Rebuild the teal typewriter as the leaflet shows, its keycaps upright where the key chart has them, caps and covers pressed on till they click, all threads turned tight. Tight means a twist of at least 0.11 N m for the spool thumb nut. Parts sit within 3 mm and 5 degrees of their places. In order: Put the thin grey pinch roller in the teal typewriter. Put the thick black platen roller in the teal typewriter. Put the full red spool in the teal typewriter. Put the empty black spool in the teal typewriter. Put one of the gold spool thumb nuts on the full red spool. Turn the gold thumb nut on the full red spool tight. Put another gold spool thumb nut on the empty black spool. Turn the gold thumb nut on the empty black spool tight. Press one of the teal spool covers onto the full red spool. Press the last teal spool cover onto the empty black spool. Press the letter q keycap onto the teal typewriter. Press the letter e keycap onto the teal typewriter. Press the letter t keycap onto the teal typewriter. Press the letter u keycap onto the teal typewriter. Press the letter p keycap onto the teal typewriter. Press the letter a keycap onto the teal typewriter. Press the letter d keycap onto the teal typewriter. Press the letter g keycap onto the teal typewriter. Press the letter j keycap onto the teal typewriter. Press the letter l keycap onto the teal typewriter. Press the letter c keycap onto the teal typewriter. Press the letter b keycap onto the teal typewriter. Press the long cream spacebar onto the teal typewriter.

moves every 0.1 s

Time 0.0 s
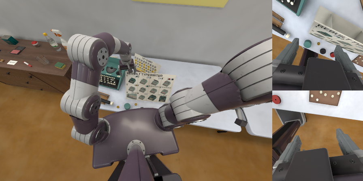C563 R605633286500600501599499516094e553532275 L482647360500600499599500516094e464550306 E491563

R499499499 L499499499
R499496499 L499496499
R499489499e499491500 L499489499e500491500
R499482499e500482500 L499482499e500483500
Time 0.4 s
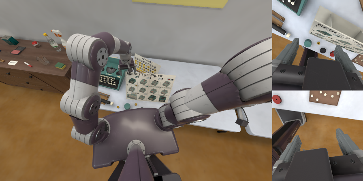C563 R605632286500600500599500516094e552532275 L482647359500600499599501516094e463549306 E491563

R499480499e501479500 L499480499e500480501
R499483499e502482500 L499484499e500483502
R499490499e501489500 L499491500e500490501
L499497500
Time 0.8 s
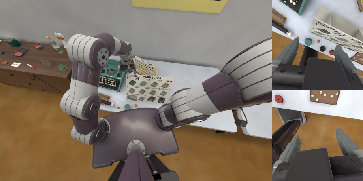C563 R605633286500600501599499516094e553532275 L482648360500600499599501516094e464550307 E491563

hold
hold
hold
B500500499
B499500491
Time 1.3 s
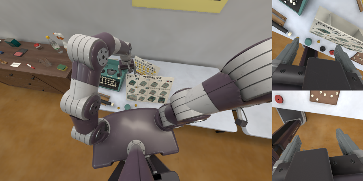C563 R605633286500600500599500516094e553532275 L482647360500600499599501516094e463550306 E491563

B497501479
R499499499 B496501467
B495501455
B493502445
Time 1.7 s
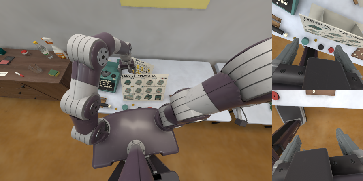C563 R605633286500600500599499516094e553532275 L482647359500600499599500516094e464550306 E491563

B492502437
B492502430
B491503427
B491503425
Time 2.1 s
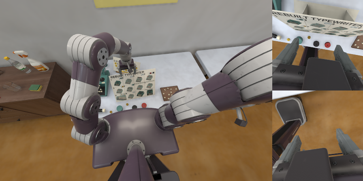C563 R605633286500600501599500516094e552532277 L482647359499600499599501516094e462550306 E491563

B491503426
B491503430
B492502436
B493502443
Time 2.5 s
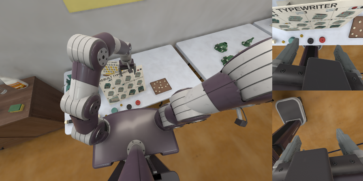C563 R605633286500600501599500516094e552532277 L482647360499600499599501516094e462550306 E491563

B494502452
B496501464
B497500476
B499500489
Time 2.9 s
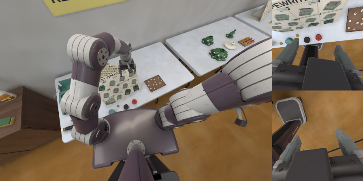C563 R605633286500600501599500516094e552532276 L482647360499600499599501516094e463550307 E491563

B503502491
B509506479
B517510463
B523513449
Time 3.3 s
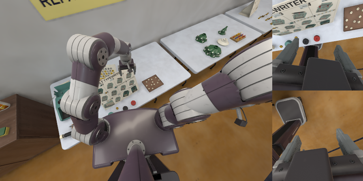C563 R604633286500600501599500516094e551532276 L481647360499600499599501516094e463550308 E491563

B527515439
B529515435
B528515437
B525513445
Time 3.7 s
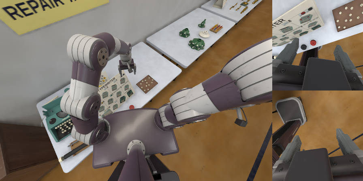C563 R605633286500600500599499516094e554532275 L482648359500600499599501516094e464550304 E491563

B519511457
B512507473
B505503489
hold
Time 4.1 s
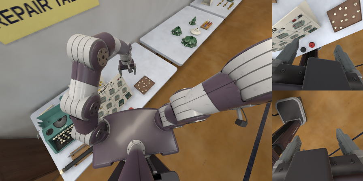C563 R605633286501600501599499516094e553532275 L482647359500600499599501516094e464550306 E491563

hold
hold
hold
hold
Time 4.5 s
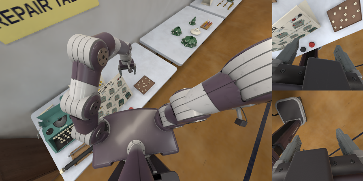C563 R605633286500600500599500516094e552532275 L482647360500600499599501516094e463550306 E491563

hold
hold
L498499498500500500460
L489499496501498500460
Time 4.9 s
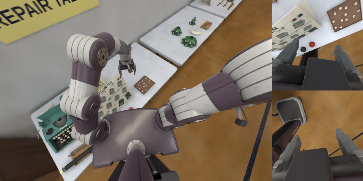C563 R605633286500600501599500516094e552532275 L481647359500600499599501516079e463550306 E491563

L477498493501496500460
L465498488500494500466
L457498484500492500500
L453498481500490500500
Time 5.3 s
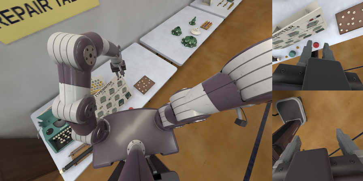C563 R605633286500600500599500516094e553532275 L466647354500600500596500527030e457546302 E491563

L451499479500489500500
L451499476500488500500
L451499475500487501500
L452500473499487501500
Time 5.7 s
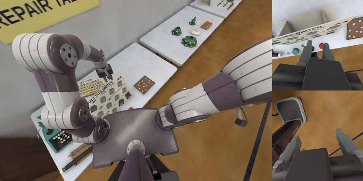C563 R605633286500600501599500516094e553532275 L445647344501600501590499544030e447541295 E491563

L453501471499487501500
L455502469499486501500
L456502467499485501500
L458503465499484501500
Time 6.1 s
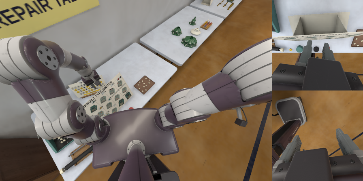C563 R605633286500600501599500516094e553532275 L426647330501600501578499563030e439538287 E491563

L460504463499484501500
L461505461499483501500
L463505459499482501500
L466506457499481501500
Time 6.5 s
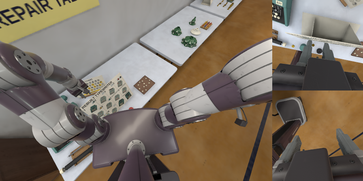C563 R605633286500600501599500516094e553532275 L410650313501600501559498581030e434537279 E491563

L469508456499481502500
L471509455499480502500
L473510454499479501500
L475511452499479501500
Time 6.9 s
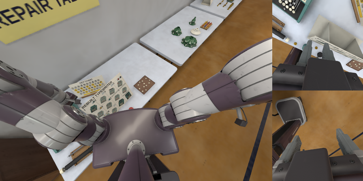C563 R605633286500600501599500516094e553532276 L398654294501600502532498595030e428537273 E491563

L478513451498478501500
L481514451498478501500
L483515451498478501500
L485517450499478501500
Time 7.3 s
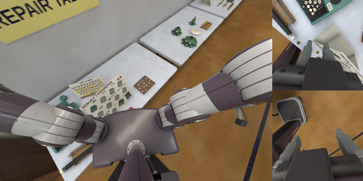C563 R605633286500600501599500516094e553532276 L390660273500600501499499600030e420540266 E491563

L487520451499478500500
L489522451498478500500
L492524452498479500500
L494527454498480501500
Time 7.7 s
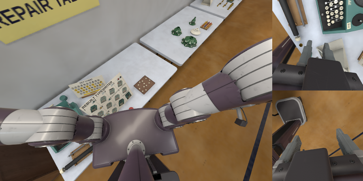C563 R605633286500600501599500516094e553532276 L387669255501600502471499596030e409546256 E491563

L495531456498481501500
L496535459498482500500
L497538463499484500500
L499543470499487501500
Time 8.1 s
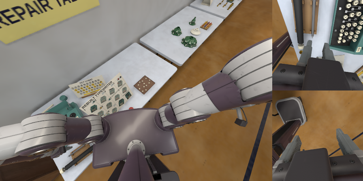C563 R605633286500600501599500516094e553532276 L385687236501600501445499583030e398559241 E491563

Re500499500 L499545477499491501500e484543476
Re501499500 L500542486499495501500e490540484
Re501499499 L502534493499497501500e495533492
L502519498
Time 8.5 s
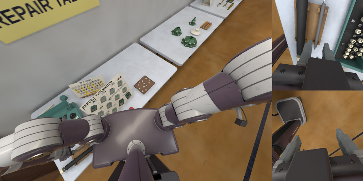C563 R605633286501600501599499516094e553531276 L385703230501600501439500579030e394576234 E491563

hold
L500500501
hold
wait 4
L500499502
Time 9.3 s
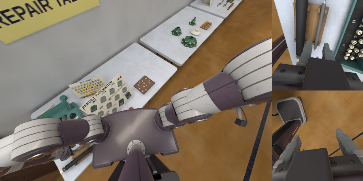C563 R605633286501600501599499516094e553531276 L385704230500600500439500579030e393577234 E491563

hold
hold
hold
L498507499
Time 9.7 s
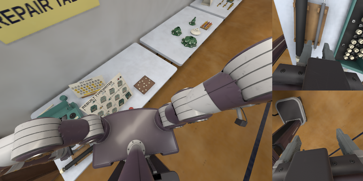C563 R605633286501600501599499516094e553531276 L385704230500600500439500579030e393577234 E491563

L496515497
L495519496
L495520496
L495518497
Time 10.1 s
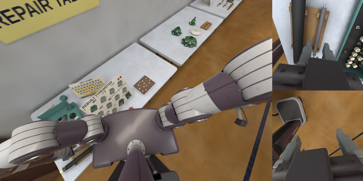C563 R605633286500600501599499516094e554531276 L383713228500600500439500579030e391585232 E491563

L496516498
L498517499
L500519500
L501519500
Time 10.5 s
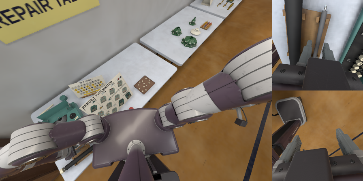C563 R605633286500600501599499516094e553531276 L382721228500600500439500579030e389593231 E491563

L501517501
L500510501
hold
hold
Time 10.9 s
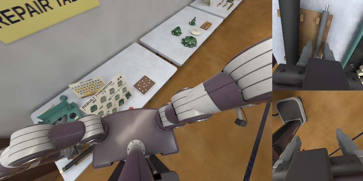C563 R605633286501600501599499516094e554531276 L382725228500600500439500579030e390598231 E491563

hold
L500499500500500500470
hold
hold
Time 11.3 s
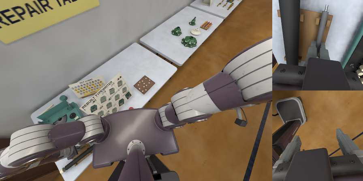C563 R605633286501600501599499516094e553531276 L382725228500600500439500579011e390598231 E491563

hold
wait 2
L500483501
Re499500500 L498468503500501500500e499469502
Re500501500 L491468513500506500500e489468509
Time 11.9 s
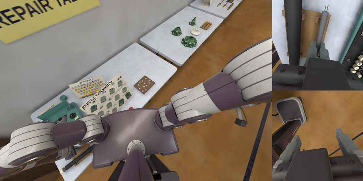C563 R605633286501600501599499516094e554531276 L382720228500600500439500579011e390591232 E491563

Re500501499 L481473524500511500500e481474519
Re500501500 L473477532500514499500e476477527
Re500501500 L467478537500515499500e477480532
L466480540500512500500e487485536
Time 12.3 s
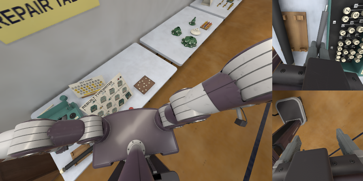C563 R605633286500600501599500516094e553532276 L373709238500600500453500588011e380581243 E491563

L466481540500508500500e495489536
L466481541500502500500e498491534
L466482541501497500500e498494531
L466483541501495500500e498497529
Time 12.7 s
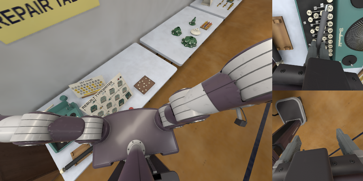C563 R605633286500600501599499516094e553532276 L355700257500600499459501591011e378577258 E491563

L466484541501493500500e498500527
L465485541501492501500e498502525
L466486541501491501500e497505523
L466487542501490500500e496509523
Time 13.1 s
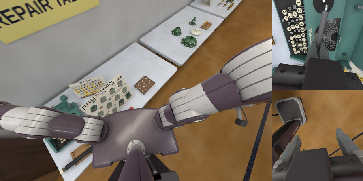C563 R605633286501600501599499516094e553532276 L341694274500600500449501586011e378577269 E491563

L466488541501490500500e494514522
L468491537501491501500
L472496533500491501500
L482506522500493501500
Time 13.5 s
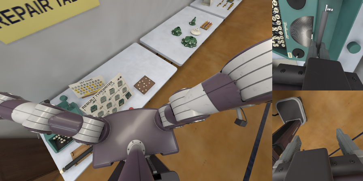C563 R605633286500600501599499516094e553532276 L327691290501600499437501578011e375585278 E491563

L491513512501496501500
L497510505
L500503501
hold
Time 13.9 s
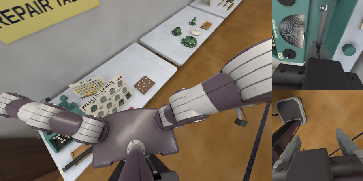C563 R605633286501600501599499516094e554532276 L324695293500600500434500575011e374591279 E491563

hold
hold
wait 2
L501498499
hold
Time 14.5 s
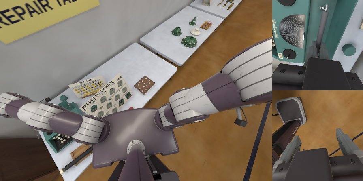C563 R605633286501600501599499516094e553532276 L324695293500600500434500575011e374590279 E491563

hold
hold
L502508500
L502517499
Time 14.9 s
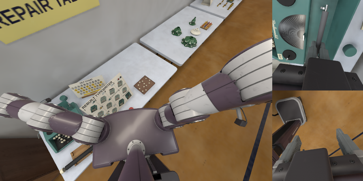C563 R605633286501600501599499516094e553532276 L324696293500600500434500575011e373592279 E491563

L502519499
L501517500
L501515500
L501512500
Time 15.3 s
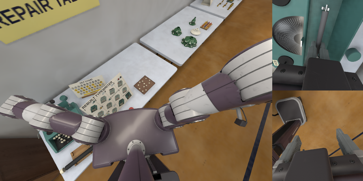C563 R605633286501600501599499516094e553532276 L325705293501600500434500575011e372598279 E491563

L501510500
L500509500
L501509500
L501509500
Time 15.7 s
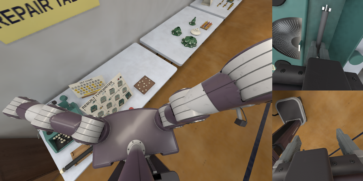C563 R605633286501600501599499516094e553532276 L324709293500600500434500575011e372602280 E491563

L501506500
hold
hold
hold
L501501500500500500515
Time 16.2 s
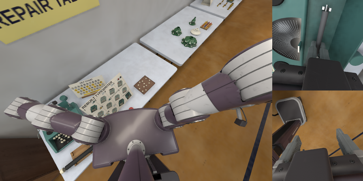C563 R605633286501600501599499516094e553532276 L324710293500600500434500575011e371604280 E491563

hold
hold
hold
hold
hold
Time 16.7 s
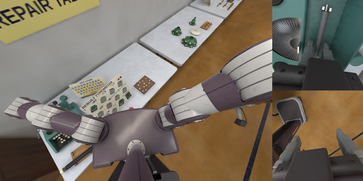C563 R605633286501600501599499516094e553532276 L324711293500600500434500575026e372604280 E491563

L501483500
L501467500
L501456500
L502454498
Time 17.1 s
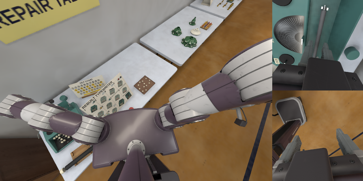C563 R605633286501600501599499516094e554532276 L324699293499600501434499575026e373593279 E491563

L510465489499505499500
L519479480499511499524
L528489471500514499500
L534494464500516500500
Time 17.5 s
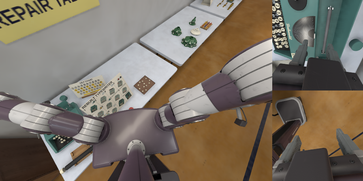C563 R605633286501600501599499516094e553532275 L332689285500600500445500584050e377579274 E491563

L537497461499517500500
L537498461499516499500
L537500462499515499500
L537501462499515499500
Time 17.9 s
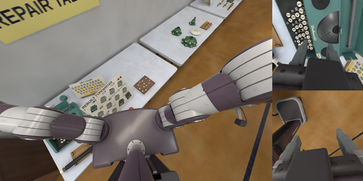C563 R605633286501600501599499516094e553532276 L347688269499600500467499594050e382570265 E491563

L537501461499514499500
L537502461499512499500
L538503461
L537503462
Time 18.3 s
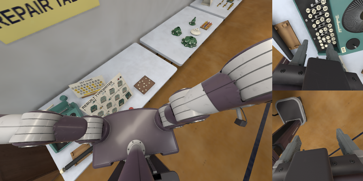C563 R605633286501600501599499516094e553532276 L363689252500600500483500599050e386566254 E491563

L536504462500494500500
L537505461500486500500
L537505461499483499500
Re500501500 L537506462499482499500e505502461
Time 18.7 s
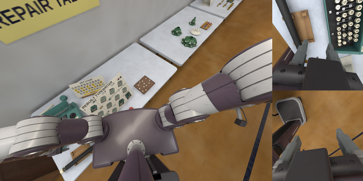C563 R605633286501600501599499516094e553532276 L378691236500600501468499595050e391565239 E491563

L537508463499480499500e507505459
L534511465500480500500e513509460
L528512472500484500500e512511466
L520511482500489500500e508511475
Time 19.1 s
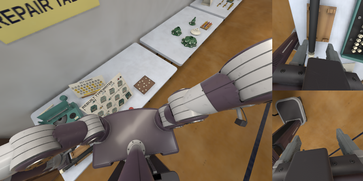C563 R605633286501600501599499516094e553532276 L393695221500600501443499582050e396568223 E491563

L510507491499494500500e503507487
hold
hold
hold
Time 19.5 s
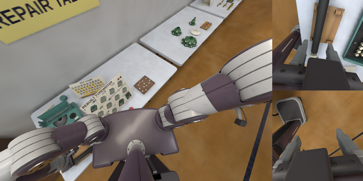C563 R605633286500600501599499516094e553532276 L395697219500600500439500579050e396570219 E491563

hold
hold
hold
hold
hold
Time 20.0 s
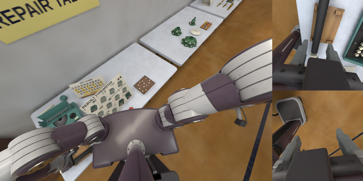C563 R605633286500600501599499516094e553532276 L395697219500600500439500579050e396570220 E491563

L497509499
L494518497
L493523496
L493523496
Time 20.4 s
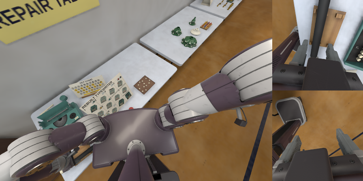C563 R605633286500600501599499516094e553532276 L393704217500600500439500579050e393577217 E491563

L494522497
L495520497
L498519499
L500519500
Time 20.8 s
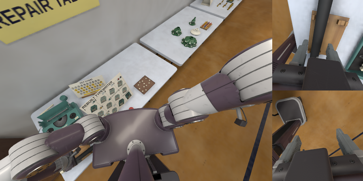C563 R605633286500600501599499516094e553532276 L391713216500600500439500579050e390587215 E491563

L500520501
L500519501
L500516501
L500511501
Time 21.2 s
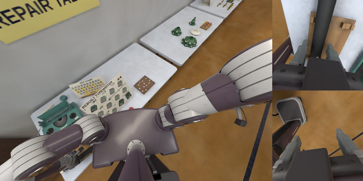C563 R605633286500600501599499516094e553532276 L391723216500600500439500579050e389595214 E491563

L500506501
hold
hold
L501498501500499500460
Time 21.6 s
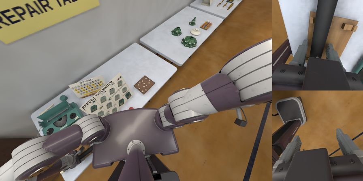C563 R605633286501600501599499516094e553532276 L391724216500600500439500579050e388597214 E491563

L500499501500499500460
L500499501500500500460
hold
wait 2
L500484501
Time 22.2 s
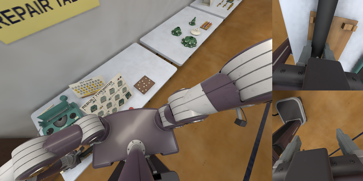C563 R605633286501600501599499516094e553532276 L391724216500600500438500579031e388597214 E491563

L498468502500501500500
L489465509500505500500
L478468518500511500500
L468472527500515500500
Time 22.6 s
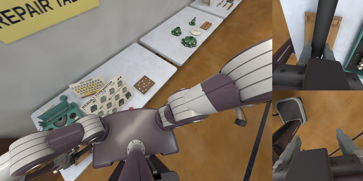C563 R605633287501600501599499516094e553532276 L386711220500600500445500584031e388583221 E491563

L462476532500516500500
L461480534500516500500
L462481535500515500500
L463482538500509501500
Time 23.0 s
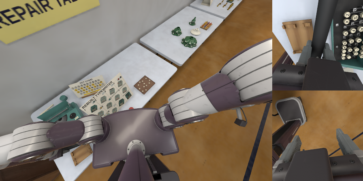C563 R605633286501600501599499516094e553532276 L370702233501600500466500594031e382576237 E491563

L462483540500502501500
L463484540501497501500
L464485541501494501500
L465486543501492501500
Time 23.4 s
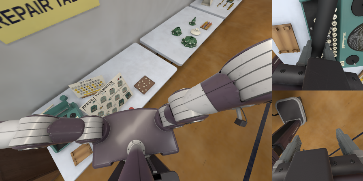C563 R605633286501600501599499516094e553532276 L353695250501600500463501593031e379573252 E491563

L466486543501492501500
L468487544501492501500
L469487545500491501500
L471488546500490501500
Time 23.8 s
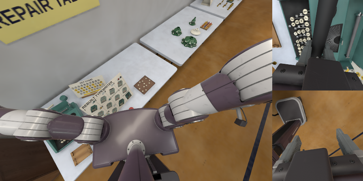C563 R605633286501600501599499516094e553532276 L339691268501600499451501587031e378575265 E491563

L471490547501490501500
L473493546501490501500
L476496543501490501500
L483501533501492501500
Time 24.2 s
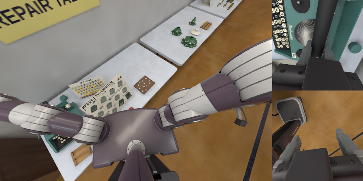C563 R605633286501600501599499516094e553532275 L327688287501600500438501579031e376582276 E491563

L490506522500495501500
L495505511
hold
L500497500501500500500
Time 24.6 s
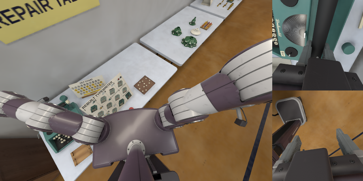C563 R605633286501600501599499516094e554532275 L324691293500600499435500576031e375587279 E491563

L501497500
hold
hold
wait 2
L502497499
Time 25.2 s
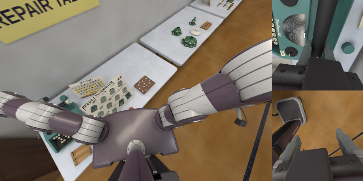C563 R605633286501600501599499516094e553532275 L324691293501600500435500576031e374587279 E491563

hold
L502497500
hold
hold
L501504500
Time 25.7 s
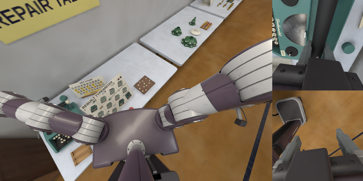C563 R605633286501600501599499516094e553532275 L324690293501600500435500576031e375587279 E491563

L501511500
L501513500
L501512500
L501510500
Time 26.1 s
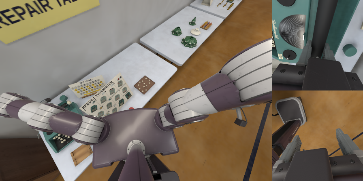C563 R605633286501600501599499516094e553532275 L324696293501600500435500576031e373592279 E491563

L502508500
L502504500
hold
hold
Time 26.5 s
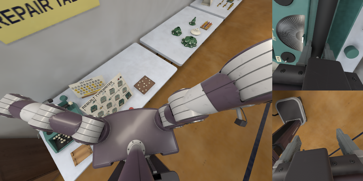C563 R605633286501600501599499516094e553532275 L325700293501600500435500576031e373594279 E491563

L500502499
L501507499
L501508500
L501506500
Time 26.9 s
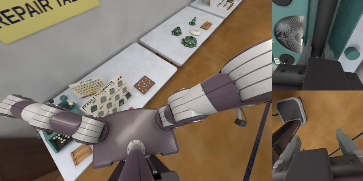C563 R605633286501600501599499516094e553532275 L325703293501600500434500576031e372597279 E491563

L501505500
L501504500
hold
hold
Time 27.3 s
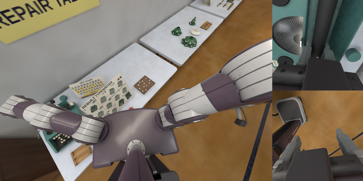C563 R605633286501600501599499516094e553532276 L324705293500600500434500575031e372599280 E491563

hold
L501501500501500499513
hold
L501501500
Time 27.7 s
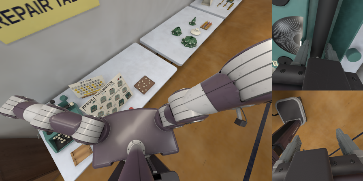C563 R605633286501600501599499516094e553532275 L324705293501600501434500575044e372599279 E491563

hold
hold
hold
L501482500
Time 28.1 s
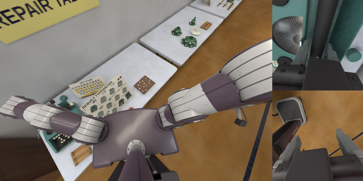C563 R605633286501600501599499516094e553532275 L325705293501600501434500576044e372599279 E491563

L502464500499499501500
L504452500499496501500
L509447501500493500500
L520449502500490500500
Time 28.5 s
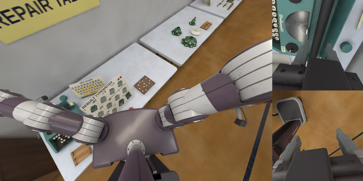C563 R605633286501600501599499516094e553532276 L327684293499600500429499570044e376583279 E491563

L531454503500488499522
L540461504500487499500
L545466505500487499500
L549472506500487499500
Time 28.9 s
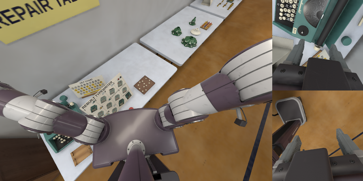C563 R605633286501600501599499516094e553532275 L344668295499600500417499555066e388562279 E491563

L552476506500488499500
L553479506500489498500
L554482506500490498500
L555486506500491499500
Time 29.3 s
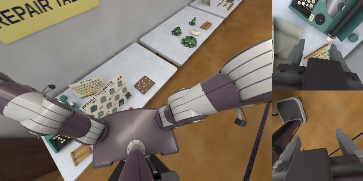C563 R605633286501600501599499516094e553532275 L367660298499600500409499541066e404548279 E491563

L556488506500492499500
L556490506500493498500
L556492506500494498500
L556495506
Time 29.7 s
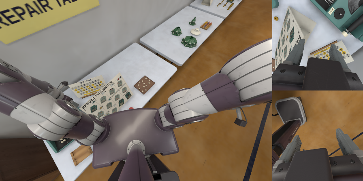C563 R605633286501600501599499516094e553532275 L391656301499600500405499532066e419540278 E491563

L556497506
L556499506
L557502507501502498500
L557504507501505498500
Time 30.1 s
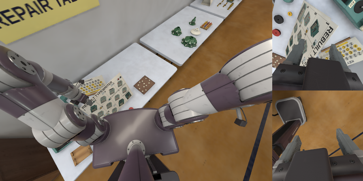C563 R605633286501600501599499516094e553532276 L415656304499600500406499534066e432537278 E491563

L556506506500508498500
L555509506500510498500e522502506
Re501499500 L555511506500511498500e522507506
L555514506501512498500e522509511
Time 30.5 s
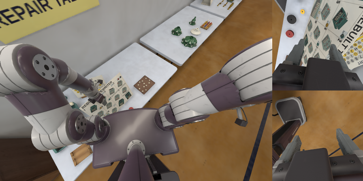C563 R605633286501600501599499516094e552532275 L438660307498600500412499548066e442538280 E491563

L555517506501513498500e523510519
Re499501500 L552521506500516498500e526515523
L551524506500519498500
L549528505500521498500
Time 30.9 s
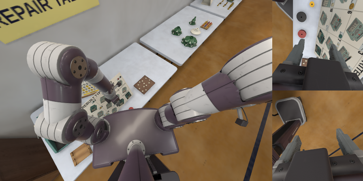C563 R605632286501600501599499516094e552532275 L460669309498600500428499569066e454543290 E491563

L546532504500521498500
L542537503500518497500e540531532
L538541503501515498500e540536529
Re499501500 L532545503501512499500e533543516
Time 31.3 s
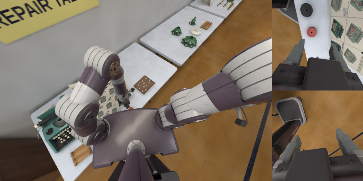C563 R605633286501600501599499516094e552531275 L477687311499600499447500585066e471557303 E491563

Re499500500 L527548503501510499500e523548503
Re501498500 L520550502501507499500e516551499
Re501498500 L513550501501504499500e511551499
Re502498500 L508544501501502499500e506545499
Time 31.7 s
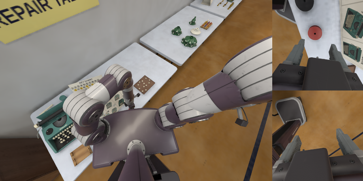C563 R605632286501600501599499516094e552531275 L485706312499600499455500589066e480579306 E491563

Re502498500 L504535501501501499500e502536498
L501520500
hold
hold
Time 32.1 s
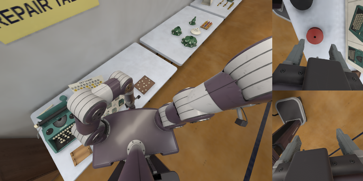C563 R605633286500600501599499516094e553531275 L486716312500600500456500590066e481589305 E491563

hold
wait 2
L499500500
L498501500
hold
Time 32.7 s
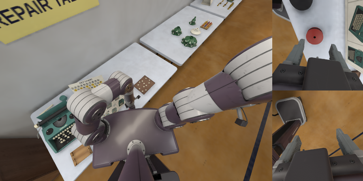C563 R605633286500600501599500516094e553531275 L485716312500600500456500590066e480589305 E491563

hold
hold
L498507494
L498515488e508514502
L498517491e509516505
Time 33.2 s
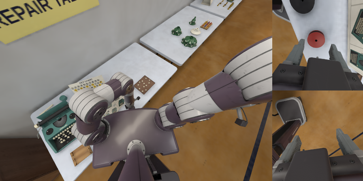C563 R605633286500600501599499516094e553531276 L485720309500600500456500590066e482593305 E491563

L499516497
L499516500
L499516501
L499510500
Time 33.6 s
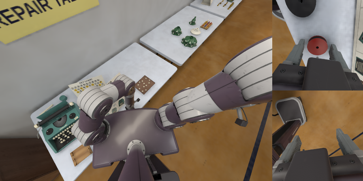C563 R605633286500600501599499516094e553531275 L485727309500600500456500590066e483600307 E491563

hold
hold
L499499499500501500460
L499499499500500500460
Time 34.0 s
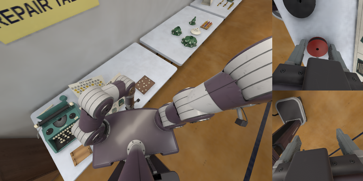C563 R605633286500600501599500516094e553531275 L485728309500600500456500590051e484601307 E491563

L500500500500500500460
L500500500500500500490
L499500500500500500490
L499500500500500500490
hold
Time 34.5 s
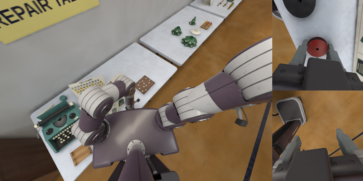C563 R605633286500600501599500516094e553531275 L485728309500600500456500590050e484601307 E491563

hold
hold
hold
L499483500
L499466500
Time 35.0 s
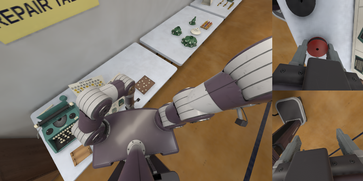C563 R605633286500600500599500516094e553531275 L485723309500600500456500590050e483598307 E491563

Re500500501 L498455499e496456496
Re500500499 L496450499500499500500e497451499
Re499500500 L490448499500497500500e492449500
Re500501500 L484450499499494500500e486450499
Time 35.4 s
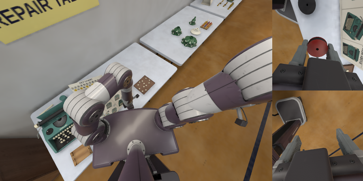C563 R605633286500600501599500516094e553531276 L482701309501600501453499588050e480577306 E491563

Re500501500 L477452499499492501500e479453498
Re500501500 L470455498499489501500e473455495
Re500501500 L466459498499486501500e469459494
Re500501500 L461461497499484501500e465462490
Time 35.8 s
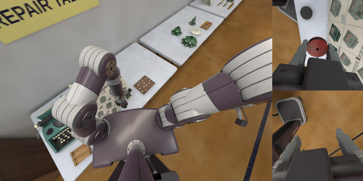C563 R605633286500600501599500516094e553532275 L470682308500600500438500578050e469557303 E491563

L458465496500483500500e460468478
Re500499500 L456468495500483500500e458474465
L453471494499486500500e461478463
L450473493499489501500e467481467
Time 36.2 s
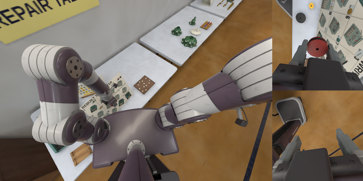C563 R605633286500600501599500516094e553531276 L451668307502600501422501563050e451544290 E491563

L449476493499491502500
L449478493499491502500
L448480491499490502500
L447482489499491502500
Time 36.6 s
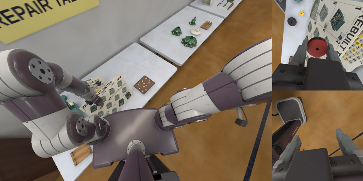C563 R605633286500600501599500516094e553532276 L430659303502600501414501551050e441538277 E491563

L447485488498492502500
L446486487498492502500
L446488486499494502500
L447490485499496502500
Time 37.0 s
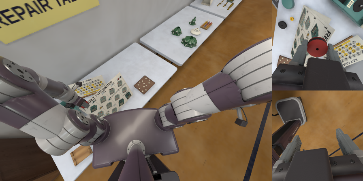C563 R605633286500600501599500516094e553532276 L407653298502600501409501542050e434537272 E491563

L447492484498497502500
L446494483
L447496482499501501500
L448498481499503501500
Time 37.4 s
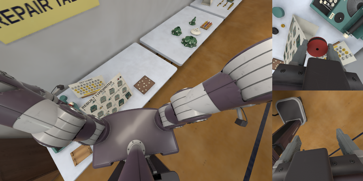C563 R605633286500600501599500516094e553532276 L388651292502600501409501541050e424538271 E491563

L448501480499504502500
L448503479499505502500
L449505479499506501500
L450508478499507501500
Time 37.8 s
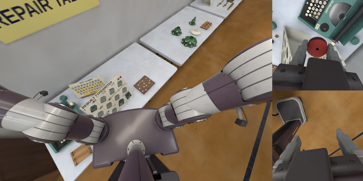C563 R605633286500600501599500516094e553532276 L366652283501600501412501547050e410544270 E491563

L452511477499509502500
L453514476500510502500
L455518476500510501500
L457522477499511501500
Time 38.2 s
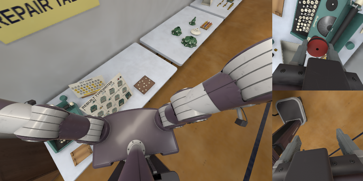C563 R605633286500600501599500516094e553532276 L343660272501600501421501561050e395553266 E491563

L459526477499512501500
L462531478500513501500
L466537480500514502500
L471541482499515502500
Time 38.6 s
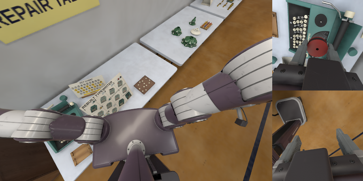C563 R605633286500600501599499516094e554532276 L327674263501600501435500576050e381569261 E491563

L478546486499516502500
L484548490500516502500
L491543494500514501500
L497534497500511501500
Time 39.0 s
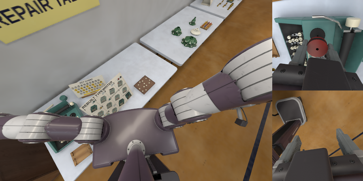C563 R605632286501600501599499516094e554532276 L321694259501600500453500588050e373588259 E491563

L500519499500507501500
L501506500
hold
hold
hold
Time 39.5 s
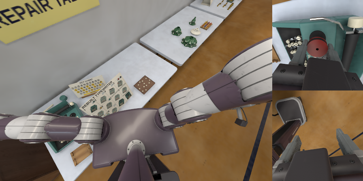C563 R605633286501600501599499516094e553532276 L321697259500600500457500590050e372592259 E491563

hold
hold
L502499500
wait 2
L501498501
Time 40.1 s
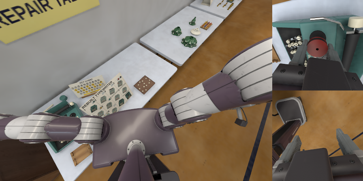C563 R605633286501600501599499516094e553532276 L321697259500600500457500590050e372592259 E491563

hold
L501500501
L501503501
L500505501
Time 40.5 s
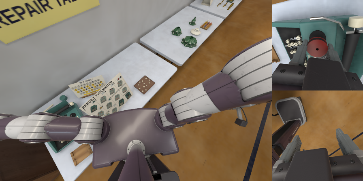C563 R605633286501600501599499516094e553532276 L321698259501600500456500590050e372592259 E491563

L500506501
L501505500
L501504500
L501504500
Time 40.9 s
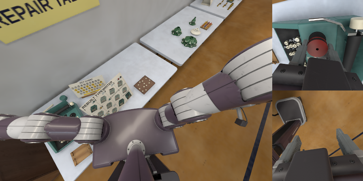C563 R605633286501600501599499516094e554532276 L321700259501600500457500590050e371595259 E491563

L501506501
L501505501
hold
hold
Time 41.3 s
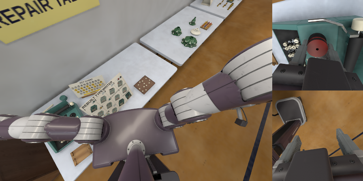C563 R605633286501600501599499516094e554532276 L321703260500600500457500590050e371596259 E491563

hold
hold
L501504500
L501508500
L501510501
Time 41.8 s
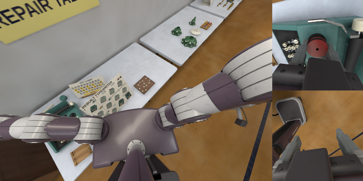C563 R605633286500600501599499516094e553532276 L320703259500600500456500590050e370597259 E491563

L501513501
L501514501
L502514501501500499512
hold
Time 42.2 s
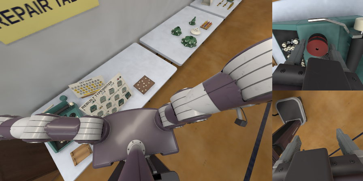C563 R605633286500600501599500516094e553531276 L321706260501600501456500590062e369599259 E491563

hold
L499499500
hold
hold
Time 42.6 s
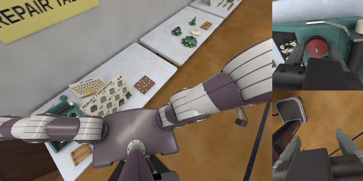C563 R605633286501600501599499516094e553532276 L321707260500600501456499590062e370600259 E491563

hold
hold
hold
hold
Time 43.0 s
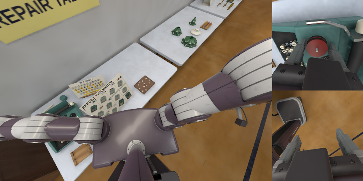C563 R605632286501600501599499516094e554532276 L321707260500600501456499590062e370600259 E491563

L501482500
L501466500
L502462500499500500500
L502467500
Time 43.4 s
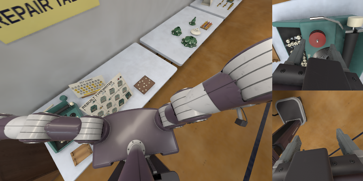C563 R605633286501600501599499516094e553532276 L321694259500600500456500590062e372591259 E491563

L501479501
L500492501500500499500
hold
hold
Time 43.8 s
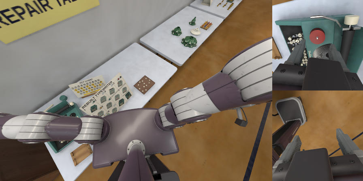C563 R605633286501600501599499516094e553532276 L321691260501600500456500590062e373587259 E491563

L501499500
B496502497
B488504492
B479507486
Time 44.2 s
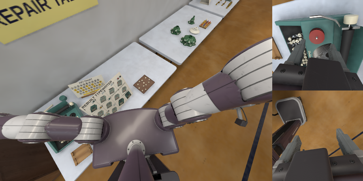C563 R605633286501600500599499516094e553532275 L321691259501600500456501590062e373587258 E491563

B470510480
B463514474
B456516469
B450518465
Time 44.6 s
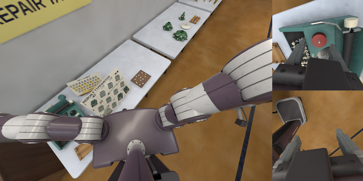C563 R605633286501600500599499516094e553532279 L321691259501600500456500590062e373587260 E491563

B446520462
B441523459
B438524457
B437524456
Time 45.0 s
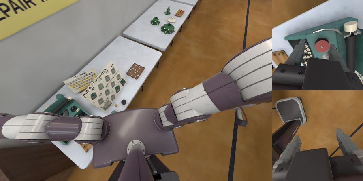C563 R605633286500600501599499516094e553532280 L321691259501600500456500590062e373587261 E491563

B436524455
B436525455
B438524456
B441522459
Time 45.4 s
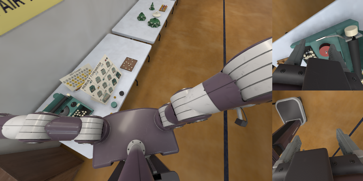C563 R605633286500600501599499516094e553532281 L321691260501600500456500590062e373587261 E491563

B445521462
B450519465
B455516469
B462513474
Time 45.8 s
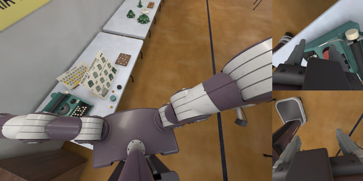C563 R605632287501600501599499516094e554532277 L321691260501600500456500590062e373588260 E491563

B470511479
B479508485
B487505491
hold
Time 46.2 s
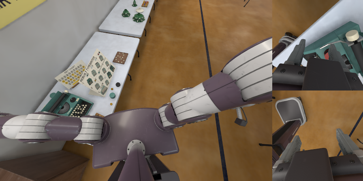C563 R605632287501600501599499516094e554532277 L322691260501600500456500590062e373587261 E491563

hold
hold
hold
hold
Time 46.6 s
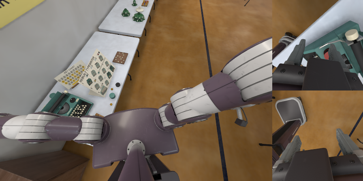C563 R605633286501600501599499516094e553532275 L321691259501600500456500590062e373587259 E491563

hold
hold
hold
L502497501
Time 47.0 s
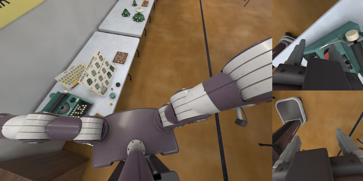C563 R605633286501600501599499516094e553532276 L321691259501600500456500590062e373587259 E491563

L504487503
L508478508500499501500
L519477519500498501500
L530479529500498500504
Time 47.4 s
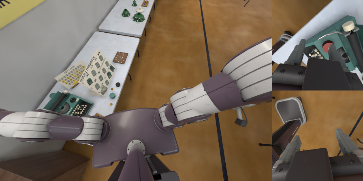C563 R605633286501600501599499516094e554532276 L327683265499600500455499589064e377579262 E491563

L536481536500498499500
L537484538
L538486539
L539487539
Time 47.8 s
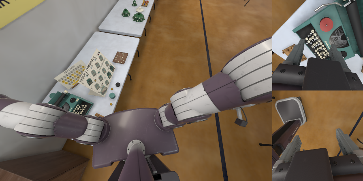C563 R605633286501600501599499516094e553532276 L343676281499600500454500589066e386567271 E491563

L539488539
L539488539500501499500
L540490540500503499500
L540491540501504499500
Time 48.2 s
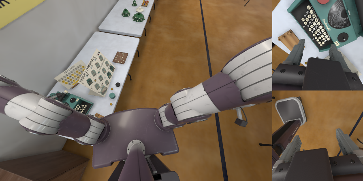C563 R605633286501600501599499516094e553532276 L360672298499600499456500590066e396559280 E491563

L539492539501504499500
L539493540501504499500
L540494540501505499500
L540495540500505499500
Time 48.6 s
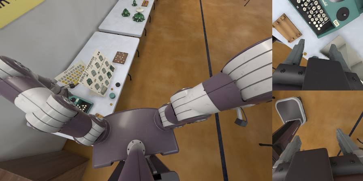C563 R605633286501600501599499516094e553532275 L376669316499600499462500593066e406554289 E491563

L540496540500505499500
L540498540501506499500
L540499540501506499500
L540500540501505499500
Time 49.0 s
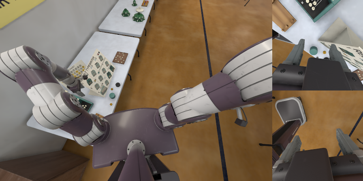C563 R605633286501600501599499516094e553532275 L391668331499600499469500595066e416554299 E491563

L540502540501504499500
L540504540501504499500
L540506540501504499500
L539509539501503499500
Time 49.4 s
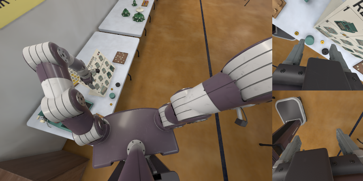C563 R605633286501600501599499516094e553532275 L408670348499600499475501597066e426558309 E491563

L539512539501502499500
L538515538
L537518537
L536522536
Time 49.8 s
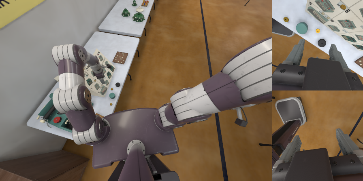C563 R605633286501600501599499516094e553532275 L426677366499600499476501597066e434567320 E491563

L534528534501499499500
L531533531501497499500
L527539528501495499500
L523544523501494499500
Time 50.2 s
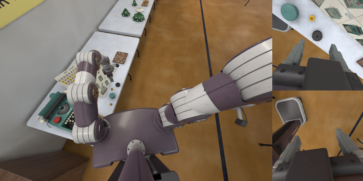C563 R605633286500600501599499516094e553532275 L439693379500600498471502596066e441584330 E491563

L517548517502493500500
L512550512502492500500
L508546507502492499500
L504536503501493499500
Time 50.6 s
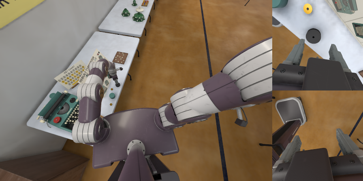C563 R605633286500600501599499516094e553532275 L444713384500600499460501592066e445604335 E491563

L501521501501496500500
hold
hold
hold
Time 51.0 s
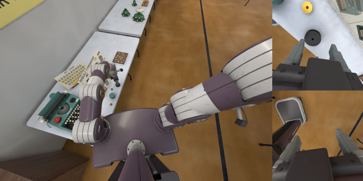C563 R605633286500600501599500516094e553532275 L444717384500600499458500591066e445610336 E491563

hold
L499500499
L498500498
hold
hold
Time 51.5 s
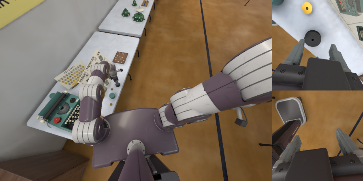C563 R605633286500600500599499516094e553532275 L444717384500600500458500591066e445610336 E491563

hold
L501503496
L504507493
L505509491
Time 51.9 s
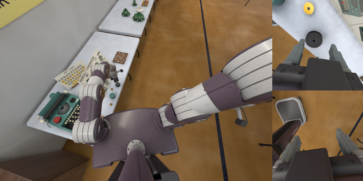C563 R605633286500600500599499516094e553532275 L445719383500600499458500591066e446610336 E491563

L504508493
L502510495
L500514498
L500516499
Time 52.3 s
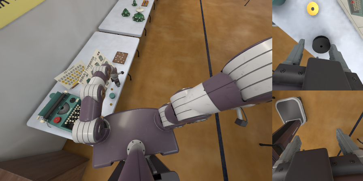C563 R605633286500600500599500516094e553532275 L446724381500600499458501591066e446614336 E491563

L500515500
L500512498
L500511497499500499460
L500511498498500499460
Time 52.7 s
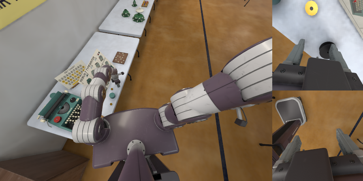C563 R605633287500600501599500516094e553532277 L445726383499600502458497591065e446616337 E491563

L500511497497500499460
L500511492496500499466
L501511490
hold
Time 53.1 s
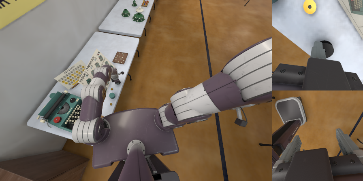C563 R605633286500600501599500516094e552532276 L445725383499600502458498591000e446616336 E491563

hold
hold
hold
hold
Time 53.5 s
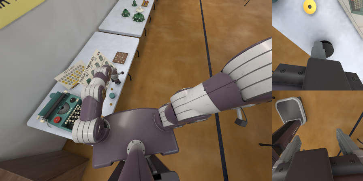C563 R605633286500600501599500516094e553532276 L446725383500600502457498590000e446616336 E491563

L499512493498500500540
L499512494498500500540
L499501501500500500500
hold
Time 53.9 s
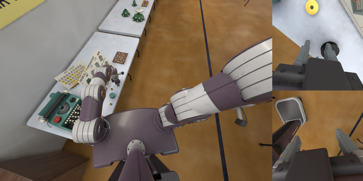C563 R605633286500600501599500516094e552532276 L446725383500600502458498591040e446616337 E491563

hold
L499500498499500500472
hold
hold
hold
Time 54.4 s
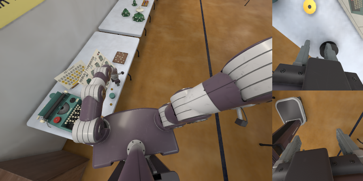C563 R605633286500600500599500516094e553532275 L446725383500600501457499591040e446616336 E491563

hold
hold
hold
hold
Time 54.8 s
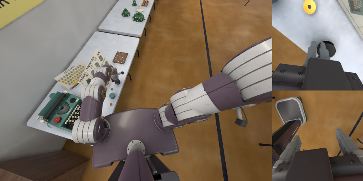C563 R605633286500600500599500516094e553532275 L446725383500600502457498590012e446616335 E491563

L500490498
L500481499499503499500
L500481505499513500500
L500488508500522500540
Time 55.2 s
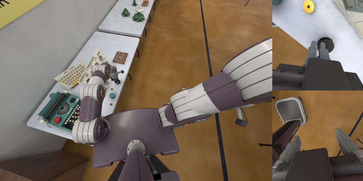C563 R605633286500600500599499516094e553532275 L446720383500600501465499594012e446611336 E491563

L500493510501525500540
L500494512502526501540
L500495510501526502518
L499496509500526503500
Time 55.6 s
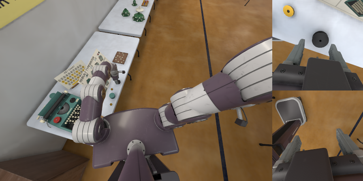C563 R605633286500600500599499516094e553532275 L446717388499600502504498600066e447612336 E491563

L499498506500524505500
L499499504500521505500
L499500501500512503500
L499500499500504501500
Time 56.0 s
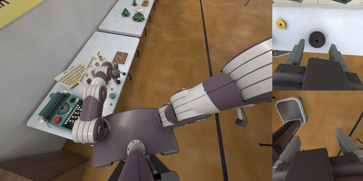C563 R605633286500600500599500516094e553532275 L446717390494600502534500594066e448614336 E491563

hold
L499499499
L499499499500502500500
L499499499500514501500
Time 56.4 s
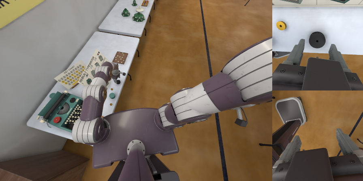C563 R605633286500600500599500516094e553532275 L446717390494600503539500592066e448614336 E491563

L500499500500524501500
L500498500500518500500
hold
L499499499
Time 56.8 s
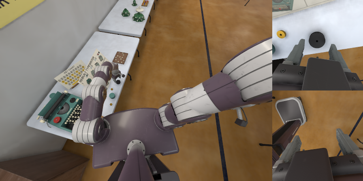C563 R605633286500600500599500516094e553532275 L446717391494600504557500582066e448614336 E491563

L499500499500500500500
L499501499
L499507498
L499514498
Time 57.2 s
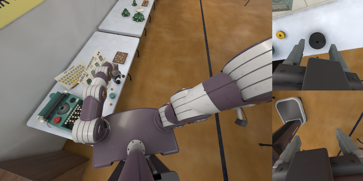C563 R605633286500600500599500516094e553532275 L446718390494600504557500582066e448615336 E491563

L500516498
L500515499
L499516500
L499516499
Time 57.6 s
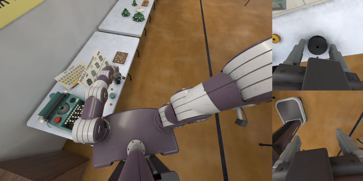C563 R605633286500600500599500516094e553532275 L446727390494600503557501582066e448623335 E491563

L500509499
L500502499
hold
hold
hold
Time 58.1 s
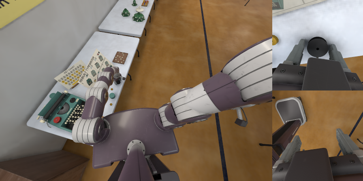C563 R605633286500600500599500516094e553532275 L446728390494600504557500582066e448626335 E491563

L499500499501500500460
L499500499501500500460
L500499499500500500460
L500499499500500500490
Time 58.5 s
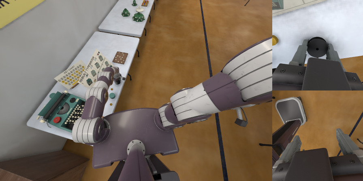C563 R605633286500600500599500516094e553532275 L446729390494600504557500582050e448626335 E491563

L499499499500500500490
L499499499500500500490
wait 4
L499483499500501500500
L499465499500502500500
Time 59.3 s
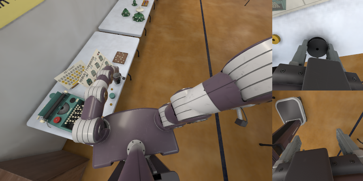C563 R605633286500600500599499516094e553532275 L446726390494600504557500582050e448623335 E491563

L496452497500503500500
L493447494499504500500
L488446492499504500500
L484448489499503500500
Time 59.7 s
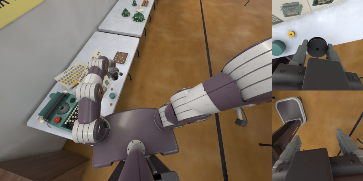C563 R605633286500600500599500516094e553532275 L442702388494600506562499578050e446599335 E491563

L479449487
L475451484
L472454482
L468457480499498500500
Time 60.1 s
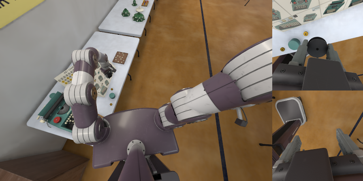C563 R605633286500600500599500516094e553532275 L431681382495600506563499578050e441579328 E491563

L465461478499497500500
L463464476499497500500
L461467475499496500500
L459470474499495500500
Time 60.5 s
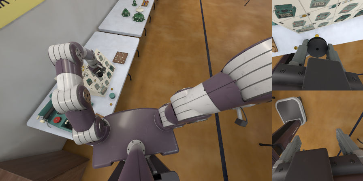C563 R605633286500600500599500516094e553532275 L415667372495600505558499581050e433565319 E491563

L457473473499494501500
L456477472499493501500
L455481472499493500500
L453484471499493500500
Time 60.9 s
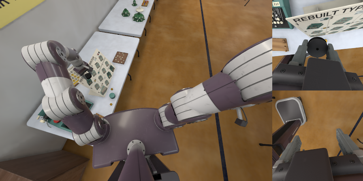C563 R605633286500600501599500516094e553532275 L397658360495600504550499586050e424558310 E491563

L452488470499492501500
L452493470499492501500
L452498470500492501500
L452503470500492501500
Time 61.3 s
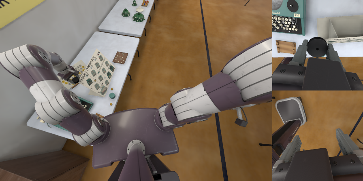C563 R605633286500600501599500516094e553532275 L376656348494600504540499592050e415556303 E491563

L453509470499493501500
L455516472499494501500
L458524474500494501500
L461530476500495501500
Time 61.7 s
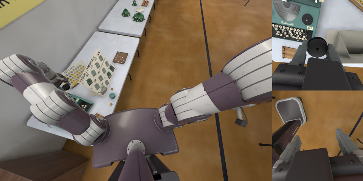C563 R605633286500600501599500516094e553532275 L358664336494600502531499595050e403562299 E491563

L467537479
L473544482500499501500
L480548487500500501500
L486550491500502501500
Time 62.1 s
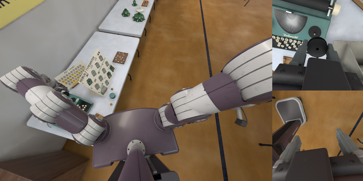C563 R605633286500600501599499516094e553532275 L347684330494600502530500595050e392576299 E491563

L492545495500503501500
L497535498501503501500
L499519499
L500506499
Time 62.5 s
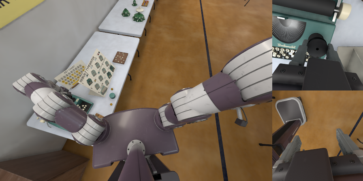C563 R605633286501600501599499516094e554532275 L345697329494600503534500594050e388588300 E491563

hold
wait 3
L501499500
hold
hold
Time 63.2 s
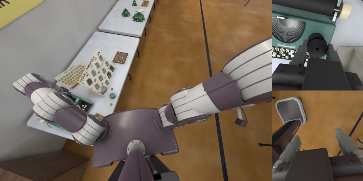C563 R605633286501600501599499516094e553532275 L346697329494600503534500594050e388588300 E491563

L503502497
L505505496
L503506497
L501506498
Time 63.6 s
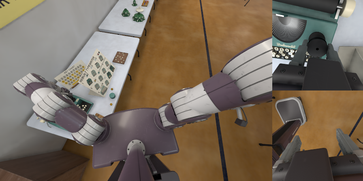C563 R605633286501600501599499516094e553532275 L347699328494600503534500594050e387588300 E491563

L500505499
L500504500
L501505500
L501506500
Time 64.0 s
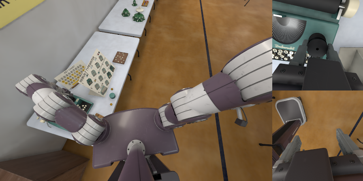C563 R605633286501600501599499516094e553532275 L347701328494600503534500594050e387590300 E491563

hold
hold
hold
L501504499
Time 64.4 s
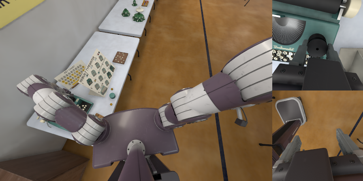C563 R605633286501600501599499516094e553532275 L347702328494600503534500594050e387591301 E491563

L501509499
L500510500
L500508500
L501504500
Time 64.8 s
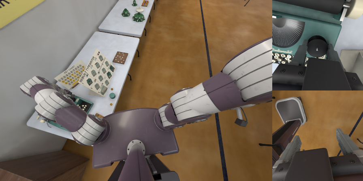C563 R605633286501600501599499516094e553532275 L347706328494600503534500594050e386595301 E491563

L501501499500500500512
hold
hold
hold
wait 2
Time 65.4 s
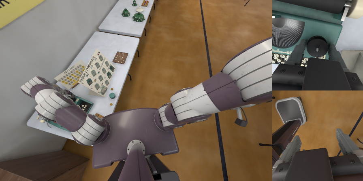C563 R605633286501600501599499516094e553532275 L347707327494600503534500594062e386595301 E491563

L501483500
L502468500500499501500
L509468499500494500500
L519477498501489499474
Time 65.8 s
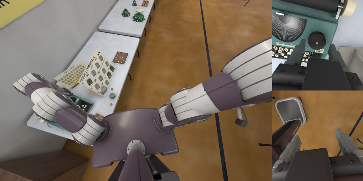C563 R605633286501600501599499516094e553532275 L348697328493600503530500595062e388586300 E491563

L533490498502482498500
L545500499503476498500
L551506498503474497500
L553509497502474497500
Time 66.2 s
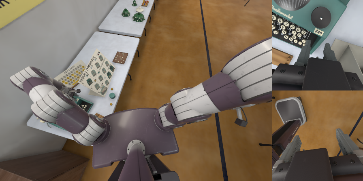C563 R605633286501600500599499516094e553532275 L366696327494600504497495600036e396578302 E491563

L554511497501476497500
L554512497501481497500
L553512497500492498500
L554513497499503498500
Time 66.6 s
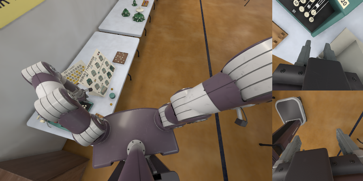C563 R605633286501600500599499516094e553532275 L389701326496600504471495596036e405577307 E491563

Re500500500 L553514498499510498500e522506520
Re499500500 L553515498499514498500e522508525
L553516497499516499500e527511526
L553518497498517499500e533514525
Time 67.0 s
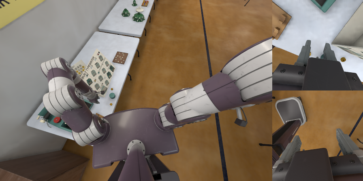C563 R605633286501600501599499516094e553532275 L412708325498600503489497599036e416581317 E491563

L552519497498518499500e537518522
L548519498499518499500e537519519
L539519498499515499500
L527518498500510499500
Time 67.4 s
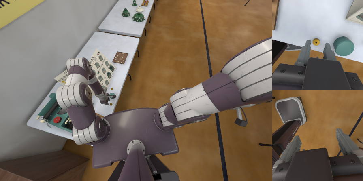C563 R605633286500600500599499516094e553532275 L431716324499600500513501599036e432589325 E491563

L513511499500506499500
L504503499
L500500500
hold
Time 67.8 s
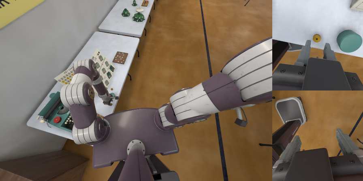C563 R605633286500600501599499516094e553532275 L435719323499600500518501598036e435592327 E491563

hold
hold
hold
L498500500
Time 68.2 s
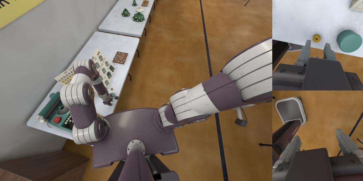C563 R605633286500600501599499516094e553532275 L435719323499600500519500598036e435592327 E491563

hold
hold
L500499499
hold
L499503498
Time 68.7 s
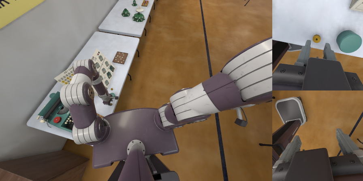C563 R605633286500600501599499516094e553532275 L435719323499600500519500598036e435592327 E491563

L497510497
L496514497
L498514498
L500513499
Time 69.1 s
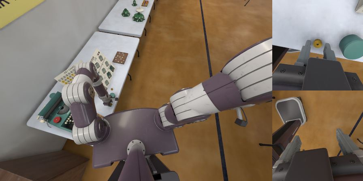C563 R605633286500600501599499516094e553532275 L434725323500600499519501598036e433597327 E491563

L500511500
L500507499
L500503499
hold
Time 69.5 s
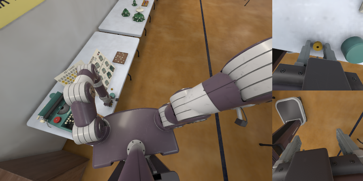C563 R605633286500600501599499516094e553532275 L434728323499600500519501598036e433601328 E491563

hold
L499499500500500499482
hold
L500500499
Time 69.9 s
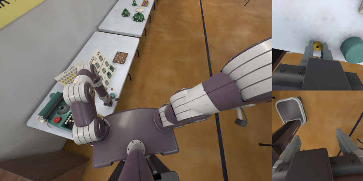C563 R605633286500600501599499516094e553532275 L434728323500600500519500598023e433601328 E491563

hold
L500500499500500500493
hold
hold
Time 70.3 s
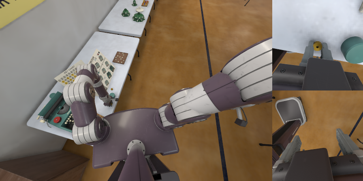C563 R605633286500600501599499516094e553532275 L434728323500600499519500598023e433601328 E491563

L497487498501498500500
L491475496501496500500
L476473491500489500500
L462477485499482500500
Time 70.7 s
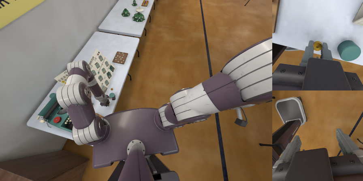C563 R605633286500600500599500516094e552532275 L427719320500600500506499600023e427593325 E491563

L454480481499478500500
L450482480499477501500
L449483480499477501500
L450483479499477501500
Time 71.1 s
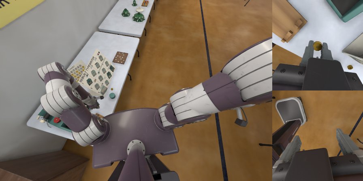C563 R605633286500600501599500516094e553532275 L406711312501600500473500596023e408584313 E491563

L450484479500479501500
L449485479500480501500
Re499500500 L449485480500480500500e470488470
L450485481500478500500
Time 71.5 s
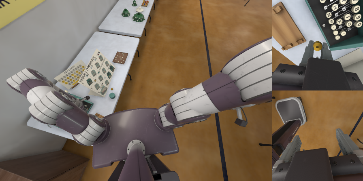C563 R605633286500600501599499516094e553532276 L384704303500600500445500583023e394578299 E491563

L452487480500469500500
L453488480500460500500
L456489481500455501500
L457489482499452501500
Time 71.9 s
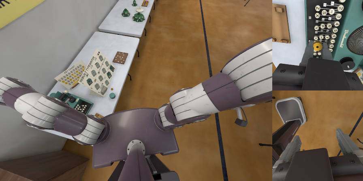C563 R605633286500600501599499516094e553532276 L367700296500600501411500545023e386576287 E491563

L457490482499452500500
L456490482500452500500
L456491482500451501500
L456491482500452501500
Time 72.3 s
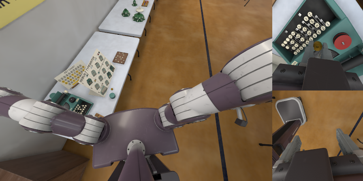C563 R605633286500600501599499516094e553532276 L346696288501600500407501464023e380578279 E491563

L458493483500455501500
L463496485499460501500
L472503489499469501500
L482509493500479501500
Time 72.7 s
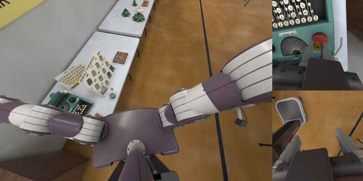C563 R605633286500600501599499516094e553532276 L332696282501600500438500422023e375584274 E491563

L491507497500489501500
hold
hold
hold
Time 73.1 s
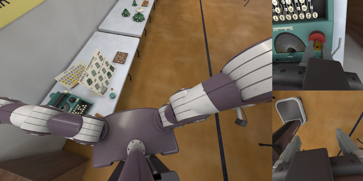C563 R605633286501600501599499516094e553532276 L330697282500600500443500418023e374587273 E491563

hold
hold
L501499500
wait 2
L501502501
L501505502
L500506502
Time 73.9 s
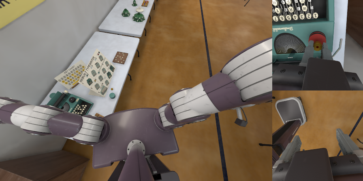C563 R605633286501600501599499516094e553532276 L330699282500600500443500418023e374588273 E491563

L500505501
L500503500
L501503500
L501503500
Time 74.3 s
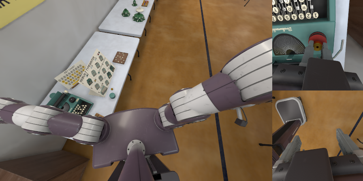C563 R605633286501600501599499516094e553532276 L330701282500600500443500418023e374590273 E491563

L501503500
L501502500
hold
hold
L501500500500522500500
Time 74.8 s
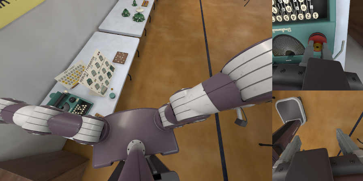C563 R605633286501600501599499516094e553532276 L330702282500600500443500418023e373591274 E491563

L501500500500545500500
L501500500500552500500
L501500500500553500500
L501500500500553500500
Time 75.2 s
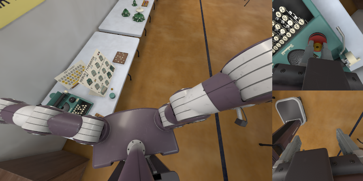C563 R605633286501600501599499516094e553532276 L330702282500600500405500467023e373591273 E491563

L501500500499553501500
L501500500499552501500
L501500500500552500500
L501500500500553500500
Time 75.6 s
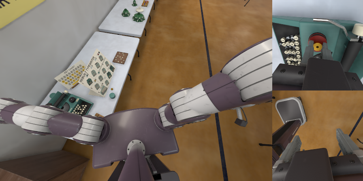C563 R605633286501600501599499516094e553532276 L330702282500600500416499554023e373591273 E491563

L500500500499552500500
L500500500499552500500
L500500500499553500500
L500500501499553500500
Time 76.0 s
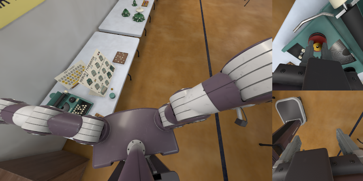C563 R605633286501600501599499516094e553532276 L330702282500600501471500596023e373591273 E491563

L500500501499553500500
L500500501499552501500
L500500501500552501500
L500500501499552500500
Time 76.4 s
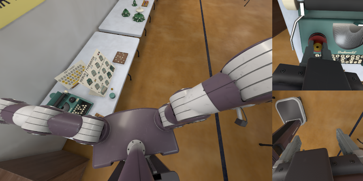C563 R605633286501600501599499516094e553532276 L330702282500600500557500582023e373591273 E491563

L500500501499552500500
L500500501500552501500
L500500501500553501500
L501499501499553500500
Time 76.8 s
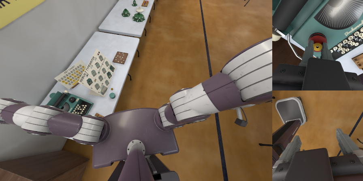C563 R605633286501600501599499516094e553532276 L330702282500600500597500526023e373591273 E491563

L501499501499552500500
L501499501500552500500
L501499501500553500500
L501499501500553501500
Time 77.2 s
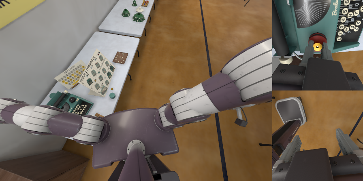C563 R605633286501600501599499516094e553532276 L330702282500600500580500440023e374591273 E491563

L501499501500552500500
L501499501499552500500
L501499501500549500500
L501499501500531500500
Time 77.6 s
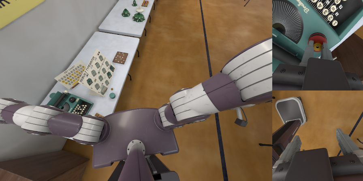C563 R605633286501600501599499516094e553532276 L330702282500600500515500401023e374591273 E491563

L501499501500510500510
hold
hold
L501499500
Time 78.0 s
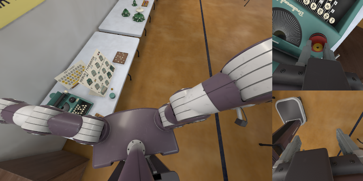C563 R605633286501600501599499516094e553532276 L330702282500600500505500400033e374591273 E491563

L501499500500496500500
L501499500500479500500
L500499500500460500500
L500499500500451501500
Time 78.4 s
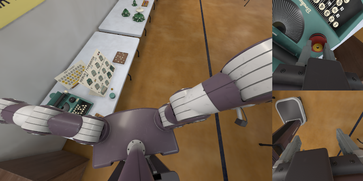C563 R605633286501600501599499516094e553532276 L330702282500600500536500407033e374591273 E491563

L501499500500450500500
L501499500501450500500
L501499500501450500500
L501499500500450500500
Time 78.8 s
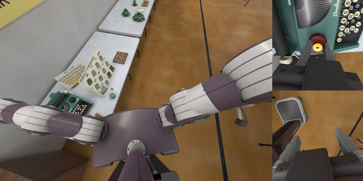C563 R605633286501600501599499516094e553532276 L330702282500600500591500458033e374591273 E491563

L501499500500450500500
L501499500500450500500
L501499500500450500500
L501499500501450500500
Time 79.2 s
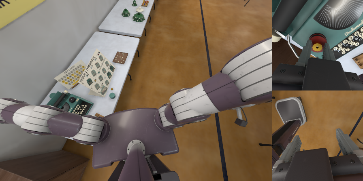C563 R605633286501600501599499516094e553532276 L330702282500600500594500533033e374591273 E491563

L501499500501450500500
L501499500500450500500
L500499500500450500500
L500499500501450500500
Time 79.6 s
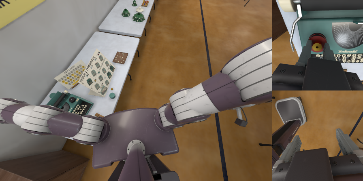C563 R605633286501600501599499516094e553532276 L330702282500600500545500589033e374591273 E491563

L501499500501449500500
L501499500501450500500
L501499500500450500500
L501499500500450500500
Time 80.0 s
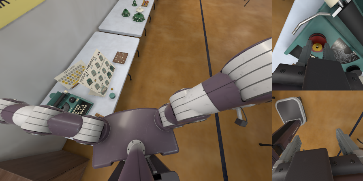C563 R605633286501600501599499516094e553532276 L330702282500600500470500595033e374591273 E491563

Re500501500 L501499501501450500500e497498500
L501499500501450500500
L501499500500450500500
L501499500500450500500
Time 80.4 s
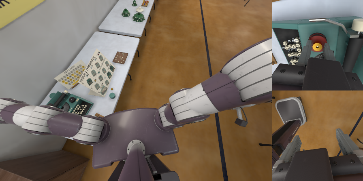C563 R605633286501600501599499516094e553532276 L330702282500600500417500556033e373591273 E491563

L501499500501450500500
L500499500501450500500
L500499500500450500500
L501499500500450500500
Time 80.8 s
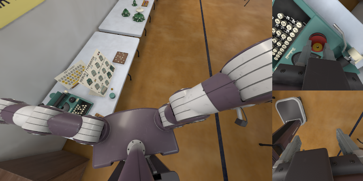C563 R605633286501600501599499516094e553532276 L330702282500600500404500473033e373591273 E491563

L501499500500450501500
L500499500500450501500
L501499501500454500500
L501499500500472500500
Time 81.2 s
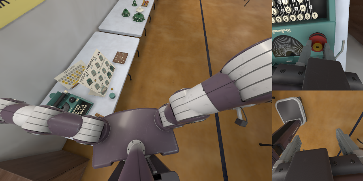C563 R605633286501600501599499516094e553532276 L330702282500600500448500415033e373591274 E491563

L501499500500490500485
hold
hold
hold
L501499500500501500492
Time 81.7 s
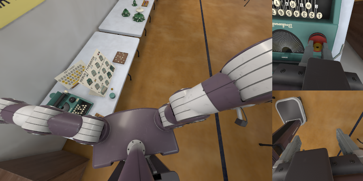C563 R605633286501600501599499516094e553532276 L330702282500600500455500411024e374591274 E491563

hold
hold
L501499501500521500500
L501499501500542500500
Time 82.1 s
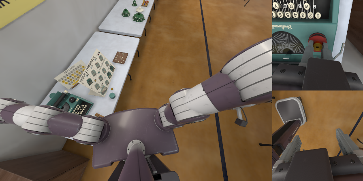C563 R605633286501600501599499516094e553532276 L330702282500600500444500417024e373591273 E491563

L501499501500549500500
L501499500500550500500
L501499500500550500500
L501499500499550500500
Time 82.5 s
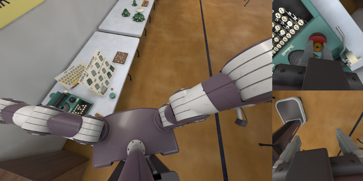C563 R605633286501600501599499516094e553532276 L330702282500600500405500470024e374591273 E491563

L501499500499551500500
L501499500500551500500
L501499500500550500500
L501499500500550500500
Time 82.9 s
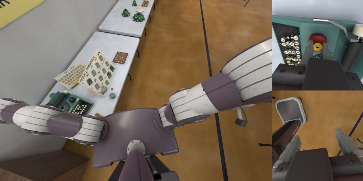C563 R605633286501600501599499516094e553532276 L330702282500600500415500553024e374591273 E491563

L501499500500550500500
L500499501500550501500
L500499501500550501500
L500499501499550500500
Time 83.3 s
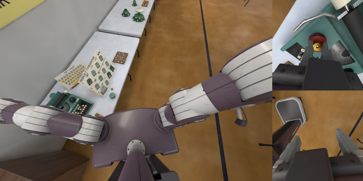C563 R605633286501600501599499516094e553532276 L330702282500600500476500597024e373591273 E491563

L500499501499550500500
L500499501500550500500
L500499501500550500500
L500499501500550501500
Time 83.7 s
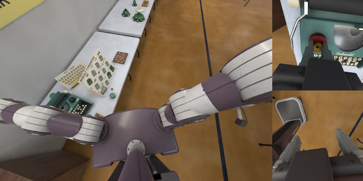C563 R605633286501600501599499516094e553532276 L330702282501600500550500587024e373591273 E491563

L500499501500550501500
L500499501499550500500
L500499501499550500500
L501499501500550501500
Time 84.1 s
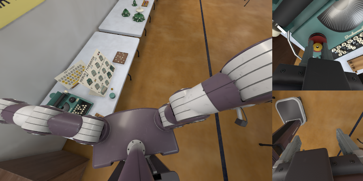C563 R605633286501600501599499516094e553532276 L330702282501600499596499528024e374592274 E491563

L501499501500551501500
L501499501500550500500
L501499501500550500500
L501499501500551501500
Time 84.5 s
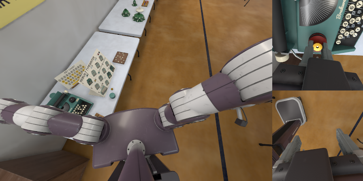C563 R605633286501600501599499516094e553532276 L330702282500600500588500453024e374591273 E491563

L501498501500550501500
L501498501499550500500
L501498501499550500500
L501498501500547500500
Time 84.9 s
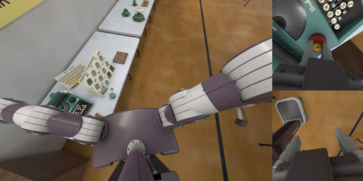C563 R605633286501600501599499516094e553532276 L330702282500600499531499405023e374591274 E491563

L500498501500529500500
L500498501500510500510
L500498501500501501509
hold
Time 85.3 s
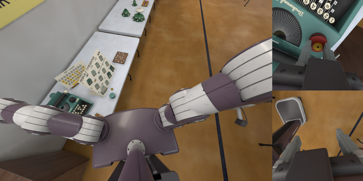C563 R605633286501600501599499516094e553532276 L330702282500600499505500400032e374591274 E491563

hold
L501500499501496500500
L501500499501478500500
L501499500500460500500
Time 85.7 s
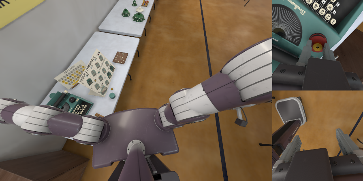C563 R605633286501600501599499516094e553532276 L330702282500600500520500402032e374591273 E491563

L501498501500452500500
L501499500500450500500
L501499500501449500500
L501499500501450500500
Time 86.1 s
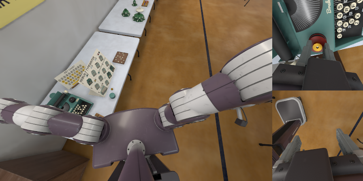C563 R605633286501600501599499516094e553532275 L330702282500600500575500434032e374591273 E491563

L500499500500450500500
Re499500500 L501500500500450499500e497499501
L501499500501450500500
L500499500501450500500
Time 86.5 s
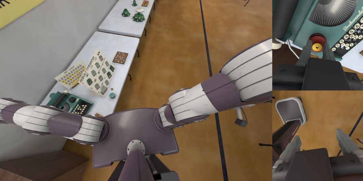C563 R605633286501600501599499516094e553532276 L330702282500600500599500514032e373591273 E491563

L501499500500450500500
L502499500500450500500
L501499500501449500500
L501499500501450500500
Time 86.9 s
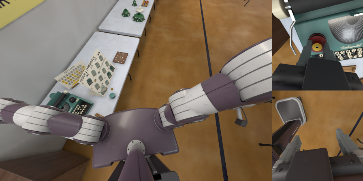C563 R605633286501600501599499516094e553532276 L330702282500600500561500579032e373591273 E491563

L501499500500450500500
L500499500500450500500
L500499500501450500500
L501499500501450500500
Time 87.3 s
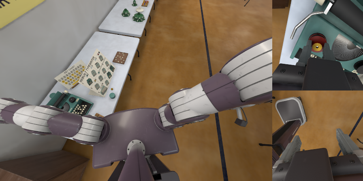C563 R605633286501600501599499516094e553532276 L330702282500600500489500599032e373591273 E491563

L501499500501450500500
L501499500501450500500
L500499500500450500500
L501499500500450500500
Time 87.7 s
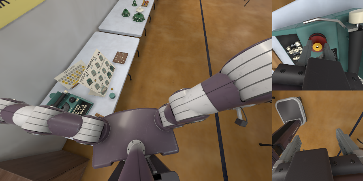C563 R605633286501600501599499516094e553532276 L330702282500600500423500564032e373591273 E491563

L501499501501450500500
L501499500501450500500
L501499500500450500500
L501499500500450500500
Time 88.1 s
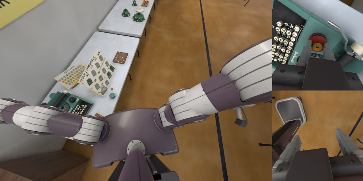C563 R605633286501600501599499516094e553532276 L330702282500600500400500492032e373591273 E491563

L501499500500450500500
L501499500500449500500
L501499500500450500500
L500499500500453501500
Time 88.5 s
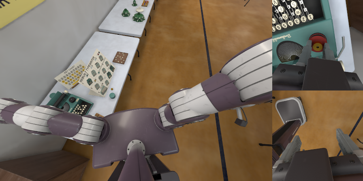C563 R605633286501600501599499516094e553532276 L330702282500600500434500425032e374591273 E491563

L500499500500471501500
L501499500500491500486
L501499500500499500500
hold
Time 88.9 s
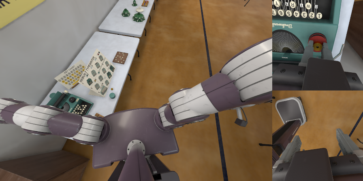C563 R605633286501600501599499516094e553532276 L330702282500600500455500411024e374591273 E491563

hold
hold
L501499501500500500492
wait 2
L501499501500522500500
L501499501500543500500
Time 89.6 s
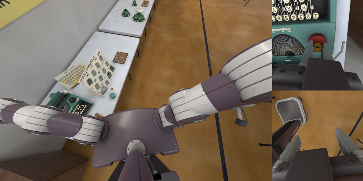C563 R605633286501600501599499516094e553532276 L330702282500600500436500423024e374591274 E491563

L501499501500550500500
L501499501500550500500
L501499501500550500500
L501499501500550500500
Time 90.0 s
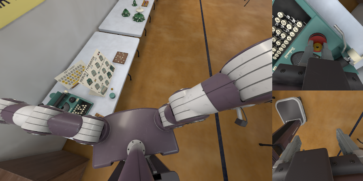C563 R605633286501600501599499516094e553532276 L330702282500600500401500489024e374591273 E491563

L501499501500550501500
L501499501500550501500
L501499501499550500500
L501499501499550500500
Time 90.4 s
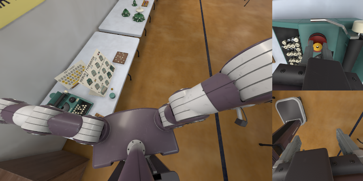C563 R605633286501600501599499516094e553532276 L330702282500600500420500561024e374591274 E491563

L501499501500551500500
L501499501500551500500
L501499501500550500500
L501499501499549500500
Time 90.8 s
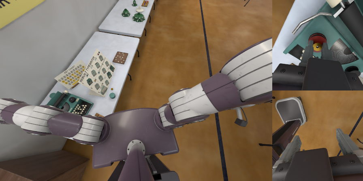C563 R605633286501600501599499516094e553532276 L330702282500600500486500599024e374591273 E491563

L501499501499549500500
L501499501500550500500
L501498501500550500500
L501498501499550500500
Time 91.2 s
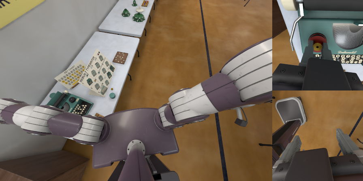C563 R605633286501600501599499516094e553532276 L330702282500600500558500582024e374591273 E491563

L501498501499550500500
L501498501500550500500
L501498501500551501500
L501498501500550501500
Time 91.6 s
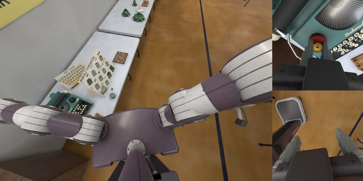C563 R605633286501600501599499516094e553532276 L330702282500600500598500518024e374591273 E491563

L501498501499550500500
L501498501499550500500
L501498501500550500500
L501498501500550500500
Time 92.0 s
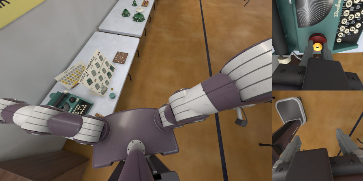C563 R605633286501600501599499516094e553532276 L330702282500600500583500445024e374591274 E491563

L501498501500550500500
L501498501500550500500
Re500501500 L501498501500551500500e497497500
L501498501500547500500
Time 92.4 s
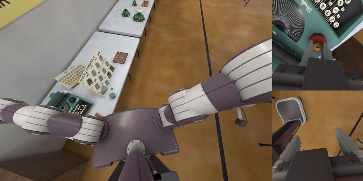C563 R605633286500600501599499516094e553532276 L330702282500600500522500402024e374591274 E491563

L501498501500528500500
L501498501500510500510
L501498501500502500508
L501498500500496500500
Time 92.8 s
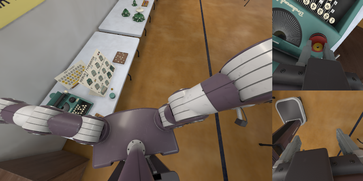C563 R605633286501600501599499516094e553532275 L330702282500600500506500400032e373591273 E491563

L501499500500478500500
L501500500500459500500
L501499500500451500500
L501499500500450500500
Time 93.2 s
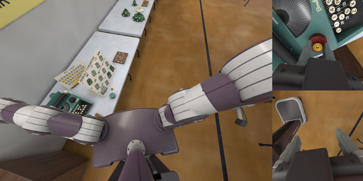C563 R605633286501600501599499516094e553532276 L330702282500600500562500421032e373591274 E491563

L501499500500450500500
L501499500500450500500
L500499500500450500500
L500499500500450500500
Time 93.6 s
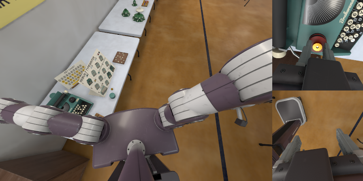C563 R605633286501600501599499516094e553532276 L330702282500600500599499486032e373591274 E491563

L501499500500450500500
L501499500501450501500
L501499500501450501500
L501499500500450500500
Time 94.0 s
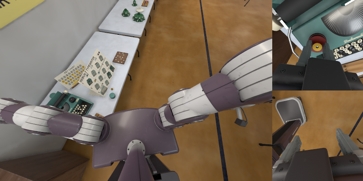C563 R605633286501600501599499516094e553532276 L330702282500600500586500551032e373591273 E491563

L501499500500450499500
L501499500501450500500
L500499500501450500500
L501499500501450500500
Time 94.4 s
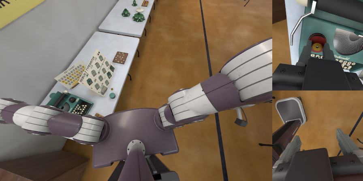C563 R605633286501600501599499516094e553532276 L330702282500600500518500598032e373591273 E491563

L501499500500450500500
L501499500500450500500
L501499500501450500500
L501499500501450500500
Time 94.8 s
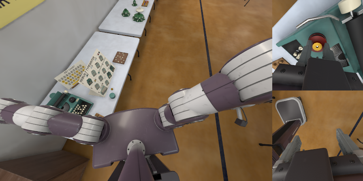C563 R605633286501600501599499516094e553532275 L330702282500600500444500583032e374591273 E491563

L501499500501450500500
L501499500500450500500
L501499500500450500500
L500499501501450500500
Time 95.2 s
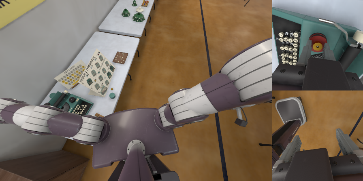C563 R605633286501600501599499516094e553532276 L330702282500600500402500521032e374591273 E491563

L500499500501450500500
L501499500500449500500
L501499500500450500500
L501499500500450500500
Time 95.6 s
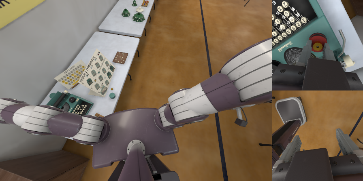C563 R605633286501600501599499516094e553532276 L330702282500600500410500455032e374591273 E491563

L500499500500450500500
L500499500500453501500
L501499500500471501500
L501498500500490500486
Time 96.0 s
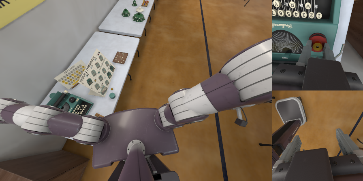C563 R605633286501600501599499516094e553532276 L330702282500600500455500411032e374591273 E491563

hold
hold
L501499501
hold
L501499501500500500492
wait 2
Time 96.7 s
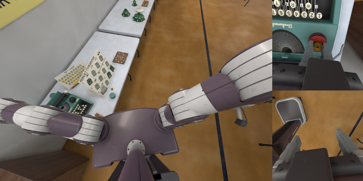C563 R605633286501600501599499516094e553532276 L330702282500600500455500411024e374591274 E491563

L501499501500522500500
L501499501500543500500
L501499501500550501500
L501499501500550501500
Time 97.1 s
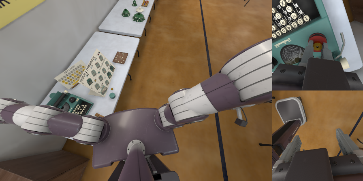C563 R605633286501600501599499516094e553532276 L330702282500600500412500452024e374591274 E491563

L501499501500550500500
L501499500499550500500
L501499501500550500500
L501499501500550500500
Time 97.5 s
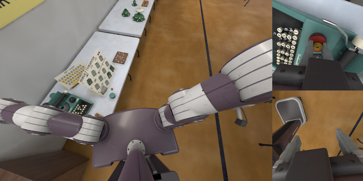C563 R605633286501600501599499516094e553532276 L330702282500600500404500527024e374591273 E491563

L501499501500550500500
L501499501500550500500
L501499501499551500500
L501499501499550500500
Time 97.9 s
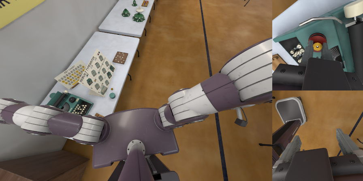C563 R605633286501600501599499516094e553532276 L330702282500600500450500586024e374591273 E491563

L501499501500550500500
L500499501500550500500
L500499501499550500500
L500499501499550500500
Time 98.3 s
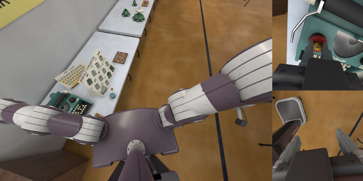C563 R605633286501600501599499516094e553532276 L330702282501600500523500597024e374591273 E491563

L500499501500550500500
L501499501500550501500
L501499501500550501500
L501499501499550500500
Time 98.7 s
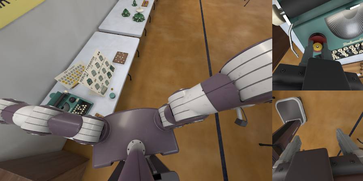C563 R605633286501600501599499516094e553532276 L330702282500600500585500553024e374591273 E491563

L501499501499549500500
Re500501500 L501499501500550500500e497497501
L501498501500550500500
L501498501500550500500
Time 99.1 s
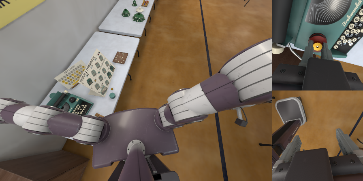C563 R605633286501600501599499516094e553532276 L330702282501600500598499480024e373591274 E491563

L501498501500550501500
L501498501500550501500
L501498501500551500500
L501498501500550500500
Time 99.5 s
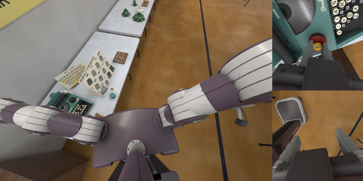C563 R605633286501600501599499516094e553532276 L330702282500600500556500417024e373591274 E491563

L501498501500550500500
L501498501499547501500
L501498501500529501500
L501498501500510500510
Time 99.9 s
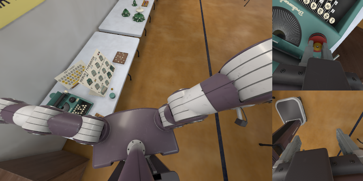C563 R605633286501600501599499516094e553532276 L330702282499600500507500400024e373591274 E491563

L501498501500501500508
hold
hold
L501500499500496500500
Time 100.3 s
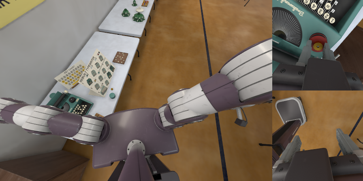C563 R605633286501600501599499516094e553532275 L330702282499600500506500400032e373591274 E491563

L501500499500478500500
L501499500501457500500
L501498501501448500500
L501499500500447500500
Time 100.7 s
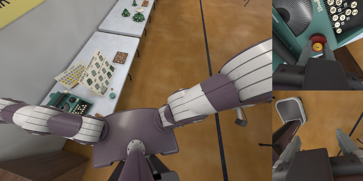C563 R605633286501600501599499516094e553532276 L330702282500600500564500424032e373591273 E491563

L501499500500447500500
L501499500501447500500
L500499500501447500500
L500499500500447499500
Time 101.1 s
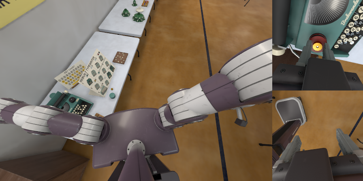C563 R605633286501600501599499516094e553532276 L330702282500600500600500494032e373591273 E491563

L501499500500447499500
L501499500500446500500
L501499500500447500500
L501499500501447500500
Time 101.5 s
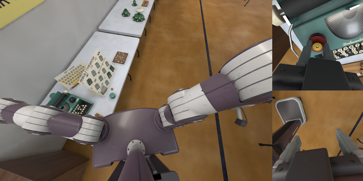C563 R605633286501600501599499516094e553532275 L330702282501600500573500568032e373591273 E491563

L501499500501447500500
L501499500500446500500
L501499500500447500500
L501499501500447500500
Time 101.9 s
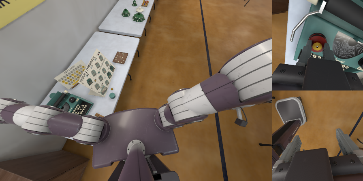C563 R605633286501600501599499516094e553532276 L330702282500600500500500600032e373591273 E491563

L501499500501447500500
L501499500501451500500
L501499500500469500500
L500499500500490500486
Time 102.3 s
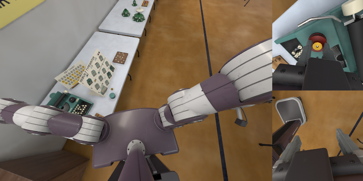C563 R605633286501600501599499516094e553532276 L330702282500600500445500584032e374591273 E491563

hold
hold
hold
L500499501500500501500
L500499501500500501492
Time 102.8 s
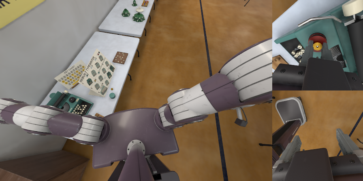C563 R605633286501600501599499516094e553532276 L330702282500600500445500584024e373591273 E491563

hold
hold
L500499500500520500500
L500499500500541500500
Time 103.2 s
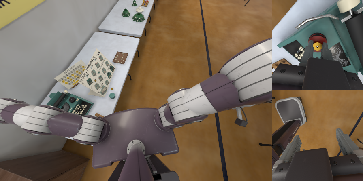C563 R605633286501600501599499516094e553532276 L330702282500600500464500593024e373591273 E491563

L500499501500548500500
L500499501500547500500
L500499501500547501500
L500499501500548501500
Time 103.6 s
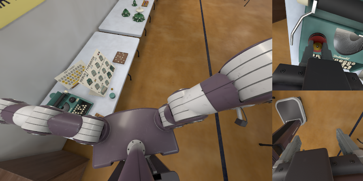C563 R605633286501600501599499516094e553532276 L330702282500600500526500597024e373591273 E491563

L500499501499548500500
L500499501499548500500
L500499501500548501500
L500499501500548501500
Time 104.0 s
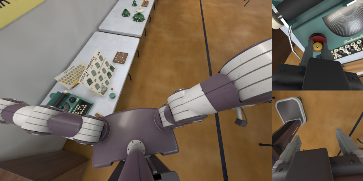C563 R605633286501600501599499516094e553532276 L330702282500600500589500546024e374591273 E491563

L501499501499547501500
L501499501499547501500
L501499501500547500500
L501499501500548500500
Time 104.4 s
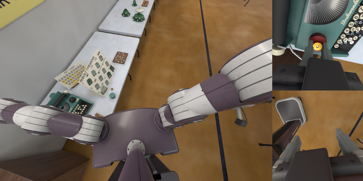C563 R605633286501600501599499516094e553532276 L330702282500600500597500476024e374591273 E491563

L501499501500548500500
L501499500500547500500
L500499500500547501504
L500499500500544501500
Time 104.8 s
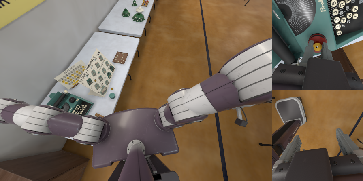C563 R605633286501600501599499516094e553532276 L330702282500600500557500418024e374591273 E491563

L500499500500528501500
L500499500500511500500
hold
hold
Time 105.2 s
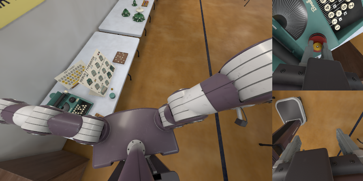C563 R605633286501600501599499516094e553532276 L330702282500600500543500409024e374591273 E491563

L501499501500515501500
L501499501500527501500
L500499500500519500500
L500499500500507500500
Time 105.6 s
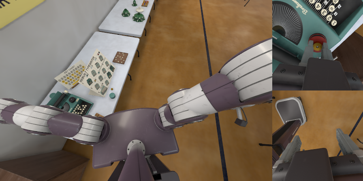C563 R605633286501600501599499516094e553532276 L330702282500600500519500402024e374591273 E491563

hold
hold
L500499501500500500510
hold
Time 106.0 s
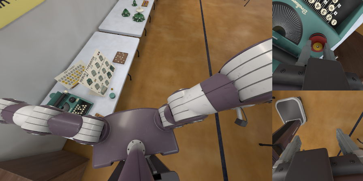C563 R605633286501600501599499516094e553532276 L330702282500600500517500401034e374591273 E491563

hold
hold
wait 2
L502485500500498500500
L505472503500496500500
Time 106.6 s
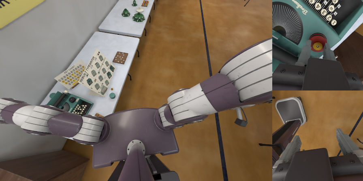C563 R605633286501600501599499516094e553532275 L330700282500600500518500402034e375589273 E491563

L515468512500490500500
L526470521500483500503
L534473527500480500500
L537476530500479499500
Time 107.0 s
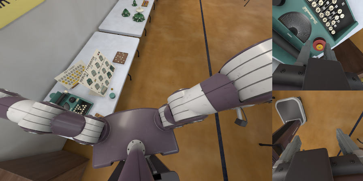C563 R605633286501600501599499516094e553532276 L340687290499600500539500408037e382575278 E491563

Re500501500 L539477532501479499500e521470519
L539478532501480499500
L539481532500481499500
L540482533500482499500
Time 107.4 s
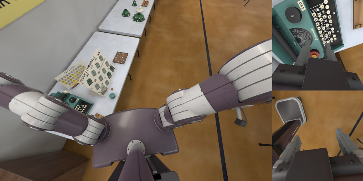C563 R605633286501600501599499516094e553533275 L356678304499600500565500424037e392563286 E491563

L541483533501482499500
L541485533501482499500
L541487534501483498500
L541488534501484498500
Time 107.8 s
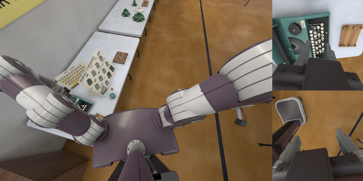C563 R605633286501600501599499516094e552533275 L373672318499600500583501444037e404557294 E491563

L542490534500484499500
Re503496501 L542493534500485499500e515498510
Re503497501 L542495535501485499500e524498518
L542498535501485499500
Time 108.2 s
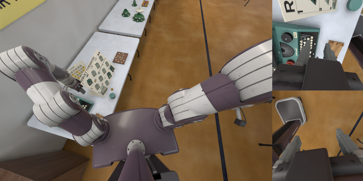C563 R605634286501600501599499516094e553533275 L391669333499600500594501465037e415555301 E491563

L542502534501484499500
L541505534501484499500
L541511533501483499500
L540516533501482499500
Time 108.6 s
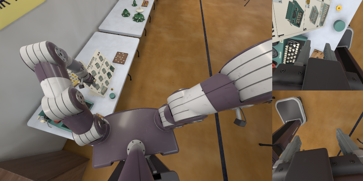C563 R605634286501600501599499516094e553533275 L408672348499600499599501489037e425558310 E491563

L538522531501482499500
L535528529501480499500
L531535525501478499500
L526540521501477499500
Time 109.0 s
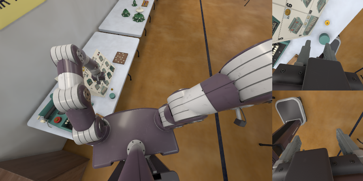C563 R605634286501600501599499516094e553533275 L422682359499600499599501515037e432569322 E491563

L521544517502475499500
L517548513502474499500
L512551509501472499500
L508550506501472499500
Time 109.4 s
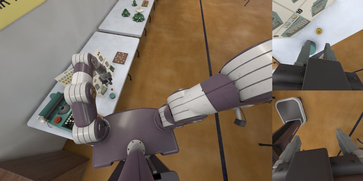C563 R605634286500600501599499516094e553533275 L431705366500600499583501556037e436588331 E491563

L504544504502475500500
L502535501502480500500
L501519499501488500500
L500506499
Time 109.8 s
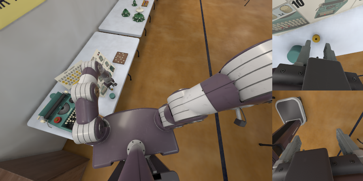C563 R605634286500600501599499516094e553533275 L432720367500600499563501577037e437601333 E491563

hold
hold
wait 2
L499500498
hold
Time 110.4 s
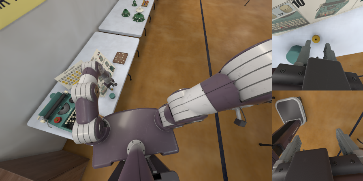C563 R605634286500600500599499516094e553533275 L432720368500600500563501578037e437602334 E491563

hold
hold
L497506498501501500500
L496514497501502500500
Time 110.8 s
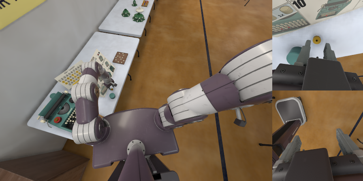C563 R605634286500600500599500516094e553533275 L431722367500600500564500577037e436603334 E491563

L497516498500502500500
L498513499
L499512499
L500510499
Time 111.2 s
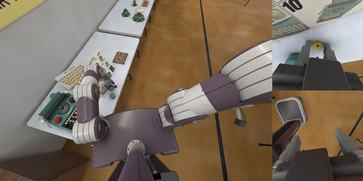C563 R605634286500600500599499516094e553533275 L431729367500600500565501576037e436609334 E491563

L500505499
hold
hold
hold
L500499499500500500481
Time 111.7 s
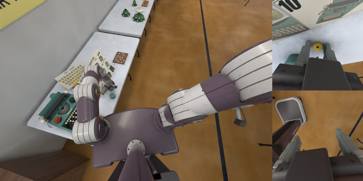C563 R605634286500600500599499516094e553533275 L431729367500600500565500576037e436610334 E491563

hold
hold
hold
L499499499500500500492
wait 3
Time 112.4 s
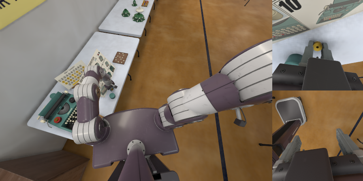C563 R605634286500600500599499516094e553533275 L430729367500600500565501576024e436611334 E491563

L500483500
L500466500501499499500
L499455498500492499500
L496448497499485500500
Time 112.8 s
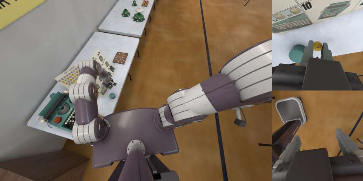C563 R605634286500600500599499516094e553533275 L430717367500600501561499579024e435599333 E491563

L493446495499481500500
L489447494499478500500
L485449492499477499500
L481450491499476499500
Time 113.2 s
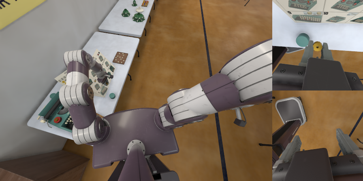C563 R605634286500600500599500516094e553533275 L425692364500600501529499596024e433579326 E491563

L477452489499475500500
L473453487499474500500
L470457485500472500500
L467460483500471500500
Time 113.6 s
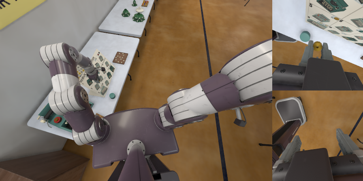C563 R605634286500600500599500516094e553533275 L413672359500600501489499599024e428563317 E491563

L463464481499471500500
L460467481499470500500
L458472480499469500500
L455476479499468500500
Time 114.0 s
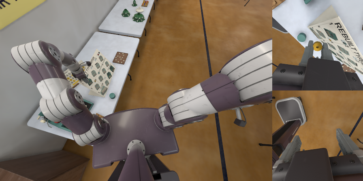C563 R605634286500600501599500516094e553533275 L396659351501600500446500584024e421555307 E491563

L453482478499468500500
L451487477500467501500
L451495476500467501500
L451502477500468500500
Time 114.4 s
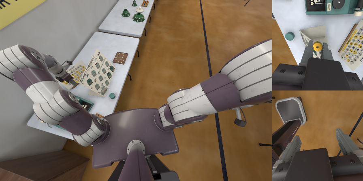C563 R605634286500600501599500516094e553533275 L375655341501600500413501549024e412554300 E491563

L452510478500469500500
L454518479499469501500
L459528480499471501500
L464535483500473501500
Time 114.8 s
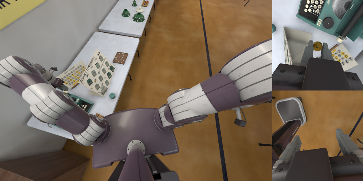C563 R605634286500600501599499516094e553533275 L357665332501600500400501506024e400563298 E491563

L471542486500474502500
L477547489500475502500
L484550492501478501500
L489550495501480501500
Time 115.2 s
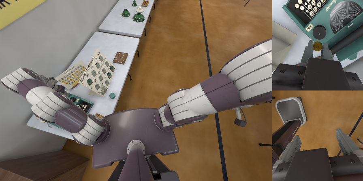C563 R605634286500600501599499516094e553533275 L348686328501600500404501471024e389578299 E491563

L494544497500484501500
L498534498500489501500
L500519499501494501500
L501506500
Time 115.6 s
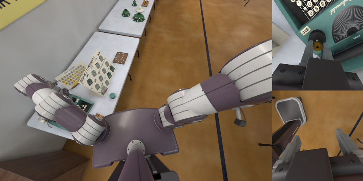C563 R605634286501600501599499516094e553533275 L346698328500600500409500458024e386590301 E491563

hold
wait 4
L501499500
hold
hold
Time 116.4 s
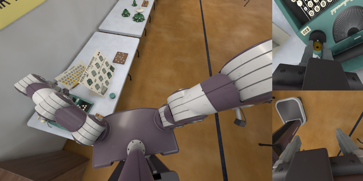C563 R605634286501600501599499516094e553533275 L347698328500600500409500458024e386590301 E491563

hold
L501502499
L501506498
L501507498
L501505499
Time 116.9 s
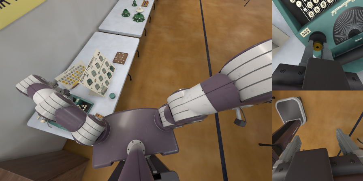C563 R605634286501600501599499516094e553533275 L347701327500600500409500458024e385592301 E491563

L501503500
L501502500
L500503500
L500504499
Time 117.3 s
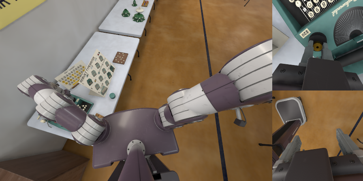C563 R605634286501600501599499516094e553533275 L347703328500600500409500458024e385593301 E491563

hold
hold
L501500500500522500500
L501500500500543500500
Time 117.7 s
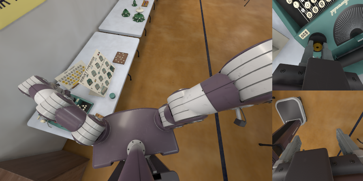C563 R605634286501600501599499516094e553533275 L347703328500600500407500462024e385594301 E491563

L501500500500551500500
L501500500500552500500
L501500499500551500500
L501500499500551501500
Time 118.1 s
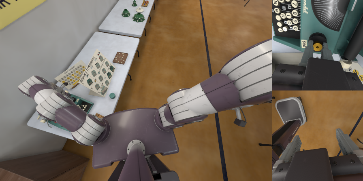C563 R605634286501600501599499516094e553533275 L347703328501600500411500546024e385594301 E491563

L501500500500552501500
L500500500499551500500
L500500500499551500500
L500500500500551500500
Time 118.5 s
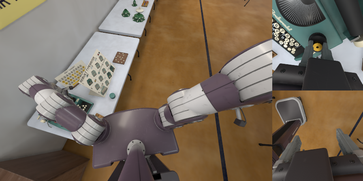C563 R605634286501600501599499516094e553533276 L347703328500600500469500595024e385594301 E491563

L500500500500551500500
L500500500499551501500
L500500500499552501500
L500500500500552500500
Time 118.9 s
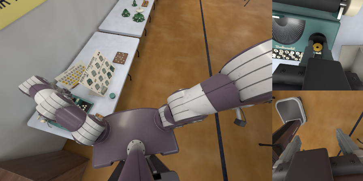C563 R605634286501600501599499516094e553533276 L347703328500600500546500589024e385594301 E491563

L500500500500551500500
L500500500499551501500
L500500500499551501500
L500500500500551501500
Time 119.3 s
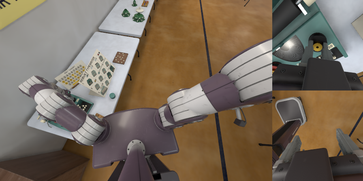C563 R605634286501600501599499516094e553533276 L347703327500600500595500530024e385594301 E491563

L500500501500551500500
L501500501499551501500
L501500501500551501500
L501499501500551500500
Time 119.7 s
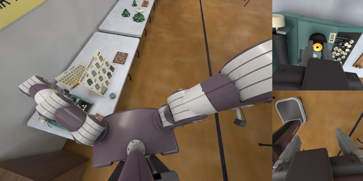C563 R605634286501600501599499516094e553533276 L347703328500600500589500455024e385594301 E491563

L501499500500552500500
L501499500500551501500
L501499500500551501500
L501499500500551500500
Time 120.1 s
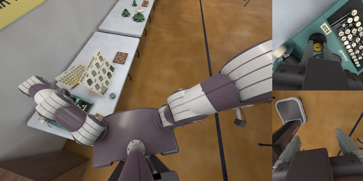C563 R605634286501600501599499516094e553533275 L347703327499600500531500405024e385594301 E491563

L501499500500551500500
L501499500500548501500
L501499500500529500500
L501499500500510500510
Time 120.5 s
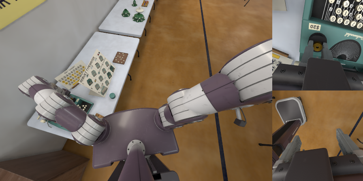C563 R605634286501600501599499516094e553533275 L347703327500600501468501405024e385594301 E491563

L501499500500502500508
hold
hold
L501499499500496500500
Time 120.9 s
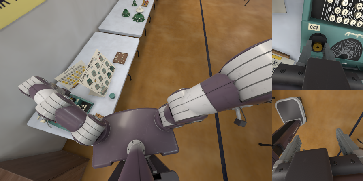C563 R605634286501600501599499516094e553533275 L347703328500600501466501406032e385594301 E491563

L501499499500478500500
L500499500500459500500
L500499500500451500500
L501499500500450500500
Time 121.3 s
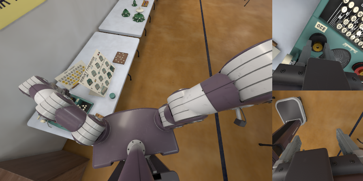C563 R605634286501600501599499516094e553533275 L347703328500600500517500401032e385594301 E491563

L501499499500450500500
L500499499500450500500
L500499499501450500500
L501499500501450500500
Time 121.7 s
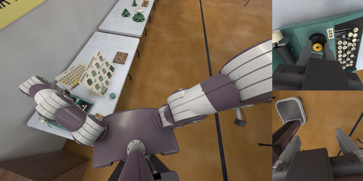C563 R605634286501600501599499516094e553533275 L347703327499600500580500441032e385594301 E491563

L501499500500450500500
L500499500500450500500
L500499499501450500500
L501499499501449499500
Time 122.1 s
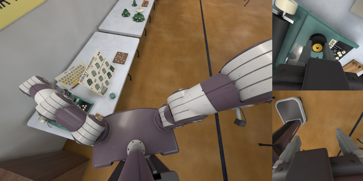C563 R605634286501600501599499516094e553533275 L347703327499600500599501513032e385594301 E491563

L501499499500450499500
L501499500500450500500
L501500500500450500500
L501499499501450500500
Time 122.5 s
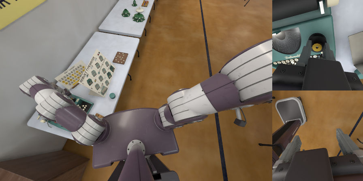C563 R605634286501600501599499516094e553533275 L347703328500600499562501578032e385594301 E491563

L501499499501450500500
L501499500501450500500
L500499500500450499500
L500499499500450499500
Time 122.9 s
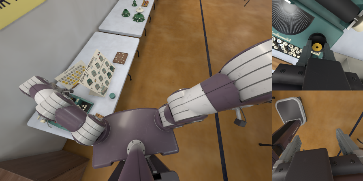C563 R605634286501600501599499516094e553533275 L347703328501600499490501600032e385595301 E491563

Re499500500 L501499499501450500500e498497501
L501499500501450501500
L501499500500450500500
L500499500500450500500
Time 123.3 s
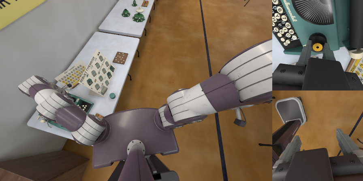C563 R605634286500600501599499516094e553533275 L347704327500600500430500572032e385594301 E491563

L500499500501450500500
L501499499501450500500
L501499499500450500500
L500499500500450500500
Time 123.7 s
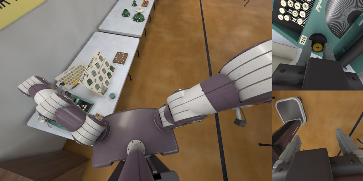C563 R605634286501600501599499516094e553533275 L347703327500600500400500494032e385594301 E491563

L500499500501450500500
L501499499501453500500
L501499499500471500500
L500499500500490500486
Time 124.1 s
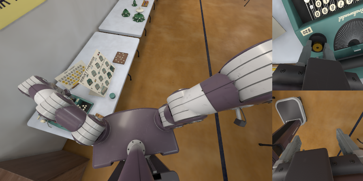C563 R605634286501600501599499516094e553533275 L347703327500600501423500436032e385594301 E491563

hold
L501499500
hold
L501499500500501500493
L501499500500501500504
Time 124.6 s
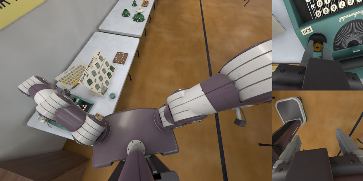C563 R605634286501600501599499516094e553533275 L347703328500600501424500435023e385594301 E491563

hold
hold
hold
hold
L501499500500521500500
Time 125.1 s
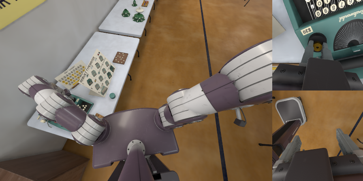C563 R605634286501600501599499516094e553533275 L347703328500600500424500435023e385594301 E491563

L501499500500542500500
L501499500500549500500
L501499499500550501500
L501499499500550501500
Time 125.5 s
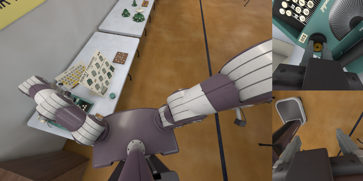C563 R605634286501600501599499516094e553533275 L347703328500600500401500490023e385594301 E491563

L501499499499550500500
L501499499499550500500
L501499499500550500500
L500499500500550500500
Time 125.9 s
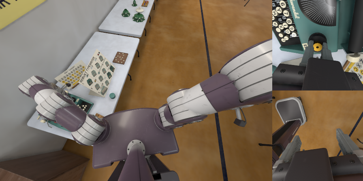C563 R605634286501600501599499516094e553533275 L347704327500600500428500569023e385594301 E491563

L500499500499550500500
L500499500500550501500
L500499500500550501500
L500499500499550501500
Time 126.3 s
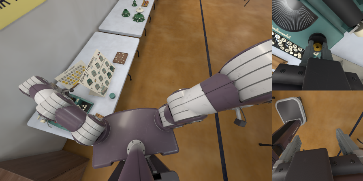C563 R605634286501600501599499516094e553533275 L347704328500600500496500600023e385594301 E491563

L500499500499550500500
L500499500499550500500
L500499500500550501500
L500499500500550501500
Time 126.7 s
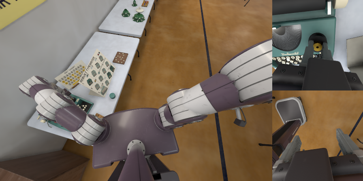C563 R605634286501600501599499516094e553533275 L347704327500600500567500575023e385594301 E491563

L500499500500550501500
L500499500499550501500
L500498501499550501500
L500498501500550501500
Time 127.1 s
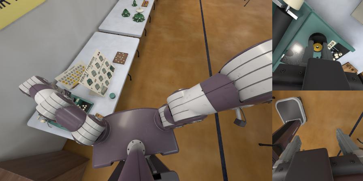C563 R605634286501600501599499516094e553533275 L347704327500600499600500507023e385594301 E491563

L501498501500550501500
L501498501500550501500
L501498501500550500500
L501498501500550500500
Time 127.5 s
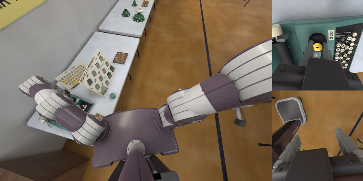C563 R605634286501600501599499516094e553533275 L347704327500600500577500436023e385594301 E491563

L501498501500550501500
L501498500500550501500
L501498500500550500500
L501498500500551500500
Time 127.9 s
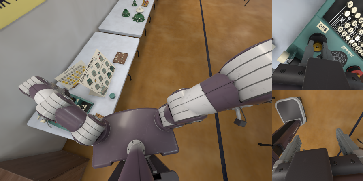C563 R605634286501600501599499516094e553533275 L347704327500600500511500401023e385594301 E491563

L501498500500547500500
L501498500500528500500
L501498500500510501510
hold
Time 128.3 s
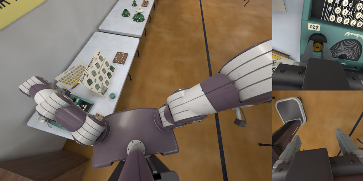C563 R605634286501600501599499516094e553533275 L347704328500600500466500406033e385594301 E491563

L502499500500500500500
hold
L500499499500496500500
L500499499500478500500
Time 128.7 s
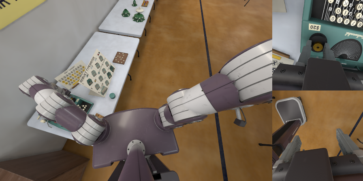C563 R605634286501600501599499516094e553533275 L347703328500600500468500405033e385594301 E491563

L501499499500460500500
L501499499501452500500
L501499500501450500500
L501499500500450499500
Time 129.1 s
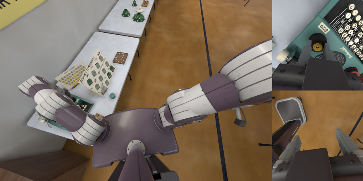C563 R605634286501600501599499516094e553533275 L347703327499600500526501403033e385594301 E491563

L500499499500450499500
L500499499500450500500
L501499499500450500500
L501499500500450500500
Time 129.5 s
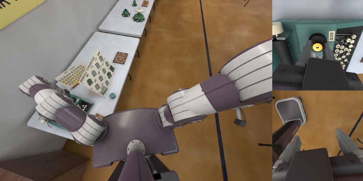C563 R605634286501600501599499516094e553533275 L347703327500600500590500457033e385594301 E491563

L501499500501450500500
L501499499501450500500
L500499499500450500500
L500499500500450500500
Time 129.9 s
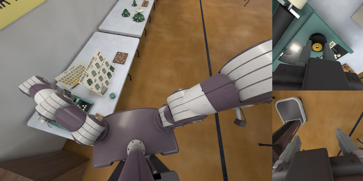C563 R605634286501600501599499516094e553533275 L347703327500600500595501532033e385594301 E491563

L501499500501450500500
L501499499501450499500
L501499499501450499500
L501499500500450500500
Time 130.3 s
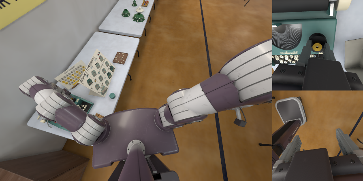C563 R605634286501600501599499516094e553533275 L347703327500600500546500589033e385594301 E491563

L501499500500450500500
L500499499501450500500
L500499499501450500500
L501499500500450500500
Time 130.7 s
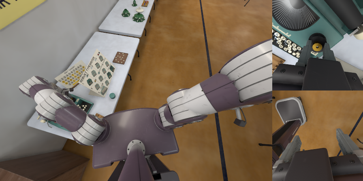C563 R605634286501600501599499516094e553533275 L347703327500600500471500596033e385594301 E491563

Re500501500 L501500500500450500500e498498502
L501499500501450500500
L500499499501450500500
L500499499501450500500
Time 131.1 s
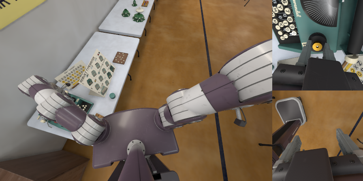C563 R605634286501600501599499516094e553533275 L347703327500600500413500549033e385594301 E491563

L501499500501450500500
L501499500500450500500
L501499500500450500500
L500499500501450500500
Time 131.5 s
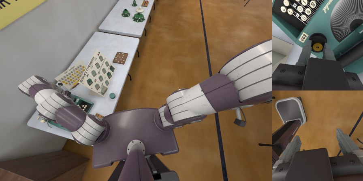C563 R605634286501600501599499516094e553533275 L347703328500600500403500475033e385594301 E491563

L500499499501453500500
L500499499500472500500
L501499500500490500485
L501499500
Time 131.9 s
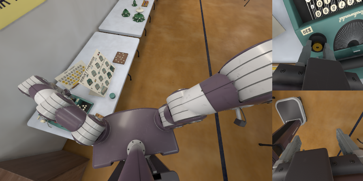C563 R605634286501600501599499516094e553533275 L347703328500600500424500435024e385594301 E491563

hold
hold
L501499500500501500492
hold
hold
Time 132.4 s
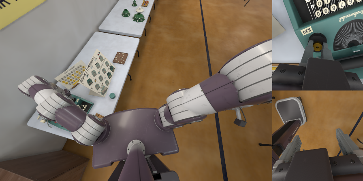C563 R605634286501600501599499516094e553533275 L347703328500600500424500435024e385594301 E491563

L501499500500521500500
L501499500500542500500
L501499500500549500500
L501499500500550501500
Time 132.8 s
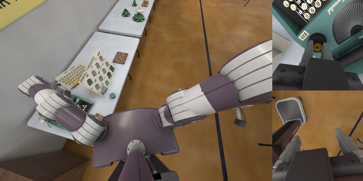C563 R605634286501600501599499516094e553533275 L347704328501600501402501480024e385594301 E491563

L501499500500551501500
L501499500499550500500
L501499500499550500500
L501499500500550500500
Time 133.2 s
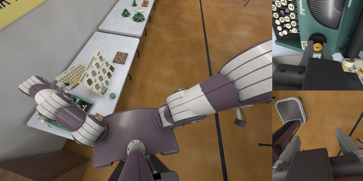C563 R605634286501600501599499516094e553533275 L347704328500600500416501554024e385594301 E491563

L501499500500550500500
L501499500500550500500
L500499500500550500500
L500499500500550500500
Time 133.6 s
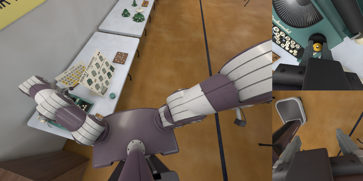C563 R605634286501600501599499516094e553533275 L347704328501600500468500595024e385594301 E491563

L500499500500550501500
L500499500500550501500
L500499500500550500500
L500498500499550500500
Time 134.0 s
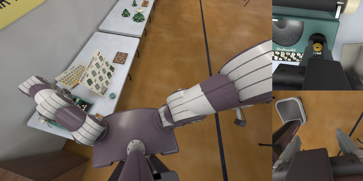C563 R605634286501600501599499516094e553533275 L347704327500600500551500586024e385594301 E491563

L500498500499550501500
L500498500500550501500
L501498500500550501500
L501498500500551500500
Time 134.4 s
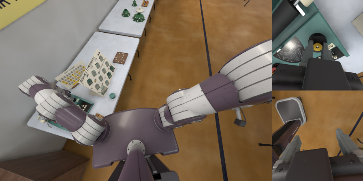C563 R605634286501600501599499516094e553533275 L347704327500600500596500527024e385594301 E491563

L501498500499551500500
L501498500500549501500
L501498500500549501500
L501498500500551500500
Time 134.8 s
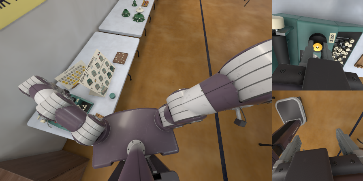C563 R605634286501600501599499516094e553533275 L347704327500600500592500461024e385594301 E491563

L501498500500551500500
L500498500500550501500
L500498500500550501504
L500498500500550501500
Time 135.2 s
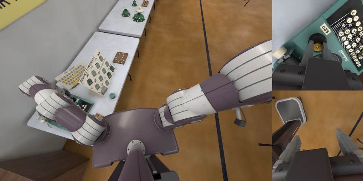C563 R605634286501600501599499516094e553533275 L347704327500600500529500404023e385594301 E491563

L500498500500550501500
L500498500500546501500
L500498500500529500500
L500498500500510500510
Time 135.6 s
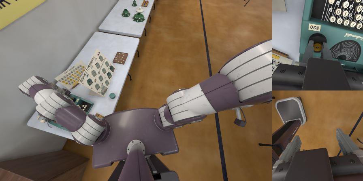C563 R605634286501600501599499516094e553533275 L347704327500600500470500405023e385594301 E491563

hold
L501500499500496500500
L501500499500478500500
L501499500500459500500
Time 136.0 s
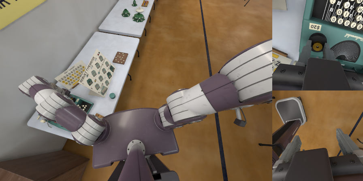C563 R605634286501600501599499516094e553533275 L347703327500600500480500402033e385594301 E491563

L501499500500451500500
L501499499501450500500
L501499499501450500500
L501499499500450500500
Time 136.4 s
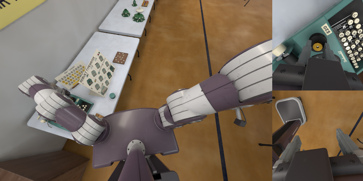C563 R605634286501600501599499516094e553533275 L347703327499600501544501410033e385594301 E491563

L501500499500450500500
L501500500500450500500
L500499500500450499500
L500499499501450499500
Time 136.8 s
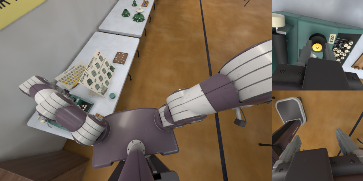C563 R605634286501600501599499516094e553533275 L347704328499600500594500466033e385594301 E491563

L501499499501450500500
L501499500500450500500
L501499500500450500500
L501499499500450500500
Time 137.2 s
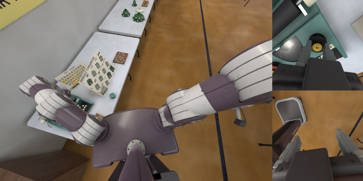C563 R605634286501600501599499516094e553533275 L347704328500600499587501549033e385594301 E491563

L501499499501450500500
L500499500501450500500
L500499500501450499500
L501499500500450499500
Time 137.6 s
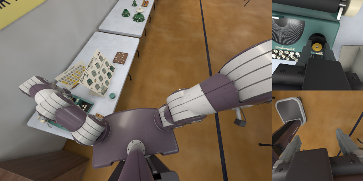C563 R605634286501600501599499516094e553533275 L347704328500600500528500596033e385594301 E491563

L501499499500450500500
L501499499501450500500
L501499499501450500500
L500499500500450500500
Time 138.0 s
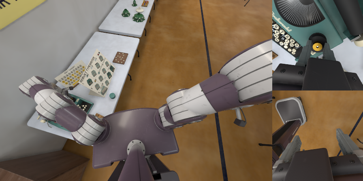C563 R605634286501600501599499516094e553533275 L347704327500600500454500589033e385594301 E491563

L500499500500450500500
L501499500501450500500
L501499500501449500500
L501499499500450500500
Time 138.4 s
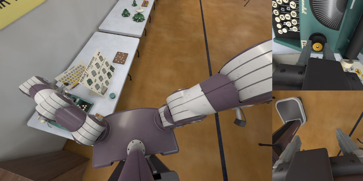C563 R605634286501600501599499516094e553533275 L347704328500600500405500532033e385594301 E491563

L500499499500450500500
L500499500501450500500
L501499500501450500500
L501499499500454500500
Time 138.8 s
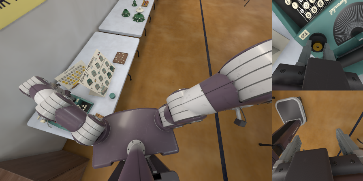C563 R605634286501600501599499516094e553533275 L347704328500600501410500457033e385594301 E491563

L500499499500471500500
L500499500500490500485
hold
hold
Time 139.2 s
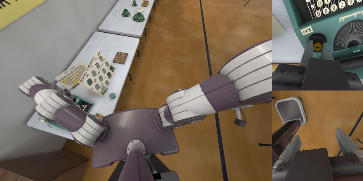C563 R605634286501600501599499516094e553533275 L347704328500600500424500435024e385594301 E491563

hold
L501499500500500500492
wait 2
L501499500500522500500
L501499500500543500500
Re500501500 L501499500500549501500e498497502
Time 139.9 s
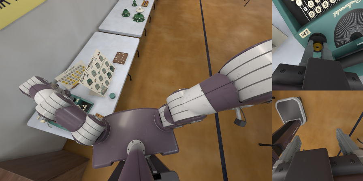C563 R605634286501600501599499516094e553533275 L347704328500600500407501462024e385594301 E491563

L501499500500550501500
L501499500500550500500
L501499499499550500500
L501499499499550500500
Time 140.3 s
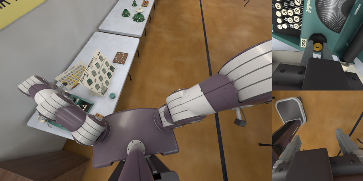C563 R605634286501600501599499516094e553533275 L347704328500600500407500537024e385594301 E491563

L501499500500550500500
L501499500500550500500
L500499500500550500500
L500499500500550500500
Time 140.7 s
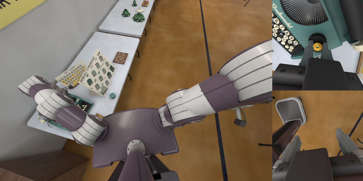C563 R605634286501600501599499516094e553533275 L347704328501600500459500591024e385594301 E491563

L500499500500551501500
L500498500500550501500
L500498500499550500500
L500498500499550500500
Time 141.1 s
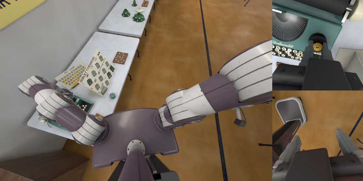C563 R605634286501600501599499516094e553533275 L347704327501600500534500594024e385594301 E491563

L500498500500550501500
L500498500500550501500
L500498500500550501500
L500498500499550501500
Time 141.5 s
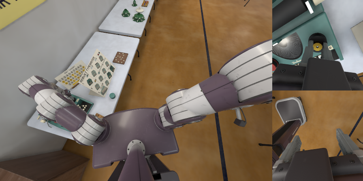C563 R605634286501600501599499516094e553533275 L347704327500600500590500544024e385594301 E491563

L500498500499550501500
L501498500500550500500
L501498500500550500500
L501498500500550501500
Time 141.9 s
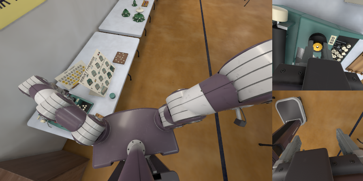C563 R605634286501600501599499516094e553533275 L347704327500600500598500479024e385594301 E491563

L501498500500550501500
L501498500500550500500
L501498500500550500500
L501498500500550501500
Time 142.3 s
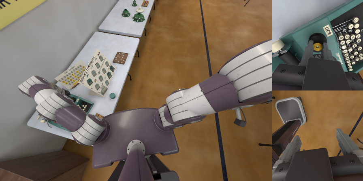C563 R605634286501600501599499516094e553533275 L347704327500600500555500417024e385594301 E491563

L501498500500550501500
L501498500500551500500
L501498500500547500500
L501498500500529501500
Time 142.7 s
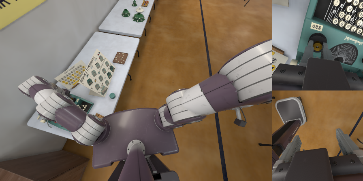C563 R605634286501600501599499516094e553533275 L347704327500600500474500403024e385594301 E491563

L501498500500509501510
L501498500500501500508
L501499500500496499500
L501500499500479500500
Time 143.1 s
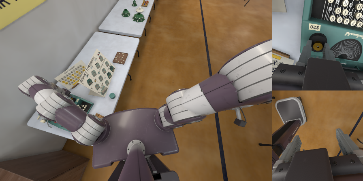C563 R605634286501600501599499516094e553533275 L347703328500600501468500405032e385594301 E491563

L500499499500460500500
L501499499500452500500
L501499499500450500500
L501499500501450500500
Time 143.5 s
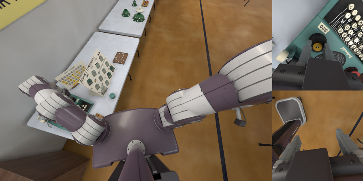C563 R605634286501600501599499516094e553533275 L347703327499600500535500406032e385594301 E491563

L500499500501450500500
L500499499500451499500
L501499499500451499500
L501499500500450500500
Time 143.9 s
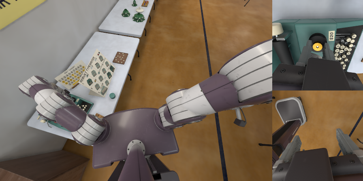C563 R605634286501600501599499516094e553533275 L347703327500600500585500447032e385594301 E491563

L501499500500450500500
L501499499500450500500
L500499499501451500500
L500499500501450500500
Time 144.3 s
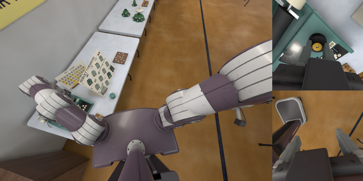C563 R605634286501600501599499516094e553533275 L347703327500600500595500530032e385594301 E491563

L501499500500450500500
L501499499500450500500
L501499499501451500500
L501499500501451500500
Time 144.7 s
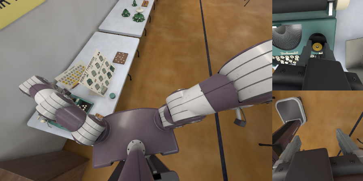C563 R605634286501600501599499516094e553533275 L347703327500600500548501588032e385594301 E491563

L501499500501450499500
L500499499501450499500
L500499499500450500500
L501499500500450500500
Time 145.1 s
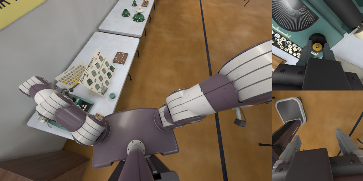C563 R605634286501600501599499516094e553533275 L347703327500600500474500597032e385594301 E491563

L501499500501454500500
L501499499501471500500
L501499499500490500486
hold
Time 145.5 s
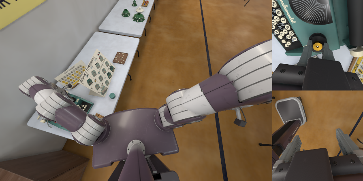C563 R605634286501600501599499516094e553533275 L347703327500600500435500576024e385594301 E491563

hold
hold
L501499500500500500492
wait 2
L500499500500521500500
L500499500500543500500
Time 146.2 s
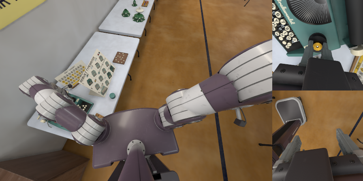C563 R605634286501600501599499516094e553533275 L347703328500600500438500579024e385594301 E491563

L500499500500549500500
L500499500500549500500
L500499500499549501500
L500499500499550501500
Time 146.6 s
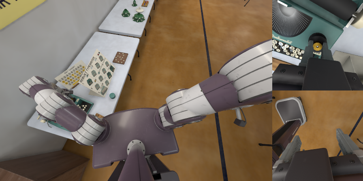C563 R605634286501600501599499516094e553533275 L347703327500600500518500598024e385594301 E491563

L500499500500549500500
L500499500500550500500
L500499500500549501500
L500499500500549501500
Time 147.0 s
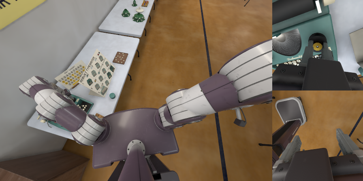C563 R605634286501600501599499516094e553533275 L347703327500600500580500559024e385594301 E491563

L500499500499549501500
L500499500499550501500
L501499500500550501500
L501499500500549501500
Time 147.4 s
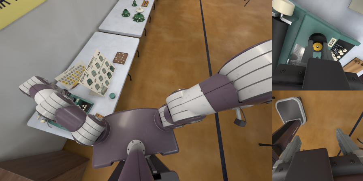C563 R605634286501600501599499516094e553533275 L347703327500600500600500497024e385594301 E491563

L501499500500549501500
L501499500500550501500
L501499500500550500500
L500499500499546500500
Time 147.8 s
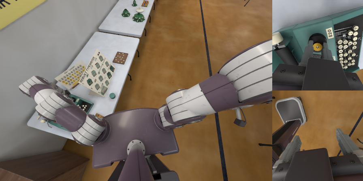C563 R605634286501600501599499516094e553533275 L347704327500600500564500423023e385594301 E491563

L500499500500528501500
L500499500
L500499500500502500500
L500499500500501500504
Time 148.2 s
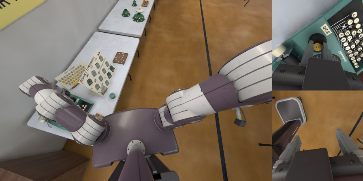C563 R605634286501600501599499516094e553533275 L347703328500600500543500410023e385594301 E491563

hold
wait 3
L500499500500515500500
L500499500500527500500
L500499500500520500500
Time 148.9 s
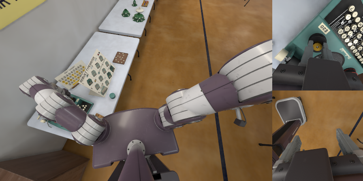C563 R605634286501600501599499516094e553533275 L347703328500600500524500403024e385594301 E491563

hold
hold
L500499500501501501510
hold
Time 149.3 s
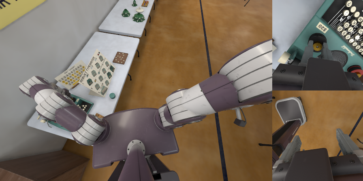C563 R605634286501600501599499516094e553533275 L347703328499600500517500402034e385594301 E491563

L501499500500500500500
hold
hold
hold
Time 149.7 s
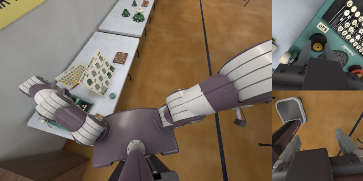C563 R605634286501600501599499516094e553533275 L347703328499600500517500402034e385594301 E491563

L501484499500499500500
L502467499500497500500
L505455500500493500500
L509450501500490499539
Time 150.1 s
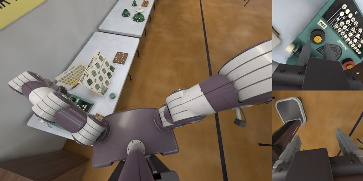C563 R605634286501600501599499516094e553533275 L348689328499600500525501403037e388584300 E491563

Re500501500 L516449502500489499500e515457497
L523451504500489499500
L530456506499490499500
L536461507499492499500
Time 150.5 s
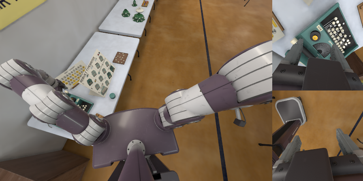C563 R605634286501600500599499516094e553534275 L359669330499600500540500408073e397566298 E491563

L542467509500494499500
L546474509500495499500
L549481509500496499500
L551487510
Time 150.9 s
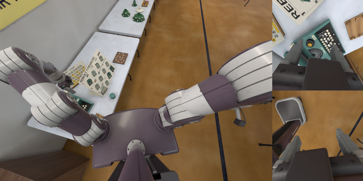C563 R605634286501600500599499516094e552534275 L378659334499600501546501411073e410554297 E491563

L553493511499499499500
L553500511499499498500
L552506511500499498500
L551512510
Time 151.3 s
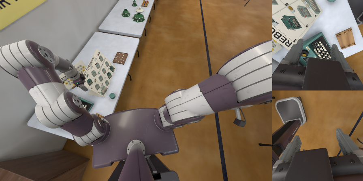C563 R605634286501600500599499516094e552534275 L401660339499600500547500412073e422550299 E491563

L549518510
L546524509
L543530509501499499500
L540534508501498499500
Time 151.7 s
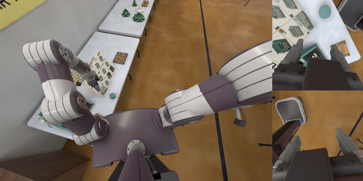C563 R605634286501600501599499516094e552534275 L420672343499600500548500412073e430554307 E491563

L535539507500496499500
L530543506500495499500
L525546505501493499500
L520548504501492499500
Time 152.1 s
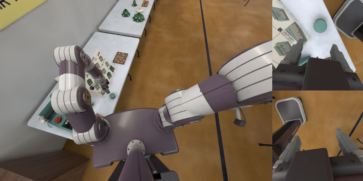C563 R605634286500600501599499516094e552534275 L432691346500600499556499417073e436567318 E491563

L515550502501492499500
L511550501501492500500
L506543500501494500500
L503534500
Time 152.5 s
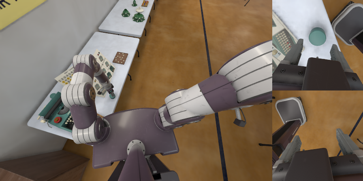C563 R605634286500600501599499516094e552534275 L436711346500600499564499423073e438585327 E491563

L501519499501499500500
L500506499501499500500
L500500499
hold
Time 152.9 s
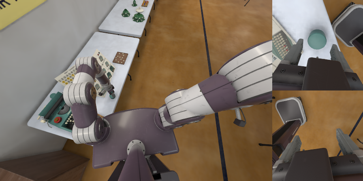C563 R605634286500600501599499516094e552534275 L436714347500600500564500424073e438589329 E491563

hold
hold
hold
L499500499
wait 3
L497506498
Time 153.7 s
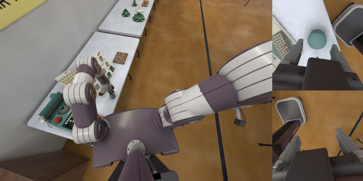C563 R605634286500600501599499516094e552534275 L436715347500600500564500424073e438589329 E491563

L495512496
L496513497
L498512499
L500515499
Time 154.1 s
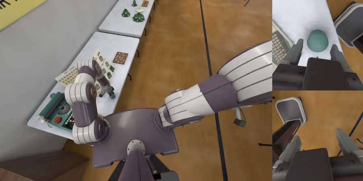C563 R605634286500600501599499516094e552534275 L435720346500600499564500424073e437595330 E491563

L500516500
L500514500
L500510499
L500505499
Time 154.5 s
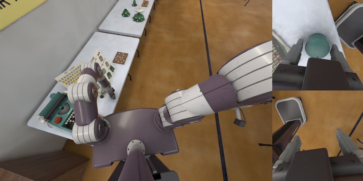C563 R605634286500600501599499516094e552534275 L435727345500600499564500424073e437601330 E491563

hold
hold
L499500499500500500460
L499500499500500500460
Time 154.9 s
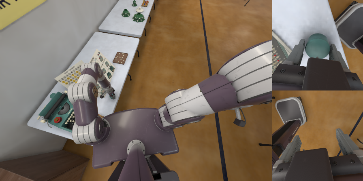C563 R605634286500600501599499516094e552534275 L435727346500600500564500424058e437601331 E491563

L500499499501500500460
L500499499501500500490
L500499499500500500490
L500499499500500500490
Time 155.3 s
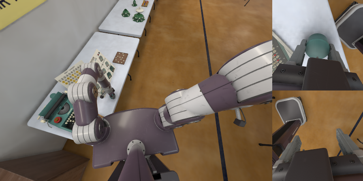C563 R605634286500600501599499516094e552534275 L435727346500600500565500424057e437601331 E491563

hold
hold
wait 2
L499483499500501500500
L497466498
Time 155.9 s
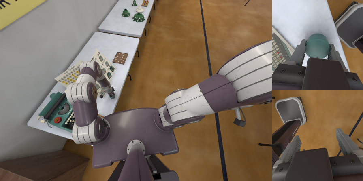C563 R605634286500600500599499516094e552534275 L435722345499600501564501423057e437598330 E491563

L490457493
L481454488
L472458482499498499500
L464464477499495500500
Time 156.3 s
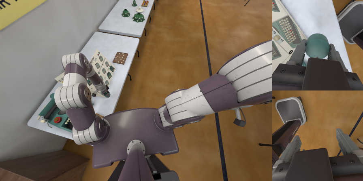C563 R605634286500600500599500516094e552534275 L427705341500600501564501424057e431580323 E491563

L460472474499493500500
L457477473499493500500
L455481472499493500500
L454484471499493501500
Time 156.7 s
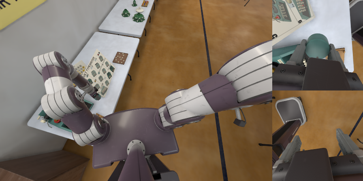C563 R605634286500600501599500516094e553534275 L407694329501600501573500432057e418570313 E491563

L453487470499493501500
L453489470499493501500
L453492470499493501500
L452493470499494501500
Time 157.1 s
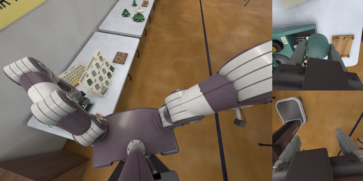C563 R605634286500600501599500516094e553534275 L387690317501600501579500439057e405567301 E491563

L452495470499495501500
L452496470499495501500
L452497470499496501500
L453498470499497501500
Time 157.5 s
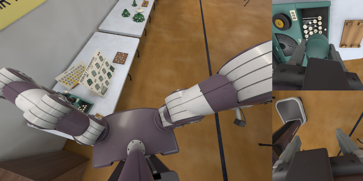C563 R605634286500600501599500516094e553534275 L366688304501600500583500444057e394568290 E491563

L453499470
L453501470500499501500
L453503470
L453504470499500501500
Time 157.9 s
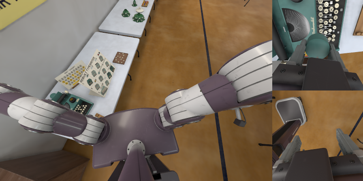C563 R605634286500600501599499516094e553534275 L346689292501600501584500445057e384573280 E491563

L455506472499501501500
L460508475499502501500
L471512481500502501500
L483515488
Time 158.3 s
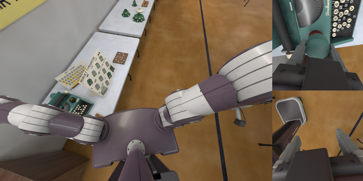C563 R605634286501600501599499516094e553534276 L331694282501600501582500443057e377583273 E491563

L493509495500501501500
hold
L501500500
hold
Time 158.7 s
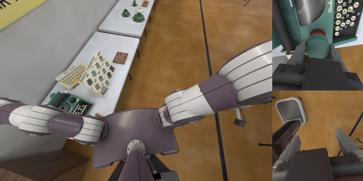C563 R605634286501600501599499516094e553534275 L330696282500600500582500442057e375586272 E491563

hold
L501503500
L501507501
L501508501
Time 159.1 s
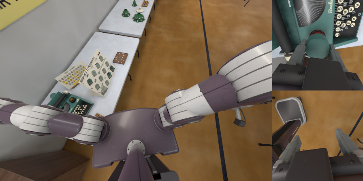C563 R605634286501600501599499516094e553534276 L330698282501600500582500442057e375588273 E491563

L500506501
L500506500
L501506500
L501507500
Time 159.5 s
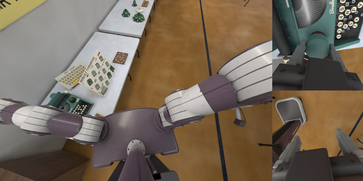C563 R605634286501600501599499516094e553534276 L330701282500600500582500443057e374591273 E491563

L501507500
L501504500
hold
hold
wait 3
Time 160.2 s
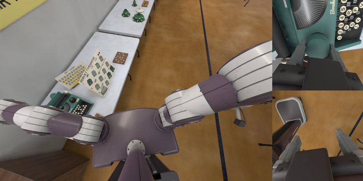C563 R605634286501600501599499516094e553534276 L330703282500600500582500443057e374592273 E491563

L502498501
hold
hold
hold
L500503500
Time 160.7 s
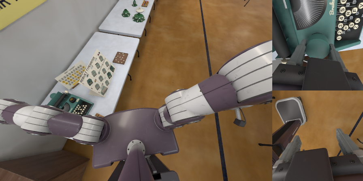C563 R605634286501600501599499516094e553534275 L330703282500600500582500442057e374592273 E491563

L500508500
L501509500
L501508500
L501507500
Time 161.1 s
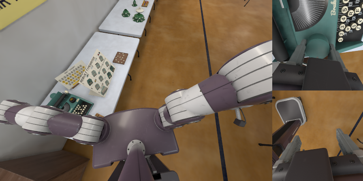C563 R605634286501600501599499516094e553534276 L330706282500600500582500443057e373595273 E491563

L501508500
L501509500
hold
hold
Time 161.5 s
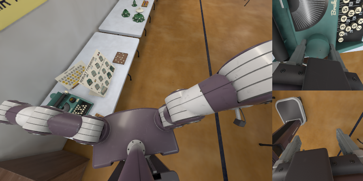C563 R605634286500600501599500516094e552534276 L329707282500600500582500443057e372596273 E491563

L501504500
L502500500
L502497500
L502495500
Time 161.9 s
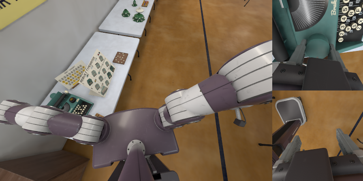C563 R605634286501600501599499516094e553534275 L330707282500600500582500443057e374595273 E491563

hold
hold
L501495500500500500513
hold
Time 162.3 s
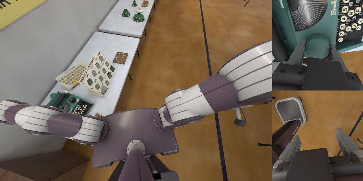C563 R606634286501600501599499516094e554534275 L331706282500600500582500443070e374595273 E491563

hold
hold
hold
hold
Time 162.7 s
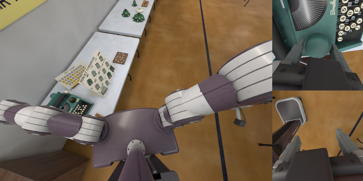C563 R605634286501600501599499516094e553534276 L330706282500600500582500443070e373594273 E491563

hold
hold
L502483500
L502468501
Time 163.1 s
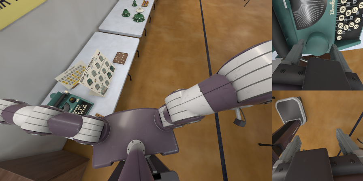C563 R605634286501600501599499516094e553534275 L330701282500600500582500443070e374592273 E491563

L508465506500496500500
L517470512500493500500
L527476521500491500500
L536482528500489499500
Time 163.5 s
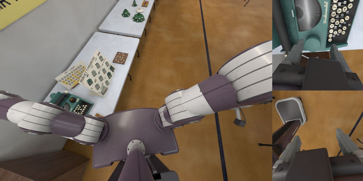C563 R605634286501600501599499516094e553534276 L339689289499600500588501452070e380579276 E491563

L541486532500489499500
L543489533500489499500
L543491533500490499500
L543493533500491499500
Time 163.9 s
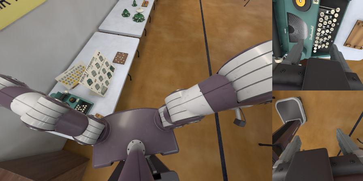C563 R605634286501600501599499516094e553534275 L356685303499600500594501467070e389569285 E491563

L543496532500492499500
L541500530501493499500
L532505524501494499500
L521509517501495499500
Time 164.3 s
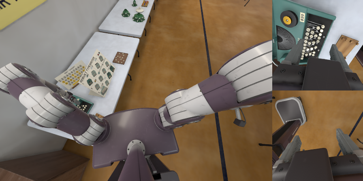C563 R605634286501600501599499516094e552534275 L371686314499600500597501477070e397567294 E491563

L512507508
hold
hold
hold
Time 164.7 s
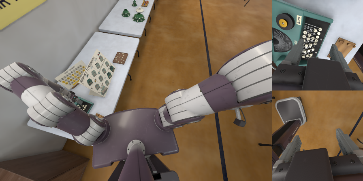C563 R605634286501600501599499516094e553534275 L373687315500600500598500478070e398568296 E491563

hold
B500505500
B500515500
B500525500
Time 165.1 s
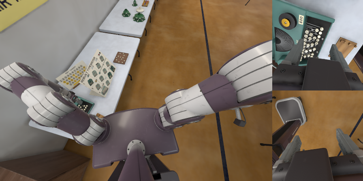C563 R604635286500600500599500516094e550534275 L372687315500600500598501478070e396568295 E491563

B500534500
B500544500
L498501500 B500551500
B500557500
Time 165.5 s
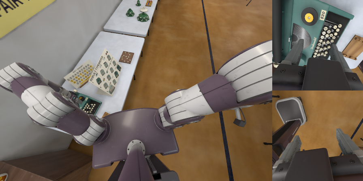C563 R605634286500600501599499516094e555534276 L373687316500600500598500478070e401568296 E491563

B500562500
B501565500
B501566500
B500566500
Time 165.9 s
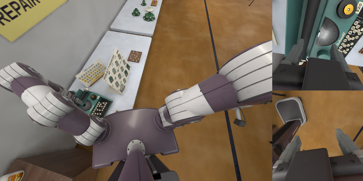C563 R605634286500600501599499516094e556534276 L373687316500600500598500478070e402568296 E491563

B500564500
B500561500
B500556500
B500549500
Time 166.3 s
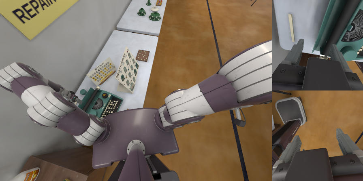C563 R606634286501600501599499516094e556534276 L374688316500600500598500478070e402568297 E491563

B500541500
B500533500
B500523500
B500513500
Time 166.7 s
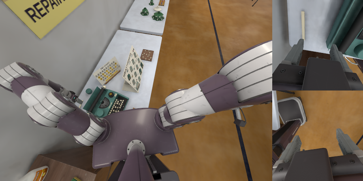C563 R606634286501600501599499516094e555534276 L374688316500600500598500478070e401568296 E491563

hold
hold
hold
hold
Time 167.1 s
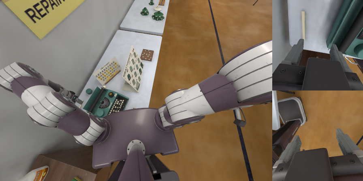C563 R605634286500600501599500516094e552534275 L373687316500600500598500478070e398568296 E491563

hold
hold
hold
hold
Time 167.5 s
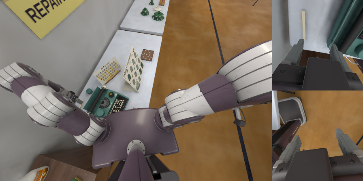C563 R605634286501600501599499516094e553534275 L373687316500600500598500478070e399568296 E491563

L501500509500501500503
L499503520500503500500
L498510531500504500500
L498516539500504500500
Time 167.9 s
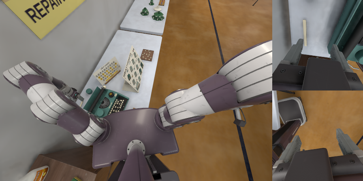C563 R605634286500600501599499516094e553534275 L373691326500600500596500474073e398572301 E491563

L498520543500505501500
L499522543501504501500
L498523543501503500500
L498524542501503500500
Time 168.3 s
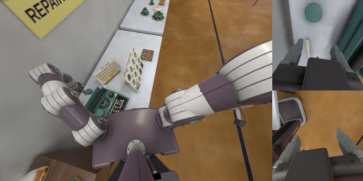C563 R605634286500600501599499516094e553534275 L371701345500600499595499468073e399586312 E491563

L498526541501503500500
L498527538
L499525529
L500521519
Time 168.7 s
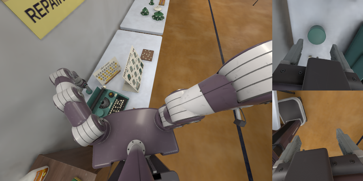C563 R605634286500600501599499516094e553534275 L371712359501600499594499466073e400604320 E491563

L500512509
hold
L500499500
hold
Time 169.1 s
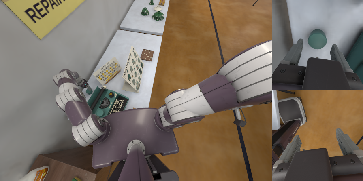C563 R605634286501600501599499516094e553534275 L371714361500600500594500466073e401609321 E491563

L500500499
L499506497
L499512495
L499514495
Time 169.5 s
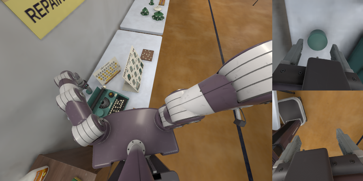C563 R605634286501600500599499516094e553534275 L370718360500600500594500466073e400611320 E491563

L499513497
L500515499
L501516499
L500514500
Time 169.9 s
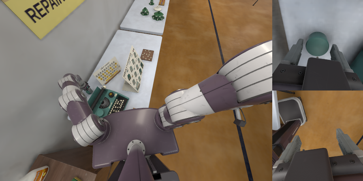C563 R605634286501600501599499516094e553534275 L370725359500600500594500466073e400618320 E491563

L500510500
L500505499
hold
hold
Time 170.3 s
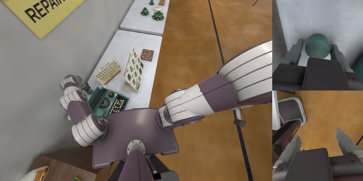C563 R605634286501600501599499516094e553534275 L370727359500600500594500466073e400621320 E491563

L501499499500500501460
L501499499500500501460
L500499499500500500460
L500499500500500500490
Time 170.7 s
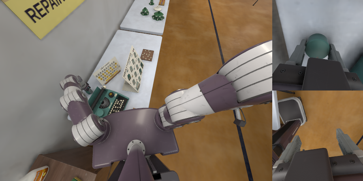C563 R605634286501600500599499516094e553534275 L370727359500600500594500466059e400621320 E491563

L500499500500500500490
L500499499501500500490
hold
hold
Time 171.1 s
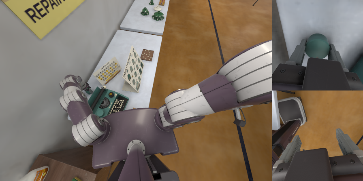C563 R605634286501600501599499516094e553534275 L370727359500600500594500466059e400621320 E491563

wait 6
L500499499
hold
hold
L500485499
L501469499500499500500
L504457498499496500500
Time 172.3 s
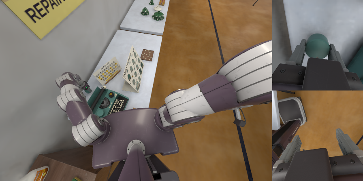C563 R605634286501600500599499516094e553534275 L370719359499600501595501468059e400614320 E491563

L508452497499494499500
L513450496499494499500
L519452495499495499500
L527458493499496499500
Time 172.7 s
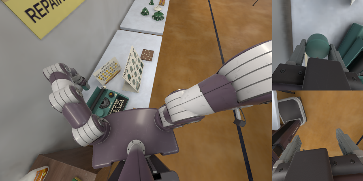C563 R605634286501600500599499516094e553534275 L375701358499600501597501475059e404592319 E491563

L533463491500497499500
L539469490
L544476489
L547483488
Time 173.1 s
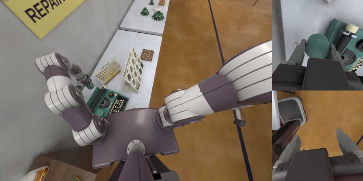C563 R605634286501600500599499516094e552534275 L394687354499600501597501478059e413575317 E491563

L549489487499502499500
L550495487499503499500
L550500488499503499500
L549505488500504499500
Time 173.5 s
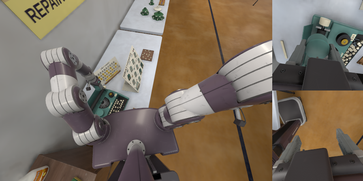C563 R605634286501600500599499516094e552534275 L415685349499600500597501474059e425568316 E491563

L548509488500505499500
L547513488499505499500
L542516489500505499500
L530519492500504499500
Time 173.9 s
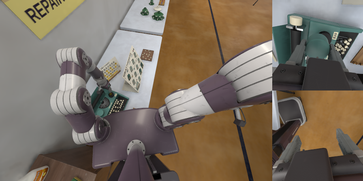C563 R605634286501600500599499516094e552534275 L433692344499600500594501467059e437569318 E491563

L517519494
L507512497
hold
hold
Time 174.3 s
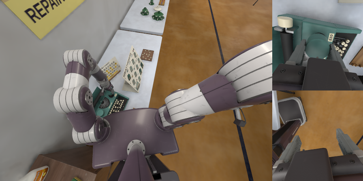C563 R605634286500600500599499516094e552534275 L436696344500600500594500466059e439573320 E491563

hold
L500503494
L501507490
L501508493
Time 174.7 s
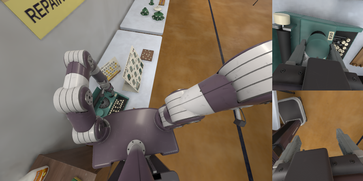C563 R605634286500600501599499516094e552534275 L437698341500600500594500466059e439574321 E491563

L500507497
L499507499
L499507500
L500507500
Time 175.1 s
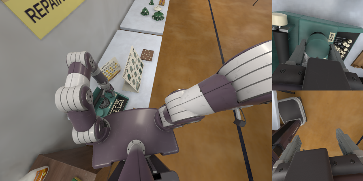C563 R605634286500600501599499516094e552534275 L437701341500600500594500466059e439576322 E491563

L500507499
L500504499
hold
hold
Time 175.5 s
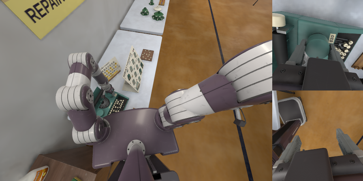C563 R605634286500600501599499516094e552534275 L437703341500600500594500466059e439578323 E491563

L499504499
L499508499
L499509500
L499508500
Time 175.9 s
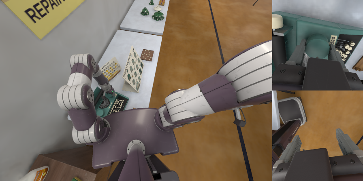C563 R605634286500600501599499516094e552534275 L437706341500600500594500466059e439581324 E491563

L500507499
L500510499
L500510499500500500500
hold
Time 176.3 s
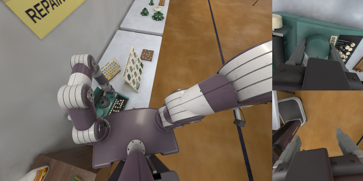C563 R605634286500600501599500516094e552534276 L437707342499600501594501466059e439582325 E491563

hold
L499508499
hold
L499505499
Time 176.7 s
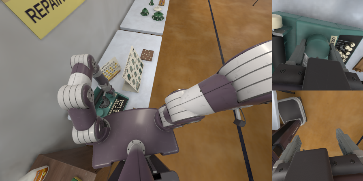C563 R605634286500600501599500516094e552534276 L436707342500600501594501466059e438582325 E491563

L499502499
L499499499
L499497499
hold
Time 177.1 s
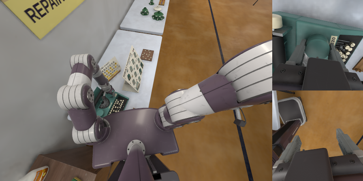C563 R605634286500600500599499516094e552534275 L437707341500600500594501466059e439581324 E491563

hold
L499497499500500500512
hold
hold
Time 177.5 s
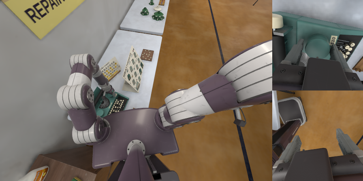C563 R605634286500600501599499516094e552534275 L437706341500600501594501466071e439581324 E491563

L500499499
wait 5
L499500499
hold
hold
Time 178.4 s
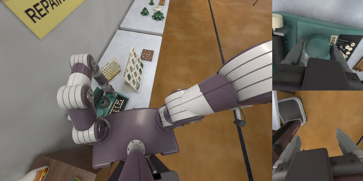C563 R605634286500600501599499516094e552534275 L437706341500600500594501466071e439581324 E491563

hold
L500485499
L500470500500499500500
L503460503500495500500
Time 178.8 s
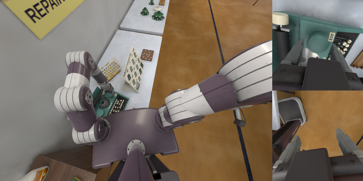C563 R605634286500600500599499516094e552534275 L437698341499600501595501468071e439575321 E491563

L506456506500490499460
L509453510500486499460
L512454513499484500466
L514455515499483500500
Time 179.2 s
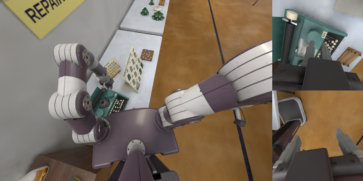C563 R605634286500600500599499516094e552534275 L441678346499600501599501489019e443561314 E491563

L513455515499483499500
L512457515500483499500
L512462514500485499500
L510470511500488500500
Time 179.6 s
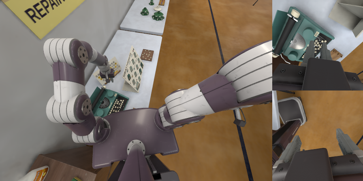C563 R605634286500600501599499516094e552534275 L447661353500600501599500512019e446552307 E491563

L507480508499491500500
L504489505
hold
hold
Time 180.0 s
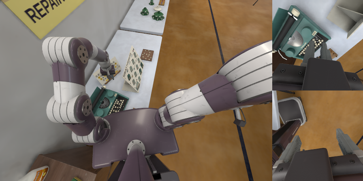C563 R605634286500600501599499516094e552534275 L448657355500600500598501518019e448550306 E491563

L499500499
hold
B500495500
B499487501
B497477502
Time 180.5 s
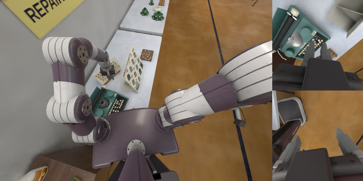C563 R606634286501600501599499516094e554534275 L449657355500600500598500518019e449550306 E491563

B496468503
B496460504
B496453504
B495446505
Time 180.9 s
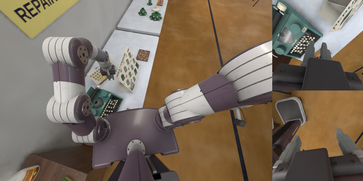C563 R605634286501600501599499516094e553534275 L449657355500600500598500518019e448550306 E491563

B495442505
B494438506
B494435506
B494434506
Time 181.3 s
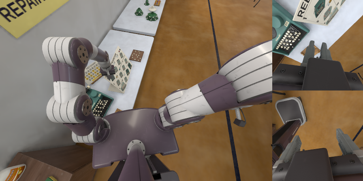C563 R605634286501600501599499516094e553534275 L448657355500600500598500518019e448550306 E491563

B494434506
B493436506
B494440505
B495444505
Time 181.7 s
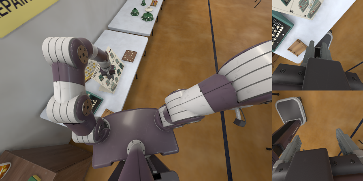C563 R605634286500600501599500516094e551534275 L448657355499600500598501518019e447550306 E491563

B495450504
B495456504
B496464503
B498473502
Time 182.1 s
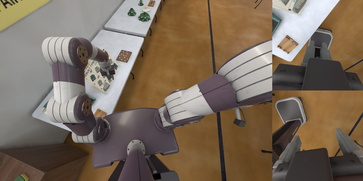C563 R604634286500600501599500516094e551533275 L447657354499600500598501518019e446550306 E491563

B499482502
B499491501
B502497501
B508499502
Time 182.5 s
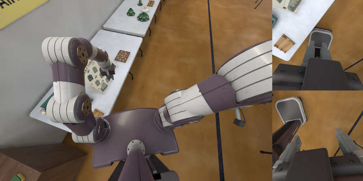C563 R604634286500600501599500516094e551533275 L447657355500600500598500518019e447550306 E491563

B516498503
L501500503500500500500 B523496504
L501501504 B530494506
B537493507
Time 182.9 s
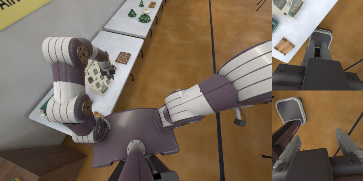C563 R605634287500600501599499516094e552534276 L448657355500600500598500518019e448550307 E491563

B544493509
B549492510
B554491511
B558490512
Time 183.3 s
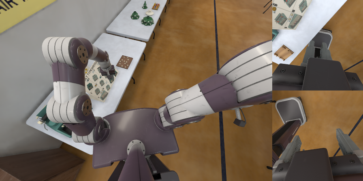C563 R605634286500600501599499516094e552534279 L448657355500600500598500518019e447550309 E491563

B562489512
B566488513
B568488514
B569488514
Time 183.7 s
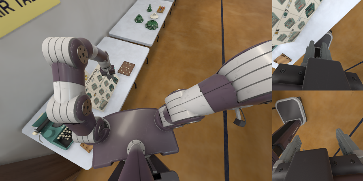C563 R605634286500600501599500516094e552534275 L448657355500600500598500518019e447550306 E491563

B570488514
B569488514
B568489513
B566489513
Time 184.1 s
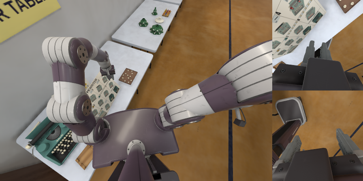C563 R605634286500600500599500516094e552534279 L448657354500600500598500518019e447550309 E491563

B563489513
B560489512
B555490511
B550491510
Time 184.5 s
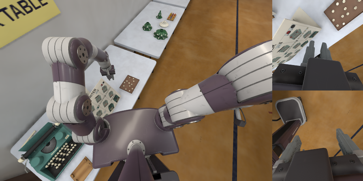C563 R605634286500600500599500516094e552534274 L448657354500600500598500518019e447550305 E491563

B545492509
B539494508
B532495507
B526495505
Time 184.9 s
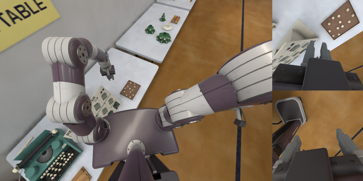C563 R605634286500600500599500516094e552534274 L448657354500600500598500518019e448550304 E491563

B518496503
B510498502
hold
hold
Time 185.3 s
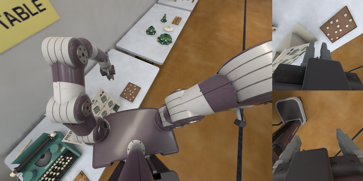C563 R605634285500600500599500516094e552534274 L448657354500600500598500518019e447550304 E491563

hold
hold
hold
hold
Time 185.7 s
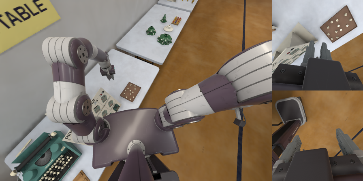C563 R605634286500600501599499516094e552534275 L448657355500600500598500518019e448550306 E491563

hold
hold
hold
E509500
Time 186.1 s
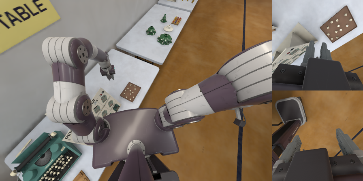C563 R605634286500600501599499516094e552534275 L448657355500600500598500518019e448550306 E491563

E531501
E561502
E593504
E621505
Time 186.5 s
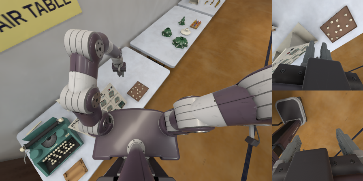C563 R612634269501600500600499500094e558534266 L468657361500600500600500502019e459550313 E500564

E641505
E652505
E653505
E644505
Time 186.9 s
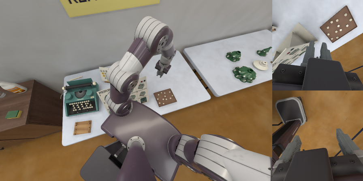C565 R606634189501600500577499436094e563533222 L555657353500600500578500438019e518550321 E540565

E625505
E599504
E566503
hold
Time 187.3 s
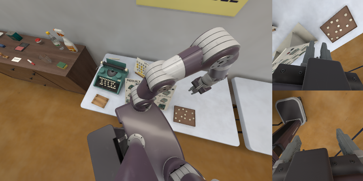C566 R573633145501600500539499408094e549533194 L602656314500600500541500409019e554550303 E567566

hold
hold
hold
hold
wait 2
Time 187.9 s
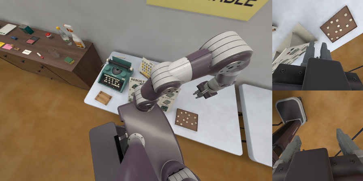C566 R568633142501600500534499406094e547533192 L605656309500600500536500407019e557550300 E570566

L501510497500501500500
L503522494500502500500
L506533490500503500500
L508541488500504500500
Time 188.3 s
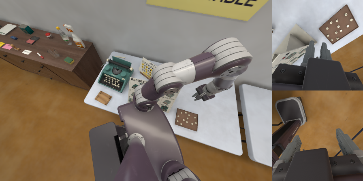C566 R568633142501600500534499406094e547533192 L607665306499600500534501406019e563555300 E570566

L508545487499504499500
L508546486499504499500
L508547486500503499500
L508547486500503499500
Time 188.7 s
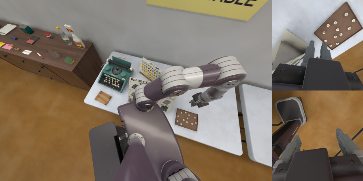C566 R568633142501600500534499406094e547533192 L611686300499600500528500404019e574570297 E570566

L507546486500504499500
L507546486500504499500
L508547487500503499500
L508546487499503499500
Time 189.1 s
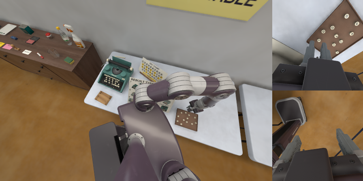C566 R568633142501600500534499406094e547533192 L615707294499600501523501403019e582588293 E570566

L506539490499503498500
L504530493500502498500
L501516496
hold
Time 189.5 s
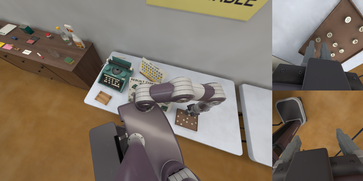C566 R568633142501600500534499406094e547533192 L616720291499600500520500402019e585601291 E570566

hold
hold
hold
hold
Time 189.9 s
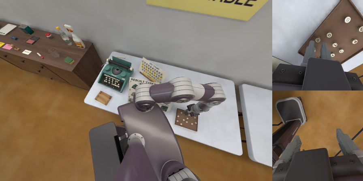C566 R568633142501600500534500406094e547533192 L617720291500600500520500402019e585600291 E570566

L499505501500502500500
L499510501500504500500
L499510501500503500500
L499508501
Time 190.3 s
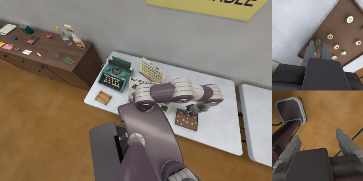C566 R568633142501600500534500406094e547533192 L617724291500600500517500401019e585604291 E570566

L500507501
L499507500
hold
hold
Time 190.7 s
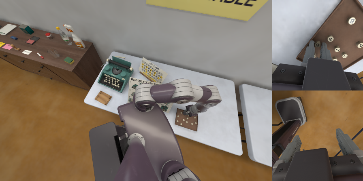C566 R568633142501600500534500406094e547533192 L617727291500600500517500401019e586607291 E570566

hold
L499500501500500500481
hold
hold
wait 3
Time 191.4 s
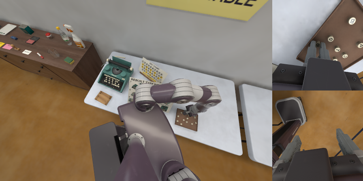C566 R568633142501600500534500406094e547533192 L617727291500600500517500401013e586607291 E570566

L499483500
L499466500
L498454501
L498448501
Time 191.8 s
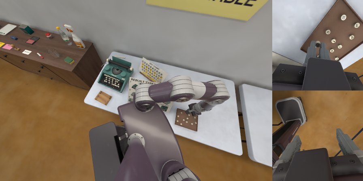C566 R568633142500600500534500406094e547533192 L617711291501600500517500401013e584595291 E570566

L499444501
L498445501500501501500
L495445503500503501500
L491447506500505501500
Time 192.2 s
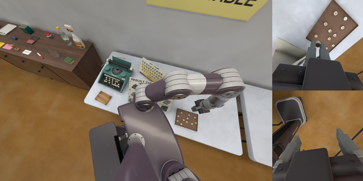C566 R568633142500600500534500406094e547533192 L615688292501600500514500401013e577575292 E570566

L484449512500504501500
L477453517500503501500
L471459521
L466464525
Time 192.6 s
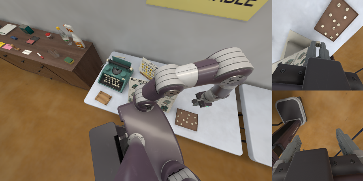C566 R568633142500600500534500406094e547533192 L607670298501600500510500400013e565557295 E570566

L463469527
L460474528500498501500
L457478529500496501500
L456481529501495501500
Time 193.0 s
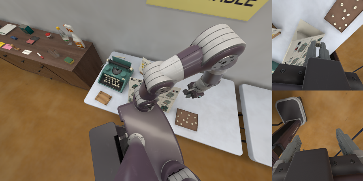C566 R568633142501600500534500406094e547533192 L588658311501600499514499401013e549546301 E570566

L455484530501494501500
L454486529500492501500
L454488529500490501500
L453491529501489502500
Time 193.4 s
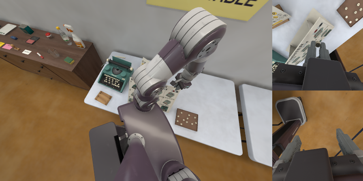C566 R568633142501600500534500406094e547533192 L569652323502600499526498404013e534539304 E570566

L452493528501487502500e474491503
Re500499499 L452494528501485501500e478490503
L451495527501483501500
L451497527501482502500
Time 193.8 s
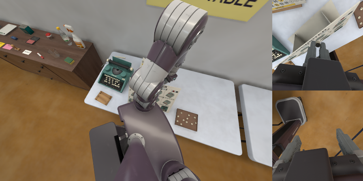C566 R568634142501600500534500406094e548533191 L548650335502600499548498412013e523536305 E570566

L451498527501481502500
L450500525501481502500
L449501525501480502500
L450502525501480502500
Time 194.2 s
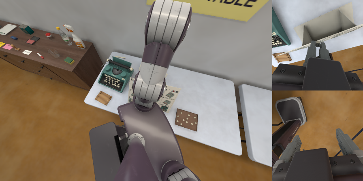C566 R568634142501600500534500406094e548533191 L529651344502600499569498427013e516536307 E570566

L449503524501482502500
L449504523500483503500
L449505522500484503500
L449506522501485502500
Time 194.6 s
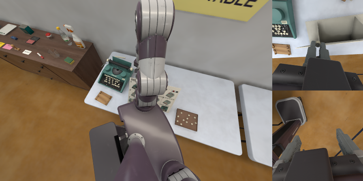C566 R568634142501600500534500406094e548533191 L508652354501600499585498447013e509538315 E570566

L448507521501487502500
L448508520500489502500
L449510519500491502500
L449511519501492502500
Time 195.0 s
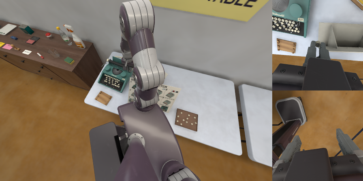C566 R568634142501600500534500406094e548533191 L483657363501600499593499464013e499542325 E570566

L449512518501494502500
L450513517500495501500
L450515516500496501500
L450516515
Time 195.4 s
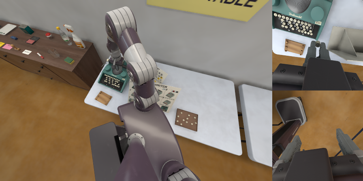C566 R568634142501600500534500406094e548533191 L461663371502600499596498470013e486551333 E570566

L451518515501498502500
L452520514
L452522514
L453524512501501501500
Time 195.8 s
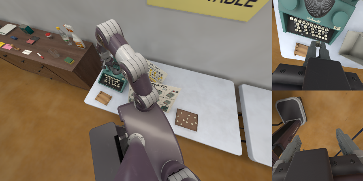C566 R568634142501600500534500406094e548533191 L440673377501600499596498472013e472563339 E570566

L455527511501502501500
L457531511501502502500
L461535510501503502500
L465539508501504502500
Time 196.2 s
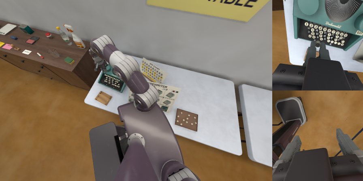C566 R568634142501600500534499406094e548533191 L422687381501600499595498468013e460582343 E570566

L472543506501505502500
L479546505501506501500
L488542503501505501500
L496534501501503501500
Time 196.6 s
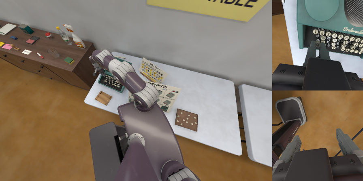C566 R568634142501600500534499406094e548533191 L415706382501600499592498461013e454605345 E570566

L500519500
hold
hold
hold
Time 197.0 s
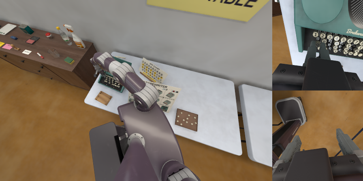C566 R568634142501600500534499406094e548533191 L414710383501600500592499460013e454609345 E570566

L500500500
hold
Re498506504 L501501500
L502503500
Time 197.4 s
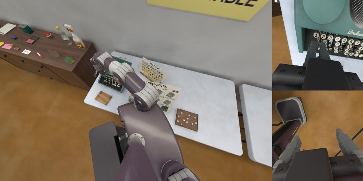C566 R568632142501600500534499406094e548532192 L414709383501600500592499460013e454609345 E570566

L502505500
L501505501
L501505500
L501503499
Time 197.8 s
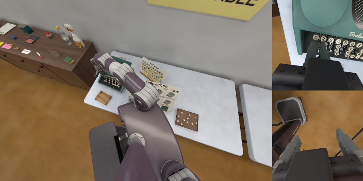C566 R568632142501600500534499406094e548533192 L414711383501600500592499460013e454611345 E570566

L501503499
L501503499
L501502500
hold
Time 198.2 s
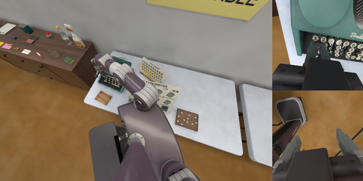C566 R568632142501600500534499406094e548533192 L414713383501600500592499460013e454613345 E570566

hold
hold
L501499500500500500510
L501499499500500500505
L501499499
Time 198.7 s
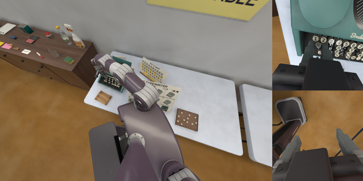C566 R568632142501600500534499406094e548533192 L414713383501600500592499460019e454613345 E570566

hold
L501497500
L501494499
L501494499
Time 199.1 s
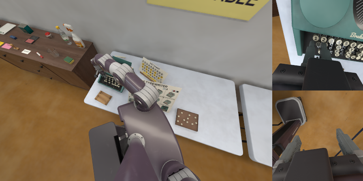C566 R568632142501600500534499406094e548533192 L414712383501600500592499460018e454612345 E570566

L501496499
hold
hold
L502499500500500500482
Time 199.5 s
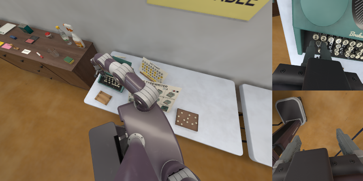C566 R568632142501600500534499406094e548533192 L414711383501600500592499460018e454611345 E570566

hold
hold
hold
hold
L501502499
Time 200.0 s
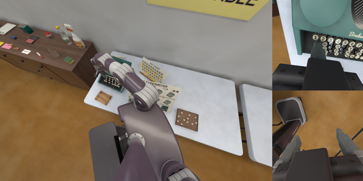C566 R568632142501600500534499406094e548533192 L414711383501600500592499460000e454612345 E570566

L501505499
L501506500
L501506500
hold
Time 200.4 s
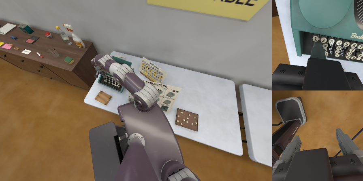C566 R568632142501600500534499406094e548533193 L414713383501600500592499460000e454614346 E570566

hold
hold
L501487499
L503471499500500501500
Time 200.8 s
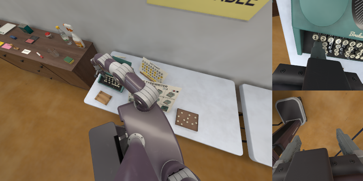C566 R568632142501600500534499406094e548533192 L414711383501600500592499460000e454612345 E570566

L514460500500498501500
L529458498500496500519
L540461497500496500500
L546467496500497500500
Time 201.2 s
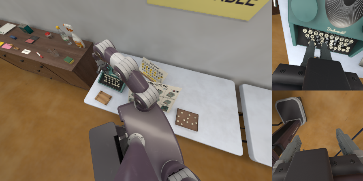C566 R568632142501600500534499406094e548533192 L427693382499600501594501465019e460590346 E570566

L549471496499498499500
L550474495499498499500
L551476493
L552477492
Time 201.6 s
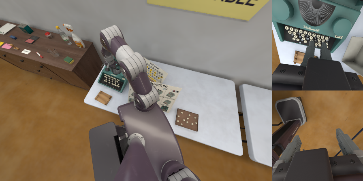C566 R568632142501600499534499406094e548533192 L448683380499600501594501467019e472572345 E570566

L553478492
L553479491
L552481489499501499500
L553481488499502499500
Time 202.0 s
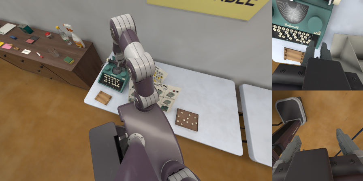C566 R568632142501600499534499406094e547533192 L470674376499600500594501466019e486560342 E570566

L553481488500503498500
L552483487500504498500
L552484485500505499500
L553484484499506499500
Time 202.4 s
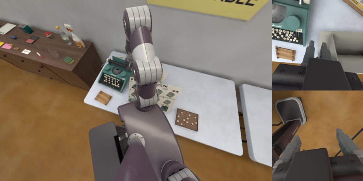C566 R568632142501600499534499406094e547533192 L492667370499600501592501460019e499551336 E570566

L552485483499507499500
L552486482499508499500
L552487481500509499500
L551487480500510498500
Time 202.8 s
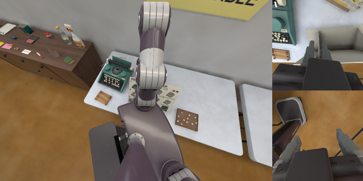C566 R568632142501600499534499406094e547533192 L514661363499600501586502449019e512544327 E570566

L551488478499511498500
L551489477499512499500
L551490476499513499500
L550491475499513498500
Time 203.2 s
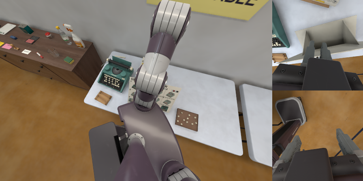C566 R568632142501600500534499406094e547533192 L536656353498600500576502434019e521541319 E570566

L549492474499513498500
L548493472499513498500
L548494471499513498500
L548495471499513499500
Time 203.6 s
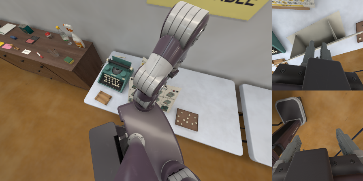C566 R568632142501600500534499406094e547533193 L556653341499600501562501421019e528539312 E570566

L547497469499513499500
L546498468499512498500
L546499467499510498500
L545501466498509499500
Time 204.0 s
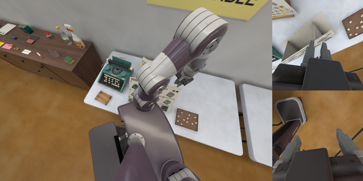C566 R568632142501600500534499406094e547533193 L576653328499600501548502412019e537541307 E570566

L543503465498509499500
L542505464499508499500
L542507463499506498500
L540509463499505498500
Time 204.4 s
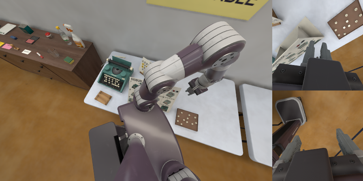C566 R568632142501600500534499406094e547533193 L594656312499600501538501408019e549545302 E570566

L539511463499504499500
L539513462499503499500
L537517462499502499500
L535520463
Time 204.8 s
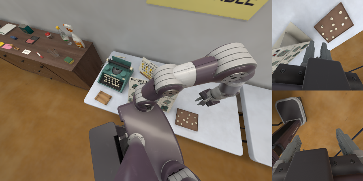C566 R568632142501600500534499406094e547533193 L611663296499600501535501406019e562553295 E570566

L533524464
L531527465
L528531466499499498500
L526535468499497498500
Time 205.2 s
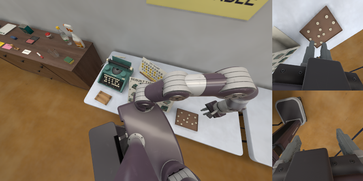C566 R568632142501600500534499406094e547533193 L624676281499600501536501407019e574567287 E570566

L523539471499496499500
L520543474499496499500
L517546478499494498500
L513549482499493498500
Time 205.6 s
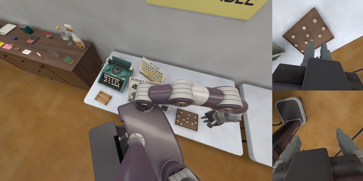C566 R568632142501600500534499406094e546533193 L632692272499600501542501409019e583587280 E570566

L509551487499493498500
L506551491499492498500
L504545494500492499500
L501536497500494499500
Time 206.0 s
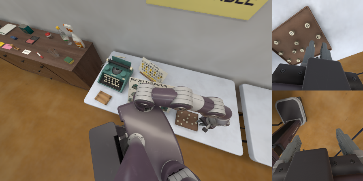C566 R568632142501600500534499406094e546533193 L635716267498600501553501415019e587608277 E570566

L500520499
L500506500499499498500
hold
hold
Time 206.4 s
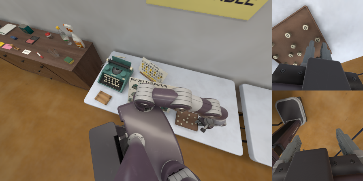C566 R568632142501600500534500406094e547533193 L635719267500600500555500416019e587613277 E570566

L499504501500500500500
L499510501
L498511500
L499508500
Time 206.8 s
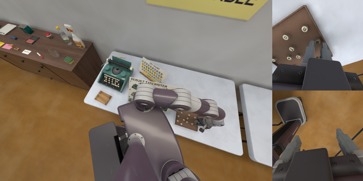C566 R568632142501600500534500406094e546533193 L635723267500600500555500416019e586617277 E570566

L499507501
L499506501
L499504500
hold
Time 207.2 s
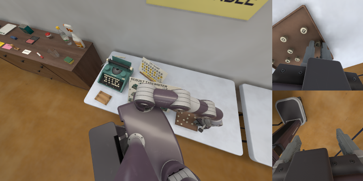C566 R568632142501600500534500406094e547533193 L635726267500600500555500416019e586620277 E570566

hold
L499499501500500500481
hold
hold
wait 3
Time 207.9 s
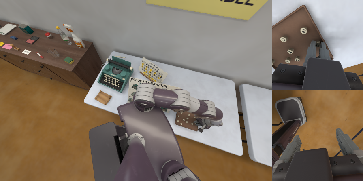C566 R568632142501600500534500406094e547533193 L635726267500600500555500416013e586620277 E570566

hold
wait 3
L499483500
L499466500
L499453500
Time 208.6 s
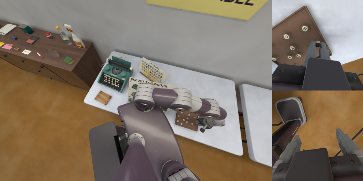C566 R568632142500600500534500406094e546533193 L635719267500600500555500416013e586612277 E570566

L498448501
L496445504500503500500
L494446507500506501500
L489448513500506501500
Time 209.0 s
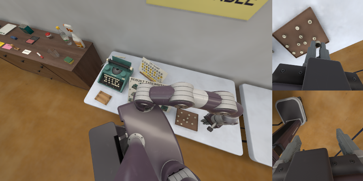C566 R568633142500600500534500406094e547533193 L634696269501600500551499414013e584591278 E570566

L484452520501506501500
L479456526501505501500
L476461531500504501500
L473465534500503501500
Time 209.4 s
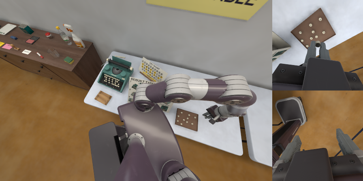C566 R568632142500600500534500406094e547533193 L626677279501600499544499410013e576571285 E570566

L471469535501502501500
L468472536
L467474537
L465477538
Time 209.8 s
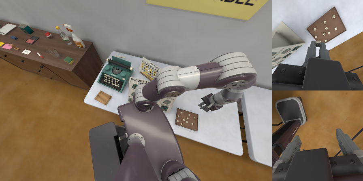C566 R568632142500600500534500406094e547533193 L614665294501600500543499410013e565557293 E570566

L464479539
L463481538500498502500
L462483537501497501500
L460485537501496501500
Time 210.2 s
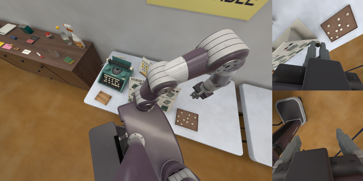C566 R568632142501600500534500406094e547533192 L598657310501600499545499411013e552547301 E570566

L459486536501496501500
L459488535501495501500
L458489535501494501500
L457490534501492502500
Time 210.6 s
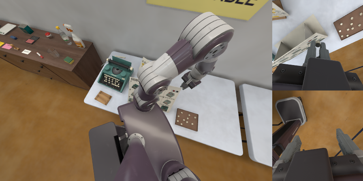C566 R568632142501600500534500406094e547533192 L583652323501600499551499414013e539541305 E570566

L456491533501491502500
L455492533501491501500
L454493532501490501500
L453495530501488502500
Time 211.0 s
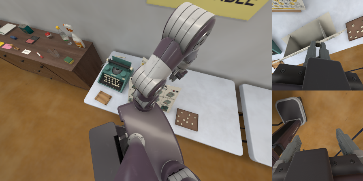C566 R568632142501600500534500406094e547533192 L562648339501600499563499422013e528538308 E570566

L453496529501488502500
L452497528501488501500
L451498527501487501500
L450499526500487502500
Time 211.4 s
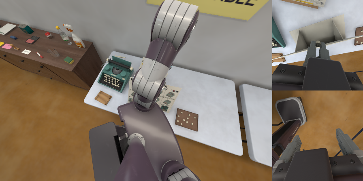C566 R568632142501600500534500406094e547533192 L541647350502600500577498436013e520537310 E570566

L450500524500487502500
L450501523501487502500
L449502522501488502500
L449504520501489502500
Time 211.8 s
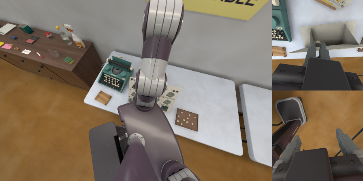C566 R568632142501600500534500406094e547533192 L520647360502600499587498451013e514538315 E570566

L448505519501490502500
L448507518500491502500
L448508517500491502500
L448509515500492502500
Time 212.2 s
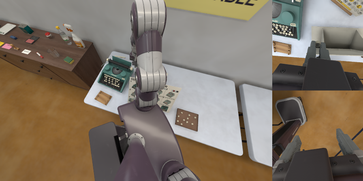C566 R568632142501600500534500406094e547533192 L497650368501600499593499464013e505541323 E570566

L448510514501494502500
L448512513501495501500
L448513511500496501500
L448515510500497502500
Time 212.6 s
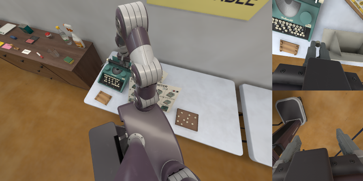C566 R568632142501600500534500406094e547533192 L475656373502600499596498472013e494547331 E570566

L449517509501497502500
L450519508
L451522506
L453525505
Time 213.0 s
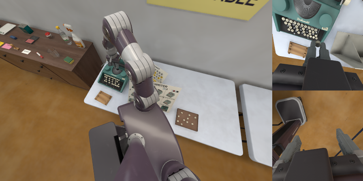C566 R568632142501600500534499406094e548533192 L454664377501600500597499474013e480557337 E570566

L454527505500501502500
L456531504500502502500
L459535503501503501500
L464539502501504501500
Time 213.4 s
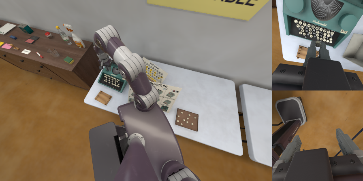C566 R568632142501600500534499406094e548533192 L435678379501600500596499471013e467572341 E570566

L469543501500505502500
L476546500501506502500
L484548500501507501500
L492543500501506501500
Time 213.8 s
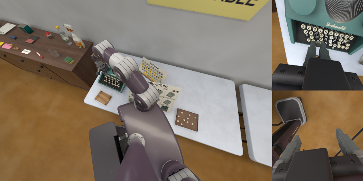C566 R568632142501600500534499406094e548533192 L424698379501600499593499463013e458592344 E570566

L498535500501504501500
L500519500
hold
L501499499500500501500
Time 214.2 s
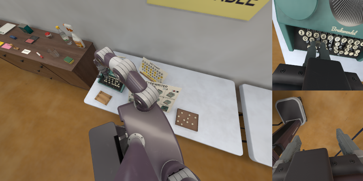C566 R568632142501600500534499406094e548533192 L423708379501600500592500460013e457600345 E570566

hold
hold
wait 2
L502499499
L503498499
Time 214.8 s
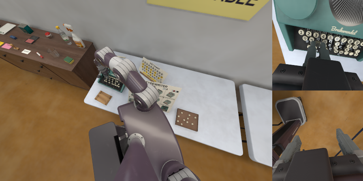C566 R568632142501600500534499406094e548533192 L423708379500600500592500460013e457600345 E570566

hold
hold
hold
L501503499
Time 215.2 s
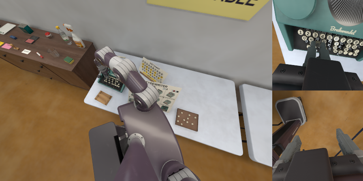C566 R568632142501600500534499406094e548533192 L423708379500600500592500460013e457600345 E570566

L501506499
L501506500
L501505500
L501504499
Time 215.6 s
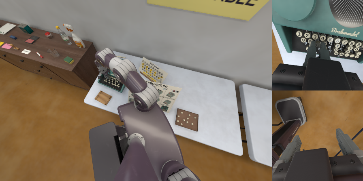C566 R568632142501600500534499406094e548533192 L423711379500600500592500460013e457602345 E570566

L501503499
L501503500
L501502500
hold
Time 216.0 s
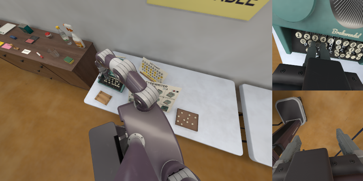C566 R568632142501600500534499406094e548533192 L423712379500600500592500460013e457604346 E570566

L501500499
hold
hold
L501498500500500500510
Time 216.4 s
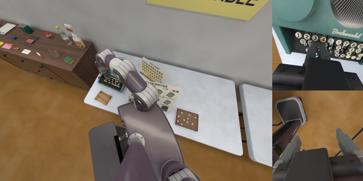C566 R568632142501600500534499406094e548533192 L423713379500600500592500460013e457604346 E570566

L501498500500500500505
hold
L501499499
hold
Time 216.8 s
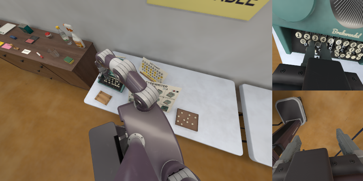C566 R568632142501600500534499406094e548533192 L423713379500600500592500460018e457604346 E570566

L501496499
L502493500
hold
hold
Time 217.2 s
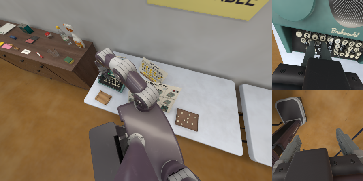C566 R568632142501600500534499406094e548533192 L423711379500600500592500460018e457603346 E570566

L500499499500500500482
hold
hold
hold
L502499500
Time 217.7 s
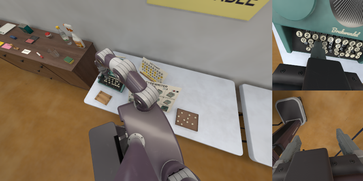C566 R568632142501600500534499406094e548533192 L423711379500600500592500460000e457603345 E570566

L502502500
L501505500
L501506500
L501506499
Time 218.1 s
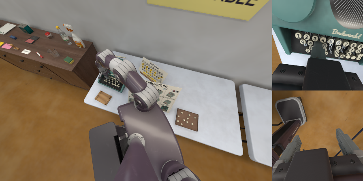C566 R568632142501600500534499406094e548533192 L423713379500600500592500460000e457605346 E570566

hold
hold
hold
L501487499
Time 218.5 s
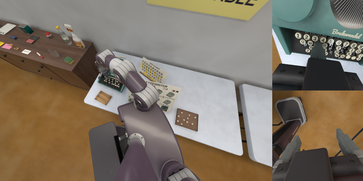C566 R568632142501600500534499406094e548533192 L423713379500600500592500460000e456605346 E570566

L504471499
L515461500500496500500
L529461499500492500519
L540463499500492500500
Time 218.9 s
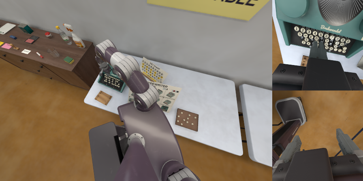C566 R568632142501600499534499406094e548533192 L431697379499600501594501467017e461589345 E570566

L546467499500492500500
L549471498499493499500
L550473497499494499500
L550473496500494499500
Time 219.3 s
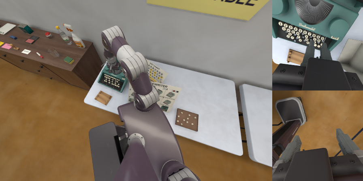C566 R568632142501600499534499406094e548533192 L449686378499600500597501476019e474572345 E570566

L551474494500494499500
L552476493499495499500
L552477492499497498500
L552478491499497498500
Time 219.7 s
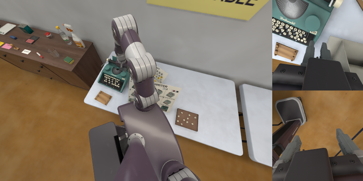C566 R568632142501600499534499406094e547533192 L473675375499600500599501483019e487560341 E570566

L552478490500497499500
L552479488
L552480487
L553481486
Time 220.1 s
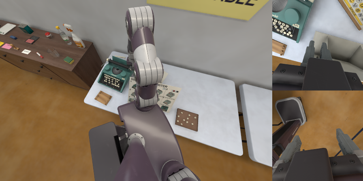C566 R568632142501600499534499406094e547533192 L493667371499600501599501485019e501550335 E570566

L552482484499501498500
L551483482499502498500
L551484481499503499500
L552484480499504499500
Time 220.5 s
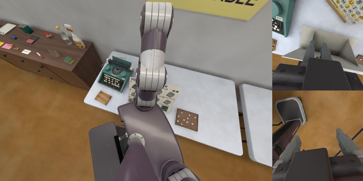C566 R568632142501600499534499406094e547533192 L517659363499600500598502482019e513544326 E570566

L551485479499504498500
L550487477499505498500
L550488475499506498500
L549489473499507499500
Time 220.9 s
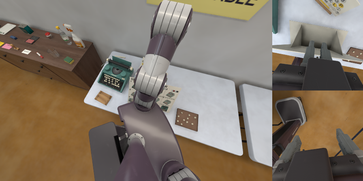C566 R568632142501600499534499406094e547533192 L539653353499600500597501474019e521540317 E570566

L549491472499507499500
L548493470499507498500
L547494469499507498500
L546495468499506498500
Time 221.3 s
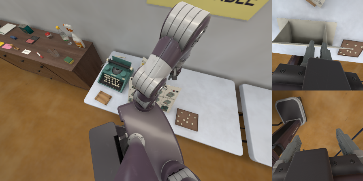C566 R568632142501600500534499406094e547533193 L559650341499600501593501464019e528539310 E570566

L545497467499506498500
L544500465499505499500
L543503464499504499500
L542506463498504499500
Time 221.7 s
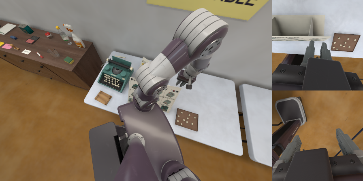C566 R568632142501600500534499406094e547533193 L578651326499600501591502458019e537540306 E570566

L541507463
L540511462
L538515461
L535518461
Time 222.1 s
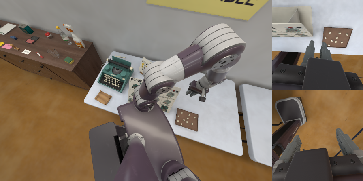C566 R568632142501600500534499406094e547533193 L595657310499600501590502457019e549546301 E570566

L533522462499498498500
L531526463499496498500
L529530465499495499500
L526535467499494499500
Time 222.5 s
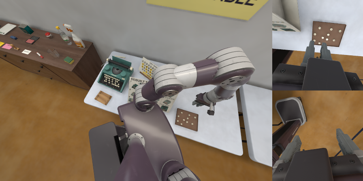C566 R568632142501600500534499406094e547533193 L608669294499600501593502463019e563556294 E570566

L523540470499493498500
L519544474499492498500
L516546477499490499500
L513549481499488499500
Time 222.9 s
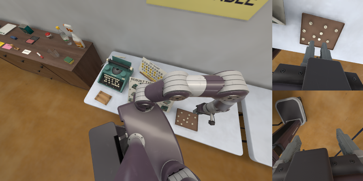C566 R568632142501600500534499406094e547533193 L616686284499600501596501474019e575572287 E570566

L510551486499488498500
L507553489499487498500
L504552493499486499500
L502545496500487499500
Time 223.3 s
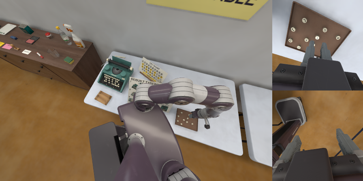C566 R568632142501600500534499406094e547533193 L619712279498600500600502496019e583593284 E570566

L500536498500490498500
L499520499500494498500
hold
hold
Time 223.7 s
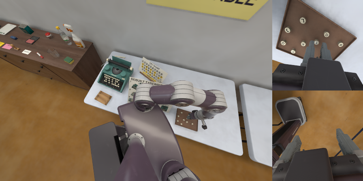C566 R568632142501600500534499406094e547533193 L619719279500600501600500503019e584601283 E570566

hold
hold
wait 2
L498500502
hold
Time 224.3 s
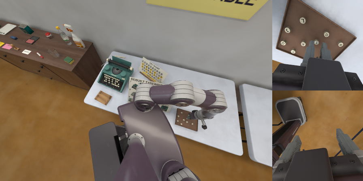C566 R568632142501600500534500406094e547533193 L619719279500600501600500503019e584601283 E570566

hold
hold
L499504500499499500500
L498509500
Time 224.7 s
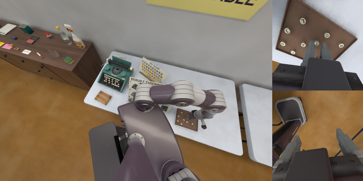C566 R568632142501600500534500406094e547533193 L619721279500600500600500504019e585602283 E570566

L498510500
L499509500
L500508501
L499507501
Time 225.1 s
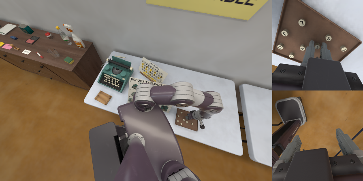C566 R568632142501600500534500406094e547533193 L619725279500600500600500504019e585606283 E570566

hold
L499501500
L499500501500500500481
hold
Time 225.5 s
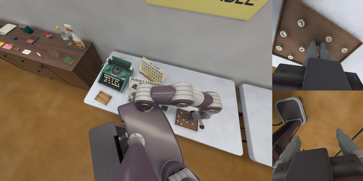C566 R568632142501600500534500406094e547533193 L619726279500600500600500504013e585607283 E570566

hold
L499499500
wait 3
L499483501
L499465501
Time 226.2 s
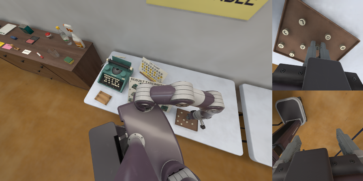C566 R568632142500600500534500406094e546533193 L619721279500600500600500504013e584605283 E570566

L499453501
L498447501
L498445500
L498445501
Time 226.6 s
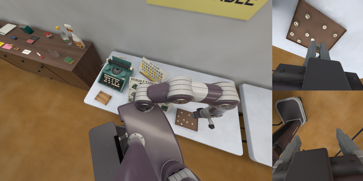C566 R568633142500600500534500406094e547533193 L619698279501600500600499504013e581585284 E570566

L496445504500498501500
L492446509500497501500
L486449515500495501500
L479453521500493501500
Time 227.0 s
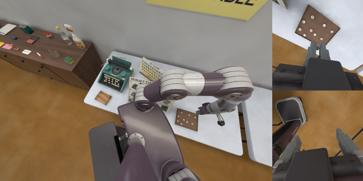C566 R568632142500600500534500406094e547533193 L615676283501600499599499510013e572566287 E570566

L474458527500492501500
L470464532501490502500
L466470534501489502500
L463474535500488501500
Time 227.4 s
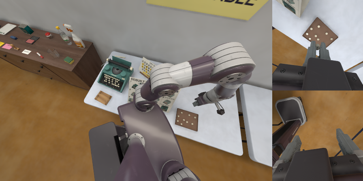C566 R568632142501600500534500406094e547533193 L602661296501600499597499525013e558552293 E570566

L461478536500486501500
L460482536501485501500
L459485536501484501500
L457487536501482501500
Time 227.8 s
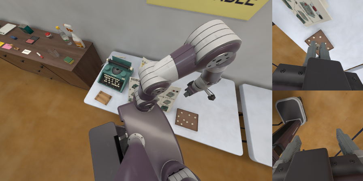C566 R568632142501600500534500406094e547533192 L585653311501600499589499547013e543543300 E570566

L456489536501481502500
L455492535501480502500
L454494534501478501500
Re500501500 L454495533501477501500e477491506
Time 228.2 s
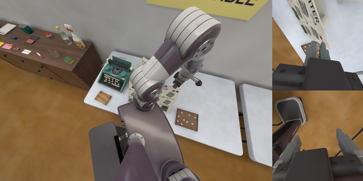C566 R568632142501600500534500406094e547533192 L568650324501600499573499569013e530538303 E570566

L453497532501475502500e482491507
Re500499499 L453499531500474502500e484494507
Re500501500 L451500530501473502500e484496506
L451501529501472502500
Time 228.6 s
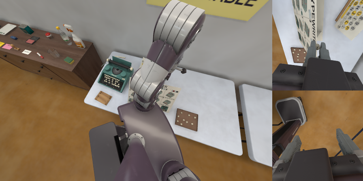C566 R568633142501600500534500406094e547534192 L546650339501600499536500593013e522536306 E570566

L450502528501471502500
L449504526501472502500
L449505525501472502500
L449506524501472502500
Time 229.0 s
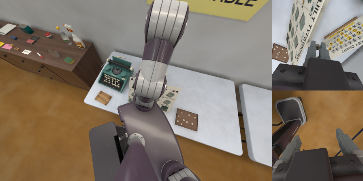C566 R568633142501600500534500406094e547534192 L524652350502600499494501600013e516537311 E570566

L449507523500474502500
L449508522500475502500
L449510521501476502500
L448511519501477502500
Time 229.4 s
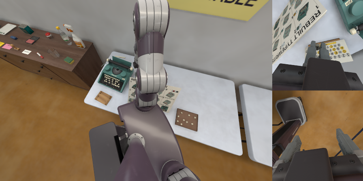C566 R568633142501600500534500406094e547534192 L502656359502600500458501591013e508540320 E570566

L448512518500479502500
L448514517500480502500
L449515515500482502500
L449516514501484502500
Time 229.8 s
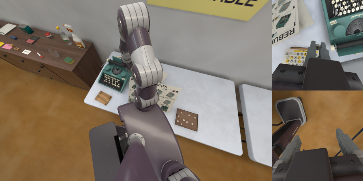C566 R568633142501600500534500406094e547534192 L480663366501600499434501575013e496546329 E570566

L449518513501485501500
L449520512500485501500
L450522511500486502500
L452525510501487502500
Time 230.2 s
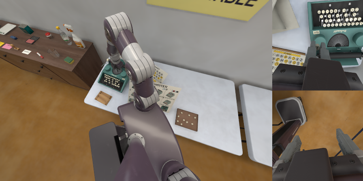C566 R568633142501600500534500406094e548534192 L459672371501600499420501559013e482556337 E570566

L453527509501489502500
L455530507500490501500
L459534506500490501500
L462539505501491502500
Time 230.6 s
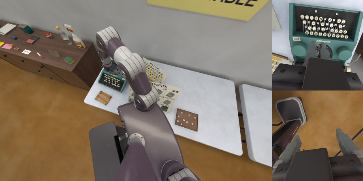C566 R568633142501600500534499406094e548534192 L440686374501600499411502546013e469572342 E570566

L470543504501493502500
L478546502501495501500
L487542501501497501500
L495535500
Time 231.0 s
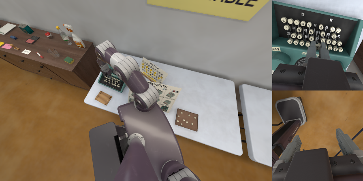C566 R568633142501600500534499406094e548534192 L432705375501600499409501540013e460590345 E570566

L500520500
L501506499
hold
hold
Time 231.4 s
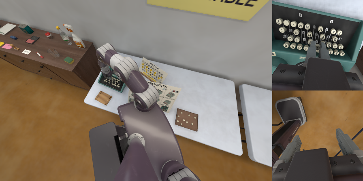C566 R568633142501600500534499406094e548534192 L431709375500600500409500540013e459595346 E570566

hold
hold
L502499499
L503499499
hold
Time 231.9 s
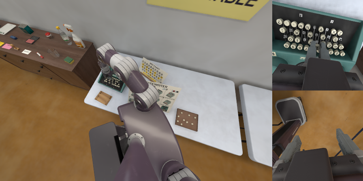C566 R568633142501600500534499406094e548534192 L432709375500600500409500540013e460595346 E570566

hold
hold
L502503499
L502506499
L502506500500501500500
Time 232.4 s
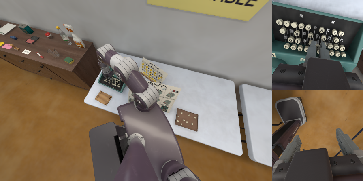C566 R568633142501600500534499406094e548534192 L432710375500600500409500540013e460596346 E570566

L501505500
L501504500
L501503500
L501503500
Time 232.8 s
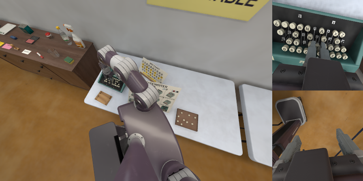C566 R568633142501600500534499406094e548534192 L432713375501600500409501541013e459598346 E570566

L501502499
L502501499
hold
hold
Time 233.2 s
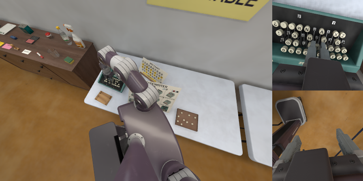C566 R568633142501600500534499406094e548534192 L432714375500600500409500541013e459599346 E570566

hold
L501499499500500500510
L501499499500500500505
hold
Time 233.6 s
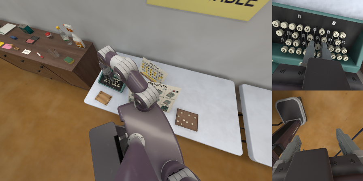C566 R568633142501600500534499406094e548534192 L432714375500600500409500541018e459599346 E570566

hold
L501497500
L501494500
L501493500
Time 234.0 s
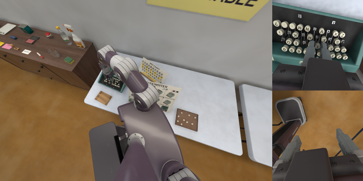C566 R568633142501600500534499406094e548534192 L432713375500600500409500541018e459598346 E570566

hold
hold
L501499499500500500482
hold
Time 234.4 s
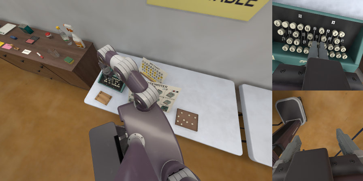C566 R568633142501600500534499406094e548534192 L432712375500600500409500541000e459597346 E570566

hold
L502499500
hold
L501502500
L501505500
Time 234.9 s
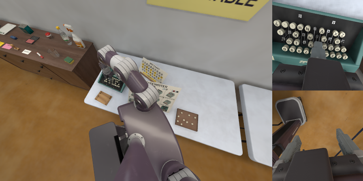C566 R568633142501600500534499406094e548534192 L432713375501600500409501541000e459598346 E570566

L501506500
L501506499
L501505499
hold
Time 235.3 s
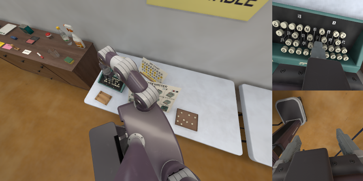C566 R568633142501600500534500406094e547534193 L432714375500600500409500541000e459599347 E570566

hold
L501488500
L502471499
L507456499
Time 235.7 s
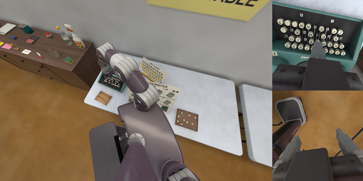C566 R568633142501600499534499406094e548534192 L433706374500600500409500541000e460594345 E570566

L516450498500502500519
L525450498500504500500
L533455497499505500500
L539461496499507500500
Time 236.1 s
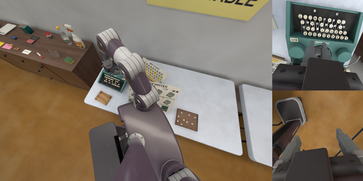C566 R568633142501600500534499406094e548534192 L444686374499600501412499547019e468574343 E570566

L543465495499508499500
L546468494499509499500
L548471493499510499500
L549474491500510499500
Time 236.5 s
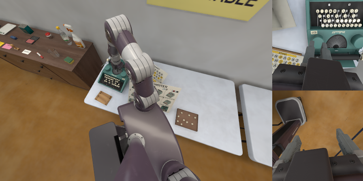C566 R568633142501600499534499406094e548534192 L463673372499600500419499559019e482559339 E570566

L551475490500511499500
L551477488499513499500
L551479487499514499500
L551482485499514499500
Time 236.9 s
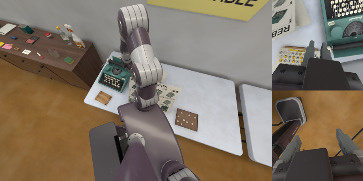C566 R568633142501600499534499406094e547534192 L485663366499600500432499573019e496548331 E570566

L551483484500515499500
L551484483500517499500
L551486481499518499500
L551488478499519498500
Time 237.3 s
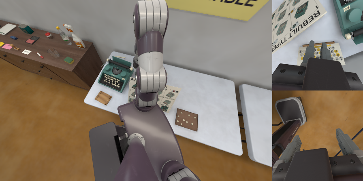C566 R568633142501600499534499406094e547534192 L506657359499600500453499588019e508542322 E570566

L550489477499521498500
L550491476499522499500
L549492474499523499500
L548493472499525498500
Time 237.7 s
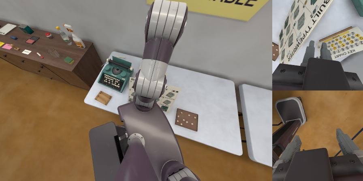C566 R568633142501600499534499406094e547534193 L527653348498600500485499599019e516538312 E570566

L548495470499526498500
L547497469499527498500
L546499467499527498500
L544501465499527498500
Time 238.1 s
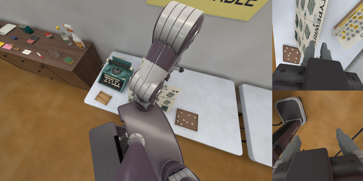C566 R568633142501600500534499406094e547534193 L547652335499600501525499597019e522537306 E570566

L543502464499527498500
L541504463498526499500
L540506462498526499500
L539509461498525498500
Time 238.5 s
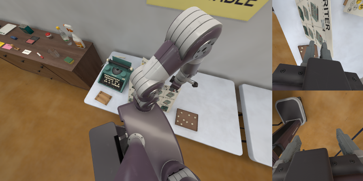C566 R568633142501600500534499406094e547534193 L563654321499600501557500582019e530538302 E570566

L537511459498523498500
L535513459499521499500
L534516458499520499500
L531519458498519499500
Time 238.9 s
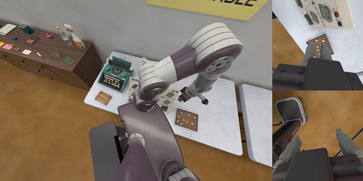C566 R568633142501600500534499406094e547534193 L580661301499600501582500557019e543543297 E570566

L530521459498517499500
L528524460498515499500
L526528461498514499500
L523532462499513498500
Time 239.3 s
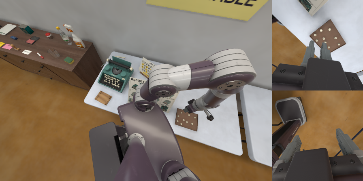C566 R568633142501600500534499406094e547534193 L592673284499600501593501537019e557552288 E570566

L521535464499511498500
L518539467499509499500
L516542470499508499500
L514545475498507499500
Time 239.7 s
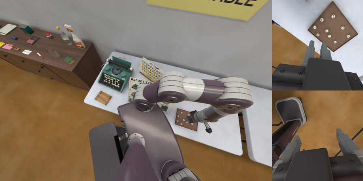C566 R568633142501600500534499406094e547534193 L599688272499600501597501525019e570568278 E570566

L511548479498505499500
L508550484499504498500
L505550489
L503544493499501499500
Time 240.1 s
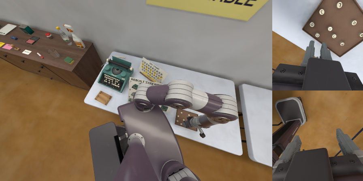C566 R568633142501600500534499406094e547534193 L602712264499600501598501520019e578588272 E570566

L501535497
L500520499
hold
hold
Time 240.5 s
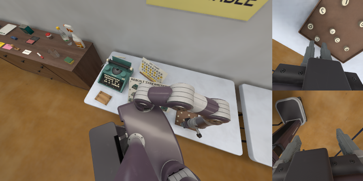C566 R568633142501600500534499406094e546534193 L603720264499600500598501519019e580597271 E570566

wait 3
L499500501
hold
L498499501
hold
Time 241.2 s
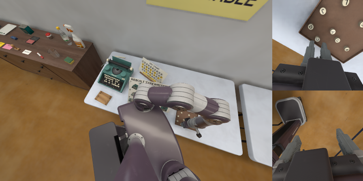C566 R568633142501600500534500406094e547534193 L602720264500600500598500519019e580597271 E570566

hold
hold
L500505501
L499510502
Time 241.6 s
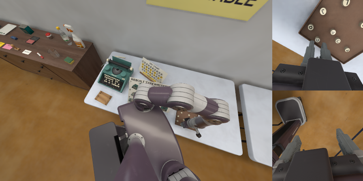C566 R568633142501600500534500406094e547534193 L603721264500600500598500519019e580598271 E570566

L499511502
L500509501
L499508500
L499507500
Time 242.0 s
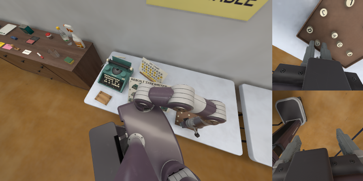C566 R568633142501600500534500406094e547534193 L602726264500600500598500519019e580602271 E570566

hold
hold
L499499501500500499481
hold
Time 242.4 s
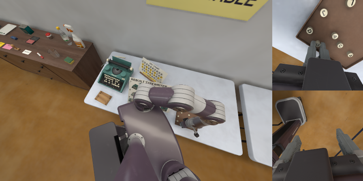C566 R568633142501600500534500406094e547534193 L602726264500600500598500519013e580603271 E570566

L499500500500500500500
hold
hold
hold
L499483501
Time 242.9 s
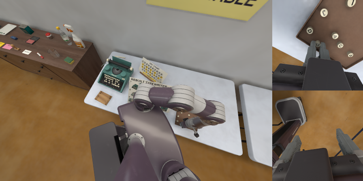C566 R568633142501600500534500406094e547534193 L602726264500600500598500519013e580603271 E570566

L499465501
L499454501
L499448501500501501500
L498445503500506501500
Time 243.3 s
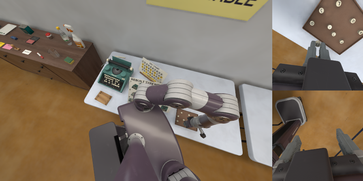C566 R568633142501600500534500406094e547534193 L602705264501600500598499518013e577586272 E570566

L496446507501511501500
L492448515501514501500
L489451522500514501500
L486455529500512501500
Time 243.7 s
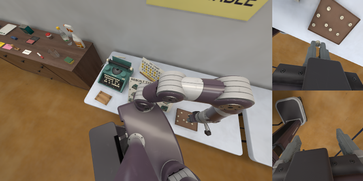C566 R568633142501600500534500406094e547534193 L599683271501600499600499498013e568566278 E570566

L482459534501511501500
L479464537501509501500
L477468540501507501500
L475472542501506501500
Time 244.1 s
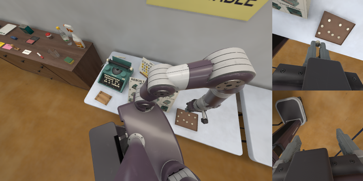C566 R568633142501600500534500406094e547534193 L590668287501600499599499485013e556551288 E570566

L473475543501505501500
L471477543501504501500
L469480543
L468483543
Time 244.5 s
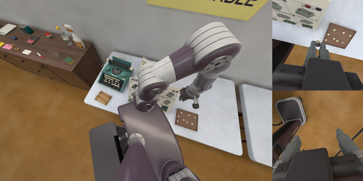C566 R568633142501600500534500406094e547534192 L578658305501600499598499481013e542543297 E570566

L466484543
L464486542502498501500
L462488541502496501500
L461490540501495502500
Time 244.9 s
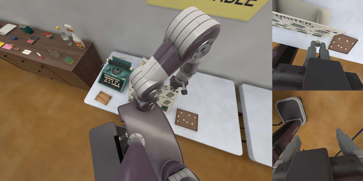C566 R568633142501600500534500406094e547534192 L562653323502600499599498484013e529538302 E570566

L459492539501494502500
L458494537502494502500
L456495536502493502500
L455496535501493502500
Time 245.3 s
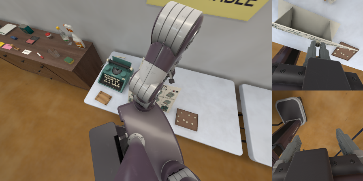C566 R568633142501600500534500406094e547534192 L544650338501600499600498494013e521536305 E570566

L454498532501493502500
L452501531501493502500
L452502529501493502500
L451503527501494502500
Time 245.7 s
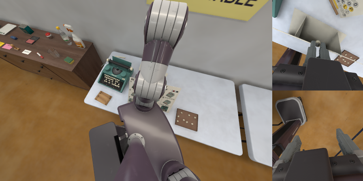C566 R568633142501600500534500406094e547534192 L524651351502600499600498504013e515537310 E570566

L449505525501496502500
L448507523501497502500
L448509521
L448511519
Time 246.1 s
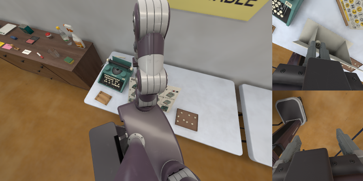C566 R568633142501600500534500406094e547534192 L502654360502600500600498508013e508540319 E570566

L448513517
L449515515500502502500
L449516514500503502500
L449518512501505502500
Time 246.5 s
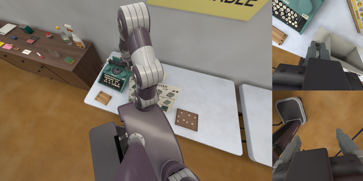C566 R568633142501600500534500406094e547534192 L480661367502600499600499504013e497546329 E570566

L450521510501506502500
L451525508500507502500
L452528507500508502500
L456531505501509501500
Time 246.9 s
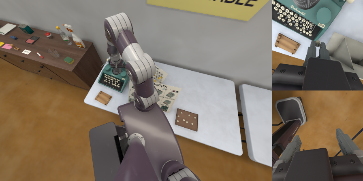C566 R568633142501600500534500406094e548534192 L459673370501600499600499493013e483557336 E570566

L458535504501510501500
L462539503501512502500
L468543502501513502500
L476547501501514502500
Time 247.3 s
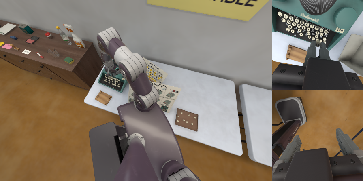C566 R568633142501600500534499406094e548534192 L444691371501600500597499475013e470573342 E570566

L483549501500515501500
L491544500500512501500
L497535500501508501500
L500519500501504501500
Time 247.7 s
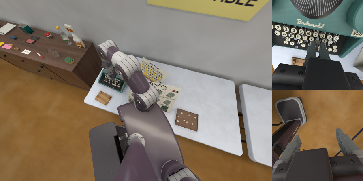C566 R568633142501600500534499406094e548534192 L441708371501600499592499460013e463589345 E570566

L501505499
hold
hold
L501499500
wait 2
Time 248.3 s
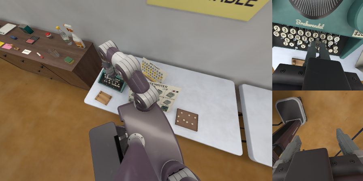C566 R568633142501600500534499406094e548534192 L440709371500600500591499460013e463591346 E570566

L502499500
hold
hold
hold
L501502498
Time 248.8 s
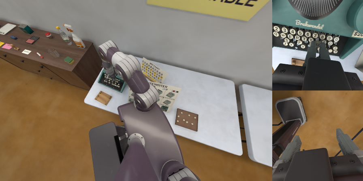C566 R568633142501600500534499406094e548534192 L441709371500600500591500460013e463591346 E570566

L500505498500501500500
L500505499
L501504499
L502504499
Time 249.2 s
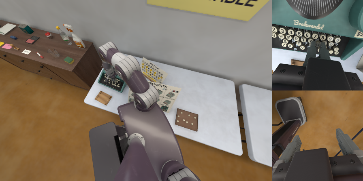C566 R568633142501600500534499406094e548534192 L440712371501600500591499459013e463593346 E570566

L501504500
L501503500
L501502500
L501501500
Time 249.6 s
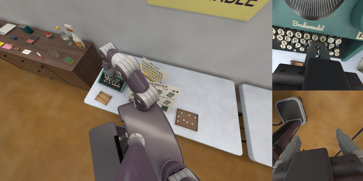C566 R568633142501600500534499406094e548534192 L440713371501600500591499459013e463594346 E570566

hold
hold
L501499499500500500510
L501499499500500500505
hold
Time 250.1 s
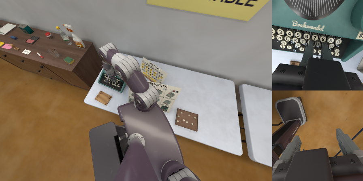C566 R568633142501600500534499406094e548534192 L440713371501600500591499459023e462595346 E570566

hold
hold
L501496500
L501494500
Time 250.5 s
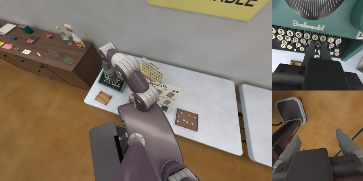C566 R568633142501600500534499406094e548534192 L440712371501600500591499459018e462594346 E570566

L501495500
hold
hold
L501499499500500500482
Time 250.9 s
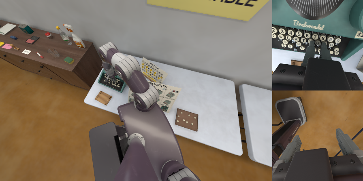C566 R568633142501600500534499406094e548534192 L440712371501600500591499459017e463593346 E570566

hold
hold
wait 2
L502502500
L502505500
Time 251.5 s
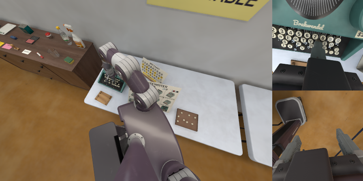C566 R568633142501600500534499406094e548534192 L440712371501600500591499459000e463594346 E570566

L501507500
L501506500
L501504500
L501504500
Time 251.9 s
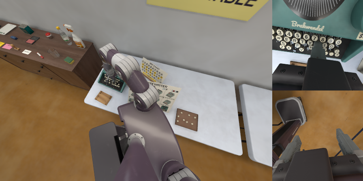C566 R568633142501600500534499406094e547534193 L440714371501600500591499459000e462595347 E570566

hold
hold
L501488500
L502472500500499501500
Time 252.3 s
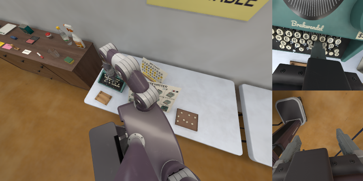C566 R568633142501600500534499406094e547534193 L440713371501600500591499459000e462594346 E570566

L511459500500495501500
L523456498500492500519
L534459498500492500500
L541464498500493500500
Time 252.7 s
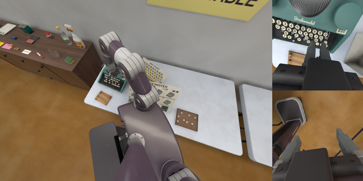C566 R568633142501600500534499406094e548534192 L449695371499600501595501468019e471576344 E570566

L546469497499494499500
L547472497499495499500
L548473495500496499500
L549475494500496499500
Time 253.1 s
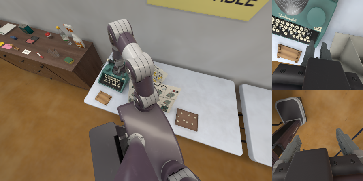C566 R568633142501600499534499406094e548534192 L469682369499600501597501475019e484562341 E570566

L550477492
L551478491499498498500
L551479491
L551480490
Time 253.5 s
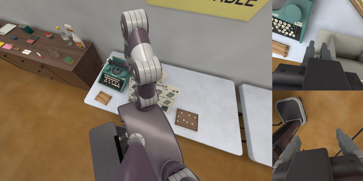C566 R568633142501600499534499406094e547534192 L490672366499600500598501479019e499552336 E570566

L551481488500502499500
L551482486500503499500
L550484484499503498500
L551484483499504498500
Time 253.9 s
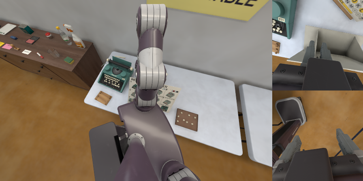C566 R568633142501600499534499406094e547534192 L509665362499600501597501476019e511546328 E570566

L550485482499505499500
L550486481499506499500
L550487479499507498500
L549488477499507498500
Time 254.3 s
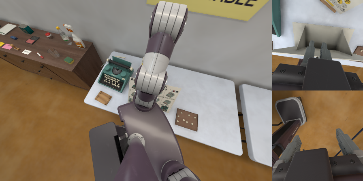C566 R568633142501600499534499406094e547534192 L533658353499600500594501467019e521541319 E570566

L548490476499507498500
L548491475499507498500
L547492474499507499500
L546494471499506499500
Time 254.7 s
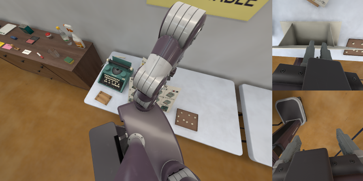C566 R568633142501600500534499406094e547534193 L553654342498600501591502458019e528540312 E570566

L546495470499506498500
L545496469499505498500
L544498467499504499500
L543500466498504499500
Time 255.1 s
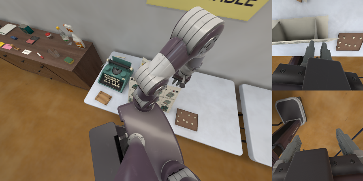C566 R568633142501600500534499406094e547534193 L572653329499600501587502451019e537541307 E570566

L542503465
L540505464
L539506463499501499500
L538509462
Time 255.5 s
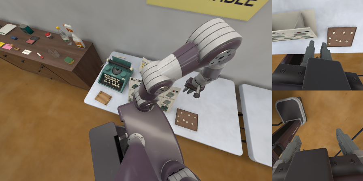C566 R568633142501600500534499406094e547534193 L590655314499600501586502449019e548544302 E570566

L536512461499499498500
L535515461499497498500
L533518462499496499500
L531521462498496499500
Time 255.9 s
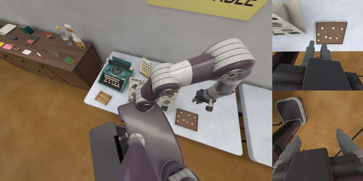C566 R568633142501600500534499406094e547534193 L605662298499600501588502452019e560552295 E570566

L529525463498495499500
L526529465499494499500
L524533467499493499500
L522537468499491499500
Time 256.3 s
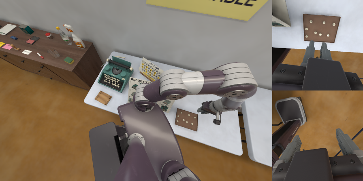C566 R568633142501600500534499406094e547534193 L617674282499600500592501460019e572565286 E570566

L518541471499490499500
L515543475499490498500
L513547480500488498500
L510549484500487499500
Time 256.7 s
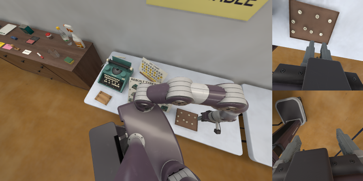C566 R568633142501600500534499406094e547534193 L625694271499600501597501476019e581583279 E570566

L507551488499487499500
L505550492499486498500
L502544495499487498500
L501535497499490499500
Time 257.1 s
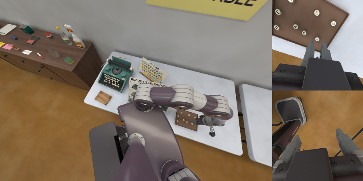C566 R568633142501600500534499406094e546534193 L627715267499600500600501495019e585603276 E570566

L500520499500494499500
hold
hold
hold
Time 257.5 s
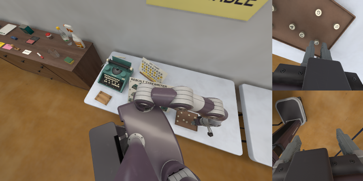C566 R568633142501600500534500406094e546534193 L627720267499600500600501501019e585608276 E570566

hold
hold
L498499501
L497499501
hold
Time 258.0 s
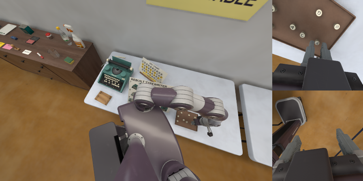C566 R568633142501600500534500406094e547534193 L627720267500600500600500501019e585607276 E570566

hold
hold
L499505500
L499510500
L499510500
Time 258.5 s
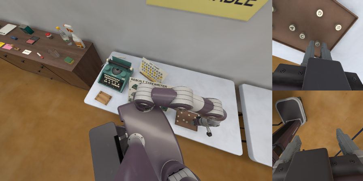C566 R568633142501600500534500406094e547534193 L627722267500600500600500501019e585610276 E570566

L500509500
L500508500
L499507501
hold
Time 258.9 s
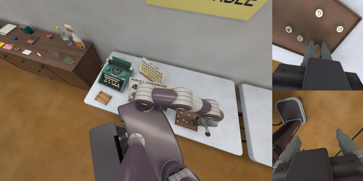C566 R568633142501600500534500406094e547534193 L627726267500600500600500501019e585614276 E570566

hold
L499499500
hold
L499499500500500500481
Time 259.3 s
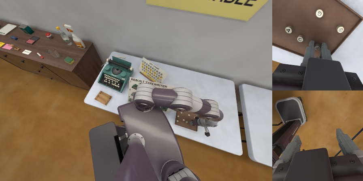C566 R568633142501600500534500406094e547534193 L627727267500600500600500501017e585614276 E570566

L499499501
hold
hold
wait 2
L499483500
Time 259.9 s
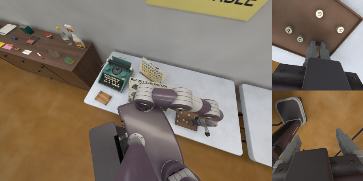C566 R568633142501600500534500406094e546534193 L627726267499600500600501501013e585614276 E570566

L499465501
L497453502
L495447505500498501500
L491446511500496501500
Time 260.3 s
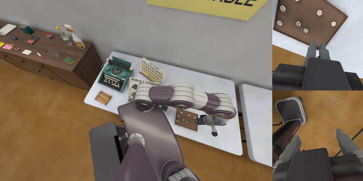C566 R568633142500600500534500406094e547534193 L626705268501600500600499503013e584596277 E570566

L486449516500495501500
L481452522500494501500
L477455526500493501500
L474458529500492501500
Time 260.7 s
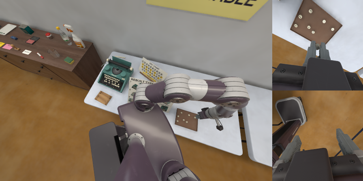C566 R568633142500600500534500406094e547534193 L618685278501600499599499512013e576574283 E570566

L472461531500491501500
L470465532501490502500
L468468533501489502500
L466470535500489501500
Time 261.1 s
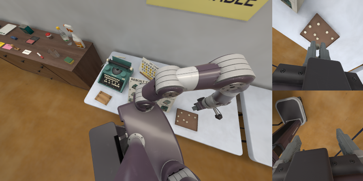C566 R568633142501600500534500406094e547534193 L607672289501600500597499525013e565558291 E570566

L464472535500488501500
L462474535501486501500
L461477535501485501500
L460479535500484501500
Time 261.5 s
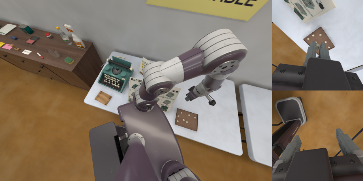C566 R568633142501600500534500406094e547534193 L589659306501600499588499547013e550547298 E570566

L459480534500483502500
L458482534501482502500
L457484533501481502500
L455485532501479501500
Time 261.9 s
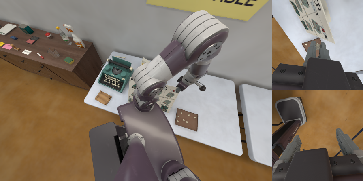C566 R568633142501600500534500406094e547534192 L571652320501600499572500569013e535540302 E570566

Re500501500 L454487532501477501500e471486503
Re500502501 L453489531501475502500e477487504
Re500502501 L453491530501474502500e479489502
L452493529501473502500
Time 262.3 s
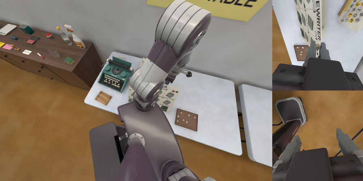C566 R568634142501600500534500406094e547535193 L551648333501600499542500591013e523535303 E570566

L451494528501471502500
L450496526501471502500
L449497525501470502500
L449500524500470502500
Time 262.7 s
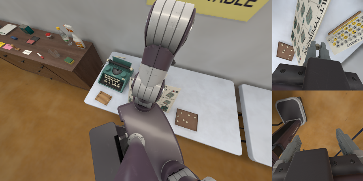C566 R568634142501600500534500406094e547535193 L530647344502600500498500600013e516534304 E570566

L448502523500471502500
L448504521501472502500
L448506520501472502500
L448509518500474502500
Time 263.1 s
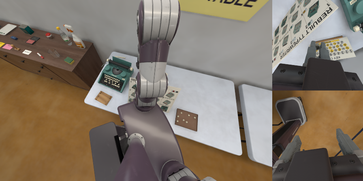C566 R568634142501600500534500406094e547535193 L508649353502600500457501590013e510535310 E570566

L448512517500476502500
L448515516500477502500
L448518515500479502500
L450522513500481502500
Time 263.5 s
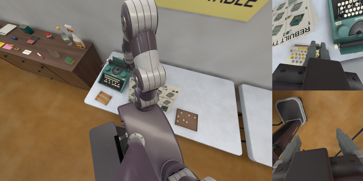C566 R568634142501600500534500406094e547535193 L486656359502600499430502572013e500540321 E570566

L452525511500483502500
L455529510501485502500
L457533509501486502500
L461538507501488502500
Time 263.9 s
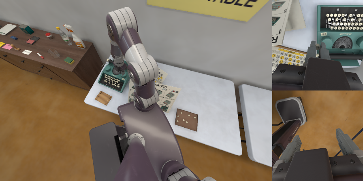C566 R568634142501600500534500406094e547535193 L467670363501600500416501554013e487551332 E570566

L466542506500490501500
L472546505500491501500
L477549503501492502500
L484551502501494502500
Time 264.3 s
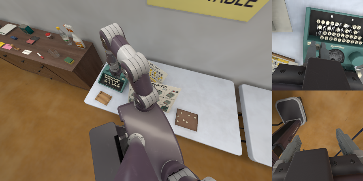C566 R568634142501600500534499406094e548535193 L455691365501600499410501543013e474568341 E570566

L490551501501496501500
L495545500501498501500
L498535500501499501500
L500520500
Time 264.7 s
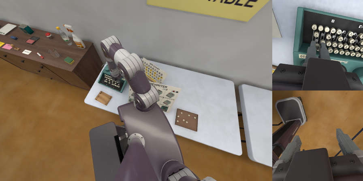C566 R568634142501600500534499406094e548535192 L453708365500600499409501541013e468585346 E570566

hold
hold
hold
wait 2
L502499499
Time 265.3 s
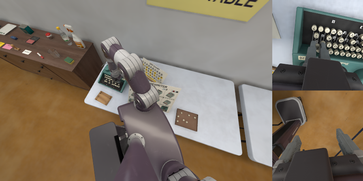C566 R568634142501600500534499406094e547535193 L453710365500600500409500541013e468586347 E570566

L503499499
hold
hold
hold
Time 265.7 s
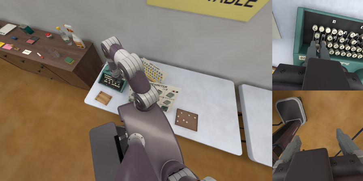C566 R568634142501600500534499406094e547535193 L453710365500600500409500541013e468586347 E570566

Re498506504 L500503499500499500500
L500507499500498500500
L501506500
L501504500
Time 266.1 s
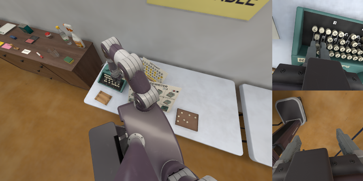C566 R568632142501600499534499406094e547535194 L453710365500600500408500539013e468587347 E570566

L501505499
L501504499
L501503500
L501503500
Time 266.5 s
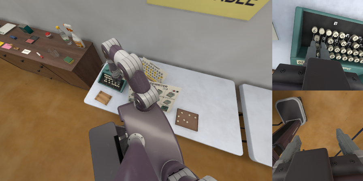C566 R568632142501600500534499406094e547535194 L453712365500600500408500539013e467589347 E570566

hold
hold
hold
L501499499500500500510
L501499499500500500505
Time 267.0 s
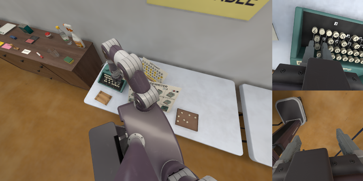C566 R568632142501600500534499406094e547535194 L453713365500600500408500539020e467589347 E570566

hold
hold
L501497500
L501494500
L501494500
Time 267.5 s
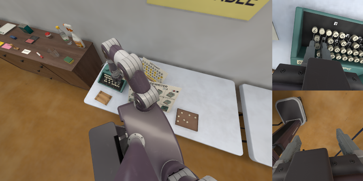C566 R568632142501600500534499406094e547535194 L453712365500600500408500539018e467588347 E570566

hold
hold
L501499500500500500482
hold
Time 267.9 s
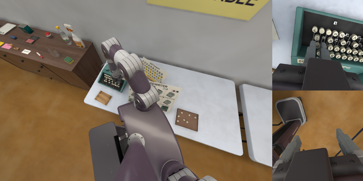C566 R568632142501600500534499406094e547535194 L453711365500600500408500539016e468588347 E570566

hold
L501499499
hold
L501502499
L501505500
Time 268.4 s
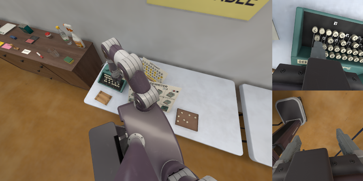C566 R568632142501600500534499406094e547535194 L453712365500600500408500539000e467588347 E570566

L501507500
L501506500
L501505500
hold
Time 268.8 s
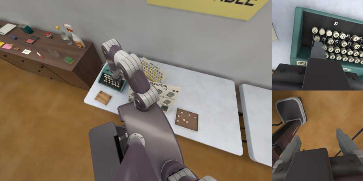C566 R568632142501600500534500406094e547535194 L453713366500600500408500539000e467590348 E570566

hold
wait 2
L501489500
L502472500
L506457500500504501500
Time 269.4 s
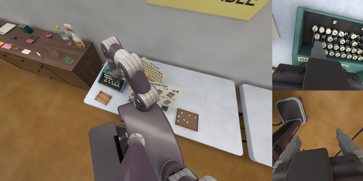C566 R568632142501600499534499406094e547535193 L454707365500600500408500539000e469584346 E570566

L513451499500509500519
L523451499500513500500
L531455500499515500500
L536460500499517500500
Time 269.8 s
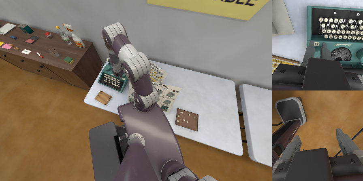C566 R568632142501600500534499406094e547535194 L462687366499600501416499555019e478566342 E570566

L540463499499519499500
L544467498499520499500
L546470497499520499500
L547472496500522499500
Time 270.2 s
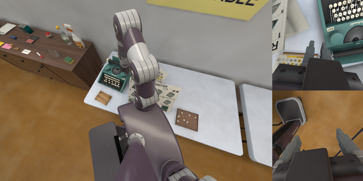C566 R568632142501600499534499406094e547535194 L480672365499600500436499577019e493553336 E570566

L549474494500523499500
L550476492499524499500
L550478491499525499500
L550480489499526499500
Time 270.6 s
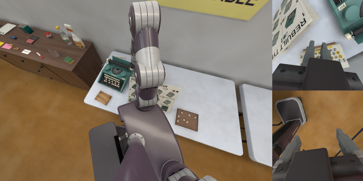C566 R568632142501600500534499406094e547535194 L498663362499600500463499593019e506544328 E570566

L550482488499528499500
L550483486499529498500
L551485484499529498500
L550487481499529499500
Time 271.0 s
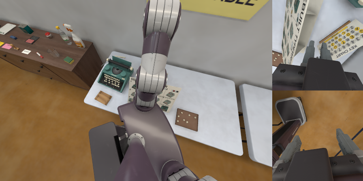C566 R568632142501600499534499406094e547535194 L519655357499600500504500600019e516539318 E570566

L550488479499530499500
L550490477499531498500
L548493475499531498500
L547495473499531498500
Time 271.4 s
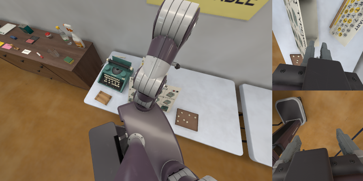C566 R568632142501600500534499406094e547535194 L543651347499600501553500585019e523537311 E570566

L547496471499531499500
L545499468499531499500
L544501467499530498500
L543503465499530498500
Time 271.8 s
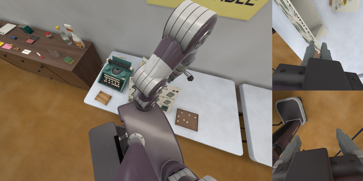C566 R568632142501600500534499406094e546535194 L563650334499600501585500553019e530537307 E570566

L540506464498529499500
L539509463498528499500
L537511462499527499500
L535514460499526499500
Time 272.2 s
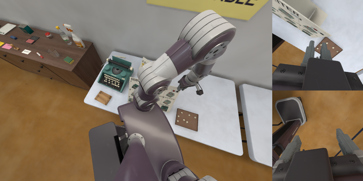C566 R568632142501600500534499406094e546535194 L579654318499600501599501513019e541541303 E570566

L532517460498525499500
L530521460498524499500
L528524461499523499500
L526527462499521499500
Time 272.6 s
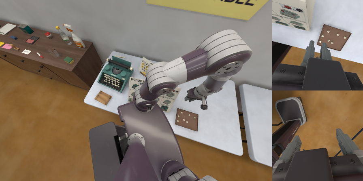C566 R568632142501600500534499406094e546535194 L593663301499600501597502477019e554548296 E570566

L524530463499520499500
L522534465499519498500
L519537467499518498500
L516541470499516499500
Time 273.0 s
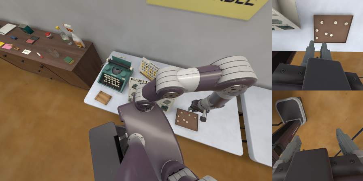C566 R568632142501600500534499406094e546535194 L602678286499600501587501450019e567560288 E570566

L513544474499515499500
L511547479499513499500
L509549482499512499500
L506550487499511499500
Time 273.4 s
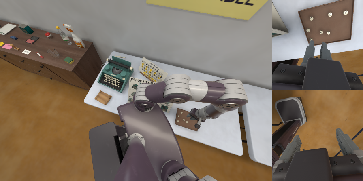C566 R568632142501600500534499406094e546535194 L607696277499600501576502435019e578579281 E570566

L504550491499510498500
L502544494499508498500
L500534497499506499500
L500519499
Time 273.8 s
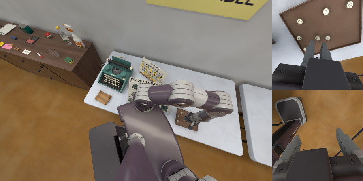C566 R568632142501600500534499406094e546535194 L609718273499600500566501425019e582596278 E570566

hold
L499500501
hold
hold
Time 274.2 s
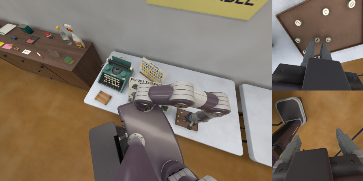C566 R568632142501600500534500406094e546535194 L609719273500600500566500425019e583597278 E570566

hold
hold
L498499501
hold
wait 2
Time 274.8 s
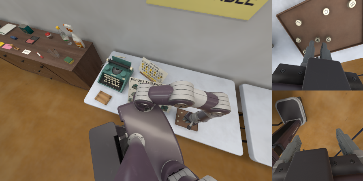C566 R568632142501600500534500406094e546535194 L609719273500600500566500425019e583597279 E570566

L499505501
L498510501500501500500
L499511501
L500509500
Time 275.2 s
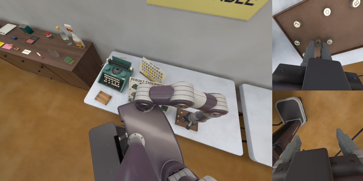C566 R568632142501600500534500406094e546535194 L608723274499600500565500424019e583600278 E570566

L499507500
L499506501
L499504501
hold
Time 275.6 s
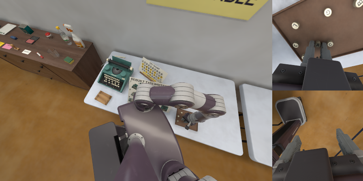C566 R568632142501600500534500406094e546535194 L608726274500600500565500424019e584603278 E570566

hold
L499499500500500500481
hold
hold
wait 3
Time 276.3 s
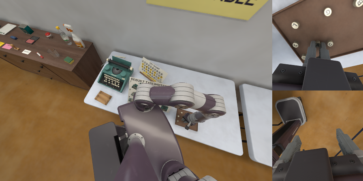C566 R568632142501600500534500406094e546535194 L608726273500600500565500424013e584603278 E570566

L499482501
L499464501
L499453501500500500500
L499448501
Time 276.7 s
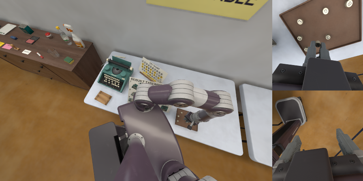C566 R568632142501600500534500406094e546535194 L608713274501600500565500424013e581591279 E570566

L499444501
L498444501500501501500
L496445506500504501500
L493447513500507501500
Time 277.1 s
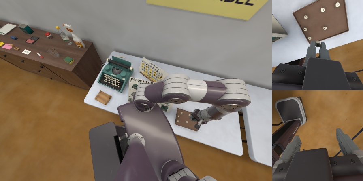C566 R568632142500600500534500406094e546535194 L608689274501600500563499422013e574571281 E570566

L489450522501506501500
L485455530501504501500
L482460536
L479465540
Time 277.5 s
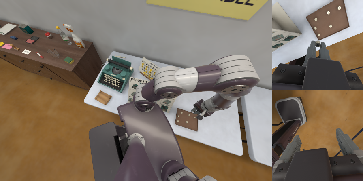C566 R568632142501600500534500406094e546535194 L604671284501600500558499418013e562554289 E570566

L476470543501499501500
L474474544501498501500
L472477545501496501500
L471480545501495501500
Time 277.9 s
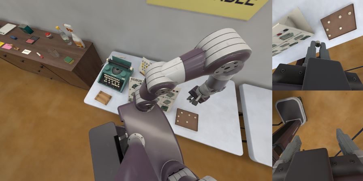C566 R568632142501600500534500406094e546535194 L593659302501600499559499420013e549545298 E570566

L469482545501494501500
L467484545501494501500
L465486545501493501500
L464488544501491501500
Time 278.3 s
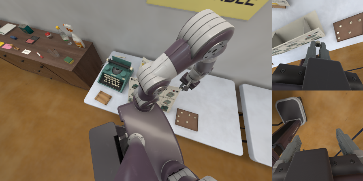C566 R568632142501600500534500406094e546535194 L578650323501600499567498426013e537540305 E570566

L463490542501491502500
L461491541501491502500
L459493540502490501500
L458494538502489501500
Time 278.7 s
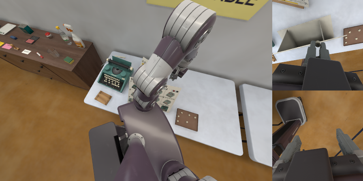C566 R568632142501600500534500406094e546535194 L562647341501600499577498437013e528537309 E570566

L457496537501489502500
L455497536501490502500
L454498533501490501500
L452499532501490501500
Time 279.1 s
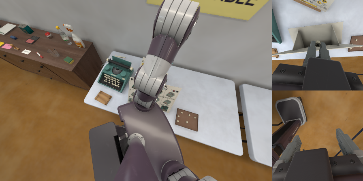C566 R568632142501600500534500406094e547535194 L543645356502600499586498449013e521537313 E570566

L451501529501490502500
L450503527501491502500
L449504525501492502500
L448505523501492502500
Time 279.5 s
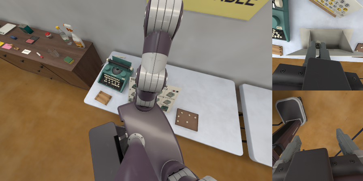C566 R568632142501600500534500406094e547535194 L524646366501600499592498460013e515539320 E570566

L447506520500493502500
L446507518500493502500
L446509516501494501500
L446510514501495501500
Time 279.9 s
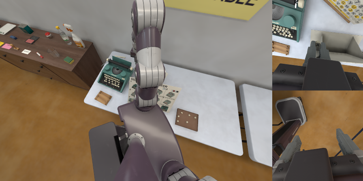C566 R568632142501600500534500406094e547535194 L499650375502600500596498471013e505542328 E570566

L445511512500496502500
L446513510500496502500
L446514508
L446515506501498502500
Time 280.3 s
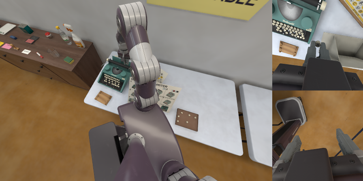C566 R568632142501600500534499406094e547535194 L475656380501600499597499476013e493549335 E570566

L447517504
L448519502
L448521501
L449522499
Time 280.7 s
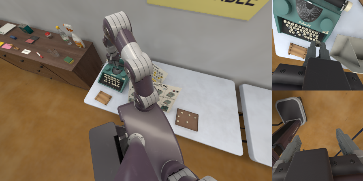C566 R568632142501600500534499406094e547535194 L453664381501600500597499477013e480558339 E570566

L450524498500501501500
L451527497500502501500
L454530496501503502500
L456533496501503502500
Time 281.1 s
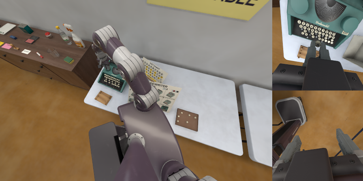C566 R568632142501600500534499406094e547535194 L432676380501600499597499474013e466572342 E570566

L460537495501504501500
L465541495500506501500
L472546496500507502500
L480549496501508502500
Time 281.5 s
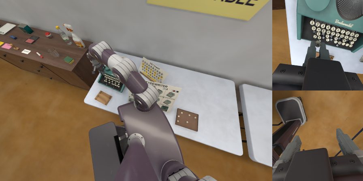C566 R568632142501600500534499406094e547535194 L416694378501600499594498466013e455592343 E570566

L489545498501507502500
L496536499501504501500
L499520499501502501500
hold
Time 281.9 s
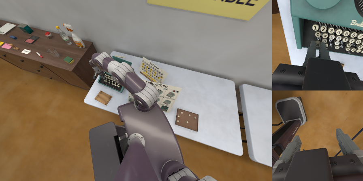C566 R568632142501600500534499406094e547535193 L413710378500600500592500460013e453607343 E570566

hold
hold
hold
hold
L502499499
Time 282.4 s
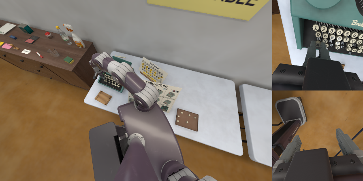C566 R568632142501600500534499406094e547535194 L413710378500600500591500460013e453607343 E570566

L503499499
hold
hold
hold
L501502500
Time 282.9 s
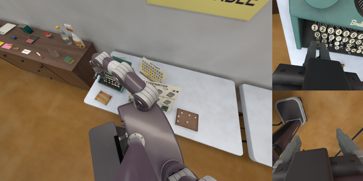C566 R568632142501600500534499406094e547535194 L413710378500600500591500460013e453607343 E570566

L501505500500499500500
L501505500
L501504500
L501504499
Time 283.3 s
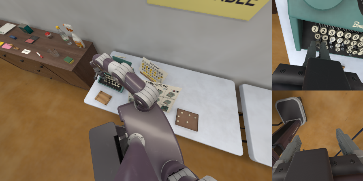C566 R568632142501600500534499406094e547535194 L413713378500600500592500460013e453609343 E570566

L501503499
L501503499
L501502500
L501501500
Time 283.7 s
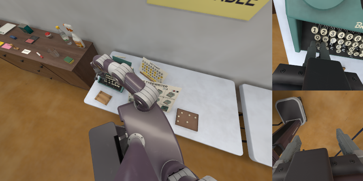C566 R568632142501600500534499406094e547535194 L413714378500600500592500460013e453611343 E570566

hold
hold
hold
L501499499500500500510
L501499499500500500505
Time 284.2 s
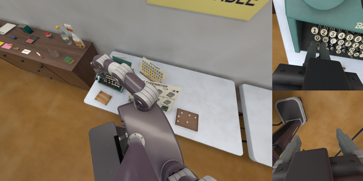C566 R568632142501600500534499406094e547535194 L413715378500600500592500460022e453611343 E570566

hold
hold
L501496500
L501493500
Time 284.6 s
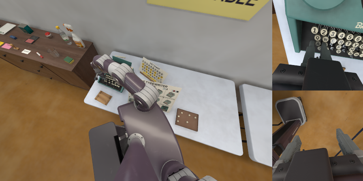C566 R568632142501600500534499406094e547535194 L413714378500600500592500460018e453611343 E570566

L502493499
hold
hold
hold
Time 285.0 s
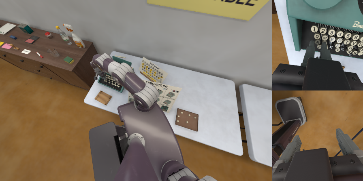C566 R568632142501600500534499406094e547535194 L414713378500600500592500460018e453609343 E570566

L500499500500500500482
hold
hold
hold
L502500499
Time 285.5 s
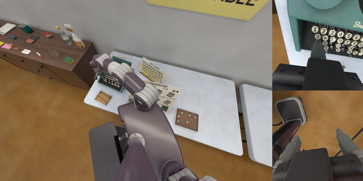C566 R568632142501600500534499406094e547535194 L413713378501600500592499460000e453610343 E570566

L502503499
L501506500
L501507500
L501505499
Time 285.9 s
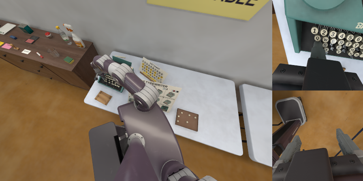C566 R568632142501600500534499406094e547535194 L413715378501600500592500460000e452612343 E570566

hold
hold
hold
L501487500
L504471500
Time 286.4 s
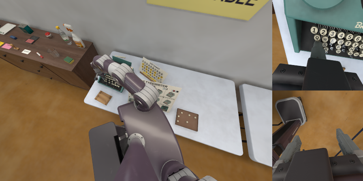C566 R568632142501600500534499406094e547535194 L413713378501600500592499460000e452610343 E570566

L519464502500498501500
L538467503500495501519
L547470504500495500500
L549473504499496499500
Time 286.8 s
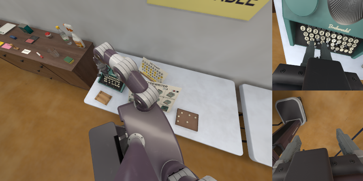C566 R568632142501600500534499406094e547535194 L426700379499600501594501465019e460591345 E570566

L550475503499496499500
L551476502500496499500
L551476500500497499500
L552476499499497499500
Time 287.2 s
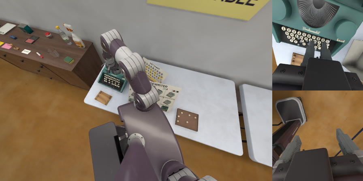C566 R568632142501600499534499406094e547535194 L448689380499600501596501471019e472575346 E570566

L552477497499497499500
L552478496500498499500
L552478495
L551479493500499499500
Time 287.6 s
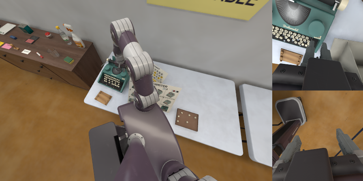C566 R568632142501600499534499406094e547535194 L469680379499600500597501474019e486563345 E570566

L551479491
L552479490
L552480488499501498500
L551480486499502498500
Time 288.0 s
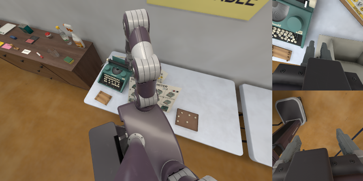C566 R568632142501600499534499406094e547535194 L488672376499600500597501475019e500554339 E570566

L550481484500502499500
Re500501500 L549482482500503499500e526481483
L549483480499504499500
L549484478499505499500
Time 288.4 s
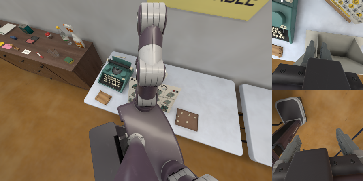C566 R568633142501600500534499406094e547536194 L512663367499600500595501470019e512546332 E570566

L548485475500506498500
L547485473500506498500
L545487471499507499500
L545489469499508499500
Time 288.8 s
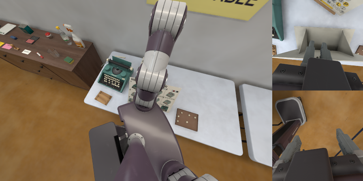C566 R568633142501600500534499406094e547536194 L532657356499600501592502461019e521541321 E570566

L544490467499509498500
L542492465499510498500
L541494463499510499500
L540495461499510499500
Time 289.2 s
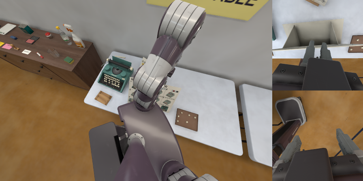C566 R568633142501600500534499406094e547536194 L550654342499600501586502449019e527539311 E570566

L538497459498511498500
L536501458498511498500
L534504456498511499500
L532506455498510499500
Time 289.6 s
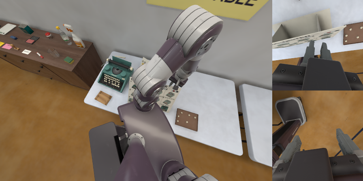C566 R568633142501600500534499406094e546536194 L566654324499600501577502436019e533539304 E570566

L531509455499509499500
L529513455499509499500
L527517455498508498500
L525520455498506499500
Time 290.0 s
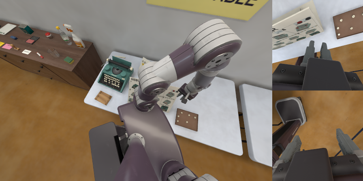C566 R568633142501600500534499406094e546536194 L578660305499600501568502426019e544543298 E570566

L522524457498504499500
L520529459498503499500
L518534462
L516538465499499499500
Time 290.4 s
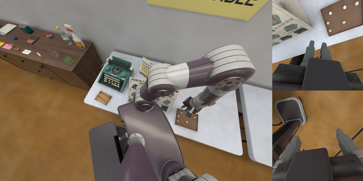C566 R568633142501600500534499406094e546536194 L586671289499600501565502424019e558552289 E570566

L513542469499498499500
L510545473498498498500
L508547478
L506550482499501499500
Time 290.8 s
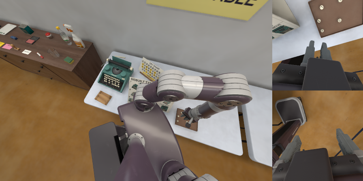C566 R568633142501600500534499406094e546536194 L592690277499600501567501425019e570569280 E570566

L505552487499502499500
L503551492499502499500
L501545496
L500535498
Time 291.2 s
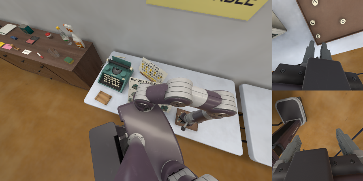C566 R568633142501600500534499406094e546536194 L594712272499600500565501424019e578589276 E570566

L500519499500501498500
hold
L499500500
hold
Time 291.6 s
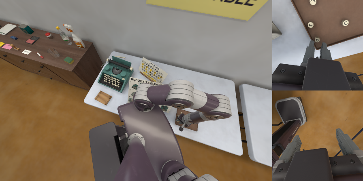C566 R568633142501600500534500406094e546536194 L594719271500600501564500423019e579594275 E570566

hold
hold
hold
L498499501
hold
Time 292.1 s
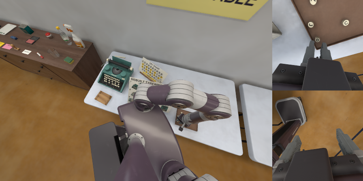C566 R568633142501600500534500406094e546536194 L594719271500600500564500423019e579594275 E570566

L499500501
hold
hold
L499505501499499500500
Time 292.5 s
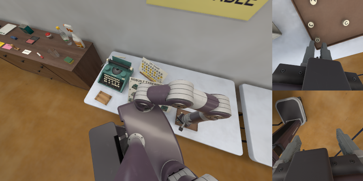C566 R568633142501600500534500406094e546536194 L594720271500600500564500423019e579594275 E570566

L499510502499498500500
L500510502
L500509501
L499508500500500500500
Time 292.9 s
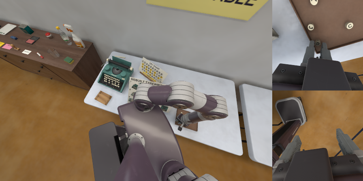C566 R568633142501600500534500406094e546536194 L594724271500600500566500424019e580598275 E570566

L499507500
hold
hold
L499500501500500500481
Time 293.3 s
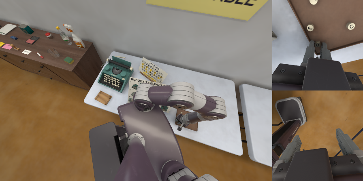C566 R568633142501600500534500406094e546536194 L594726271500600500565500424018e580600275 E570566

hold
hold
hold
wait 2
L499484501
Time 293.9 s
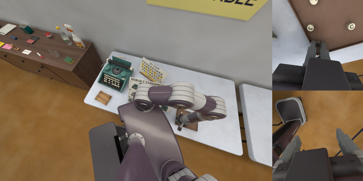C566 R568633142501600500534500406094e546536194 L593725271499600500566500424013e580600275 E570566

L499466501
L499454501
L499449500
L499446500
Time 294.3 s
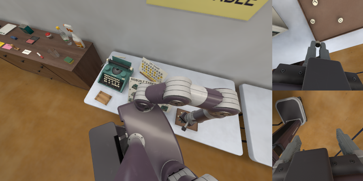C566 R568633142501600500534500406094e546536194 L594705271500600500566499424013e576583276 E570566

L499446502
L498446506500504501500
L496447510500507501500
L492451519501506501500
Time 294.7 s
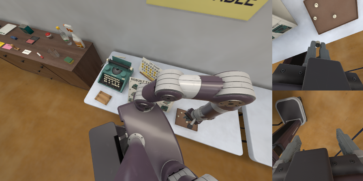C566 R568633142501600500534500406094e546536194 L593682274501600499560499420013e566563280 E570566

L490456528501504501500
L487460535
L484465540
L482470543501498500500
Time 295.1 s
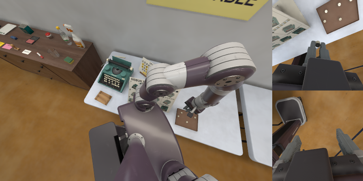C566 R568633142501600500534500406094e546536194 L587665289501600499559499419013e553549290 E570566

L480475545501496501500
L478478546501495501500
L476480547501494501500
L474483546501492501500
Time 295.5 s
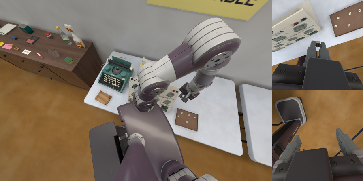C566 R568633142501600500534500406094e546536194 L577656309501600498565498424013e541541299 E570566

L472485546502491501500
L470488546502491501500
L469490545501490501500
L467491544501489501500
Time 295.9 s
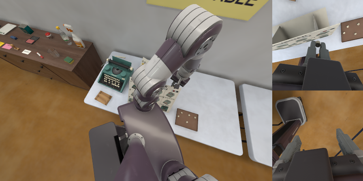C566 R568633142501600500534500406094e546536194 L565651328501600498575498434013e531538305 E570566

L465493543502489502500
L463495541502489502500
L461496540501489501500
L460497538501490501500
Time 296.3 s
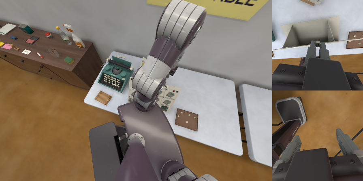C566 R568633142501600500534500406094e547536194 L549649345501600499585498447013e524537310 E570566

L458499536501490502500
L456501534501490502500
L455502532501490502500
L453503530501491502500
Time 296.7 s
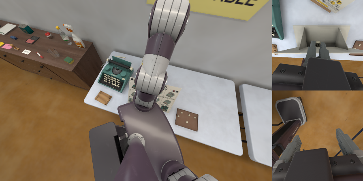C566 R568633142501600500534500406094e547536194 L530650359501600499592499460013e519538316 E570566

L452505527501492502500
L451506524501493501500
L450507522501493501500
L449508520501494502500
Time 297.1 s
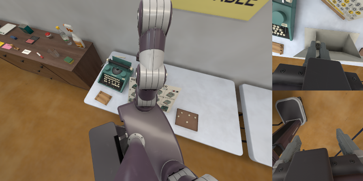C566 R568633142501600500534500406094e547536194 L509653369501600499595498470013e511541325 E570566

L448510517501495502500
L448512514501496502500
L448512512501496502500
L448513510
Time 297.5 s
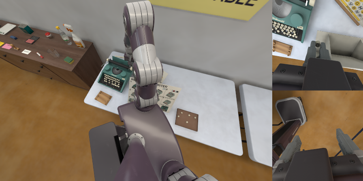C566 R568633142501600500534500406094e547536194 L487658375501600500597499476013e500546332 E570566

L448515508500498501500
L448517506
L449518504
L449519502
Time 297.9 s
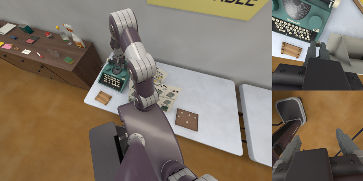C566 R568632142501600500534499406094e547536194 L467665377502600499597498477013e487554338 E570566

L450521500
L451523499500501502500
L452525498500502502500
L454527497501502502500
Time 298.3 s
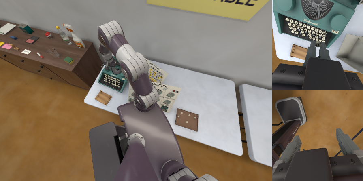C566 R568632142501600500534499406094e547536194 L444677377501600499597499475013e473566341 E570566

L456530496501503501500
L459534495500505501500
L463538495500506502500
L471542495501507502500
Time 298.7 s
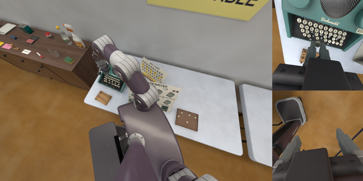C566 R568632142501600500534499406094e547536194 L427693375501600499595499468013e461582342 E570566

L478545496501508501500
L488542498501506501500
L496534499501504502500
L499519499
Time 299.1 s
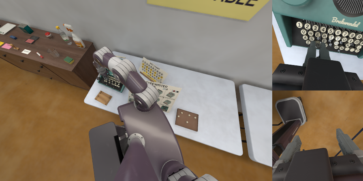C566 R568632142501600500534499406094e547536194 L422710374500600500592499460013e456598343 E570566

hold
L501499499500500500500
hold
hold
hold
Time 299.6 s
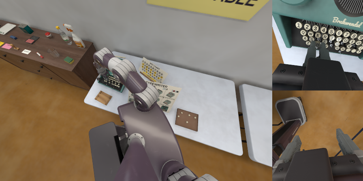C566 R568632142501600500534499406094e547536194 L422710374500600500592500460013e455600344 E570566

hold
L502499499
L502498498
hold
hold
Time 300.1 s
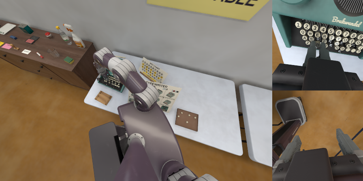C566 R568632142501600500534499406094e547536194 L422710374500600500592500460013e455599343 E570566

hold
L502503500500499500500
L502507500
L502507500500499500500
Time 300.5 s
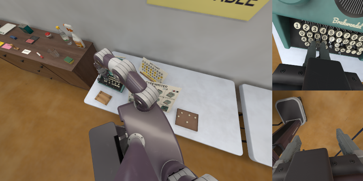C566 R568632142501600500534499406094e547536194 L422712374500600500592499461013e455601344 E570566

L501505499
L501503499
L501502500
L501503500
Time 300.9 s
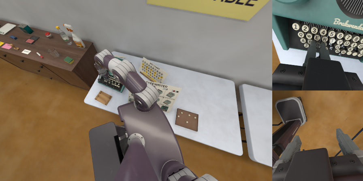C566 R568632142501600500534499406094e547536194 L422714374500600500592499461013e455603344 E570566

L501503500
L501501499
hold
hold
hold
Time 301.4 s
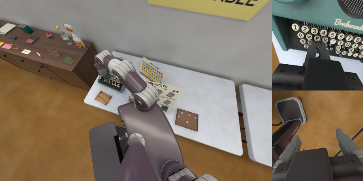C566 R568632142501600500534499406094e547536194 L422715374500600500592500461013e455604344 E570566

L501499500500500500510
L501499500500500500505
hold
hold
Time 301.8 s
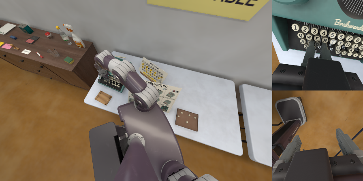C566 R568632142501600500534499406094e547536194 L422715374500600500592499461018e455604344 E570566

L501497499
L501494499
L501494499
hold
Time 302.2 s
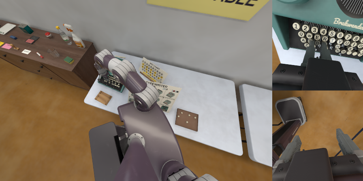C566 R568632142501600500534499406094e547536194 L422714374500600500592499461018e455603344 E570566

L501498500
L501498500500500500482
hold
hold
hold
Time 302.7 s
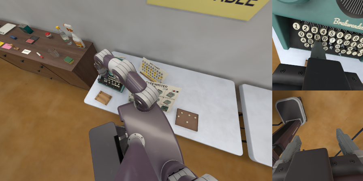C566 R568632142501600500534499406094e547536194 L422713374501600500592499461000e455602344 E570566

L501500500
L501502500
L501505499
L502506499
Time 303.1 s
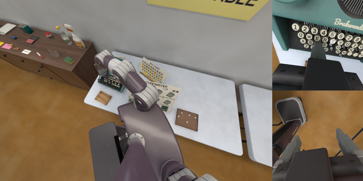C566 R568632142501600500534499406094e547536194 L422715374501600499592499461000e455604344 E570566

L501506500
L501504500
L501504500
hold
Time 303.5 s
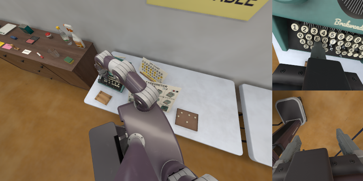C566 R568633142501600500534500406094e547536194 L422715374500600500592499461000e454605344 E570566

hold
L501488500
L503471500500499501500
L512459499500496501500
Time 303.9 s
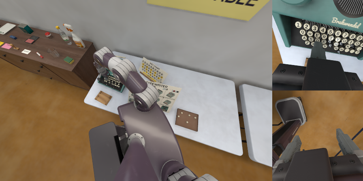C566 R568632142501600499534499406094e547536194 L423710374500600500592500462000e456599343 E570566

L525457497500493500519
L536459496500493500500
L543464496500493499500
L546468495500494499500
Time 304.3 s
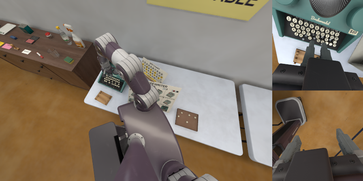C566 R568633142501600500534499406094e547536194 L439691373499600501596501473019e464579343 E570566

L547470494499495499500
L548472493499495499500
L550473492499496499500
L551474491500497499500
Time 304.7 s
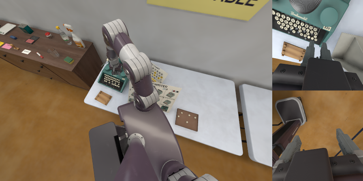C566 R568632142501600499534499406094e547536194 L457681370499600500598501479019e478564340 E570566

L551476491500498499500
L551477490
L551478489
L551479488
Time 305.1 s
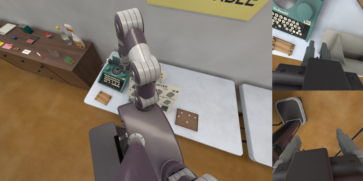C566 R568633142501600499534499406094e547536194 L481669366499600500598502480019e492552335 E570566

L552480487499501498500
L552481485499503498500
L551482485500505499500
L551483484500506499500
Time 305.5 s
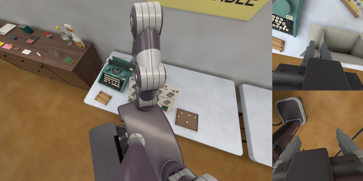C566 R568633142501600499534499406094e547536194 L500662360499600500597501476019e506544326 E570566

L552484483499507498500
L552485481499508498500
L551485480499509498500
L551487480499510498500
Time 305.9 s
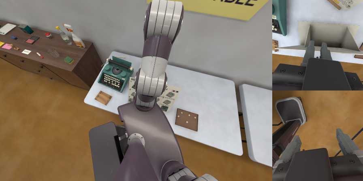C566 R568633142501600500534499406094e547536194 L524655352499600500593501463019e515539316 E570566

L552489479499511499500
L551490478500511499500
L551491476499512498500
L550492475499511498500
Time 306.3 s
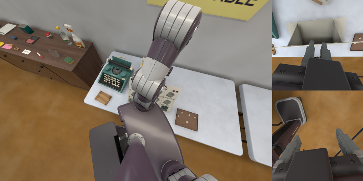C566 R568633142501600500534499406094e546536194 L546651342498600501585502448019e522537309 E570566

L550494474499511498500
L550496473499510498500
L549498473498508498500
L548501471498507498500
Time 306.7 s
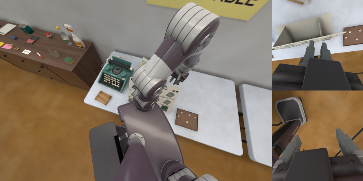C566 R568633142501600500534499406094e546536194 L567650331499600501578501437019e530538306 E570566

L547503470499506499500
L547505470499505499500
L546508470499504498500
L544512469
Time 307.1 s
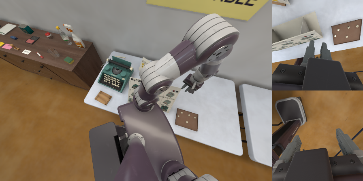C566 R568633142501600500534499406094e546536194 L587653318499600501573502432019e543542304 E570566

L543515468
L541519469
L540523469499498499500
L537528470499497499500
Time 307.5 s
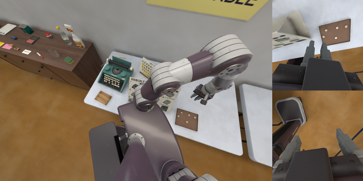C566 R568633142501600500534499406094e546536194 L605662305498600501575502433019e558551299 E570566

L534532472499496498500
L531536474499494498500
L527540477499493498500
L523544480499492499500
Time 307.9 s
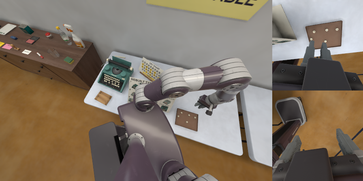C566 R568633142501600500534499406094e546536194 L618679294499600500580501440019e572565294 E570566

L519547482499491499500
L515550485499490498500
L512551488500489498500
L509552492500488498500
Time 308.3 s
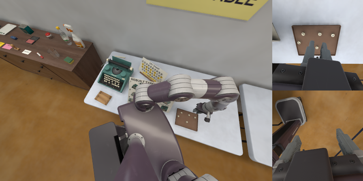C566 R568633142501600500534499406094e546536194 L624701288499600500589502454019e582585290 E570566

L506552494499488498500
L503545497499489499500
L501536499500491499500
L500521500500495498500
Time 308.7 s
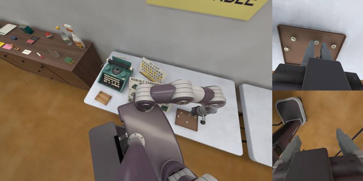C566 R568633142501600500534499406094e546536194 L625719287499600500594501467019e586603289 E570566

L499506500500498498500
hold
hold
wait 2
L499500501
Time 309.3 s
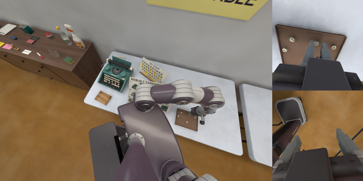C566 R568633142501600500534500406094e546536194 L626720287500600500595500468019e586604289 E570566

L498500502
hold
hold
hold
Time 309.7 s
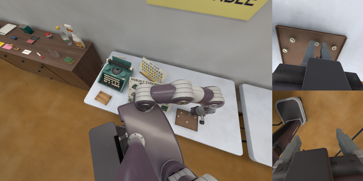C566 R568633142501600500534500406094e546536194 L625720287500600500595500468019e586605289 E570566

L498504499
L497509498
L498510498
L499509499
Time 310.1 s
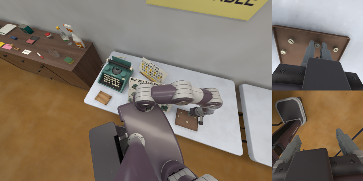C566 R568633142501600500534500406094e546536194 L625724286500600500595500468019e586607288 E570566

L499507500
L499506501
L500503501
L499501501
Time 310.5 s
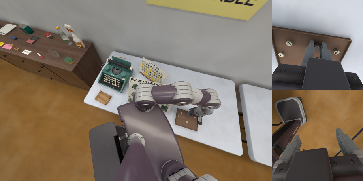C566 R568633142501600500534500406094e546536194 L625726286500600500595500468019e587610288 E570566

hold
hold
L499499500500500500481
hold
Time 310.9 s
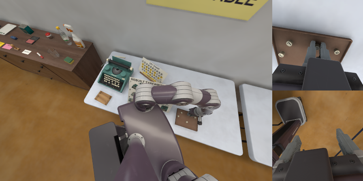C566 R568633142501600500534500406094e546536194 L625726286500600500595500468013e587610288 E570566

hold
hold
hold
hold
L499483501
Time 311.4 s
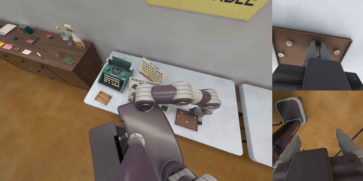C566 R568633142501600500534500406094e546536194 L625726286500600500595500468013e587610288 E570566

L499465501
L499453500
L498447501
L496444502500499501500
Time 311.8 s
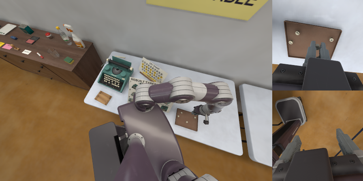C566 R568633142501600500534500406094e546536194 L625708286501600500595499468013e584593288 E570566

L493445505500497501500
L487447510500494501500
L481450514500492501500
L474454519500491501500
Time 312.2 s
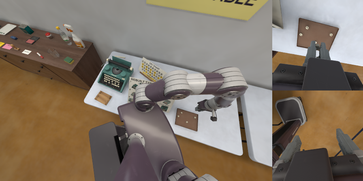C566 R568633142500600500534500406094e546536194 L619682291501600500597499477013e576573291 E570566

L469458522500491501500
L465463524500489501500
L463466526500488501500
L460470527500487502500
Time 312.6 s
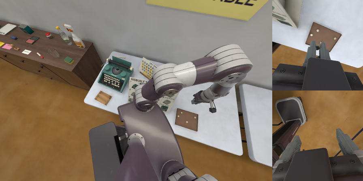C566 R568633142501600500534500406094e546536194 L604667301501600500600499494013e563556296 E570566

L458473528500486502500
L457476528500485501500
L456479528500484501500
L454482528501483501500
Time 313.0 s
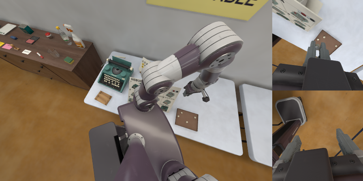C566 R568633142501600500534500406094e546536194 L586657313501600499599499517013e547545301 E570566

L453483528501481501500
L453485528500479501500
L452487527500478502500
L451489527501476502500
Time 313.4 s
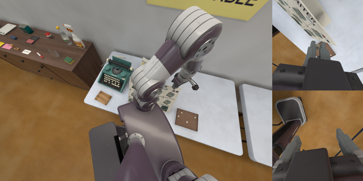C566 R568633142501600500534500406094e547536194 L565651324501600499588500547013e531538303 E570566

L451491526501474502500
L450492526501472502500
L450493525501470502500
L449495524501468502500
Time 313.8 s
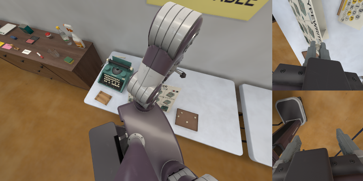C566 R568633142501600500534500406094e547536194 L544648335501600499561500579013e519535301 E570566

L449497524501467502500
L448499524501467502500
L448500523501467502500
L448501522501467502500
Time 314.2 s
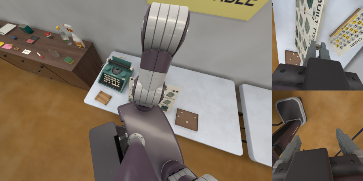C566 R568633142501600500534500406094e547536194 L525647343502600499521500598013e513535302 E570566

L447502521500468502500
L447504520500470502500
L447506519500472503500
L447508518500473503500
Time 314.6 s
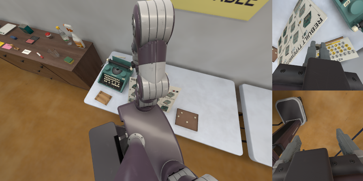C566 R568633142501600500534500406094e547536194 L499650353501600499471501596013e508537310 E570566

L448510518501475502500
L448512517501477502500
L448513516500479502500
L448516515500481502500
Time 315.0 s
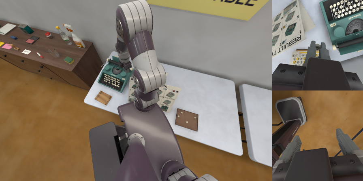C566 R568633142501600500534500406094e547536194 L477655360501600499441501581013e497542321 E570566

L449518514501483502500
L451521513501484502500
L452524512500485501500
L454527511500486501500
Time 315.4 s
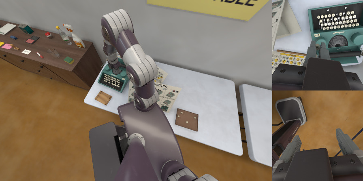C566 R568633142501600500534500406094e547536194 L456665365502600499424502565013e483551330 E570566

L456530510501487502500
L459535509501488502500
L463538507501489501500
L467543506501490501500
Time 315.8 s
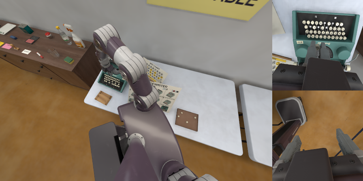C566 R568632142501600500534499406094e547536194 L439681369502600499414502551013e469567337 E570566

Re500501500 L473546505501491502500e473540515
L481550504501493502500e478541513
L487550503501494502500e483544511
L493545501501496501500
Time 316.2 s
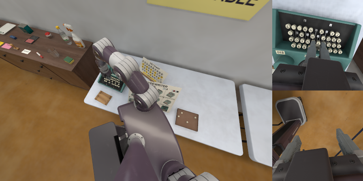C566 R568632142501600500534499406094e547536194 L431703370501600499409501542013e459585343 E570566

L498535500501498501500
L500519499
L501506499500499501500
hold
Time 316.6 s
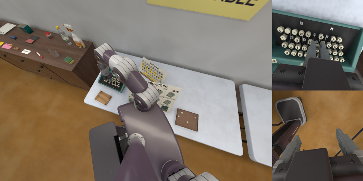C566 R568632142501600500534499406094e547536194 L431710370500600500408500540013e457594344 E570566

hold
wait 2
L502499499
hold
hold
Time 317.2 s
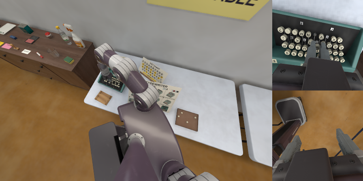C566 R568632142501600500534499406094e547536194 L431710370500600500408500540013e458594344 E570566

hold
L502502499
L502505499500499500500
L502506500
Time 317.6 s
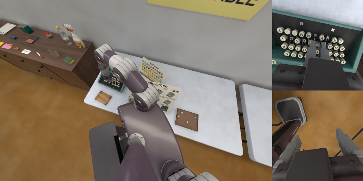C566 R568632142501600500534499406094e547536194 L431712370500600499408500539013e457595344 E570566

L502505500
L501503500
L501503499
L501503499
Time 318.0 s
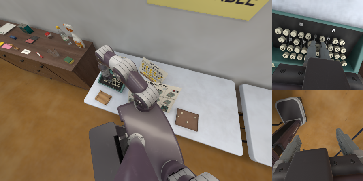C566 R568632142501600500534499406094e547536194 L431714370500600499408500539013e457597345 E570566

L501503500
hold
hold
hold
L501499499500500500510
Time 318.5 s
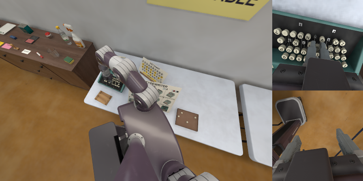C566 R568632142501600500534499406094e547536194 L431715370500600500408500539013e457598345 E570566

L501499499500500500505
L501498500
L502495500
L502493499
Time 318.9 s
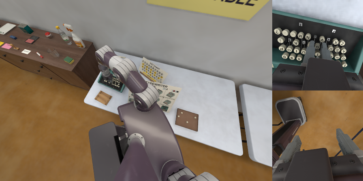C566 R568632142501600500534499406094e547536194 L431714370500600499408500539018e457597345 E570566

L501495499
hold
hold
L501499500
L501499500500500500482
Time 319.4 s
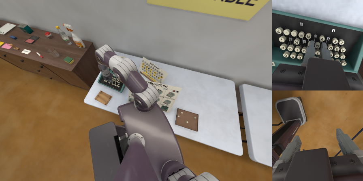C566 R568632142501600500534499406094e547536194 L431713370500600499408500539018e457596345 E570566

hold
hold
hold
L501500500
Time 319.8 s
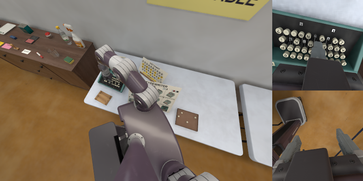C566 R568632142501600500534499406094e547536194 L431713370500600499408500539000e457596345 E570566

L501503500
L502506499
L502506499
L501505500
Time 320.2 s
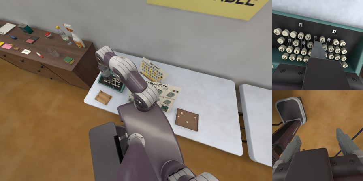C566 R568632142501600500534499406094e547536195 L431715370500600500408500539000e457598345 E570566

hold
hold
hold
hold
Re501496497 L501488500e501504500
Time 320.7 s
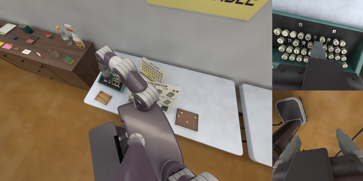C566 R568632142501600500534499406094e547536195 L431715371500600500408500539000e457598345 E570566

L503471500
L514460501501501501500
L528459500501502501519
L538462500500504500500
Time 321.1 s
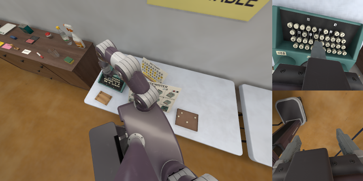C566 R568633142501600500534499406094e547536194 L437702371499600501409499541006e463585343 E570566

L544465501499506499500
L547468501499507499500
L547470500500507499500
L548472498500507499500
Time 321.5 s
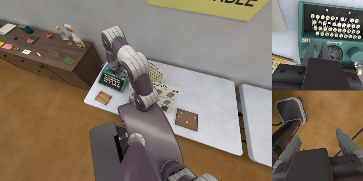C566 R568633142501600499534499406094e547536194 L453689371499600500412499548019e476569342 E570566

L549473496499508499500
L550474495499509499500
L551474494500510499500
L550475492500511499500
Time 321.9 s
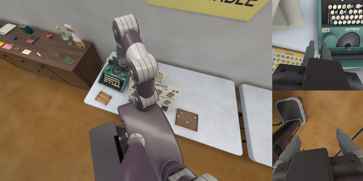C566 R568633142501600499534499406094e547536194 L474678370499600500419499559019e491557338 E570566

L550476491499512499500
L550478489499512499500
L551479487499513499500
L551479485499514499500
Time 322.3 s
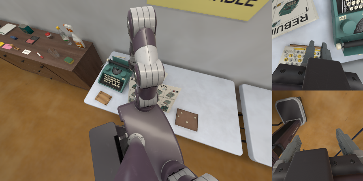C566 R568633142501600499534499406094e547536194 L498667365499600500433499574019e505548331 E570566

L550480484500515498500
L550481482500516498500
L549483480499517499500
L549484478499519499500
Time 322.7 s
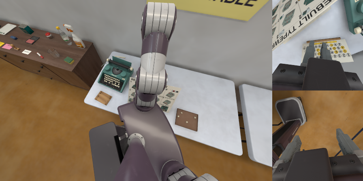C566 R568633142501600499534499406094e547536194 L516659359499600501450499586019e515542321 E570566

L549486476499519498500
L548487474499520498500
L547489471499521499500
L547491469499521499500
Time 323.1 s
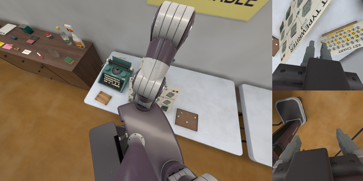C566 R568633142501600499534499406094e547536194 L539653347498600501481499598019e521539311 E570566

L546493468498521498500
L544496466498521498500
L543499464499522498500
L541503463499521499500
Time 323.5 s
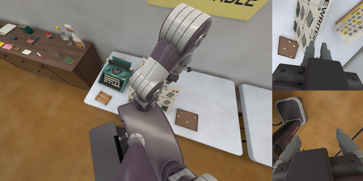C566 R568633142501600500534499406094e547536194 L556651334499600501509499600019e527538305 E570566

L540506462498520499500
L538509461498519499500
L536513460498518498500
L533518460498516498500
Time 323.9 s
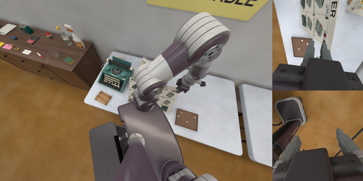C566 R568633142501600500534499406094e546536194 L575656316499600501541500591019e538541302 E570566

L531522461499515499500
L528528462499513499500
L525532464498511499500
L523536467498510499500
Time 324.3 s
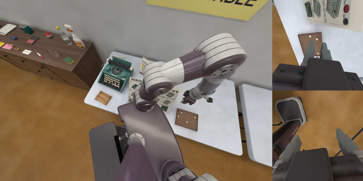C566 R568633142501600500534499406094e546536194 L587667300499600501558500581019e553550296 E570566

L520541470499508498500
L516545475499505498500
L513548478499504499500
L510550482499503499500
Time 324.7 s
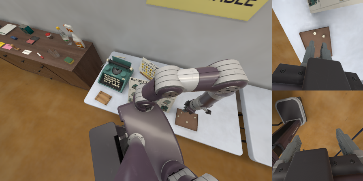C566 R568633142501600500534499406094e546536194 L595687288499600501565500576019e568566289 E570566

L508551486499502498500
L505552490499502498500
L503552493
L502545496500501499500
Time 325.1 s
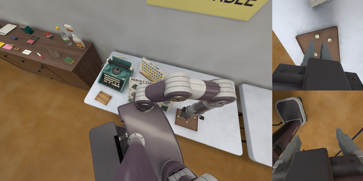C566 R568633142501600500534499406094e546536194 L598710284499600500567501574019e578586286 E570566

L500535499
L500519500
L499505500
hold
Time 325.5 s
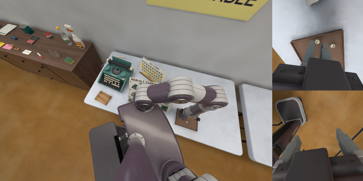C566 R568633142501600500534499406094e546536194 L598720283499600500568500573019e580595285 E570566

L499500501
hold
L499505501
L499510502499499500500
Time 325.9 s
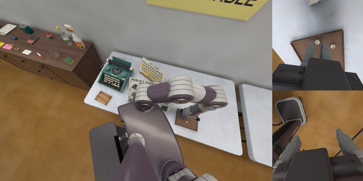C566 R568633142501600500534500406094e546536194 L598721283500600500568500573019e580596285 E570566

L499510502
L499509501
L499508500
L499507500
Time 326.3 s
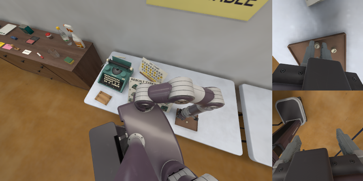C566 R568633142501600500534500406094e546536194 L598725283499600500567501574019e581600285 E570566

hold
hold
L499499501500500499481
hold
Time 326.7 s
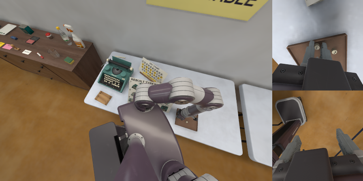C566 R568633142501600500534500406094e546536194 L597726283500600500567501574019e581601285 E570566

hold
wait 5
L498500501
hold
hold
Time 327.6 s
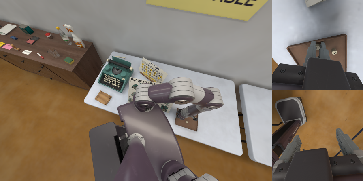C566 R568633142501600500534500406094e546536194 L597726284500600500567500574013e581601285 E570566

hold
L499483501
L499466501
L499455500
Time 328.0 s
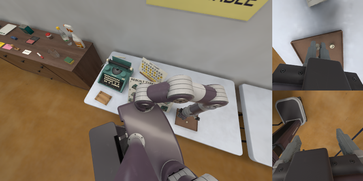C566 R568633142501600500534500406094e546536194 L597719284501600500567500574013e580594286 E570566

L498448501
L497445503
L495447505
L491448510
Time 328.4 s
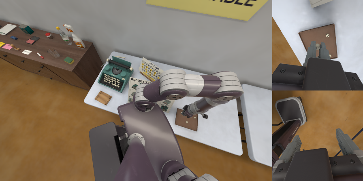C566 R568633142501600500534500406094e546536194 L597696285501600500567500574013e572573287 E570566

L486450517501499501500
L481454523501496501500
L477457527500494502500
L474462530500493502500
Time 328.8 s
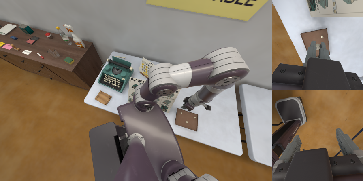C566 R568633142501600500534500406094e546536194 L589676293501600500563500577013e559555293 E570566

L471465532500491501500
L468468534501489501500
L466472534501488502500
L464476535501486501500
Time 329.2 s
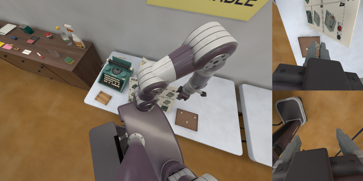C566 R568633142501600500534500406094e547536194 L575661309501600499548500588013e542544300 E570566

L462478535501484501500
Re500501500 L460481535501482502500e469484507
Re500502501 L459483535501480502500e475484507
Re500502501 L458486534501479502500e476487504
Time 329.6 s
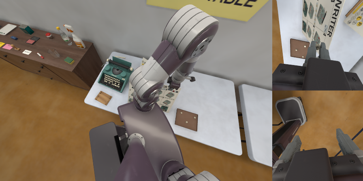C566 R568634142501600500534500406094e547537194 L558653324501600499522501598013e528538303 E570566

L456488533501477502500
L455490532501476502500
L453492531501475502500
L452494529501474502500
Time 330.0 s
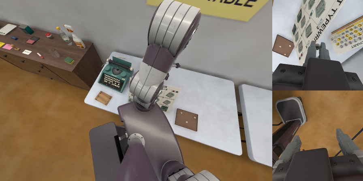C566 R568634142501600500534500406094e547537194 L541650335502600499490501600013e518535303 E570566

L452496528501474502500
L451498527501475502500
L450500525500476502500
L449502523500477502500
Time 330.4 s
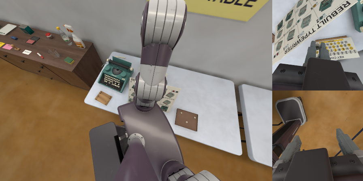C566 R568634142501600500534500406094e546537194 L517649348502600499450502587013e513535307 E570566

L448504522501478503500
L448507521501480503500
L448509519500481502500
L448511517500483502500
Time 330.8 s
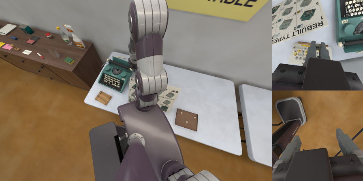C566 R568634142501600500534500406094e547537194 L498652356502600500429501571013e506538316 E570566

L449513515500485502500
L450516513500486502500
L450519512500488502500
L451522511501489502500
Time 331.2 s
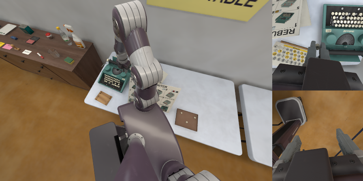C566 R568634142501600500534500406094e547537194 L476659362501600499416501554013e494544326 E570566

L452525509501490501500
L454529507500492501500
L457532506500493502500
L461536505500495502500
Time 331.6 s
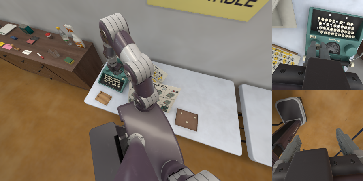C566 R568634142501600500534500406094e547537194 L456671365501600499410501543013e479556334 E570566

L465540504501496502500
L470544503501497501500
L475547502
L481550501
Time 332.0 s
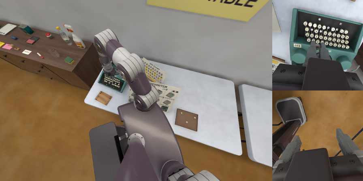C566 R568634142501600500534499406094e547537194 L442693367501600499408502539013e466573340 E570566

L488550500
L494544499501501502500
L499535499
L501519499
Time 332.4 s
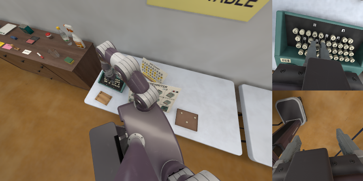C566 R568634142501600500534499406094e547537194 L439711366500600500408500540013e461590344 E570566

L501505500
hold
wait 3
L502499499
hold
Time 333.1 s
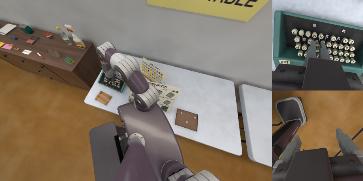C566 R568634142501600500534499406094e547537194 L439712366500600500408500540013e461591344 E570566

L502499500
hold
hold
hold
L502502499
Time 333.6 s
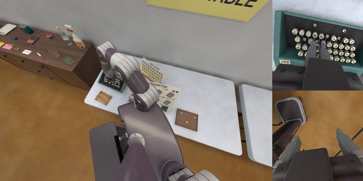C566 R568634142501600500534499406094e547537194 L440712367500600500408500540013e461591344 E570566

L502505499500499500500
L501506499
L501505500
L501504500
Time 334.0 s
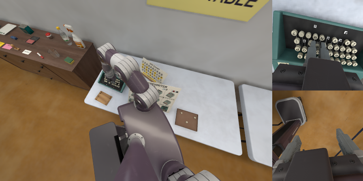C566 R568634142501600500534499406094e547537194 L440714366500600500408500539013e461594345 E570566

L501503500
L501503499
L501503499
hold
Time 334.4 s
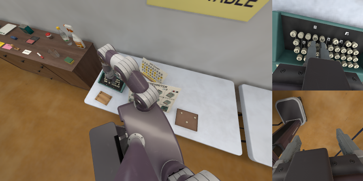C566 R568634142501600500534499406094e547537194 L440716366500600500408500539013e460595345 E570566

hold
hold
L501499500500500500510
L501499500500500500505
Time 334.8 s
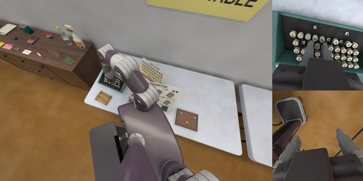C566 R568634142501600500534499406094e547537194 L440716366500600500408500539021e460595345 E570566

hold
hold
L501497500
L501495499
L502495499
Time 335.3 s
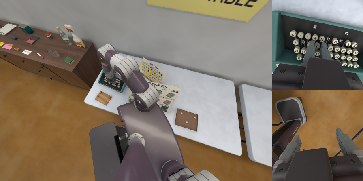C566 R568634142501600500534499406094e547537194 L440715366500600500408500539018e460595345 E570566

hold
L501498500
L501498500500500500482
hold
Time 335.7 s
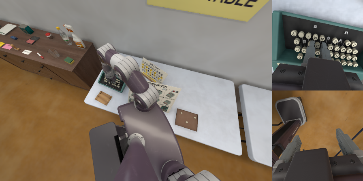C566 R568634142501600500534499406094e547537194 L440715366500600500408500539009e461594345 E570566

hold
hold
L501500500
L501503500
L501505499
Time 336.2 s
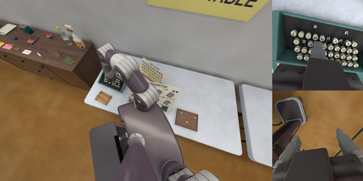C566 R568634142501600500534499406094e547537194 L440715366500600500408500539000e460595345 E570566

L501506499
L501506500
L501505500
hold
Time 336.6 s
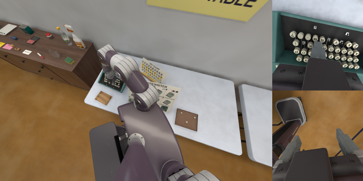C566 R568634142501600500534500406094e547537195 L439717367500600500408500539000e460596346 E570566

hold
L501488500
L503471500499501500500
L513458502500504500500
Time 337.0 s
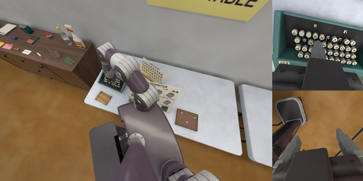C566 R568634142501600499534499406094e547537194 L440711366500600500408500540000e462590344 E570566

L526454502500506500519
L536457503500509500500
L541461504499511500500
L544465504499512499500
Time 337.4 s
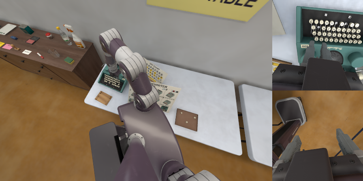C566 R568634142501600500534499406094e547537194 L453692368499600500414499551019e472572344 E570566

L546467503499513499500
L548468502500514499500
L549469500500515499500
L549470498499516499500
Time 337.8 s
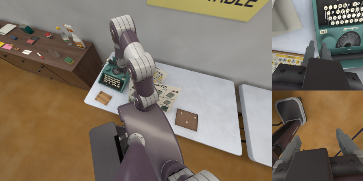C566 R568634142501600499534499406094e547537194 L473679369499600501427499568019e488559341 E570566

L550472497499516499500
L551473496500517499500
L551473495500518499500
L551474493499518499500
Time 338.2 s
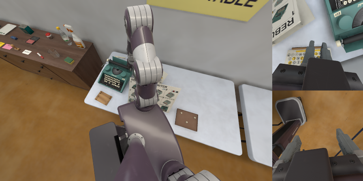C566 R568634142501600499534499406094e547537194 L494667368499600501446499584019e502549334 E570566

L551476491499519499500
L551477488499520498500
L551478487499521498500
L551479485499521499500
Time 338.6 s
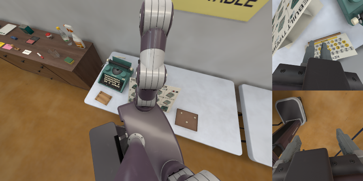C566 R568634142501600499534499406094e547537194 L516657364499600500474499596019e514542324 E570566

L551481482499522499500
L551483480499523498500
L551485479499523498500
L550487476499523499500
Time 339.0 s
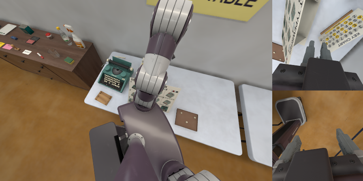C566 R568634142501600500534499406094e546537194 L538649356499600501507500600019e521538315 E570566

L549488474499524499500
L548491472499524498500
L548494469499523498500
L546498467499523499500
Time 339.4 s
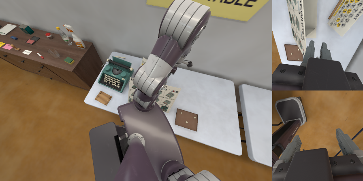C566 R568634142501600500534499406094e546537194 L559645344499600501541499591019e527537309 E570566

L545501465499523499500
L543504465498522499500
L542509463498521499500
L539514462499520498500
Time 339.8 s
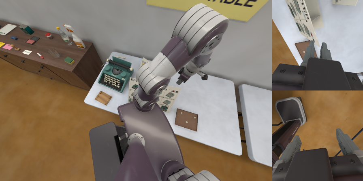C566 R568634142501600500534499406094e546537194 L577648329499600501569501573019e537539306 E570566

L537518462499519498500
L534523463499518499500
L531528464499517499500
L528533466499515499500
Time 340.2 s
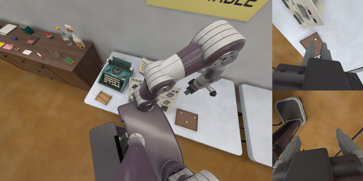C566 R568634142501600500534499406094e546537194 L592658313499600501586500551019e551546302 E570566

L525538468499513499500
L521542471499511499500
L518545474499510498500
L515548478499508498500
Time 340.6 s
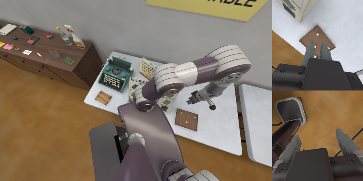C566 R568634142501600500534499406094e546537194 L601673302499600501593501537019e566559297 E570566

L512550482499507499500
L510552486499506499500
L507554489499505499500
L505554492499504498500
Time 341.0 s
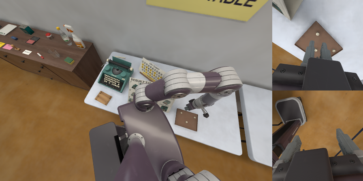C566 R568634142501600500534499406094e546537194 L606699294498600500596502527019e578578293 E570566

L503553494500503498500
L501546497
L500536498500501499500
L499520499
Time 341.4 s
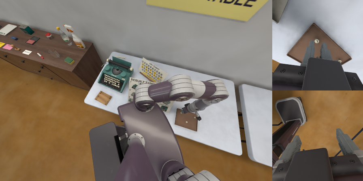C566 R568634142501600500534499406094e546537194 L608719292499600500597501525019e583596292 E570566

L499506500
hold
hold
hold
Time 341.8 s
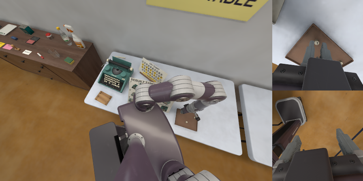C566 R568634142501600500534500406094e546537194 L608721292500600500597500524019e584598292 E570566

hold
L498500501
hold
hold
L499499501
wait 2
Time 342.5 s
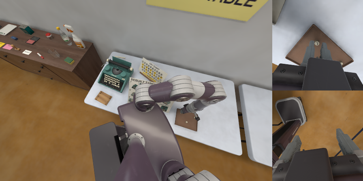C566 R568634142501600500534500406094e546537194 L607721292500600500597500524019e584598292 E570566

L499505500
L499510499500499500500
L499510500
L499508500
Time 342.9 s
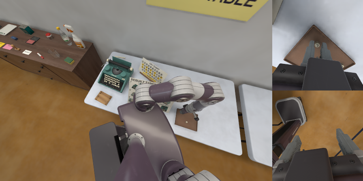C566 R568634142501600500534500406094e546537194 L607724292499600500597500525019e584601292 E570566

L499508500
L499507500
hold
L500500501
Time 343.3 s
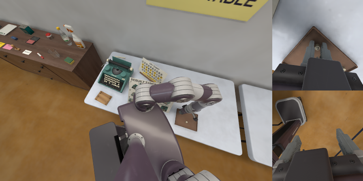C566 R568634142501600500534500406094e546537194 L607727292499600500597500525019e584604292 E570566

L499499501499500499481
hold
L499499500500499500500
hold
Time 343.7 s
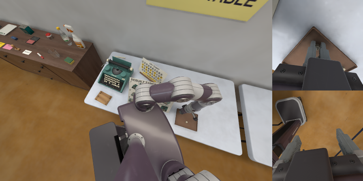C566 R568634142501600500534500406094e546537194 L607727292500600500597500526013e584604292 E570566

hold
hold
L499483501
L499466501
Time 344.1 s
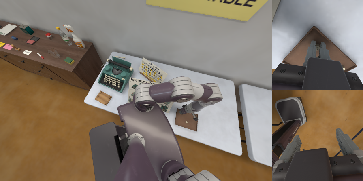C566 R568634142501600500534500406094e546537194 L607724292500600500597500526013e584601292 E570566

L499454501
L498448501
L496445502
L494446504500499501500
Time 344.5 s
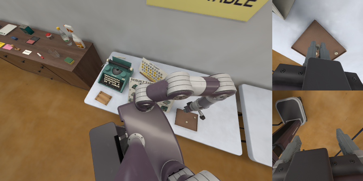C566 R568634142501600500534500406094e546537194 L607703292501600500597499526013e579581292 E570566

L490447508500497501500
L484449512500495501500
L478452517500493501500
L474456521500492502500
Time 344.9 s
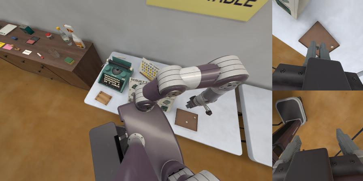C566 R568634142500600500534500406094e546537194 L601681297501600500595499533013e567562295 E570566

L470460523500491502500
L467462525500489501500
L464466527500488501500
L462469527500487502500
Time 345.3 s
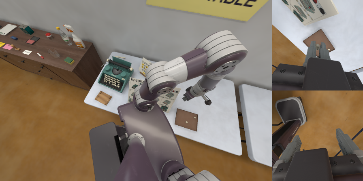C566 R568634142501600500534500406094e546537194 L590666306501600499589499545013e551547300 E570566

L460472527501485501500
L458475528501483501500
L457479528500481502500
L455481528500480502500
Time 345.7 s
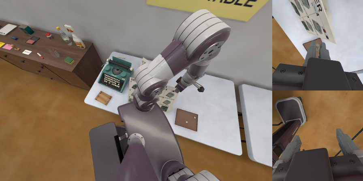C566 R568634142501600500534500406094e546537194 L570653319501600499574500568013e534539303 E570566

Re499500500 L454483528501478502500e468486499
L453485527501476502500e472488497
L452488526501474502500
L451490526501473502500
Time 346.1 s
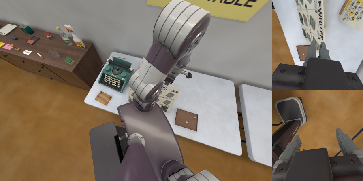C566 R568634142501600500534500406094e546537194 L551647330502600499545500589013e520534301 E570566

L450492525501471502500
L450494523501470502500
L449497523500469502500
L448499522500469502500
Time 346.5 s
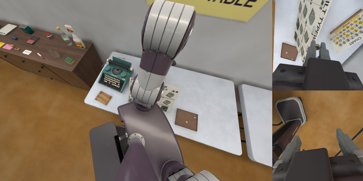C566 R568634142501600500534500406094e547537194 L529644341502600499502501600013e514533300 E570566

L448502521500470503500
L448504520500471503500
L447507519501472502500
L447509518501474502500
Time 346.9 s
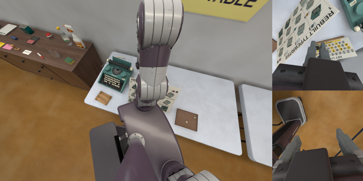C566 R568634142501600500534500406094e547537194 L510645348502600499464501593013e509534306 E570566

L448512516500476502500
L449515515500478502500
L450519514500480502500
L452522512500482502500
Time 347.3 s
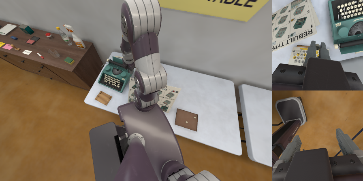C566 R568634142501600500534500406094e547537194 L485653356502600500432502573013e500539318 E570566

L453526511500484502500
L455529509500485502500
L458533508501487502500
L461537507501489502500
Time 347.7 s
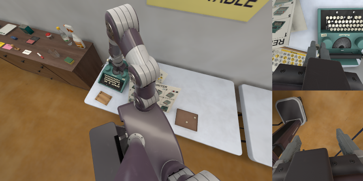C566 R568634142501600500534500406094e547537194 L466665360501600500417501556013e486549329 E570566

L466542506500491501500
L470545505500492501500
L475548504501493502500
L481549502501494502500
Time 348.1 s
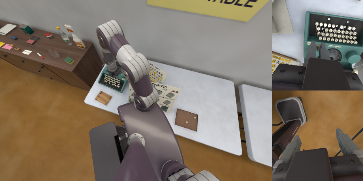C566 R568634142501600500534499406094e547537194 L452685362501600499411501545013e472565338 E570566

L487551501501496501500
L492551501501497501500
L496545500
L499536499
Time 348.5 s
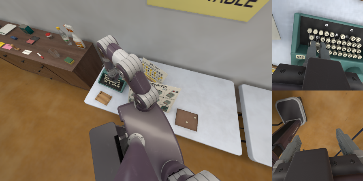C566 R568634142501600500534499406094e547537194 L448705363501600499409501541013e465584344 E570566

L501520499
L502506499
hold
hold
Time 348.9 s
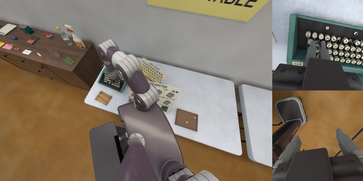C566 R568634142501600500534499406094e547537194 L448712363500600500409500541013e464589345 E570566

hold
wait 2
L502499499
hold
hold
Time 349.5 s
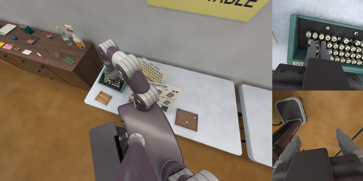C566 R568634142501600500534499406094e547537194 L448712362500600500409500541013e464589345 E570566

hold
Re499505503 L501502500
L501505499
L501505499500501500500
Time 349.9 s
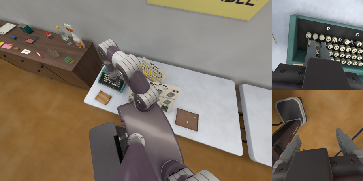C566 R568632142501600500534499406094e547537195 L448712362500600500409500541013e464588345 E570566

L501504500
L501505500500500500500
L501504500
L501503500
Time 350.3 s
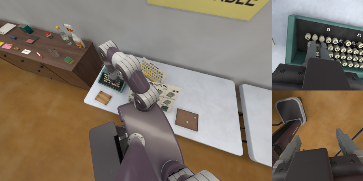C566 R568632142501600500534499406094e547537195 L448714362500600500409500541013e464590345 E570566

L501502499
L501501499
hold
hold
hold
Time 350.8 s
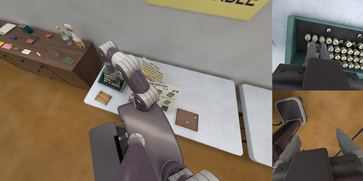C566 R568632142501600500534499406094e547537195 L448715362500600500409500541013e463591345 E570566

L501499500500500500510
L501499500500500500505
hold
hold
L501497499
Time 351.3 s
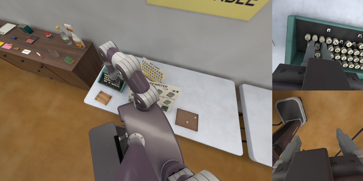C566 R568632142501600500534499406094e547537195 L448715362500600500409500541018e463591345 E570566

L501494499
L501494500
hold
hold
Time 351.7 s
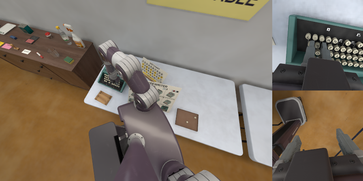C566 R568632142501600500534499406094e547537195 L448713362500600500409500541018e464590345 E570566

L501499500500500500482
hold
hold
hold
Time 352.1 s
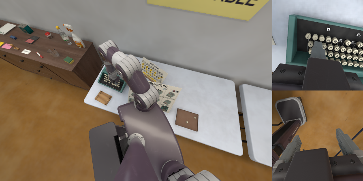C566 R568632142501600500534499406094e547537195 L448713362500600500409501541000e464590345 E570566

hold
L501502499
L501505499
L501507500
L501506500
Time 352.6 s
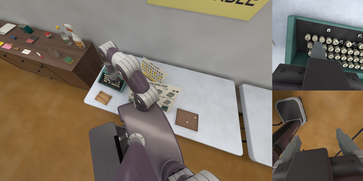C566 R568632142501600500534499406094e547537195 L448715362501600500409501541000e463591345 E570566

L501505500
hold
hold
hold
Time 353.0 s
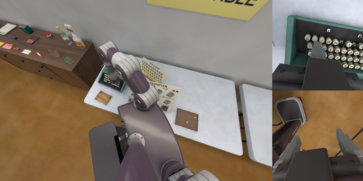C566 R568633142501600500534500406094e546537195 L448715363500600500409500541000e463592346 E570566

L502488500
L502470500
L506455501500502501500
L512448501500504500519
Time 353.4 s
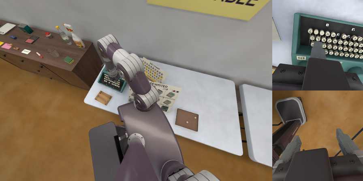C566 R568632142501600499534499406094e547537194 L449704362500600500409500542000e466581343 E570566

L521448503500507500500
L529451505499510500500
L536456505499511499500
L540460506499513499500
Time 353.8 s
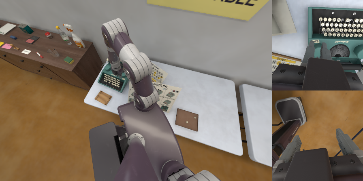C566 R568632142501600500534499406094e547537195 L462681365499600500417499556019e478563339 E570566

L544465505499515499500
L547467504499516499500
L549470504500517499500
L550472502500518499500
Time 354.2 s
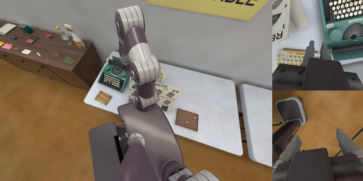C566 R568632142501600500534499406094e546537195 L482667367499600500433499574019e493551335 E570566

L552475501500518499500
L553477499499519499500
L553479497499521499500
L554481496500521499500
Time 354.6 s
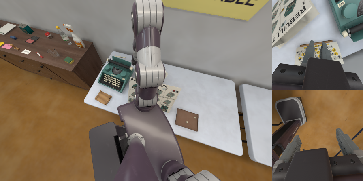C566 R568632142501600499534499406094e546537195 L504657367498600500458499591019e507543328 E570566

L555482493500522498500
L554484490499522498500
L554487488499522499500
L554488486499523499500
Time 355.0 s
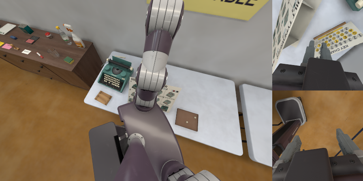C566 R568632142501600500534499406094e546537195 L527651363498600500490499600019e517540321 E570566

L553490483499523498500
L553492480499523498500
L552494477499524498500
L551496474499524499500
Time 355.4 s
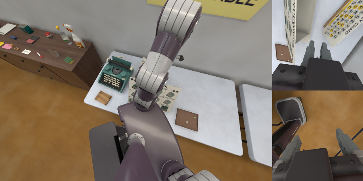C566 R568632142501600500534499406094e546537195 L547648355499600500521500598019e525538316 E570566

L549498471499523499500
L548500469499523498500
L546502467499523498500
L544504464499522499500
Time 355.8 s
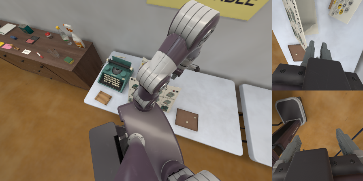C566 R568632142501600500534499406094e546537195 L568648343499600500553500585019e533539312 E570566

L542507462499521499500
L539509461499521499500
L537512459499521498500
L535514457499520498500
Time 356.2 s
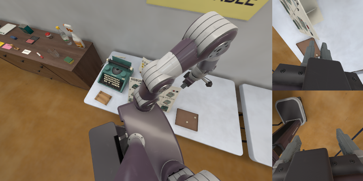C566 R568632142501600500534499406094e546537195 L587653324499600501579500561019e544542307 E570566

L532516457499519499500
L530518457499518499500
L528521456499517499500
L526524456499517499500
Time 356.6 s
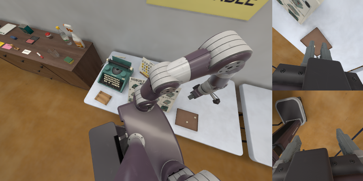C566 R568632142501600500534499406094e546537195 L600662305499600501593500538019e556549300 E570566

L523527457498516499500
L521529458498515499500
L519532459499514499500
L517535461499513499500
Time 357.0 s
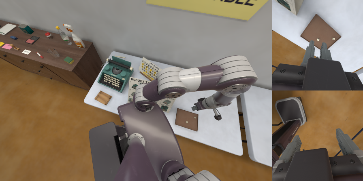C566 R568632142501600500534499406094e546537195 L608674289499600501598501519019e568560290 E570566

L515539464499512499500
L513543468499511499500
L511545472499509498500
L509548476499508498500
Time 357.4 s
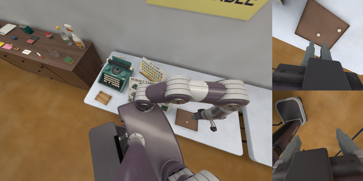C566 R568633142501600500534499406094e546537195 L614695274499600501600501502019e577576281 E570566

L506551481499507499500
L504551486499505499500
L502545492499503499500
L501536496
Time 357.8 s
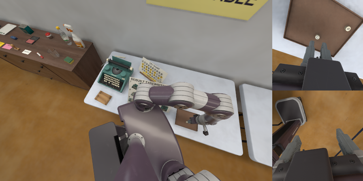C566 R568633142501600500534499406094e545537195 L616716269499600500600501495019e583596276 E570566

L499520498500501498500
L499506500
hold
hold
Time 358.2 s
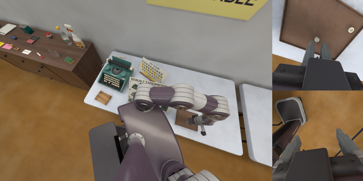C566 R568633142501600500534500406094e546537195 L616719269500600500600500495019e584600276 E570566

hold
hold
L498499501
hold
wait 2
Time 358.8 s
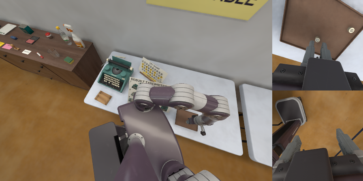C566 R568633142501600500534500406094e546537195 L616719269500600500600500495019e584600276 E570566

L499505500500502500500
L499510500499503500500
L498511500
L499509501500501500500
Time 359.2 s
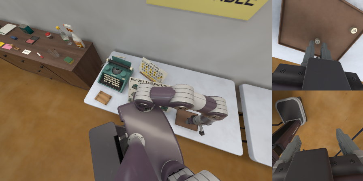C566 R568633142501600500534500406094e546537195 L616723269500600500600500492019e584603276 E570566

L499508501
L499507500
hold
hold
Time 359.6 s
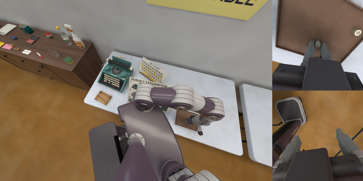C566 R568633142501600500534500406094e546537195 L616726269500600500600500491019e584606276 E570566

hold
L499499501500500500481
hold
hold
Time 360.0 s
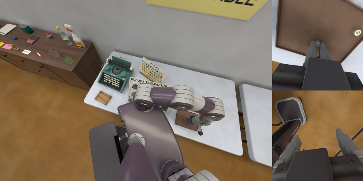C566 R568633142501600500534500406094e546537195 L616726269500600500600500491013e584606276 E570566

hold
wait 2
L499483500
L499466500
L499454501
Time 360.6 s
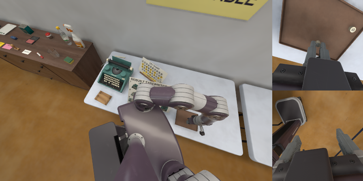C566 R568633142501600500534500406094e545537195 L616721268500600500600500491013e583599276 E570566

L499448501
L498445501
L498444501
L497445505500505501500
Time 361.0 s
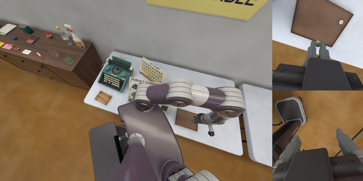C566 R568633142501600500534500406094e546537195 L616695269501600500600499491013e578579277 E570566

L494447512500511501500
L490451521500512501500
L485456528501510501500
L482461535501508501500
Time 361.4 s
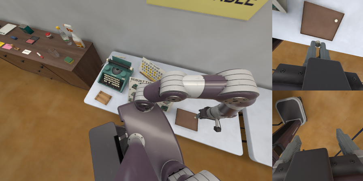C566 R568633142501600500534500406094e546537195 L612674276501600499597499476013e569562283 E570566

L479466539501506501500
L477471542501505501500
L474475543501504501500
L472478545501503501500
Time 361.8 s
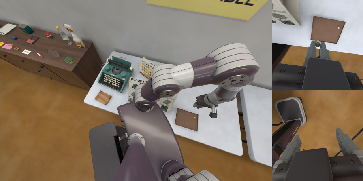C566 R568633142501600500534500406094e546537195 L603661294501600499595499468013e558550293 E570566

L471481545501502501500
L469483545
L467486544
L465488543
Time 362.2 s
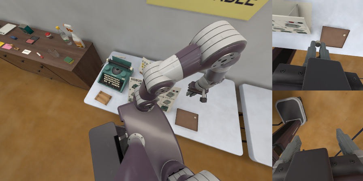C566 R568632142501600500534500406094e546537195 L590654312501600499594499466013e546543301 E570566

L464490543501499501500
L463491542501498501500
L462493541501497502500
L459495540501496502500
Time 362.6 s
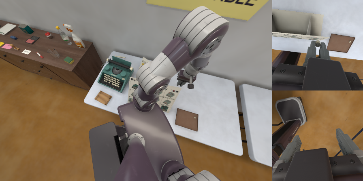C566 R568632142501600500534500406094e546537195 L574650330501600499595499469013e536540307 E570566

L458496538501496501500
L456497536501496501500
L455499534501495502500
L454500532501494502500
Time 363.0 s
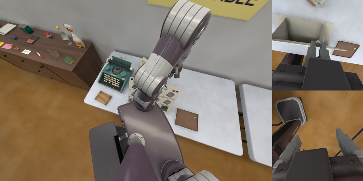C566 R568632142501600500534500406094e546537195 L556649346501600499597499475013e527538312 E570566

L453501530501494502500
L452503528501495502500
L451504526501495501500
L449505525501495501500
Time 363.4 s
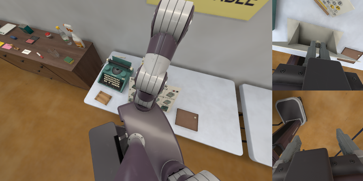C566 R568632142501600500534500406094e546537195 L536650358501600499599498484013e520539317 E570566

L448506523501495502500
L448507519501495502500
L448508517501496502500
L447510515501497502500
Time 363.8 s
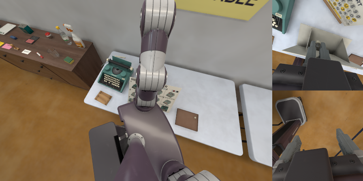C566 R568632142501600500534500406094e546537195 L514653366501600499600499490013e512541324 E570566

L446510514501498502500
L447512511500498502500
L447513509
L446514507
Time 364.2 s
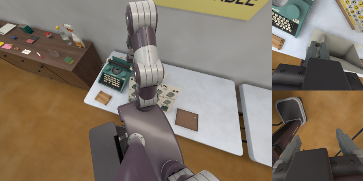C566 R568632142501600500534500406094e546537195 L491659371501600499600499493013e501546331 E570566

L447515505
L448517503501502502500
L448518501
L448520500500503501500
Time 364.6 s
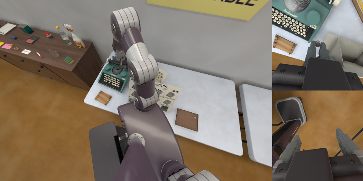C566 R568632142501600500534499406094e547537195 L468666373501600500600499491013e487553336 E570566

L449522499500504501500
L450523497500504502500
L452525496500505502500
L454528495500506502500
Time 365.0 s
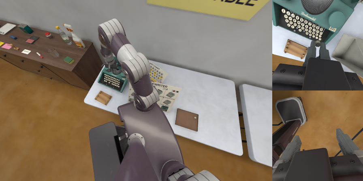C566 R568632142501600500534499406094e547537194 L449675372501600499599499486013e473564339 E570566

L456531494500507501500
L459535494501508501500
L463539494501509502500
L470543495500511502500
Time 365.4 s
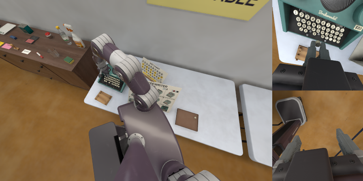C566 R568632142501600500534499406094e547537195 L429692370501600500596499473013e460580340 E570566

L478546496500512501500
L488543497501509501500
L496535498501505502500
L500520499501503502500
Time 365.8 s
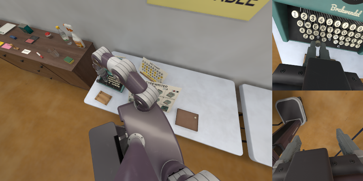C566 R568632142501600500534499406094e547537194 L423710369501600499592499461013e455598341 E570566

hold
L501499499500500500500
L501499499
hold
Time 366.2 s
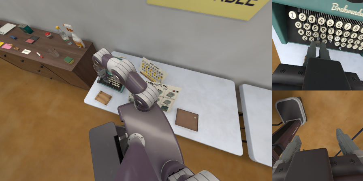C566 R568632142501600500534499406094e547537195 L422712369500600500592500460013e454599341 E570566

hold
hold
L502498499
hold
L502499499
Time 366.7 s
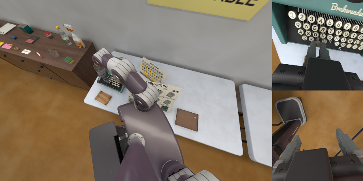C566 R568632142501600500534499406094e547537195 L422712369500600500592500460013e454599341 E570566

hold
hold
hold
L501502500500501500500
L501505500
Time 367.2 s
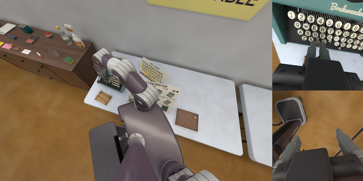C566 R568632142501600500534499406094e547537195 L423713369500600500591500459013e454599341 E570566

L501505500
L501505500
L501504499
L501503499
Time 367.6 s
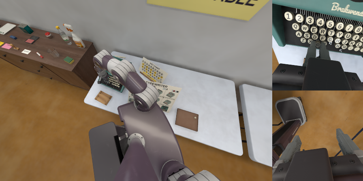C566 R568632142501600500534499406094e547537195 L423715369500600500591500459013e454602341 E570566

L501503500
L501502500
L501501499
L501500499
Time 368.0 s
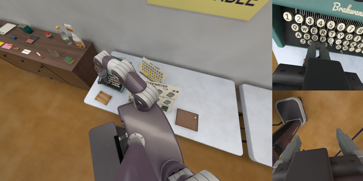C566 R568632142501600500534499406094e547537195 L423717369500600500591500459013e454603342 E570566

hold
hold
L501499500500500500510
L501499500500500500505
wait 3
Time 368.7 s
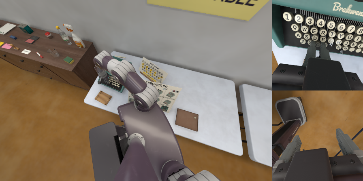C566 R568632142501600500534499406094e547537195 L423717369500600500591500459018e454603342 E570566

hold
L501497499
L501494499
L501494499
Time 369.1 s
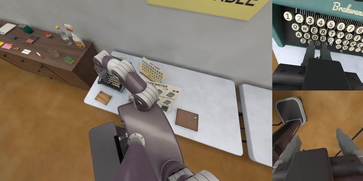C566 R568632142501600500534499406094e547537195 L423716368500600500591500459018e454602341 E570566

L501496500
L501498500
hold
L501499499500500500482
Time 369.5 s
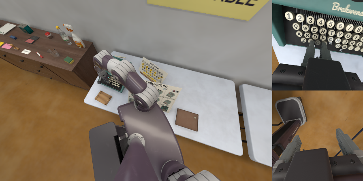C566 R568632142501600500534499406094e547537195 L423715369500600500591500459018e454602341 E570566

hold
hold
hold
L502499500
L502502500
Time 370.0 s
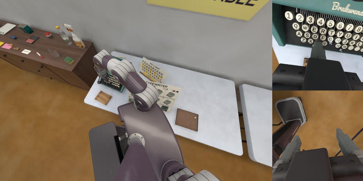C566 R568632142501600500534499406094e547537195 L423715368500600500591500459000e454602341 E570566

L501505500
L500506500
L501506499
L501504499
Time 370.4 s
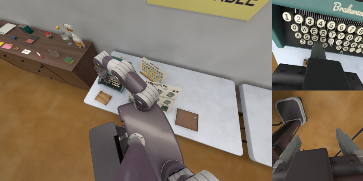C566 R568632142501600500534499406094e547537195 L422717369500600500591500459000e454604342 E570566

hold
hold
hold
hold
hold
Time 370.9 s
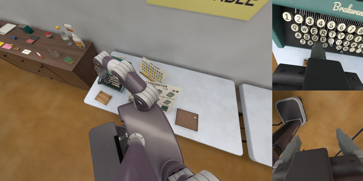C566 R568632142501600500534499406094e546537195 L422717369500600500591500459000e453604342 E570566

L501487499
L504470500
L514460501500499501500
L528458501500499500519
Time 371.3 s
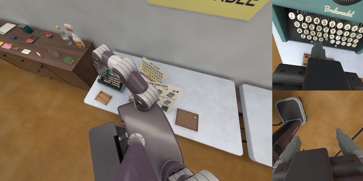C566 R568632142501600499534499406094e547537195 L427705369499600500592501460000e456593341 E570566

L539461501
L545466502
L548470501499501499500
L549473500499502499500
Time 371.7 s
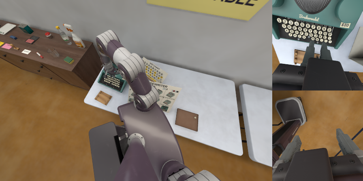C566 R568632142501600500534499406094e547537195 L445690370499600500591500459019e467575342 E570566

L550474499500503499500
L551475498500504499500
L552476497499505499500
L553478496499505499500
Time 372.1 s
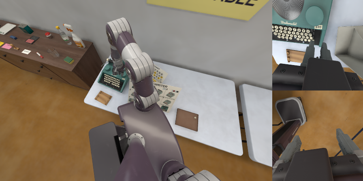C566 R568632142501600500534499406094e547537195 L467680369499600500588501453019e482562341 E570566

L553479496500506499500
L553479494500507499500
L553480492500508499500
L552481492500509499500
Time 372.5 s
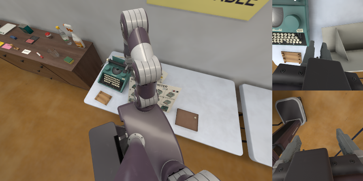C566 R568632142501600499534499406094e546537195 L489671366499600501583501444019e497553336 E570566

L553482491499510498500
L553483489499511498500
L553483488500512499500
L553484487500513499500
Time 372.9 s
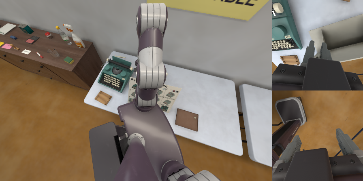C566 R568632142501600499534499406094e546537195 L511664362499600501572502431019e510546329 E570566

L553485485499513498500
L553486484499514498500
L552487483499514499500
L551488481499515499500
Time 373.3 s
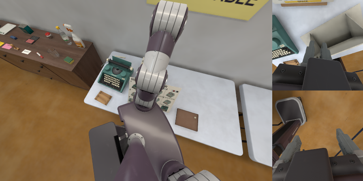C566 R568632142501600500534499406094e546537195 L534658355498600500556501417019e521542322 E570566

L551489479499515498500
L551490478499515498500
L551491477499514498500
L550493476499514498500
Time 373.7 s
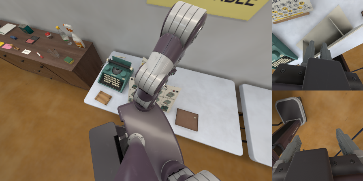C566 R568632142501600500534499406094e546537195 L555654346499600500537501407019e529540315 E570566

L550495474499513499500
L549496473499512499500
L549497471499512498500
L548498470499511498500
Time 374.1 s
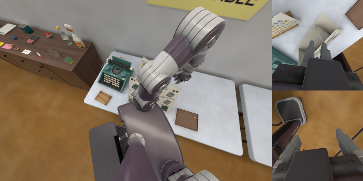C566 R568632142501600500534499406094e546537195 L576653334499600501519501402019e538542311 E570566

L546501470499509499500
L545503469499509499500
L545505467499508498500
L544507466499507498500
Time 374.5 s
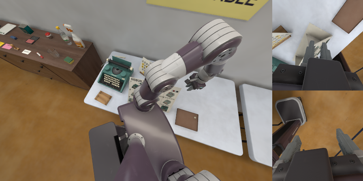C566 R568632142501600500534499406094e546537195 L596655321499600501507501400019e550546306 E570566

L543511466499506499500
L541514466499505499500
L539517465499504499500
L537520465499503499500
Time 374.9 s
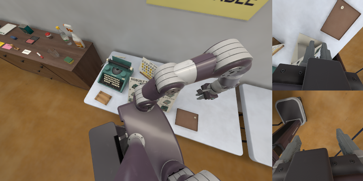C566 R568632142501600500534499406094e546537195 L614662306498600500500500400019e563554300 E570566

L535524466
L533528468499501498500
L530532469
L527536471
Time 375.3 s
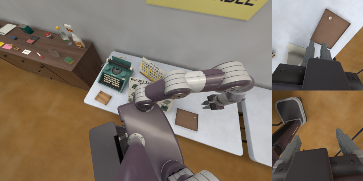C566 R568632142501600500534499406094e546537195 L628675292499600500498500400019e575568293 E570566

L524541474500498499500
L521544477500497499500
L517547481499496498500
L513550485499495498500
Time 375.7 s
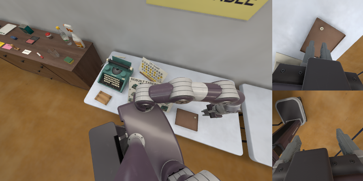C566 R568633142501600500534499406094e545537195 L636695283499600500503500400019e585588287 E570566

L509552489500495498500
L506551492500494498500
L503546495499494499500
L502535498499495499500
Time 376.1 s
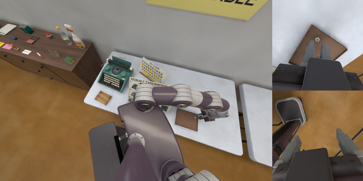C566 R568633142501600500534499406094e545537195 L639716280498600500512500401019e588610285 E570566

L500520500
L499506500
hold
L499499500500500499500
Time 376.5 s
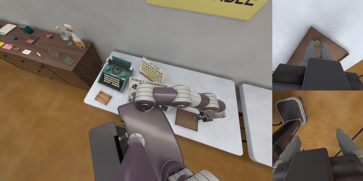C566 R568633142501600500534500406094e546537195 L639719280499600500513500401019e588615285 E570566

hold
hold
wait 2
L498499501
hold
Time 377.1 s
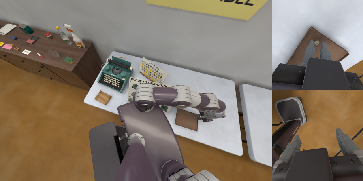C566 R568633142501600500534500406094e546537195 L639719280500600500513500401019e588615285 E570566

L498499501
hold
hold
L499504501
L499510501
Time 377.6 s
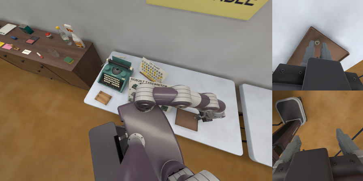C566 R568633142501600500534500406094e546537195 L639720280500600500513500401019e588615285 E570566

L499511501
L500509501
L499507501
L499506500500501499500
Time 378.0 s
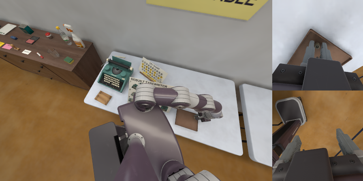C566 R568633142501600500534500406094e546537195 L639725280499600500513500401019e588620285 E570566

L499504500
hold
hold
L499499501500500500481
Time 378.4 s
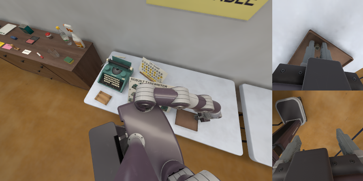C566 R568633142501600500534500406094e546537195 L639726280500600500512500401019e587622285 E570566

hold
hold
hold
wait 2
L498483500
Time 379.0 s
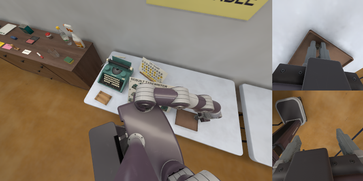C566 R568633142501600500534500406094e546537195 L639726280500600500512500401013e587622285 E570566

L498466501500499500500
L497454503500496500500
L495449507500493501500
L490449515500489501500
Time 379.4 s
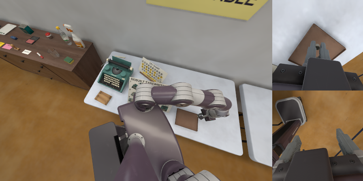C566 R568633142501600500534500406094e546537195 L638708281501600500518500402013e587602286 E570566

L485454523500486501500
L480459530500484501500
L476465535500482501500
L474470539500481501500
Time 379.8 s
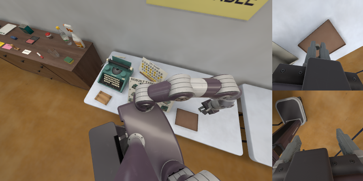C566 R568633142501600500534500406094e546537195 L630691293501600500541499409013e582582293 E570566

L471474540500481501500
L469478541500480501500
L467481541500479501500
L466483541500478501500
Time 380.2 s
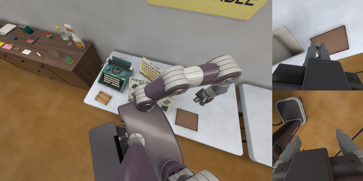C566 R568633142501600500534500406094e546537195 L618681310501600499566499425013e574569303 E570566

Re500501500 L464486541500477501500e482478523
L463488540501477501500
L462489539501477501500
L460491538500476501500
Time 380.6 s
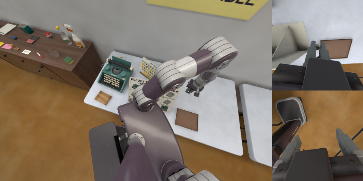C566 R568632142501600500534500406094e546537195 L602675327501600500588499452013e565561313 E570566

L459492537500475501500
L458494536501475501500
L456495535501475501500
L455496533500474501500
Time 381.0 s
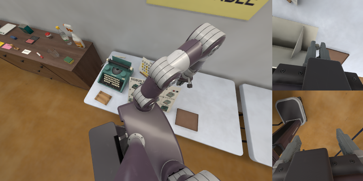C566 R568632142501600500534500406094e546537195 L584673342501600500599499487013e554556322 E570566

L454498531500473501500
L453499530501473501500
L452499528501473501500
L451500526500472501500
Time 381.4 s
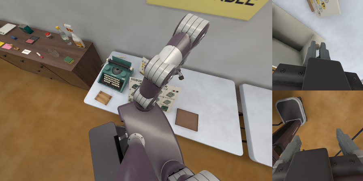C566 R568632142501600500534500406094e546537195 L565672355501600499596499528013e543554330 E570566

L450501524500471501500
L449502522501471501500
L448503520501471501500
L447504517500471501500
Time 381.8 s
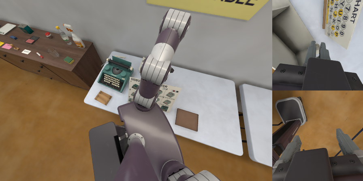C566 R568632142501600500534499406094e546537195 L543673365501600500575499566013e530553336 E570566

L447505515500471502500
L447505514500471502500
L446506512501471501500
L446507509501471501500
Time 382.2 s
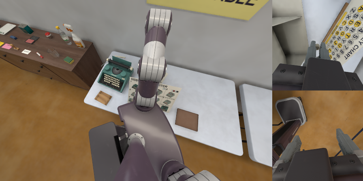C566 R568632142501600500534499406094e546537195 L520676371501600500541500591013e516555342 E570566

L446507507500471502500
L446508506500471502500
L446509504500472501500
L446510502500472501500
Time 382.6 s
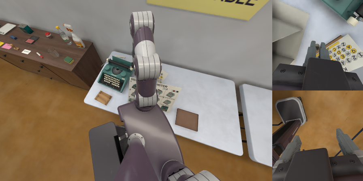C566 R568632142501600500534499406094e546537195 L498680373501600500499500600013e502559345 E570566

L446510500500472501500
L446511498500473502500
L446512496500474502500
L447513495500475501500
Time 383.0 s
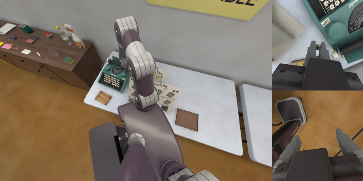C566 R568632142501600500534499406094e546537195 L475685373501600499459501591013e487564345 E570566

L448514494501475501500
L448515493500475502500
L449516492500476502500
L451519490500477501500
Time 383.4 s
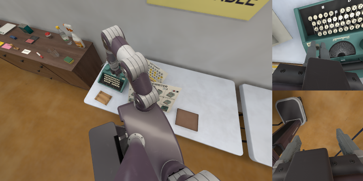C566 R568632142501600500534499406094e547537195 L452692370501600500429501570013e472573344 E570566

L452522490500478501500
L456526490500480502500
L462530490500482502500
L476532493501488501500
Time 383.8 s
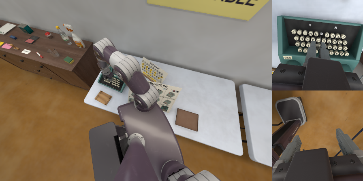C566 R568632142501600500534499406094e547537195 L434703366501600499411501546013e459586341 E570566

L490529497501494501500
L498517499
L500505500500499501500
hold
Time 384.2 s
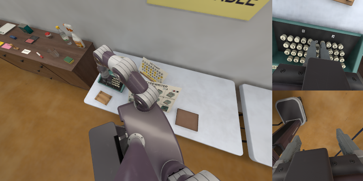C566 R568632142501600500534499406094e547537195 L431712365500600500409500540013e457594341 E570566

L501499499
hold
hold
L502499500
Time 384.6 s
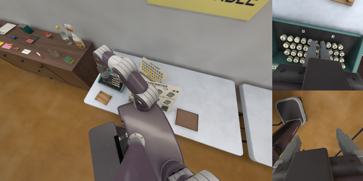C566 R568632142501600500534499406094e547537195 L431712365500600500408500540013e457594341 E570566

L503499499
hold
L502499499
hold
hold
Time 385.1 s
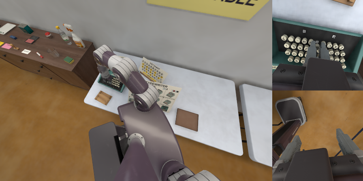C566 R568632142501600500534499406094e547537195 L431712365500600500408500540013e457594342 E570566

L501502500
L502505500
L501506500
L501505500
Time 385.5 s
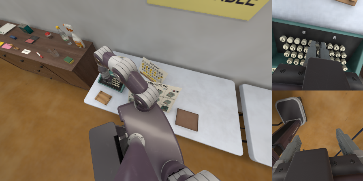C566 R568632142501600500534499406094e547537195 L431714365500600500409501540013e456596342 E570566

L501504499
L501503499
L501503500
L501502500
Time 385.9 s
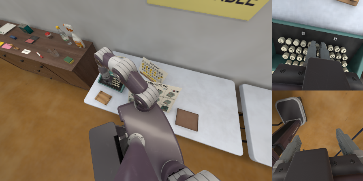C566 R568632142501600500534499406094e547537195 L431716365500600500408500540013e456598342 E570566

L501501500
hold
hold
hold
L501499499500501500510
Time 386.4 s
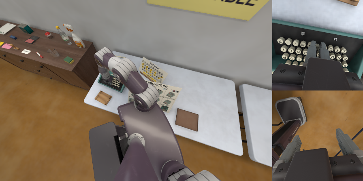C566 R568632142501600500534499406094e547537195 L431717365500600500408500540013e456598342 E570566

L501499499500501500505
hold
hold
L501497500
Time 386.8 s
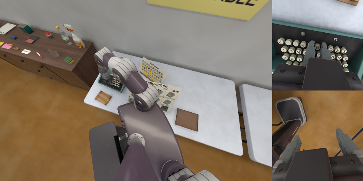C566 R568632142501600500534499406094e547537195 L431717365500600500409501541018e456598342 E570566

L501494500
L501494500
hold
hold
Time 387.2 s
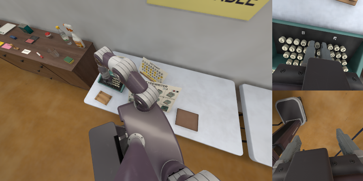C566 R568632142501600500534499406094e547537195 L431715365500600500409500541018e456597342 E570566

L501499499500499500482
hold
L501499500500500500500
hold
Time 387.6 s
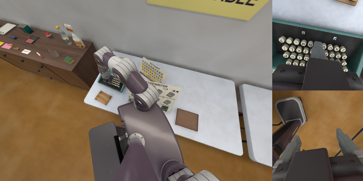C566 R568632142501600500534499406094e547537195 L431715365501600500409501541000e456597342 E570566

hold
L501502499
L501505499
L501506500
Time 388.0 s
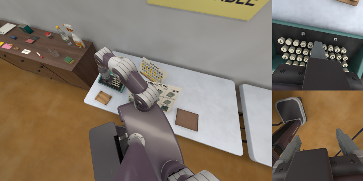C566 R568632142501600500534499406094e547537195 L431717365501600499409501541000e456598342 E570566

L501506500
hold
hold
hold
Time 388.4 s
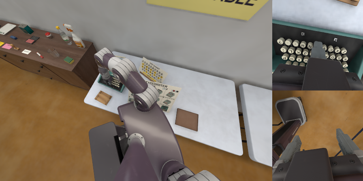C566 R568632142501600500534500406094e546537195 L431717365500600500409500541000e456599343 E570566

L501489500
L503473499
L512462496500501501500
L524459491500502501540
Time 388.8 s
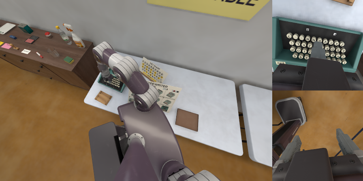C566 R568632142501600499534499406094e547537195 L435705363500600500409500542000e459589341 E570566

L532460488500503500540
L536462487500504499540
L537465487499504499513
L536469487499504499500
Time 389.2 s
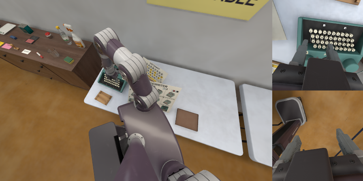C566 R568632142501600500534499406094e547537195 L447691359499600501411499546050e468570337 E570566

L530478489499504499500
L522487492
L512495495499501499500
hold
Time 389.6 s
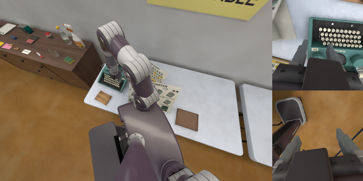C566 R568632142501600500534499406094e546537195 L456685356500600500413500549050e474563335 E570566

hold
hold
hold
L502499499 B496501500
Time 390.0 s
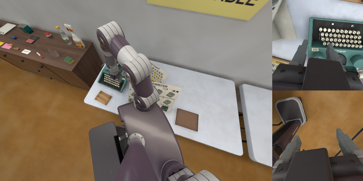C566 R568632142501600500534499406094e547537195 L456685356500600500413500549050e474563335 E570566

B489502499
B481504498
B474505497
B466506496
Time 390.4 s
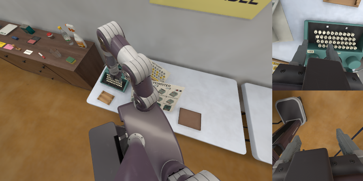C566 R568632142501600500534499406094e548537195 L456685355500600499413500549050e475563335 E570566

B459508496
B454509495
L499500500 B449510494
B444511494
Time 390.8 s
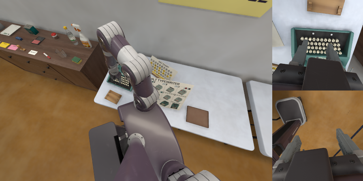C566 R568632142501600500534499406094e549537195 L456685356500600500413500549050e476563335 E570566

B440512494
B438513493
B436513493
B434513493
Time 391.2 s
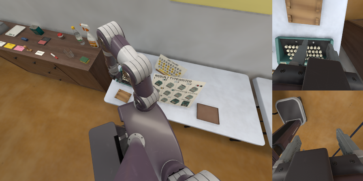C566 R568632142501600500534499406094e550537195 L457685356500600500413500549050e477563336 E570566

B435513493
B436513493
B438512493
B441512493
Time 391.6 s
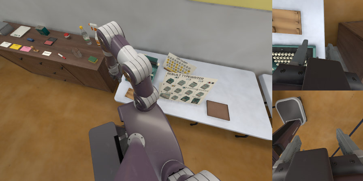C566 R568632142501600500534499406094e551537195 L457685356500600500413501549050e478563336 E570566

B444511494
B449510495
B455509495
B461508496
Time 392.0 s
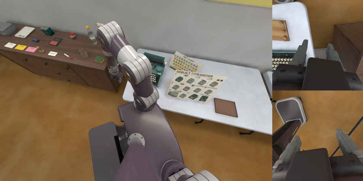C566 R569632142501600500534499406094e550537195 L457685356500600500413501549050e477563336 E570566

B467506496
B475505497
B482504498
B489502499
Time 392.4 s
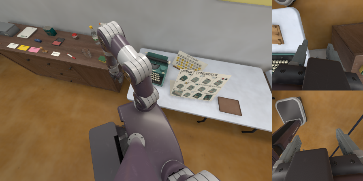C566 R569632142501600500534499406094e548537195 L457685356500600500413501549050e476563336 E570566

B496502500
B499507500
B499515499
B498524499
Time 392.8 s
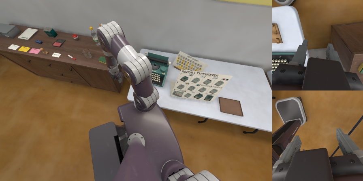C566 R568633142500600500534500406094e546537195 L456684356500600500413500549050e474563336 E570566

B497534499
B495542499
B494548498
B494554498
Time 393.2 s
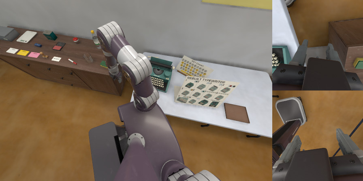C566 R568632142501600500534499406094e548537193 L457685356500600500413500549050e475563333 E570566

B494559498
B493563497
B493566497
B493567498
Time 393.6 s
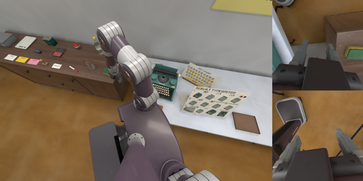C566 R568632142501600500534499406094e548537192 L457685356500600500413500549050e476563332 E570566

B492567498
B492566497
B493562497
B494558498
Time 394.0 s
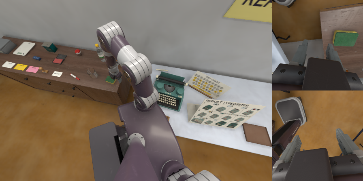C566 R568632142501600499534499406094e549537191 L457685355500600499413501549050e476563332 E570566

B494554498
B495548498
B496539499
B496532499
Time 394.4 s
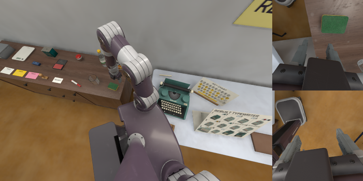C566 R568632141501600499534499406094e548537192 L457685355500600499413501549050e476563332 E570566

B497524499
B498514499
hold
hold
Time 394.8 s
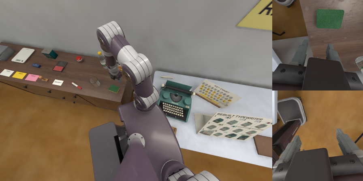C566 R569632141501600499534499406094e547537193 L457685355500600499413501549050e475563334 E570566

hold
hold
hold
hold
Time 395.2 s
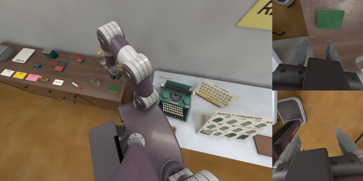C566 R568632142501600500534499406094e547537195 L457685356500600499413500549050e474563335 E570566

hold
hold
L503499500
L512501503500503500500
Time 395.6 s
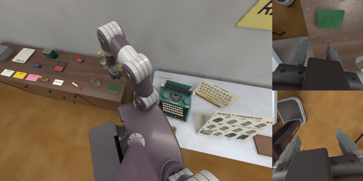C566 R568632142501600500534499406094e547537195 L457685356500600500413500550050e474563335 E570566

L524503506500507500500
L537506510501510501500
L547508513501513500500
L552508513500516500500
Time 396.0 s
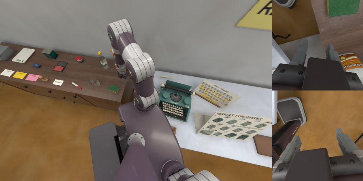C566 R568632142501600500534499406094e547537195 L474688361499600500423500564050e483564341 E570566

L553508514500517500500
L553508514500518499500
L552508514500519499500
L552509513500518499500
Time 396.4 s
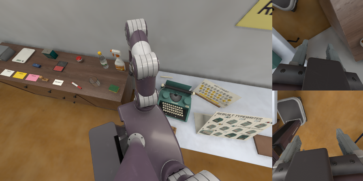C566 R568632142501600500534499406094e546537195 L496692367499600499444500583050e498566348 E570566

L553509513501518499500
L553509513501518499500
L552509514500517499500
L552509513500515499500
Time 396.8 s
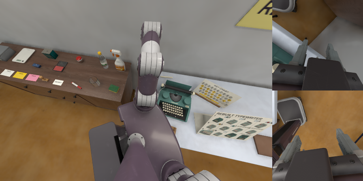C566 R568632142501600500534499406094e546537195 L518696373498600499467500594050e515571353 E570566

L553509513500514498500
L552509513500513498500
L552510514501512499500
L552510514501511499500
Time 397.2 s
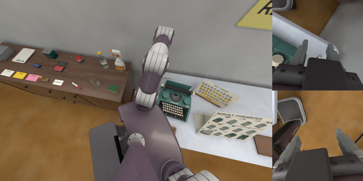C566 R568632142501600500534499406094e546537195 L541701379499600500486500599050e531577354 E570566

L552509513500511499500
L551509513500509499500
L551510513500508498500
L551511513501507498500
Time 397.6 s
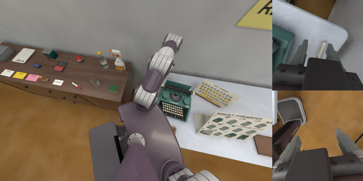C566 R568632142501600500534499406094e546537195 L563705385499600499500501600050e544586354 E570566

L551512514501507499500
L550512514500506499500
L548513513500505499500
L540514510501504499500
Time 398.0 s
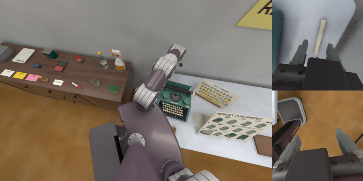C566 R568632142501600500534499406094e546537194 L584711390499600499508501600050e555600353 E570566

L528514507
L514508504501501499500
hold
L500499501
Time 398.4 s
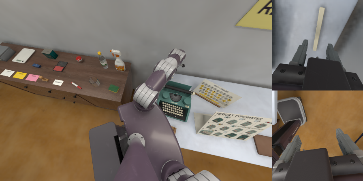C566 R568632142501600500534499406094e546537195 L589714392499600500510500600050e559609353 E570566

L500499500500500499500
hold
hold
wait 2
L498499500
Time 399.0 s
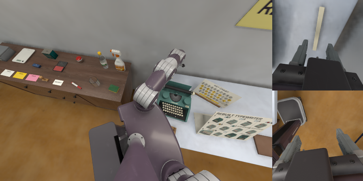C566 R568632142501600500534499406094e546537195 L589715392500600500510500600050e558609353 E570566

L497499500
hold
hold
hold
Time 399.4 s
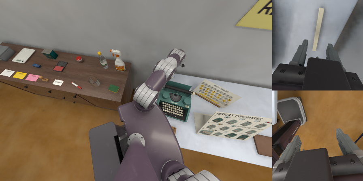C566 R568632142501600500534499406094e546537195 L589715392500600500510500600050e558609353 E570566

L500505498500500500478
L500510497500499500500
L499512497
L499512498
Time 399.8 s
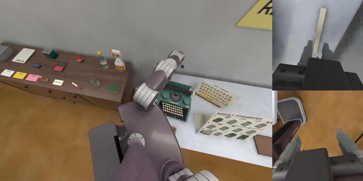C566 R568632142501600500534499406094e546537195 L589719391499600500509500600028e558612353 E570566

L499516498
L500518499
L500514500
L500508500
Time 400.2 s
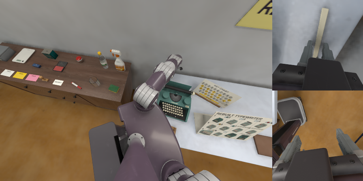C566 R568632142501600500534499406094e546537194 L589726391499600499509501600028e558620352 E570566

hold
L499500499
hold
hold
hold
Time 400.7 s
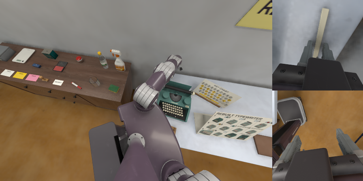C566 R568632142501600500534499406094e546537195 L589726391500600500509500600028e558620352 E570566

L499499500500500499472
hold
hold
hold
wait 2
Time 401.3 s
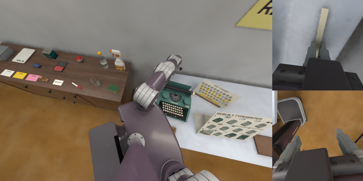C566 R568632142501600500534499406094e546537195 L589726391500600500509500600013e558620352 E570566

L500484499500503500500
L500467498500507500500
L500455496500517500500
L500450492500528501500
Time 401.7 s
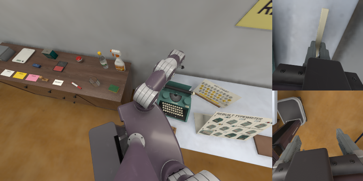C566 R568632142501600499534499406094e546537194 L589715391501600500522499598013e558607352 E570566

L501449485500534501500
L502451479500537501500
L502455471499540501500
L502461463499543501500
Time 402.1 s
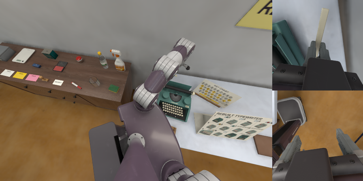C566 R568632142501600499534499406094e546537195 L590694382501600501570499571013e558585346 E570566

L502469458499544501500
L501476455499545501500
L500483454500546501500
L499489453500545501500
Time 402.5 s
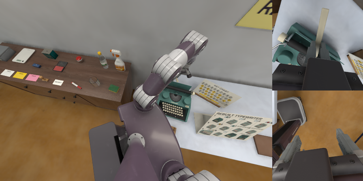C566 R568632142501600499534499406094e546537195 L591684366501600501598499520013e559571335 E570566

L498494452499545501500
L498498452499546501500
L497501453499546501500
L495503454499545500500
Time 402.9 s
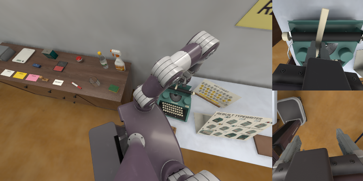C566 R568632142501600500534499406094e546537195 L590683346500600501588500453013e560565324 E570566

L494506455500546500500
L493508455500545500500
L492511454499543500500
L491513453499539500500
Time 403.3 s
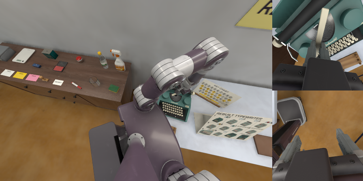C566 R568632142501600500534499406094e546537195 L587686326500600501539501408013e563564313 E570566

L490516452500530500500
L489519452500522500500
L488521453499518500500
L487523454499517500500
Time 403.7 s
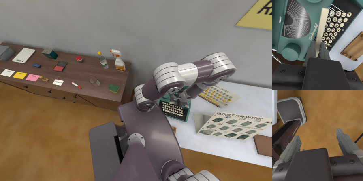C566 R568632142501600500534499406094e546537195 L583695303500600501495501400013e568569301 E570566

Re500499500 L486527457499517500500e503525467
Re500498499 L487531462499516500500e501529469
L490530474500511499500
L494526486500506499500
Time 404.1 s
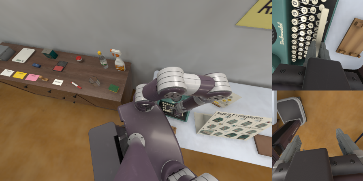C566 R568632142501600500534499406094e546536195 L578707288500600500473500404013e570580289 E570566

L498516495500503500500
hold
L500500501
hold
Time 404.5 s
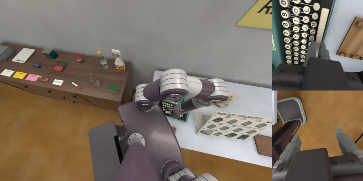C566 R568632142501600500534499406094e546536195 L577711286500600500471500404013e572584287 E570566

hold
hold
hold
L500500501
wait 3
L494502499
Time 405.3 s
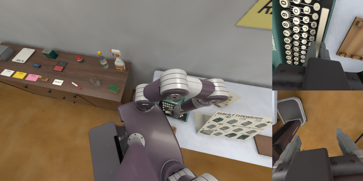C566 R568632142501600500534500406094e546536195 L577711287500600500471500404013e572584287 E570566

L490505497
L493506498
L497506500
L499505500
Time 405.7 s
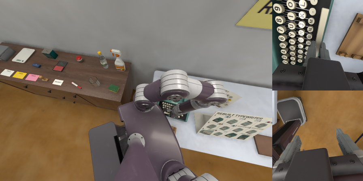C566 R568632142501600500534500406094e546536195 L575713286500600500471500404013e572587286 E570566

L500505500
L500504501
L500503501
L499504501
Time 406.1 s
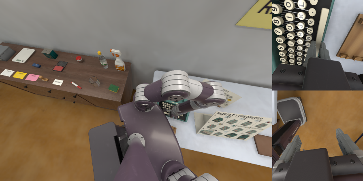C566 R568632142501600500534500406094e546536195 L575716286500600500471500404013e573589286 E570566

L499504500
hold
hold
hold
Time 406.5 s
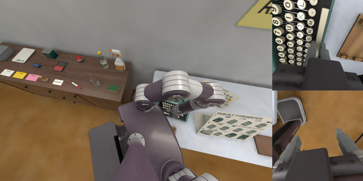C566 R568632142501600500534499406094e546536195 L575716286500600500471500404013e573589286 E570566

L499500501
L499497501
hold
hold
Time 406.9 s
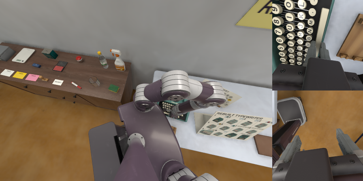C566 R568632142501600500534500406094e546536195 L575716286500600500471500404013e572588286 E570566

L499500501
L499502500
L499503500
L499503501
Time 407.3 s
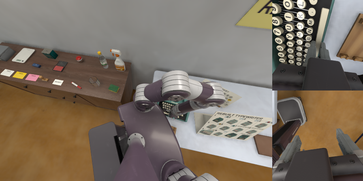C566 R568632142501600500534500406094e546536195 L575716286500600500471500404013e573589286 E570566

hold
hold
hold
L499500500501501500510
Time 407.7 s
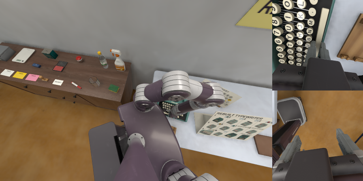C566 R568632142501600500534500406094e546536195 L575717286500600500471500404013e573590286 E570566

L500500500500501500503
Le502500501
hold
Re499503502 L499499502e502500499
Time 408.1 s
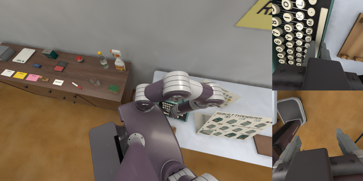C566 R568632142501600500534499406094e546536195 L575718286500600500470500405015e574591286 E570566

L500497501
L500495501
L500492501
L501490501
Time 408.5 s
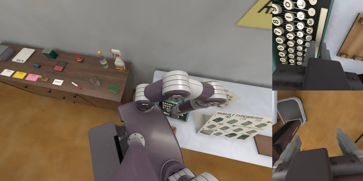C566 R568631142501600500534500406094e546536195 L575715286500600500470500405016e573588286 E570566

L507493498
L512497495
L509500496
L503500499
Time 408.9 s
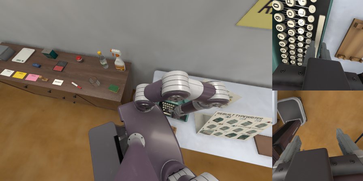C566 R568631142501600500534500406094e546536195 L578713284500600500470500405016e573586285 E570566

hold
L499499501500500500484
hold
hold
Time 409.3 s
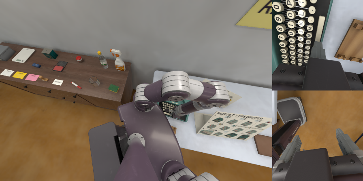C566 R568631142501600500534499406094e546536195 L579713284500600500470500405000e574586285 E570566

hold
hold
hold
L499505501
L499509501
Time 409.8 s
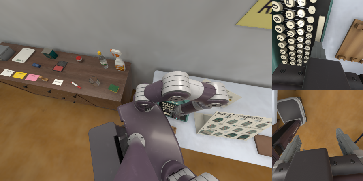C566 R568631142501600500534500406094e546536195 L578715284499600500470500405000e574587285 E570566

L500509501
L500507500
L499506500
L499505501500500499500
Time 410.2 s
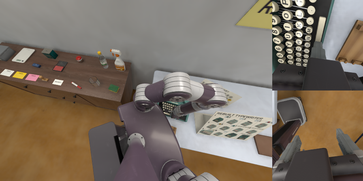C566 R568631142501600500534499406094e546536195 L579717284500600501470500405000e575590285 E570566

L499508501
L499510501
L499510501
hold
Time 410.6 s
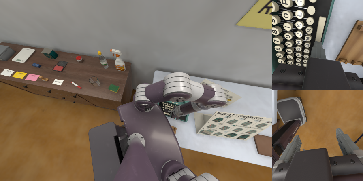C566 R568632142501600500534500406094e547536195 L579718285500600501470501405000e576591285 E570566

hold
L499493501
L499475501
L502457505499498500500
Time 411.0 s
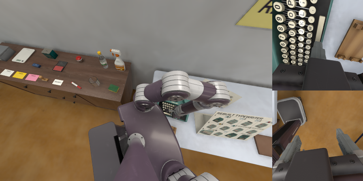C566 R568631142501600500534500406094e545536195 L578710285500600500471500404000e573585285 E570566

Re500498500 L502450511499495500500e487452512
L503452522500491500500e484456520
L507456533500487500540
L509461540500487501540
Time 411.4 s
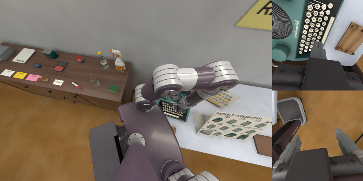C566 R568633142501600500534500406094e546537195 L581693293501600500483500402000e566568293 E570566

L510462543500489501540
L510464544501492501540
L510466545501495501540
L510468546501498501525
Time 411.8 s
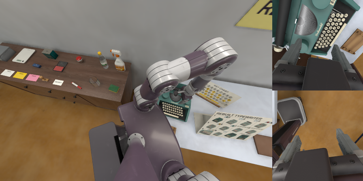C566 R568632142501600500534500406094e546537195 L586676314500600499495499400093e558557304 E570566

L510470547501499501500
L511474546501499500500
L510478544501499500500
L508487536
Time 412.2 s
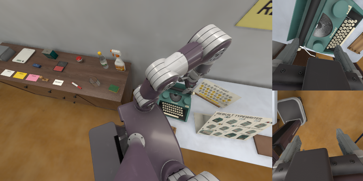C566 R568632142501600500534500406094e546537195 L591667331501600499496499400094e553553313 E570566

L505496525
L503499513
hold
hold
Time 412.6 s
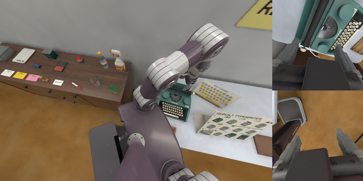C566 R568632142501600500534499406094e546537195 L592666337500600500497500400094e554554316 E570566

L499500500
hold
hold
hold
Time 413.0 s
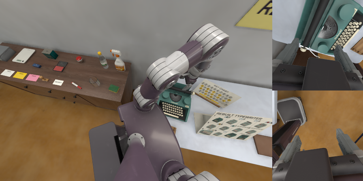C566 R568632142501600500534499406094e546537195 L592666337500600500497500400094e554554316 E570566

L499499500
hold
hold
hold
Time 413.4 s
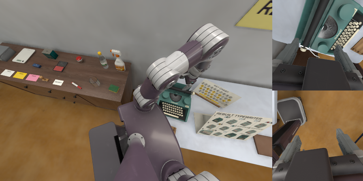C566 R568632142501600500534499406094e546537195 L592666337500600500497500400094e554554316 E570566

hold
hold
hold
hold
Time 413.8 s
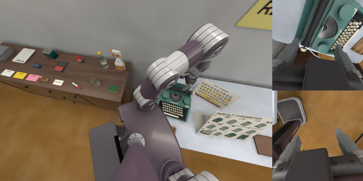C566 R568632142501600500534499406094e546537195 L592666337500600500497500400094e554554316 E570566

done
